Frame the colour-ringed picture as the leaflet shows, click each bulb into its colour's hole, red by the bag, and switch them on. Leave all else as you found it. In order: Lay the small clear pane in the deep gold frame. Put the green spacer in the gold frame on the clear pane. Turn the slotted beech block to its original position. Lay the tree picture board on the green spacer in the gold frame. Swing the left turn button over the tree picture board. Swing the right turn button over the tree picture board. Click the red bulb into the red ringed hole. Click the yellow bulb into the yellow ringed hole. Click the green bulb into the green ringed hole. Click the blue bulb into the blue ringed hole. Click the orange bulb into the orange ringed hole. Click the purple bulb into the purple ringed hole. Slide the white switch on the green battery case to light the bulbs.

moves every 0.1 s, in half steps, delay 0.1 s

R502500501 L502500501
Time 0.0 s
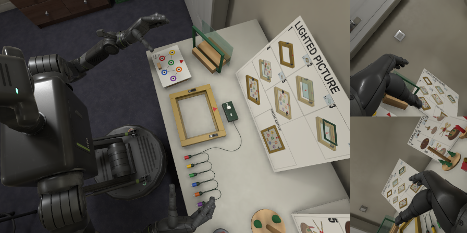C571 R491652242532483593595503468096t515488623i521606624m504606625r487607622l472604602e390706194 L463649382583495445452542423096t515512623i521394624m504394625r487393622l472396602e345703383

B495503496
B485510485
B473519473
B467523467
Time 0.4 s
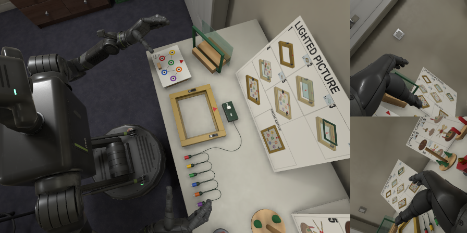C571 R483652239536483592593503464096t515488623i521606624m504606625r487607622l472604602e379706196 L461650379581495441448542426096t515512623i521394624m504394625r487393622l472396602e342703386

B469521470
B479514480
hold
hold
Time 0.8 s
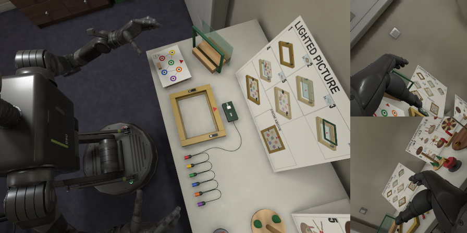C571 R466651237541483589591502458096t515488623i521606624m504606625r487607622l472604602e362706199 L453649378577494436444543429096t515512623i521394624m504394625r487393622l472396602e338703391

hold
hold
hold
hold
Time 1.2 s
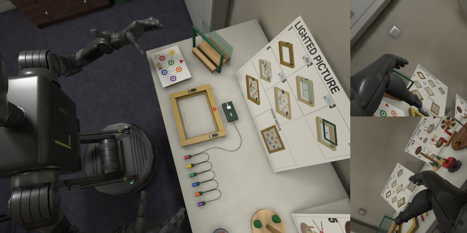C571 R469652236541483590591503459096t515488623i521606624m504606625r487607622l472604602e363706199 L455649378577495437444543429096t515512623i521394624m504394625r487393622l472396602e338703391

hold
hold
hold
R502498501
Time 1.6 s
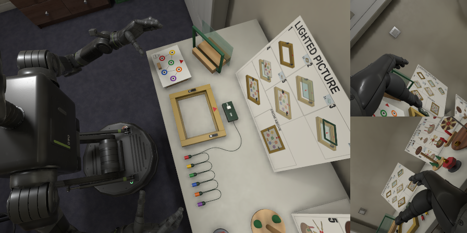C571 R468652236541483590591503459096t515488623i521606624m504606625r487607622l472604602e363706199 L455649378577495437444543429096t515512623i521394624m504394625r487393622l472396602e338703391

R501496503504498500500
R502492507508494501500
R502486511514490501500
R502482516519488501500e514500492
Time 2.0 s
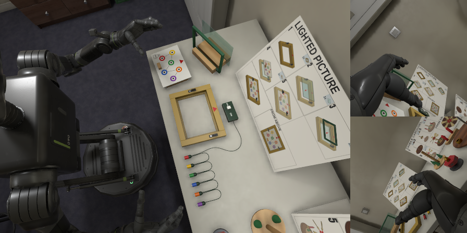C571 R468650238538478590592505462096t515488623i521606624m504606625r487607622l472604602e364706199 L455649378577495437444543429096t515512623i521394624m504394625r487393622l472396602e338703391

R502478518523484502500e517498489
R501472520526480504500e521498489
R501466520533476504500e527500491
R503464520538474506500e530500490
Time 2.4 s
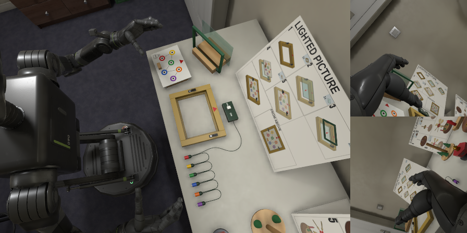C571 R468644241527462589596512476096t515488623i521606624m504606625r487607622l472604602e368706197 L455649378577495437444543429096t515512623i521394624m504394625r487393622l472396602e338703391

R503460520542470508500e534500490
R503458520545466511500e537498488
R504456517548464514500e539498487
R508454514551462518500e543496484
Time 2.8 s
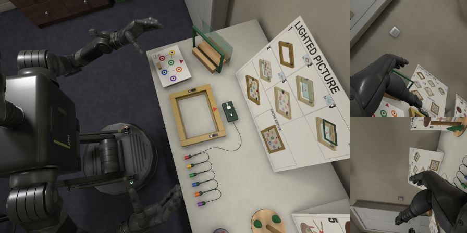C571 R467635245511437577597523504096t515488623i521606624m504606625r487607622l472604602e376705195 L455649378577495437444543429096t515512623i521394624m504394625r487393622l472396602e338703391

R513456510551460522500e544494485
R517456507555456525500e547490484
R522460504555454530500e547488484
R526464504553454534500e550486483
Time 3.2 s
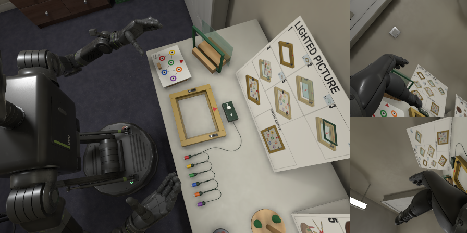C571 R470625245505414551586530542096t515488623i521606624m504606625r487607622l472604602e385704191 L455649378577495437444543429096t515512623i521394624m504394625r487393622l472396602e338703391

R535468503554454538500e550482483
R542472503554452542500e552480482
R550480504553450546500e550476481
R556488505551450550500e550474481
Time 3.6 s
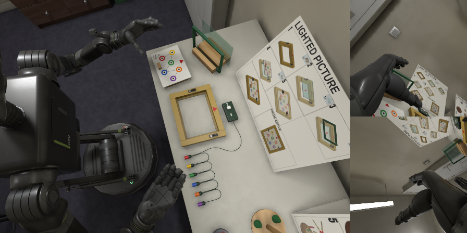C571 R479619245519404519557527578096t515488623i521606624m504606625r487607622l472604602e395700188 L455650378577495437444542429096t515512623i521394624m504394625r487393622l472396602e338703391

R561496509547450555500e548470480
R564506512546452559500e547468479
R566514517545454562500e544464481
R567522520541456565500e542462480
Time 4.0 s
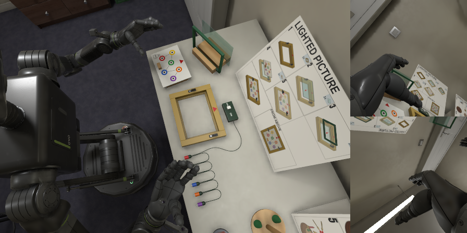C571 R493621246553415501518512598096t515488623i521606624m504606625r487607622l472604602e405694184 L455650378577495437444542429096t515512623i521394624m504394625r487393622l472396602e338703391

R564528523540456567500e540460479
R561538526538458568500
R556544526536462572500
R550548526534464573500
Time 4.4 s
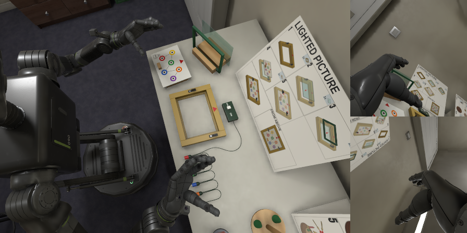C571 R507629251586449502490486599096t515488623i521606624m504606625r487607622l472604602e413686181 L455650378577495437444542429096t515512623i521394624m504394625r487393622l472396602e338703391

R544552524532468572500
R537554521531472570500
R527554519529474569500e521458485
R520552514527478568500e517460483
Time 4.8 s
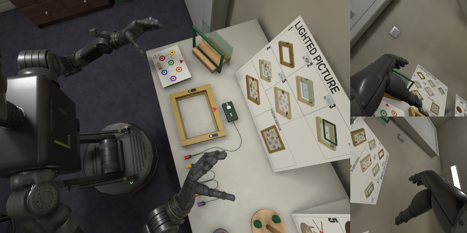C571 R515642256599493514484459590096t515488623i521606624m504606625r487607622l472604602e418678177 L455650378577495437444542429096t515512623i521394624m504394625r487393622l472396602e338703391

R515552512529480569500e515458482
R510548508528482567500e513458484
R502542505525486563500e510460487
R497536501524488561500
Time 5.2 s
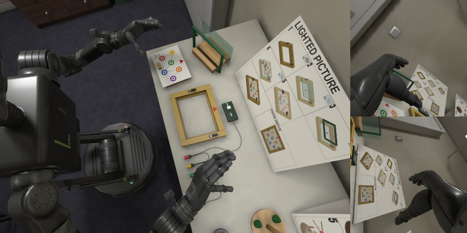C571 R517654258590534529498438578096t515488623i521606624m504606625r487607622l472604602e420670174 L455649378577495437444543429096t515512623i521394624m504394625r487393622l472396602e338703391

R496530500523490556500e505468487
R494526498523492552500e504470489
R493520495521494547500e502472488
R490516494520496542500e500474489
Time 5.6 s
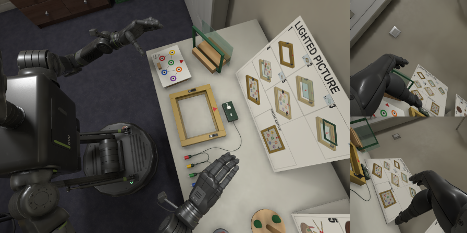C571 R516660258570558541518429568096t515488623i521606624m504606625r487607622l472604602e421663171 L455650378577495437444542429096t515512623i521394624m504394625r487393622l472396602e338703391

R490512494517496539500e499476491
R490508494517496534500e498478493
R492504493514498529500e498482493
R492504493513500527500e498486495
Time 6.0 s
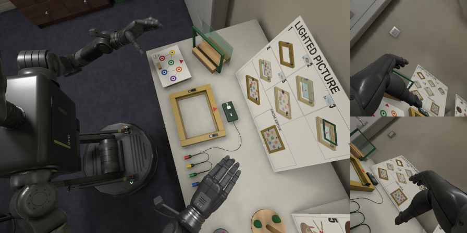C571 R513663257554568550535428560096t515488623i521606624m504606625r487607622l472604602e421659170 L455650378577495437444542429096t515512623i521394624m504394625r487393622l472396602e338703391

R493502495511500521500e500488496
R495498496507500516500e499490497
R496500499505498510500
R498498499504500506500
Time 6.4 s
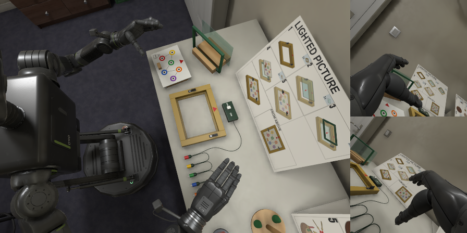C571 R512663256545571555543429556096t515488623i521606624m504606625r487607622l472604602e420658169 L455649378577495437444543429096t515512623i521394624m504394625r487393622l472396602e338703391

hold
hold
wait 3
R497496501
hold
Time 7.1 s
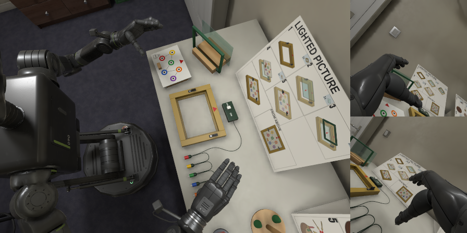C571 R512664256545571555544429555096t515488623i521606624m504606625r487607622l472604602e420658169 L455650378577495437444542429096t515512623i521394624m504394625r487393622l472396602e338703391

hold
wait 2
Li498500500m500512501r500507501l500501500
Li496500500m500543488r500533498l502518507
Li495500500m501558464r502561474l505549500
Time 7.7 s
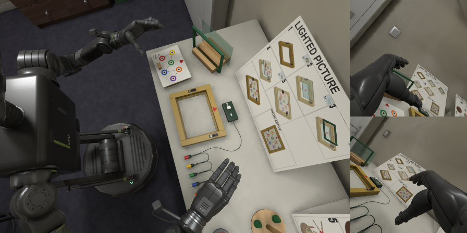C571 R512664256545571555544429555096t515488623i521606624m504606625r487607622l472604602e420657169 L455650378577495437444542429096t515512623i520394624m504402626r487398622l472397603e338703391

Lm502542455r502554453l507562474
Li498500500m502519466r504529453l505542454
Lm501504486r502506473
Lm500502493r500501491l501500481
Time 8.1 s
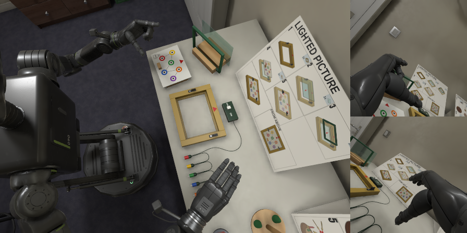C571 R512664256545571555544429555096t515488623i521606624m504606625r487607622l472604602e420657169 L455650378577495437444542429072t515512623i516395624m506456580r490460574l478462571e338703391

Lr500500495l501499493
L504498501501500503500t500495501i500505501m500500497
L512498502503500508500t500490502i500510502
L524496505508500514500t500488501i500512501
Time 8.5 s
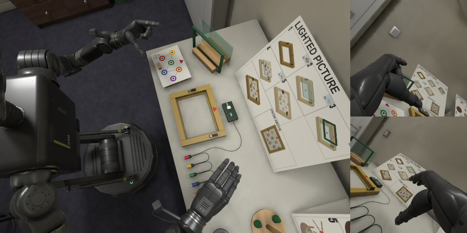C571 R512664256545571555544429555096t515488623i521606624m504606625r487607622l472604602e420657169 L456650378577496436444542429067t515509624i515398625m506456575r490460567l479461560e340703391

L534496507511498517500t500487500i500513500
L545496507513498522500t500490500i500511500
L555496508514498529500t500489500i500512500
L565496510517498532500t500488500i500512500
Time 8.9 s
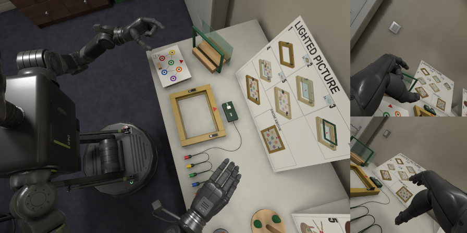C571 R512664256545571555544429555096t515488623i521606624m504606625r487607622l472604602e420657169 L464650379577511437439540432044t515494625i515414625m506456574r490460567l479461560e352702397

L570494512520498536500t500489500i500512500
L570494512520498538500t500490500i500512500
L570494512522498538500t500491500i500511500
L573494511522496538500t500491500i500505500
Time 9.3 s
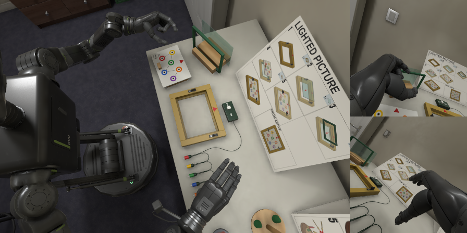C571 R512664256545571555544429555096t515488623i521606624m504606625r487607622l472604602e420657169 L478650381571538441430532436023t515481625i516430626m506456574r490460567l479461560e371691409

L573494511522496538500t500497499i500506499r500500499
L575494512522498538500t502479494i503523492m500500498r500500498l500500498
R498496499 L573494511520498538500t500497500i500501500m500501500r500500499l500501500
L574494509520498536500t501489497i501508497m500500499r500499499l500500499
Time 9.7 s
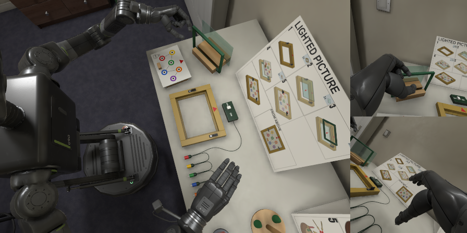C571 R512664256545571555544429555096t515488623i521606624m504606625r487607622l472604602e420657169 L493651384558564450424522439000t516466622i517447622m506456573r490460566l479461559e392676413

L574494507520498536500t499507502i498488503m500500501r500499501l500500501
L572494507520498536500
L570494508520498536500t499507502
L564494507520498531500
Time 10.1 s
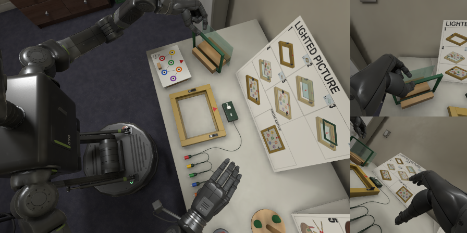C571 R512664256545571555544429555096t515488623i521606624m504606625r487607622l472604602e420657169 L507651386540583461420510440009t515470624i515437625m506456574r490460566l479461559e412663407

L555494506516498525500
L543496504513498522500
L533496504509498516500
L522498504506498511500
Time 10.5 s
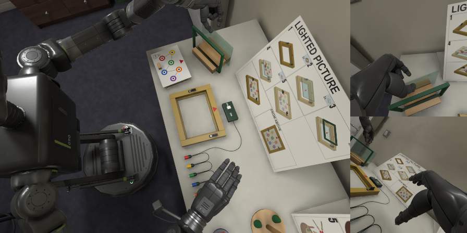C571 R512664256545571555544429555096t515488623i521606624m504606625r487607622l472604602e420657169 L518651387523593470420501440011t515472624i515435625m506456574r490459566l479461560e423652399

L509498504
hold
hold
hold
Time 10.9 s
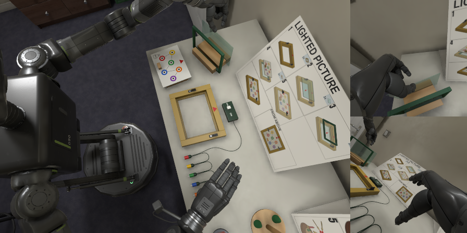C571 R512664256545571555544429555096t515488623i521606624m504606625r487607622l472604602e420657169 L520651387520594472420499440011t515472624i515435625m506456574r490459566l479461560e425650398

hold
L497496501
hold
hold
hold
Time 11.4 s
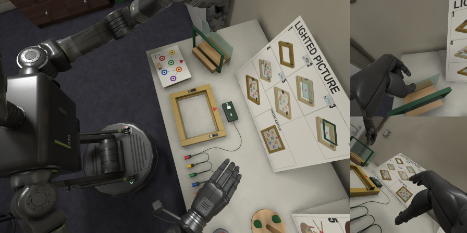C571 R512664256545571555544429555096t515488623i521606624m504606625r487607622l472604602e420657169 L520651387521594472420500439011t515472624i515435625m506456574r490459566l479461560e425650398

L497506503
L495514502
L496524500
L497530501
L497534501
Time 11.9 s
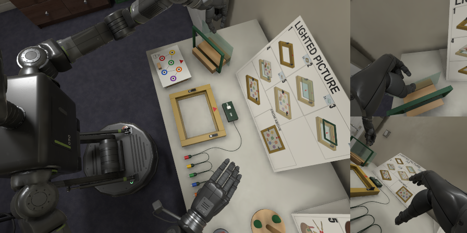C571 R512664256545571555544429555096t515488623i521606624m504606625r487607622l472604602e420657169 L519655388521594472420500439011t515472624i515435625m506456574r490459566l479461560e424653398

L497530501
L497526501
L498522499
L497516501
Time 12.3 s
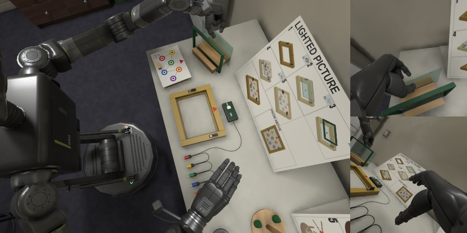C571 R512664256545571555544429555096t515488623i521606624m504606625r487607622l472604602e420657169 L520661388521594472420500439011t515472624i515435625m506456574r490459566l479461560e422657399

L497510501
hold
hold
hold
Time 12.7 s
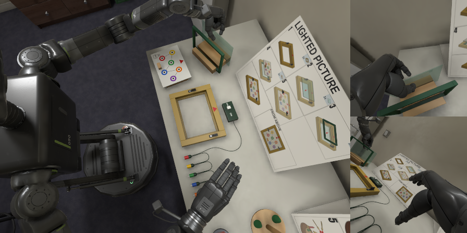C571 R512664256545571555544429555096t515488623i521606624m504606625r487607622l472604602e420657169 L519663388521594472420500439011t515472624i515435625m506456574r490459566l479461560e422658399

Lt500495500i500503500
hold
Lt500495500
Lt500496500i500503500
Lt500496500
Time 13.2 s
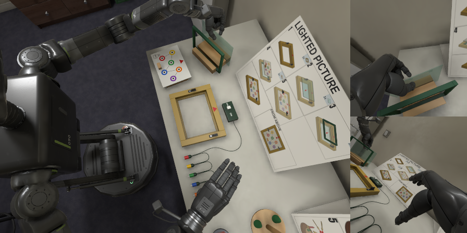C571 R512664256545571555544429555096t515488623i521606624m504606625r487607622l472604602e420657169 L519663388521594472420500439005t515467624i515438625m506456574r490459566l479461560e422658399

Lt500496500i500503500
Lt500496500i501503500
Lt500496500i501503500
Lt499496500i500503500
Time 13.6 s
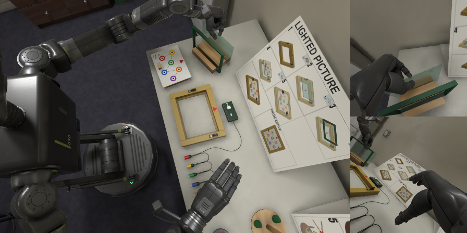C571 R512664256545571555544429555096t515488623i521606624m504606625r487607622l472604602e420657169 L519663388521594472420500439000t515462624i516442625m506456574r490459566l479461560e422658399

Lt500496500i500503500
Lt500496500i500503500
Lt500499500
Lt501493497i501506497m500500499r500500499l500500499
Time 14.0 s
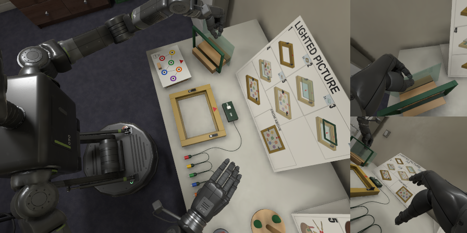C571 R512664256545571555544429555096t515488623i521606624m504606625r487607622l472604602e420657169 L519663388521594472420500439000t515459625i516444625m506456574r490459566l479461559e422658399

Lt502485494i503514494m500500497r500500497l500500497
Lt502479490i503519491
Lt502480491m500500497r500500497l501499497
L497494501m500500497r500500497l501499498
L497486501m500500497r500500497l501499498
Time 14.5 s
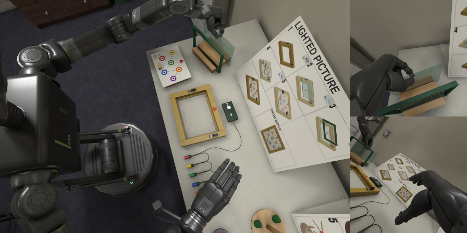C571 R512664256545571555544429555096t515488623i521606624m504606625r487607622l472604602e420657169 L519663388521594472420500439000t519457624i527447624m506456571r490460563l479460556e422657399

L498472499m500500497r500500497l500500498
L498454499
L498434499t504481492i493516492m500500497r500500497l500500498
L497420501
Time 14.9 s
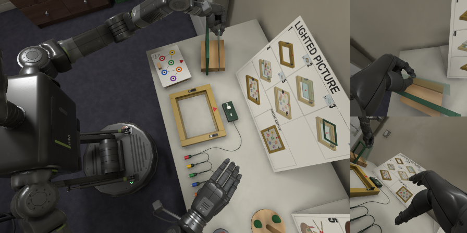C571 R512664256545571555544429555096t515488623i521606624m504606625r487607622l472604602e420657169 L520657388520594472421499439000t512452622i526451623m506456567r490460560l479460554e424653398

L497408501t506487494i496511494m500500497r500499498l500499498
L497406501i501512494m500500497e520434488
L495406496503502499500e515434489
L492410486503502497500t510487495m500499498r499499499l500499499
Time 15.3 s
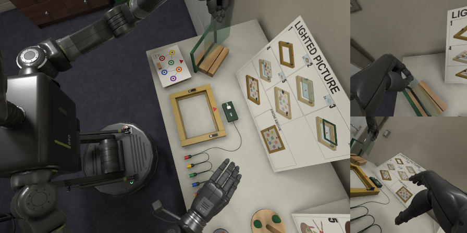C571 R512664256545571555544429555096t515488623i521606624m504606625r487607622l472604602e420657169 L520640387521594472420500440000t507450621i519452623m506456564r491459557l478459552e428641396

L487418467502504494500
L479432443504508491500
L472450418505514487500r500499499
L467470403506516485500
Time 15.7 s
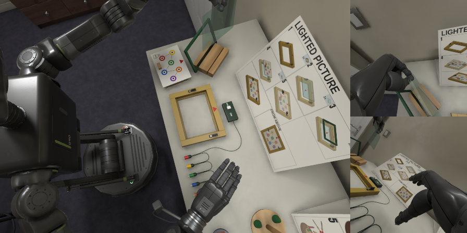C571 R512663256545571555544429555096t515488623i521606624m504606625r487607622l472604602e420657169 L517625379524594474418505443000t507450621i520452623m506455563r490458556l478458551e430635393

L465492396507516483500
L464508394507516483500
L464520394508518484500e504538491
L464528394508518486500e504538489
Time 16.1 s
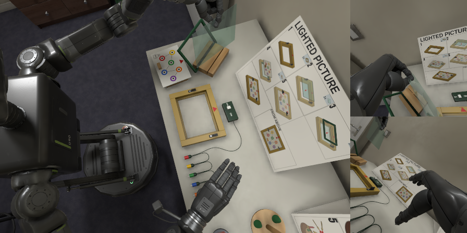C571 R512664256544571555544429555096t515488623i521606624m504606625r487607622l472604602e420657169 L511624358532592476413518453000t507450621i520452623m506455563r490457556l478458551e431643391

L465536396506516485500e504542484
L465544396506516485500
L467552402506516485500
L469562409506516485500
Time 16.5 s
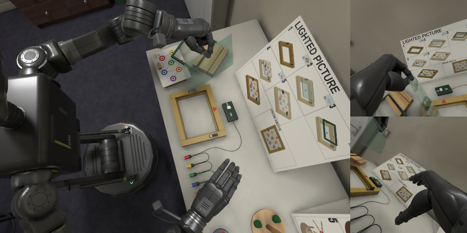C571 R512663256545571555544429555096t515488623i521606624m504606625r487607622l472604602e420657169 L504631337539589476411529464000t507450621i520452622m506455563r490457556l478458551e431651388

L472572418505514487500
L473578425504512489500
L479576443504510491500
L485568460502508494500e486544497
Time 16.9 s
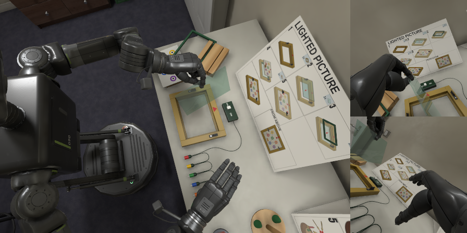C571 R512664256545571555544429555096t515488623i521606624m504606625r487607622l472604602e420657169 L499646320545586476412538474000t507450621i520452622m506455563r490457556l478458551e430664384

L490552481
L494536493
L496518499
L497506501
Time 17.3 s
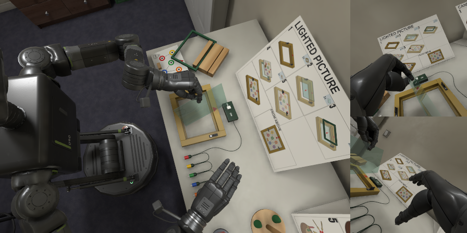C571 R512664256545571555544429555096t515488623i521606624m504606625r487607622l472604602e420657169 L498656316545586475412540476000t507450621i520452622m506455563r490457556l478458551e428668384

hold
hold
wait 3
Rr500499500 L497496503501500498500
Ri501500500m501500500r500480501l501492504
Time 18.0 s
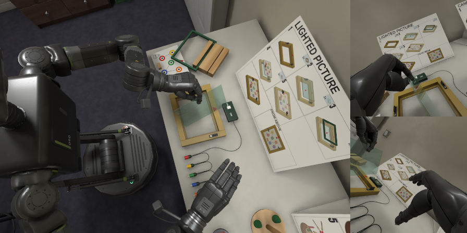C571 R512664256545571555544429555096t515488623i521606624m504606625r487607622l472604602e420657169 L498657316545586475412540476000t507450621i520452622m506455563r490457556l478458551e428669384

Ri502500500m502500500r501448487l503463506 L497498501
Ri502500500r502438457l507439486
Rr502460447l506448460
Rl504475456
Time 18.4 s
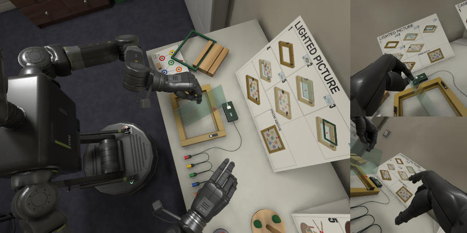C571 R512664256545571555544429555096t515488623i523605624m506606625r489544593l477551599e420657169 L498657316546585476412541476000t507450621i520452622m506455563r490457556l478458551e428669384

Rr501499488l501496474
Rr500500498
R497498503t500502501i500494501m500497500r500500497l500500495 L497496501
R486496508497498497500t500508501i500489501m500492500 L499492502
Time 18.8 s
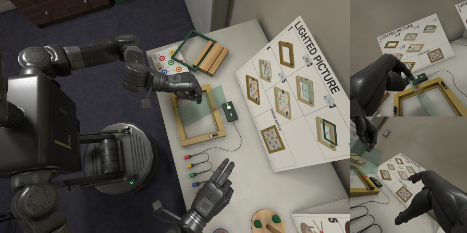C571 R512664256545571555544429555096t515488623i523605624m506606625r490540569l479539563e420657169 L498657316546585476412541476000t507450621i520452622m506455563r490457556l478458551e428669384

R474496511492494493500t500511501i501486501m500488500 L499486502499500502500
R456494519487492489500t500512501i501488500m500488500e486476486 L504480501502500505500
R443494525484490485500t500512500i500489500m500488500 L510478502506502511500
R433492534479488481500t500512500i500489500m500488500 L519478501511504517500
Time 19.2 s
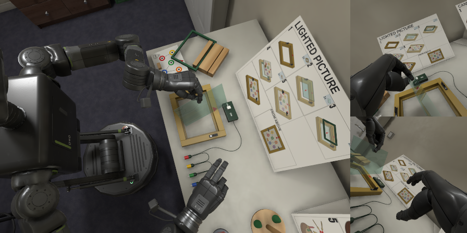C571 R506663259546571553538430561075t515501625i524588626m506593625r490540566l478539560e418653167 L499655316544587476411538477000t507450621i520452622m506455563r490457556l478458551e430665383

R428494541474486477500t500512500i500489500m501488500 L525482503512504520500
R427492549471484474500t500512500i500488500m501488500 L527484502513504522500
R429492556470482473500t500510500i500489500m500488500 L525486503513504522500
R433492562468480471500t500510500i500494500m500489500 L517486500511504517500e517454483
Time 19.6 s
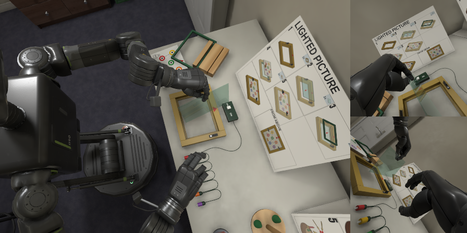C571 R493662267553572545521438576045t515516625i524574626m507577625r490540566l478539560e417650165 L503652317530594483405527482000t507450621i520452622m506455563r490457556l478458551e435656378

R440492567465478467500t500508500i500496500m500495500 L510490502506502511500e511462494
R445492571464478467500t500503500m500497500 L504492501e505476498
R452492574464478467500 L501498503501500503500
R463490574464480467500t500506499i500496499m500496499r500500499l501501499
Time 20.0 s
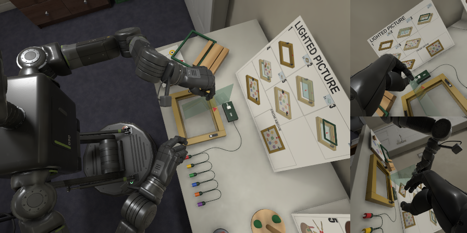C571 R482661280563569536497456590030t515524625i524568626m506569625r490540566l478539560e426655172 L506651317523597487403521484000t507450621i520452622m506455563r490457556l478458551e436651377

R472492573464480467500t500502500i500500499m500499500r500500499l501500500 L497498501
R480492574465478467500i500501500r501500500
R491492574467480468500r500500501
R501492569468482471500m500501500
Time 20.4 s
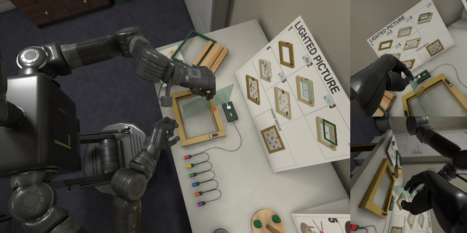C571 R477660294573561530476483595027t515526624i524568625m506568625r490540566l479539560e442658187 L506651317522597487403520484000t507450621i520452622m506455563r490457556l478458551e436651377

R508494561473484475500
R509496549479486481500
R508496535486490486500
R504496519492496493500
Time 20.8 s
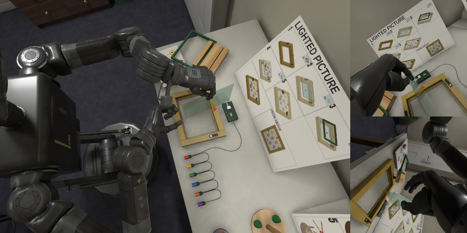C571 R480659305580554528465504593028t515526625i524568625m506568625r490540567l479539560e451656198 L506651317522597487403520484000t507450621i520452622m506455563r490457556l478458551e436651377

hold
hold
hold
R506502502t500506500i500495500m500495500
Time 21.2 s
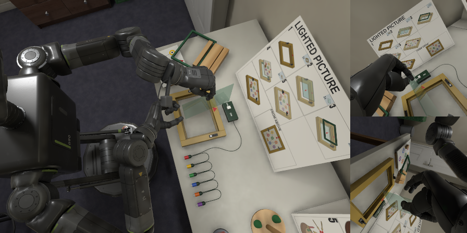C571 R480659306580553527464507593028t515526625i524568625m506568625r490540567l479539560e452655199 L506651317522597487403520484000t507450621i520452622m506455563r490457556l478458551e436651377

R512508507
R520514510i500495500m500495500
R524518511501500498500t501511497i499495498m500495498r500500498l500501499
R526518510t500501500i500499500m500499500r500500499l500501500
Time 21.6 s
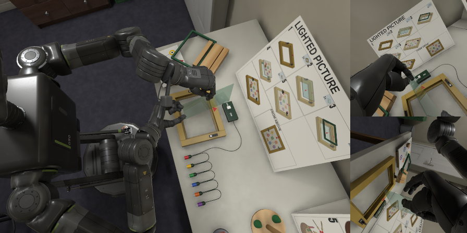C571 R484661308581553527464507593014t515533624i524562625m506562625r490540566l479539559e452657200 L506651317522597487403520484000t507450621i520452622m506455563r490457556l478458551e436651377

R526516510
R521510508t499495501r500500501
R514508508
hold
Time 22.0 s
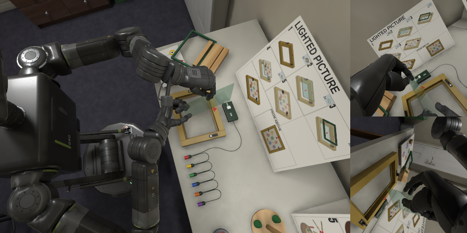C571 R489664309581552527464507593016t515532624i524563625m506562625r490540565l479540559e452659202 L506651317522597487403520484000t507448620i520452623m506454563r490457556l478458551e436651377

R504500501l500499500
hold
hold
Rt500505500i500495500m500495500
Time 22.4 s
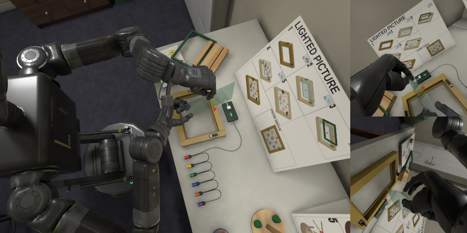C571 R489665310581552528464507593016t515531624i524563625m506562625r490540566l479539559e452659202 L506651317523597487403520484000t507448620i520452622m506454563r490457556l478458551e436651377

hold
Ri500494500m500495500
Rt500504500i500494500m500495500
Rt500504500i500494500m500495500
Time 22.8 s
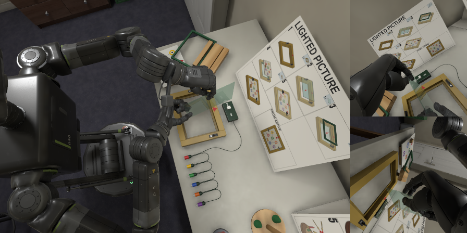C571 R489665310581552528464507593004t515536624i524556626m506556625r490540566l479539559e452659202 L506651317523597487403520484000t507448620i520452622m506454563r490457556l478458551e436651377

Rt500504500i500494500m500495500
Rt500504500m500496500
Rt500505498i499496498m500497498
Rt502516493i497492496m499493495r500501498l500501498
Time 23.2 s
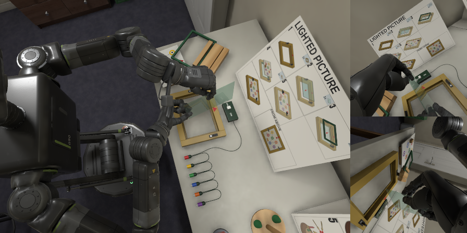C571 R489665310581552528464507593000t515538625i524552626m507552626r490540566l479539559e452659202 L506651317523597487403520484000t507448620i520452623m506454563r490457556l478458551e436651377

Rt503526488i496488494m498489493r500500497
Rt503527487i496487494m498488493r500500497l501500497
Rr500500497l501501498
Rr500500497l501501498
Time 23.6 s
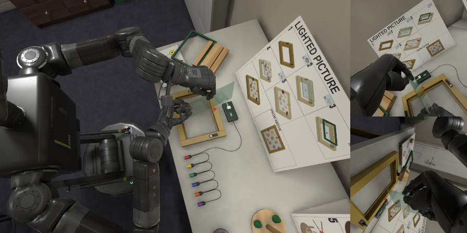C571 R489665310581552527464507593000t514540624i522552625m501551624r490540562l479540556e452659202 L506651317523597487403521484000t507448620i520452622m506454563r490457556l478458551e436651377

Rr500500497l500500498
R500496500500500500500i498486494r500500497l500500498
hold
Rr500501498l500501498
L496498500500502500500t510490496
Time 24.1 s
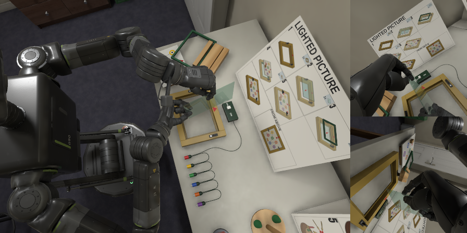C571 R489665310581552528464507593000t515540624i526551625m501551624r490540559l479540553e452659202 L506651317523597487403520484000t507448620i520452622m506454563r490457556l478458551e436651377

L497498501502512501500t509497499i499506497m500500502r500501502l500501501
Rt502526488r499501498l500501499 L499498502504526501500t508510503i497496501m500502506r500502506l501502505
L499496502506544500500t508518505i497488503m500502509l501503506
L499496502510558502500t510519504i497486503m500501505l501502506
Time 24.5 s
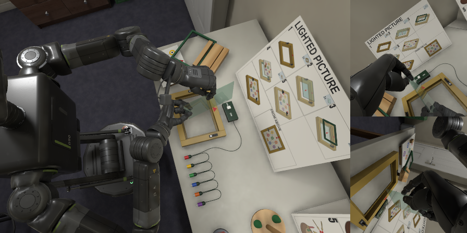C571 R489665310581552528464507593000t515540624i526550625m502551624r490542557l478542552e452659202 L506651317520597487402520496000t506453621i518450623m506456567r490459560l479460554e435651380

Rt501519492i495490495m504491495r500502499l500500499 L500494504510564502500t510515503i497487503m500499504r500500502l500501504
Rt500519492 L501494503510564502500t507509501i498492501m500500502r500500502l500500502
Rm502492496 L501494503510564502500t502502500i499498500m500500502r500500502l500500502
Rm500494497 L501494503511564500500t498498500i500502500m500500502r500500502
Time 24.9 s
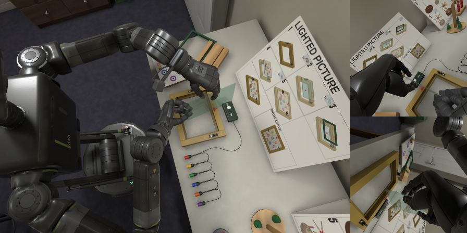C571 R489665310581552527464507593000t515539624i525550625m507552625r490543556l478542551e452659202 L506650317513598487410517539011t518472625i515436626m506456573r490459563l478461559e434650382

L502494501511564500500t497496500i500503500m500500501r500500502
L502496501510564502500m500501501
L502496501510566502500r500500501
L500496500510562502500
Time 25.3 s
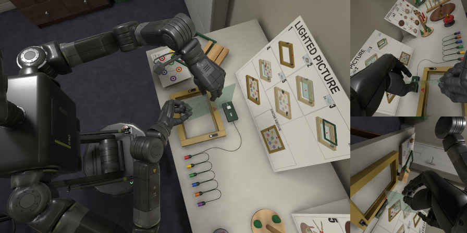C571 R489665310581553527464507593000t515540624i525550625m507553625r490543555l478542550e452659202 L507650317506599490436512576006t515469625i515439626m506456574r490460565l478461560e437646378

L499494502509548499500
L499496502506534500500
L497498501503518499500
hold
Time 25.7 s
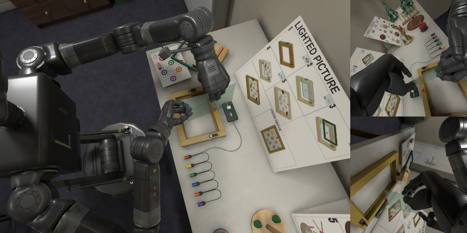C571 R489665310581553527464507593000t514540624i525550625m507553625r490543555l478542550e452659202 L507650318503600493462507592006t515468625i515439626m506457574r490460566l479461560e439641373

L497498501
hold
Rt502519492i496491496m498492496
L497498503497500501500
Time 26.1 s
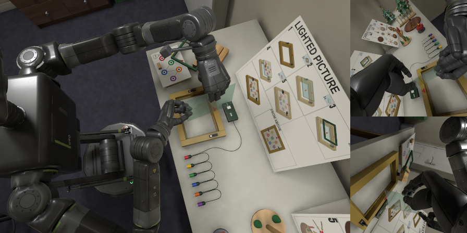C571 R489665310581553527464507593000t514540624i524550625m507553625r490543555l478542550e452659202 L507650318503600493463508593006t515468625i515439626m506457574r490460566l479461560e439642373

L496500505496500500500
L498504510489500500500
L500506511485502501500
L504508512482502502500
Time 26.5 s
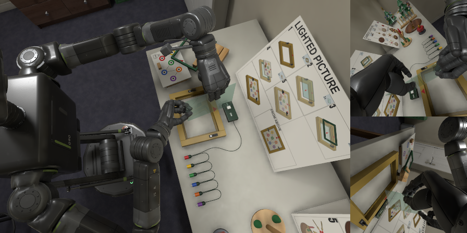C571 R489665310581553527464507593000t514540624i523551625m506553625r490543555l478542550e452659202 L507650319503599487463513592005t515468625i515439626m506457574r490460566l479461560e438644375

L505512510485502501500
L505512508487502501500
L504508506489502500500
Ri498491496m500491495 L501504503494500500500
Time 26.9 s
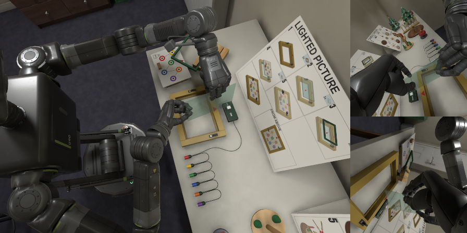C571 R489665310581553527464507593000t514540624i523551625m506553625r490543555l478542550e452659202 L509653320501597477465522591005t515468625i515439626m506457574r490460566l479461560e438648375

hold
hold
hold
Lt500494500i501507500
hold
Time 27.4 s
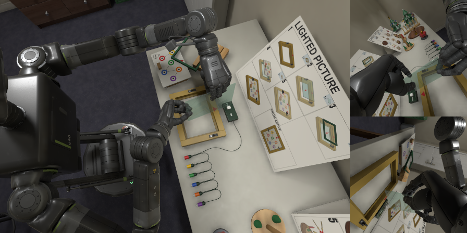C571 R489665310581553527464507593000t514540624i523551625m507553625r490543555l478542550e452659202 L509653320502597476464523591005t515468625i515439626m506457574r490460566l479461560e438648375

Lt500494499i501508499
Lt500494499i501506499
Lt500495500
Lt500498499
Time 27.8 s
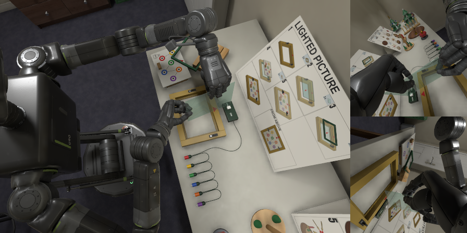C571 R489665310581553527464507593000t514540624i523551625m507553625r490543555l478542550e452659202 L509653320502597476464523591000t515461625i516446626m506457574r490460566l479461560e438648375

Lt501494497i501508497m500500498r500500499l500500498
Lt501490496i502513495m500500497r500500497l501500497
Lt501488495m500500497
Rt503518493i498492497 Lt501487495i502512495m500500497r500500497l501499497
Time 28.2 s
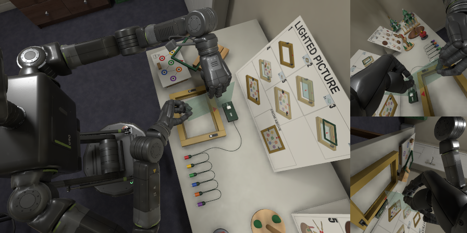C571 R489665310581553527464507593000t514540624i523551625m507553625r490543555l478542550e452659202 L509653320502597476464523591000t515461624i517448625m506457572r490460564l479461558e438648375

Lm500500497r500500497
Rt502514495i499494498m499493497 Lt501488496m500500497l501500498
Rt501505499i500498499m500498499 Lm500500497r500500497l500500498
Rt500499500i500500499m500501500
Ri500501500m500501500 Lm500500497r500499497l500500498
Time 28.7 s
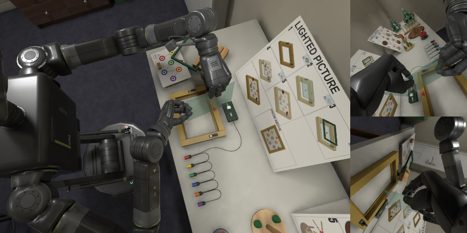C571 R489665310581552527464507593000t515539624i523551625m507553625r490543555l478542550e452659202 L509653320502597476464523591000t515460624i517448625m506457567r490460560l479460554e438648375

Rt500499500i500502500m500502500
Rt500498500i500502500m500502500 Lm500500497r500499498l500499498
Rt500494500i500507500m500507500r500499501l500499501
Rt500489500i500513500m500511500r500499502l501497503
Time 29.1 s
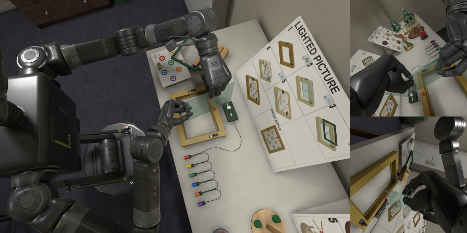C571 R489665310581552527464507593005t514536624i523555625m507557625r490543556l478542551e452659202 L509653320502597476464523591000t515460624i517448625m506457564r490459557l479460552e438648375

Rt500488500i500514500m499512500r500498506l500499504 Lm500499499r499499499l500499499
Rt501492500r500499504l500499503
Rr500499506l501499505
Rr500499505l501499504
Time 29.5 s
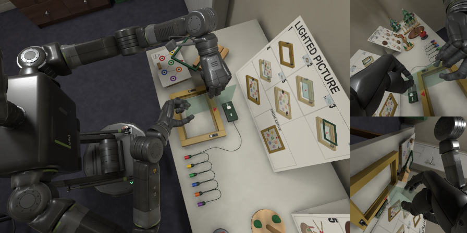C571 R489665310581552527464507593029t515525624i523569625m506569625r490541561l478539555e452659202 L509653320502597476464523591000t515460624i517448625m506456563r490458556l478459551e438648375

Rl501500504
Rr500500502
Rr500500501
R492494499
R484488496
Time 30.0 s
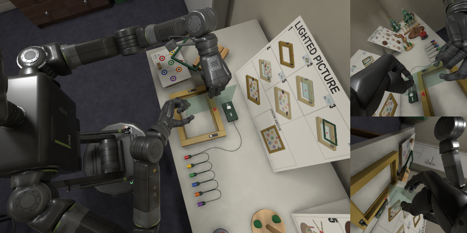C571 R489665310581552527464507593030t515524624i523569625m506569625r490540566l479539559e452659202 L509653320502597476464523591000t515460624i517448625m506456563r490458556l478459551e438648375

R473480492
R466476487
R472474478505502504500
R486476464511504511500
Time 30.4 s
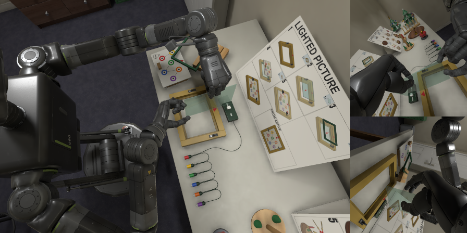C571 R484661307581552528464507593030t515524624i523569625m506569625r490540566l479539559e451657199 L509653320502597476464523591000t515460624i517448625m506456563r490458556l478459551e438648375

R515484444521506523500
R540492423528508532500
R560496412534510539500 L496498499500492500500
R566498408538510540500 L492496499499482497500
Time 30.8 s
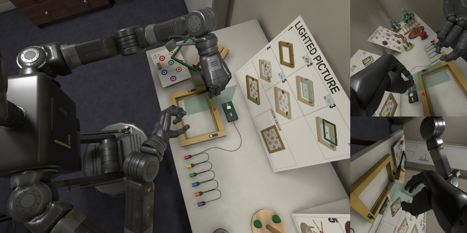C571 R488659295572561533469486594030t515524624i523569625m506569625r490540566l479539559e441656185 L509653320502597476464523590000t515460624i517448625m506456563r490458556l478459551e437649376

R568498406538512540500 L487496499500466496500
R571498405539512543500 L484494498500454496500e476526544
R568498406539512543500 L480492497500446494500
R568498406537512542500 L481492495500444494500
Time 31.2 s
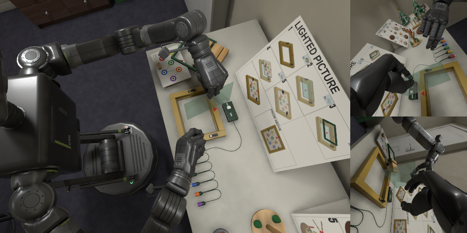C571 R502660276556569545485454588030t515524624i523569625m506569625r490540566l479539559e432658177 L507653319510597478443524579000t515460624i517448625m506456563r490458556l478459551e433654384

R568500406538512540500e488522498 L479492492498442493500
R568500408538512540500e498520506 L479492492498442493500
R564500411538512540500e506520513 L481492495498442493500
R560500418535510537500e512516518 L481492495500442494500t503488496m500499500r500499500
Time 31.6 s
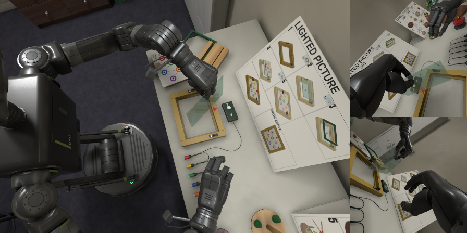C571 R516660257540569560509432572030t515524624i523569625m506569625r490540566l479539559e430662177 L504652318523596485418527550000t515460624i517448625m506456563r490458556l478459551e431655388

R544502437525508529500 L481492495500442494500
R529500458516506519500 L481492493498442493500
R514496482509502510500 L481492493498442493500
R504496495 L483492493500444494500
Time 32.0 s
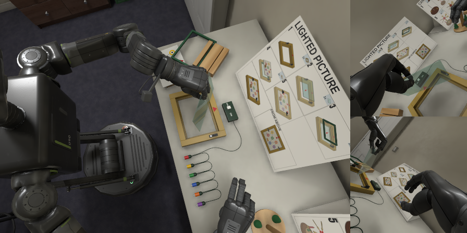C571 R524661246531564570525423559030t515524624i523569625m506569625r490540566l479539559e433664180 L501651317532595495406532514000t515460624i517448625m506455563r490457556l478459551e433654383

L485498494500450494500
L487508495500460496500e516484470
L490522498501476498500e508484490
L495530502500490500500e501496503
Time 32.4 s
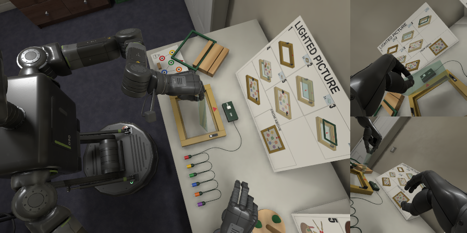C571 R524660245530564571526423559030t515524624i523569625m506569625r490540566l479539559e433664180 L498652316535593505408536484000t515460624i517448625m506455563r490457556l478459551e437652377

L499528504e496508505
L497520501500500500500
hold
hold
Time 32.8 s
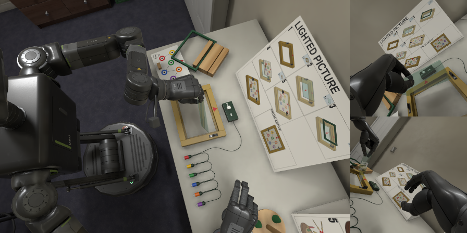C571 R524660246531564570526423559030t515524624i523569625m506569625r490540566l479539559e433664180 L498657316535593506408536482000t515460624i517448625m506455563r490457556l478459551e436653378

L499498502
hold
hold
hold
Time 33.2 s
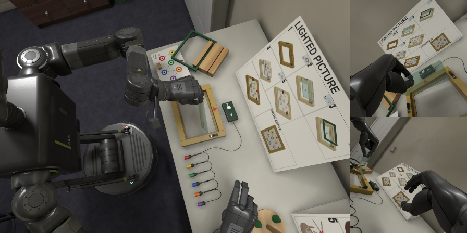C571 R524660246530564570526423559030t515524624i523569625m506569625r490540566l479539559e433664180 L498657316535593507408535482000t515460624i517448625m506455563r490457556l478459551e436653378

hold
R495496502
hold
hold
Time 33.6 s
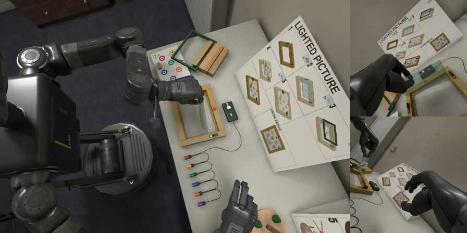C571 R524660246530564570526423559030t515524624i523569625m506569625r490540566l479539559e433664180 L498657316535594507408535482000t515460624i517448625m506455563r490457556l478459551e436653378

R497496501
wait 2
L502504501502492490500
L506510500505484482500
L509516499505482481500
L508514501504486484500
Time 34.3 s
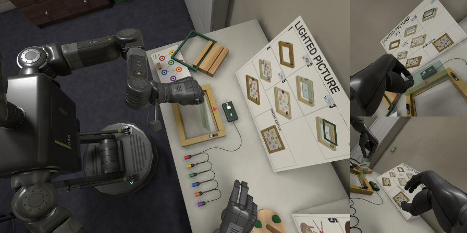C571 R524660246530564570526423559030t515524624i523569625m506569625r490540566l479539559e433664180 L500659316541591511412542477000t515460624i517448625m506455563r490457556l478459551e436655376

L504512501502492490500
L500508500
L498504499
L498502499498500499500
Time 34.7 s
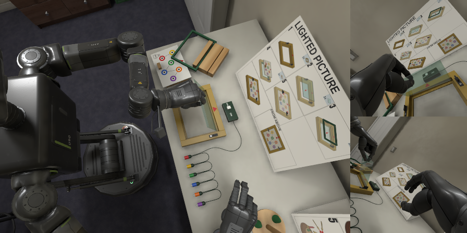C571 R524660246530564570526423559030t515524624i523569625m506569625r490540566l479539559e433664180 L501661316546588514416548473000t515460624i517448625m506455563r490457556l478459551e436656375

L499504504494500500500
L497506507492500499500
L499510508
L500512506
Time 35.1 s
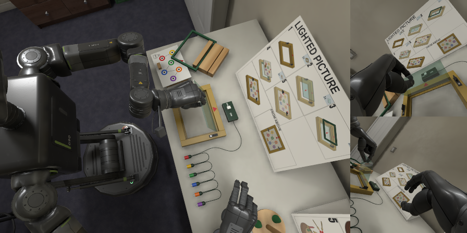C571 R524660246530564570526423559030t515524624i523569625m506569625r490540566l479539559e433664180 L501663316546588511417547471000t515460624i517448625m506455563r490457556l478459551e435658376

L503512503
L503508503
L503504503
L501502503
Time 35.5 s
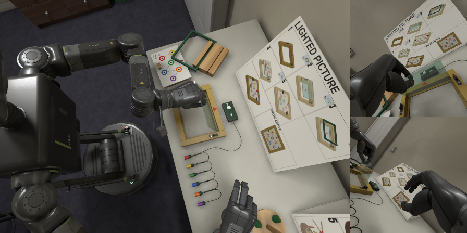C571 R524660246530564570526423559030t515524624i523569625m506569625r490540566l479539559e433664180 L502665317546588511417547471000t515460624i517448625m506455563r490457556l478459551e435660376

hold
L499498502
hold
hold
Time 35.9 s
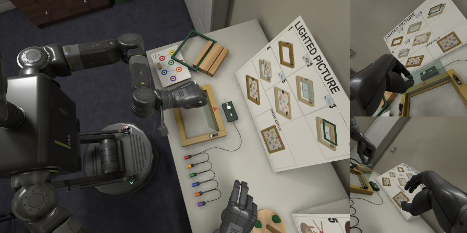C571 R524660246530564570526423559030t515524624i523569625m506569625r490540566l479539559e433664180 L502666317546588511417547471000t515460624i517448625m506455563r490457556l478459551e435660376

hold
Lt501494498i501506498
L495498502500502500500t500499500i500501500
L491500501t500501500i500499500
L486502499502502501500t500502500i500499500
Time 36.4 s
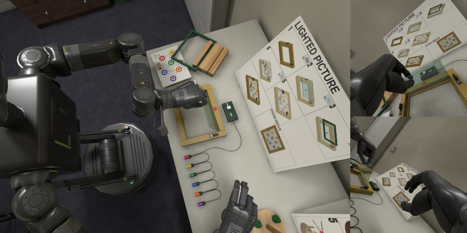C571 R524660246530564570526423559030t515524624i523569625m506569625r490540566l479539559e433664180 L502666317546588510416547472000t515461624i516447626m506455563r490457556l478459551e434660377

L484504498502502501500t500502500i500498500
L482506497t501503500i500497500e498500506
L482510497500502500500t501508500i499491500m500502503r500502503l500500502
L482510497502502501500t500513500i498485500m500501504r500503504l500501503
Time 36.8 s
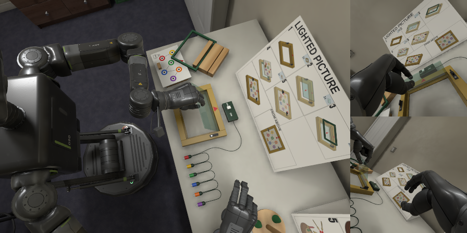C571 R524660246530564570526423559030t515524624i523569625m506569625r490540566l479539559e433664180 L499667316546588511416547473002t515466624i516443626m506455564r490458557l478459551e434660378

L482512497502504501500t500517500i499482500m500501507r500502506l501502506
L482512497t499518500i499482500l500501503
L479514498t500516500i500484500m500500502l500500502
L479514498500502500500m500500504r500500502l500500502
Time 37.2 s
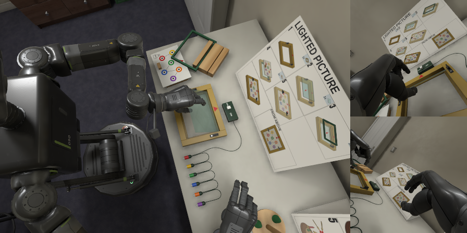C571 R524660246530564570526423559030t515524624i523569625m506569625r490540566l479539559e433664180 L495670315546588511415547475033t515487625i515421626m506456570r490460563l478460556e433662378

L482514497r500500502
L484514496502502501500r500500502
L486516497502502501500r500500502l501500502
L488518498502502501500m500500501
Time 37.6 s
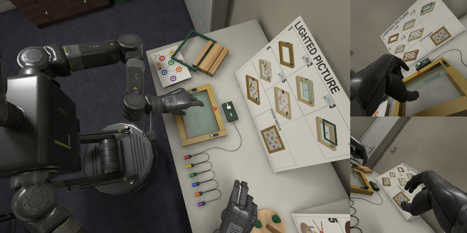C571 R524660246530564570526423559030t515524624i523569625m506569625r490540566l479539559e433664180 L492674314546588511415547477041t515492624i515416626m506456574r490460565l478460558e432664379

L491516501502502501500
L494514500
L496512500500504500500l500501500
L496512500
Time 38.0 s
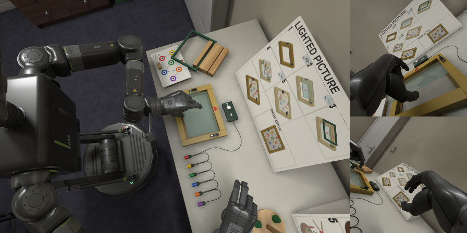C571 R524660246530564570526423559030t515524624i523569625m506569625r490540566l479539559e433664180 L491677314546588511414547479041t515492624i515416626m506456574r490460566l479461559e431666379

L491510501
L487510499
L484506498e502500501
L484502498
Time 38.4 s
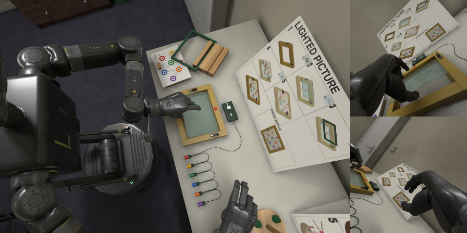C571 R524660246530564570526423559030t515524624i523569625m506569625r490540566l479539559e433664180 L490680314546588510414547480041t515492624i515416626m506456574r490460566l478461559e430668380

L482496497
L482492497
L484482498
L489472502t500499500
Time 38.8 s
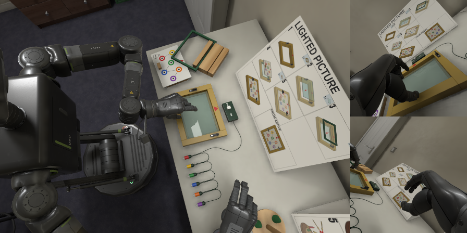C571 R524660246530564570526423559030t515524624i523569625m506569625r490540566l479539559e433664180 L486679313546588510414547479041t515492624i515416626m506456574r490460566l478461559e431667379

L492460516499506502500
L493458536497510507500
L494468571492518514500e462480582
L495482595490526520500e435484612
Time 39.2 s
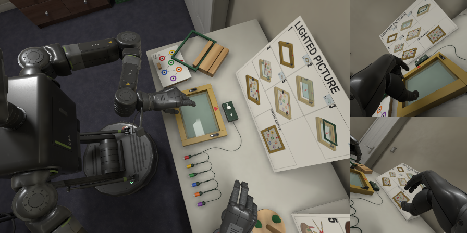C571 R524660245530564571526423559030t515524624i523569625m506569625r490540566l479539559e433664180 L485672319542591505411542485040t515491624i515416626m506456574r490460566l478461559e428664387

L497492613489532522500e411484624
L499498618488532521500e399482615
L501500620487532523500
L499500620487534523500
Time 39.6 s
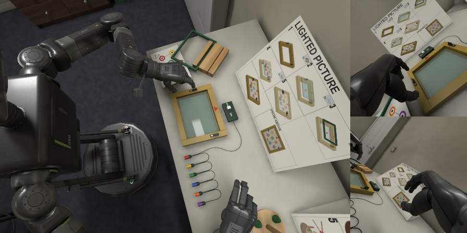C571 R524660246530564570526423559030t515524624i523569625m506569625r490540566l479539559e433664180 L485672342527596491404527502040t515491624i515416626m506456574r490460566l478461559e409660411

L499500620487534523500
L499500620487532523500
L499500618487532523500
L501500618486534525500
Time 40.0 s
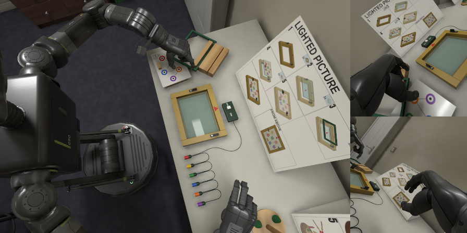C571 R524660246530564570526423559030t515524624i523569625m506569625r490540566l479539559e433664180 L485672366507597479403512523040t515491624i515416626m506456574r490460566l478461559e395655421

L502500617487534523500
L500502616487534523500
L500502611488534521500
L500502601488532519500
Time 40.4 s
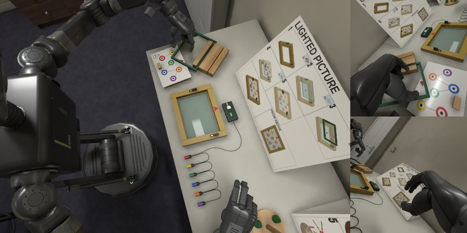C571 R524660246530564570526423559030t515524624i523569625m506569625r490540566l479539559e433664180 L485673389486594470410500544040t515491624i515416626m506456574r490460566l478461559e398653420

L499502579492524516500
L497502552496516511500
L497500525
L497498507501502503500
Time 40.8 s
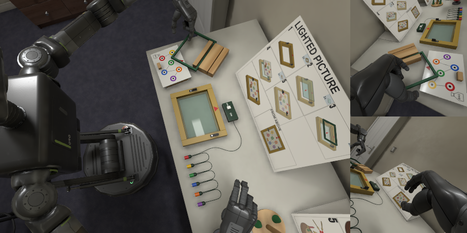C571 R524660246530564570526423559030t515524624i523569625m506569625r490540566l479539559e433664180 L484673400475591468416496555040t515491624i515416626m506456574r490460566l478461559e405650416

L497498501
hold
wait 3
L499498497
hold
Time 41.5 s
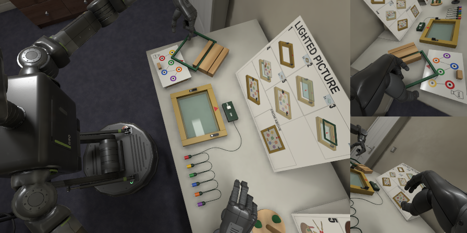C571 R524660246530564570526423559030t515524624i523569625m506569625r490540566l479539559e433664180 L484673401474591469416495555040t515491624i515416626m506456574r490460566l478461559e406650416

hold
hold
L498506499t500498500i500502500
L498516499t500492500i500507500
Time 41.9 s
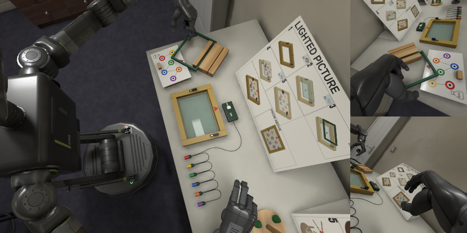C571 R524660246530564570526423559030t515524624i523569625m506569625r490540566l479539559e433664180 L484673400474591469416495555040t515491624i515416626m506456574r490460566l478461559e406650416

L498530499t500489500i500511500
L498540499t500489500i500511500
L498540499t500490500i500512500
L498536499t500491500i500506500
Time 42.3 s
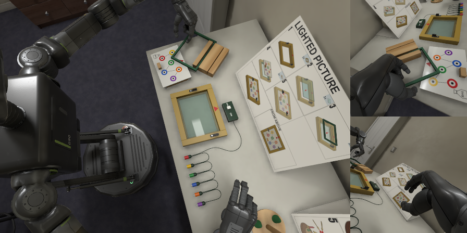C571 R524660246530564570526423559030t515524624i523569625m506569625r490540566l479539559e433664180 L485681400474591469416495555021t515478625i515429626m506456574r490460566l478461559e405653416

L498528499t500497500i500505500
L498522499t500496500
L498514499t500497499i500506499m500500499
L498508499t500498500i500501500m499500500
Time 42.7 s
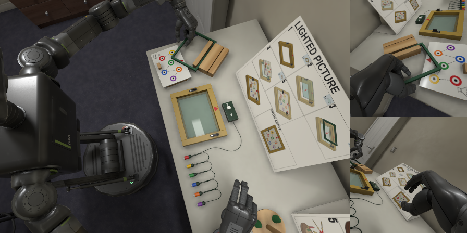C571 R524660246530564570526423559030t515524624i523569625m506569625r490540566l479539559e433664180 L485686400474591469416495555012t515472624i515435626m506456574r490460566l478461559e404656415

hold
L498500499
hold
Lm501500500
hold
Lt499495500i500507500
hold
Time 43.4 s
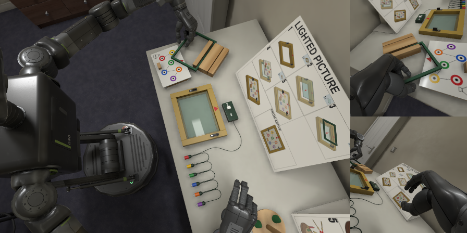C571 R524660246530564570526423559030t515524624i523569625m506569625r490540566l479539559e433664180 L485687400474591469416495555012t515472625i515435626m507456574r490460566l478461559e404656415

Lt500494500i501508500
Lt500495500
Li500503499
Lt501495499i501506498m500500499
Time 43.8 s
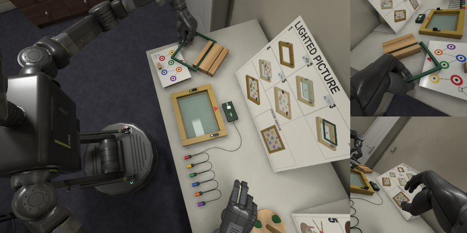C571 R524660246530564570526423559030t515524624i523569625m506569625r490540566l479539559e433664180 L485687400474591469416495555000t515465625i516443626m507456574r490460566l478461559e404656415

L497496501t500497500i500501500m499500500
L497490501e501490503
L498482499t500497499
L498474499t500497499i500501499
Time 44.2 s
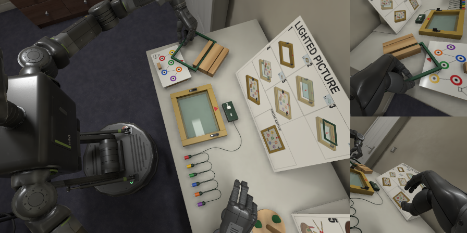C571 R524660246530564570526423559030t515524624i523569625m506569625r490540566l479539559e433664180 L485685400474591469416495555000t515464625i516443626m506456574r490460566l478461559e404655416

L498468499t500497499i500502499
L497462501t500497499
L496458500i500503499
L498454499
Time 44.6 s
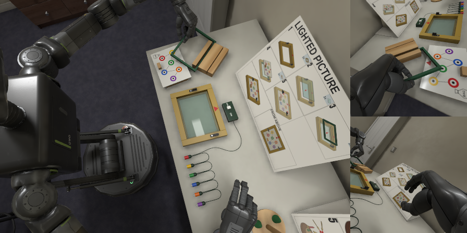C571 R524660246530564570526423559030t515524624i523569625m506569625r490540566l479539559e433664180 L485678400474591469416495555000t515462624i516442626m506456574r490460566l478461559e405652416

L498458499i501504498
L498466499i501505498
L497478501i501506498
Li501505498
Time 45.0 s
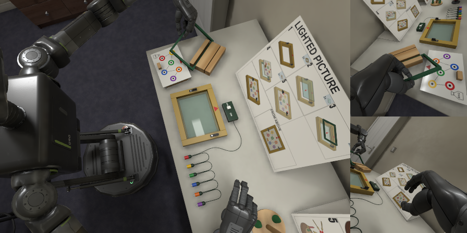C571 R524660246530564570526423559030t515524624i523569625m506569625r490540566l479539559e433664180 L485672400474591469416495555000t515463624i516441626m506456574r490460566l478461559e406649416

Lt500493498i501508497m501500499r500500499l500499499
Lt501487496i502512496m501500497r500500497l501500497
Lt502484494i502514495l501499497
Lm500500497r500500497
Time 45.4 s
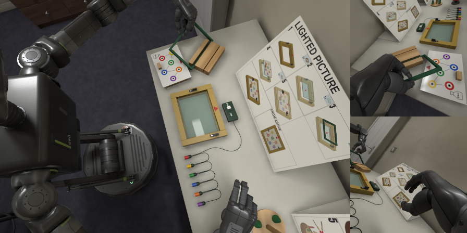C571 R524660246530564570526423559030t515524624i523569625m506569625r490540566l479539559e433664180 L484672400474591469416495555000t515458623i517447624m507456572r490460563l479461557e406649416

Lt501491497m500500497r500500497l501499498
Lt501491497m500500497l500500498
Lt499505502i499496502m500501504r500500504l500501504
L496500499m500501504
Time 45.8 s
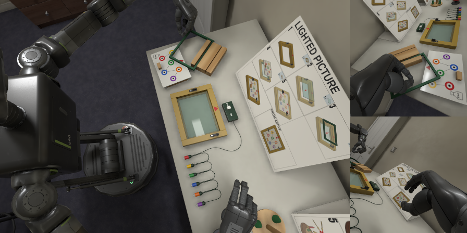C571 R524660246530564570526423559030t515524624i523569625m506569625r490540566l479539559e433664180 L485672400474591469416495555000t515458623i517447624m507456570r490460562l479461556e406649416

L496504499t500507501i499494501
L493510502t500509500i499492500m500500502
L490520503t500509500i499492500
L490528503t500507500i499494500
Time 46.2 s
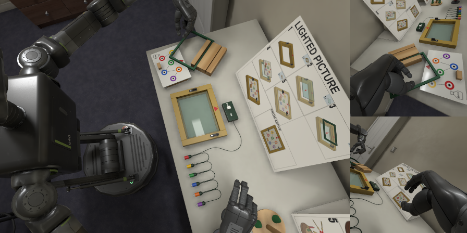C571 R524660246530564570526423559030t515524624i523569625m506569625r490540566l479539559e433664180 L484674400474591469416495555006t515468624i515438625m507457574r490460566l479461560e405650416

L490534503
L490532503
L491530501i500499500
L494528500
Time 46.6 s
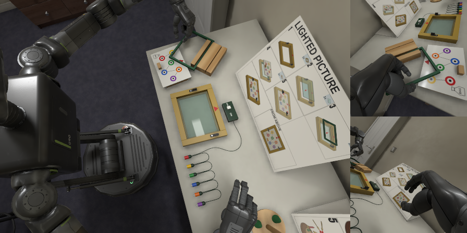C571 R524660246530564570526423559030t515524624i523569625m506569625r490540566l479539559e433664180 L482681401474591469416495555011t515472624i515435625m507457575r490460566l479461560e402654417

L496526499500498500500
L497522501
L497516501
L500508500
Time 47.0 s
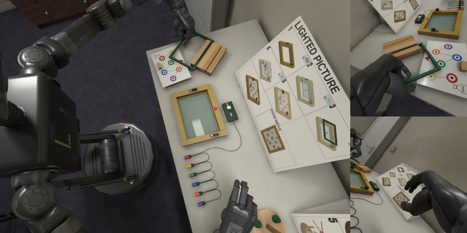C571 R524660246530564570526423559030t515524624i523569625m506569625r490540566l479539559e433664180 L482686401474591468416495554011t515472624i515435625m507457575r490460566l479461560e401656417

L498502499
L498500499
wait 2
Lt500495500i500504500
Li500505500
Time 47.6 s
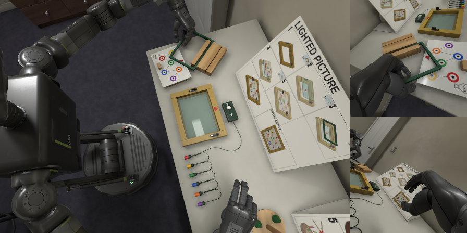C571 R524660246530564570526423559030t515524624i523569625m506569625r490540566l479539559e433664180 L482687401474591468416495554011t515472624i515435625m507457575r490460566l479461560e401656417

Lt500495500i500505500
Lt500496500i501505500
Lt500496500i501505500
Lt500496500i501505500
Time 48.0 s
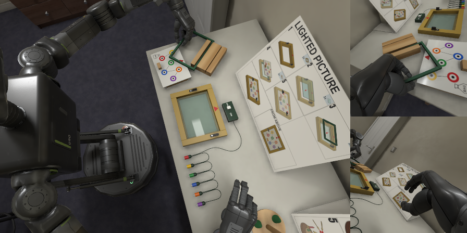C571 R524660246530564570526423559030t515524624i523569625m506569625r490540566l479539559e433664180 L482687401474591468416495554002t515465624i516442626m507457575r490460566l479461560e401656417

Lt500495500i500505500
Lt500497499i500504499m500500499
Lt501487495i502513494m500500497r500500498l500500498
Lt502478490i504521489r500500497
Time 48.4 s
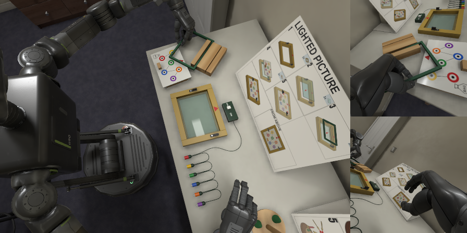C571 R524660246530564570526423559030t515524624i523569625m506569625r490540566l479539559e433664180 L482687401474591468416495554000t515464625i516444626m507457574r490460566l479461560e401656417

Lt503475489i505524488m500500497r500500497l501500497
L498494499499500497500m500500497r500500497
L498488499t503477490m500500497r500500497l501499497
L497482501498500495500m500500497r500500497
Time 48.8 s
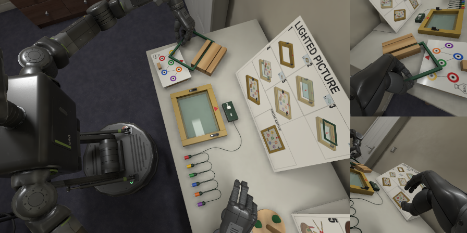C571 R524660246530564570526423559030t515524624i523569625m506569625r490540566l479539559e433664180 L482686401475591468416496554000t515462624i516445625m507457570r490460562l479461556e401656417

L497478501496500494500m500500497r500500497l500500498
L496476500494500493500m500500497r500499497l500500498e491492507
L496474500494500493500
L497474501495500492500m500500497r500499498l500499498
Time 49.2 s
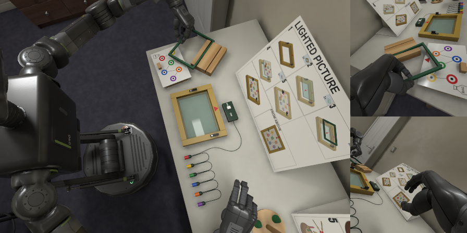C571 R524660246530564570526423559030t515524624i523569625m506569625r490540566l479539559e433664180 L482682401478591465416500554000t515462624i516445625m507457566r490459558l479460553e399655419

L498478499497500492500
L498484499498500495500
L497490501m500499498r499499499l500499499
L497494501
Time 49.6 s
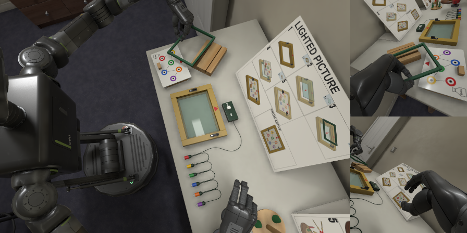C571 R524660246530564570526423559030t515524624i523569625m506569625r490540566l479539559e433664180 L482679401482591463416505554000t515462624i516445625m507456564r490459557l479459552e398655419

hold
Lm500499500r500498499
hold
hold
L498494489500496500500
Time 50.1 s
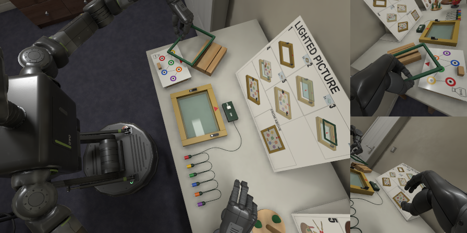C571 R524660246530564570526423559030t515524624i523569625m506569625r490540566l479539559e433664180 L482679401482591463416505554000t515462624i516445625m507455563r490457556l478459551e398655419

L498488478500494500500
L498480454501488503500
L498476433502482505500
L497480413503476508500
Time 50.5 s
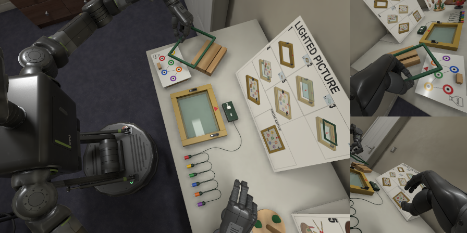C571 R524660246530564570526423559030t515524624i523569625m506569625r490540566l479539559e433664180 L482676393483591463412503547000t515462624i516445625m507455563r490457556l478459551e396655420

L497486402503474508500
L498490394504472506500
L499492392502470505500e510494495
L499492392502470507500
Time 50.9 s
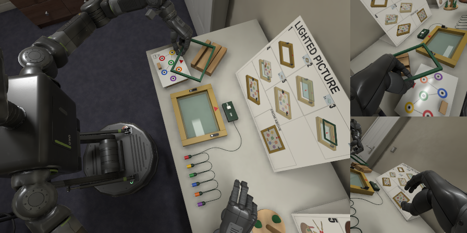C571 R524660246530564570526423559030t515524624i523569625m506569625r490540566l479539559e433664180 L482674372486592463404497529000t515461624i516445625m507455563r490457556l478459551e395655421

L499492392503470508500
L499494392503470508500
L499494392503470508500
L498494394503470508500
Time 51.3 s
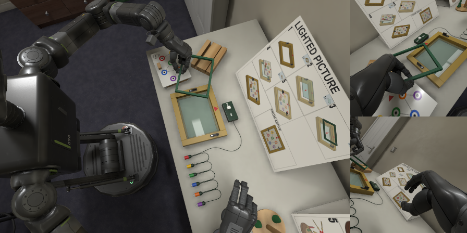C571 R524660246530564570526423559030t515524624i523569625m506569625r490540566l479539559e433664180 L482673350489592463401491509000t515461624i516445625m507455563r490457556l478459551e404654416

L498492394503470508500
L497492396503472508500
L498494400503474508500e573486438
L498496405502474505500e568484434
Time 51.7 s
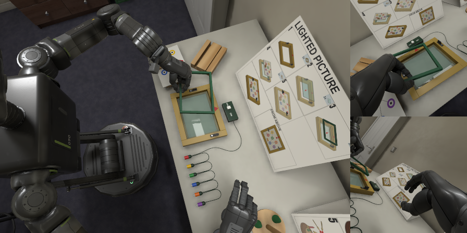C571 R524660246530564570526423559030t515524624i523569625m506569625r490540566l479539559e433664180 L482672329491593463402486490000t515461624i516445625m507455563r490457556l478459551e418653405

L497498413502474505500
L498504428502480505500
L498510445502484505500
L499512470
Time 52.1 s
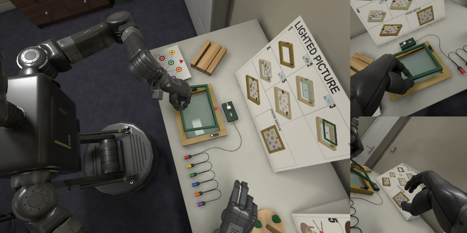C571 R524660246531564570526423559030t515524624i523569625m506569625r490540566l479539559e433664180 L482673314493593464405483475000t515461624i516445625m507455563r490457556l478459551e428651393

L499510487500496500500
L498508499
hold
hold
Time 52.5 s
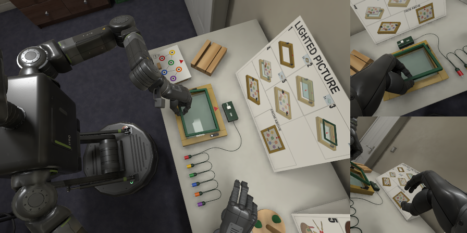C571 R524660246530564570526423559030t515524624i523569625m506569625r490540566l479539559e433664180 L482675312493593464405483473000t515461624i516445625m507455563r490457556l478459551e429652391

hold
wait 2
L496498505
hold
hold
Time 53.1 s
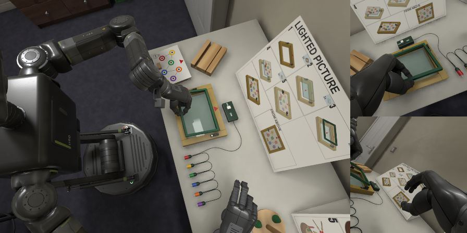C571 R524660246530564570526423559030t515524624i523569625m506569625r490540566l479539559e433664180 L482675312493593464405483473000t515461624i516445625m507455563r490457556l478459551e429652391

hold
L499504502502498501500
L499510502
L499514502
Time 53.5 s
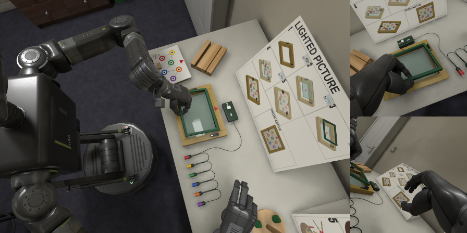C571 R524660246530564570526423559030t515524624i523569625m506569625r490540566l479539559e433664180 L482676313493593465406482472000t515461624i516445625m507455563r490457556l478459551e429653391

L497514501
L497514503
L499514502499500497500
L501514503
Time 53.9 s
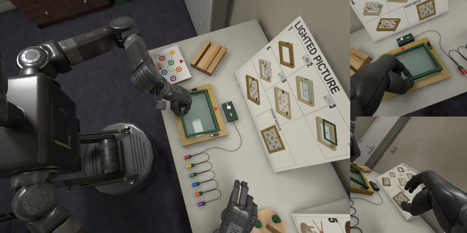C571 R524660246530564570526423559030t515524624i523569625m506569625r490540566l479539559e433664180 L482680313493593465405483472000t515461624i516445625m507455563r490457556l478459551e428655392

L501514503500500496500
L501512503500500494500
L499510502500500494500
L497508501500500494500
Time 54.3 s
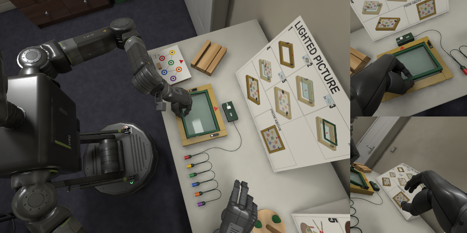C571 R524660246530564570526423559030t515524624i523569625m506569625r490540566l479539559e433664180 L483683313497593465405486472000t515461624i516445625m507455563r490457556l478459551e427657392

L497508501501500492500
L497508501501500492500
L496506500501500492500
L496504500503500493500
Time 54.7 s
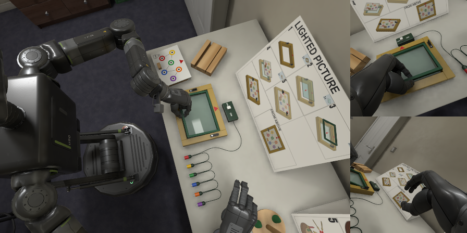C571 R524660246530564570526423559030t515524624i523569625m506569625r490540566l479539559e433664180 L483685313501594465404491472000t515461624i516445625m507455563r490457556l478459551e426658393

L496504500502500494500
hold
hold
hold
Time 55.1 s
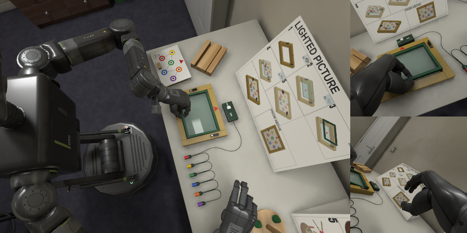C571 R524660246530564570526423559030t515524624i523569625m506569625r490540566l479539559e433664180 L483685313504594466404494472000t515461623i516445625m507455563r490457556l478459551e426659393

L497500501t501489496i502513495
L497496501t500499500i500501500
L497494501t500501500i500499500
Lt500502500i500499500
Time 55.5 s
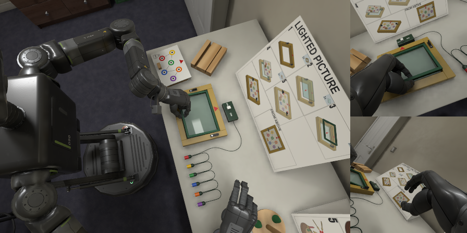C571 R524660246530564570526423559030t515524624i523569625m506569625r490540566l479539559e433664180 L483685313503594466404493472000t515463624i516443626m507455563r490457556l478459551e426659393

L497494501i500499499
L497492501t501502500i500498500
L497488501t500509500i499491500m500502503r500502504l500500502e504488501
L499480504t500514500i499486500m500501504r500501503l500501503
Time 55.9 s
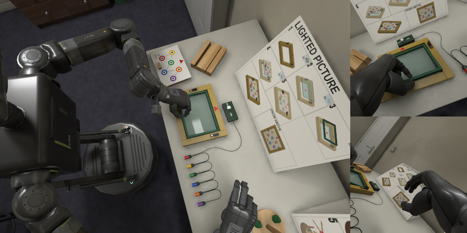C571 R524660246530564570526423559030t515524624i523569625m506569625r490540566l479539559e433664180 L483683313503594466404494472004t515466624i516439626m507455564r490457557l478459551e427658393

L501470509t500518501i499483500m499501507r500502507l501502506
L504462517501504498500t500518500i500483500r500501504
L515466540499514497500t500518500i500483500m500500506r500500504l500500503
L527478568499524497500t500518500i500483500m500500504r500500502l500500502
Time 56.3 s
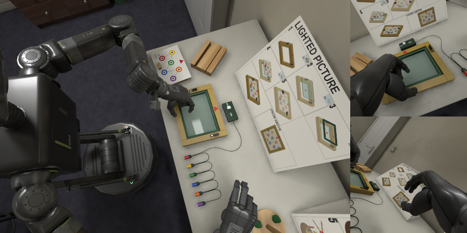C571 R524660246530564571526423559030t515524624i523569625m506569625r490540566l479539559e433664180 L484677316503594466403494476037t515488624i515417626m506456571r490459563l478461557e426654396

L539490592499534497500t500518500i500482500m500500503r500500502
L545498605499538497500t500518498i500483498
L547500611499540497500r500501501l501500501
L548502613500540496500t500506499r500501501
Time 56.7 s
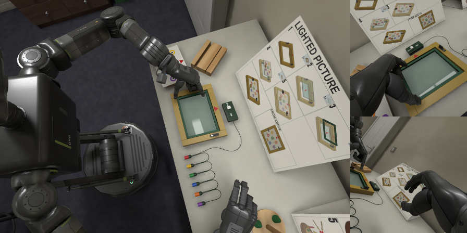C571 R524660246530564570526423559030t515524624i523569625m506569625r490540566l479539559e433664180 L493677336495594466400495501069t515510623i515396624m506456574r490459565l479461559e416654407

L548500613498540495500r500501501
L547502612500540496500
L547502612500540496500
L548502609500540496500
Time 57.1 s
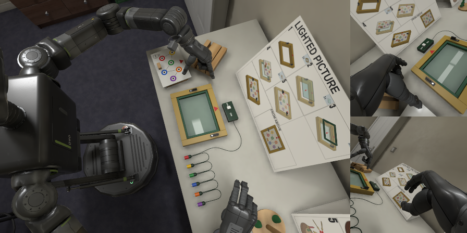C571 R524660246531564570526423559030t515524624i523569625m506569625r490540566l479539559e433664180 L503677359488594467404498528071t515512623i515396624m506456574r490460566l479461559e415653408

L543500598500538496500
L537500587501532496500
L529500574501528496500
L523500558501522498500
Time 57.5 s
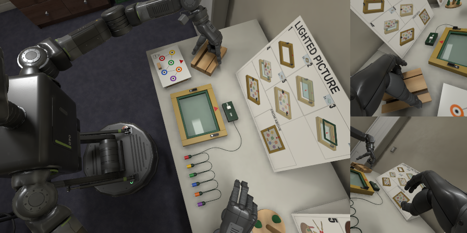C571 R524660246530564570526423559030t515524624i523569625m506569625r490540566l479539559e433664180 L511678376483594470413500549071t515512623i515396624m506456574r490460566l479461559e424648400

L513500537501514498500
L504500519
hold
hold
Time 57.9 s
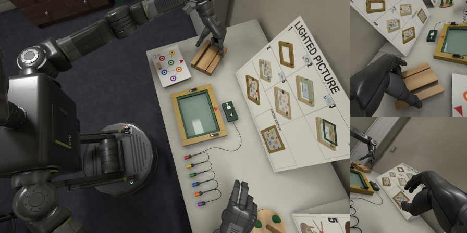C571 R524660246530564570526423559030t515524624i523569625m506569625r490540566l479539559e432664179 L513678381481594471416500555071t515512623i515396624m506456574r490460566l479461559e429644394

hold
hold
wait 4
L496506499
L495516496
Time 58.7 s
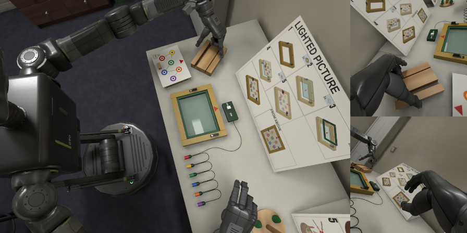C571 R524660246530564570526423559030t515524624i523569625m506569625r490540566l479539559e433664179 L513678381481594471416500555071t515512623i515396624m506456574r490460566l479461559e429644394

L495526496
L497530497
L496530499
L496526499
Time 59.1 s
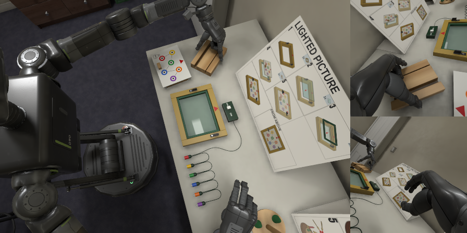C571 R524660246530564570526423559030t515524624i523569625m506569625r490540566l479539559e433664179 L513685380481594471416500555071t515512623i515396624m506456574r490460566l479461559e428648395

L496518500
L497512501
L497508501
hold
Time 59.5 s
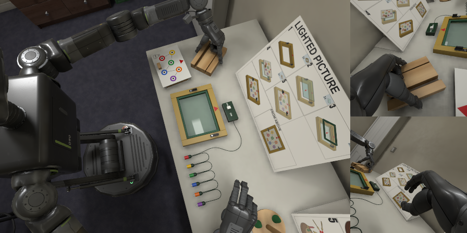C571 R524660246531564570526423559030t515524624i523569625m506569625r490540566l479539559e433664179 L513687380481594471416500555074t515514623i515394624m506456574r490460566l479461559e428649394

hold
Lt500496501i500502501
Lt500491502i500507502m500500499r500500499l500500499
Lt500487504i500512504m500500497r500500497l500500497
Lt500486504i500514504
Lt500490503i500509503m500500497r500500497l501500497
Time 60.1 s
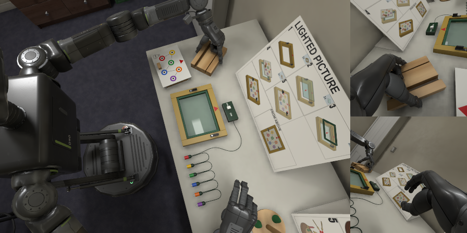C571 R524660246530564570526423559030t515524624i523569625m506569625r490540566l479539559e433664180 L513688380482594471416500555071t515512623i515396624m506456572r490460564l479461557e428649394

L497502501500492500500m500500497r500500497
L497502503500480500500t499486503i500512503m500500497l501499498e475514531
L497502507500466500500t499485504m500500497r500500497l500500498
L496504509500456500500t501485504m500500497l500500498
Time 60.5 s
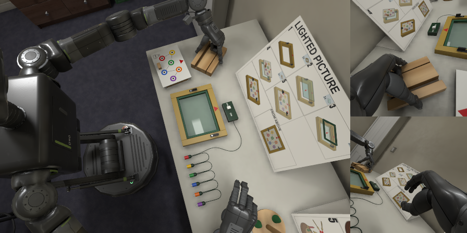C571 R524660246530564570526423559030t515524624i523569625m506569625r490540566l479539559e433664180 L513687380484594470412500548072t514513623i517396625m506456568r490460561l479460555e423651400

L496504509499450502500t503484504m500500497r500499497l500500498
L497504507499446502500t504483505i497509502m500500497l500499498
L497504507500444500500
L497504507500444500500m500499498r499499499l500499499
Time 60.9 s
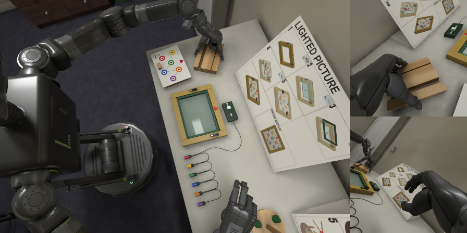C571 R524660246530564570526423559030t515524624i523569625m506569625r490540566l479539559e433664180 L514687382495594466401501516073t514515622i517397625m506456565r490459557l479460552e414655408

L497504507499444502500
L500504506499446502500e483492517
L500504506499446502500r500498499l500499499
L497504507499444502500
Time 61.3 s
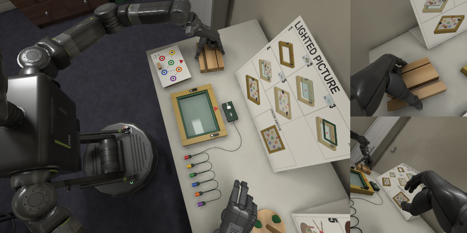C571 R524660246530564570526423559030t515524624i523569625m506569625r490540566l479539559e433664180 L514687383508594467402501479074t515515622i516397625m506455563r490459557l478459551e410654412

L498504506499446502500
L498504506499450502500
L499504504499460502500
L497504503500472500500t503483505
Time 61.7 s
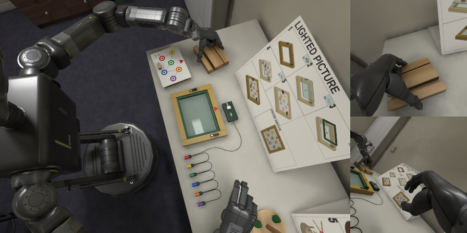C571 R524660246530564570526423559030t515524624i523569625m506569625r490540566l479539559e433664180 L515687384519594471415501447074t515515622i516397625m506455563r490457556l478458551e411654412

hold
L497504503499494502500
Lt502484505i498507502
Lt502488504i498503501m500500501r500500501l501501501
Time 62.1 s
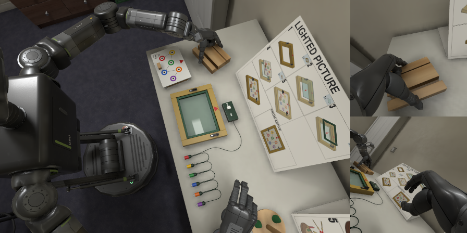C571 R524660246530564570526423559030t515524624i523569625m506569625r490540566l479539559e433664180 L515687384521594472420501441073t516514622i516397625m506455563r490457556l478458551e411654411

hold
L499498502500500500500t501488503i499505501m500501503r500501502l501501502
Lt500490503i499506502r500501502l500501502
hold
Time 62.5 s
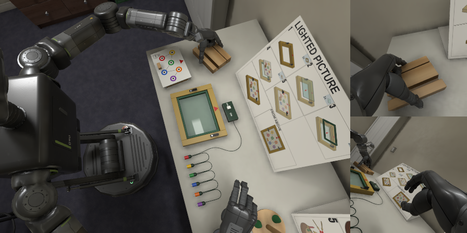C571 R524660246530564570526423559030t515524624i523569625m506569625r490540566l479539559e433664180 L515687384521594472419501441072t517512623i515395624m506456565r490458558l479459552e411654411

hold
L497498501500500500500t499489503i500506502
Lt499488503i500508502
Lt499487503i500509502m500499499r500500499l501499500
Lt498487503i500511503r500499499l500499499
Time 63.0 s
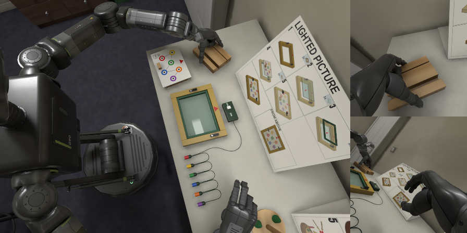C571 R524660246530564570526423559030t515524624i523569625m506569625r490540566l479539559e433664180 L515687384521594472419501441070t517511624i515396624m506456566r490458559l478460553e411654411

Lt498487503i500512503m500499498r500499498
hold
Lt499493502i500508502
Lt500498500i500501500m500500501r500500501
Lt501500500i500499500
Lt500501500i500498500
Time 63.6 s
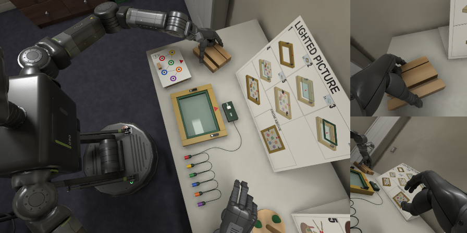C571 R524660246530564570526423559030t515524624i523569625m506569625r490540566l479539559e433664179 L515687384521594472419500441071t516511623i514395623m506455565r490457558l478459552e411654411

Lt500502500i500498500
Lt500502499i500499499
L497496501t501502499i501497499
L497490501500498500500m500501502r500501501l500500501
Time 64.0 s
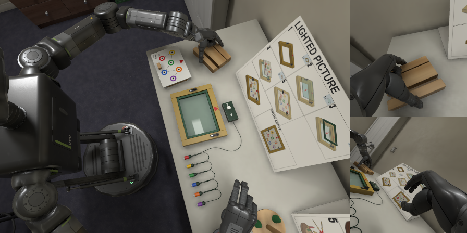C571 R524660246530564570526423559030t515524624i523569625m506569625r490540566l479539559e433664179 L515687384521594472419501441075t516513623i515392623m506455565r490457558l478459552e411654411

L497480501499498502500t499500500i500501500m500501505r500502503
L497468501t498498501i500503502m500500506r500501503l501503503
L497462501i500503501m500500505l501502504
L498466499m500501504r500500502l500501502
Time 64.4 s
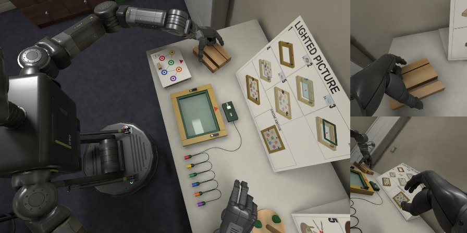C571 R524660246530564570526423559030t515524624i523569625m506569625r490540566l479539559e433664179 L515683384521594472420500440075t515514622i515393623m506456571r490459561l478461555e412652411

L498476499i500501501r500500502l500500502
L497488501r500500502
Lm500500501r500500502l501501502
Lr500500502l501500502
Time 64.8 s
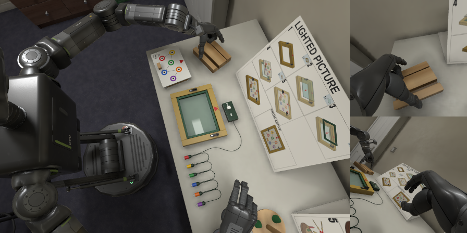C571 R524660246530564570526423559030t515524624i523569625m506569625r490540566l479539559e433664179 L515679384520594472420500440072t515513623i515394623m506457574r490459563l478461557e412651411

hold
Lt500498501i500502501r500501502l500499501
L488496498t500493502i500507502l500500501
L476496495500502500500t500489502i500511502
L456494492498506499500t500487501i500512501
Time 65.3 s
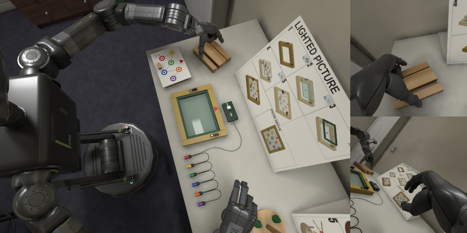C571 R524660246530564570526423559030t515524624i523569625m506569625r490540566l479539559e433664179 L514679384521594472420500440065t515508624i515401626m506457574r490460566l479461559e411651412

L439492487498510499500t500489500i500506499
L423490483498512499500t500492499i500503498
L415488480499514497500t500491500i500506499e438494538
L412490479496514499500t500490500i500510500e434490537
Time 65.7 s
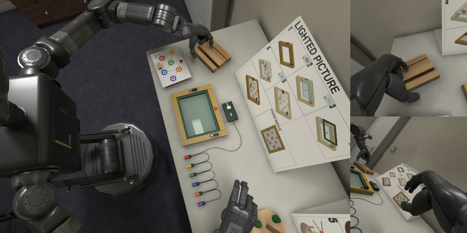C571 R524660246530564570526423559030t515524624i523569625m506569625r490540566l479539559e433664179 L501678381520594470416500446046t515494625i515411626m506457574r490460566l479461560e400651419

L410488478496514499500t500489500i500512500
L408488477496514499500t500491500i500511500
L408490477496514499500t500492500i500511500
L410488478496514500500t500493500i500505500
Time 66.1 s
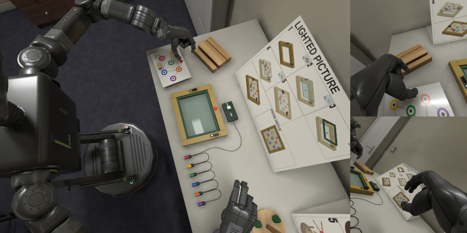C571 R524660246530564570526423559030t515524624i523569625m506569625r490540566l479539559e433664180 L483676376518593467411501454026t515482625i515425626m506457574r490460566l479461560e386649425

L412488479496514500500t500497500i500504500
L415488480498514499500t500500499
L424492481498512499500t500496499i500507499m500500499r500500499l500500499
L439492485498510499500t500498500i500502500m500499500r499500500l500499500
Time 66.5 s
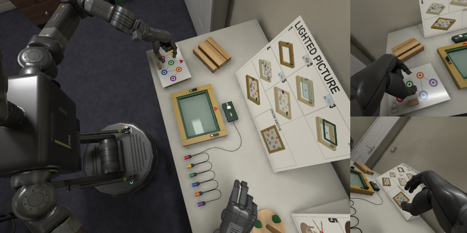C571 R524660246530564570526423559030t515524624i523569625m506569625r490540566l479539559e433664180 L466674372516592464407501462020t515478624i515430626m506457574r490460566l479461560e373646429

L459494490497508501500t500494499i500506499m500500499r500500499l500500499
L477496493t500500501i500498500m500500501r500500501l500500501
Lt500501500
hold
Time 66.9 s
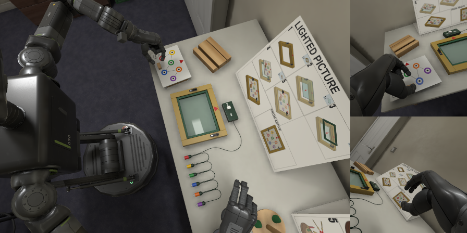C571 R524660246530564570526423559030t515524624i523569625m506569625r490540566l479539559e433664180 L459673370514591462406500466015t515474624i516433625m506457574r490460566l478461559e368644430

hold
hold
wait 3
L499496502
hold
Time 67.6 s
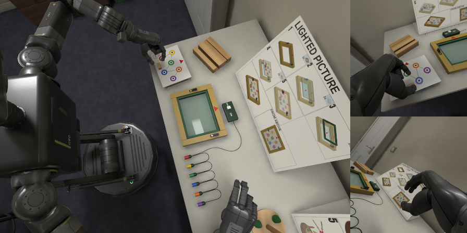C571 R524660246530564570526423559030t515524624i523569625m506569625r490540566l479539559e433664180 L459673370514591462406500466017t515476624i516431625m506457575r490460567l478461560e368644430

hold
hold
L497510501
L497522501
L495538502
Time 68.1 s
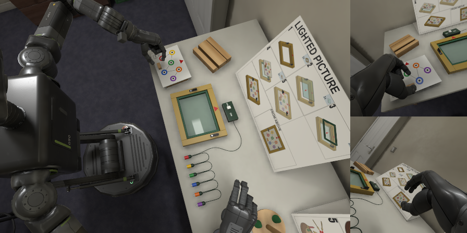C571 R524660246530564570526423559030t515524624i523569625m506569625r490540566l479539559e433664180 L459675370514591462406500466017t515476624i516431625m506457575r490460567l478461560e367645430

L495544502
L497542503
L497534501
L497524501
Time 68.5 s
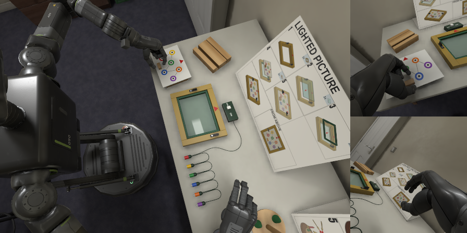C571 R524660246530564570526423559030t515524624i523569625m506569625r490540566l479539559e433664180 L458683371514591462406500466017t515476624i516431625m506457575r490460567l478461560e366646430

L498514499
hold
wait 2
Lt500495500i499504500
hold
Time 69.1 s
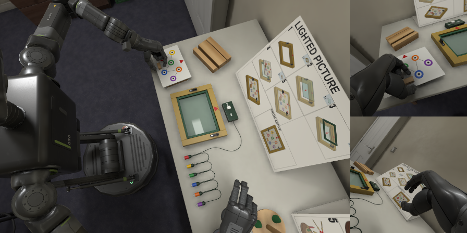C571 R524660246530564570526423559030t515524624i523569625m506569625r490540566l479539559e433664180 L458685371514591462406500466017t515476624i516431625m506457575r490460567l478461560e365646430

Li500505500
Lt500496500i501505500
Li501505500
Lt500501500i500505500
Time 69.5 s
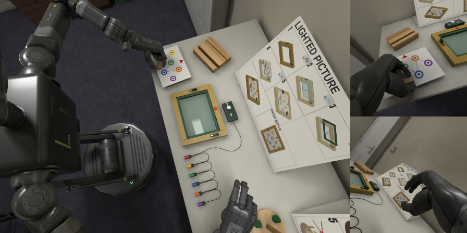C571 R524660246530564570526423559030t515524624i523569625m506569625r490540566l479539559e433664180 L458685371514591462406500466009t515470624i516437626m506457574r490460567l478461560e365646430

Li500505500
Li500505500
Li501506500
Li501506500
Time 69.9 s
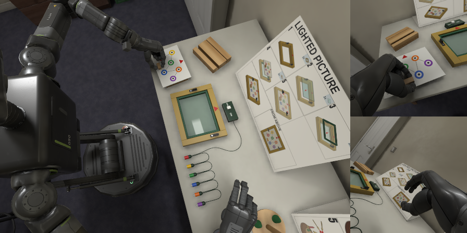C571 R524660246530564570526423559030t515524624i523569625m506569625r490540566l479539559e433664180 L458685371514591462406500466008t515472624i516442626m506457574r490460567l478461560e365646430

Lt501489497i502510496m500500499r500500498l501500499
Lt501478493i503518491m500500497r500500497l501500497
Lt502475492i504521489r500500497
Lt501485496i502514494m500500497r500500497l501500497
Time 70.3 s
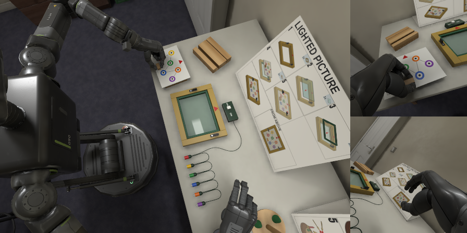C571 R524660246530564570526423559030t515524624i523569625m506569625r490540566l479539559e433664180 L458685371514591462406500466003t515469624i516446625m506457573r490460564l479461558e365646430

L498494499t501490497i502511496m500500497r500500497l501500497
L498488499m500500497r500500497
L501476496m500500497r500500497l500500498
L504464491m500500497r500500497l500500498
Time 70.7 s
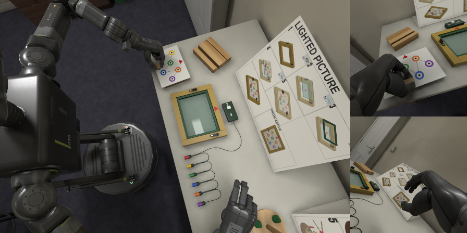C571 R524660246530564570526423559030t515524624i523569625m506569625r490540566l479539559e433664180 L458684371514591462406500466004t515469624i516445625m506456569r490460561l479461555e366646430

L512460475e535498499
L522466455m500500497r500499498l500499498
L532476433
L537486420500502500500m500500497
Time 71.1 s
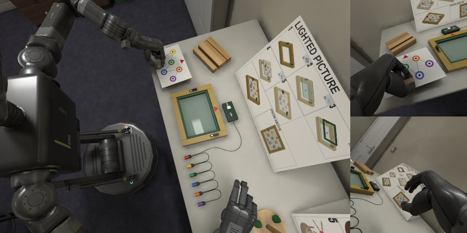C571 R524660246531564570526423559030t515524624i523569625m506569625r490540566l479539559e433664180 L462678364514591462406500466004t515469624i516445625m506456566r491460558l479460552e377648428

L542492413501504498500m500499498r499499499l500499499
L544496410501506498500
L544498408500508500500
L544500408498508499500r500499499l500499499e596512445
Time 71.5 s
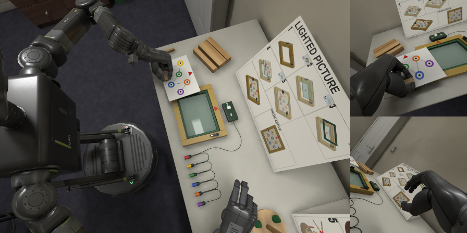C571 R524660246530564570526423559030t515524624i523569625m506569625r490540566l479539559e433664180 L470677347513592462405500469004t515469624i516445625m506455563r490459557l478459551e399654419

L544500408498508499500
L544500410501506498500
L542500413501506498500
L539500416501506498500
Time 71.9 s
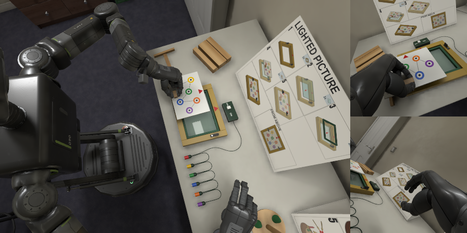C571 R524660246530564570526423559030t515524624i523569625m506569625r490540566l479539559e433664180 L480677328511592461403500474004t515469624i516445625m506455563r490458556l478458551e416655406

L532506433500506500500
L522514455m500500499r500499500
L511518476
L501514492
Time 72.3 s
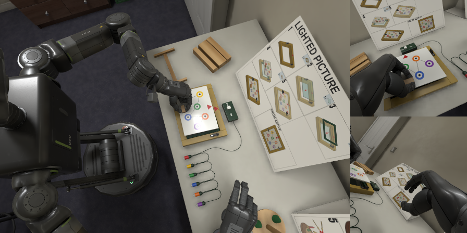C571 R524660246530564570526423559030t515524624i523569625m506569625r490540566l479539559e433664180 L486679315509592461403500477004t515469624i516445625m506455563r490458556l478458551e424657397

L497508501e497500501
hold
hold
hold
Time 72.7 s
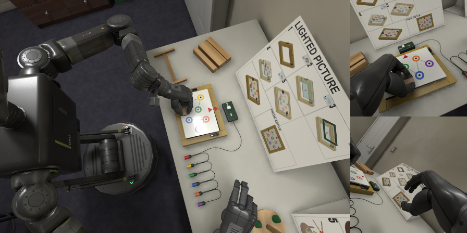C571 R524660246531564570526423559030t515524624i523569625m506569625r490540566l479539559e433664180 L486681315509592461403500477004t515469624i516445625m506455563r490457556l478458551e423657398

hold
L499500502500498500500
L501502503500496500500
L501506503500496500500
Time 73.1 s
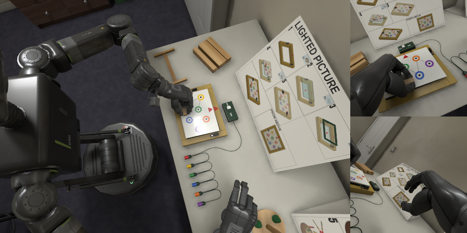C571 R524660246530564570526423559030t515524624i523569625m506569625r490540566l479539559e433664180 L486681315510592461403500476004t515469624i516445625m506455563r490457556l478458551e423658397

L499506502500496500500
L499506502
L497504501
L497506501
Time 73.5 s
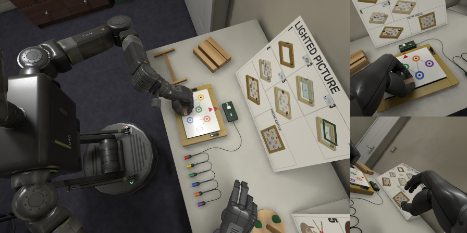C571 R524660246530564570526423559030t515524624i523569625m506569625r490540566l479539559e433664180 L487683315510592461403500474004t515469624i516445625m506455563r490457556l478458551e423659397

L497506501
L497506501
L497504501
L497502501
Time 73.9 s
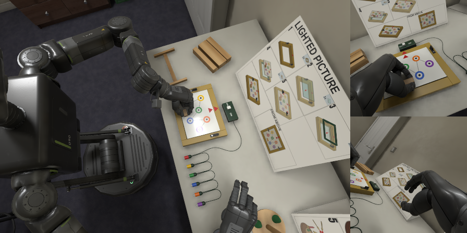C571 R524660246530564570526423559030t515524624i523569625m506569625r490540566l479539559e433664180 L486685315510592461403500474004t515469624i516445625m506455563r490457556l478458551e423660397

hold
hold
L495500507
L490500513
L482498523t501488497i502512495
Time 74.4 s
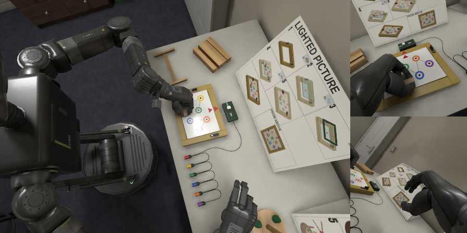C571 R524660246530564570526423559030t515524624i523569625m506569625r490540566l479539559e433664180 L486685315510592461403500474004t515469624i516445625m506455563r490457556l478458551e422660398

L478498530t502485496i503515494
L478498528t502482494i503517492
L484500519t501489497i501511496
L490500509t501490497
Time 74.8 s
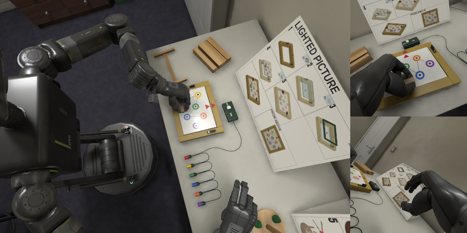C571 R524660246530564570526423559030t515524624i523569625m506569625r490540566l479539559e433664180 L483685320510592461403500474003t515468624i517445625m506455562r490457556l478458551e418660402

hold
Lt502487496i503514494
Lt502484495i503517493
Lt502482494i503519491
L497498501t501491497i501510496
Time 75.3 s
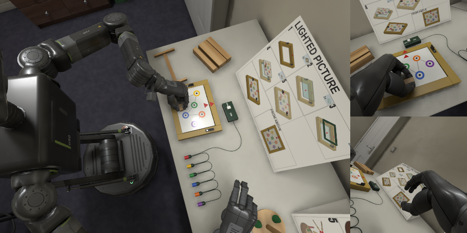C571 R524660246530564570526423559030t515524624i523569625m506569625r490540566l479539559e433664180 L482685321510592461403500474003t516468624i517445625m506455562r490457556l478458551e418660403

Lt499500500i499500500
Lt499501500i499499500
Lt500502500i500498500
Lt500502500i500498500
Lt500503500i499498500
Lt500509501i499489500m500501504r500501502l500501503
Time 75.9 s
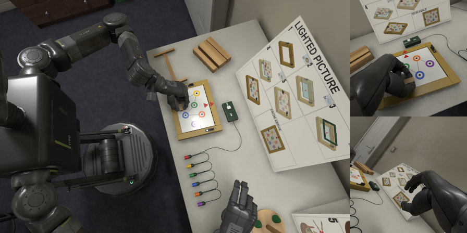C571 R524660246530564570526423559030t515524624i523569625m506569625r490540566l479539559e433664180 L482685321510592461403500474007t516470624i517442625m506455562r490457556l478458551e418660403

Lt499511501i498487500r500502506
Lt499511501i498488500m500501508r500500505l501502506
Lt499509500i498492499m500501507r500501502l501501503
L497498501t499507500m500500506r500500502
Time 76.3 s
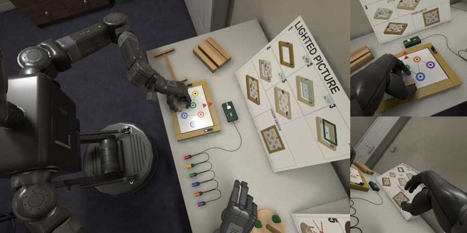C571 R524660246530564570526423559030t515524624i523569625m506569625r490540566l479539559e433664180 L482685321510592461403500474021t515479624i515429625m507457569r490458561l478460555e418660403

L497496501t499500500i500499500m500499504r500501505l500501504
R495492509498502499500 L497492501t500491499i501506499m500499501r500501504l500501503
R491484518498504499500 L497488501t501488499i502509499m500500498r500500501l500500501
R484472537497506501500 L499476502t501489499i501509499m500500497r500500497l501499498
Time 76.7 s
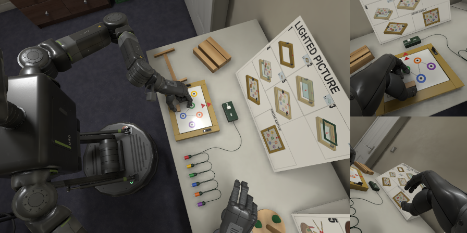C571 R524660247531564570526424559030t515524624i523569625m506569625r490540566l479539559e432663179 L482684321510592461403500474020t515477624i515430624m507456573r490460565l478461559e418659403

R478458558497510503500 L499462502t501492499i501506500m500500497
R470454578495512502500 L501452509504504495500t500492498i500506499m500500497r500500497l500499498e506470507
R463460591495514502500 L501454524508510486500t499506501i499495501m500500502r500500502l500500502
R461474596494516504500 L505464543515516473500i499493502m500500502r500500502l500500502
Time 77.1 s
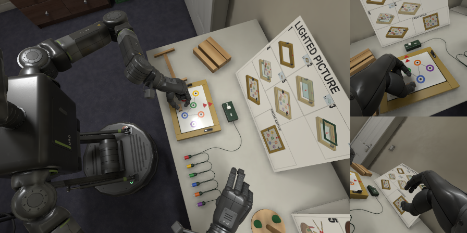C571 R520653258535567566532426559030t515524624i523569625m506569625r490540566l479539559e432658177 L482677322512592463403503476004t516467622i516438623m507456569r490460562l479460556e418655404

R462486599494516504500e516450498 L508478561519522462500m499499503
R464496593496514505500e521442502 L510490568521526457500m500500502r500500502l500500501
R468502578497512503500e522448509 L509496566520524460500m500500502
R470508566497510503500e522474515 L508498557518522464500l500501501
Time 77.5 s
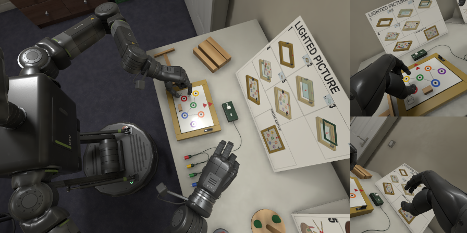C571 R513651277539571559540429558030t515524624i523569625m506569625r490540566l479539559e436648177 L485673334530591471405529493017t515475624i515430626m506456573r490460565l479460559e406655415

R473512565497510503500e528516528 L509498553517520466500m500500501
R470520576497512503500e537558549 L513500561520524460500
R469524587495516502500e541578565 L513498572522526455500
R467534590495516502500 L508498563520524460500
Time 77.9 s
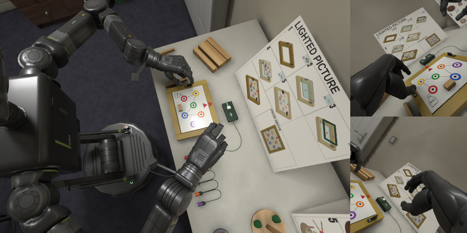C571 R507655291541573554545432557030t515524624i523569625m506569625r490540566l479539559e442656185 L489673346549584477416552513017t515475624i515430626m507457574r490460566l478461560e392655422

R466544588495516502500 L504500545513518471500
R470556578497514503500 L503500520508510486500
R474560567497512503500 L502498507502502494500
R480550550497510501500
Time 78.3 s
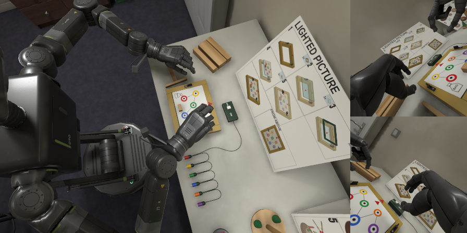C571 R501665308545576548553435554030t515524624i523569625m506569625r490540566l479539559e448671201 L490673354560577478428564527017t515476624i515430626m507457574r490460566l478461560e386655425

R485534533
R491516518498504499500
hold
hold
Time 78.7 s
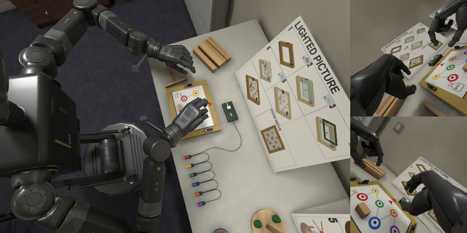C571 R499671315547577544555436553030t515524624i523569625m506569625r490540566l479539559e448676207 L490673354561576478428564526017t515476624i515430626m507457574r490460566l478461560e386655425

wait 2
R499498497
R500498496 L499498497
L500498496
R500498496
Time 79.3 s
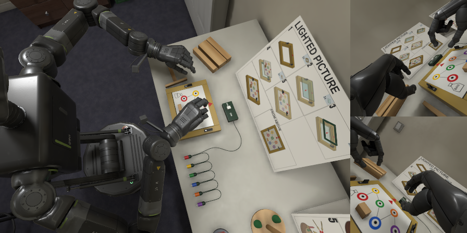C571 R499671314547577544555436553030t515524624i523569625m506569625r490540566l479539559e448675207 L491673354561576478428564526017t515476624i515430626m507457574r490460566l478461560e386655424

hold
L498496499
hold
Lt503499501i500497500m500500501
Lt526487498i500482500m499501511r500500502l500500501
Lt546467487i503454492m497475543r498494531l500501511
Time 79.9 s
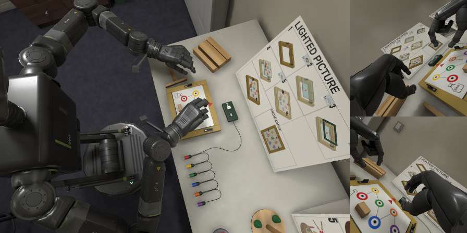C571 R499671314547577544555436553030t515524624i523569625m506569625r490540566l479539559e448675206 L491673354561576478428564526018t517475625i515428626m507457575r490460566l478461560e386655424

Lt547449470i507439478m495424546r494455554l494481539
Lt522441458i508452476m499394512r490406533l483438538
Lt494450461i508476483m501417483r493409502l480420512
Lt490473477i505492492l485443490
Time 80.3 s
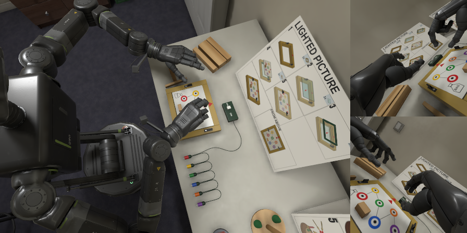C571 R499671314547577544555436553030t515524624i523569625m506569625r490540566l479539559e448675206 L491673354561576478428564526035t571416589i522365605m503367618r481392620l467422605e386655424

Lt492490492i502497498m501496496r501484488l497479489
Lt498505505i495518515m500519513r501499499l500494495
Lt494519512i491550527m499566520r503539517l503514509
Lt485533513i492577523m501596488r506585502l510553510
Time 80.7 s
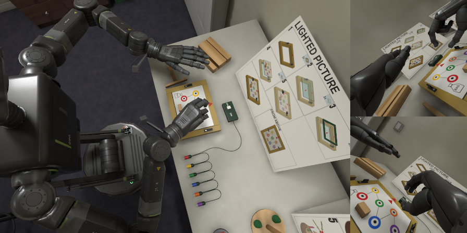C571 R499671314547577544555436553030t515524624i523569625m506569625r490540566l479539559e448675206 L491673354561576478428564526020t559401579i522371611m504363615r482364605l459383591e386655424

Lt473542503i497570507m502580460r508588466l517575483
Lt472538495m505538457r506552449l513557460
Lt480525493i501516497r503515463l511523464
Lt490511496i500502499m500502493
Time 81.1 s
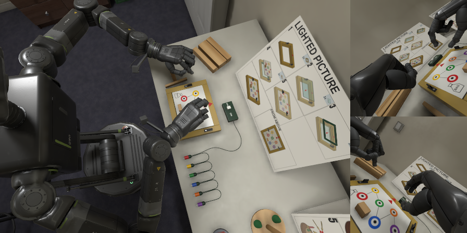C571 R499671314547577544555436553030t515524624i523569625m506569625r490540566l479539559e448675206 L491673354561576478428564526000t531447585i517453624m506456582r490459574l476461570e386655424

Lt494504497i500499500m500501494r500501495l501500494
Rt503501500i501503501 Lt498502499m500500495
Rt525513498i502519501m500512503r500500502l500500501 Lt497502498i500502500l500499497
Rt546533487i503549492m500536503r498506531l500498511 Li500502500
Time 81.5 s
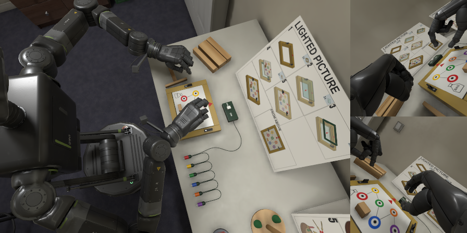C571 R499671314547577544555436553031t518525624i524571626m506570626r490540566l479539559e448675206 L491673354561576478428564526000t524455582i517452624m506457575r490460566l478462561e386655424

Rt547551471i502558480m499566489r494545554l493517538 Li500501500
Rt523559458i501548474m498563479r489593534l484559539 Li500499500
Rt494551461i500524483r491591502l480581512
Rt490527478i500510492r500557479l486561490
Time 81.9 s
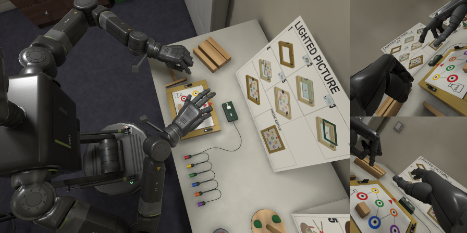C571 R499671314547577544555436553039t571584589i526635605m505640614r480608620l467575605e448675206 L491673354561576478428564526000t521456580i518454624m506456574r490460566l478461560e386655424

Rt491509494i499503498m500507493r501515490l496523488 Li500498501
Rt498495505i494483514m499486509r502496503 Li500498501
Rt494481512i491450527m499435517r503461518l502482510
Rt485468512i492421523m501402488r507417502l510446510
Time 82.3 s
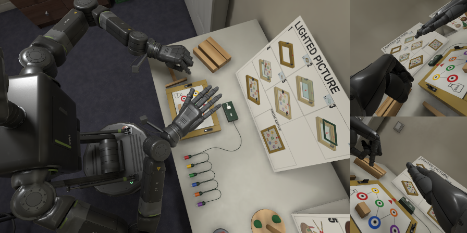C571 R499671314547577544555436553021t559598579i522630610m504638614r481634607l459615592e448675206 L491673354561576478428564526000t521456580i518453624m506456574r490460566l478461560e386655424

Rt473458504i497429508m502420459r508413461l517427480
Rt471462494i500459498m504463457r506447448l514445462
Rt479475495r502486463l510479462
Rt488487497i500496499m500498493
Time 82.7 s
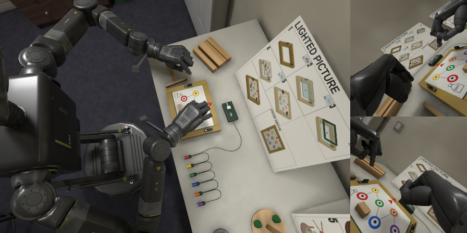C571 R499671314547577544555436553000t530552585i517551625m506544582r490541573l476539571e448675206 L491673354561576478428564526000t521456580i518453624m506456574r490460566l478461560e386655424

Rt495497497i500498499m500499494r500500496l501500493
R496504499t499499498i500498499m500500495r500500498 L497502497
R494514498t498499497 L496512494
R494528498500498500500 L494526489
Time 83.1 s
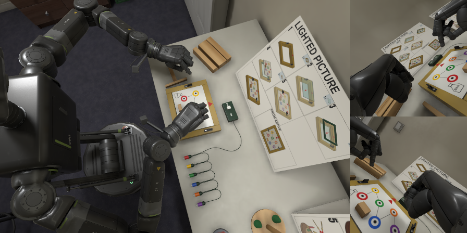C571 R499672314547577544555436553000t523545582i517548624m506543575r490541567l478538560e447676206 L490673354561576478428564526000t521456580i518453624m506456574r490460566l478461560e386656424

R493544497e484520492 L493538484
R493554497e481524493 L495544485
R494554500 L498538489
R496546499 L498530493
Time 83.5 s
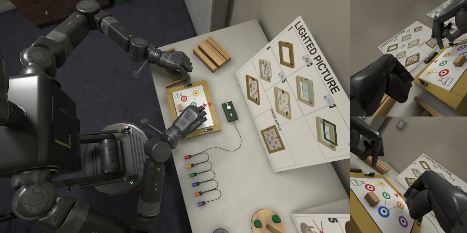C571 R498681314546577545555436554000t521544580i517548624m506544574r490540566l478538560e443681205 L490681352561577478428564526000t521456580i518453624m506456574r490460566l478461560e386662423

R498536499 L498518495
R498530499 L499510497
R498528499i499503501
R499534497i500503501
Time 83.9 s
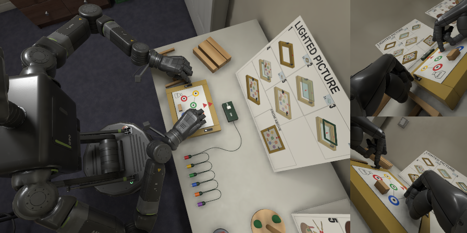C571 R497687314547576545554435553000t521544580i517551625m506544574r490540566l478538560e441684205 L490685351561576478428565526000t521456580i518453624m506456574r490460566l478461560e386664422

R502534501 L500500500
R504534501i501497499 L501500498
R506532502i501493498 L504500495
Ri501491498 L506500490
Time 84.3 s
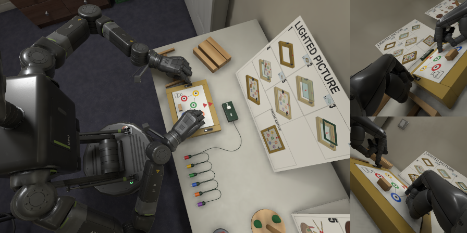C571 R497688314548575546553434553000t521544580i516557627m506544574r490540566l478538560e440685205 L489685350561576478428565526000t521456580i518453624m506456574r490460566l478461560e386665422

Ri501490498 L508500486
Rt501500500i502490497 L507500483
L504500478i499498501
Ri502490497 L504500474
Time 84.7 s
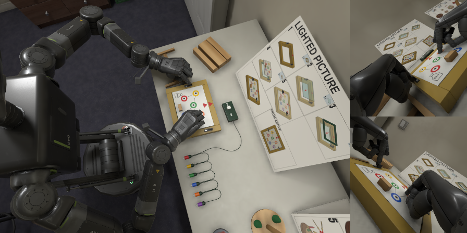C571 R497688314548575546553434553000t521544580i516556627m506544574r490540566l478538560e440685205 L490685349561576479428565526000t521456580i518454624m506456574r490460566l478461560e388666421

Rt500499501i502487496 L500500472i499497501e514502492
Ri502486496 L496500471
L492500471i499497501
L488500470i499497501
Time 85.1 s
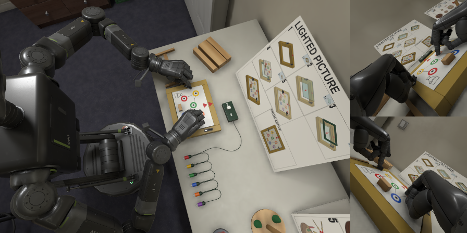C571 R497687314548574546553433553000t521544581i516555626m506543574r490540566l478538560e440685205 L490685346561576479428565526000t521456580i517451625m506456574r490460566l478461560e389666420

Ri503484494 L484500475
Ri503483494 L484500481
L486502486i500503499
Ri503480492 L489502489i501507498
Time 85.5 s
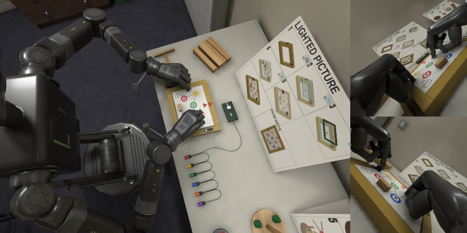C571 R497687314548574546553433552000t521544581i516554626m506543574r490540566l478538560e440685205 L487685342561576479428565526000t521456580i516445627m506456574r490460566l478461560e389667419

Rt500501500 Li501509497
Ri503480492
hold
Ri502480491 Li501508498
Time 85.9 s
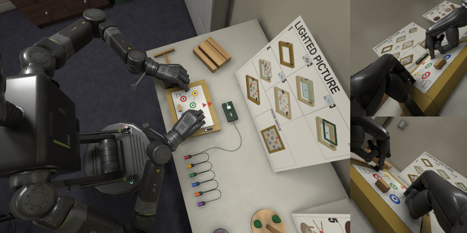C571 R497687314548574547553433552000t521544581i517551626m506543574r490540566l478538560e440685205 L487684342561576479428565526000t521456580i516447626m506456574r490460566l478461560e389668419

Li501508497
R503536497 L498504495i502510497
R503534497 L501500496i502512496
R503528499 L505492498i502513495
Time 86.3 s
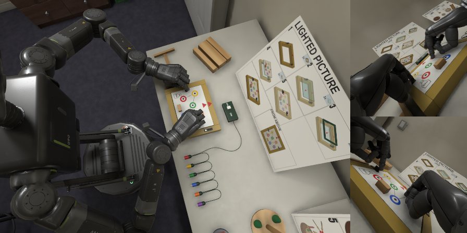C571 R497687314548574547553433552000t521545581i517551625m506543574r490540566l478538560e440685205 L487684342561576479428565526000t521456580i516447626m506456574r490460566l478461560e389667419

R503518499 L508484497
R503502497 L512474485i502510496
R505484491 L515470472
R514472475i503485493 L521482452500498500500i500499501
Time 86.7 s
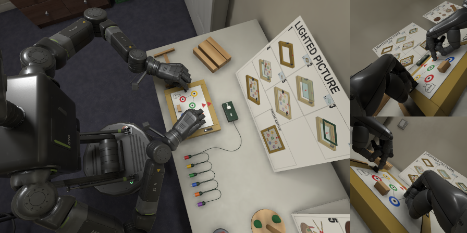C571 R498686314547576545554435553000t521545581i518544623m506543574r490540566l478538560e441683205 L489681340561576478428565526000t521456580i519459622m506456574r490460566l478461560e393666418

R524466456499498502500i502490495 L523498440500496500500i499494503
R537470433i500500501 L519516445i499494502
R543478422500498500500t500501500i499506503e491442434 L513530462e527526470
R542490426500498500500i499507503 L505538482500498500500
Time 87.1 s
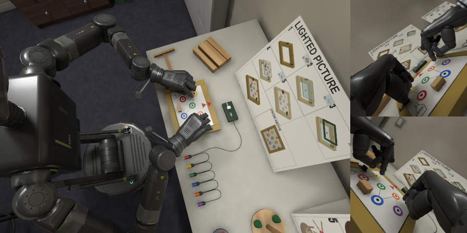C571 R504681304546577545555436554000t521543581i519541622m506543574r490540566l478538560e441674195 L493682330561577479428564525000t521456580i518455624m506456574r490460566l478461560e402672411

R535500438500498500500i499505502 L500536494
R521514463i499502501 L498534499
R510522485i499502501 L497534501i500499500
R503526499 L499538502501500503500i500499500
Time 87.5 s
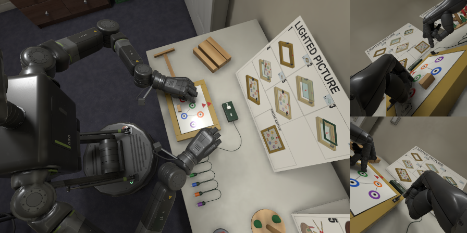C571 R509681294545577546554436555000t521544580i517546624m506543574r490540566l478538560e439670189 L493686328562575479429566524000t521456580i518453624m506456574r490460566l478461560e401675409

R501520503 L501540503i500499500
R502510507 L504540501
R503504510 Li500502500
R501502513
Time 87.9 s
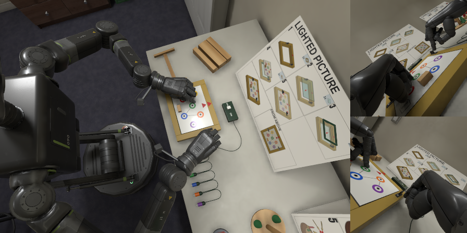C571 R509685294545577546554436555000t521544580i517547624m506543574r490540566l478538560e439672190 L493687329563575479430567524000t521456580i517449625m506456574r490460566l478461560e400676409

R500502517
R497500518 Li501508498
R494502521 Li501509497
R491502524 Li501509497
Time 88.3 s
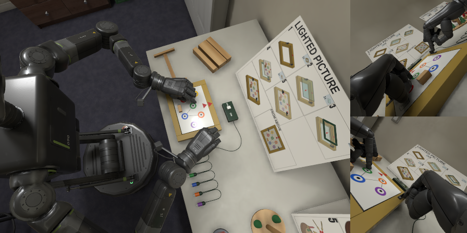C571 R509685296546577545554436554000t521544580i518546624m506543574r490540566l478538560e439673192 L493687328563574479430567524000t521456580i516446626m506456574r490460566l478461560e400676409

R486502525
R482500525i499503501 Li501507498
R478500524i499503501 Li501507498
R475500520 Li501508497
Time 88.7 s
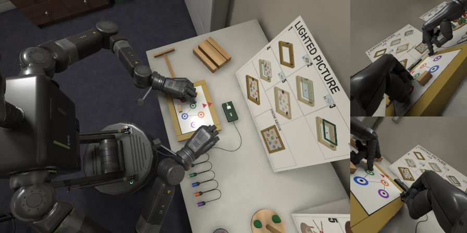C571 R507685298546577545554436554000t521544580i517549625m506543574r490540566l478538560e440675193 L493687328563574479430567524000t521456580i517448626m506456574r490460566l478461560e400676409

R475502516 Li502510496
R477502510i501497499 Li502510496
R483504504i501493498 Li503515495
R490504503 Li502514495
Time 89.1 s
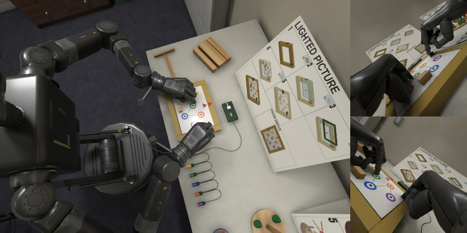C571 R504684301546576546554435554000t521544580i516556627m506543574r490540566l478538560e439676194 L493687328563574479430567524000t521456580i517447626m506456574r490460566l478461560e400676409

R495506502i502491497
hold
Ri501492497 Li502514495
Ri500495498
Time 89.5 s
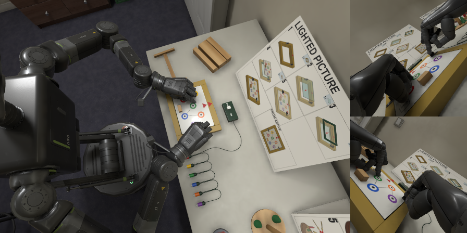C571 R502683301546576546553435554000t521544580i517548625m506543574r490540566l478538560e439676194 L493687328564574479430567524000t521456580i517449625m506456574r490460566l478461560e400676409

hold
R503506499
R503500499 Li503514494
R503492499 L503534503i503515494
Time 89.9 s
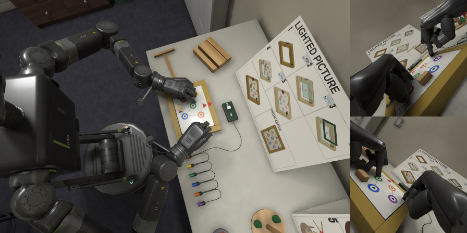C571 R502683301545576546554435554000t521544580i518546624m506543574r490540566l478538560e439676194 L493687328563574479430567524000t521456580i517448626m506456574r490460566l478461560e400676409

R503476499i500497499 L503528503i503517493
R503454497500498500500i499503501 L503518499i501517493
R505432491e520450486 L503506499
R509414482501496498500i500502501 L502488501502498507500i502516493
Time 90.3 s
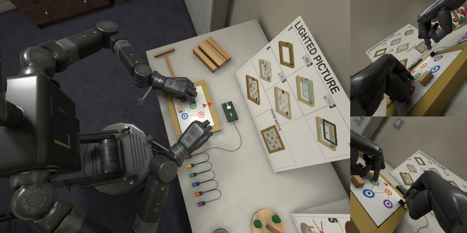C571 R503675300545577546553436555000t521544580i518545624m506543574r490540566l478538560e441671192 L494686328562575479429566524000t521456580i517451625m506456574r490460566l478461560e401675409

R509398476503494499500 L502470501501492509500i503516493
R508388469503494499500i500502501 L501452498501482515500i503513494e543464489
R508384462503492497500 L501442492501470524500i501503499
R511388455503492497500 L502448488501458535500i499495502
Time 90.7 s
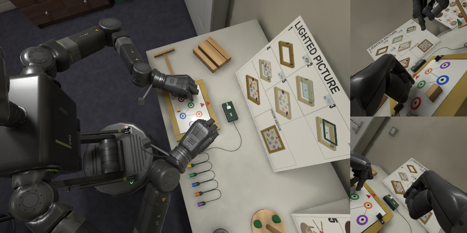C571 R505654294544575549550434556000t521544580i518547624m506543574r490540566l478538560e443656187 L494679328556582486420558515000t521457581i519461621m506456574r490460566l478461560e409669407

R517398444505488498500 L503456486501450541500i499492503
R522410431505486498500 L505458487503446542500i499494502
R528426416508484497500 L504462489503452537500i499495502
R529450408508482497500e468506471 L501472492502464529500
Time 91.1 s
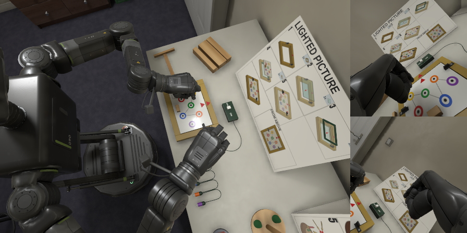C571 R509636281541573555544431558000t521544580i518547624m506543574r490540566l478538560e439644179 L495671326534594503407534486000t521457580i518455624m506456574r490460566l478461560e427661391

R531474405508480495500 L499484497502478518500i500498501
R528510406508478495500 L500492500501490509500i500499500
R528538412509480493500 L499496502501496503500
R522570431507484494500
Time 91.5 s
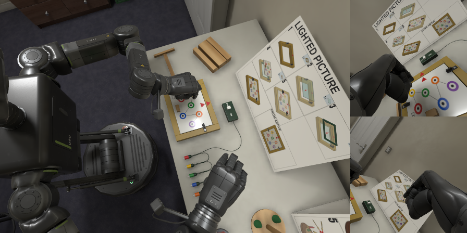C571 R516636262535567565533426559000t521544580i518547624m506543574r490540566l478538560e434652176 L495669326525597506406526476000t521456580i517453624m506456574r490460566l478461560e431658385

R516590446504488495500 Li500501500
R512600458503490497500
R511592466503492499500e488544508 Li500501500
R507572477501494498500e495530509 Li500499500
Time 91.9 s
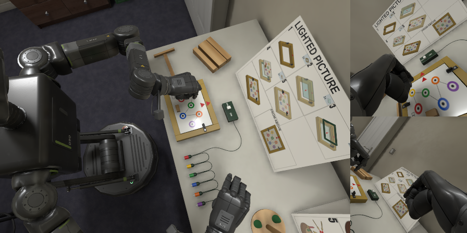C571 R519654252532564570528424558000t521544580i518547624m506543574r490540566l478538560e430662177 L494669326525597507406526476000t521456580i517453624m506456574r490460566l478461560e431658385

R503544486501496498500
R500520496
Li500498501
Li500498501
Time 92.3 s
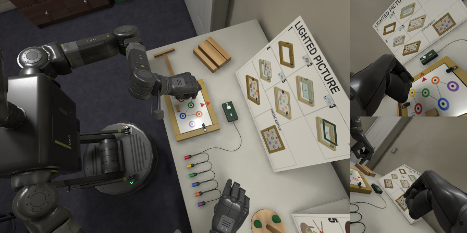C571 R520660250531564571526423558000t521544580i518547624m506543574r490540566l478538560e430665178 L495669326525597507406526476000t521456580i518454624m506456574r490460566l478461560e431658385

hold
Li499499500
hold
L499498504
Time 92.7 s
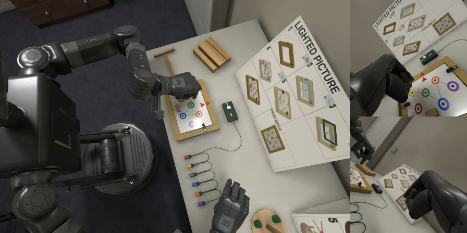C571 R520660250531564570526423558000t521544580i518547624m506543574r490540566l478538560e430665178 L495669326525597507406526476000t521456580i518454624m506456574r490460566l478461560e431658385

R496496505 L498500506
Li500498501
hold
hold
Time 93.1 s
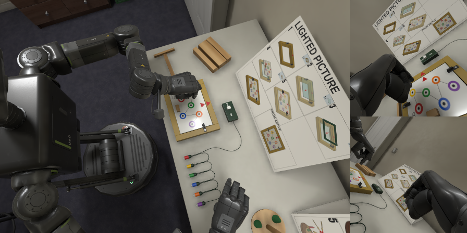C571 R519660251531564570526423559000t521544580i518547624m506543574r490540566l478538560e430665178 L495670326525597507406526476000t521456580i518453624m506456574r490460566l478461560e431659386

hold
Lt500499505i499493502
Lt498504522i497476504
Lt496524540i497463503
Lt495548537i499456499l501500500
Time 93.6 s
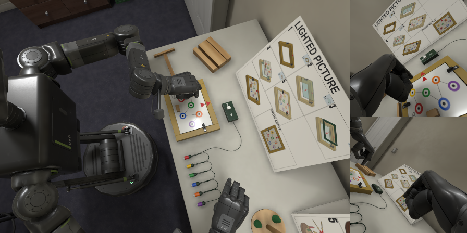C571 R519660251531564570526423559000t521544580i518547624m506543574r490540566l478538560e430665178 L495670326525597507406526476001t519461604i515433628m506456574r490460566l478461560e431659386

Lt496550519i500461495
Lt498531503
Lt500513498
Lt500506499
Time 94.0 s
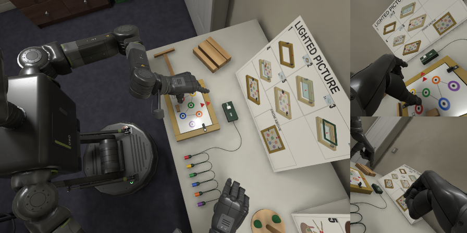C571 R519660251531564570526423558000t521544580i518547624m506543574r490540566l478538560e430665178 L495670326525597507406526476067t515509624i515399625m506456574r490460566l478461560e431659386

hold
hold
L497500492497506501500t500499500i500501500
L495504481494512504500t500493501i500507500
L493508467490520509500t500488501i500511500e500506500
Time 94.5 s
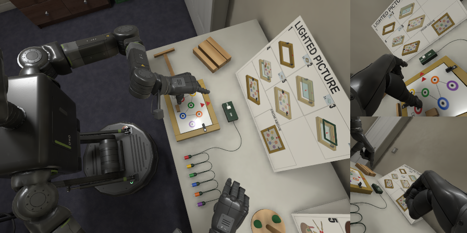C571 R519660251531564570526423559000t521544580i518547624m506543574r490540566l478538560e430665178 L494670324524597504405524480066t515510623i515402626m506456574r490460566l478461560e431659386

L491512458487528512500t500486500e498508499
L490516449482536512500t500487495i500509491e497514497
L489518440480540514500t499488488i500512483
L489520435479542515500t501489484i501510484
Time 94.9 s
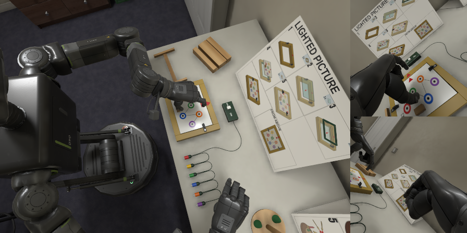C571 R519660251531564570526423559000t521544580i518547624m506543574r490540566l478538560e430665178 L492674313514598489401514500039t515491619i515418617m506456574r490460566l478461560e430662385

L489520434481542516500t501490488i501509491
L490522432478544517500t501488493i501510497
L490520432478544517500t499497499i500501499
L490520432479544515500t500493498i501506498m500500498r500500498l501499498
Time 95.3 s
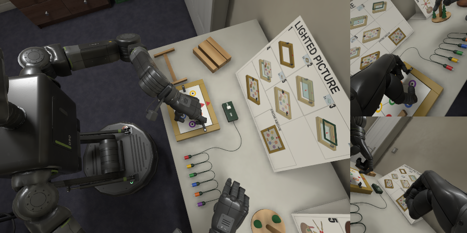C571 R519660251531564570526423559000t521544580i518547624m506543574r490540566l478538560e430665178 L490678299496596474404504528022t516479607i517429607m506456574r490460566l478461560e431666381

L489522429479544515500t500498499i500503500m500500501r500499500l501500500
L490522432479544515500m500500501r500500501
L490520436479540515500t501499500m500500501r500500501l500500501
L491518441482536514500t501497499i501504499m500500499l500500499
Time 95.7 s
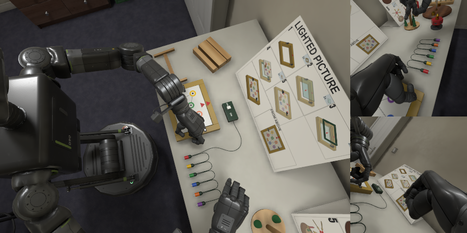C571 R519660251531564570526423559000t521544580i518547624m506543574r490540566l478538560e430665178 L488682285476591465417500555018t517477606i517431607m506456575r490460566l479461560e433670372

L491518447484532513500t501491497i502510496m500500497r500500497l500500498
L494512459488526508500t500499500i500501500m500500499r499500500l500501500
L496506473492518505500i499496502m500500501r500500501l500500501
L496502488495508502500t500504502
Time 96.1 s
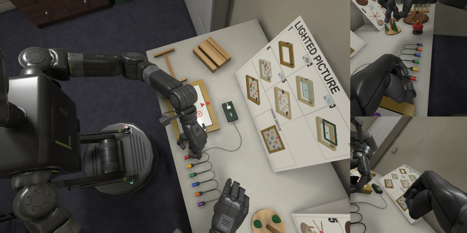C571 R519660251531564570526423559000t521544580i518547624m506543574r490540566l478538560e430665178 L486685275463585463429500570013t517473605i518434607m506457573r490460566l479461559e434671363

Lt500502501
L497498501i500499500
hold
hold
L502506494
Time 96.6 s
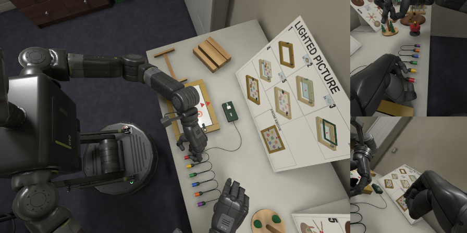C571 R519660251531564570526423559000t521544580i518547624m506543574r490540566l478538560e430665178 L486686275462585462429500571016t517475606i517432608m506457574r490460566l479461560e434671362

L506516490
L507524488
L504526491
L501526496
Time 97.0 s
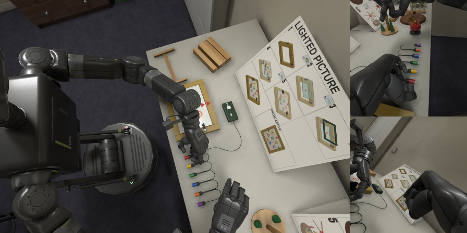C571 R519660251531564570526423558000t521544580i518547624m506543574r490540566l478538560e430665178 L487689273462585463429500571016t517475606i517432608m506457574r490460566l479461560e434673360

L498526499
L497520501
L497514501
hold
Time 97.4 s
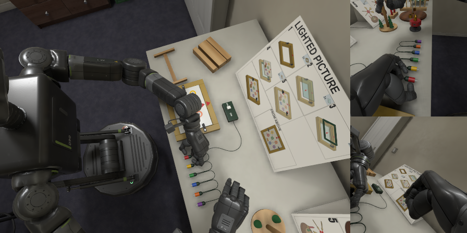C571 R519660251531564570526423559000t521544580i518547624m506543574r490540566l478538560e430665178 L487694272463585462429500571016t517475606i517432608m506457574r490460566l479461560e433675359

L497504503
hold
R499498502
hold
Rt500500502i499504501 Lt499501501
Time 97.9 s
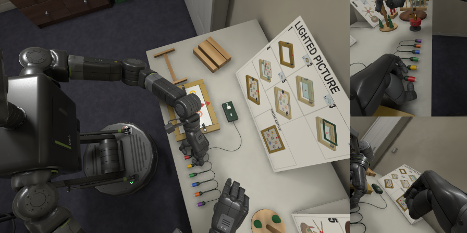C571 R519660251531564570526423558000t521544580i518547624m506543574r490540566l478538560e430665178 L487694272463585462429500571016t518475606i517431607m506457574r490460566l479461560e433675359

Rt499498518i498518504 Li499499500
Rt497481538i497538504
Rt495458540i498550500l501501500
Rt495449523i499541495 L497504501
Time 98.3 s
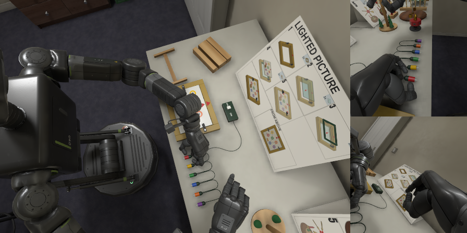C571 R519660251531564570526423559022t518526618i515583629m506544574r490540566l478539560e430665178 L487694272463585462429500571016t518474606i517431607m506457574r490460566l479461560e433675359

Ri500523495 Lt498501501
Rt499481498 Li499500501
hold
Lt498502501
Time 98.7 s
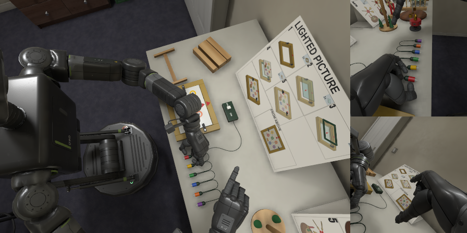C571 R519660251531564570526423559071t515488623i515605624m506543574r490540566l478539560e430665178 L487694272463585462429500571016t517475606i517431608m506457574r490460566l479461560e433675359

hold
R497500507497498503500t500505501i500495501 Lt500496500i501505500
R495502518495498507500t500511501i500489501
R494506532490496513500t500515501i500488501 L497502503i501505500
R493514545486496518500t500512497i500491499 L497494503t499497500i500505500
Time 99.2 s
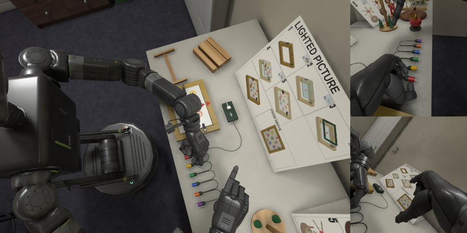C571 R519661253528566569528425560058t515496624i515596626m506543574r490540566l478539560e432664179 L487694272463585462429500571011t518472606i518435608m506457574r490460566l479461560e433675359

R492516559482494523500t500511491i500490490 L498482512504500495500i500505500
R492520570480492529500t501512483i501488483 L495466528508504484500t500498500i501505500e506478530
R490522576477492532500t500509486i501490484 L494456549513508471500t500497500i500505500
R490526580476492534500t500511491i501491492e555472547 L493454568520512459500t500496500i500505500
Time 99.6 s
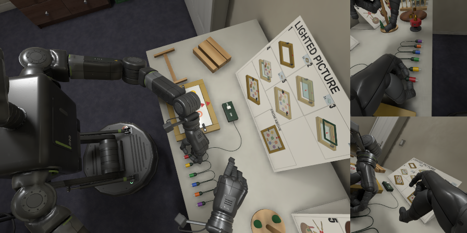C571 R517666264512578561537439570033t517513612i516580612m506543574r490540566l478539560e440660184 L488691276468589466431502572006t517469606i519441608m506457574r490460566l479461560e434672365

R490526582476490534500t500511497i501489498 L492458581526514450500t500496500i500505500
R490526582476490534500t501510499i501489500 L492460587527514446500t500496500i501505500
R490526582476490534500t501509500i501488500 L489464588527514448500t500497500i500504500
R490526582476492534500t501506500i501495500 L489468590526514450500t500497500
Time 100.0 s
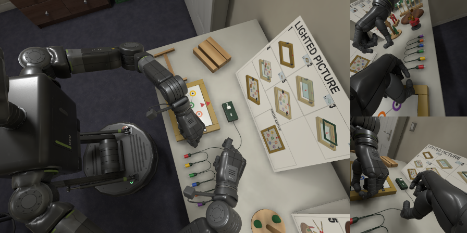C571 R515672280488587548543461581015t517525607i517567608m506543574r490540566l478539560e451655197 L488683293499599484440512579000t517464607i519447608m506457574r490460566l479461560e431667380

R490528582476492534500i501495500 L488474592525514452500t500497500
R489530579477492532500t500503499i500499499 L487480596524514454500t500496500
R491530574478492528500t500498499i501494498m500500499r500500499l501500499e539480594 L485484595524514456500t500495500
R492532565481492527500t500498500i500499500m500500501r500499500l501500500e530482593 L485484595524514454500t500498499i500501499
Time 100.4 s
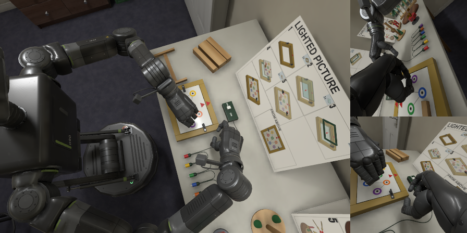C571 R513678295465588532545485588006t517531606i518562608m506543574r490540566l478539560e460652215 L487678312531595499453516587000t517461607i519448609m506457574r490460566l479461560e422665396

R493530551486494520500t500502500m500500501 L484484590524512454500t501495496i502507496m500500499r500500499l500500499
R494532532490496513500t501507498i501496498m500500499r500500499l500500499 L485486582524512454500t501498498i501504498m500500497r500500497l501500497
R497530514t500501500i499500500m500501500r500501500l500499500 L485492561527514453500
R498528506497500501500t500501499i500498499l500499500 L486496535528514449500m500500497r500500497l501500497
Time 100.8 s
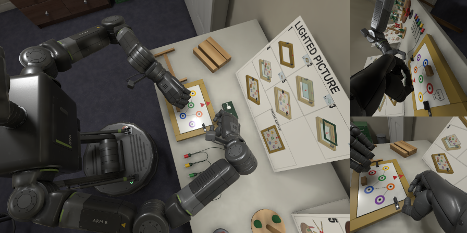C571 R511685304452585523542499591002t518534605i519558607m506543574r490540566l479539559e463652226 L486675330561579510466514593000t518460606i520449608m506457572r490460564l479461558e408665410

R497522501t500500501i499503501m500500501l500500501 L487502512526514450500t500498499m500500497r500500497l500499498
R498514499500500500500 L487508499524512454500r500499498
R499510497t500500501 L489510496518510464500t500499499i500502499l500499499
R498506499 L493510495511506478500r500499499
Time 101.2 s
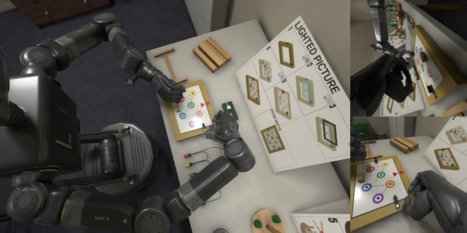C571 R511689305452585522542500591003t518534606i518561607m506544575r490541566l478539560e463653227 L484675333584552515478507597000t517460606i520449608m506456569r490459561l479460555e400670413

L496508499
Ri500500501
L500500500500500500500
hold
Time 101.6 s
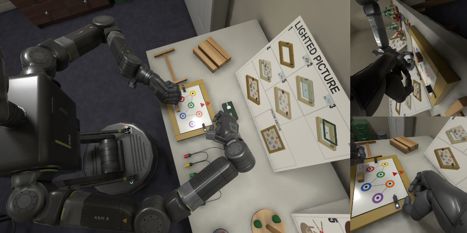C571 R511689305452585522542500591003t518533606i518560607m506544575r490541566l478539560e463653227 L484676332587546515480505598000t517461606i519449608m506457569r490459561l479460555e398671413

hold
Rt499500501 L498498499
hold
Ri499501501
Rt498500501 L499498497
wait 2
Ri499501501
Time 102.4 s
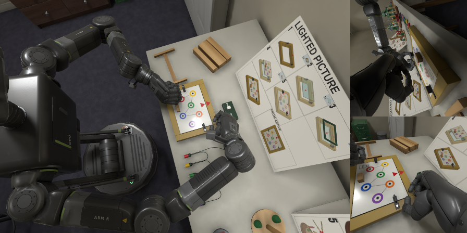C571 R511689305452585522542500591003t518533606i518560608m506543574r490541566l478539560e463653227 L484676332587546515480505598000t517461606i519449608m506457569r490459561l479460555e399671413

hold
Ri499502501 L498496499i500501499
R498498499 L498490499t500502500i500497500m500500501r500500501l500501501
R498490499 L500482496499500504500t500508501i499489500m500500502r500501503l500500502
R498474495501500498500 L500476483495498513500t500512502i498485500m500501504r500501505l500500503
R498458484505502493500i500500499 L501476464491496524500t500510500i498487500
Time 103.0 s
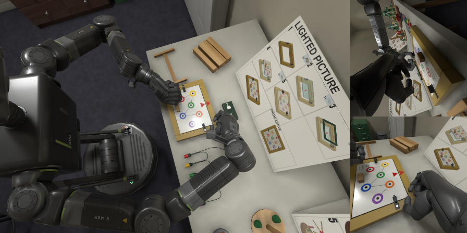C571 R511687305452585522542500591004t516533607i518562609m506543574r490541566l478539560e463653227 L484674331586550515480506598005t517468607i518439608m506457571r490460564l478460557e401670412

R501448458513504484500t501500499i500499499 L503484443484494541500m500500502l500500502
R502448434519508473500e476500403 L505496427482490553500i500498500m500499502
R503452409525510463500i500499500e457510378 L504504418479490560500l500501501e588478429
R504454396529512458500e441520374 L505508414477490564500i500501500
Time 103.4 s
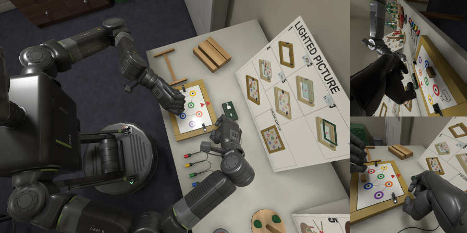C571 R513678293469589534545482588004t517533606i518561608m506543574r490541566l478539560e458652209 L484674318563577511472510595014t517473606i517433608m506457574r490460566l478460559e417666401

R504454390533512455500e431528383 L507508417475490563500
R505454393533512455500e426528396 L508508419475490563500
R504458394533512455500e427528412 L507510421476490562500
R506458397533512455500 L509512422476488562500
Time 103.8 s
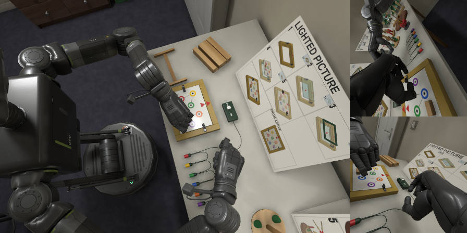C571 R515669272501584555541450576004t517533606i518561608m506543574r490541566l478539560e443658187 L484677301523597500461509591013t517473606i517433608m506457574r490460566l478461559e430664385

R504460401530512456500 L508514424476488562500
R506462408529510460500 L508514424476490562500
R504472429521508467500 L507516426477490560500
R503482454514506480500 L507516432479490554500
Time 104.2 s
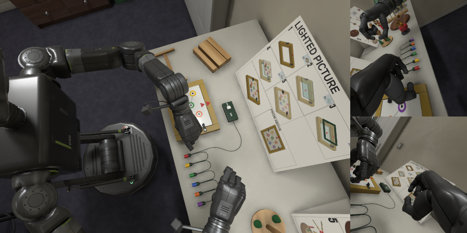C571 R517661254527568568529427562004t517533606i518561608m506543574r490541566l478539560e431663178 L484680284480597485451504587013t517473606i517433608m506457574r490460566l478461559e436664367

R500490478508502490500 L507512449483492543500
R498494495503500497500 L502508467487494527500
L499502485493496512500
hold
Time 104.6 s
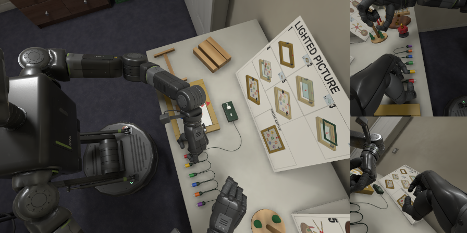C571 R518660251531564570526423559004t517533606i518561608m506543574r490541566l478539560e429665177 L485682275460588475447500585013t517473606i517433608m506457574r490460566l478461559e437665358

L497498501500500500500
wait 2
R499498502
hold
L499498504
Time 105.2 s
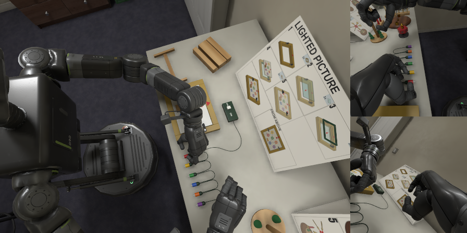C571 R518660251531564570526423559004t517533606i518561608m506543574r490541566l478539560e429665177 L485682275460588475447500585013t517473606i517433608m506457574r490460566l478461559e438665358

hold
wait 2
L500510500499494502500t500499500
L503524497497488501500
L506538496497484503500
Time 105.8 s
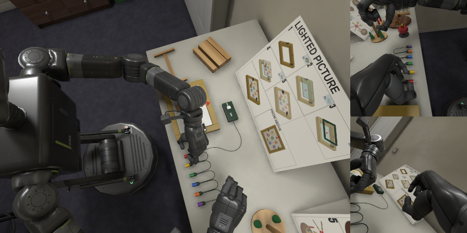C571 R518660251531564570526423559004t517533606i518561608m506543574r490541566l478539560e429665177 L485684275460588474445500583013t517473606i517433608m506457574r490460566l478461559e437667359

L508544495497480503500
L506542496
L501532496499492502500
L498520499
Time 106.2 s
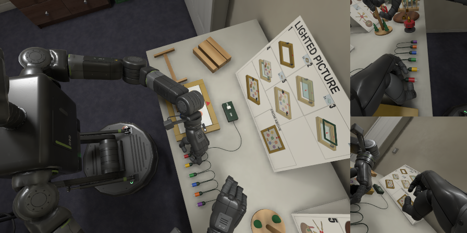C571 R518660251530564570526423559004t517533606i518561608m506543574r490541566l478539560e429665177 L487692274461587468436500577013t517472606i517433608m506457574r490460566l478461559e435672359

L498514499
hold
hold
hold
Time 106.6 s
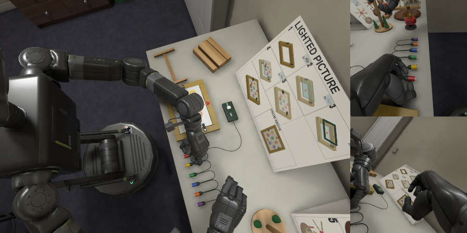C571 R518660251531564570526423559004t517533606i518561608m506543574r490541566l478539560e429665177 L487694274462586468436500576012t518472606i517434607m506457574r490460566l478461559e434673359

Lt500498500i500502500
Lt500496500i501505500
L497502503t500496500
L497502503i500504500
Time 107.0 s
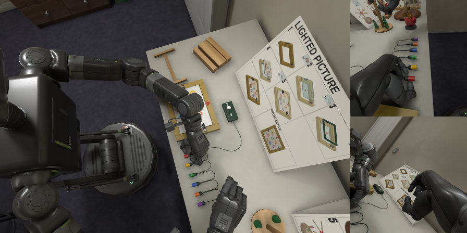C571 R518660251530564570526423559004t517533606i518561608m506543574r490541566l478539560e429665177 L487695274462586468436500576009t518470606i518437607m506457574r490460566l478461559e434673359

Lt499498500i500504500
Lt499498501i500504501
Lt499497501i500504501
Lt500501500i500501500
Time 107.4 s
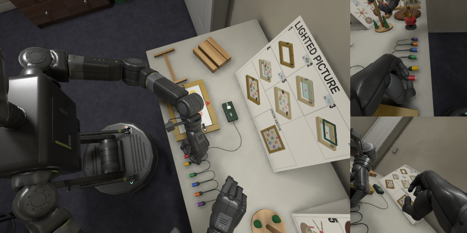C571 R518660251531564570526423559004t517533606i518561608m506543574r490541566l478539560e429665177 L487694274462587468435500576004t518468606i518441608m506457574r490460566l478461559e434673359

Lt500494497i501506497m500500499r500500499l501500499
Lt501488494i502511494m500500497r500500497l501500497
Lt501484492i503514492
L497496503m500500497r500500497l501500497
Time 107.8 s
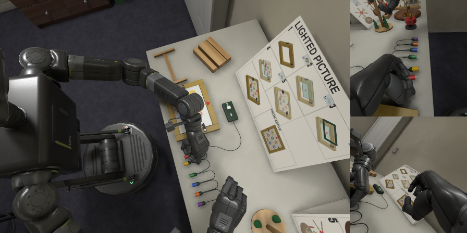C571 R518660251530564570526423559004t517533606i518561608m506543574r490541566l478539560e429665177 L487695274462587468436500576001t519466606i519443607m507457572r490460564l479461557e434673359

L497490501t501485492m500500497r500500497
L497484501i503513493m500500497l500499498
L496482500t500489494i502510495m500500497r500500497l500500498
L497486501t499494497i501506497m500500497l500500498
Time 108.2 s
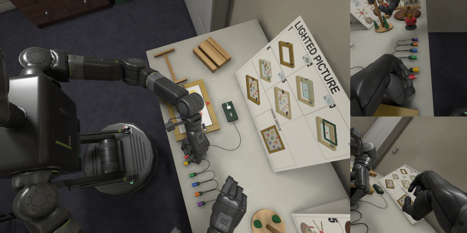C571 R518660251530564570526423559004t517533606i518561608m506543574r490541566l478539560e429665177 L487693274461587468436499577000t519465606i519443607m507456568r491460561l479460554e435672359

Lm500500497r499499497l500499498
Lt500493497m500500497l500499498
hold
Lm500499498r500499499l500499499
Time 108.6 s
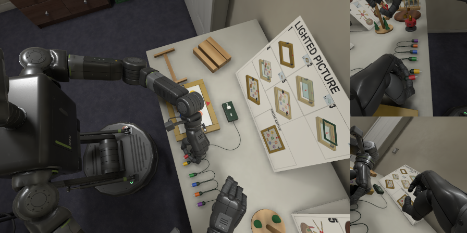C571 R518660251531564570526423559004t517533606i518561608m506543574r490541566l478539560e429665177 L487692274461586468436499577001t518466606i519443607m507456565r490459557l479459552e435672359

hold
hold
Lt501493496r500499499
hold
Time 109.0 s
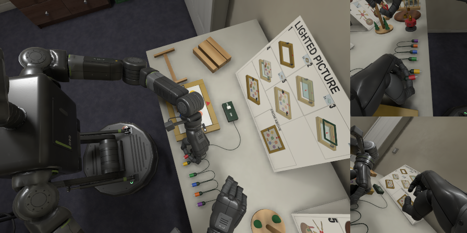C571 R518660251531564570526423559004t517533606i518561608m506543574r490541566l478539560e429665177 L487692274461587468436500577002t518466607i519443607m507455563r490459557l478459551e435672359

L497494503501500498500
L497488507501500496500
L497478520504502489500
L494468536509504478500
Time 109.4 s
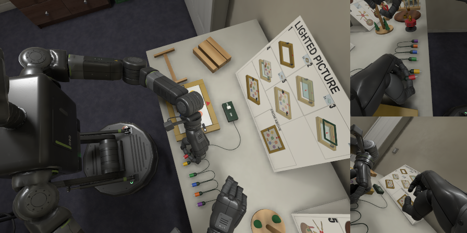C571 R518660251530564570526423559004t517533606i518561608m506543574r490541566l478539560e429665177 L487691275463587469436500577002t518466606i519443607m507455563r490458556l478459551e435671360

R496500511497500503500 L494462555513506466500
R494506526492498510500 L492462570518508458500r500499500e490480571
R495514552485494522500 L491464578520508454500t500491495i501508496e485478578
R493522579477490532500 L492466581521508452500t501489494i502509495
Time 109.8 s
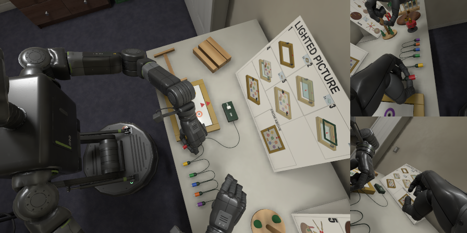C571 R517662254527568568529427562004t517533606i518561608m506543574r490541566l478539560e432663178 L487684286485597479440508580002t518466606i519443607m507455563r490458556l478459551e433668374

R492530598471488540500e564466546 L492470583520508454500t501488493i502511494
R490534603470488544500e571464560 L489476584519508456500t501486492i502512493
R491536606467488545500 L488480586518506458500t501485491i503513492
R490536610467488545500 L488484586518506458500i502514492
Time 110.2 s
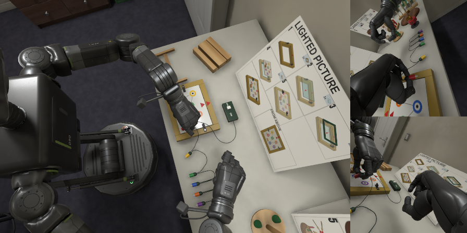C571 R515669273499584555541450576004t517533606i518561608m506543574r490541566l478539560e446657190 L487679303516598493448515584001t518465606i522443607m507455563r490457556l478458551e426666389

R490536610467488545500 L488486586518506460500
R490538608467488545500 L488488586517508462500t502488494i502511494
R491540600471490542500 L487488583518508460500t501493496i501507496m500499499r499499499
R492542587476492536500 L486490580518508458500t501494497i501506497
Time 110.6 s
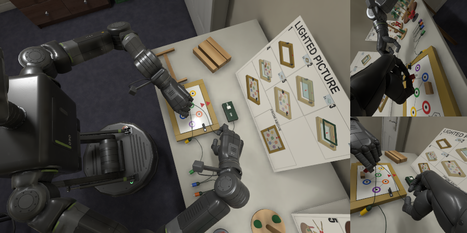C571 R513678294467588534544483588004t517533606i518561608m506543574r490541566l478539560e459652214 L486676321543590503457518588001t518465606i519443608m507455563r490457556l478458551e415666403

R492542559482494523500e525490591 L485492561520508454500
R493542534489496513500e512500558 L485496539522508449500
R498536512496498505500e504508529 L485502516522508449500
R499530502 L489508502521506452500
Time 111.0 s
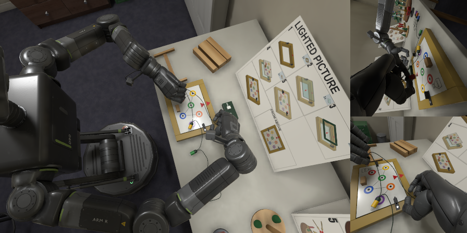C571 R511686305452585522542500591004t517533606i518561608m506543574r490541566l478539560e463652227 L485675333571570511468518593002t518465606i519443608m507454562r489457556l478458551e402669412

R499518497 L491510496516506465500
R499508497 L493510495508504479500
R499506497 L496506499
L498502499501500498500
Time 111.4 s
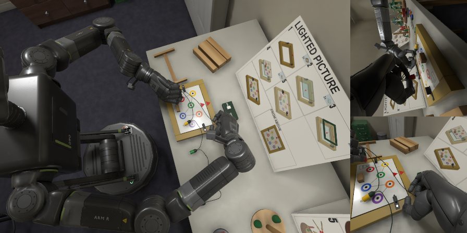C571 R511689305452585523542500591003t518533606i518561608m506543574r490541566l478539560e463653227 L484676333584552514475516595002t518465606i519443608m507454562r489457556l478458551e397673412

Rt500500501
hold
hold
hold
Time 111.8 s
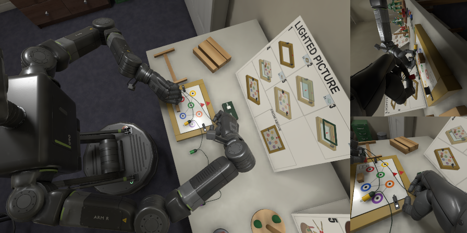C571 R511689305452585523542499591003t518533606i518560608m506543574r490541566l478539560e463653228 L484676333584552514475516595002t518465606i519443608m507454562r489457556l478458551e397673412

hold
Rt499500501 L501498498
L501498496
hold
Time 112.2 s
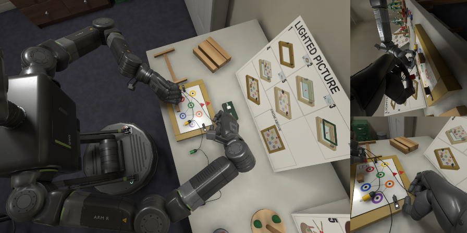C571 R511689305452585523542500591003t518534606i518560608m506543574r490541566l478539560e463653228 L484676333584552514475516595002t518465606i519443608m507454562r489457556l478458551e398674412

hold
Rt498499501
hold
R496506499
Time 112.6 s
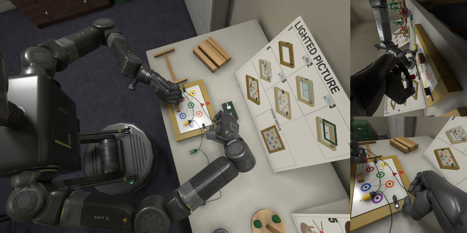C571 R511689305452585522542500591003t518534606i518560608m506543574r490541566l478539560e463653228 L484676332584552514475516595002t518465606i519443608m507454562r489457556l478458551e398674412

Ri499501501
L498502499504500495500
L496514499512502479500
L497526497519504469500
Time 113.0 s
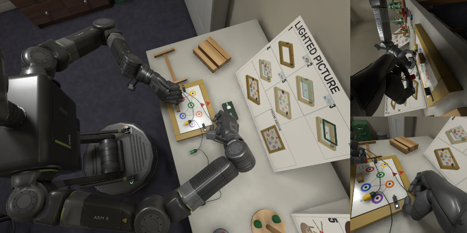C571 R511689305452585523542500591003t518533606i518560608m506543574r490541566l478539560e463653228 L484677332586549515475515596002t518465606i519443608m507454562r489457556l478458551e396675412

Rt498499501 L496528499515504478500
L498520499
L498512499
L498510499
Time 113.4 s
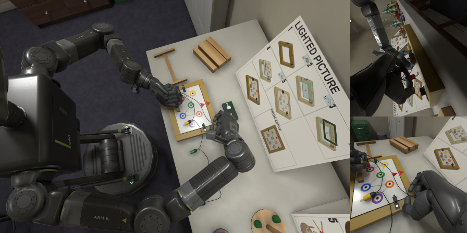C571 R511689305452585523542500591003t518534606i518560608m506543574r490541566l478539560e463653227 L484681332591537516479510597002t518465606i519443608m507454562r489457556l478458551e393679411

L498508499
L500510500
L500512500500500500500t501493497i502508495
L500514500t501491496i502509494
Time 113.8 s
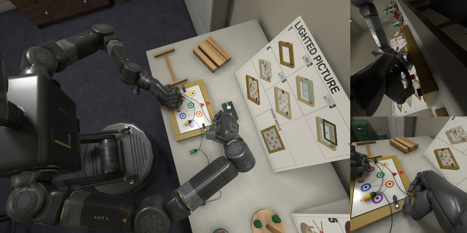C571 R511689305452585523542500591003t518534606i518561608m506543574r490541566l478539560e463653228 L484683332592537516479510597002t518465606i519443608m507454562r489457556l478458551e392680411

Lt502490495i502511493
L500510500t503488495i502512493
Lt504487494i503513492
Lt504486493i503514491
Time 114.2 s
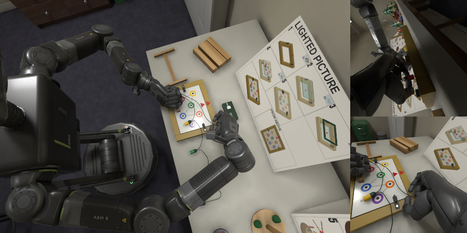C571 R511689305452585523542499591003t518534606i518561608m506543574r490541566l478539560e463653228 L484683332592536516479510597001t517465606i519443607m507454562r489457556l478458551e392681411

Rt498498502 Lt504485492i503515490m500500501
L500512500496500500500t505476485i505522482m500501501r500501501
L499516502490500498500t506471479i507527476
L497522501487500499500t507470478
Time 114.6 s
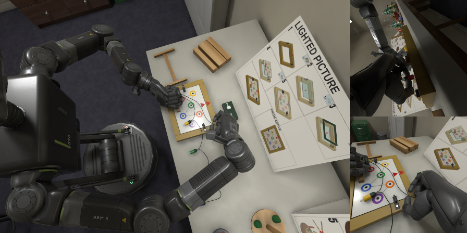C571 R511689305452585523542500591003t517534606i518561608m506543574r490541566l478539560e463653228 L484683332592536515479512597001t517465605i519443607m507455563r490457556l478458551e390682411

L500526500486500499500i507528475r500499499
L501526498489498500500
Lt506471477i507529476
Rt499498501
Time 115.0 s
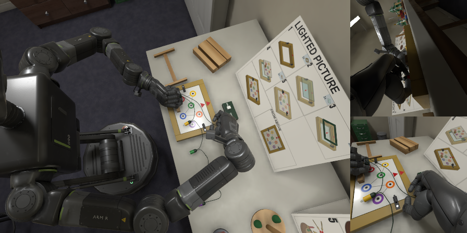C571 R511689305452585522542500591003t517534606i518561608m506543574r490541566l478539560e463653228 L484685332593535513479520596000t515463605i518441608m507455563r490457556l478459551e387685410

hold
hold
Rt499498501i500501500
L499510497503500503500t505481487i505522485
R499506497 L499502497513500505500t501495497i501506497
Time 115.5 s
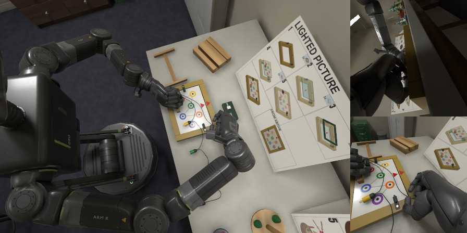C571 R511689305452585522542500591004t517533606i518561608m506543574r490541566l478539560e463653228 L484685332593535513479520596000t514462605i518441608m507455563r490457556l478458551e388685410

L500494500519500505500t500501500i500499500
L500492500516500504500t500501500
L499492502t500502500i500498500
Rt499498501 L498492499t500502500i500498500
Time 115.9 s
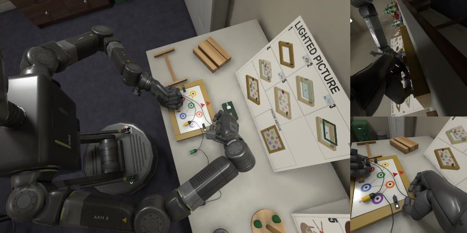C571 R511689305452585522542500591004t518533606i518561608m506543574r490541566l478539560e463653228 L484685332592537516479510597002t514464606i518440608m507455563r490457556l478458551e391681411

Rt500502499i500498499m500500499r500500499l500500499 L496494499t500507500i499493499m500501503r500501502l500501502
Rt500505498i500495498m500500497r500500497l501500497 L490494498t501512500i498489499m500500506r500500504l501503503
Rt500508497i501492497 L482492495t502511501m500501507r500501504l501502505
Rt500506498i501494498m500500497r500500497l501501497 L470486495m500500506r500503504
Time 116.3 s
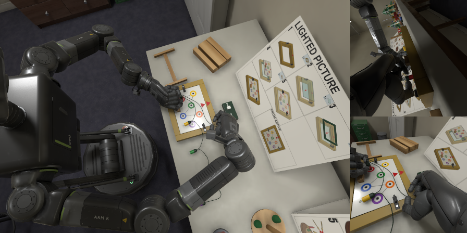C571 R511690305452585522542500591000t518536604i519558606m506543572r490541564l479539558e463653228 L483684332592537516479510597015t515473605i517431608m507456568r490457559l479461554e391681411

Rt500502500i500498500m500500497r500500497l501501497 L462480492i500499500m500500505r500503504l500500503
Rm500500497r500500497 L458470492r500501504
Rt500498502i500501502m500500497r500500497l500500498 L461458491r500499503l500500502
Rm500500497r500500497l500500498 L468442494r500500502
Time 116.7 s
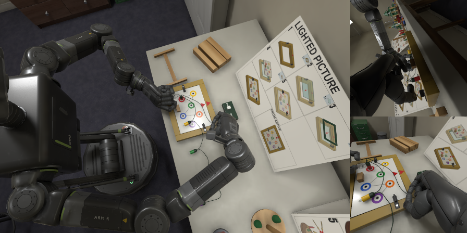C571 R511690305452585522542500591000t518540603i519554605m506543569r490541561l479540555e463653227 L476679331592537516479510597020t516477606i517428607m507456573r490460564l478461557e390680412

Rm500501498r500501498l500501499 L478436496r500500502l501500502
Rt499499502m500501500r500501500l500500501 L486444497
Rm500500502r500501502l500500502 L493462497
Rm500500503r500500503l500499502 L496480499
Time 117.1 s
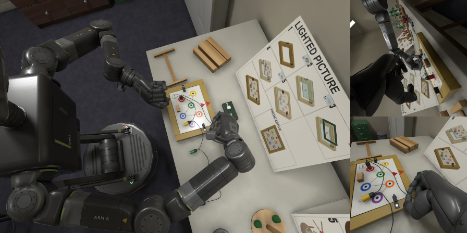C571 R511690305452585523542500591000t518540604i519554606m506544567r490541559l479540554e462653227 L472668330592537516479510597020t516477606i517428607m507456574r490460566l479461559e394675413

Ri499501501l500500502
Rm500500502r500499502
Rm500500502l501500502
Rr500500501 Lt500499500i500501500
Rm500500502r500500501 L501492496498500506500t501495500i501505500
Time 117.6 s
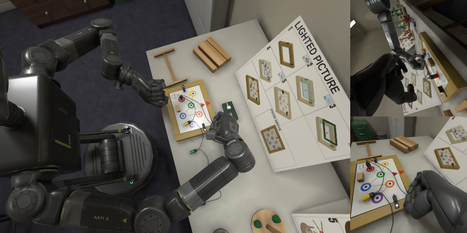C571 R511690305452585523542500591000t518540605i519554606m507544570r490540563l479540557e463653227 L471667330592537516479510597020t516477606i517428607m507456574r490460566l479461560e394675413

L505484491494498515500
L512468485488496530500i501504500e560462484
L517454479481494544500i500502500e580446475
L522454472477492553500t500502500
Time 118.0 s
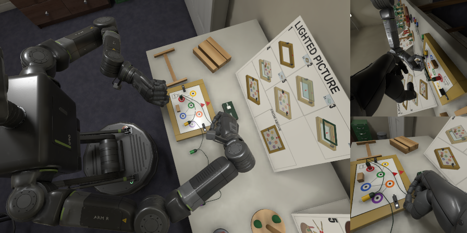C571 R511690305452585522542500591000t518540605i519554606m507544572r490540564l479540557e463653227 L473662328583554515474513596013t517472606i518434607m507456574r490460566l479461560e404668411

Rr500500501 L522464470475492559500t500496498i501507498m500500499r500500498l500500499
L522480470474492561500t500499500i500501500m500500501r500501500l500499500
L524490471474492563500i500498500r500500501l500500501
L524504471474492563500i499497501r500500501l500500501
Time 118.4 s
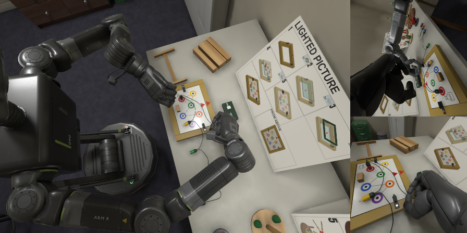C571 R511690305452585523542500591000t518540605i519554606m507544572r490540564l479540558e463653227 L477659322552585507462516591011t517471606i518436607m507456574r490460566l479461559e419660402

L525510473474492561500
L525518473474490561500
L527526474474490561500
L528538472474492561500
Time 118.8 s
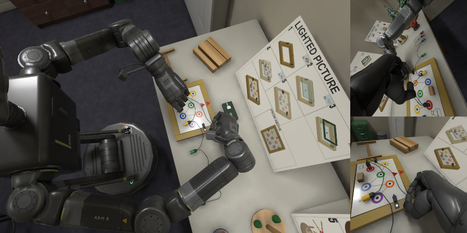C571 R511690305452585523542500591000t518540605i519554606m507544572r490540564l479540558e463653227 L481663315511599492450513586012t517472606i517434608m507456574r490460566l479461560e426660393

L527550474474492561500
L525564473475492559500
L524576477476492557500
L520570482480492546500
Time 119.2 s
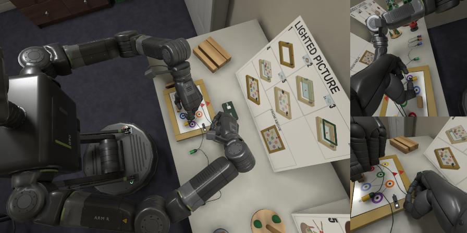C571 R511690305452585523542500591000t518540605i519554606m507544572r490540564l479540558e463653227 L485675309471592475442504582012t517472606i517434608m507456574r490460566l479461560e430666383

L513552488488494532500
L507528492493496517500
hold
hold
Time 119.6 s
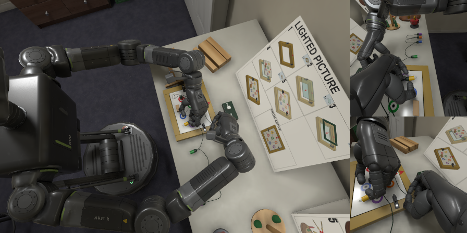C571 R511690305452585523542499591000t518540605i519554606m507544572r490540564l479540558e463653227 L487682307457585468440500580012t517472606i517434608m507456574r490460566l479461560e430669378

L497498501
hold
L498502499
L503510493500498500500
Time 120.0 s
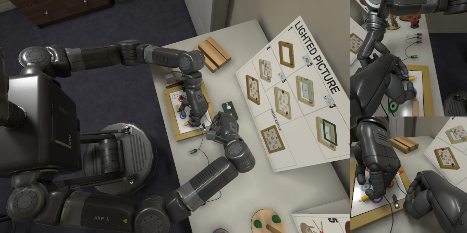C571 R511690305452585523542499591000t518540605i519554606m507544572r490540564l479540558e463653227 L487683307458585468440500580012t517472606i517434608m507456574r490460566l479461560e430669379

L505518487500496500500
L505526487
L503526493
L500522496
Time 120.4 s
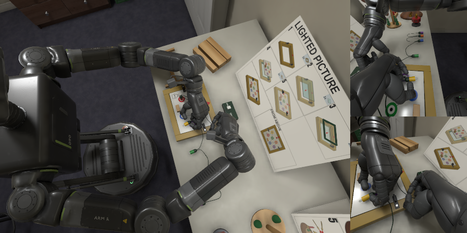C571 R511690305452585523542499591000t518540605i519554606m507544572r490540564l479540558e462653227 L488687305458585467438500579012t517472606i517434608m507456574r490460566l479461560e430671377

L498514499
L498508499
hold
hold
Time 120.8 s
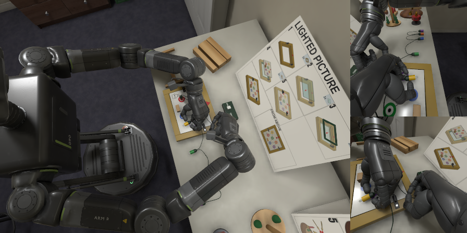C571 R511690305452585523542499591000t518540605i519554606m507544572r490540564l479540558e462653227 L488689305458585467438500579012t518472606i517435607m507456574r490460566l479461560e430672377

Lt500496500i501503500
Lt500495500i501505500
hold
Li500504500
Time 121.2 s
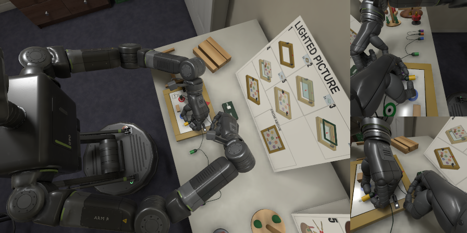C571 R511690305452585523542499591000t518540605i519554606m507544572r490540564l479540558e462653227 L488689305458585467438500579006t518468606i518439607m507456574r490460566l479461560e430672377

Li500504500
Lt499498500i500504500
Lt499497500i500502500
Lt500497498i501504498m500500499r500500499l500500499
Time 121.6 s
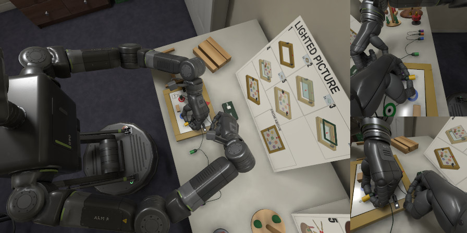C571 R511690305452585523542499591000t518540605i519554606m507544572r490540564l479540558e462653227 L488689305458585467438500579003t518466606i518442608m507456574r490460566l479461560e430672377

Lt501491495i502509495m500500497r500500497l500500497
Lt501486492i503514492l501500497
L497498501t501485493m500500497r500500497
L497494501i503513493m500500497r500500497l501499497
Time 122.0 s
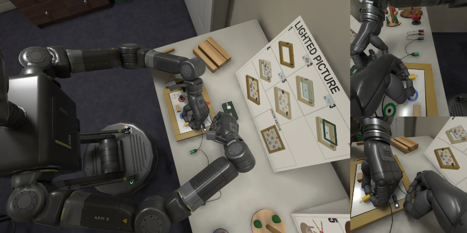C571 R511690305452585523542499591000t518540605i519554606m507544572r490540564l479540558e463653227 L488689305458585467438500579001t519465606i519443607m507456571r490460563l479461557e430672377

L497488501500498500500m500500497r500500497
L497484501t500490495i502510495m500500497r500500497l500500498
L497482501t500493497i501507497m500500497r500500497l500500498
Lm500500497l500500498
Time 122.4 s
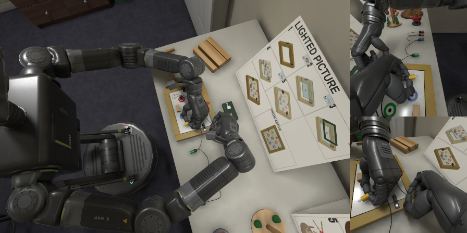C571 R511690305452585523542499591000t518540605i519554606m507544572r490540564l479540558e462653227 L488687305459585467437500578001t518465606i518443608m507456567r490460560l479460554e430671377

Lm500500497r500499497l500499498
L500498500m500500497l500499498
hold
Lm500499498r500499499l500499499
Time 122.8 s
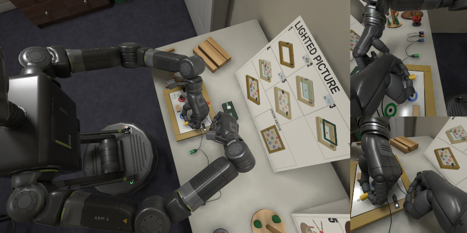C571 R511690305452585523542499591000t518540605i519554606m507544572r490540564l479540558e462653227 L488687305459585467437500578001t518465607i518443608m507456564r490459557l478459551e430671377

L497494501501502498500
L499488504501502496500
L501478513504504484500r499498499
L504470527510508469500
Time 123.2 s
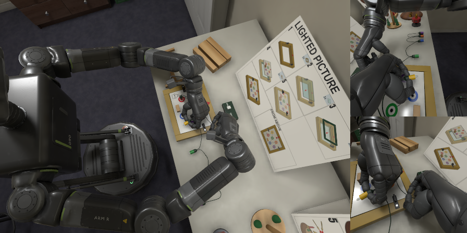C571 R511690305452585523542499591000t518540605i519554606m507544572r490540564l479540558e462653227 L488685306462587469439502579001t518465607i518443608m507455563r490458556l478458551e430670378

L508464542515512455500
L510464551517514444500
L511470556519516439500e477486553
L510474562521516435500
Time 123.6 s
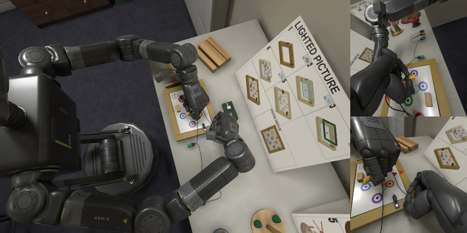C571 R511690305452585523542499591000t518540605i519554606m507544572r490540564l479540558e462653227 L492679316494598481449513585001t518465607i518443608m507455563r490457556l478458551e427667387

L509480566521518435500
L509486570520518437500
L509490570520516437500
L507492569520516437500
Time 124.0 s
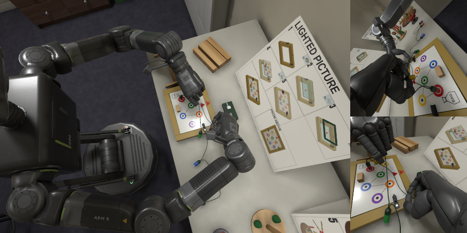C571 R511690305452585523542499591000t518540605i519554606m507544572r490540564l479540558e462653227 L496676330536593494467519592001t518465607i518443608m507455563r490457556l478458551e418668398

L501494554520518437500
L495496535522518438500
L490502513521516441500
L489508502516512448500
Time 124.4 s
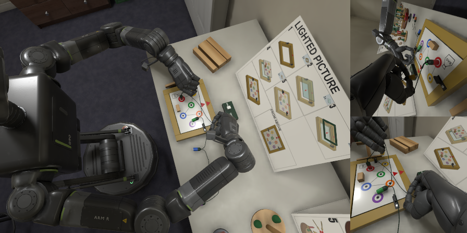C571 R511690305452585523542500591000t518540605i519554606m507544572r490540564l479540558e462653227 L497674338571570499486516598001t518465607i518443608m507455563r490457556l478458551e406674406

L490512498510510463500
L494510498506506479500
L499506497
hold
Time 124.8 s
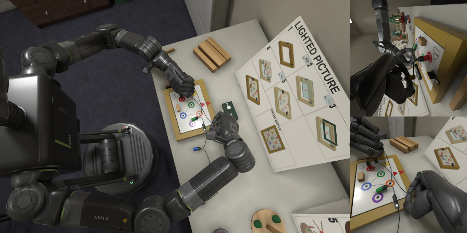C571 R511690305452585523542500591000t518540605i519554606m507544572r490540564l479540558e463653227 L496676338583556499493513599001t518465607i518443608m507455563r490457556l478458551e401677408

L498500499
hold
hold
L497514501500498494500
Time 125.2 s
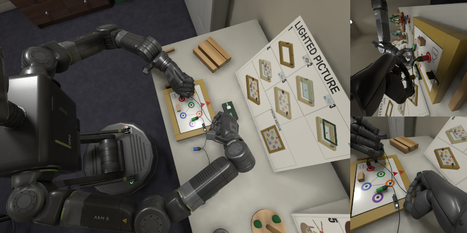C571 R511690305452585523542500591000t518540605i519554606m507544572r490540564l479540558e463653227 L496676338583556498493513599001t518465607i518443608m507455563r490457556l478458551e401677408

L497528501500498489500
L497532501499498491500
L498522499
L498514499
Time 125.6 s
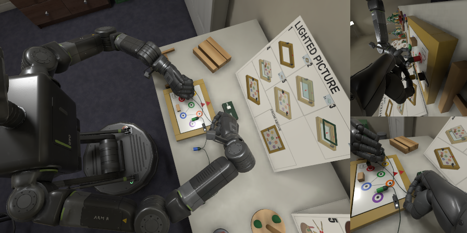C571 R511690305452585523542500591000t518540605i519554606m507544572r490540564l479540558e463653227 L496681338586552499493513599001t518465607i518443608m507455563r490457556l478458551e397681408

L498510499
L498508499
L498510499
L500512500t501492496i502508496
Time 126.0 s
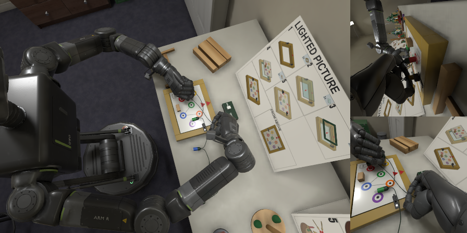C571 R511690305452585523542500591000t518540605i519554606m507544572r490540564l479540558e462653227 L496683338586551499493513599001t517465607i518443608m507455563r490457556l478458551e396682408

L500514500t501491495i502510495
L498514499t501489494i502511494
L498512499t502488493i502513493
Lt503486493i503514492
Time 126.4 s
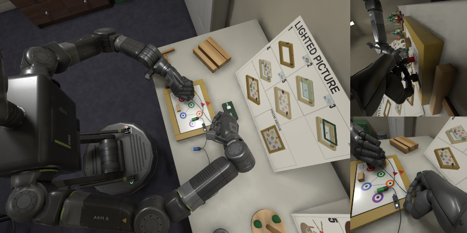C571 R511690305452585523542499591000t518540605i519554606m507544572r490540564l479540558e463653228 L496684338586551499493514599001t516464606i518443608m507455563r490457556l478458551e396682408

Lt503485492i503515491
hold
hold
hold
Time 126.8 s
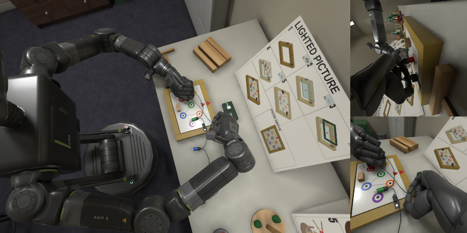C571 R511690305452585523542499591000t518540605i519554606m507544572r490540564l479540558e463653228 L496684338586551499493514599000t516464606i519443608m507455563r490457556l478458551e396682408

L498514499496500500500t505478485i505522484m500500501r500500501
L498518499489500500500t507471477i507528476
L498524499487500501500t507470477
L498526499487500501500i508529475r500500499
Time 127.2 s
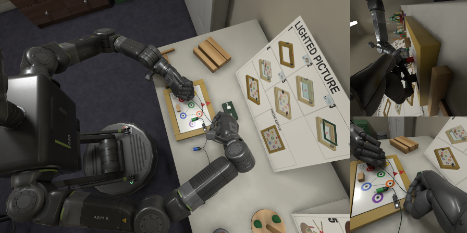C571 R511689305452585523542500591000t518540605i519555606m507544572r490540564l479540558e463653228 L496684338587550496493519598000t515463605i518442608m507455563r490457557l478458551e394683408

Lm500500499
L499522497
hold
hold
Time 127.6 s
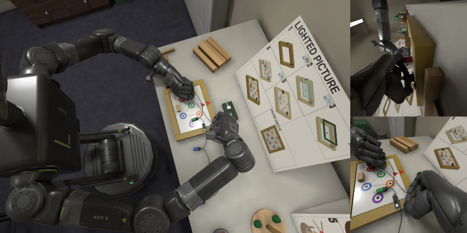C571 R511689305452585523542500591000t518540605i519555607m507544572r490540564l479540558e463653228 L496685338587549495493523597000t514462605i518441608m507455563r490457556l478458551e393684408

L498526495495502502500
L497532497489502502500
L499530497489500502500
hold
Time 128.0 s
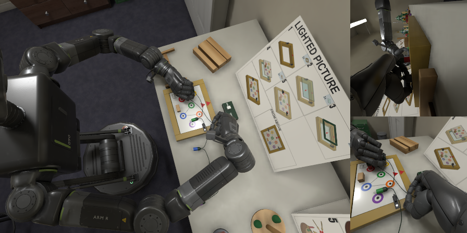C571 R511689305452585522542500591000t518540605i519555607m507544572r490540564l479540558e463653228 L496686338587548491493529595000t513461604i518440608m507455563r490457556l478458551e391684408

hold
hold
L499508497513502505500t509476483i507529478m500500501r500500501l500500501
L498496499523502507500t506489494i503516490m500501505r500502503l501502502
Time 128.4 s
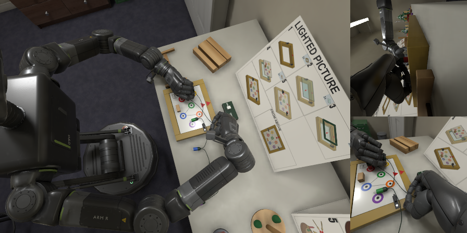C571 R511689305452585523542500591000t518540605i519555607m507544572r490540564l479540558e463653228 L496686338587549492493527596000t513461604i518440608m507455563r490457556l478458551e392684408

L500494500520500503500t504508501i500496498m500501506r500502505l500501504
L498494499t502516502i498488499m499502508r500502508l501502505
Lt501517503i497486500m499501507
L497494501t501517503i498491501m500500505r500500504l500500502
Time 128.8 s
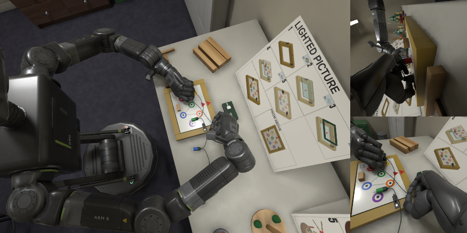C571 R511689305452585523542499591000t518540605i519555606m507544572r490540564l479540558e463653227 L496685338586551497493519598015t516473607i517430607m506457572r490460564l479461556e394683408

L494494500t501511500i499498500r500500502l500500502
L486492497t501508499
L472490494t500505498
L462484492l501500502
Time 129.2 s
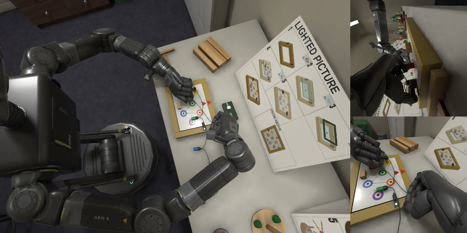C571 R511689305452585523542499591000t518540605i519555607m507544572r490540564l479540558e463653227 L494684338586551497493519598024t517482607i517428608m507457574r490460566l478461558e393683409

L457470490t500502499
L459456489t501501499
L466442489t501500499
L475432492t501499499
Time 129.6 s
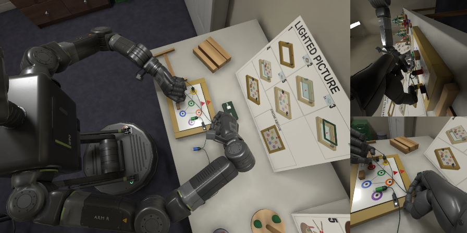C571 R511689305452585523542499591000t518540605i519555607m507544572r490540564l479540558e463653227 L486676336586551496493519598024t518481606i517428608m507457574r490460566l479461560e392681410

L484440496
L490454498t499500500
L496476500t498500500
Lt499498501
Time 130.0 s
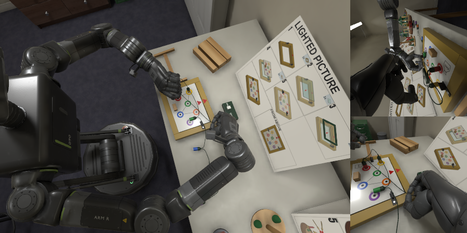C571 R511689305452585523542500591000t518540605i519555607m507544572r490540564l479540558e463653227 L484667335586551497493519598023t517480606i517428608m507457574r490460566l479461560e394678411

L499498497t499498501
hold
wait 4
L499500497
hold
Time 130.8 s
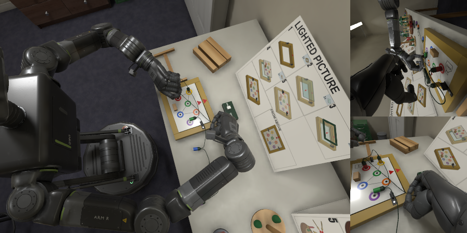C571 R511689305452585523542500591000t518540605i519555607m507544572r490540564l479540558e463653227 L484667335586551497493519598021t517478607i517428608m507457574r490460566l479461560e394678411

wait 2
Rt499497501i500502501m500500501l500500501
R499500497t499494502i499505501
R499498497t499490502i499509501m500500502r500500501l500500501
R498494499t499490502i498510501r500500502l500499501
R496490499t499491501i499508501
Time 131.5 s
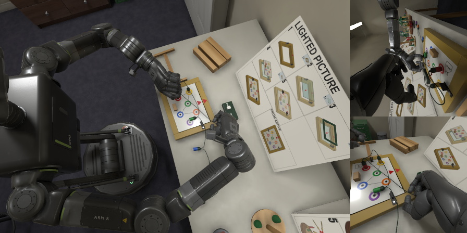C571 R511689305452585522542500591006t518532606i518563607m507544574r490540565l479539559e463653227 L484668335586551497493519598021t517478607i517428608m507457574r490460566l479461560e394678411

R496482499t499493501i499505501
R492470499500494500500t500497500i500501500
R482464502500486500500t500501500
R465470508500470500500
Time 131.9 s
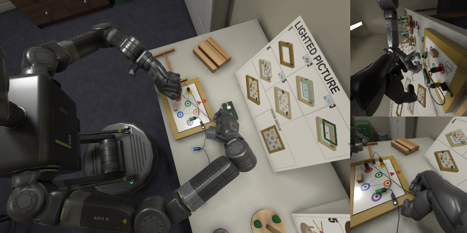C571 R510685305451585520538500592013t517527607i517567608m507544574r490540566l479539559e463651228 L484667335586551497493519598021t516478607i517428608m507457574r490460566l479461560e394678411

R449484510500454500500i500499500
R437492514500442500500
R435496513500442500500
R446496511500454500500
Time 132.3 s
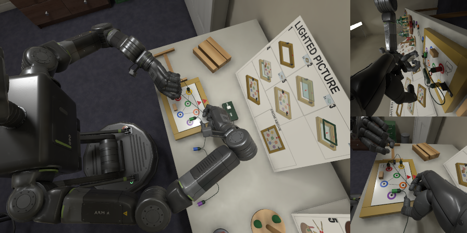C571 R499683307447585502504500600011t517528607i517566608m507544574r490540566l479539559e464650236 L484668335586551497493519598021t517478607i517428608m507457574r490460566l479461560e394678411

R464496505500468500500
R482496502499484502500
R492498499
hold
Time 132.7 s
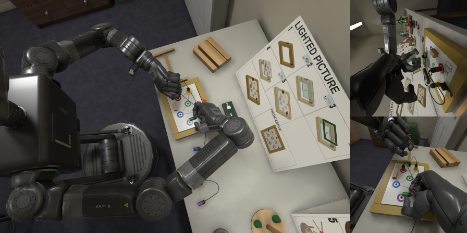C571 R494682307447585494489500599011t517528607i517566608m507544574r490540566l479539559e464649240 L484667335586551497493519598021t517478607i517428608m507457574r490460566l479461560e394678411

hold
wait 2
R500500496
hold
hold
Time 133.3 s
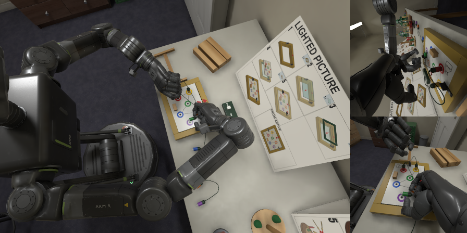C571 R494683307447585494489500599011t517528607i517566608m507544574r490540566l479539559e464649240 L484668335586551497493519598021t517478607i517428608m507457574r490460566l479461560e394678411

hold
R495506507e500498504
R492516514501500498500e499502508
R492524514
R494526510
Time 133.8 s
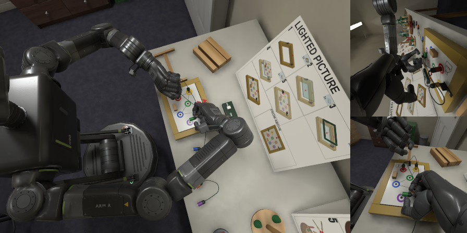C571 R494685309447585494489500599011t517528607i517566608m507544574r490540566l479539559e464650241 L484667335586551497493519598021t517478607i517428608m507457574r490460566l479461560e394678411

R496524505
R497516501
R497508497
hold
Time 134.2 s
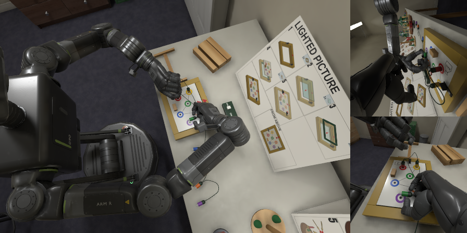C571 R493689310447585494489500599011t518528607i517566608m507544574r490540566l479539559e463652242 L484668335586551497493519598021t516478607i517428608m507457574r490460566l479461560e394678411

hold
hold
hold
Rt500504500i501495500
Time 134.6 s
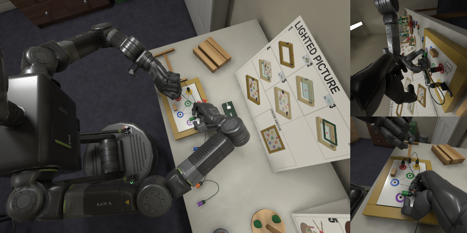C571 R493689310448585494489500599011t518529606i517566608m507544574r490540566l479539559e463652242 L484668335586551497493519598021t516478607i517428608m507457574r490460566l479461560e394678411

hold
Ri501495500
Ri500495500
Rt499502500i500495500
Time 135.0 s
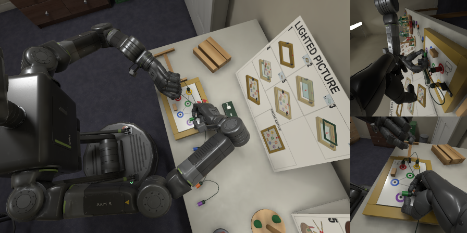C571 R493689310448585494489500599005t518532606i519560608m507544574r490540566l479539559e463652242 L484668335586551497493519598021t516478607i517428608m507457574r490460566l479461560e394678411

Rt499502500i500495500
Rt500502499i501497499r500500499
Rt501509496i502492495m500500498r500500497l500501498
Rt501515493i503486492m500500497l501500497
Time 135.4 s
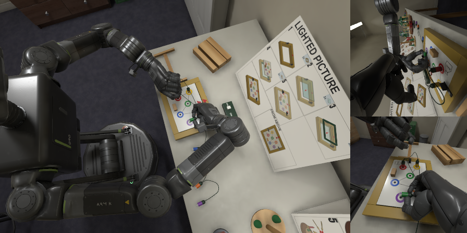C571 R493689310448585494489500599003t518533606i519557608m507544574r490540566l479539559e463652242 L484668335586551497493519598021t516478607i517428608m507457574r490460566l479461560e394678411

Rt501516492i502486492m500500497r500500497l501501497
R498498499m500500497r500500497l501501498
R498492499i503486492m500500497l500500498
R496488499t501516491m500500497r499500497l500500498
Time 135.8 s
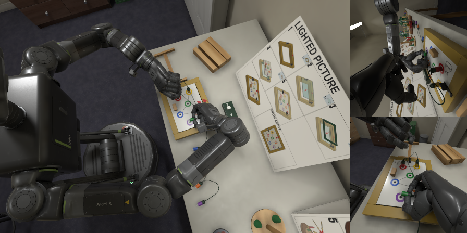C571 R493689310448585494489500599001t518534607i520556607m507544570r491541562l479540556e463652242 L484668335586551497493519598021t516478607i517428608m507457574r490460566l479461560e394678411

R496482499t501514492i502487493m500500497l500500498
R497484497t501510495i502491496m500500497r500500497l500501498
R499488497t500508496i501493497m500500497r500501497l500501498
Rm500500497l500501498
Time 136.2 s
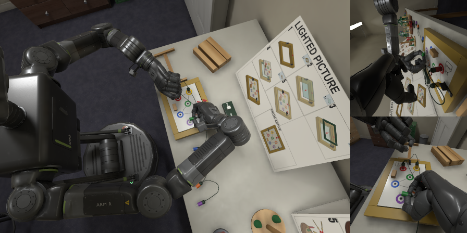C571 R493687310448585494489500599001t518534607i519556608m507544566r490540559l479540553e464651241 L484667335586551497493519598021t516478607i517428608m507457574r490460566l479461560e394678411

Rr500501498
Rm500501498r500501499l500501499
L498498499499500502500t500498500i500503500
R496494499 L499494502493496506500t501492500i501508500
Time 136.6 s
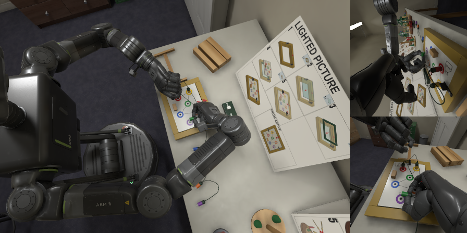C571 R493687310447585494489500599001t518534607i519556608m507545563r490542557l478542551e464651241 L484668335586551496493519598020t517478607i517429608m507457574r490460566l479461560e394678411

R497490501501502496500r499501499 L501488503488488515500t501491500i501506500
R497486501501502492500 L504482506478480528500t501492497i501507497m500500499r500500499l500500499
R497484503500502489500 L506480511470472540500t500503500i500502500m499500500r500499500l500500499
R496480505500504483500 L508484514462468548500t500502500i500504501m500500501r500499500l500501500
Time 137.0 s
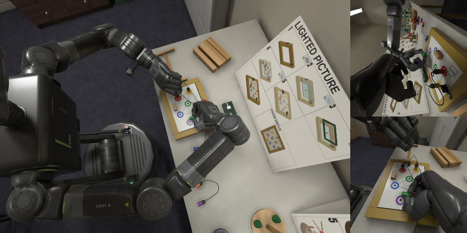C571 R493685311451587495490500600001t518534607i519556608m507545563r489543556l478542551e464650239 L485666337576565498477529593008t518469605i518437606m506457573r490460566l479461559e398678409

R494476510501506475500 L509490516460464549500t500501501m500500501r500500501l500500501
R493474512502508468500 L509498516461464551500t500497500
R492474514501510464500e501480458 L510504519461464551500t500496500
R492476516502510462500e499476459 L510510519461464551500t501491496i502509495m500500499r500500498l500500499
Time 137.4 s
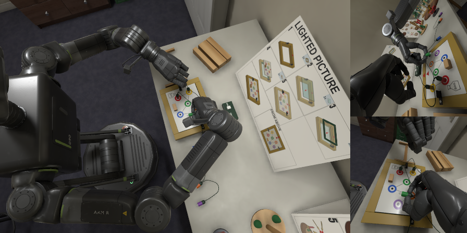C571 R493681313470595497496501600001t518534607i519556608m507545563r489543556l478542551e464647231 L486666340549587492443538573007t518469606i518439608m506457574r490460567l478461560e404677406

R491476518503510460500 L510514519460464549500t502482491i504518489m500500497r500500497l501500497
R489474524502512449500 L509518521460464549500t500500501i500500501m500499500r500500499l501500500
R486472531502516439500 L509524521462464549500i498491505m500500501r500500501l500500501
R481474538503518432500 L509530521462464549500
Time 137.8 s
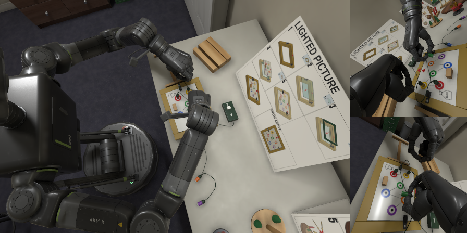C571 R493676318504600499505501600001t518534607i519556608m507545563r489543556l478542551e463642224 L487671344520595475416530545000t518464605i519444606m506456573r490460565l479461559e406678403

R478478541503516431500 L508536523462464549500
R478482541501516430500 L509546521462468548500
R479486539501516430500 L508554518466470543500
R484496526502518428500t501509496i502492496r500501500 L504556512476478529500
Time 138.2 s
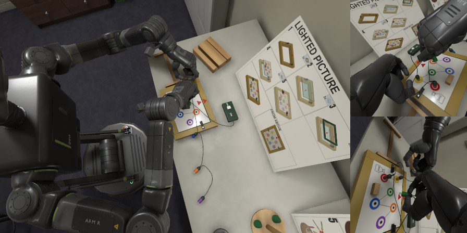C571 R491672326549587497515495599001t518534607i519556608m507545563r489543556l478542551e464637226 L488680347498588453402507519004t518466606i518439608m506457574r490460566l478461560e405682401

R489506511504518429500t501511495i502490495 L501554509486486518500
R494514498504516435500t501512494i502489494 L499542502495494509500
R497518490504512446500t501514492i502488492 L500530500
R497518490502508462500t502516491i503486492e499528513 L499518497
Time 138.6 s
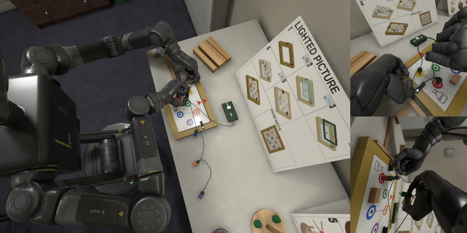C571 R490674327581558491521485596001t518534607i519556608m507545563r490543556l478542551e464644231 L488689348493585447401500512004t518467606i518439608m506457574r490460566l478461560e402685400

R498514493502504479500t501514492i503487493 L499510497
R500506496499502491500t501515491i503486492
Rt501511494i502490494r500500499
Rt500508496i501493496
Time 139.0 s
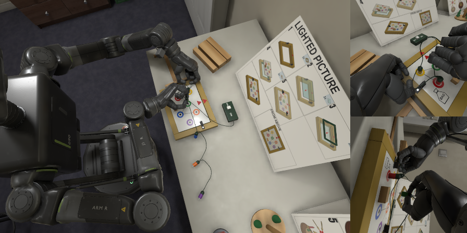C571 R490676326586550490522483596001t518534607i519555608m507545563r490543556l478542551e464646232 L488689348494585447401500512003t518466606i518440607m506457574r490460566l478461560e402686400

Lt499500501
R500498500
Li500499501
Lt498501501
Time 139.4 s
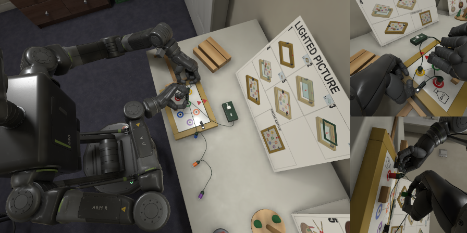C571 R490676326586550490522483596002t518534607i519556608m507545563r490543556l478542551e464646232 L488689348494585447401500513003t518466606i518440607m506457574r490460566l478461560e402686400

hold
Li499499502
R499506497
R499520497
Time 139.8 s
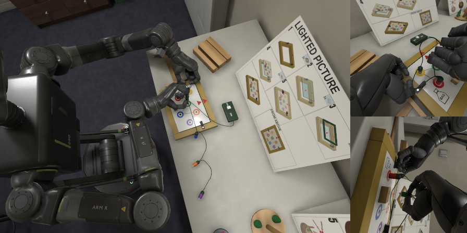C571 R490677326586550490522483596002t518534607i519556608m507545563r490543556l478542551e464646232 L488689348494585447401500512003t518467606i518440608m506457574r490460566l478461560e402686400

R499528497497500501500 Lt498501501
R499524497
R498516499
R499512497
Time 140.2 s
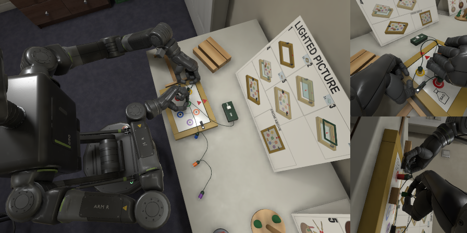C571 R490682326586550489522484596002t518534607i519556608m507545563r490543556l478542551e464649232 L489689348494585447401500512004t518467606i518440608m506457574r490460566l478461560e402686400

R499508497 Lt497501501
R501508498
R500510500 Li499498502
R498512499t501510495i502491495
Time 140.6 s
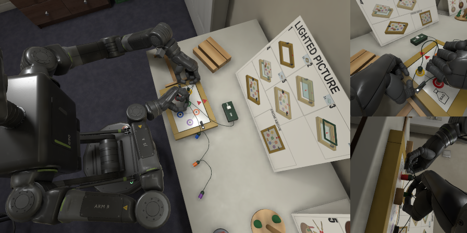C571 R490683326586550489522484596001t517534607i519556608m507545563r490543556l478542551e463650232 L488689348494585447401500512003t518467606i518440608m506457574r490460566l478461560e402686400

R499514497t502512494i502489494 Li499498501
Rt503513493i503488493
Rt504514493i503487492
Rt504516492i503485491
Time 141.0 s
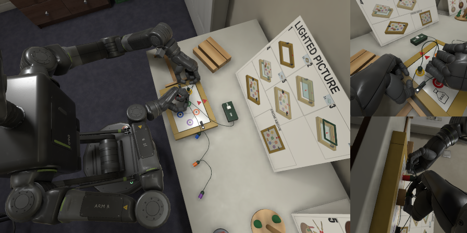C571 R490684326586550489522484596001t516534606i518556608m507545563r490543556l478542551e463651232 L488689348494585447401500512003t517466606i518440608m506457574r490460566l478461560e402686400

Rt504516491i503485490
R501508498500500500500t504519489i504482488r500500501
R501512498504500500500t506528480i506474479m500500501
R499516497509500499500t507531477i507472475e497514490
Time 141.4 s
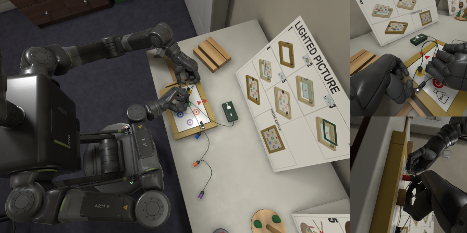C571 R490684326586550490522482596001t516535606i519556608m507545563r490543556l478542551e463652232 L488689348494585447401500512003t517466606i518440608m506457574r490460566l478461560e402686400

R499522497513500499500t507531476i507472474e495520490 Li499498501
R498526499514498497500r500500499 Lt498502501
R500530500514500497500m500500499
R500530500516500498500
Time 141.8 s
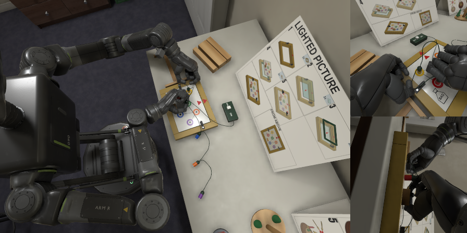C571 R490686326588548495521472594000t514537605i518558608m507545563r490543556l478542551e462655230 L488689348494585447401500512004t517466606i518439608m506457574r490460566l478461560e402686400

Lt499502502
hold
Lt499503502
hold
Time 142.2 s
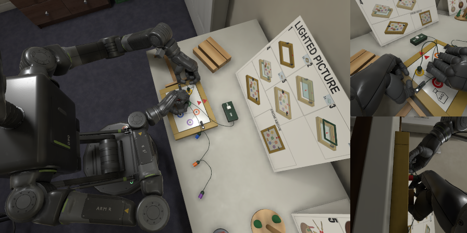C571 R490687326588548497521467592000t512538604i518559608m507545562r490543556l478542551e462658229 L488689348494585447401500512003t517466606i518439608m506457574r490460566l478461560e402686400

hold
Lt500503502
R499512502492500503500t510525483i507471477m500500501r500500501
R500500500483500506500t508513494i504483489m500499505r500498503l500500502
R498494499479498505500t506497501i500501497m500498508r500498505l501497505 Li500499501
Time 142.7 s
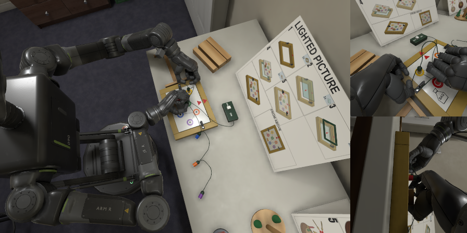C571 R490686326587549496521470593000t512538604i518559608m507545563r490543556l478542551e462656230 L488689348494585447401500513004t517466606i518439608m506457574r490460566l478461560e402686400

R499492497t504489502i499508499m500500506r500498508l501497507 L498508499
R499494497496500500500t504488502i499510500m500500503
Rt502490502i499509501m500500502r500500504l500500504
R494492500t501497500i500503500m499500504r500500502
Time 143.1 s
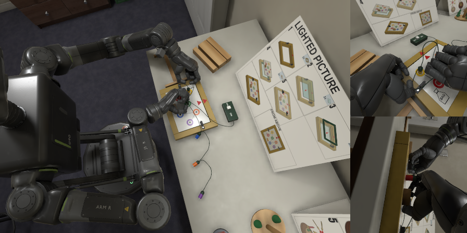C571 R490686326586550492521478595013t517527607i517567607m507544570r490540565l479539558e463653231 L489689348494585447401500512004t518467606i518440608m506457574r490460566l478461560e402686400

R489492500t500501499i500499500 Li499499501
R480488501
R472482500m500500501 Lt498502501
R465472501e504486512
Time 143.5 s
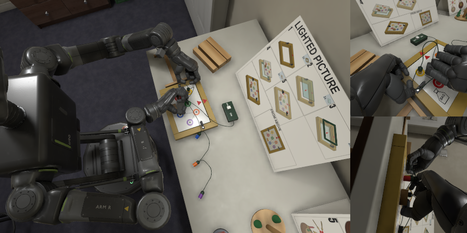C571 R488684326586550492521478595014t518526606i517567608m506544574r490540566l478539560e463653232 L489689348494585447401500513004t518467606i518440608m506457574r490460566l478461560e402686400

R461464502e506480517
R463452503e506476517
R470440501e505470515 Lt498501500
R478438500e504466512
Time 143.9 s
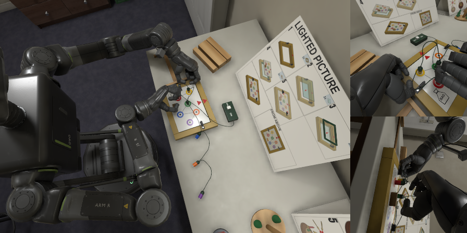C571 R480676326586550492521478595014t518527606i517567608m506543574r490540566l478539560e464648235 L489689348494585447401500512004t518467606i518440608m506457574r490460566l478461560e402686400

R485450501 Li499498501
R494468500 Lt499500500
R498484499
Lt500499500i500502500
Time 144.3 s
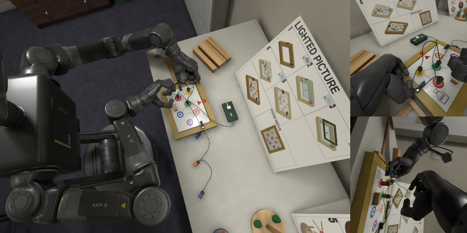C571 R478667327586550492521478595014t518527606i517567608m506543574r490540566l478539560e464644236 L488689348494585447401501512004t517467605i518439607m506457574r490460566l478461560e402686400

Lt501496499i501505498m500500498r500500498l501500498
Lt501493497i501508496m500500497r500500497
Li501506498m500500497l501499497
R497500497500498500500t499497500i499503500 Lt499498500i500502500m500500497r500500497
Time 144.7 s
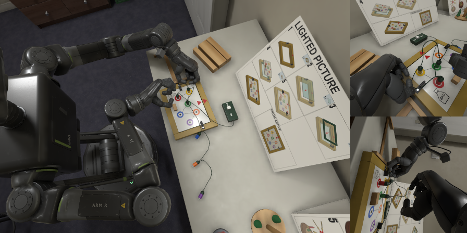C571 R478667327586550492521478595014t518527606i517567608m506543574r490540566l478539560e465644236 L488690348493585447401500512000t519462603i519445605m507457571r490460564l479461558e402686400

R493500491497492501500t499496500i499504500 Lt499501502i499499502m500500497r500500497l501500498
R488504482490484503500 Lm500500497r500500497l500500498
R479508471483468506500i500502500 Lt499502502m500500497r500499498l500500498
R471512459477456510500 Li499499502m500499499l500499499
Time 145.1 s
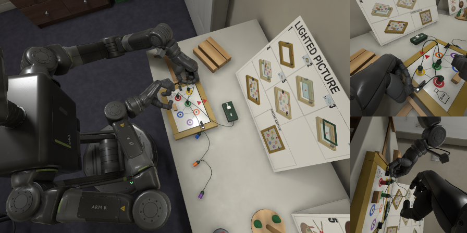C571 R477668325586551497514483597019t517523606i517571608m506544574r490540566l478539560e464642229 L488690348493585447401500512000t519461604i519446605m507457568r490460560l479460555e402686400

R472514451472446513500 Lt499502502m500499501r500499500
R478516451469442514500e470438394 Lm500500502r500500502l500500501
R492516454466440515500e465424403 Lm500500503l500501502
R503514458466442515500e464412428 Lr500500502l500501502
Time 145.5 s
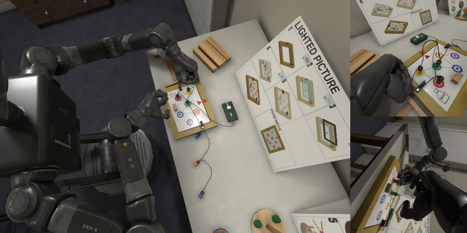C571 R471672317579559516478503598020t517523606i517572608m506544574r490540566l478539560e459631209 L488690348494585447401500512000t518461604i519446606m507456568r490459561l479460555e402686400

R509510465471448514500e466406459 Lm500500502r500500502
R512508470478456513500e473420477 Ll500500501
R515506473479460511500e484456487 Lm500500502
R516508474477460510500e497504490
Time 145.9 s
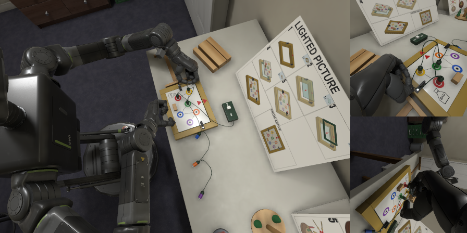C571 R473675310566570529446517582020t517523606i517572608m506544574r490540566l478539560e453617202 L488690348494585447401500512000t518461604i519446606m507456570r490459563l478460557e402686400

R516510474477456510500e507532498 Lr500500501l501500501
R517514472474452511500e513540505
R524514471472446513500e520536525
R531514469469442514500e526526544
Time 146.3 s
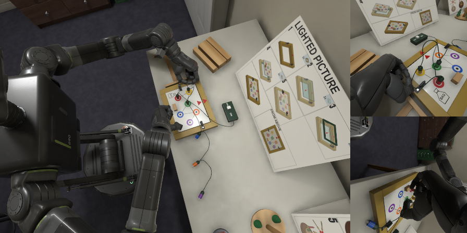C571 R476677305550579534422524558020t517523606i517572608m506544574r490540566l478539560e456624203 L488690348494585447401500512000t518461604i519446606m507456572r491459564l479460558e402686400

R536514469466440515500e528516560
R541514471467438513500e531506581
R552516475467440513500e530504595
R562516479467442513500e529508614
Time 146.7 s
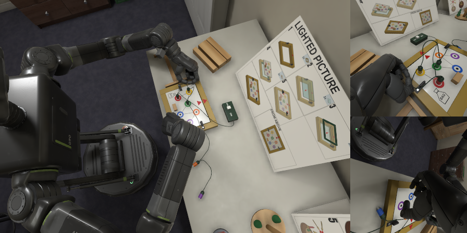C571 R484681299527590533404523516020t517523606i517572608m506544574r490540566l478539560e461626217 L488690348494585447401500512000t518461604i519446606m507456572r491459564l479460558e402686400

R569516482468444511500e523506629
R566514485471450508500e514504630
R552510488478464507500e504504607
R531506491486478503500
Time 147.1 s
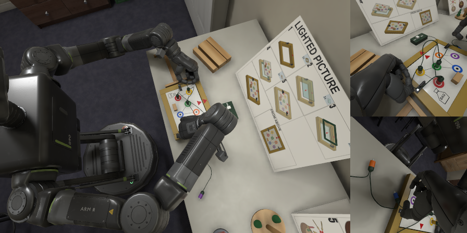C571 R496684295509597521404514477020t517523606i517572608m506544574r490540566l478539560e464627240 L488690348494585447401500512000t518461604i519446606m507456572r491459564l479460558e402686400

R515502495492490499500
hold
hold
R499498497
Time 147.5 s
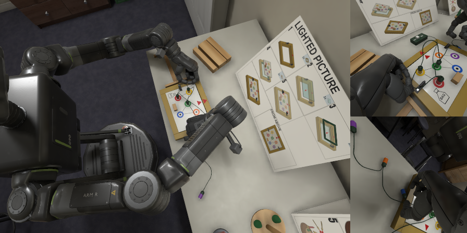C571 R499685294507598517405512470020t517523606i517572608m506544574r490540566l478539560e464628245 L488690348494585447401500512000t518461604i519446606m507456572r491459564l479460558e402686400

R499498497500500500500
R497504497499500504500
R494512500499500508500
R494522500498500510500
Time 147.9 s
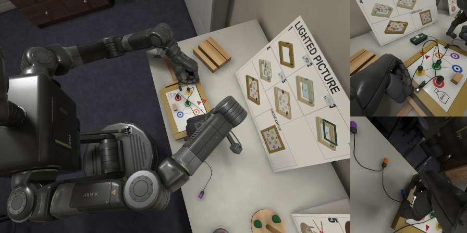C571 R499686294505599517405509470020t517523606i517572608m506544574r490540566l478539560e464629246 L488690348494585447401500512000t518461604i519446606m507456572r491459564l479460558e402686400

R494528500499500513500
R494528498498500510500
R496522500
R496514499
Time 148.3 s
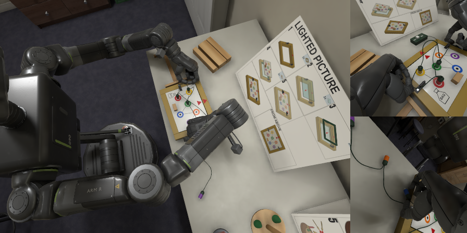C571 R498692294498599516405503470020t517523606i517572608m506544574r490540566l478539560e464634249 L488690348494585447401500512000t518461604i519446606m507456572r491459564l479460558e402686400

R498508499
R499504497
hold
hold
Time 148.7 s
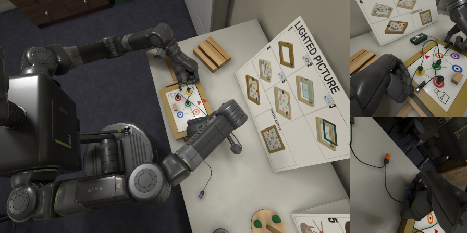C571 R498693294498599516405503470020t517523606i517572608m506544574r490540566l478539560e464634249 L488690348494585447401500512000t518461604i519446606m507456572r491459564l479460558e402686400

hold
hold
Rt500504500i500495500
R500498500
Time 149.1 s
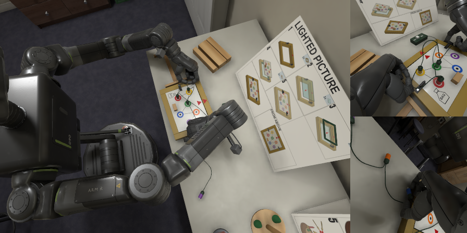C571 R498693294498599516405503470018t517523606i517571608m506544574r490540566l478539560e464634249 L488690348494585447401500512000t518461604i519446606m507456572r491459564l479460558e402686400

R502498501t501504500i501495500
R502498501i501495500
R504498500i501495500
R504498500t500499500i500499499
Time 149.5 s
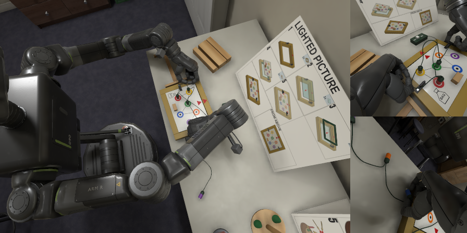C571 R498693295498599516405503469012t518527606i518565608m506543574r490540566l478539560e464635251 L488690348494585447401500512000t518461604i519446606m507456572r491459564l479460558e402686400

R504498500t500503499i501495498m500500499r500500499l501500499
R504498500t500508497i501491496m500500497r500500497l501500497
Rt501511496i502489495
Ri501493497m500500497r500500497l501500497
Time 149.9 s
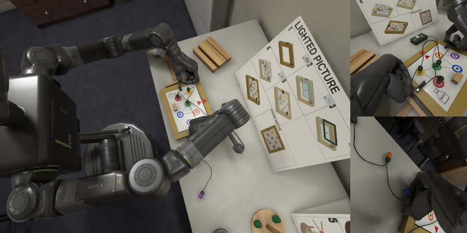C571 R500693295498599516405503470003t518533604i519558605m506543572r490540563l479539557e464635253 L488690348494585447401500512000t518461604i519446606m507456572r491459564l479460558e402686400

Rt500504500i500496500m500500497r500500497l501500498
Rt500504500m500500497l500500498
Rt501505499i501494499m500500497r500500497l500500498
Rt501507498i501493498m500500497l500500498
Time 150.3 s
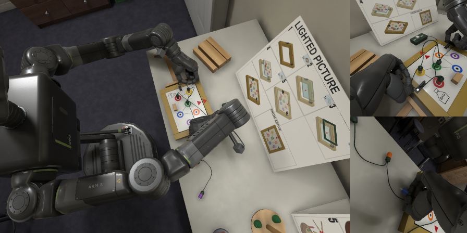C571 R500693295498599516405503470001t517534605i518558607m506543568r490540560l479539555e464635253 L488690348494585447401500512000t518461604i519446606m507456572r491459564l479460558e402686400

Ri501492497m500500497r500501497l500501498
Rt501508497i502491496m500500497l500501498
Rt501509496i502490495
R499498497t501510495i502489494m500501498r500501499l500501499
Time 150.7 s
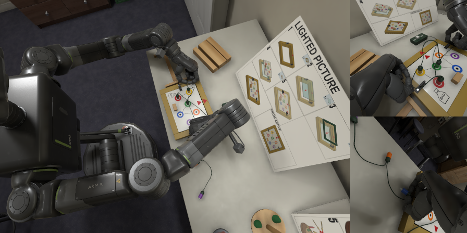C571 R500693295498599516405503470001t517534606i519557607m506544564r490541558l479540552e464635253 L488690348494585447401500512000t518461604i519446606m507456572r491459564l479460558e402686400

R499494497l500501499
R499486497m500501499r499501499
R499480497i502489495r499501499l500501499
R499476497
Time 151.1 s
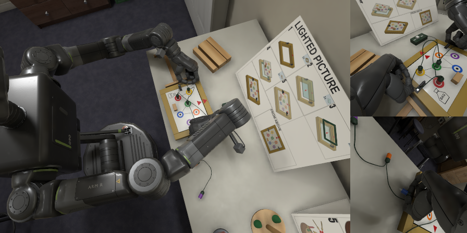C571 R500691295498599516405503470001t517535605i518557608m506545563r490542557l478542551e464634253 L488690348494585447401500512000t518461604i519446606m507456572r491459564l479460558e402686400

R499474497
R498478499
hold
hold
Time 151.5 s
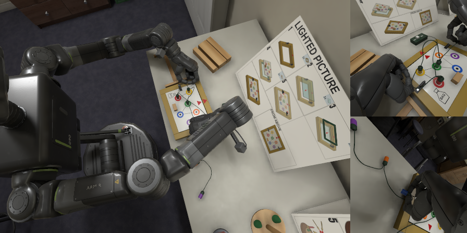C571 R500687295498599516405503470001t517535605i518557608m506545563r490542556l478542551e464632253 L488690348494585447401500512000t518461604i519446606m507456572r491459564l479460558e402686400

hold
R496490499
R496484499503504497500
R494474504510516491500e506474457
R490470509515530484500e505466427
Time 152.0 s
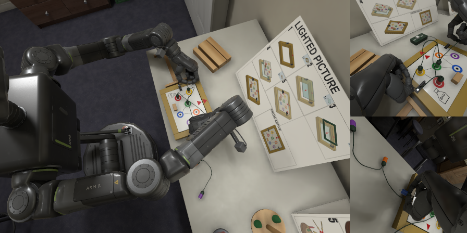C571 R500685295500599517404505472001t517535605i518557608m506545563r490542556l478542551e464630248 L488690348494585447401500512000t518461604i519446606m507456572r491459564l479460558e402686400

R483466515521544478500e502464400
R479466520527554474500e495472385
R478466524532558472500e487476384
R479466526532558472500e478474395
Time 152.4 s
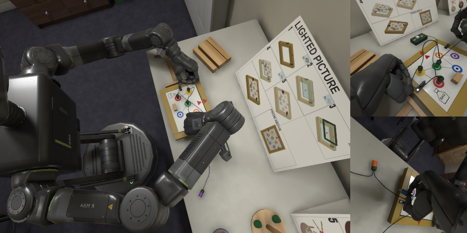C571 R498679300523593528403523504001t517535605i518557608m506545563r490542556l478542551e463623227 L488690348494585447401500512000t518461604i519446606m507456572r491459564l479460558e402686400

R478470530532558472500
R475474531531560471500
R474478535531560471500
R472480539531558471500e476450469
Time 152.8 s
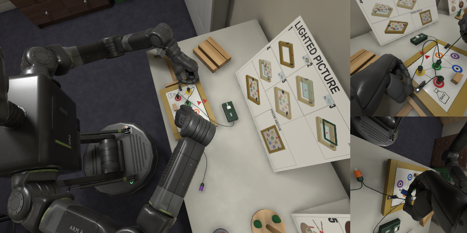C571 R495673306553580530420536548001t517535605i518557608m506545563r490542556l478542551e458618212 L488690348494585447401500512000t518461604i519446606m507456572r491459564l479460558e402686400

R475482537529548475500e476432495
R477486532524540477500e481432516
R478490528521538480500e494466521
R478490528520538482500e510508519
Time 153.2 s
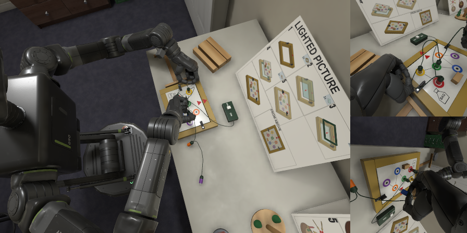C571 R491670312574564521447537576001t517535605i518557608m506545563r490542556l478542551e454606213 L488690348494585447401500512000t518461604i519446606m507456572r491459564l479460558e402686400

R480490531522540481500e523536524
R481488533523542479500
R476486540526550476500
R472488545530556473500
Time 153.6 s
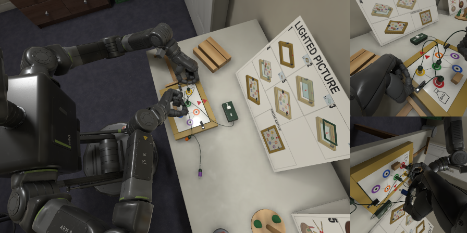C571 R487668318586551506475530592001t517535605i519557608m506545563r490542556l478542551e459614221 L488690348494585447401500512000t518461604i519446606m507456572r491459564l479460558e402686400

R471490547531556471500
R472494539528552472500
R481502516522542476500
R490510487515532482500e502522555
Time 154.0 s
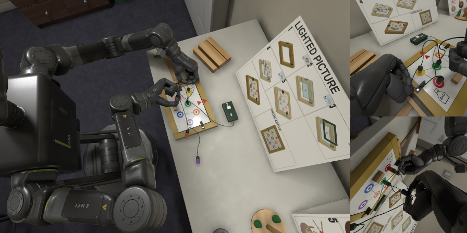C571 R482666326592536482515512598001t517535605i519557608m506545563r490542556l478542551e463622243 L488690348494585447401500512000t518461604i519446606m507456572r491459564l479460558e402686400

R501518460509520488500t502509496i502490494r500501499e502516505
R506524446505512493500t501506498i501493496e505514476
R508528447503506497500t501504499i501494497
R505530459501504498500
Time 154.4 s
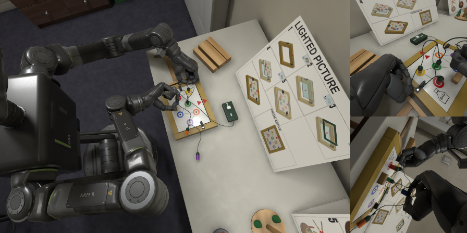C571 R482670318591530472528504596001t517535606i518557608m506545563r490543556l478542551e464626241 L488690348494585447401500512000t518461604i519446606m507456572r491459564l479460558e402686400

R502520477
R500514489500502500500t501505498
R499506497
hold
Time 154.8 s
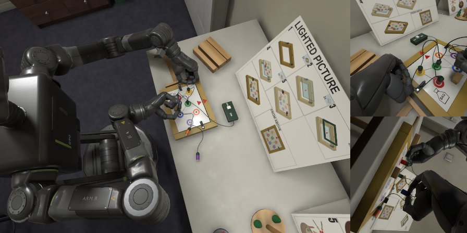C571 R483674314591530471529503596002t517534606i518557608m506545563r490543556l478542551e464628240 L488689348494585447401500512000t518461604i519446606m507456572r491459564l479460558e402686400

hold
hold
hold
hold
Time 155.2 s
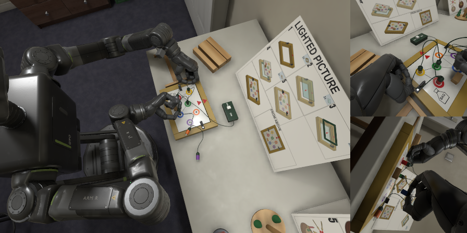C571 R483674314591530471530503595002t517534606i518557608m506545563r490543556l478542551e464628240 L488689348494585447401500512000t518461604i519446606m507456572r491459564l479460558e402686400

hold
hold
hold
hold
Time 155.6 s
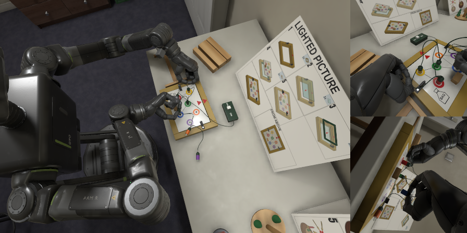C571 R483674314591530471530503595002t517534606i518557608m506545563r490543556l478542551e464628240 L488689348494585447401500512000t518461604i519446606m507456572r491459564l479460558e402686400

hold
hold
hold
R498516499500500494500
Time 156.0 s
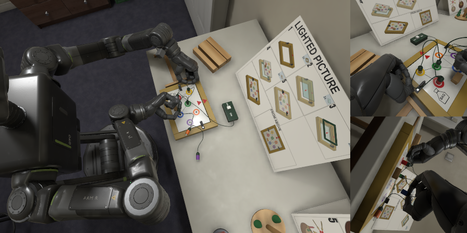C571 R483674314591530471530503595002t517534606i518557608m506545563r490543556l478542551e464628240 L488689348494585447401500512000t518461604i519446606m507456572r491459564l479460558e402686400

R496532499498500489500
R496534499
R498524499500500496500
R500514500
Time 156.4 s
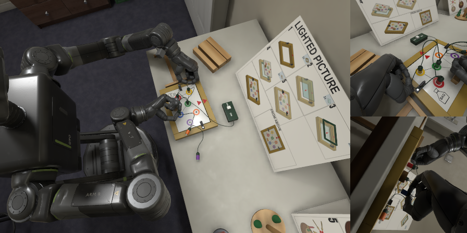C571 R483679314592525471530503595002t517534606i518557608m506545563r490543556l478542551e465633243 L488689348494585447401500512000t518461604i519446606m507456572r491459564l479460558e402686400

R499510497e500502506
R499508497
R499508497
R499512497t502506497
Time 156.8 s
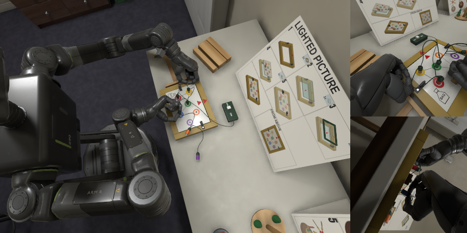C571 R483682314592525471530502595002t516534606i518557608m506545563r490543556l478542551e465633244 L488689348494585447401500512000t518461604i519446606m507456572r491459564l479460558e402686400

R499514497t502508496i501493496
Rt502509496i501492496
Rt502509496i502491496
Rt503510496i502490495
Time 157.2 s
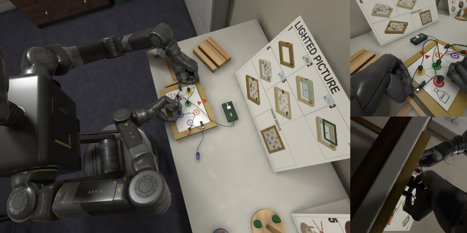C571 R482683314592525471530502595001t516535605i518557608m506545563r490543556l478542551e465634244 L488689348494585447401500512000t518461604i519446606m507456572r491459564l479460558e402686400

Rt503511495i502489494
hold
R500508496502500501500t504518489i504482488m500500501r500500501l501499501
R500512496507500498500t506527481i507474479e500524494
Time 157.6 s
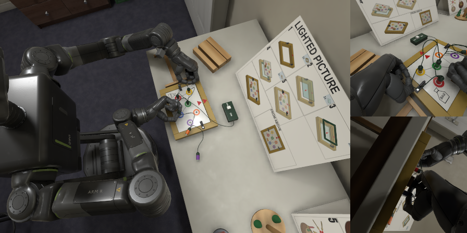C571 R482683314592525471530502595000t516536605i518557608m506545563r490543556l478542551e465634244 L488689348494585447401500512000t518461604i519446606m507456572r491459564l479460558e402686400

R500518496512500496500t506529478i507472476e500538489
R500522496514500497500i507472476e498546489
R500524496515500495500m500500499e497544490
R498526493517502496500t509528478r500501499l500501499
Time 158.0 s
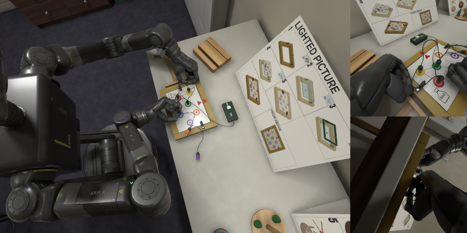C571 R482684315593525473530492595000t513537605i518557608m506545564r490543557l479541552e465641242 L488689348494585447401500512000t518461604i519446606m507456572r491459564l479460558e402686400

R498526493514500497500t510528478i507471475
hold
hold
R500520496
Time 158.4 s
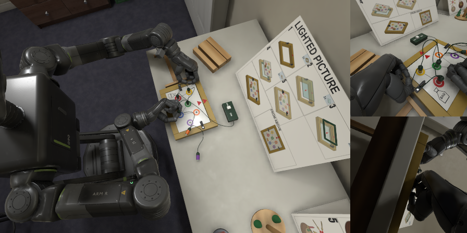C571 R482685315594524475529483594000t509539603i519558608m506545563r490543556l478542551e464644241 L488689348494585447401500512000t518461604i519446606m507456572r491459564l479460558e402686400

hold
R498520495497500501500
R498524493502500501500i507470475
R498528493507500498500
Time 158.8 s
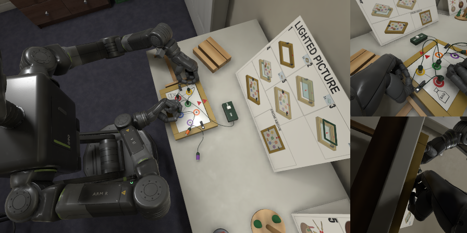C571 R482686315594524475529482594000t508540603i519557608m506545563r490543556l478542551e464645241 L488689348494585447401500512000t518461604i519446606m507456572r491459564l479460558e402686400

hold
hold
R498524495
hold
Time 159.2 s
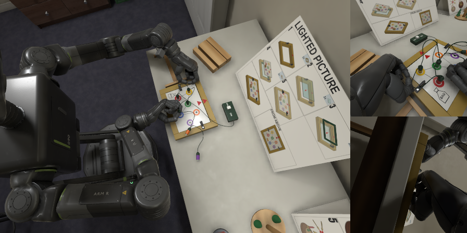C571 R483686315594524476529477593000t506541603i519557608m506545563r490543556l478542551e464646241 L488689348494585447401500512000t518461604i519446606m507456572r491459564l479460558e402686400

hold
R497522492t516525480i507469474
hold
R497518492492500503500t516522484i507471478
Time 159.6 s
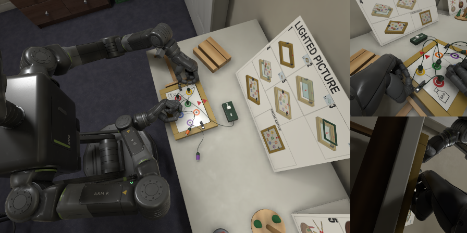C571 R483686315594524476529477593000t505542603i519558608m506545563r490543556l478542551e464646241 L488689348494585447401500512000t518461604i519446606m507456572r491459564l479460558e402686400

R498512493483500506500t516519487i506473481
R498506493478500507500t515516490i505475484
R498500493476500506500t515515491i505477485
R499500491481502505500i504478486
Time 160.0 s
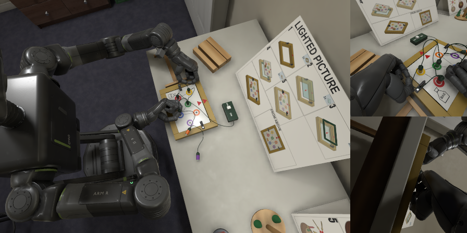C571 R482686315593525474529487595000t505541604i519556609m506545563r490543556l478542551e465644241 L488689348494585447401500513000t519461605i519446606m507456572r491459564l479460558e402686400

Rt513516491i504479486
Rt513516491i504480487
Rt512516491
Rt512515491
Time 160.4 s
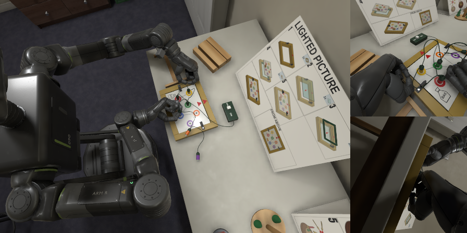C571 R482686315593525472530493595000t507539605i519556609m506545563r490543556l478542551e465643242 L488689348494585447401500513000t519461605i519446606m507456572r491459564l479460558e402686400

hold
R499498497500500500500i504481488
hold
hold
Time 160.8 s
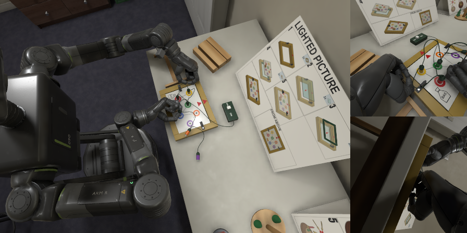C571 R482686315593525472530493595000t508538605i519556609m506545563r490543556l478542551e465643242 L488689348494585447401500513000t519461605i519446606m507456572r491459564l479460558e402686400

hold
R499498497
hold
hold
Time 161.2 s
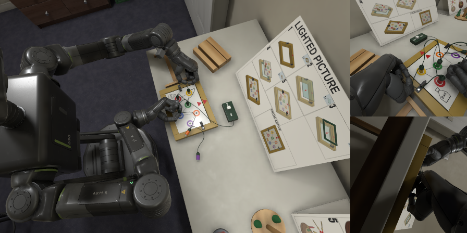C571 R482685315593525472530493595000t508537605i518555609m506545563r490543556l478542551e465642242 L488689348493585447401500513000t519461605i519446606m507456572r491459564l479460558e402686400

hold
Rt510516491i504483488
Rt505508496i502491495
Rt500499500i500499500
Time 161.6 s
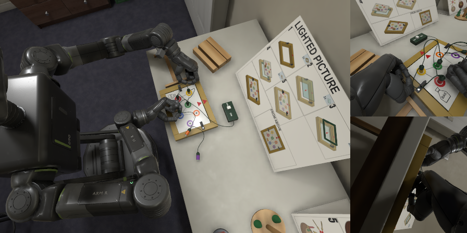C571 R482685315593525472530493595000t508537605i519555609m506545563r490543556l478542551e465642242 L488689348494585447401500513000t519461605i519446606m507456572r491459564l479460558e402686400

Ri500501500
Rt500499500i499502500
Rt500498500i499502499
Rt500497500i499503499
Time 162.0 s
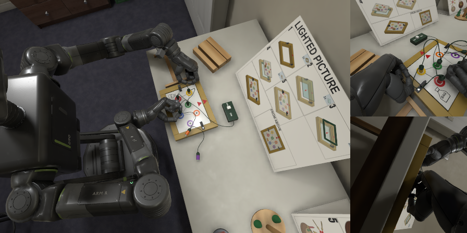C571 R482685315593525472530493595001t508535606i518558610m506545563r490543556l478542551e465642242 L488689348494585447401500512000t519461605i519446606m507456572r491459564l479460558e402686400

Rt504492502i499507499m500499505r500500503l500499501
Rt507495501i499505499m500499506r500498506l501498505
Rt508499500i500502499m500500506r500496505l500498504
Rm500500506r500498505l501498506
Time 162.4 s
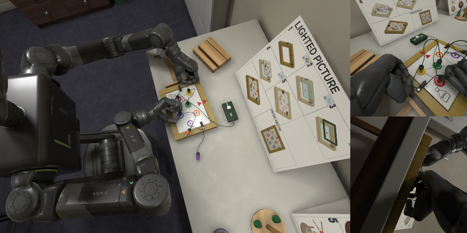C571 R482685315593525472530493595010t514529607i518564608m506544568r490541561l478540555e465642242 L488689348494585447401500512000t519461605i519446606m507456572r491459564l479460558e402686400

R502500494t503502500m500500505r500501503
R505504487m500500502r500501503l501499504
R506504485m500500502r500500502
Rl500500501
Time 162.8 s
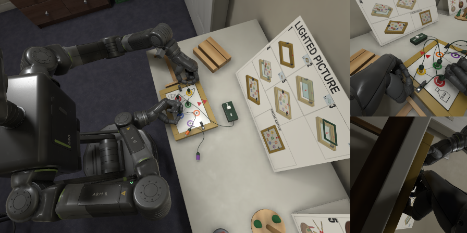C571 R483686313593525472530493595007t517531607i518564608m506544573r490541565l479539559e465643240 L488689348494585447401500512000t519461605i519446606m507456572r491459564l479460558e402686400

Rr500499501
hold
Ri500499499
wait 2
R501498498i500499500
Rm500500501
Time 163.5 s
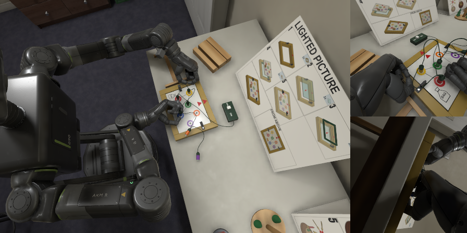C571 R483686313593525472530493595007t517531607i518563608m506543574r490540566l479539560e465643240 L488689348494585447401500512000t519461605i519446606m507456572r491459564l479460558e402686400

Ri500498500
R501500498
hold
hold
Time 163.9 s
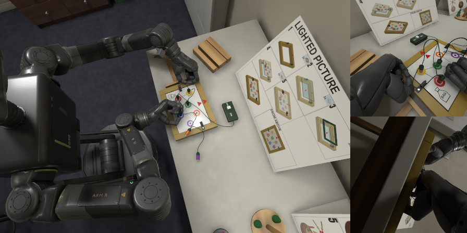C571 R484686313593525472530493595007t517531607i518563608m506543574r490540566l479539560e465643240 L488689348494585447401500512000t519461605i519446606m507456572r491459564l479460558e402686400

R501494498499500504500
R503488499502500507500
R502484501503500514500
R502484501505500519500i500501500
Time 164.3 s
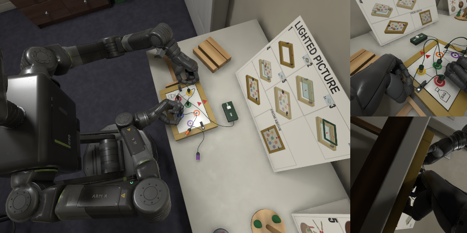C571 R484685313592528472531494595006t517531607i518562608m506543574r490540566l479539560e465641238 L488689348494585447401500513000t519461605i519446606m507456572r491459564l479460558e402686400

R502484501507500526500
R503488499508500529500e499486470
R500492500508500524500e500484477
R498496499508500518500e499494480
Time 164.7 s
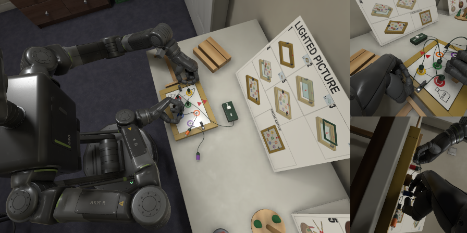C571 R484683313585545474532495595007t517531607i518563608m506543575r490540566l479539560e465639233 L488689348493585447401500512000t519461605i519446606m507456572r491459564l479460558e402686400

R498498499505500510500
hold
hold
hold
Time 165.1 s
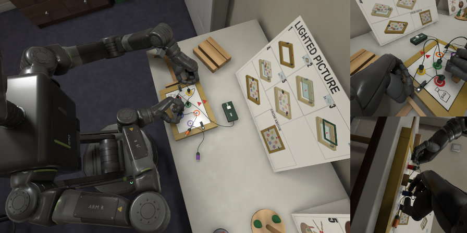C571 R484684313582551475532495595007t517531607i518563608m506543575r490540566l479539560e464639232 L488689348494585447401500512000t519461605i519446606m507456572r491459564l479460558e402686400

Rt500505500i500495500
hold
Ri501495500
Rt500498499i500499499
Rt501501498i501497498m500500499r500500499l500500499
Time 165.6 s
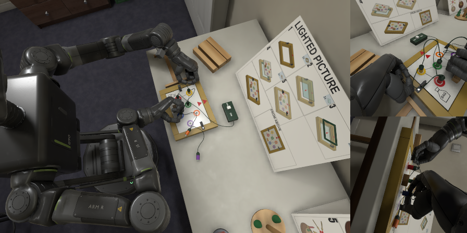C571 R484684313582551475532495595002t517534607i518560608m506543575r490540566l479539560e464639232 L488689348494585447401500512000t519461605i519446606m507456572r491459564l479460558e402686400

Rt501504497i501495497m500500497r500500497l501500497
Rt501506497i501493497
Rt501506497m500500497r500500497l501501497
Ri501494497m500500497r500500497l501500497
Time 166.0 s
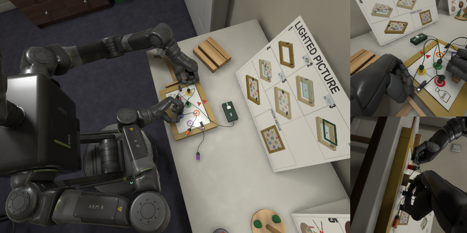C571 R484684313582551475532495595001t518535606i518558607m506543571r490540563l479539556e464639232 L488689348494585447401500512000t519461605i519446606m507456572r491459564l479460558e402686400

R497498497i501494497m500500497r500500497l500500498
R495498496m500500497r500500497l500500498
R493500495m500500497r500500497l500500498
hold
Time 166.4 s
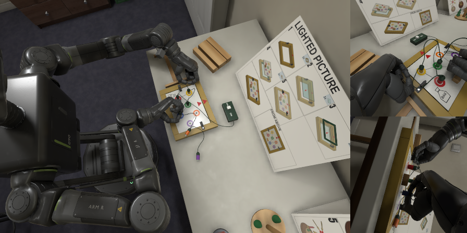C571 R483684313582551475532494595001t518535606i518558607m506543567r490540559l479539553e464639231 L488689348494585447401500512000t519461605i519446606m507456572r491459564l479460558e402686400

Rm500500497r500501498l500501498
hold
hold
R496500499t501514493i503487493m500501499r499502500l500501500
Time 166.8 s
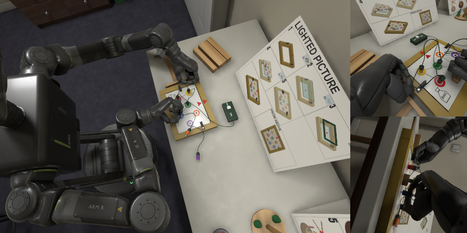C571 R483684313582551475532494595001t518535605i518558607m506543565r491541557l479540552e464639231 L488689348494585447401500512000t519461605i519446606m507456572r491459564l479460558e402686400

R496502499t503523485i505478485m500501500l500501501
Rt505529478i507473478m500501500l500501500
R498504499t505529478m500501499r500501499
R498508499i507473478
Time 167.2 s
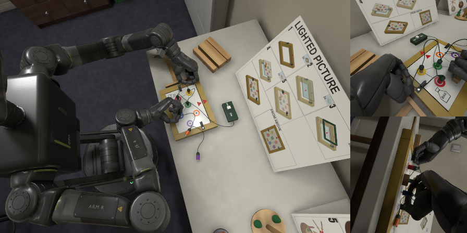C571 R483684313582551475532494595000t518536605i519557607m506545564r490543557l478541552e464639232 L488689348494585447401500512000t519461605i519446606m507456572r491459564l479460558e402686400

R498512499
R498516499504500500500t505529477
R499520497511500498500
R497524497517500496500
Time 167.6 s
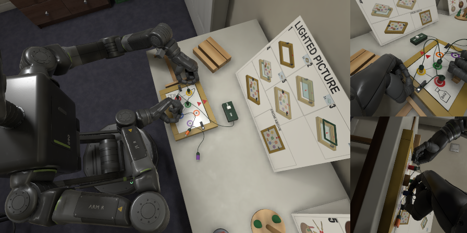C571 R483685313583551477532490594000t514538605i518558607m506545563r490543557l478541552e464641231 L488689348494585447401500512000t519461605i519446606m507456572r491459564l479460558e402686400

R497524497515500495500
R497520497510500497500t510526481i507471478r500500499l500501499
hold
hold
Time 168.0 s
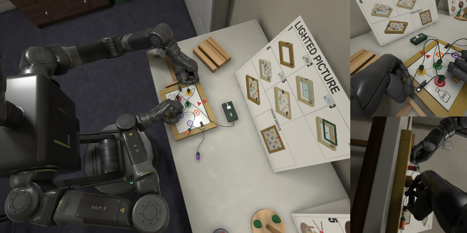C571 R483686314584551481532481593000t511541602i519558607m506545563r490543556l478542551e464645229 L488689348494585447401500512000t519461605i519446606m507456572r491459564l479460558e402686400

hold
R495520496503498499500
R495524496505498498500
R495524496
R495524496500500500500
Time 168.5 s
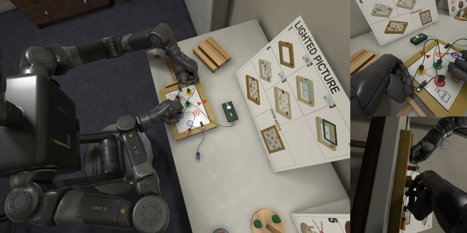C571 R483686314585550483531477592000t510541602i519558607m506546563r490543556l478542551e464646228 L488689348494585447401500512000t519461605i519446606m507456572r491459564l479460558e402686400

hold
hold
R497524492504500500500e500510496
R497524490512498496500
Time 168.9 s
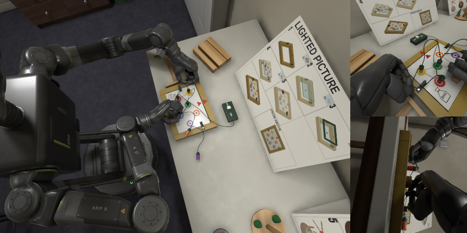C571 R483686314585550484531476592000t509541602i519558607m506546563r490543556l478542551e464647228 L488689348494585447401500512000t519461605i519446606m507456572r491459564l479460558e402686400

R498524489517498494500
R498524489517500496500
R497524490510500497500
R498524493503500499500
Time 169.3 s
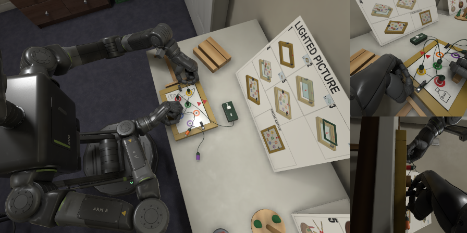C571 R483686313587548491530463588000t510542602i519558607m506546563r490543556l478542551e463650225 L488689348494585447401500512000t519461605i519446606m507456572r491459564l479460558e402686400

hold
Rt512524482i507470476
hold
R498512495485500505500t511521485i506473479r500500501l501499501
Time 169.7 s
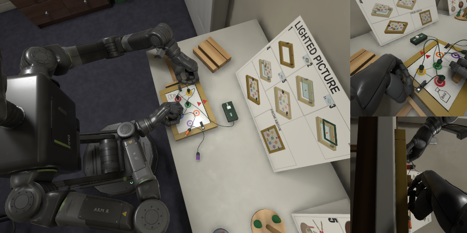C571 R483687313588547491530461587000t510542602i519559607m506546563r490543556l478542551e463651225 L488689348494585447401500512000t519461605i519446606m507456572r491459564l479460558e402686400

R501498498465500512500t509508497i503486491m500500502r500499504
R500490500456500513500t506489504i499505499m500496507r500498508l501498504e511444528
R498488499463500512500t505484504i499513500m500499507r500499506l500498505
R498490499476500506500t504482503i498515500m500499505l500499504
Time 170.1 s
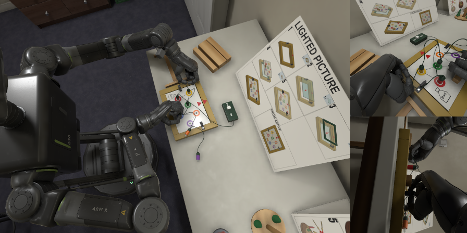C571 R483686313584551481532482593001t514536605i518561607m506543567r490541562l479540553e464642229 L488689348493585447401500513000t519462605i519446606m507456572r491459564l479460558e402686400

Ri499510501m500501507r500500502
R496494500t501495500i499502500m500500505r500500502l500500502
R491492501i500499500m500500503
R479490505t500501500r500499501l500500502
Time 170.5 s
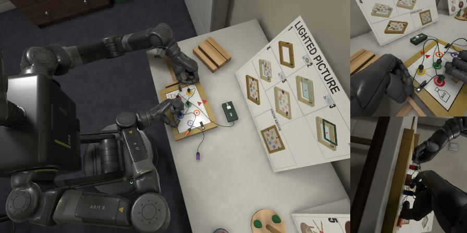C571 R483685313583551477532490594022t517521607i517573608m506544575r490541565l478540557e464641231 L488689348493585447401500512000t519462605i519446606m507456572r491459564l479460558e402686400

R467486509i500499500r500499501
R460478510
R460466510l501500501
R465450508e501472524
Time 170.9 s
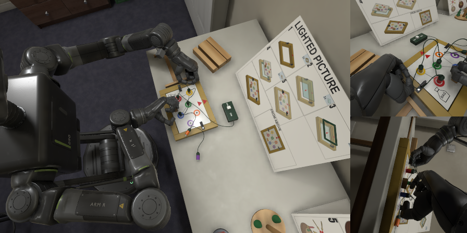C571 R476682315583551477532490594021t517522607i517572607m506544575r490540566l478540559e465640236 L488689348493585447401500512000t519461605i519446606m507456572r491459564l479460558e402686400

R473436504e500460517
R481436504e500462511
R489448502l500499500e500472504
R494470500
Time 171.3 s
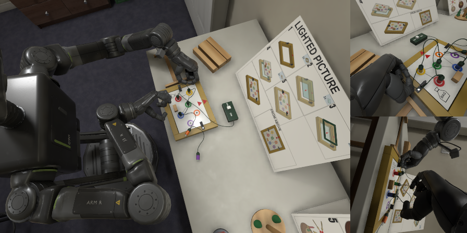C571 R471670316583551477532490594020t517522607i517572607m506544575r490540566l479540559e465633238 L488689348494585447401500512000t519461605i519446606m507456572r491459564l479460558e402686400

R498484499
hold
hold
hold
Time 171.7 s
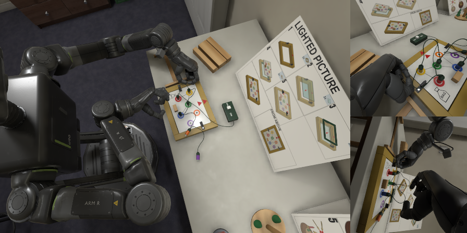C571 R471667316583551477532490594020t517522607i517572607m506544575r490540566l479539559e465632238 L488689348493585447401500512000t519461605i519446606m507456572r491459564l479460558e402686400

L499498497500500500500
hold
hold
Li500499501
L499498497
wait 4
R508494495500496511500t501506500i501495500 Lt499502501i499498501
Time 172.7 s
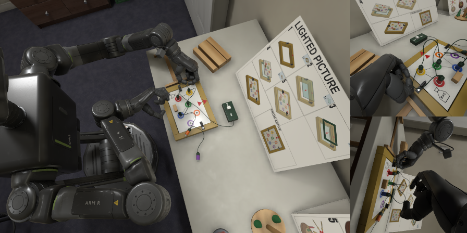C571 R471667316583551477532490594020t517522607i517572607m506544575r490540566l479539559e465632238 L488689348493585447401500512000t518462605i519446607m507456572r491459564l479460558e402686400

R523488490500492522500t501511500i501489501 L498498499t499506501i499494501m499500501r500500501l500500501
R545482483502488539500t500508498i501493498m500500498r500500499 Lt499510503i498489501m499500502r500500502
R561484481504484555500t500498500i500499500m500500499r499500500 L498496499t500511502i499488500l500500502
R573490479504482566500t500498500i500497500r500500501 L497482497t500509502i499490500
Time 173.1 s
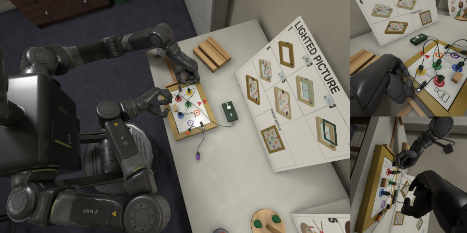C571 R477666315573566482528495596007t517531606i518563607m507544574r490540566l479539559e463631224 L488689348494585447401500512006t518468606i518438608m506456573r491459565l479460559e402686400

R577500478506480569500t500499501i500497501m500500501r500500501 L497462497t499507500i499496500m500500501
R579510479507478569500t500503500 L498436495t500502499
R579518479507480571500t500505500 L498420493500502500500t500499499i500501500
R574526479506480567500t501510495i502490495m500500499r500500498l500501499 L498416482
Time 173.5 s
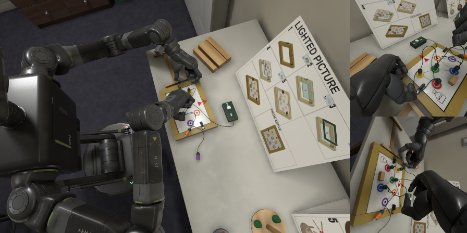C571 R492668311536593492515503599007t517530607i518561608m507543574r490540566l479539559e461634215 L488681348493585447401500513017t517476607i517431608m506456574r491459566l479460560e406681401

R571532483506480562500t500501500i500499500m499500500r500501500l500501500 L498416471500502500500
R562540483506482556500t500502499i500497499r500500499 L497434454500504500500
R554544487505484549500t500497502i499505502m500500501r500500501l500500501 L495458440498504499500
R547550488503488542500 L496478428497506501500
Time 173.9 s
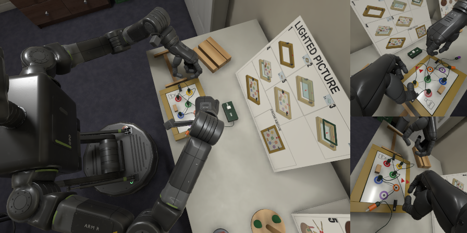C571 R504675308495600498501502600000t518535605i519557606m506543574r490540566l478540559e464641226 L488666341492585447401500515015t517474607i517432608m506456574r491459566l479460560e414675398

R536552490502490533500 L496488411497506501500
R523556492500494522500 L494494393498506499500
R511548494500496511500 L494498382498508499500
R503536497 L495500380498508499500
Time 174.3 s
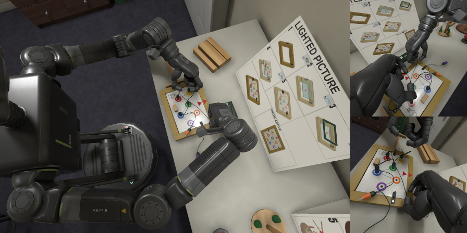C571 R510686306474597499495500600003t518533606i518560607m506543575r490540566l478539560e464646238 L487664322490584446402500519015t517474607i517432608m506456574r491459566l479460560e422676388

R499520497 L495512391497506501500
R498510499 L494530405498506499500
L495558436
Ri500500501 L497580463498504499500
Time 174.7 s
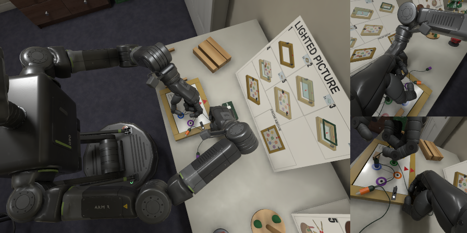C571 R510690306474597499494500600003t518534606i518560607m506543575r490540566l478539560e464647239 L486668302487583446403500524015t517474607i517432608m506456574r491459566l479460560e425679378

R498504499 L498576482
Rt499500501 L499556491
L500528496500500500500
Rt499500502 L498510499
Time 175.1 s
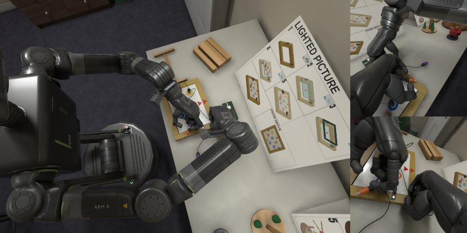C571 R510690306474597499494500600003t518533606i518560607m506543575r490540566l478539560e464647239 L486682298486583446403500525015t517474607i517432608m506456574r491459566l479460560e421685376

Ri500501501
Ri499501501
Ri499501501
Rt498498502
Rt498498501
L499496502
L499496504
hold
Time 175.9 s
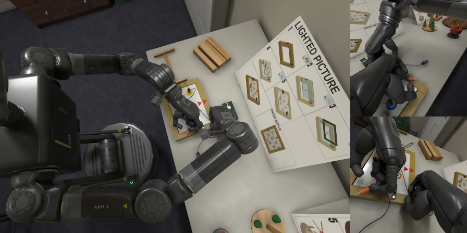C571 R510689306474597499494500600003t518534606i518560608m506543575r490540566l478539560e464647239 L486683298486583446403500525015t517474607i517432608m506456574r491459566l479460560e421685377

Ri499502501 L499498502
hold
Rt498498502
L501502498
L508510495
L512520492
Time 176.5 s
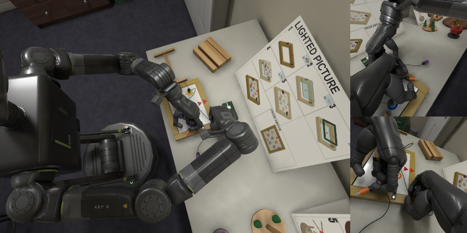C571 R510689306474597499494500600003t518534606i518561608m506543575r490540566l478539560e464647239 L487683298486583446403500525015t517474607i517432608m506456574r491459566l479460560e421686376

L511526494
L506526496
Rt498497501 L503522499
Rt498497502i499502500 L500512500
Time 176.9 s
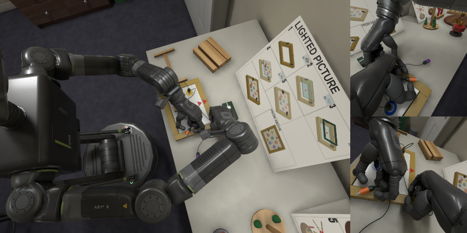C571 R510689306474597499494500600003t517534606i518561608m506543575r490540566l478539560e464647239 L489688297486583446403500525015t517474607i517432608m506456574r491459566l479460560e420687375

L498504499
R498506499 L498504499r499501500l500501500
Rt500498501
Rt501502499i501496498m500500499r500500499l501500499
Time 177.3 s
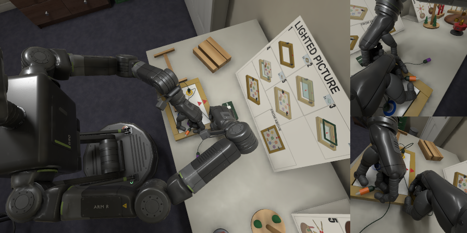C571 R510689306474597499494500600004t517533606i518562608m506543575r490540566l478539560e464647240 L489689297487583446403501525015t517474606i517432607m506456574r490460566l479461560e420688375

Rt501506497i501493497m500500497r500500497l501500497 Lt500498500i500502500
Rt501510496i502490496 Lt500495500i500505501
Rt500507497i501494497m500500497r500500497l501500497
Rt500503500i500498500m500500497r500500497 Li501505500
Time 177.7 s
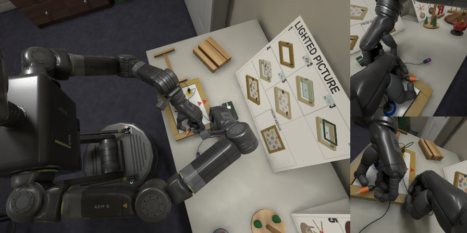C571 R510690306474597499494500600000t518540603i519554604m506543572r490540563l479539557e464647239 L489689297487583446403501525011t518471607i518435608m506456574r490460566l479462560e420688375

Rt500499502i500501502m500500497r500500497l500500498 Lt500498500i501505500
Rt500498502m500500497r500500497l500500498 Li500505500
Rm500500497r500500497l500500498 Lt500498500i500505500
Rt499499502i499501502m500500497r500501498l500501499 Lt500497500i500505500
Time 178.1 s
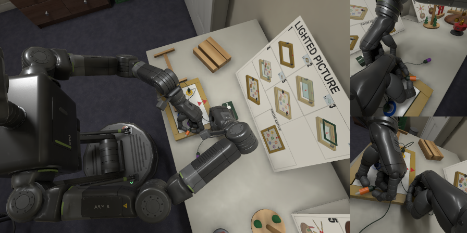C571 R510690306474597499494500600000t518540604i520554605m507544568r490540560l479540554e464647239 L489689297487583446403501525005t518468607i518440608m506456574r490460566l479461560e420688375

Rt499498502m500501499r499502500 Lt500496500i501505500
Rm500500501l500500501 Lt500496498i501504498m500500499l500499499
Rm500500503r500500502l500500502 Lt501489494i502510494m500500497r500499498l501499498
Rm500500503r500500502 Lt502484491i503515491r501500497l501500497
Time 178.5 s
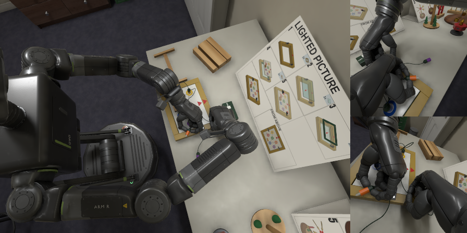C571 R510690306474597499494500600000t518540604i519554606m507544567r490541560l478540554e464647239 L489689297486583446403500525003t518467606i519443608m506456574r490460566l479461559e420688375

Rm500500503r500500503l501500502 Lm500500497l501500497
Rr500500502l501499502 L498498499m500500497r500500497
Rm500500502 L498494499t501484491m500500497r500500497l500500498
Ri500502502r500500501 L498486499i503514492m500500497r500500497l500500498
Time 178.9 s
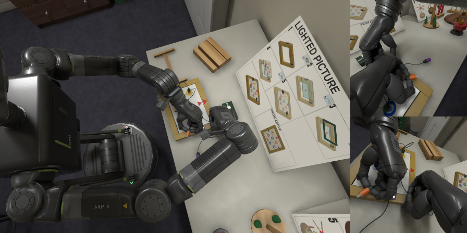C571 R510690306474597499494500600000t518540604i519554606m507544570r490541563l479540557e464647239 L489689297486583446403500525001t519466606i519444607m506456570r490460562l479461556e420687375

Rl500500501 L498482499t500488493i502511494m500500497r500500497l500499498
Rm500500501 L497484501t499492496i501507497m500500497l500499498
Lm500500497r500499497l500499498
Rr500499501 Lm500500497l500499498
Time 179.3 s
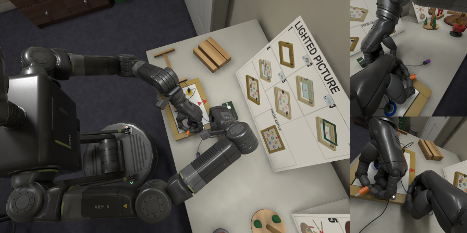C571 R510690306474597499494500600000t518540605i519554606m507544571r490541563l479539558e464647239 L489687297486583446403500525001t518466607i519444608m506456566r490460559l479460553e421686375

Lm500499498l500499498
Lt501492496r499499499
L498496499
L497488501501502498500
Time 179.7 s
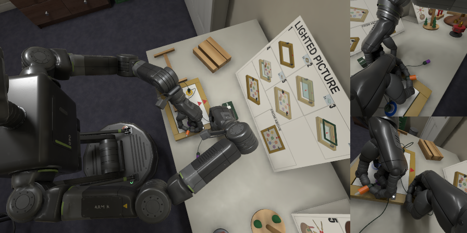C571 R510690306474597499494500600000t518540605i519554606m507544572r490540564l479539558e464647239 L489687297486583446403500525002t518466607i519444608m506455563r490459557l478459551e421686375

L494476504501508492500r500498499
L490460513501516481500
L485448522501528470500
L481442531501538460500
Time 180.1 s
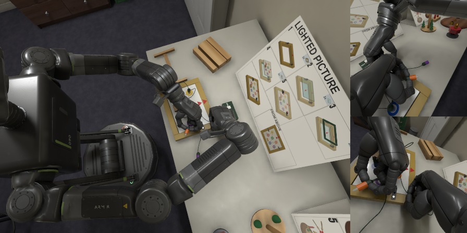C571 R510690306474597499494500600000t518540605i519554606m507544572r490540564l479539558e464647239 L488681298489584447406508532002t518466607i519444608m506455563r490457556l478459551e421685378

L477442536501546453500
L473448541501548449500t501491496i502508496
L472458545501548449500
L471468547501548449500t501490495i502510495
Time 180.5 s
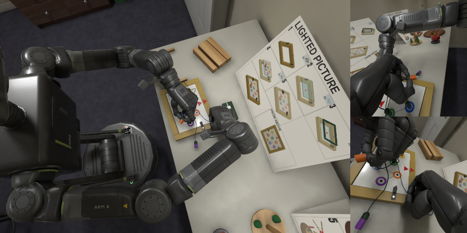C571 R510690306474597499494500600000t518540605i519554606m507544572r490540564l479539558e464647239 L484671306501586450427536559002t518466607i519444608m506455563r490457556l478459551e417683387

L472472549501550447500t501488493i501511494
L472476549501550447500t501486492i501512493
L473478547501550447500t501485491i502513492
L474484544501550449500t502483490i503515491
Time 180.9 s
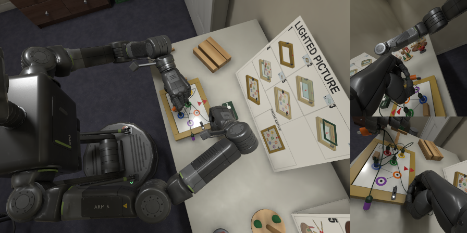C571 R510690306474597499494500600000t518539605i519554606m507544572r490540564l479539558e464647239 L479665316515584447468555577002t518466607i520444608m506455563r490457556l478459551e412684392

L477490543502548449500t501483490
L479496539502548449500m500500499
L488500532502548449500
L504506519501544453500
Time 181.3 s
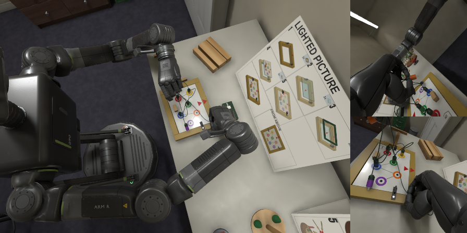C571 R510690306474597499494500600000t518539605i519554606m507544572r490540564l479539558e464647239 L475663324525577441515557581001t518466607i519444608m506455563r490457556l478459551e412684392

L523510500502542456500
L541518484503538458500t501487493i503511493l500499500
L551520473503536460500t500492496i501507496m500499500
L557522469502536462500
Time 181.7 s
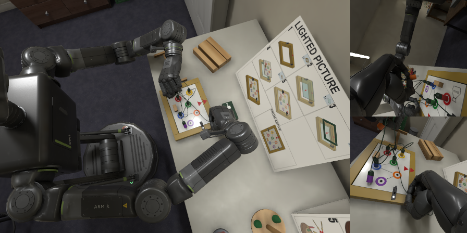C571 R510690306474597499494500600000t518539605i519554606m507544572r490540564l479539558e464647239 L481666323530569433553546571001t518466607i518444608m506455562r490457556l478458551e420680385

L559522469502536462500i502508496e557450451
L557522469502534462500e556436462
L554524472503530465500t501489495i502510495e549430468
L543524478503524471500t501487493i501511493e539438470
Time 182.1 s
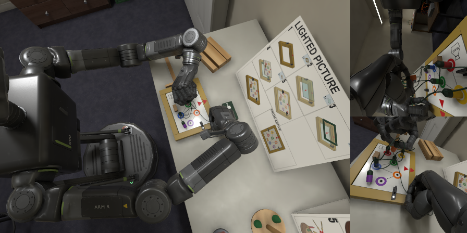C571 R510690306474597499494500600000t518539605i519554606m507544572r490540564l479539558e464647239 L493671317529561426579529555002t518466607i520444608m506454562r490457556l478458551e431669376

L529524486502518479500t501486492i501512492e526456476
L514520492i501512493e513476488
L504512500500502496500t500491496i499508496e505490498
Li497507496
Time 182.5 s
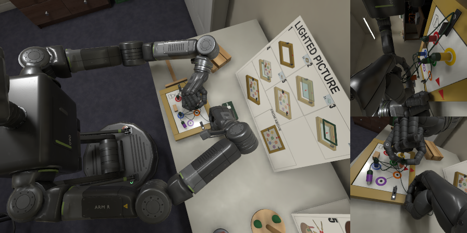C571 R510690306474597499494500600000t518539605i519554606m507544572r490540564l479539558e464647239 L498675314528558424587518546001t516466607i524445608m506454562r490457556l478458551e435663373

L497500501501500498500
L498498499
L498498499
hold
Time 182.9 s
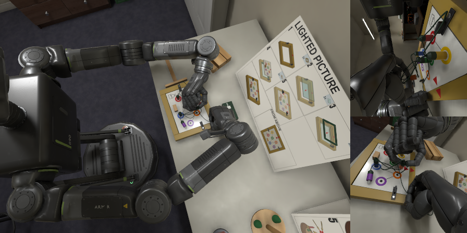C571 R510690306474597499494500600000t518539605i519554606m507544572r490540564l479539558e464647239 L498676314528558424587518546002t516466607i520444608m506454562r490457556l478458551e435663374

hold
hold
L494492500500502494500
L492484499499504485500
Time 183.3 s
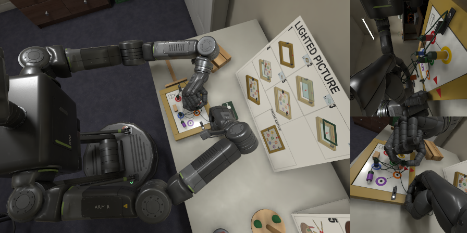C571 R510690306474597499494500600000t518539605i519554606m507544572r490540564l479539558e464647239 L498676314528558424587517546002t516466607i520444608m506454562r490457556l478458551e435663374

L494478498501504481500
L496478499501504481500
L497484497501504487500
hold
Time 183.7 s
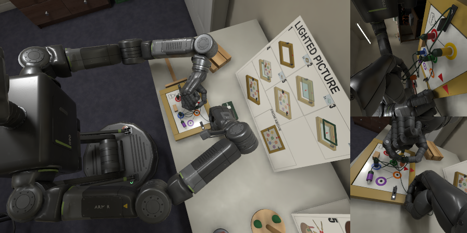C571 R510690306474597499494500600000t518539605i519554606m507544572r490540564l479539558e464647239 L498672314533555423590506543002t516466607i520444608m506454562r490457556l478458551e434663376

L498498499
hold
hold
hold
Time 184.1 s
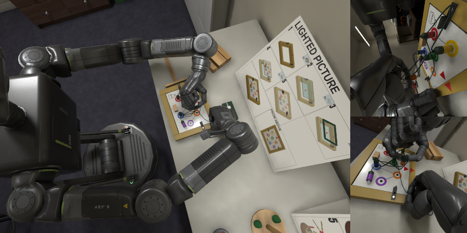C571 R510690306474597499494500600000t518539605i519554606m507544572r490540564l479539558e464647239 L498672314533554423590505543002t516466607i520444608m506454562r490457556l478458551e434663376

hold
hold
L496498499
hold
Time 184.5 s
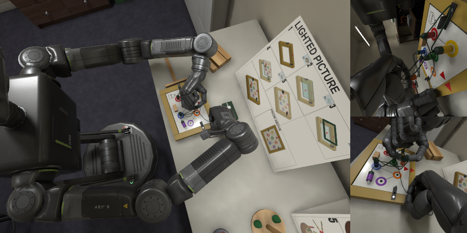C571 R510690306474597499494500600000t518539605i519554606m507544572r490540564l479539558e464647239 L498672314533554423590505542002t516466607i520444608m506454562r490457556l478458551e434663376

hold
hold
L504494500
L511492500
L516492498
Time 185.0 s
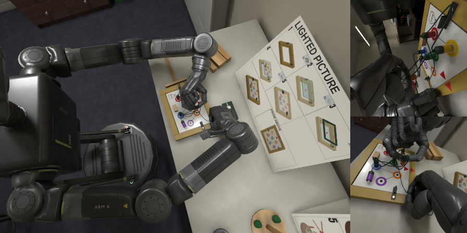C571 R510690306474597499494500600000t518539605i519554606m507544572r490540564l479539558e464647239 L499671313533554423590505543002t516466607i520444608m506454562r490457556l478458551e435662375

L518500498
L513508499
L507512498
L502510501
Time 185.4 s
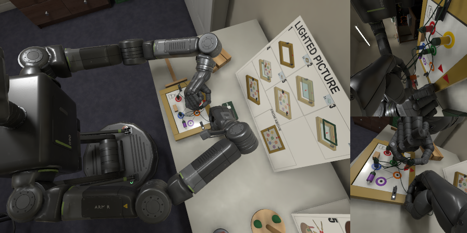C571 R510690306474597499494500600000t518539605i519554606m507544572r490540564l479539558e464647239 L502672313533554423590505542002t516466607i520444608m506454562r490457556l478458551e436660372

hold
hold
hold
L490510498
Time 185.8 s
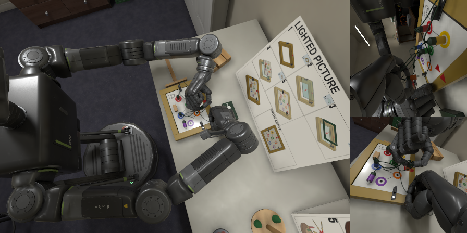C571 R510690306474597499494500600000t518539605i519554606m507544572r490540564l479539558e464647239 L502673313533554423590505542002t516466607i520444608m506454562r490457556l478458551e436660372

L482522495
L479530494
L480528497
L482524497
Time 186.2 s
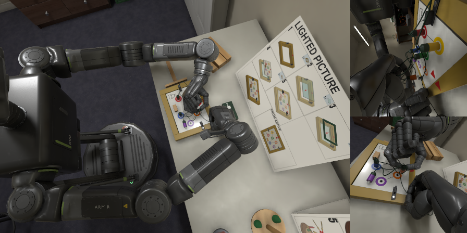C571 R510690306474597499494500600000t518539605i519554607m507544572r490540564l479539558e464647239 L499679312533554423590505543002t516466607i520444608m506454562r490457556l478458551e434665374

L487520499
L493514502
L497510503
L497508501
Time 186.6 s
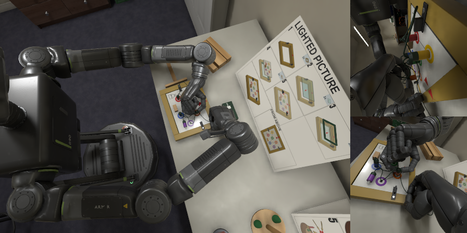C571 R510690306474597499494500600000t518539605i519554607m507544572r490540564l479539558e464647239 L497682312533554423590505543002t516466607i520444608m506454562r490457556l478458551e432668374

L497508501
Lt502491495i500509495
Lt503489494i501510494
Lt503488493i502511493
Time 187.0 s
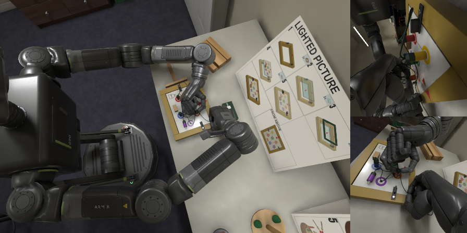C571 R510690306474597499494500600000t518539605i519554607m507544572r490540564l479539558e464647239 L497683313533554423590505543002t516466607i518444608m506454562r490457556l478458551e432669374

Lt504486492i503513492
Lt504485492i503514491
Lt504483491i503515490
hold
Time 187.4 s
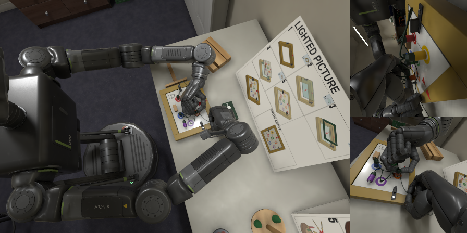C571 R510690306474597499494500600000t518539605i519554607m507544572r490540564l479539558e464647239 L497683313533554423590505543001t516465606i519444608m506454562r490457556l478458551e432668374

R496502499
R496498499
R499496502
R502496507t500499501
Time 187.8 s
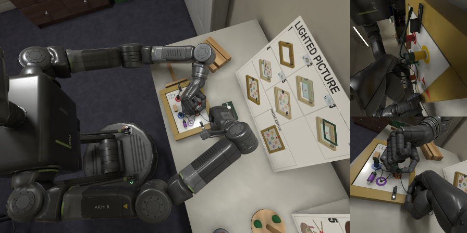C571 R510690306474597499494500600000t518539605i519555607m507544572r490540564l479539558e464647239 L497683313533554423590505543001t516465606i519444608m506454562r490457556l478458551e432669374

R505498510
R505498510
R503500508
R500504504
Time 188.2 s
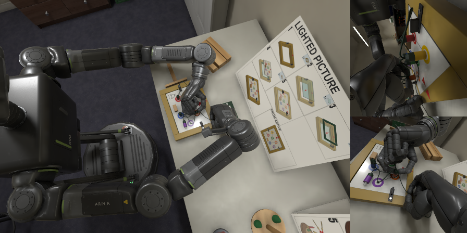C571 R512690308474596499494500600000t518538606i519555607m507544572r490540564l479539558e464646243 L497683313533554423590505543001t516465606i519444608m506454562r490457556l478458551e432669374

hold
R498504499
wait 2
Lt504486493i503513493
Lt503488494i502511494
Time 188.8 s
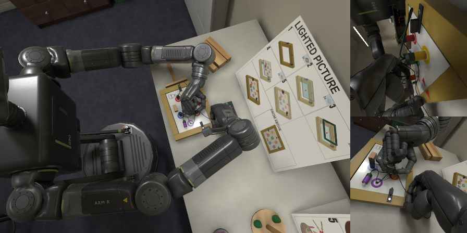C571 R512690308474597499494500600000t518538605i519555607m507544572r490540564l479539558e464646244 L497683313533554423590505543001t516465607i519444608m506454562r490457556l478458551e432668374

L499504502t503490495i502509495
L500506504498500499500t503491496
L502506507t503492496i502508496
L501508509498498499500i501507496
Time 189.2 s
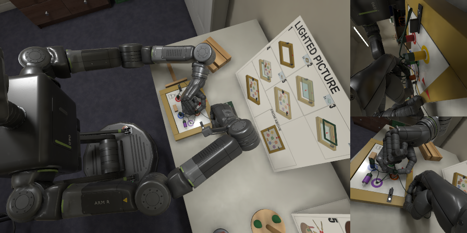C571 R512690308474597499494500600000t518538605i519555607m507544572r490540564l479539558e464646244 L498683313533553422590505542001t516465607i519444608m506454562r490457556l478458551e432668374

Lt502493497
hold
Li501507497
Lt502494498
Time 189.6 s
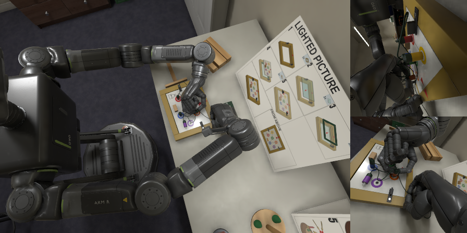C571 R512690308474597499494500600000t518538605i519555607m507544572r490540564l479539558e464646244 L498683314534553422590505543001t516465606i518444608m506454562r490457556l478458551e432669375

hold
Lt503486493i503513492m500501502r500500502l501501501
Lt504476485i505522483m500501503r500501502l501501502
L499506502t507469476i508529474m500501502l501501501
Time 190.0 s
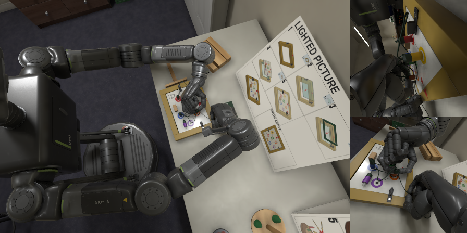C571 R512690308474597499494500600000t518538605i519555607m507544572r490540564l479539558e464646244 L498683314534553422590505543000t516465606i518443609m506455564r490457557l478459552e432669375

L499508502t507469475i508529473m500500499r500500499
L497510501l500500499
L497514501499500504500
L497518501497500507500r500499499l500499499
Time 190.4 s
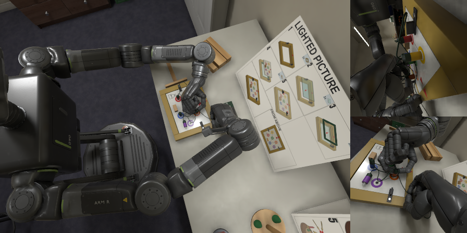C571 R512690308474597499494500600000t518538605i519555607m507544572r490540564l479539558e464646244 L498684314534552422590506543000t516463606i518442609m506455563r490458557l478459552e432669375

L497522501496502511500
L496524500495502513500
L496522500494500515500
L496524499496500516500
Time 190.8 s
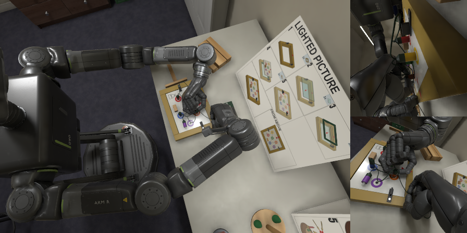C571 R512690308474597499494500600000t518538605i519555607m507544572r490540564l479539558e464646244 L498685314530551420590514542000t514462605i518441609m506455563r490457556l478458551e433668372

L496526499496500516500
L496526499498500512500
L494526498t509473478
hold
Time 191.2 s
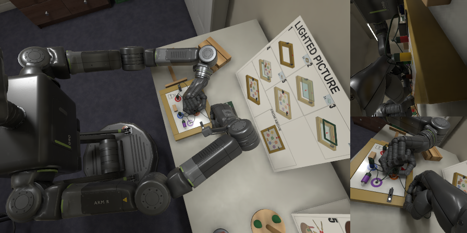C571 R512690308474597499494500600000t518538605i519555607m507544572r490540564l479539558e464646244 L498687314526551418589521542000t512461604i518440608m506455563r490457556l478458551e434668370

hold
hold
hold
hold
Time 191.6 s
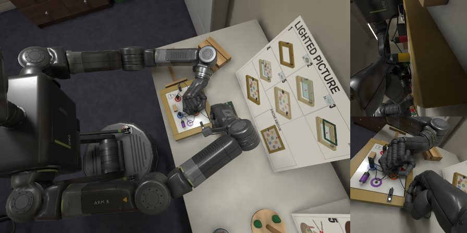C571 R512690308474597499494500600000t518538605i519555607m507544572r490540564l479539558e464646244 L498687314526551418588521542000t512460604i518440608m506455563r490457556l478458551e434668370

hold
hold
hold
hold
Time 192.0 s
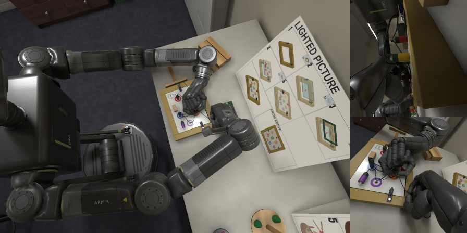C571 R512690308474597499494500600000t518538605i519555607m507544572r490540564l479539558e464646244 L498687314526551418588521542000t512460604i518440608m506455563r490457556l478458551e434668370

hold
hold
hold
hold
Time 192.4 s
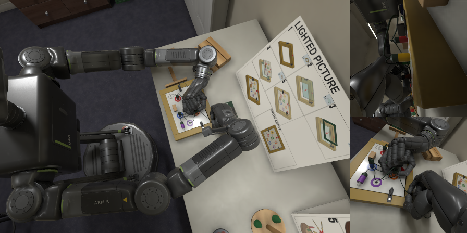C571 R512690308474597499494500600000t518538605i519555607m507544572r490540564l479539558e464646244 L498687314526551418588521542000t512460604i518440608m506455563r490457556l478458551e434668370

hold
L498504499505500491500t510473479
L498496499509500482500t509480487i506526481m500500502r500501501l501501501e491502522
L496492499509500482500t506496497i502509494m500500506r500502504l501502505
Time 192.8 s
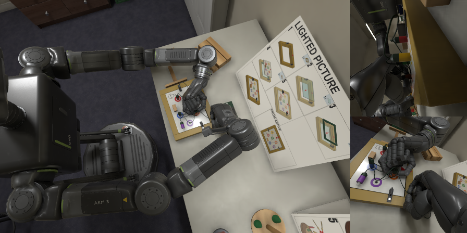C571 R512690308474597499494500600000t518538605i519555607m507544572r490540564l479539558e464646244 L498687314529552420589515542000t513461605i518440608m506455563r490457556l478458551e433669372

L496492499507500488500t504511502i499493499r500501506
L498494499503500493500t503513502i499489499m500501508r500501504l500502506
L497494501t502515503i498488500m500501505l500501504
L496494505t500507501i499494501m500500504r500500502
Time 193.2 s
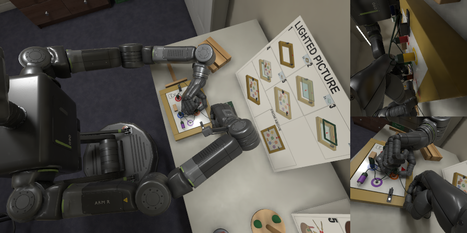C571 R512690308474597499494500600000t518538605i519555607m507544572r490540564l479539558e464646244 L498686314533553422590508543016t517474607i517431607m506457572r490459562l479461558e432669375

L491490512t500501499i500499501m500500502r500500502l500500502
L488486521
L486478531i500501500r500500502
L484468537i500501500
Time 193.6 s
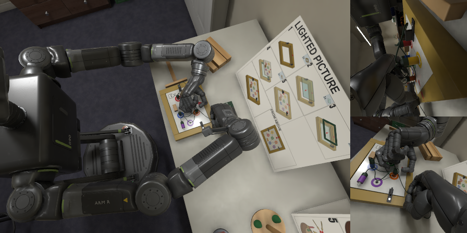C571 R512690308474597499494500600000t518538605i519555607m507544572r490540564l479539558e464646244 L496683318533553422590508543017t517475606i517430608m506457574r490459564l478461560e431669378

L483456534
L485444528r500501501
L489436522
L492442514
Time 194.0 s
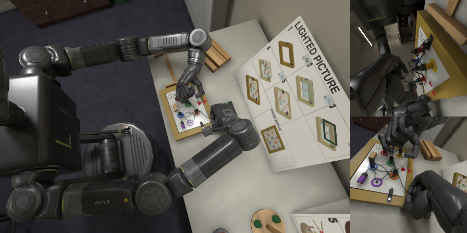C571 R512690308474597499494500600000t518538605i519555607m507544572r490540564l479539558e464646244 L494673324533553422590508543017t517475606i517431608m506457574r490460566l478461560e430666383

L495456507
L497478501
hold
hold
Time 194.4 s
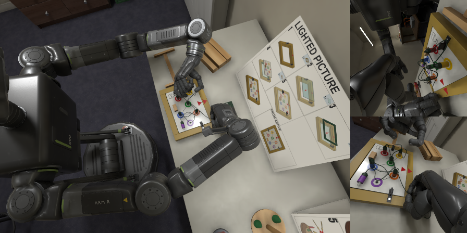C571 R512690308474597499494500600000t518538605i519555607m507544572r490540564l479539558e464646244 L493667325533553422590508543017t517475606i517431608m506457574r490460566l478461560e430664383

hold
L497486497500494506500t500501500i500499500
L495470496501486515500
L492452493500474528500e493492519
L490446487500464539500
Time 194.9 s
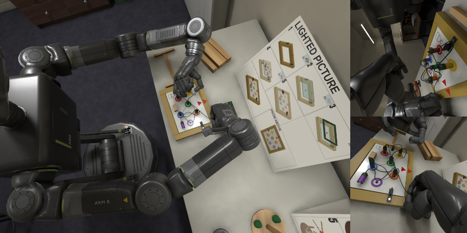C571 R512690308474597499494500600000t518538605i519555607m507544572r490540564l479539558e464646244 L493664325534555424586514548018t517476606i517430608m506457574r490460566l478461560e430664385

L488456482499458547500
L487474478498454551500
L486488475499452551500
L484494475499452551500
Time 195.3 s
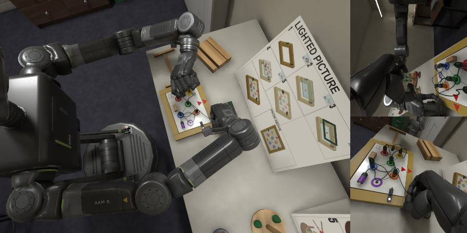C571 R512690308474597499494500600000t518538605i519555607m507544572r490540564l479539558e464646244 L491657322535567434560538571018t517476606i517430608m506457574r490460566l478461560e426666390

L484496475499454551500e475508531
L484496475498454551500
L486496475498452551500
L486496475498452551500
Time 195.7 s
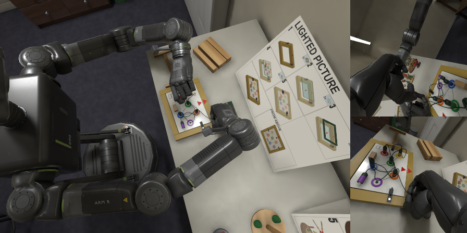C571 R512690308474597499494500600000t518538605i519555607m507544572r490540564l479539558e464646244 L488657317529578445518552584018t517476606i517430608m506457574r490460566l478461560e421666396

L486496475499452551500
L486496475499452553500
L487496478499452551500
L487496478499452551500
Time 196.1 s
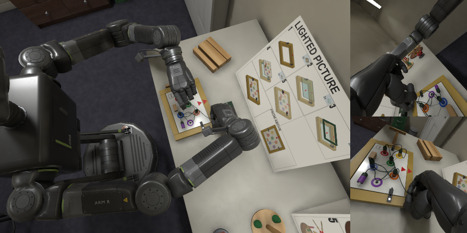C571 R512690308474597499494500600000t518538605i519555607m507544572r490540564l479539558e464646244 L485657313517587453471550582018t517476606i517430608m506457574r490460566l478461560e420661401

L488496476498452551500
L488498476497452552500
L489504479499454551500
L489514479500456549500e514470492
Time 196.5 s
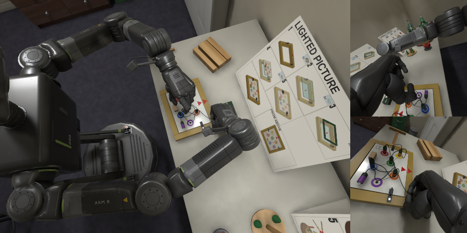C571 R512690308474597499494500600000t518538605i519555607m507544572r490540564l479539558e464646244 L482657308500589455431533565018t517476606i517430608m506457574r490460566l478461560e422654401

L491538484499462540500e507488494
L494564489500468534500
L496588494499472530500
L496594494499476525500
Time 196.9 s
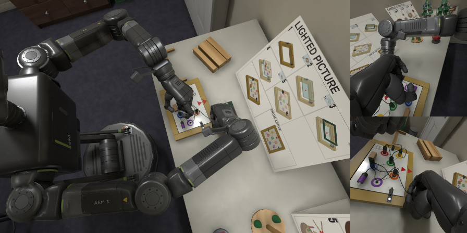C571 R512690308474597499494500600000t518538605i519555607m507544572r490540564l479539558e464646244 L480666306487588454411511545018t517476606i517430608m506457574r490460566l478461560e422655400

L496576494500484517500
L497550497500490511500
L498524499
hold
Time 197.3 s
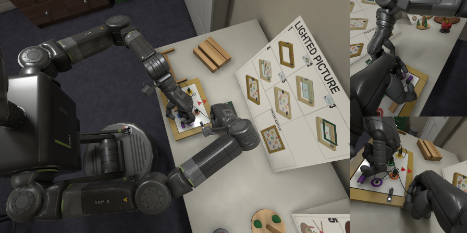C571 R512690308474597499494500600000t518538605i519555607m507544572r490540564l479539558e464646244 L480680305482586452406500535018t517476606i517430608m506457574r490460566l478461560e421661399

hold
hold
L503504497
L509514493500498500500
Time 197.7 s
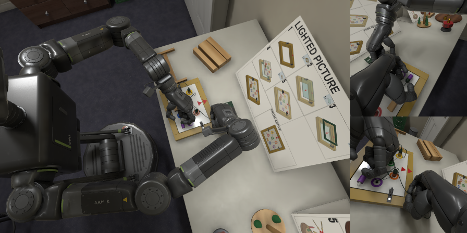C571 R512690308474597499494500600000t518538605i519555607m507544572r490540564l479539558e464646244 L480681305482586452406500535018t517476606i517430608m506457574r490460566l478461560e421661399

L512526492
L512530492500498500500
L506528496500498500500
L501524496
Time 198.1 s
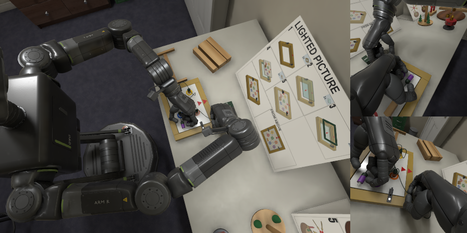C571 R512690308474597499494500600000t518538605i519555607m507544572r490540564l479539558e464646244 L482687303483586451406500534018t517476606i517430608m506457574r490460566l478461560e421664397

L500516500
L498510499
L498504499
L498502499
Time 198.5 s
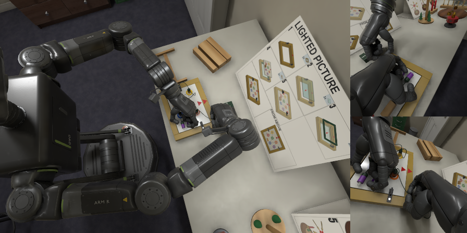C571 R512690308474597499494500600000t518538605i519555607m507544572r490540564l479539558e464646244 L482689303483586451406500533018t517476606i517430608m506457574r490460566l478461560e421665397

Lr499500501
hold
hold
Lt500495500i500505500
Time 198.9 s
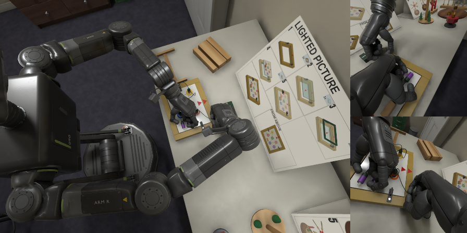C571 R512690308474597499494500600000t518538605i519555607m507544572r490540564l479539558e464646244 L482689303483586451406500533018t517476606i517430608m506457574r490460566l478461560e421665397

hold
Li500505500
Li501505500
Li501505500
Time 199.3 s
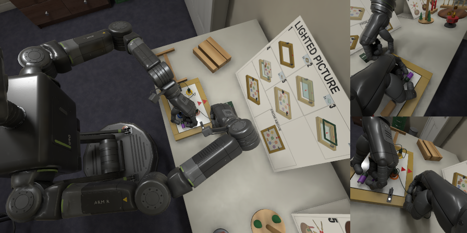C571 R512690308474597499494500600000t518538605i519555607m507544572r490540564l479539558e464646244 L482689303483586451406500533010t518471606i518436608m506457574r490460566l478461560e421665397

Lt500498500i501505500
Lt500497500i500505500
Lt500496500i500505500
Lt499496500i500505500
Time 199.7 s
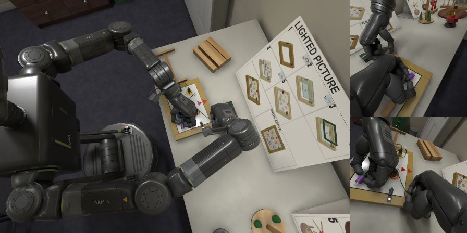C571 R512690308474597499494500600000t518538605i519555607m507544572r490540564l479539558e464646244 L482689303483586451406500533005t518469606i518442608m506457574r490460566l478461560e421665397

Lt500498499i501503499r500500499
Lt501491496i502508495m500500497r500500497l501500498
Lt502485493i503514492l501500497
L498498499t501485493i502514492m500500497r500500497
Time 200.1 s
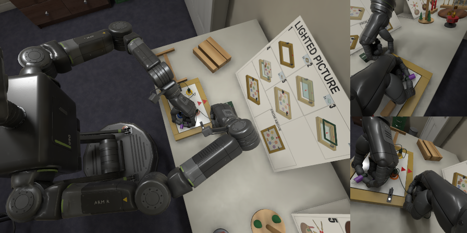C571 R512690308474597499494500600000t518538605i519555607m507544572r490540564l479539558e464646244 L482689303483586451406500533001t518466605i519444607m506457572r490460564l479461558e421665397

L498492499t501487495i502513493m500500497r500500497l501500497
L498488499t502485493i503514491m500500497r500500497
L500482500t502489495i501511493m500500497r500500497l501499498
L498484499t502493497i500508496m500500497r500499497l500500498
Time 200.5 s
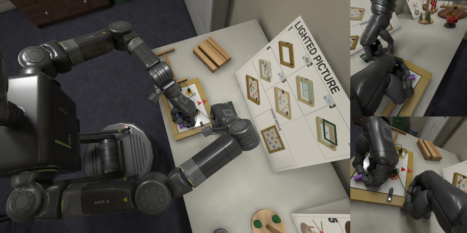C571 R512690308474597499494500600000t518538605i519555607m507544572r490540564l479539558e464646244 L482688303483586451406500533000t516465606i519444608m506457568r490460561l479461555e421665397

L498490499m500500497l500500498
Lm500500497r500499497l500500498
Lm500500497l500499498
hold
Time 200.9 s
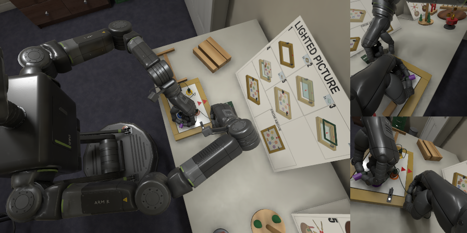C571 R512690308474597499494500600000t518538605i519555607m507544572r490540564l479539558e464646244 L482687303483586451406500533000t517466606i518444608m506456565r490459557l478460552e421664397

L498496499502500501500
L499492497510500497500m500499499r500498499l500499499e510482497
L499486497519502490500e517470494
L500478496534504483500
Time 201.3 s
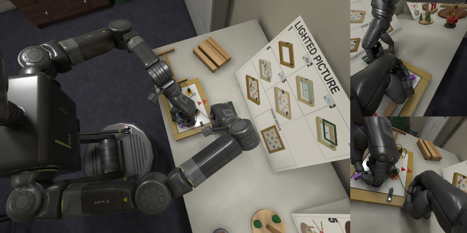C571 R512690308474597499494500600000t518538605i519555607m507544572r490540564l479539558e464646244 L483686303485589457406501534001t517466606i518444608m506456563r490458556l478459551e423661396

L500472494548504476500
L503470493558504471500i502509495l500499500
L505474493561504470500
L508478495563504471500i502508496
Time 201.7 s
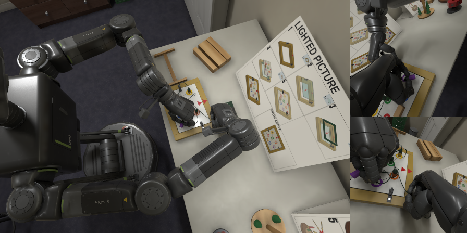C571 R512690308474597499494500600000t518538605i519555607m507544572r490540564l479539558e464646244 L484681304502600492407505538001t517466606i519444608m506455563r490457556l478458551e431649389

L512482496564506469500
L512486496564506469500
L511488498562506468500e529444436
L511492500561504470500
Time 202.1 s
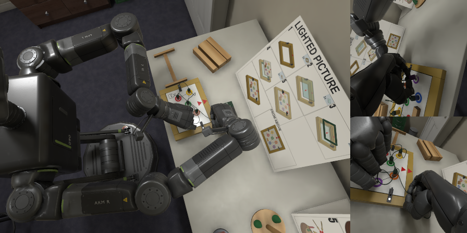C571 R512690308474597499494500600000t518538605i519555607m507544572r490540564l479539558e464646244 L487678305524591534410507544001t517466606i520444609m506455563r490457556l478458551e438638377

L512494502561504470500
L509500504561504470500
L509502505556506472500
L506504507543504478500
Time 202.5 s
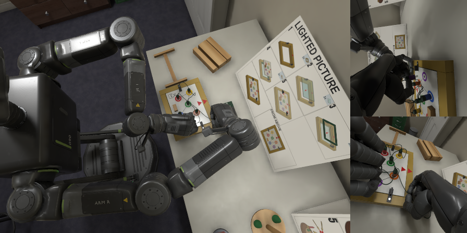C571 R512690308474597499494500600000t518539605i519555607m507544572r490540564l479539558e464646244 L491677306542563565413506549001t517466606i520444609m506455563r490457556l478458551e441631364

L504502506529502486500
hold
L499500502505500498500
hold
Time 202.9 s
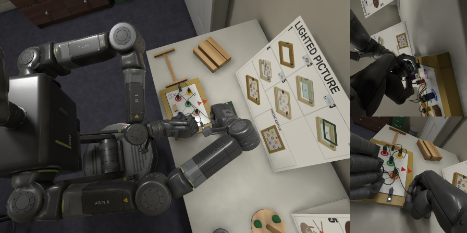C571 R512690308474597499494500600000t518539605i519555607m507544572r490540564l479539558e464646244 L492677307546551573414505551001t517466606i520444609m506455563r490457556l478458551e442630360

hold
hold
L497510501498496493500e501504492
L497520503498492484500
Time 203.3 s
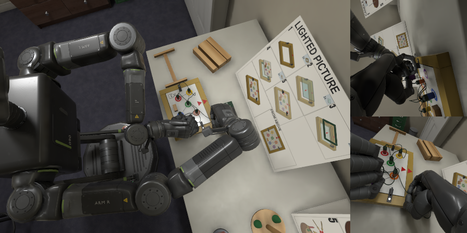C571 R512690308474597499494500600000t518539605i519555607m507544572r490540564l479539558e464646244 L492678308546551573414507550001t517466606i520444609m506455563r490457556l478458551e442631360

L497522501
L499520502
L499514502
L497510501
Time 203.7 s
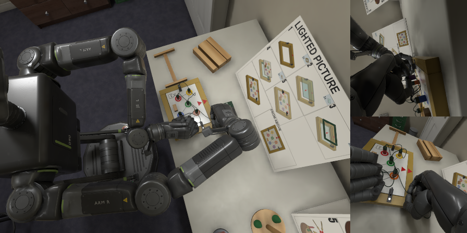C571 R512690308474597499494500600000t518539605i519555607m507544572r490540564l479539558e464646244 L492682308547548574413512547001t517466606i520444609m506455563r490457556l478458551e442634358

L498508499
L497508501
L497510501t502492497i500509495
R498504499 L497510501500500500500t503490496i501511494
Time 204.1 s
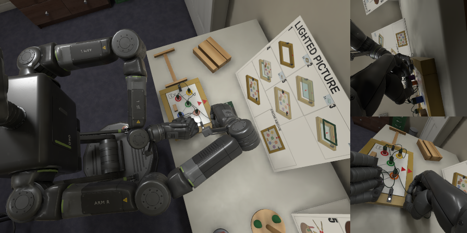C571 R512690308474597499494500600000t518539605i519555607m507544572r490540564l479539558e464646244 L491683308547548574413512547001t516465606i519444609m506455563r490457556l478458551e442635358

Lt503489495i502512493
L499508502t503487494i502513492
Lt504486493i502515491
Lt504484492i503516490
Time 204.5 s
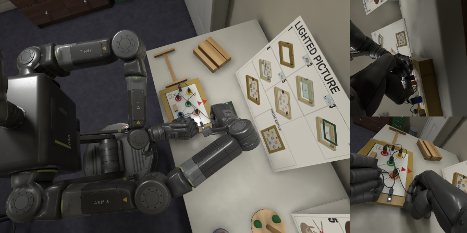C571 R512690308474597499494500600000t518539605i519555607m507544572r490540564l479539558e464646244 L492684308547548574413513547001t515465606i520444609m506455563r490457556l478458551e443635358

hold
hold
L499504502501500498500t506477485i505523482
L499504502499500497500t508470477i508528474
L497506501496500494500
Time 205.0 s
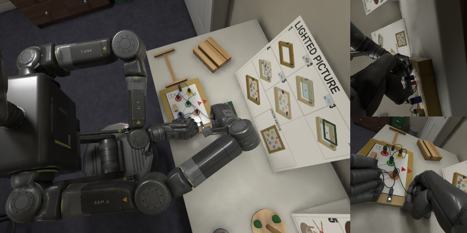C571 R512690308474597499494500600000t518539605i519555607m507544572r490540564l479539558e464646245 L492684308547548574413513547000t515465606i519444609m506455563r490457556l478458551e443635358

L497508501495500492500t508469476i508529473
L499512502495500490500t508470477
L499516502494500489500
L497520501494500489500
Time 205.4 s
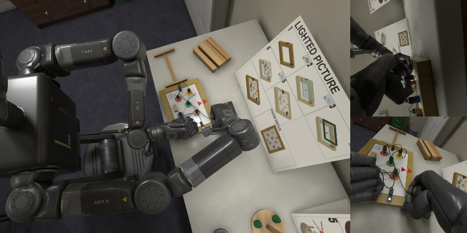C571 R512690308474597499494500600000t518539605i519555607m507544572r490540564l479539558e464646245 L491684308550548572414520547000t514463605i518443609m506455563r490457556l478458551e442637358

L496522499494500489500
L496522499494500489500
L496522500495500490500
hold
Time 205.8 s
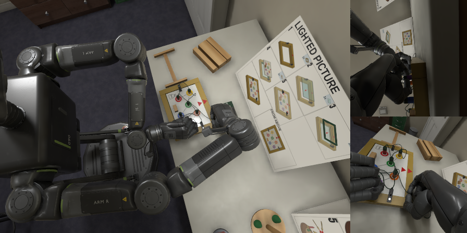C571 R512690308474597499494500600000t518539605i519555607m507544572r490540564l479539558e464646245 L491686308554547570416530545000t512462605i518442608m506455563r490457556l478458551e442640358

L498520499498502499500
hold
hold
L497516501
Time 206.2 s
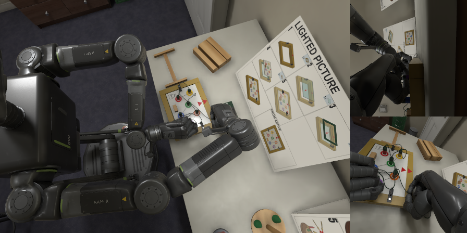C571 R512690308474597499494500600000t518539605i519555607m507544572r490540564l479539558e464646245 L491686308556546569417533545000t510461604i518441608m506455563r490457556l478458551e442640358

L497510501505500508500t506485491i504519489
L498500499510500519500t500501500i500501500
L498494499513500522500i500499500
L500492500512500520500t501501500i500498500
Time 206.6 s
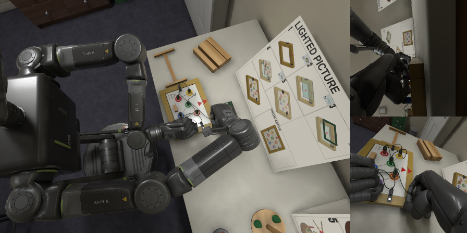C571 R512690308474597499494500600000t518539605i519555607m507544572r490540564l479539558e464646245 L491686307552548571415525546000t510462605i518441609m506455563r490457556l478458551e443639358

L499490502506500511500t501502500i500498500
Lt500502500i500498500
L496494499t502510501i499492499m500501504r500500503l501502502e500506500
L492494493t503514501i498489499m500501507r500501504l500501503e500514496
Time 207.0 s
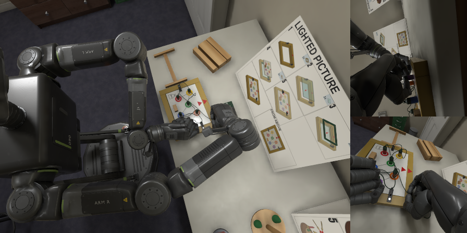C571 R512690308474597499494500600000t518539605i519555607m507544572r490540564l479539558e464646244 L491685307549548573413517547003t511465605i518438609m506456563r490457556l478458551e443638358

L487492484t504511501i499492499m500501508r500502507l501502505e501522492
L480486473t504505501m500500506l500501503e500528483
L476478467502500501500m500500504r500499503e500530478
L477464465r500500502l500500502e500522477
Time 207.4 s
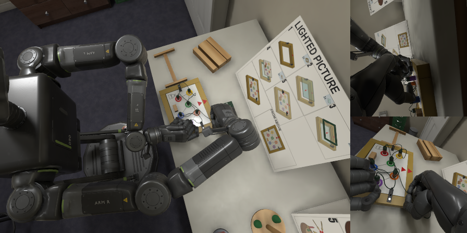C571 R512690308474597499494500600000t518539605i519555607m507544572r490540564l479539558e464646244 L488683303549548573413517547020t515477606i517428607m506457572r490459563l478460556e443642355

L477450470m500500502r500500502e501520481
L482436476r500501502e499518487
L488436487l501500502e499510491
L493448495
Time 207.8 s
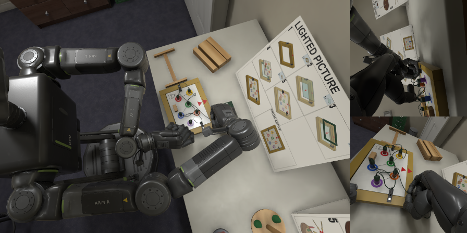C571 R512690308474597499494500600000t518539605i519555607m507544572r490540564l479539558e464646244 L485673298549548573413516547020t516477607i517428607m506457574r490459565l478460558e443645352

L496468499
Ll500501501
hold
hold
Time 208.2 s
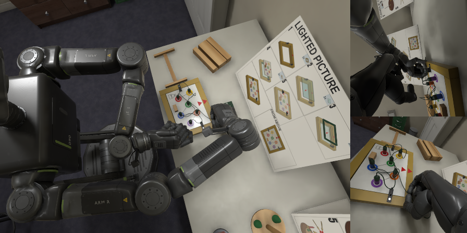C571 R512690308474597499494500600000t518539605i519555607m507544572r490540564l479539558e464646244 L484667297549548573413516547020t516477607i517428607m506457574r490460566l479461560e443644351

hold
hold
R496502499t500498503i499503503m500500501 L497496518493502502500t500499499i500501500
R498500499t497487510i497513509r500500501l500500501 L497492540485506501500t501493498i501506498m500500498r500500499l500499498
Rt496476514i496527514m500500502r500500502 L499490575473510503500t500498500i500501500m500499500r499500500l501500500
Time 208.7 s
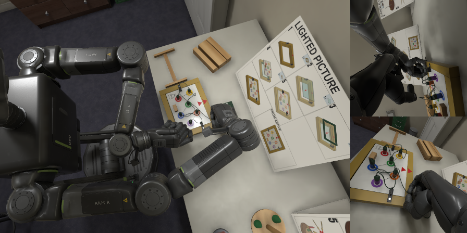C571 R512689308474597499494499600000t518538607i519557610m507544572r490540564l479539558e464646244 L484667300550551570414518548017t517476606i517430607m506457574r490460566l478461559e442645357

R497502501t496470513i496531512l500500502 L501486601462514505500t501494498i501506498m500500498r500500499l501500499
R496504499t495469509i497531508 L502486621455516506500t500502501i500499501m500500501r500500501l500500501e439520674
R496504499t495469505i498529504 L503486626455518506500e414520677
R500492496499500497500t495472501i499523500 L502486627455518504500e390520672
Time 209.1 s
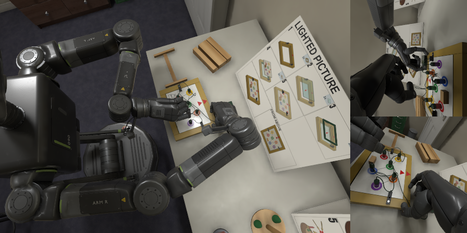C571 R512686309474597499494499600038t515514620i515590622m507544574r490540566l478539560e464644245 L485665321554570547419529550015t517474606i517432607m506457574r490460566l479461560e431649389

R502472494501500492500t496476499i500506499e503484480 L502484627454516503500e368518659
R511446500509498478500t498495499i500493500e503476465 L500482627453516505500e351508642
R518432505514496463500t501509501i500490501e501474458 L497480625453518505500e340496618
R525446508518492449500t501512501e499490446 L496486627454518503500e340488592
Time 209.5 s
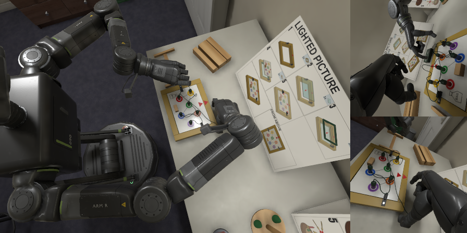C571 R515678309488599503492496600055t511497620i515591622m507544574r490540566l478539560e465641238 L485663345554583515423542549017t517475606i517431607m506457574r490460566l478461560e403651417

R531460508521492441500t502509501 L501488625455518504500
R531480508520492443500t501504500i500498500 L503490613458516503500
R530492505518492449500t501501500 L504486596463514503500
R528504505517492451500 L501488580469510503500
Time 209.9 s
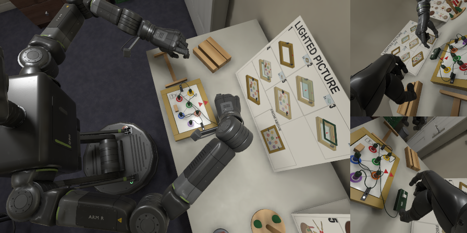C571 R523673312526595515484489598045t513506621i515588622m507544574r490540566l478539560e464643227 L486661367552584486427553543017t517475606i517431607m506457574r490460566l478461560e379646428

R530516505518494447500 L501490563476508501500e466502506
R528526506518494449500 L501494541482506502500
R524528505514494458500 L499498519
R514522503508496473500t501500500 L499498504
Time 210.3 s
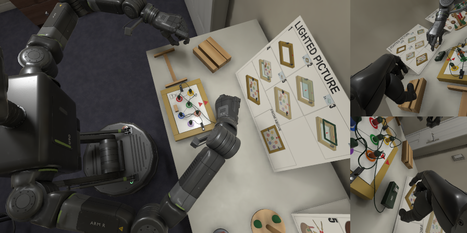C571 R530676314554580527475485596045t514506621i515588622m507544574r490540566l478539560e462651221 L486660377550582473428557539017t517475606i517431607m506457574r490460566l478461560e374646429

R506512500505498487500
hold
Rt501500500
hold
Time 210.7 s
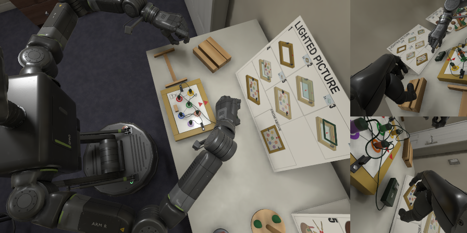C571 R531678314559576529473484595045t515506621i515588622m507544574r490540566l478539560e461654220 L486660377550582473428557539017t517475606i517431607m506457574r490460566l478461560e374646429

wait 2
R496498499
L498496495
hold
L500498496
hold
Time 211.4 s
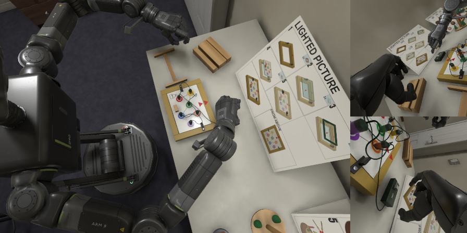C571 R531678314559576529473484595045t515506621i515588622m507544574r490540566l478539560e461654220 L486660376550582473428557539017t517475606i517431607m506457574r490460566l478461560e374646429

hold
R498512499
R496528499e498508499
R496540499
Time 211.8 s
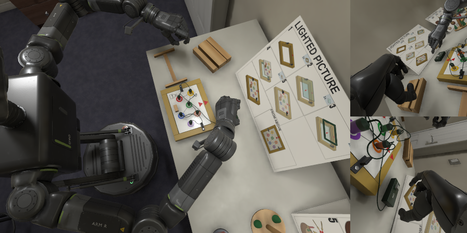C571 R530681315558576529473484595045t515506621i515588622m507544574r490540566l478539560e461654220 L486660376550582473428557539017t517475606i517431607m506457574r490460566l478461560e374646429

R499538497500502500500
R499532497
R499520497
hold
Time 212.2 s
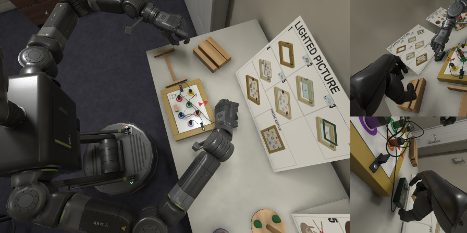C571 R531688314559576528474485595045t515506621i515588622m507544574r490540566l478539560e460657220 L486660376550582473428557539017t517475606i517431607m506457574r490460566l478461560e374646429

hold
hold
R500500500t500502498i500498496
R502504501t500507491i501492488
R504506500t501511488i501490490
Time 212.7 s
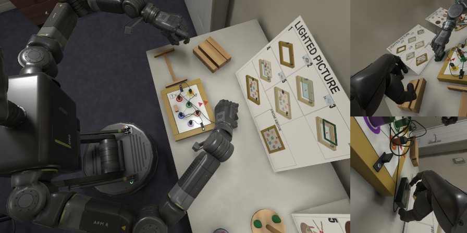C571 R531688315559576528474484595039t515509618i515583617m507544574r490540566l478539560e460658221 L486660376550582473428557539017t517475606i517431607m506457574r490460566l478461560e374646429

R505506498t500505499i500499503r500500499l501500499
R506504496t499503504i500497507m500500497r500500497l501500497
R504506495t499505505i501492505
R505512493i502490501m500500497r500500497l501500497 L499498497
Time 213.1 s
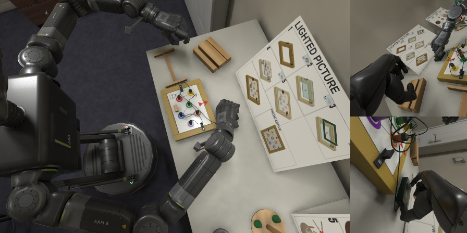C571 R532689315559575529474484595035t515513617i514583619m507544571r490540564l479539557e460659221 L486660376550582473428557539017t517475606i517431607m506457574r490460566l478461560e374646429

R507514494t501506498i502490497m500500497r500500497l501500498
Rm500500497r500500497l500500498
R505514493m500500497r500500497l500500498
Ri502491499m500500497r500500497l500500498
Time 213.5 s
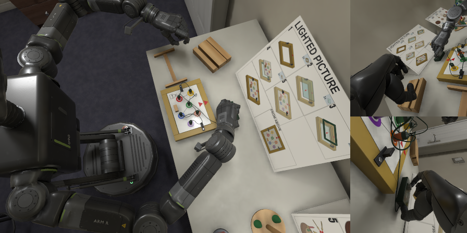C571 R533689315559575530474483595034t515514616i514582617m507544568r490540560l479539555e460659222 L486660376550582473428557539017t517475606i517431607m506457574r490460566l478461560e374647429

Rm500500497l500501498
Ri502492499m500500497r500501498l500501498
Rl500501498
Rt500505499i502491498m500501498r500501498
Rt501510498i503485497r499501499l500501499
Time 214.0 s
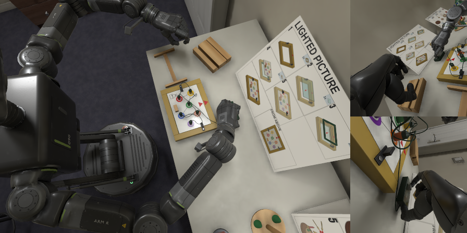C571 R533689314559575530474483595033t515515615i514582616m507544563r490541557l478541552e460659222 L486660376550582473428557539017t517475606i517431607m506457574r490460566l478461560e374647429

Rt501512498i503483496r499501499
Rt501512498i503482496r500502499
Ri503483496
Rt501512497
Ri503485496
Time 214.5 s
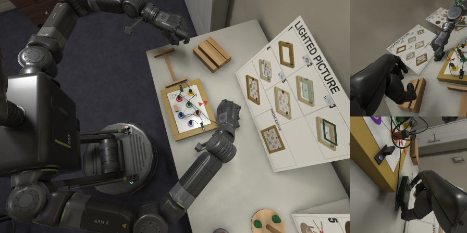C571 R533689314559575530474483595030t515516615i515579615m507545563r490543556l478542551e460659222 L486660376550582473428557539017t517475606i517431607m506457574r490460566l478461560e374646429

Ri502486496
hold
hold
Rt501519495i504480493
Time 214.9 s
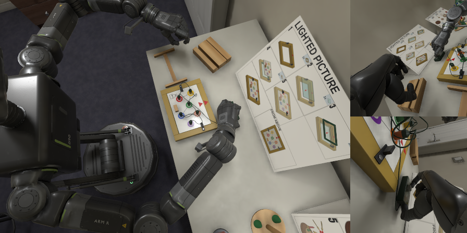C571 R533689314559575530474483595030t515516614i515578614m507545563r490543556l478542551e460659222 L486660376550582473428557539017t517475606i517431607m506457574r490460566l478461560e374646429

Rt501520494i504478492
Rt501520494i504479492
Rt500519494
Rt500518494i503482493
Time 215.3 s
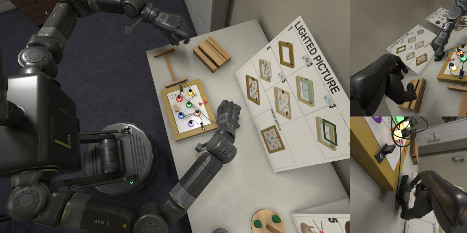C571 R533689314559575529474483595026t516519612i516575612m507545563r490543556l478542551e460659222 L486660376550582473428557539017t517475606i517431607m506457574r490460566l478461560e374646429

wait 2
R495508496t500514496i503486495
Rt500505499i501495499
R493504495t500500501i500500501
R491502496t500499503i500501503
R490498494i500501505
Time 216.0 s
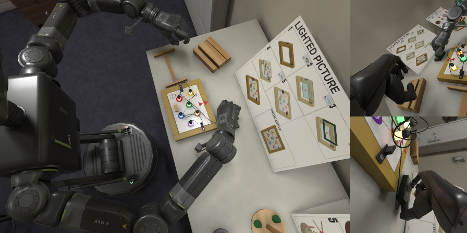C571 R533689314559575529474484595028t516517614i515576613m507545563r490543556l478542551e460659221 L486660376550582473428557539017t517475606i517431607m506457574r490460566l478461560e374646429

R490496494t499498504i500502505
R493488495t500498504i500501504
R494478498i501500503
R493456497502502501500
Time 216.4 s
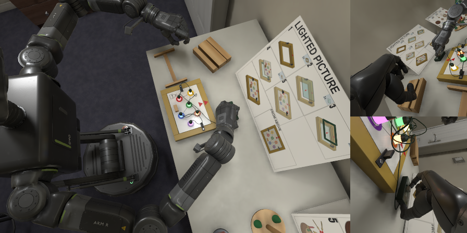C571 R532687313559576529474484595031t516515618i515578618m507545563r490543556l478542551e460658220 L486660376550582473428557539017t517475606i517431607m506457574r490460566l478461560e374646429

R483440493506504502500t499497499i500503500m500499505r500500503l500499501
R459432489515514506500t499495499i500505499m500500506r500499504l500498505e493474452
R435434485524524509500t499495499i499506499m500500506r500498507l500499504e483478429
R411436481532532512500m500500506r499499504l500499503e470508422
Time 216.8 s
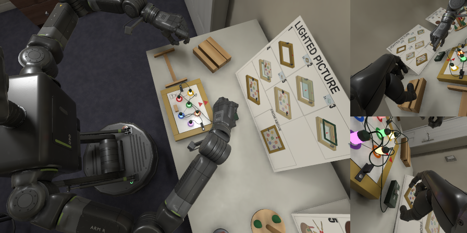C571 R525675312559575530484475595037t515511618i515583618m507544569r490541561l478540555e458653211 L486660376550582473428557539017t517475606i517431607m506457574r490460566l478461560e374647429

R400436481537534514500t500498500r499501503l500500502e461546435
R398436480539536515500t499499499i500501500m499500503r500500502e457562449
R405440480537534514500t500499499r500500502l501500502e461560468
R427452484531528510500m500500501e472546483
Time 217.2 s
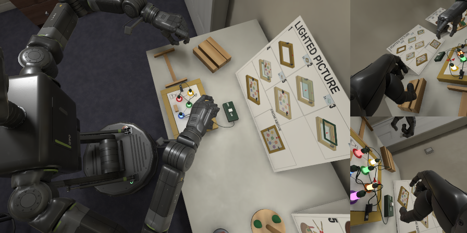C571 R505662308560572534509451587040t515509617i515584618m506544573r490541564l478540557e450663200 L486660376550582473428557539017t517475606i517431607m506457574r490460566l478461560e374646429

R450466489521520508500i500501500r500499501l501500502
R475482492511510504500r500499501
hold
Rr500500501l500499501
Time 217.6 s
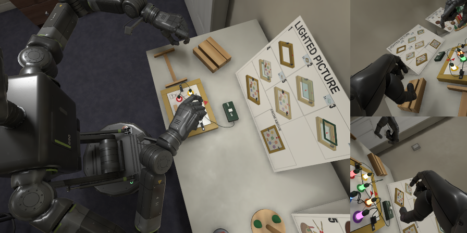C571 R498658307561571536518443580041t515509617i515585618m506544574r490540565l479540559e448667199 L486660376550582473428557539017t517475606i517431607m506457574r490460566l478461560e374647429

hold
hold
R498498499
hold
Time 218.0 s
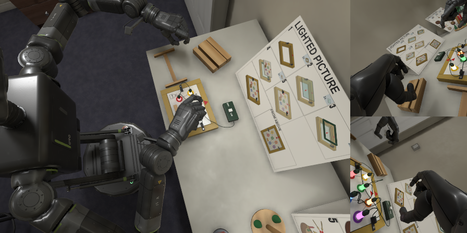C571 R499658307560571536518443580041t515509617i515585618m506544574r490540566l478539560e448667199 L486660376550582473428557539017t517475606i517431607m506457574r490460566l478461560e374647429

hold
hold
hold
hold
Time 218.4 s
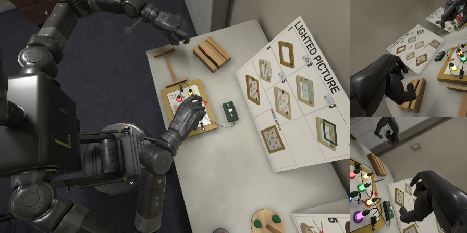C571 R499658307560571536518443580041t515509617i515585618m506544574r490540566l478539560e448667199 L486660376550582473428557539017t517475606i517431607m506457574r490460566l478461560e374647429

done
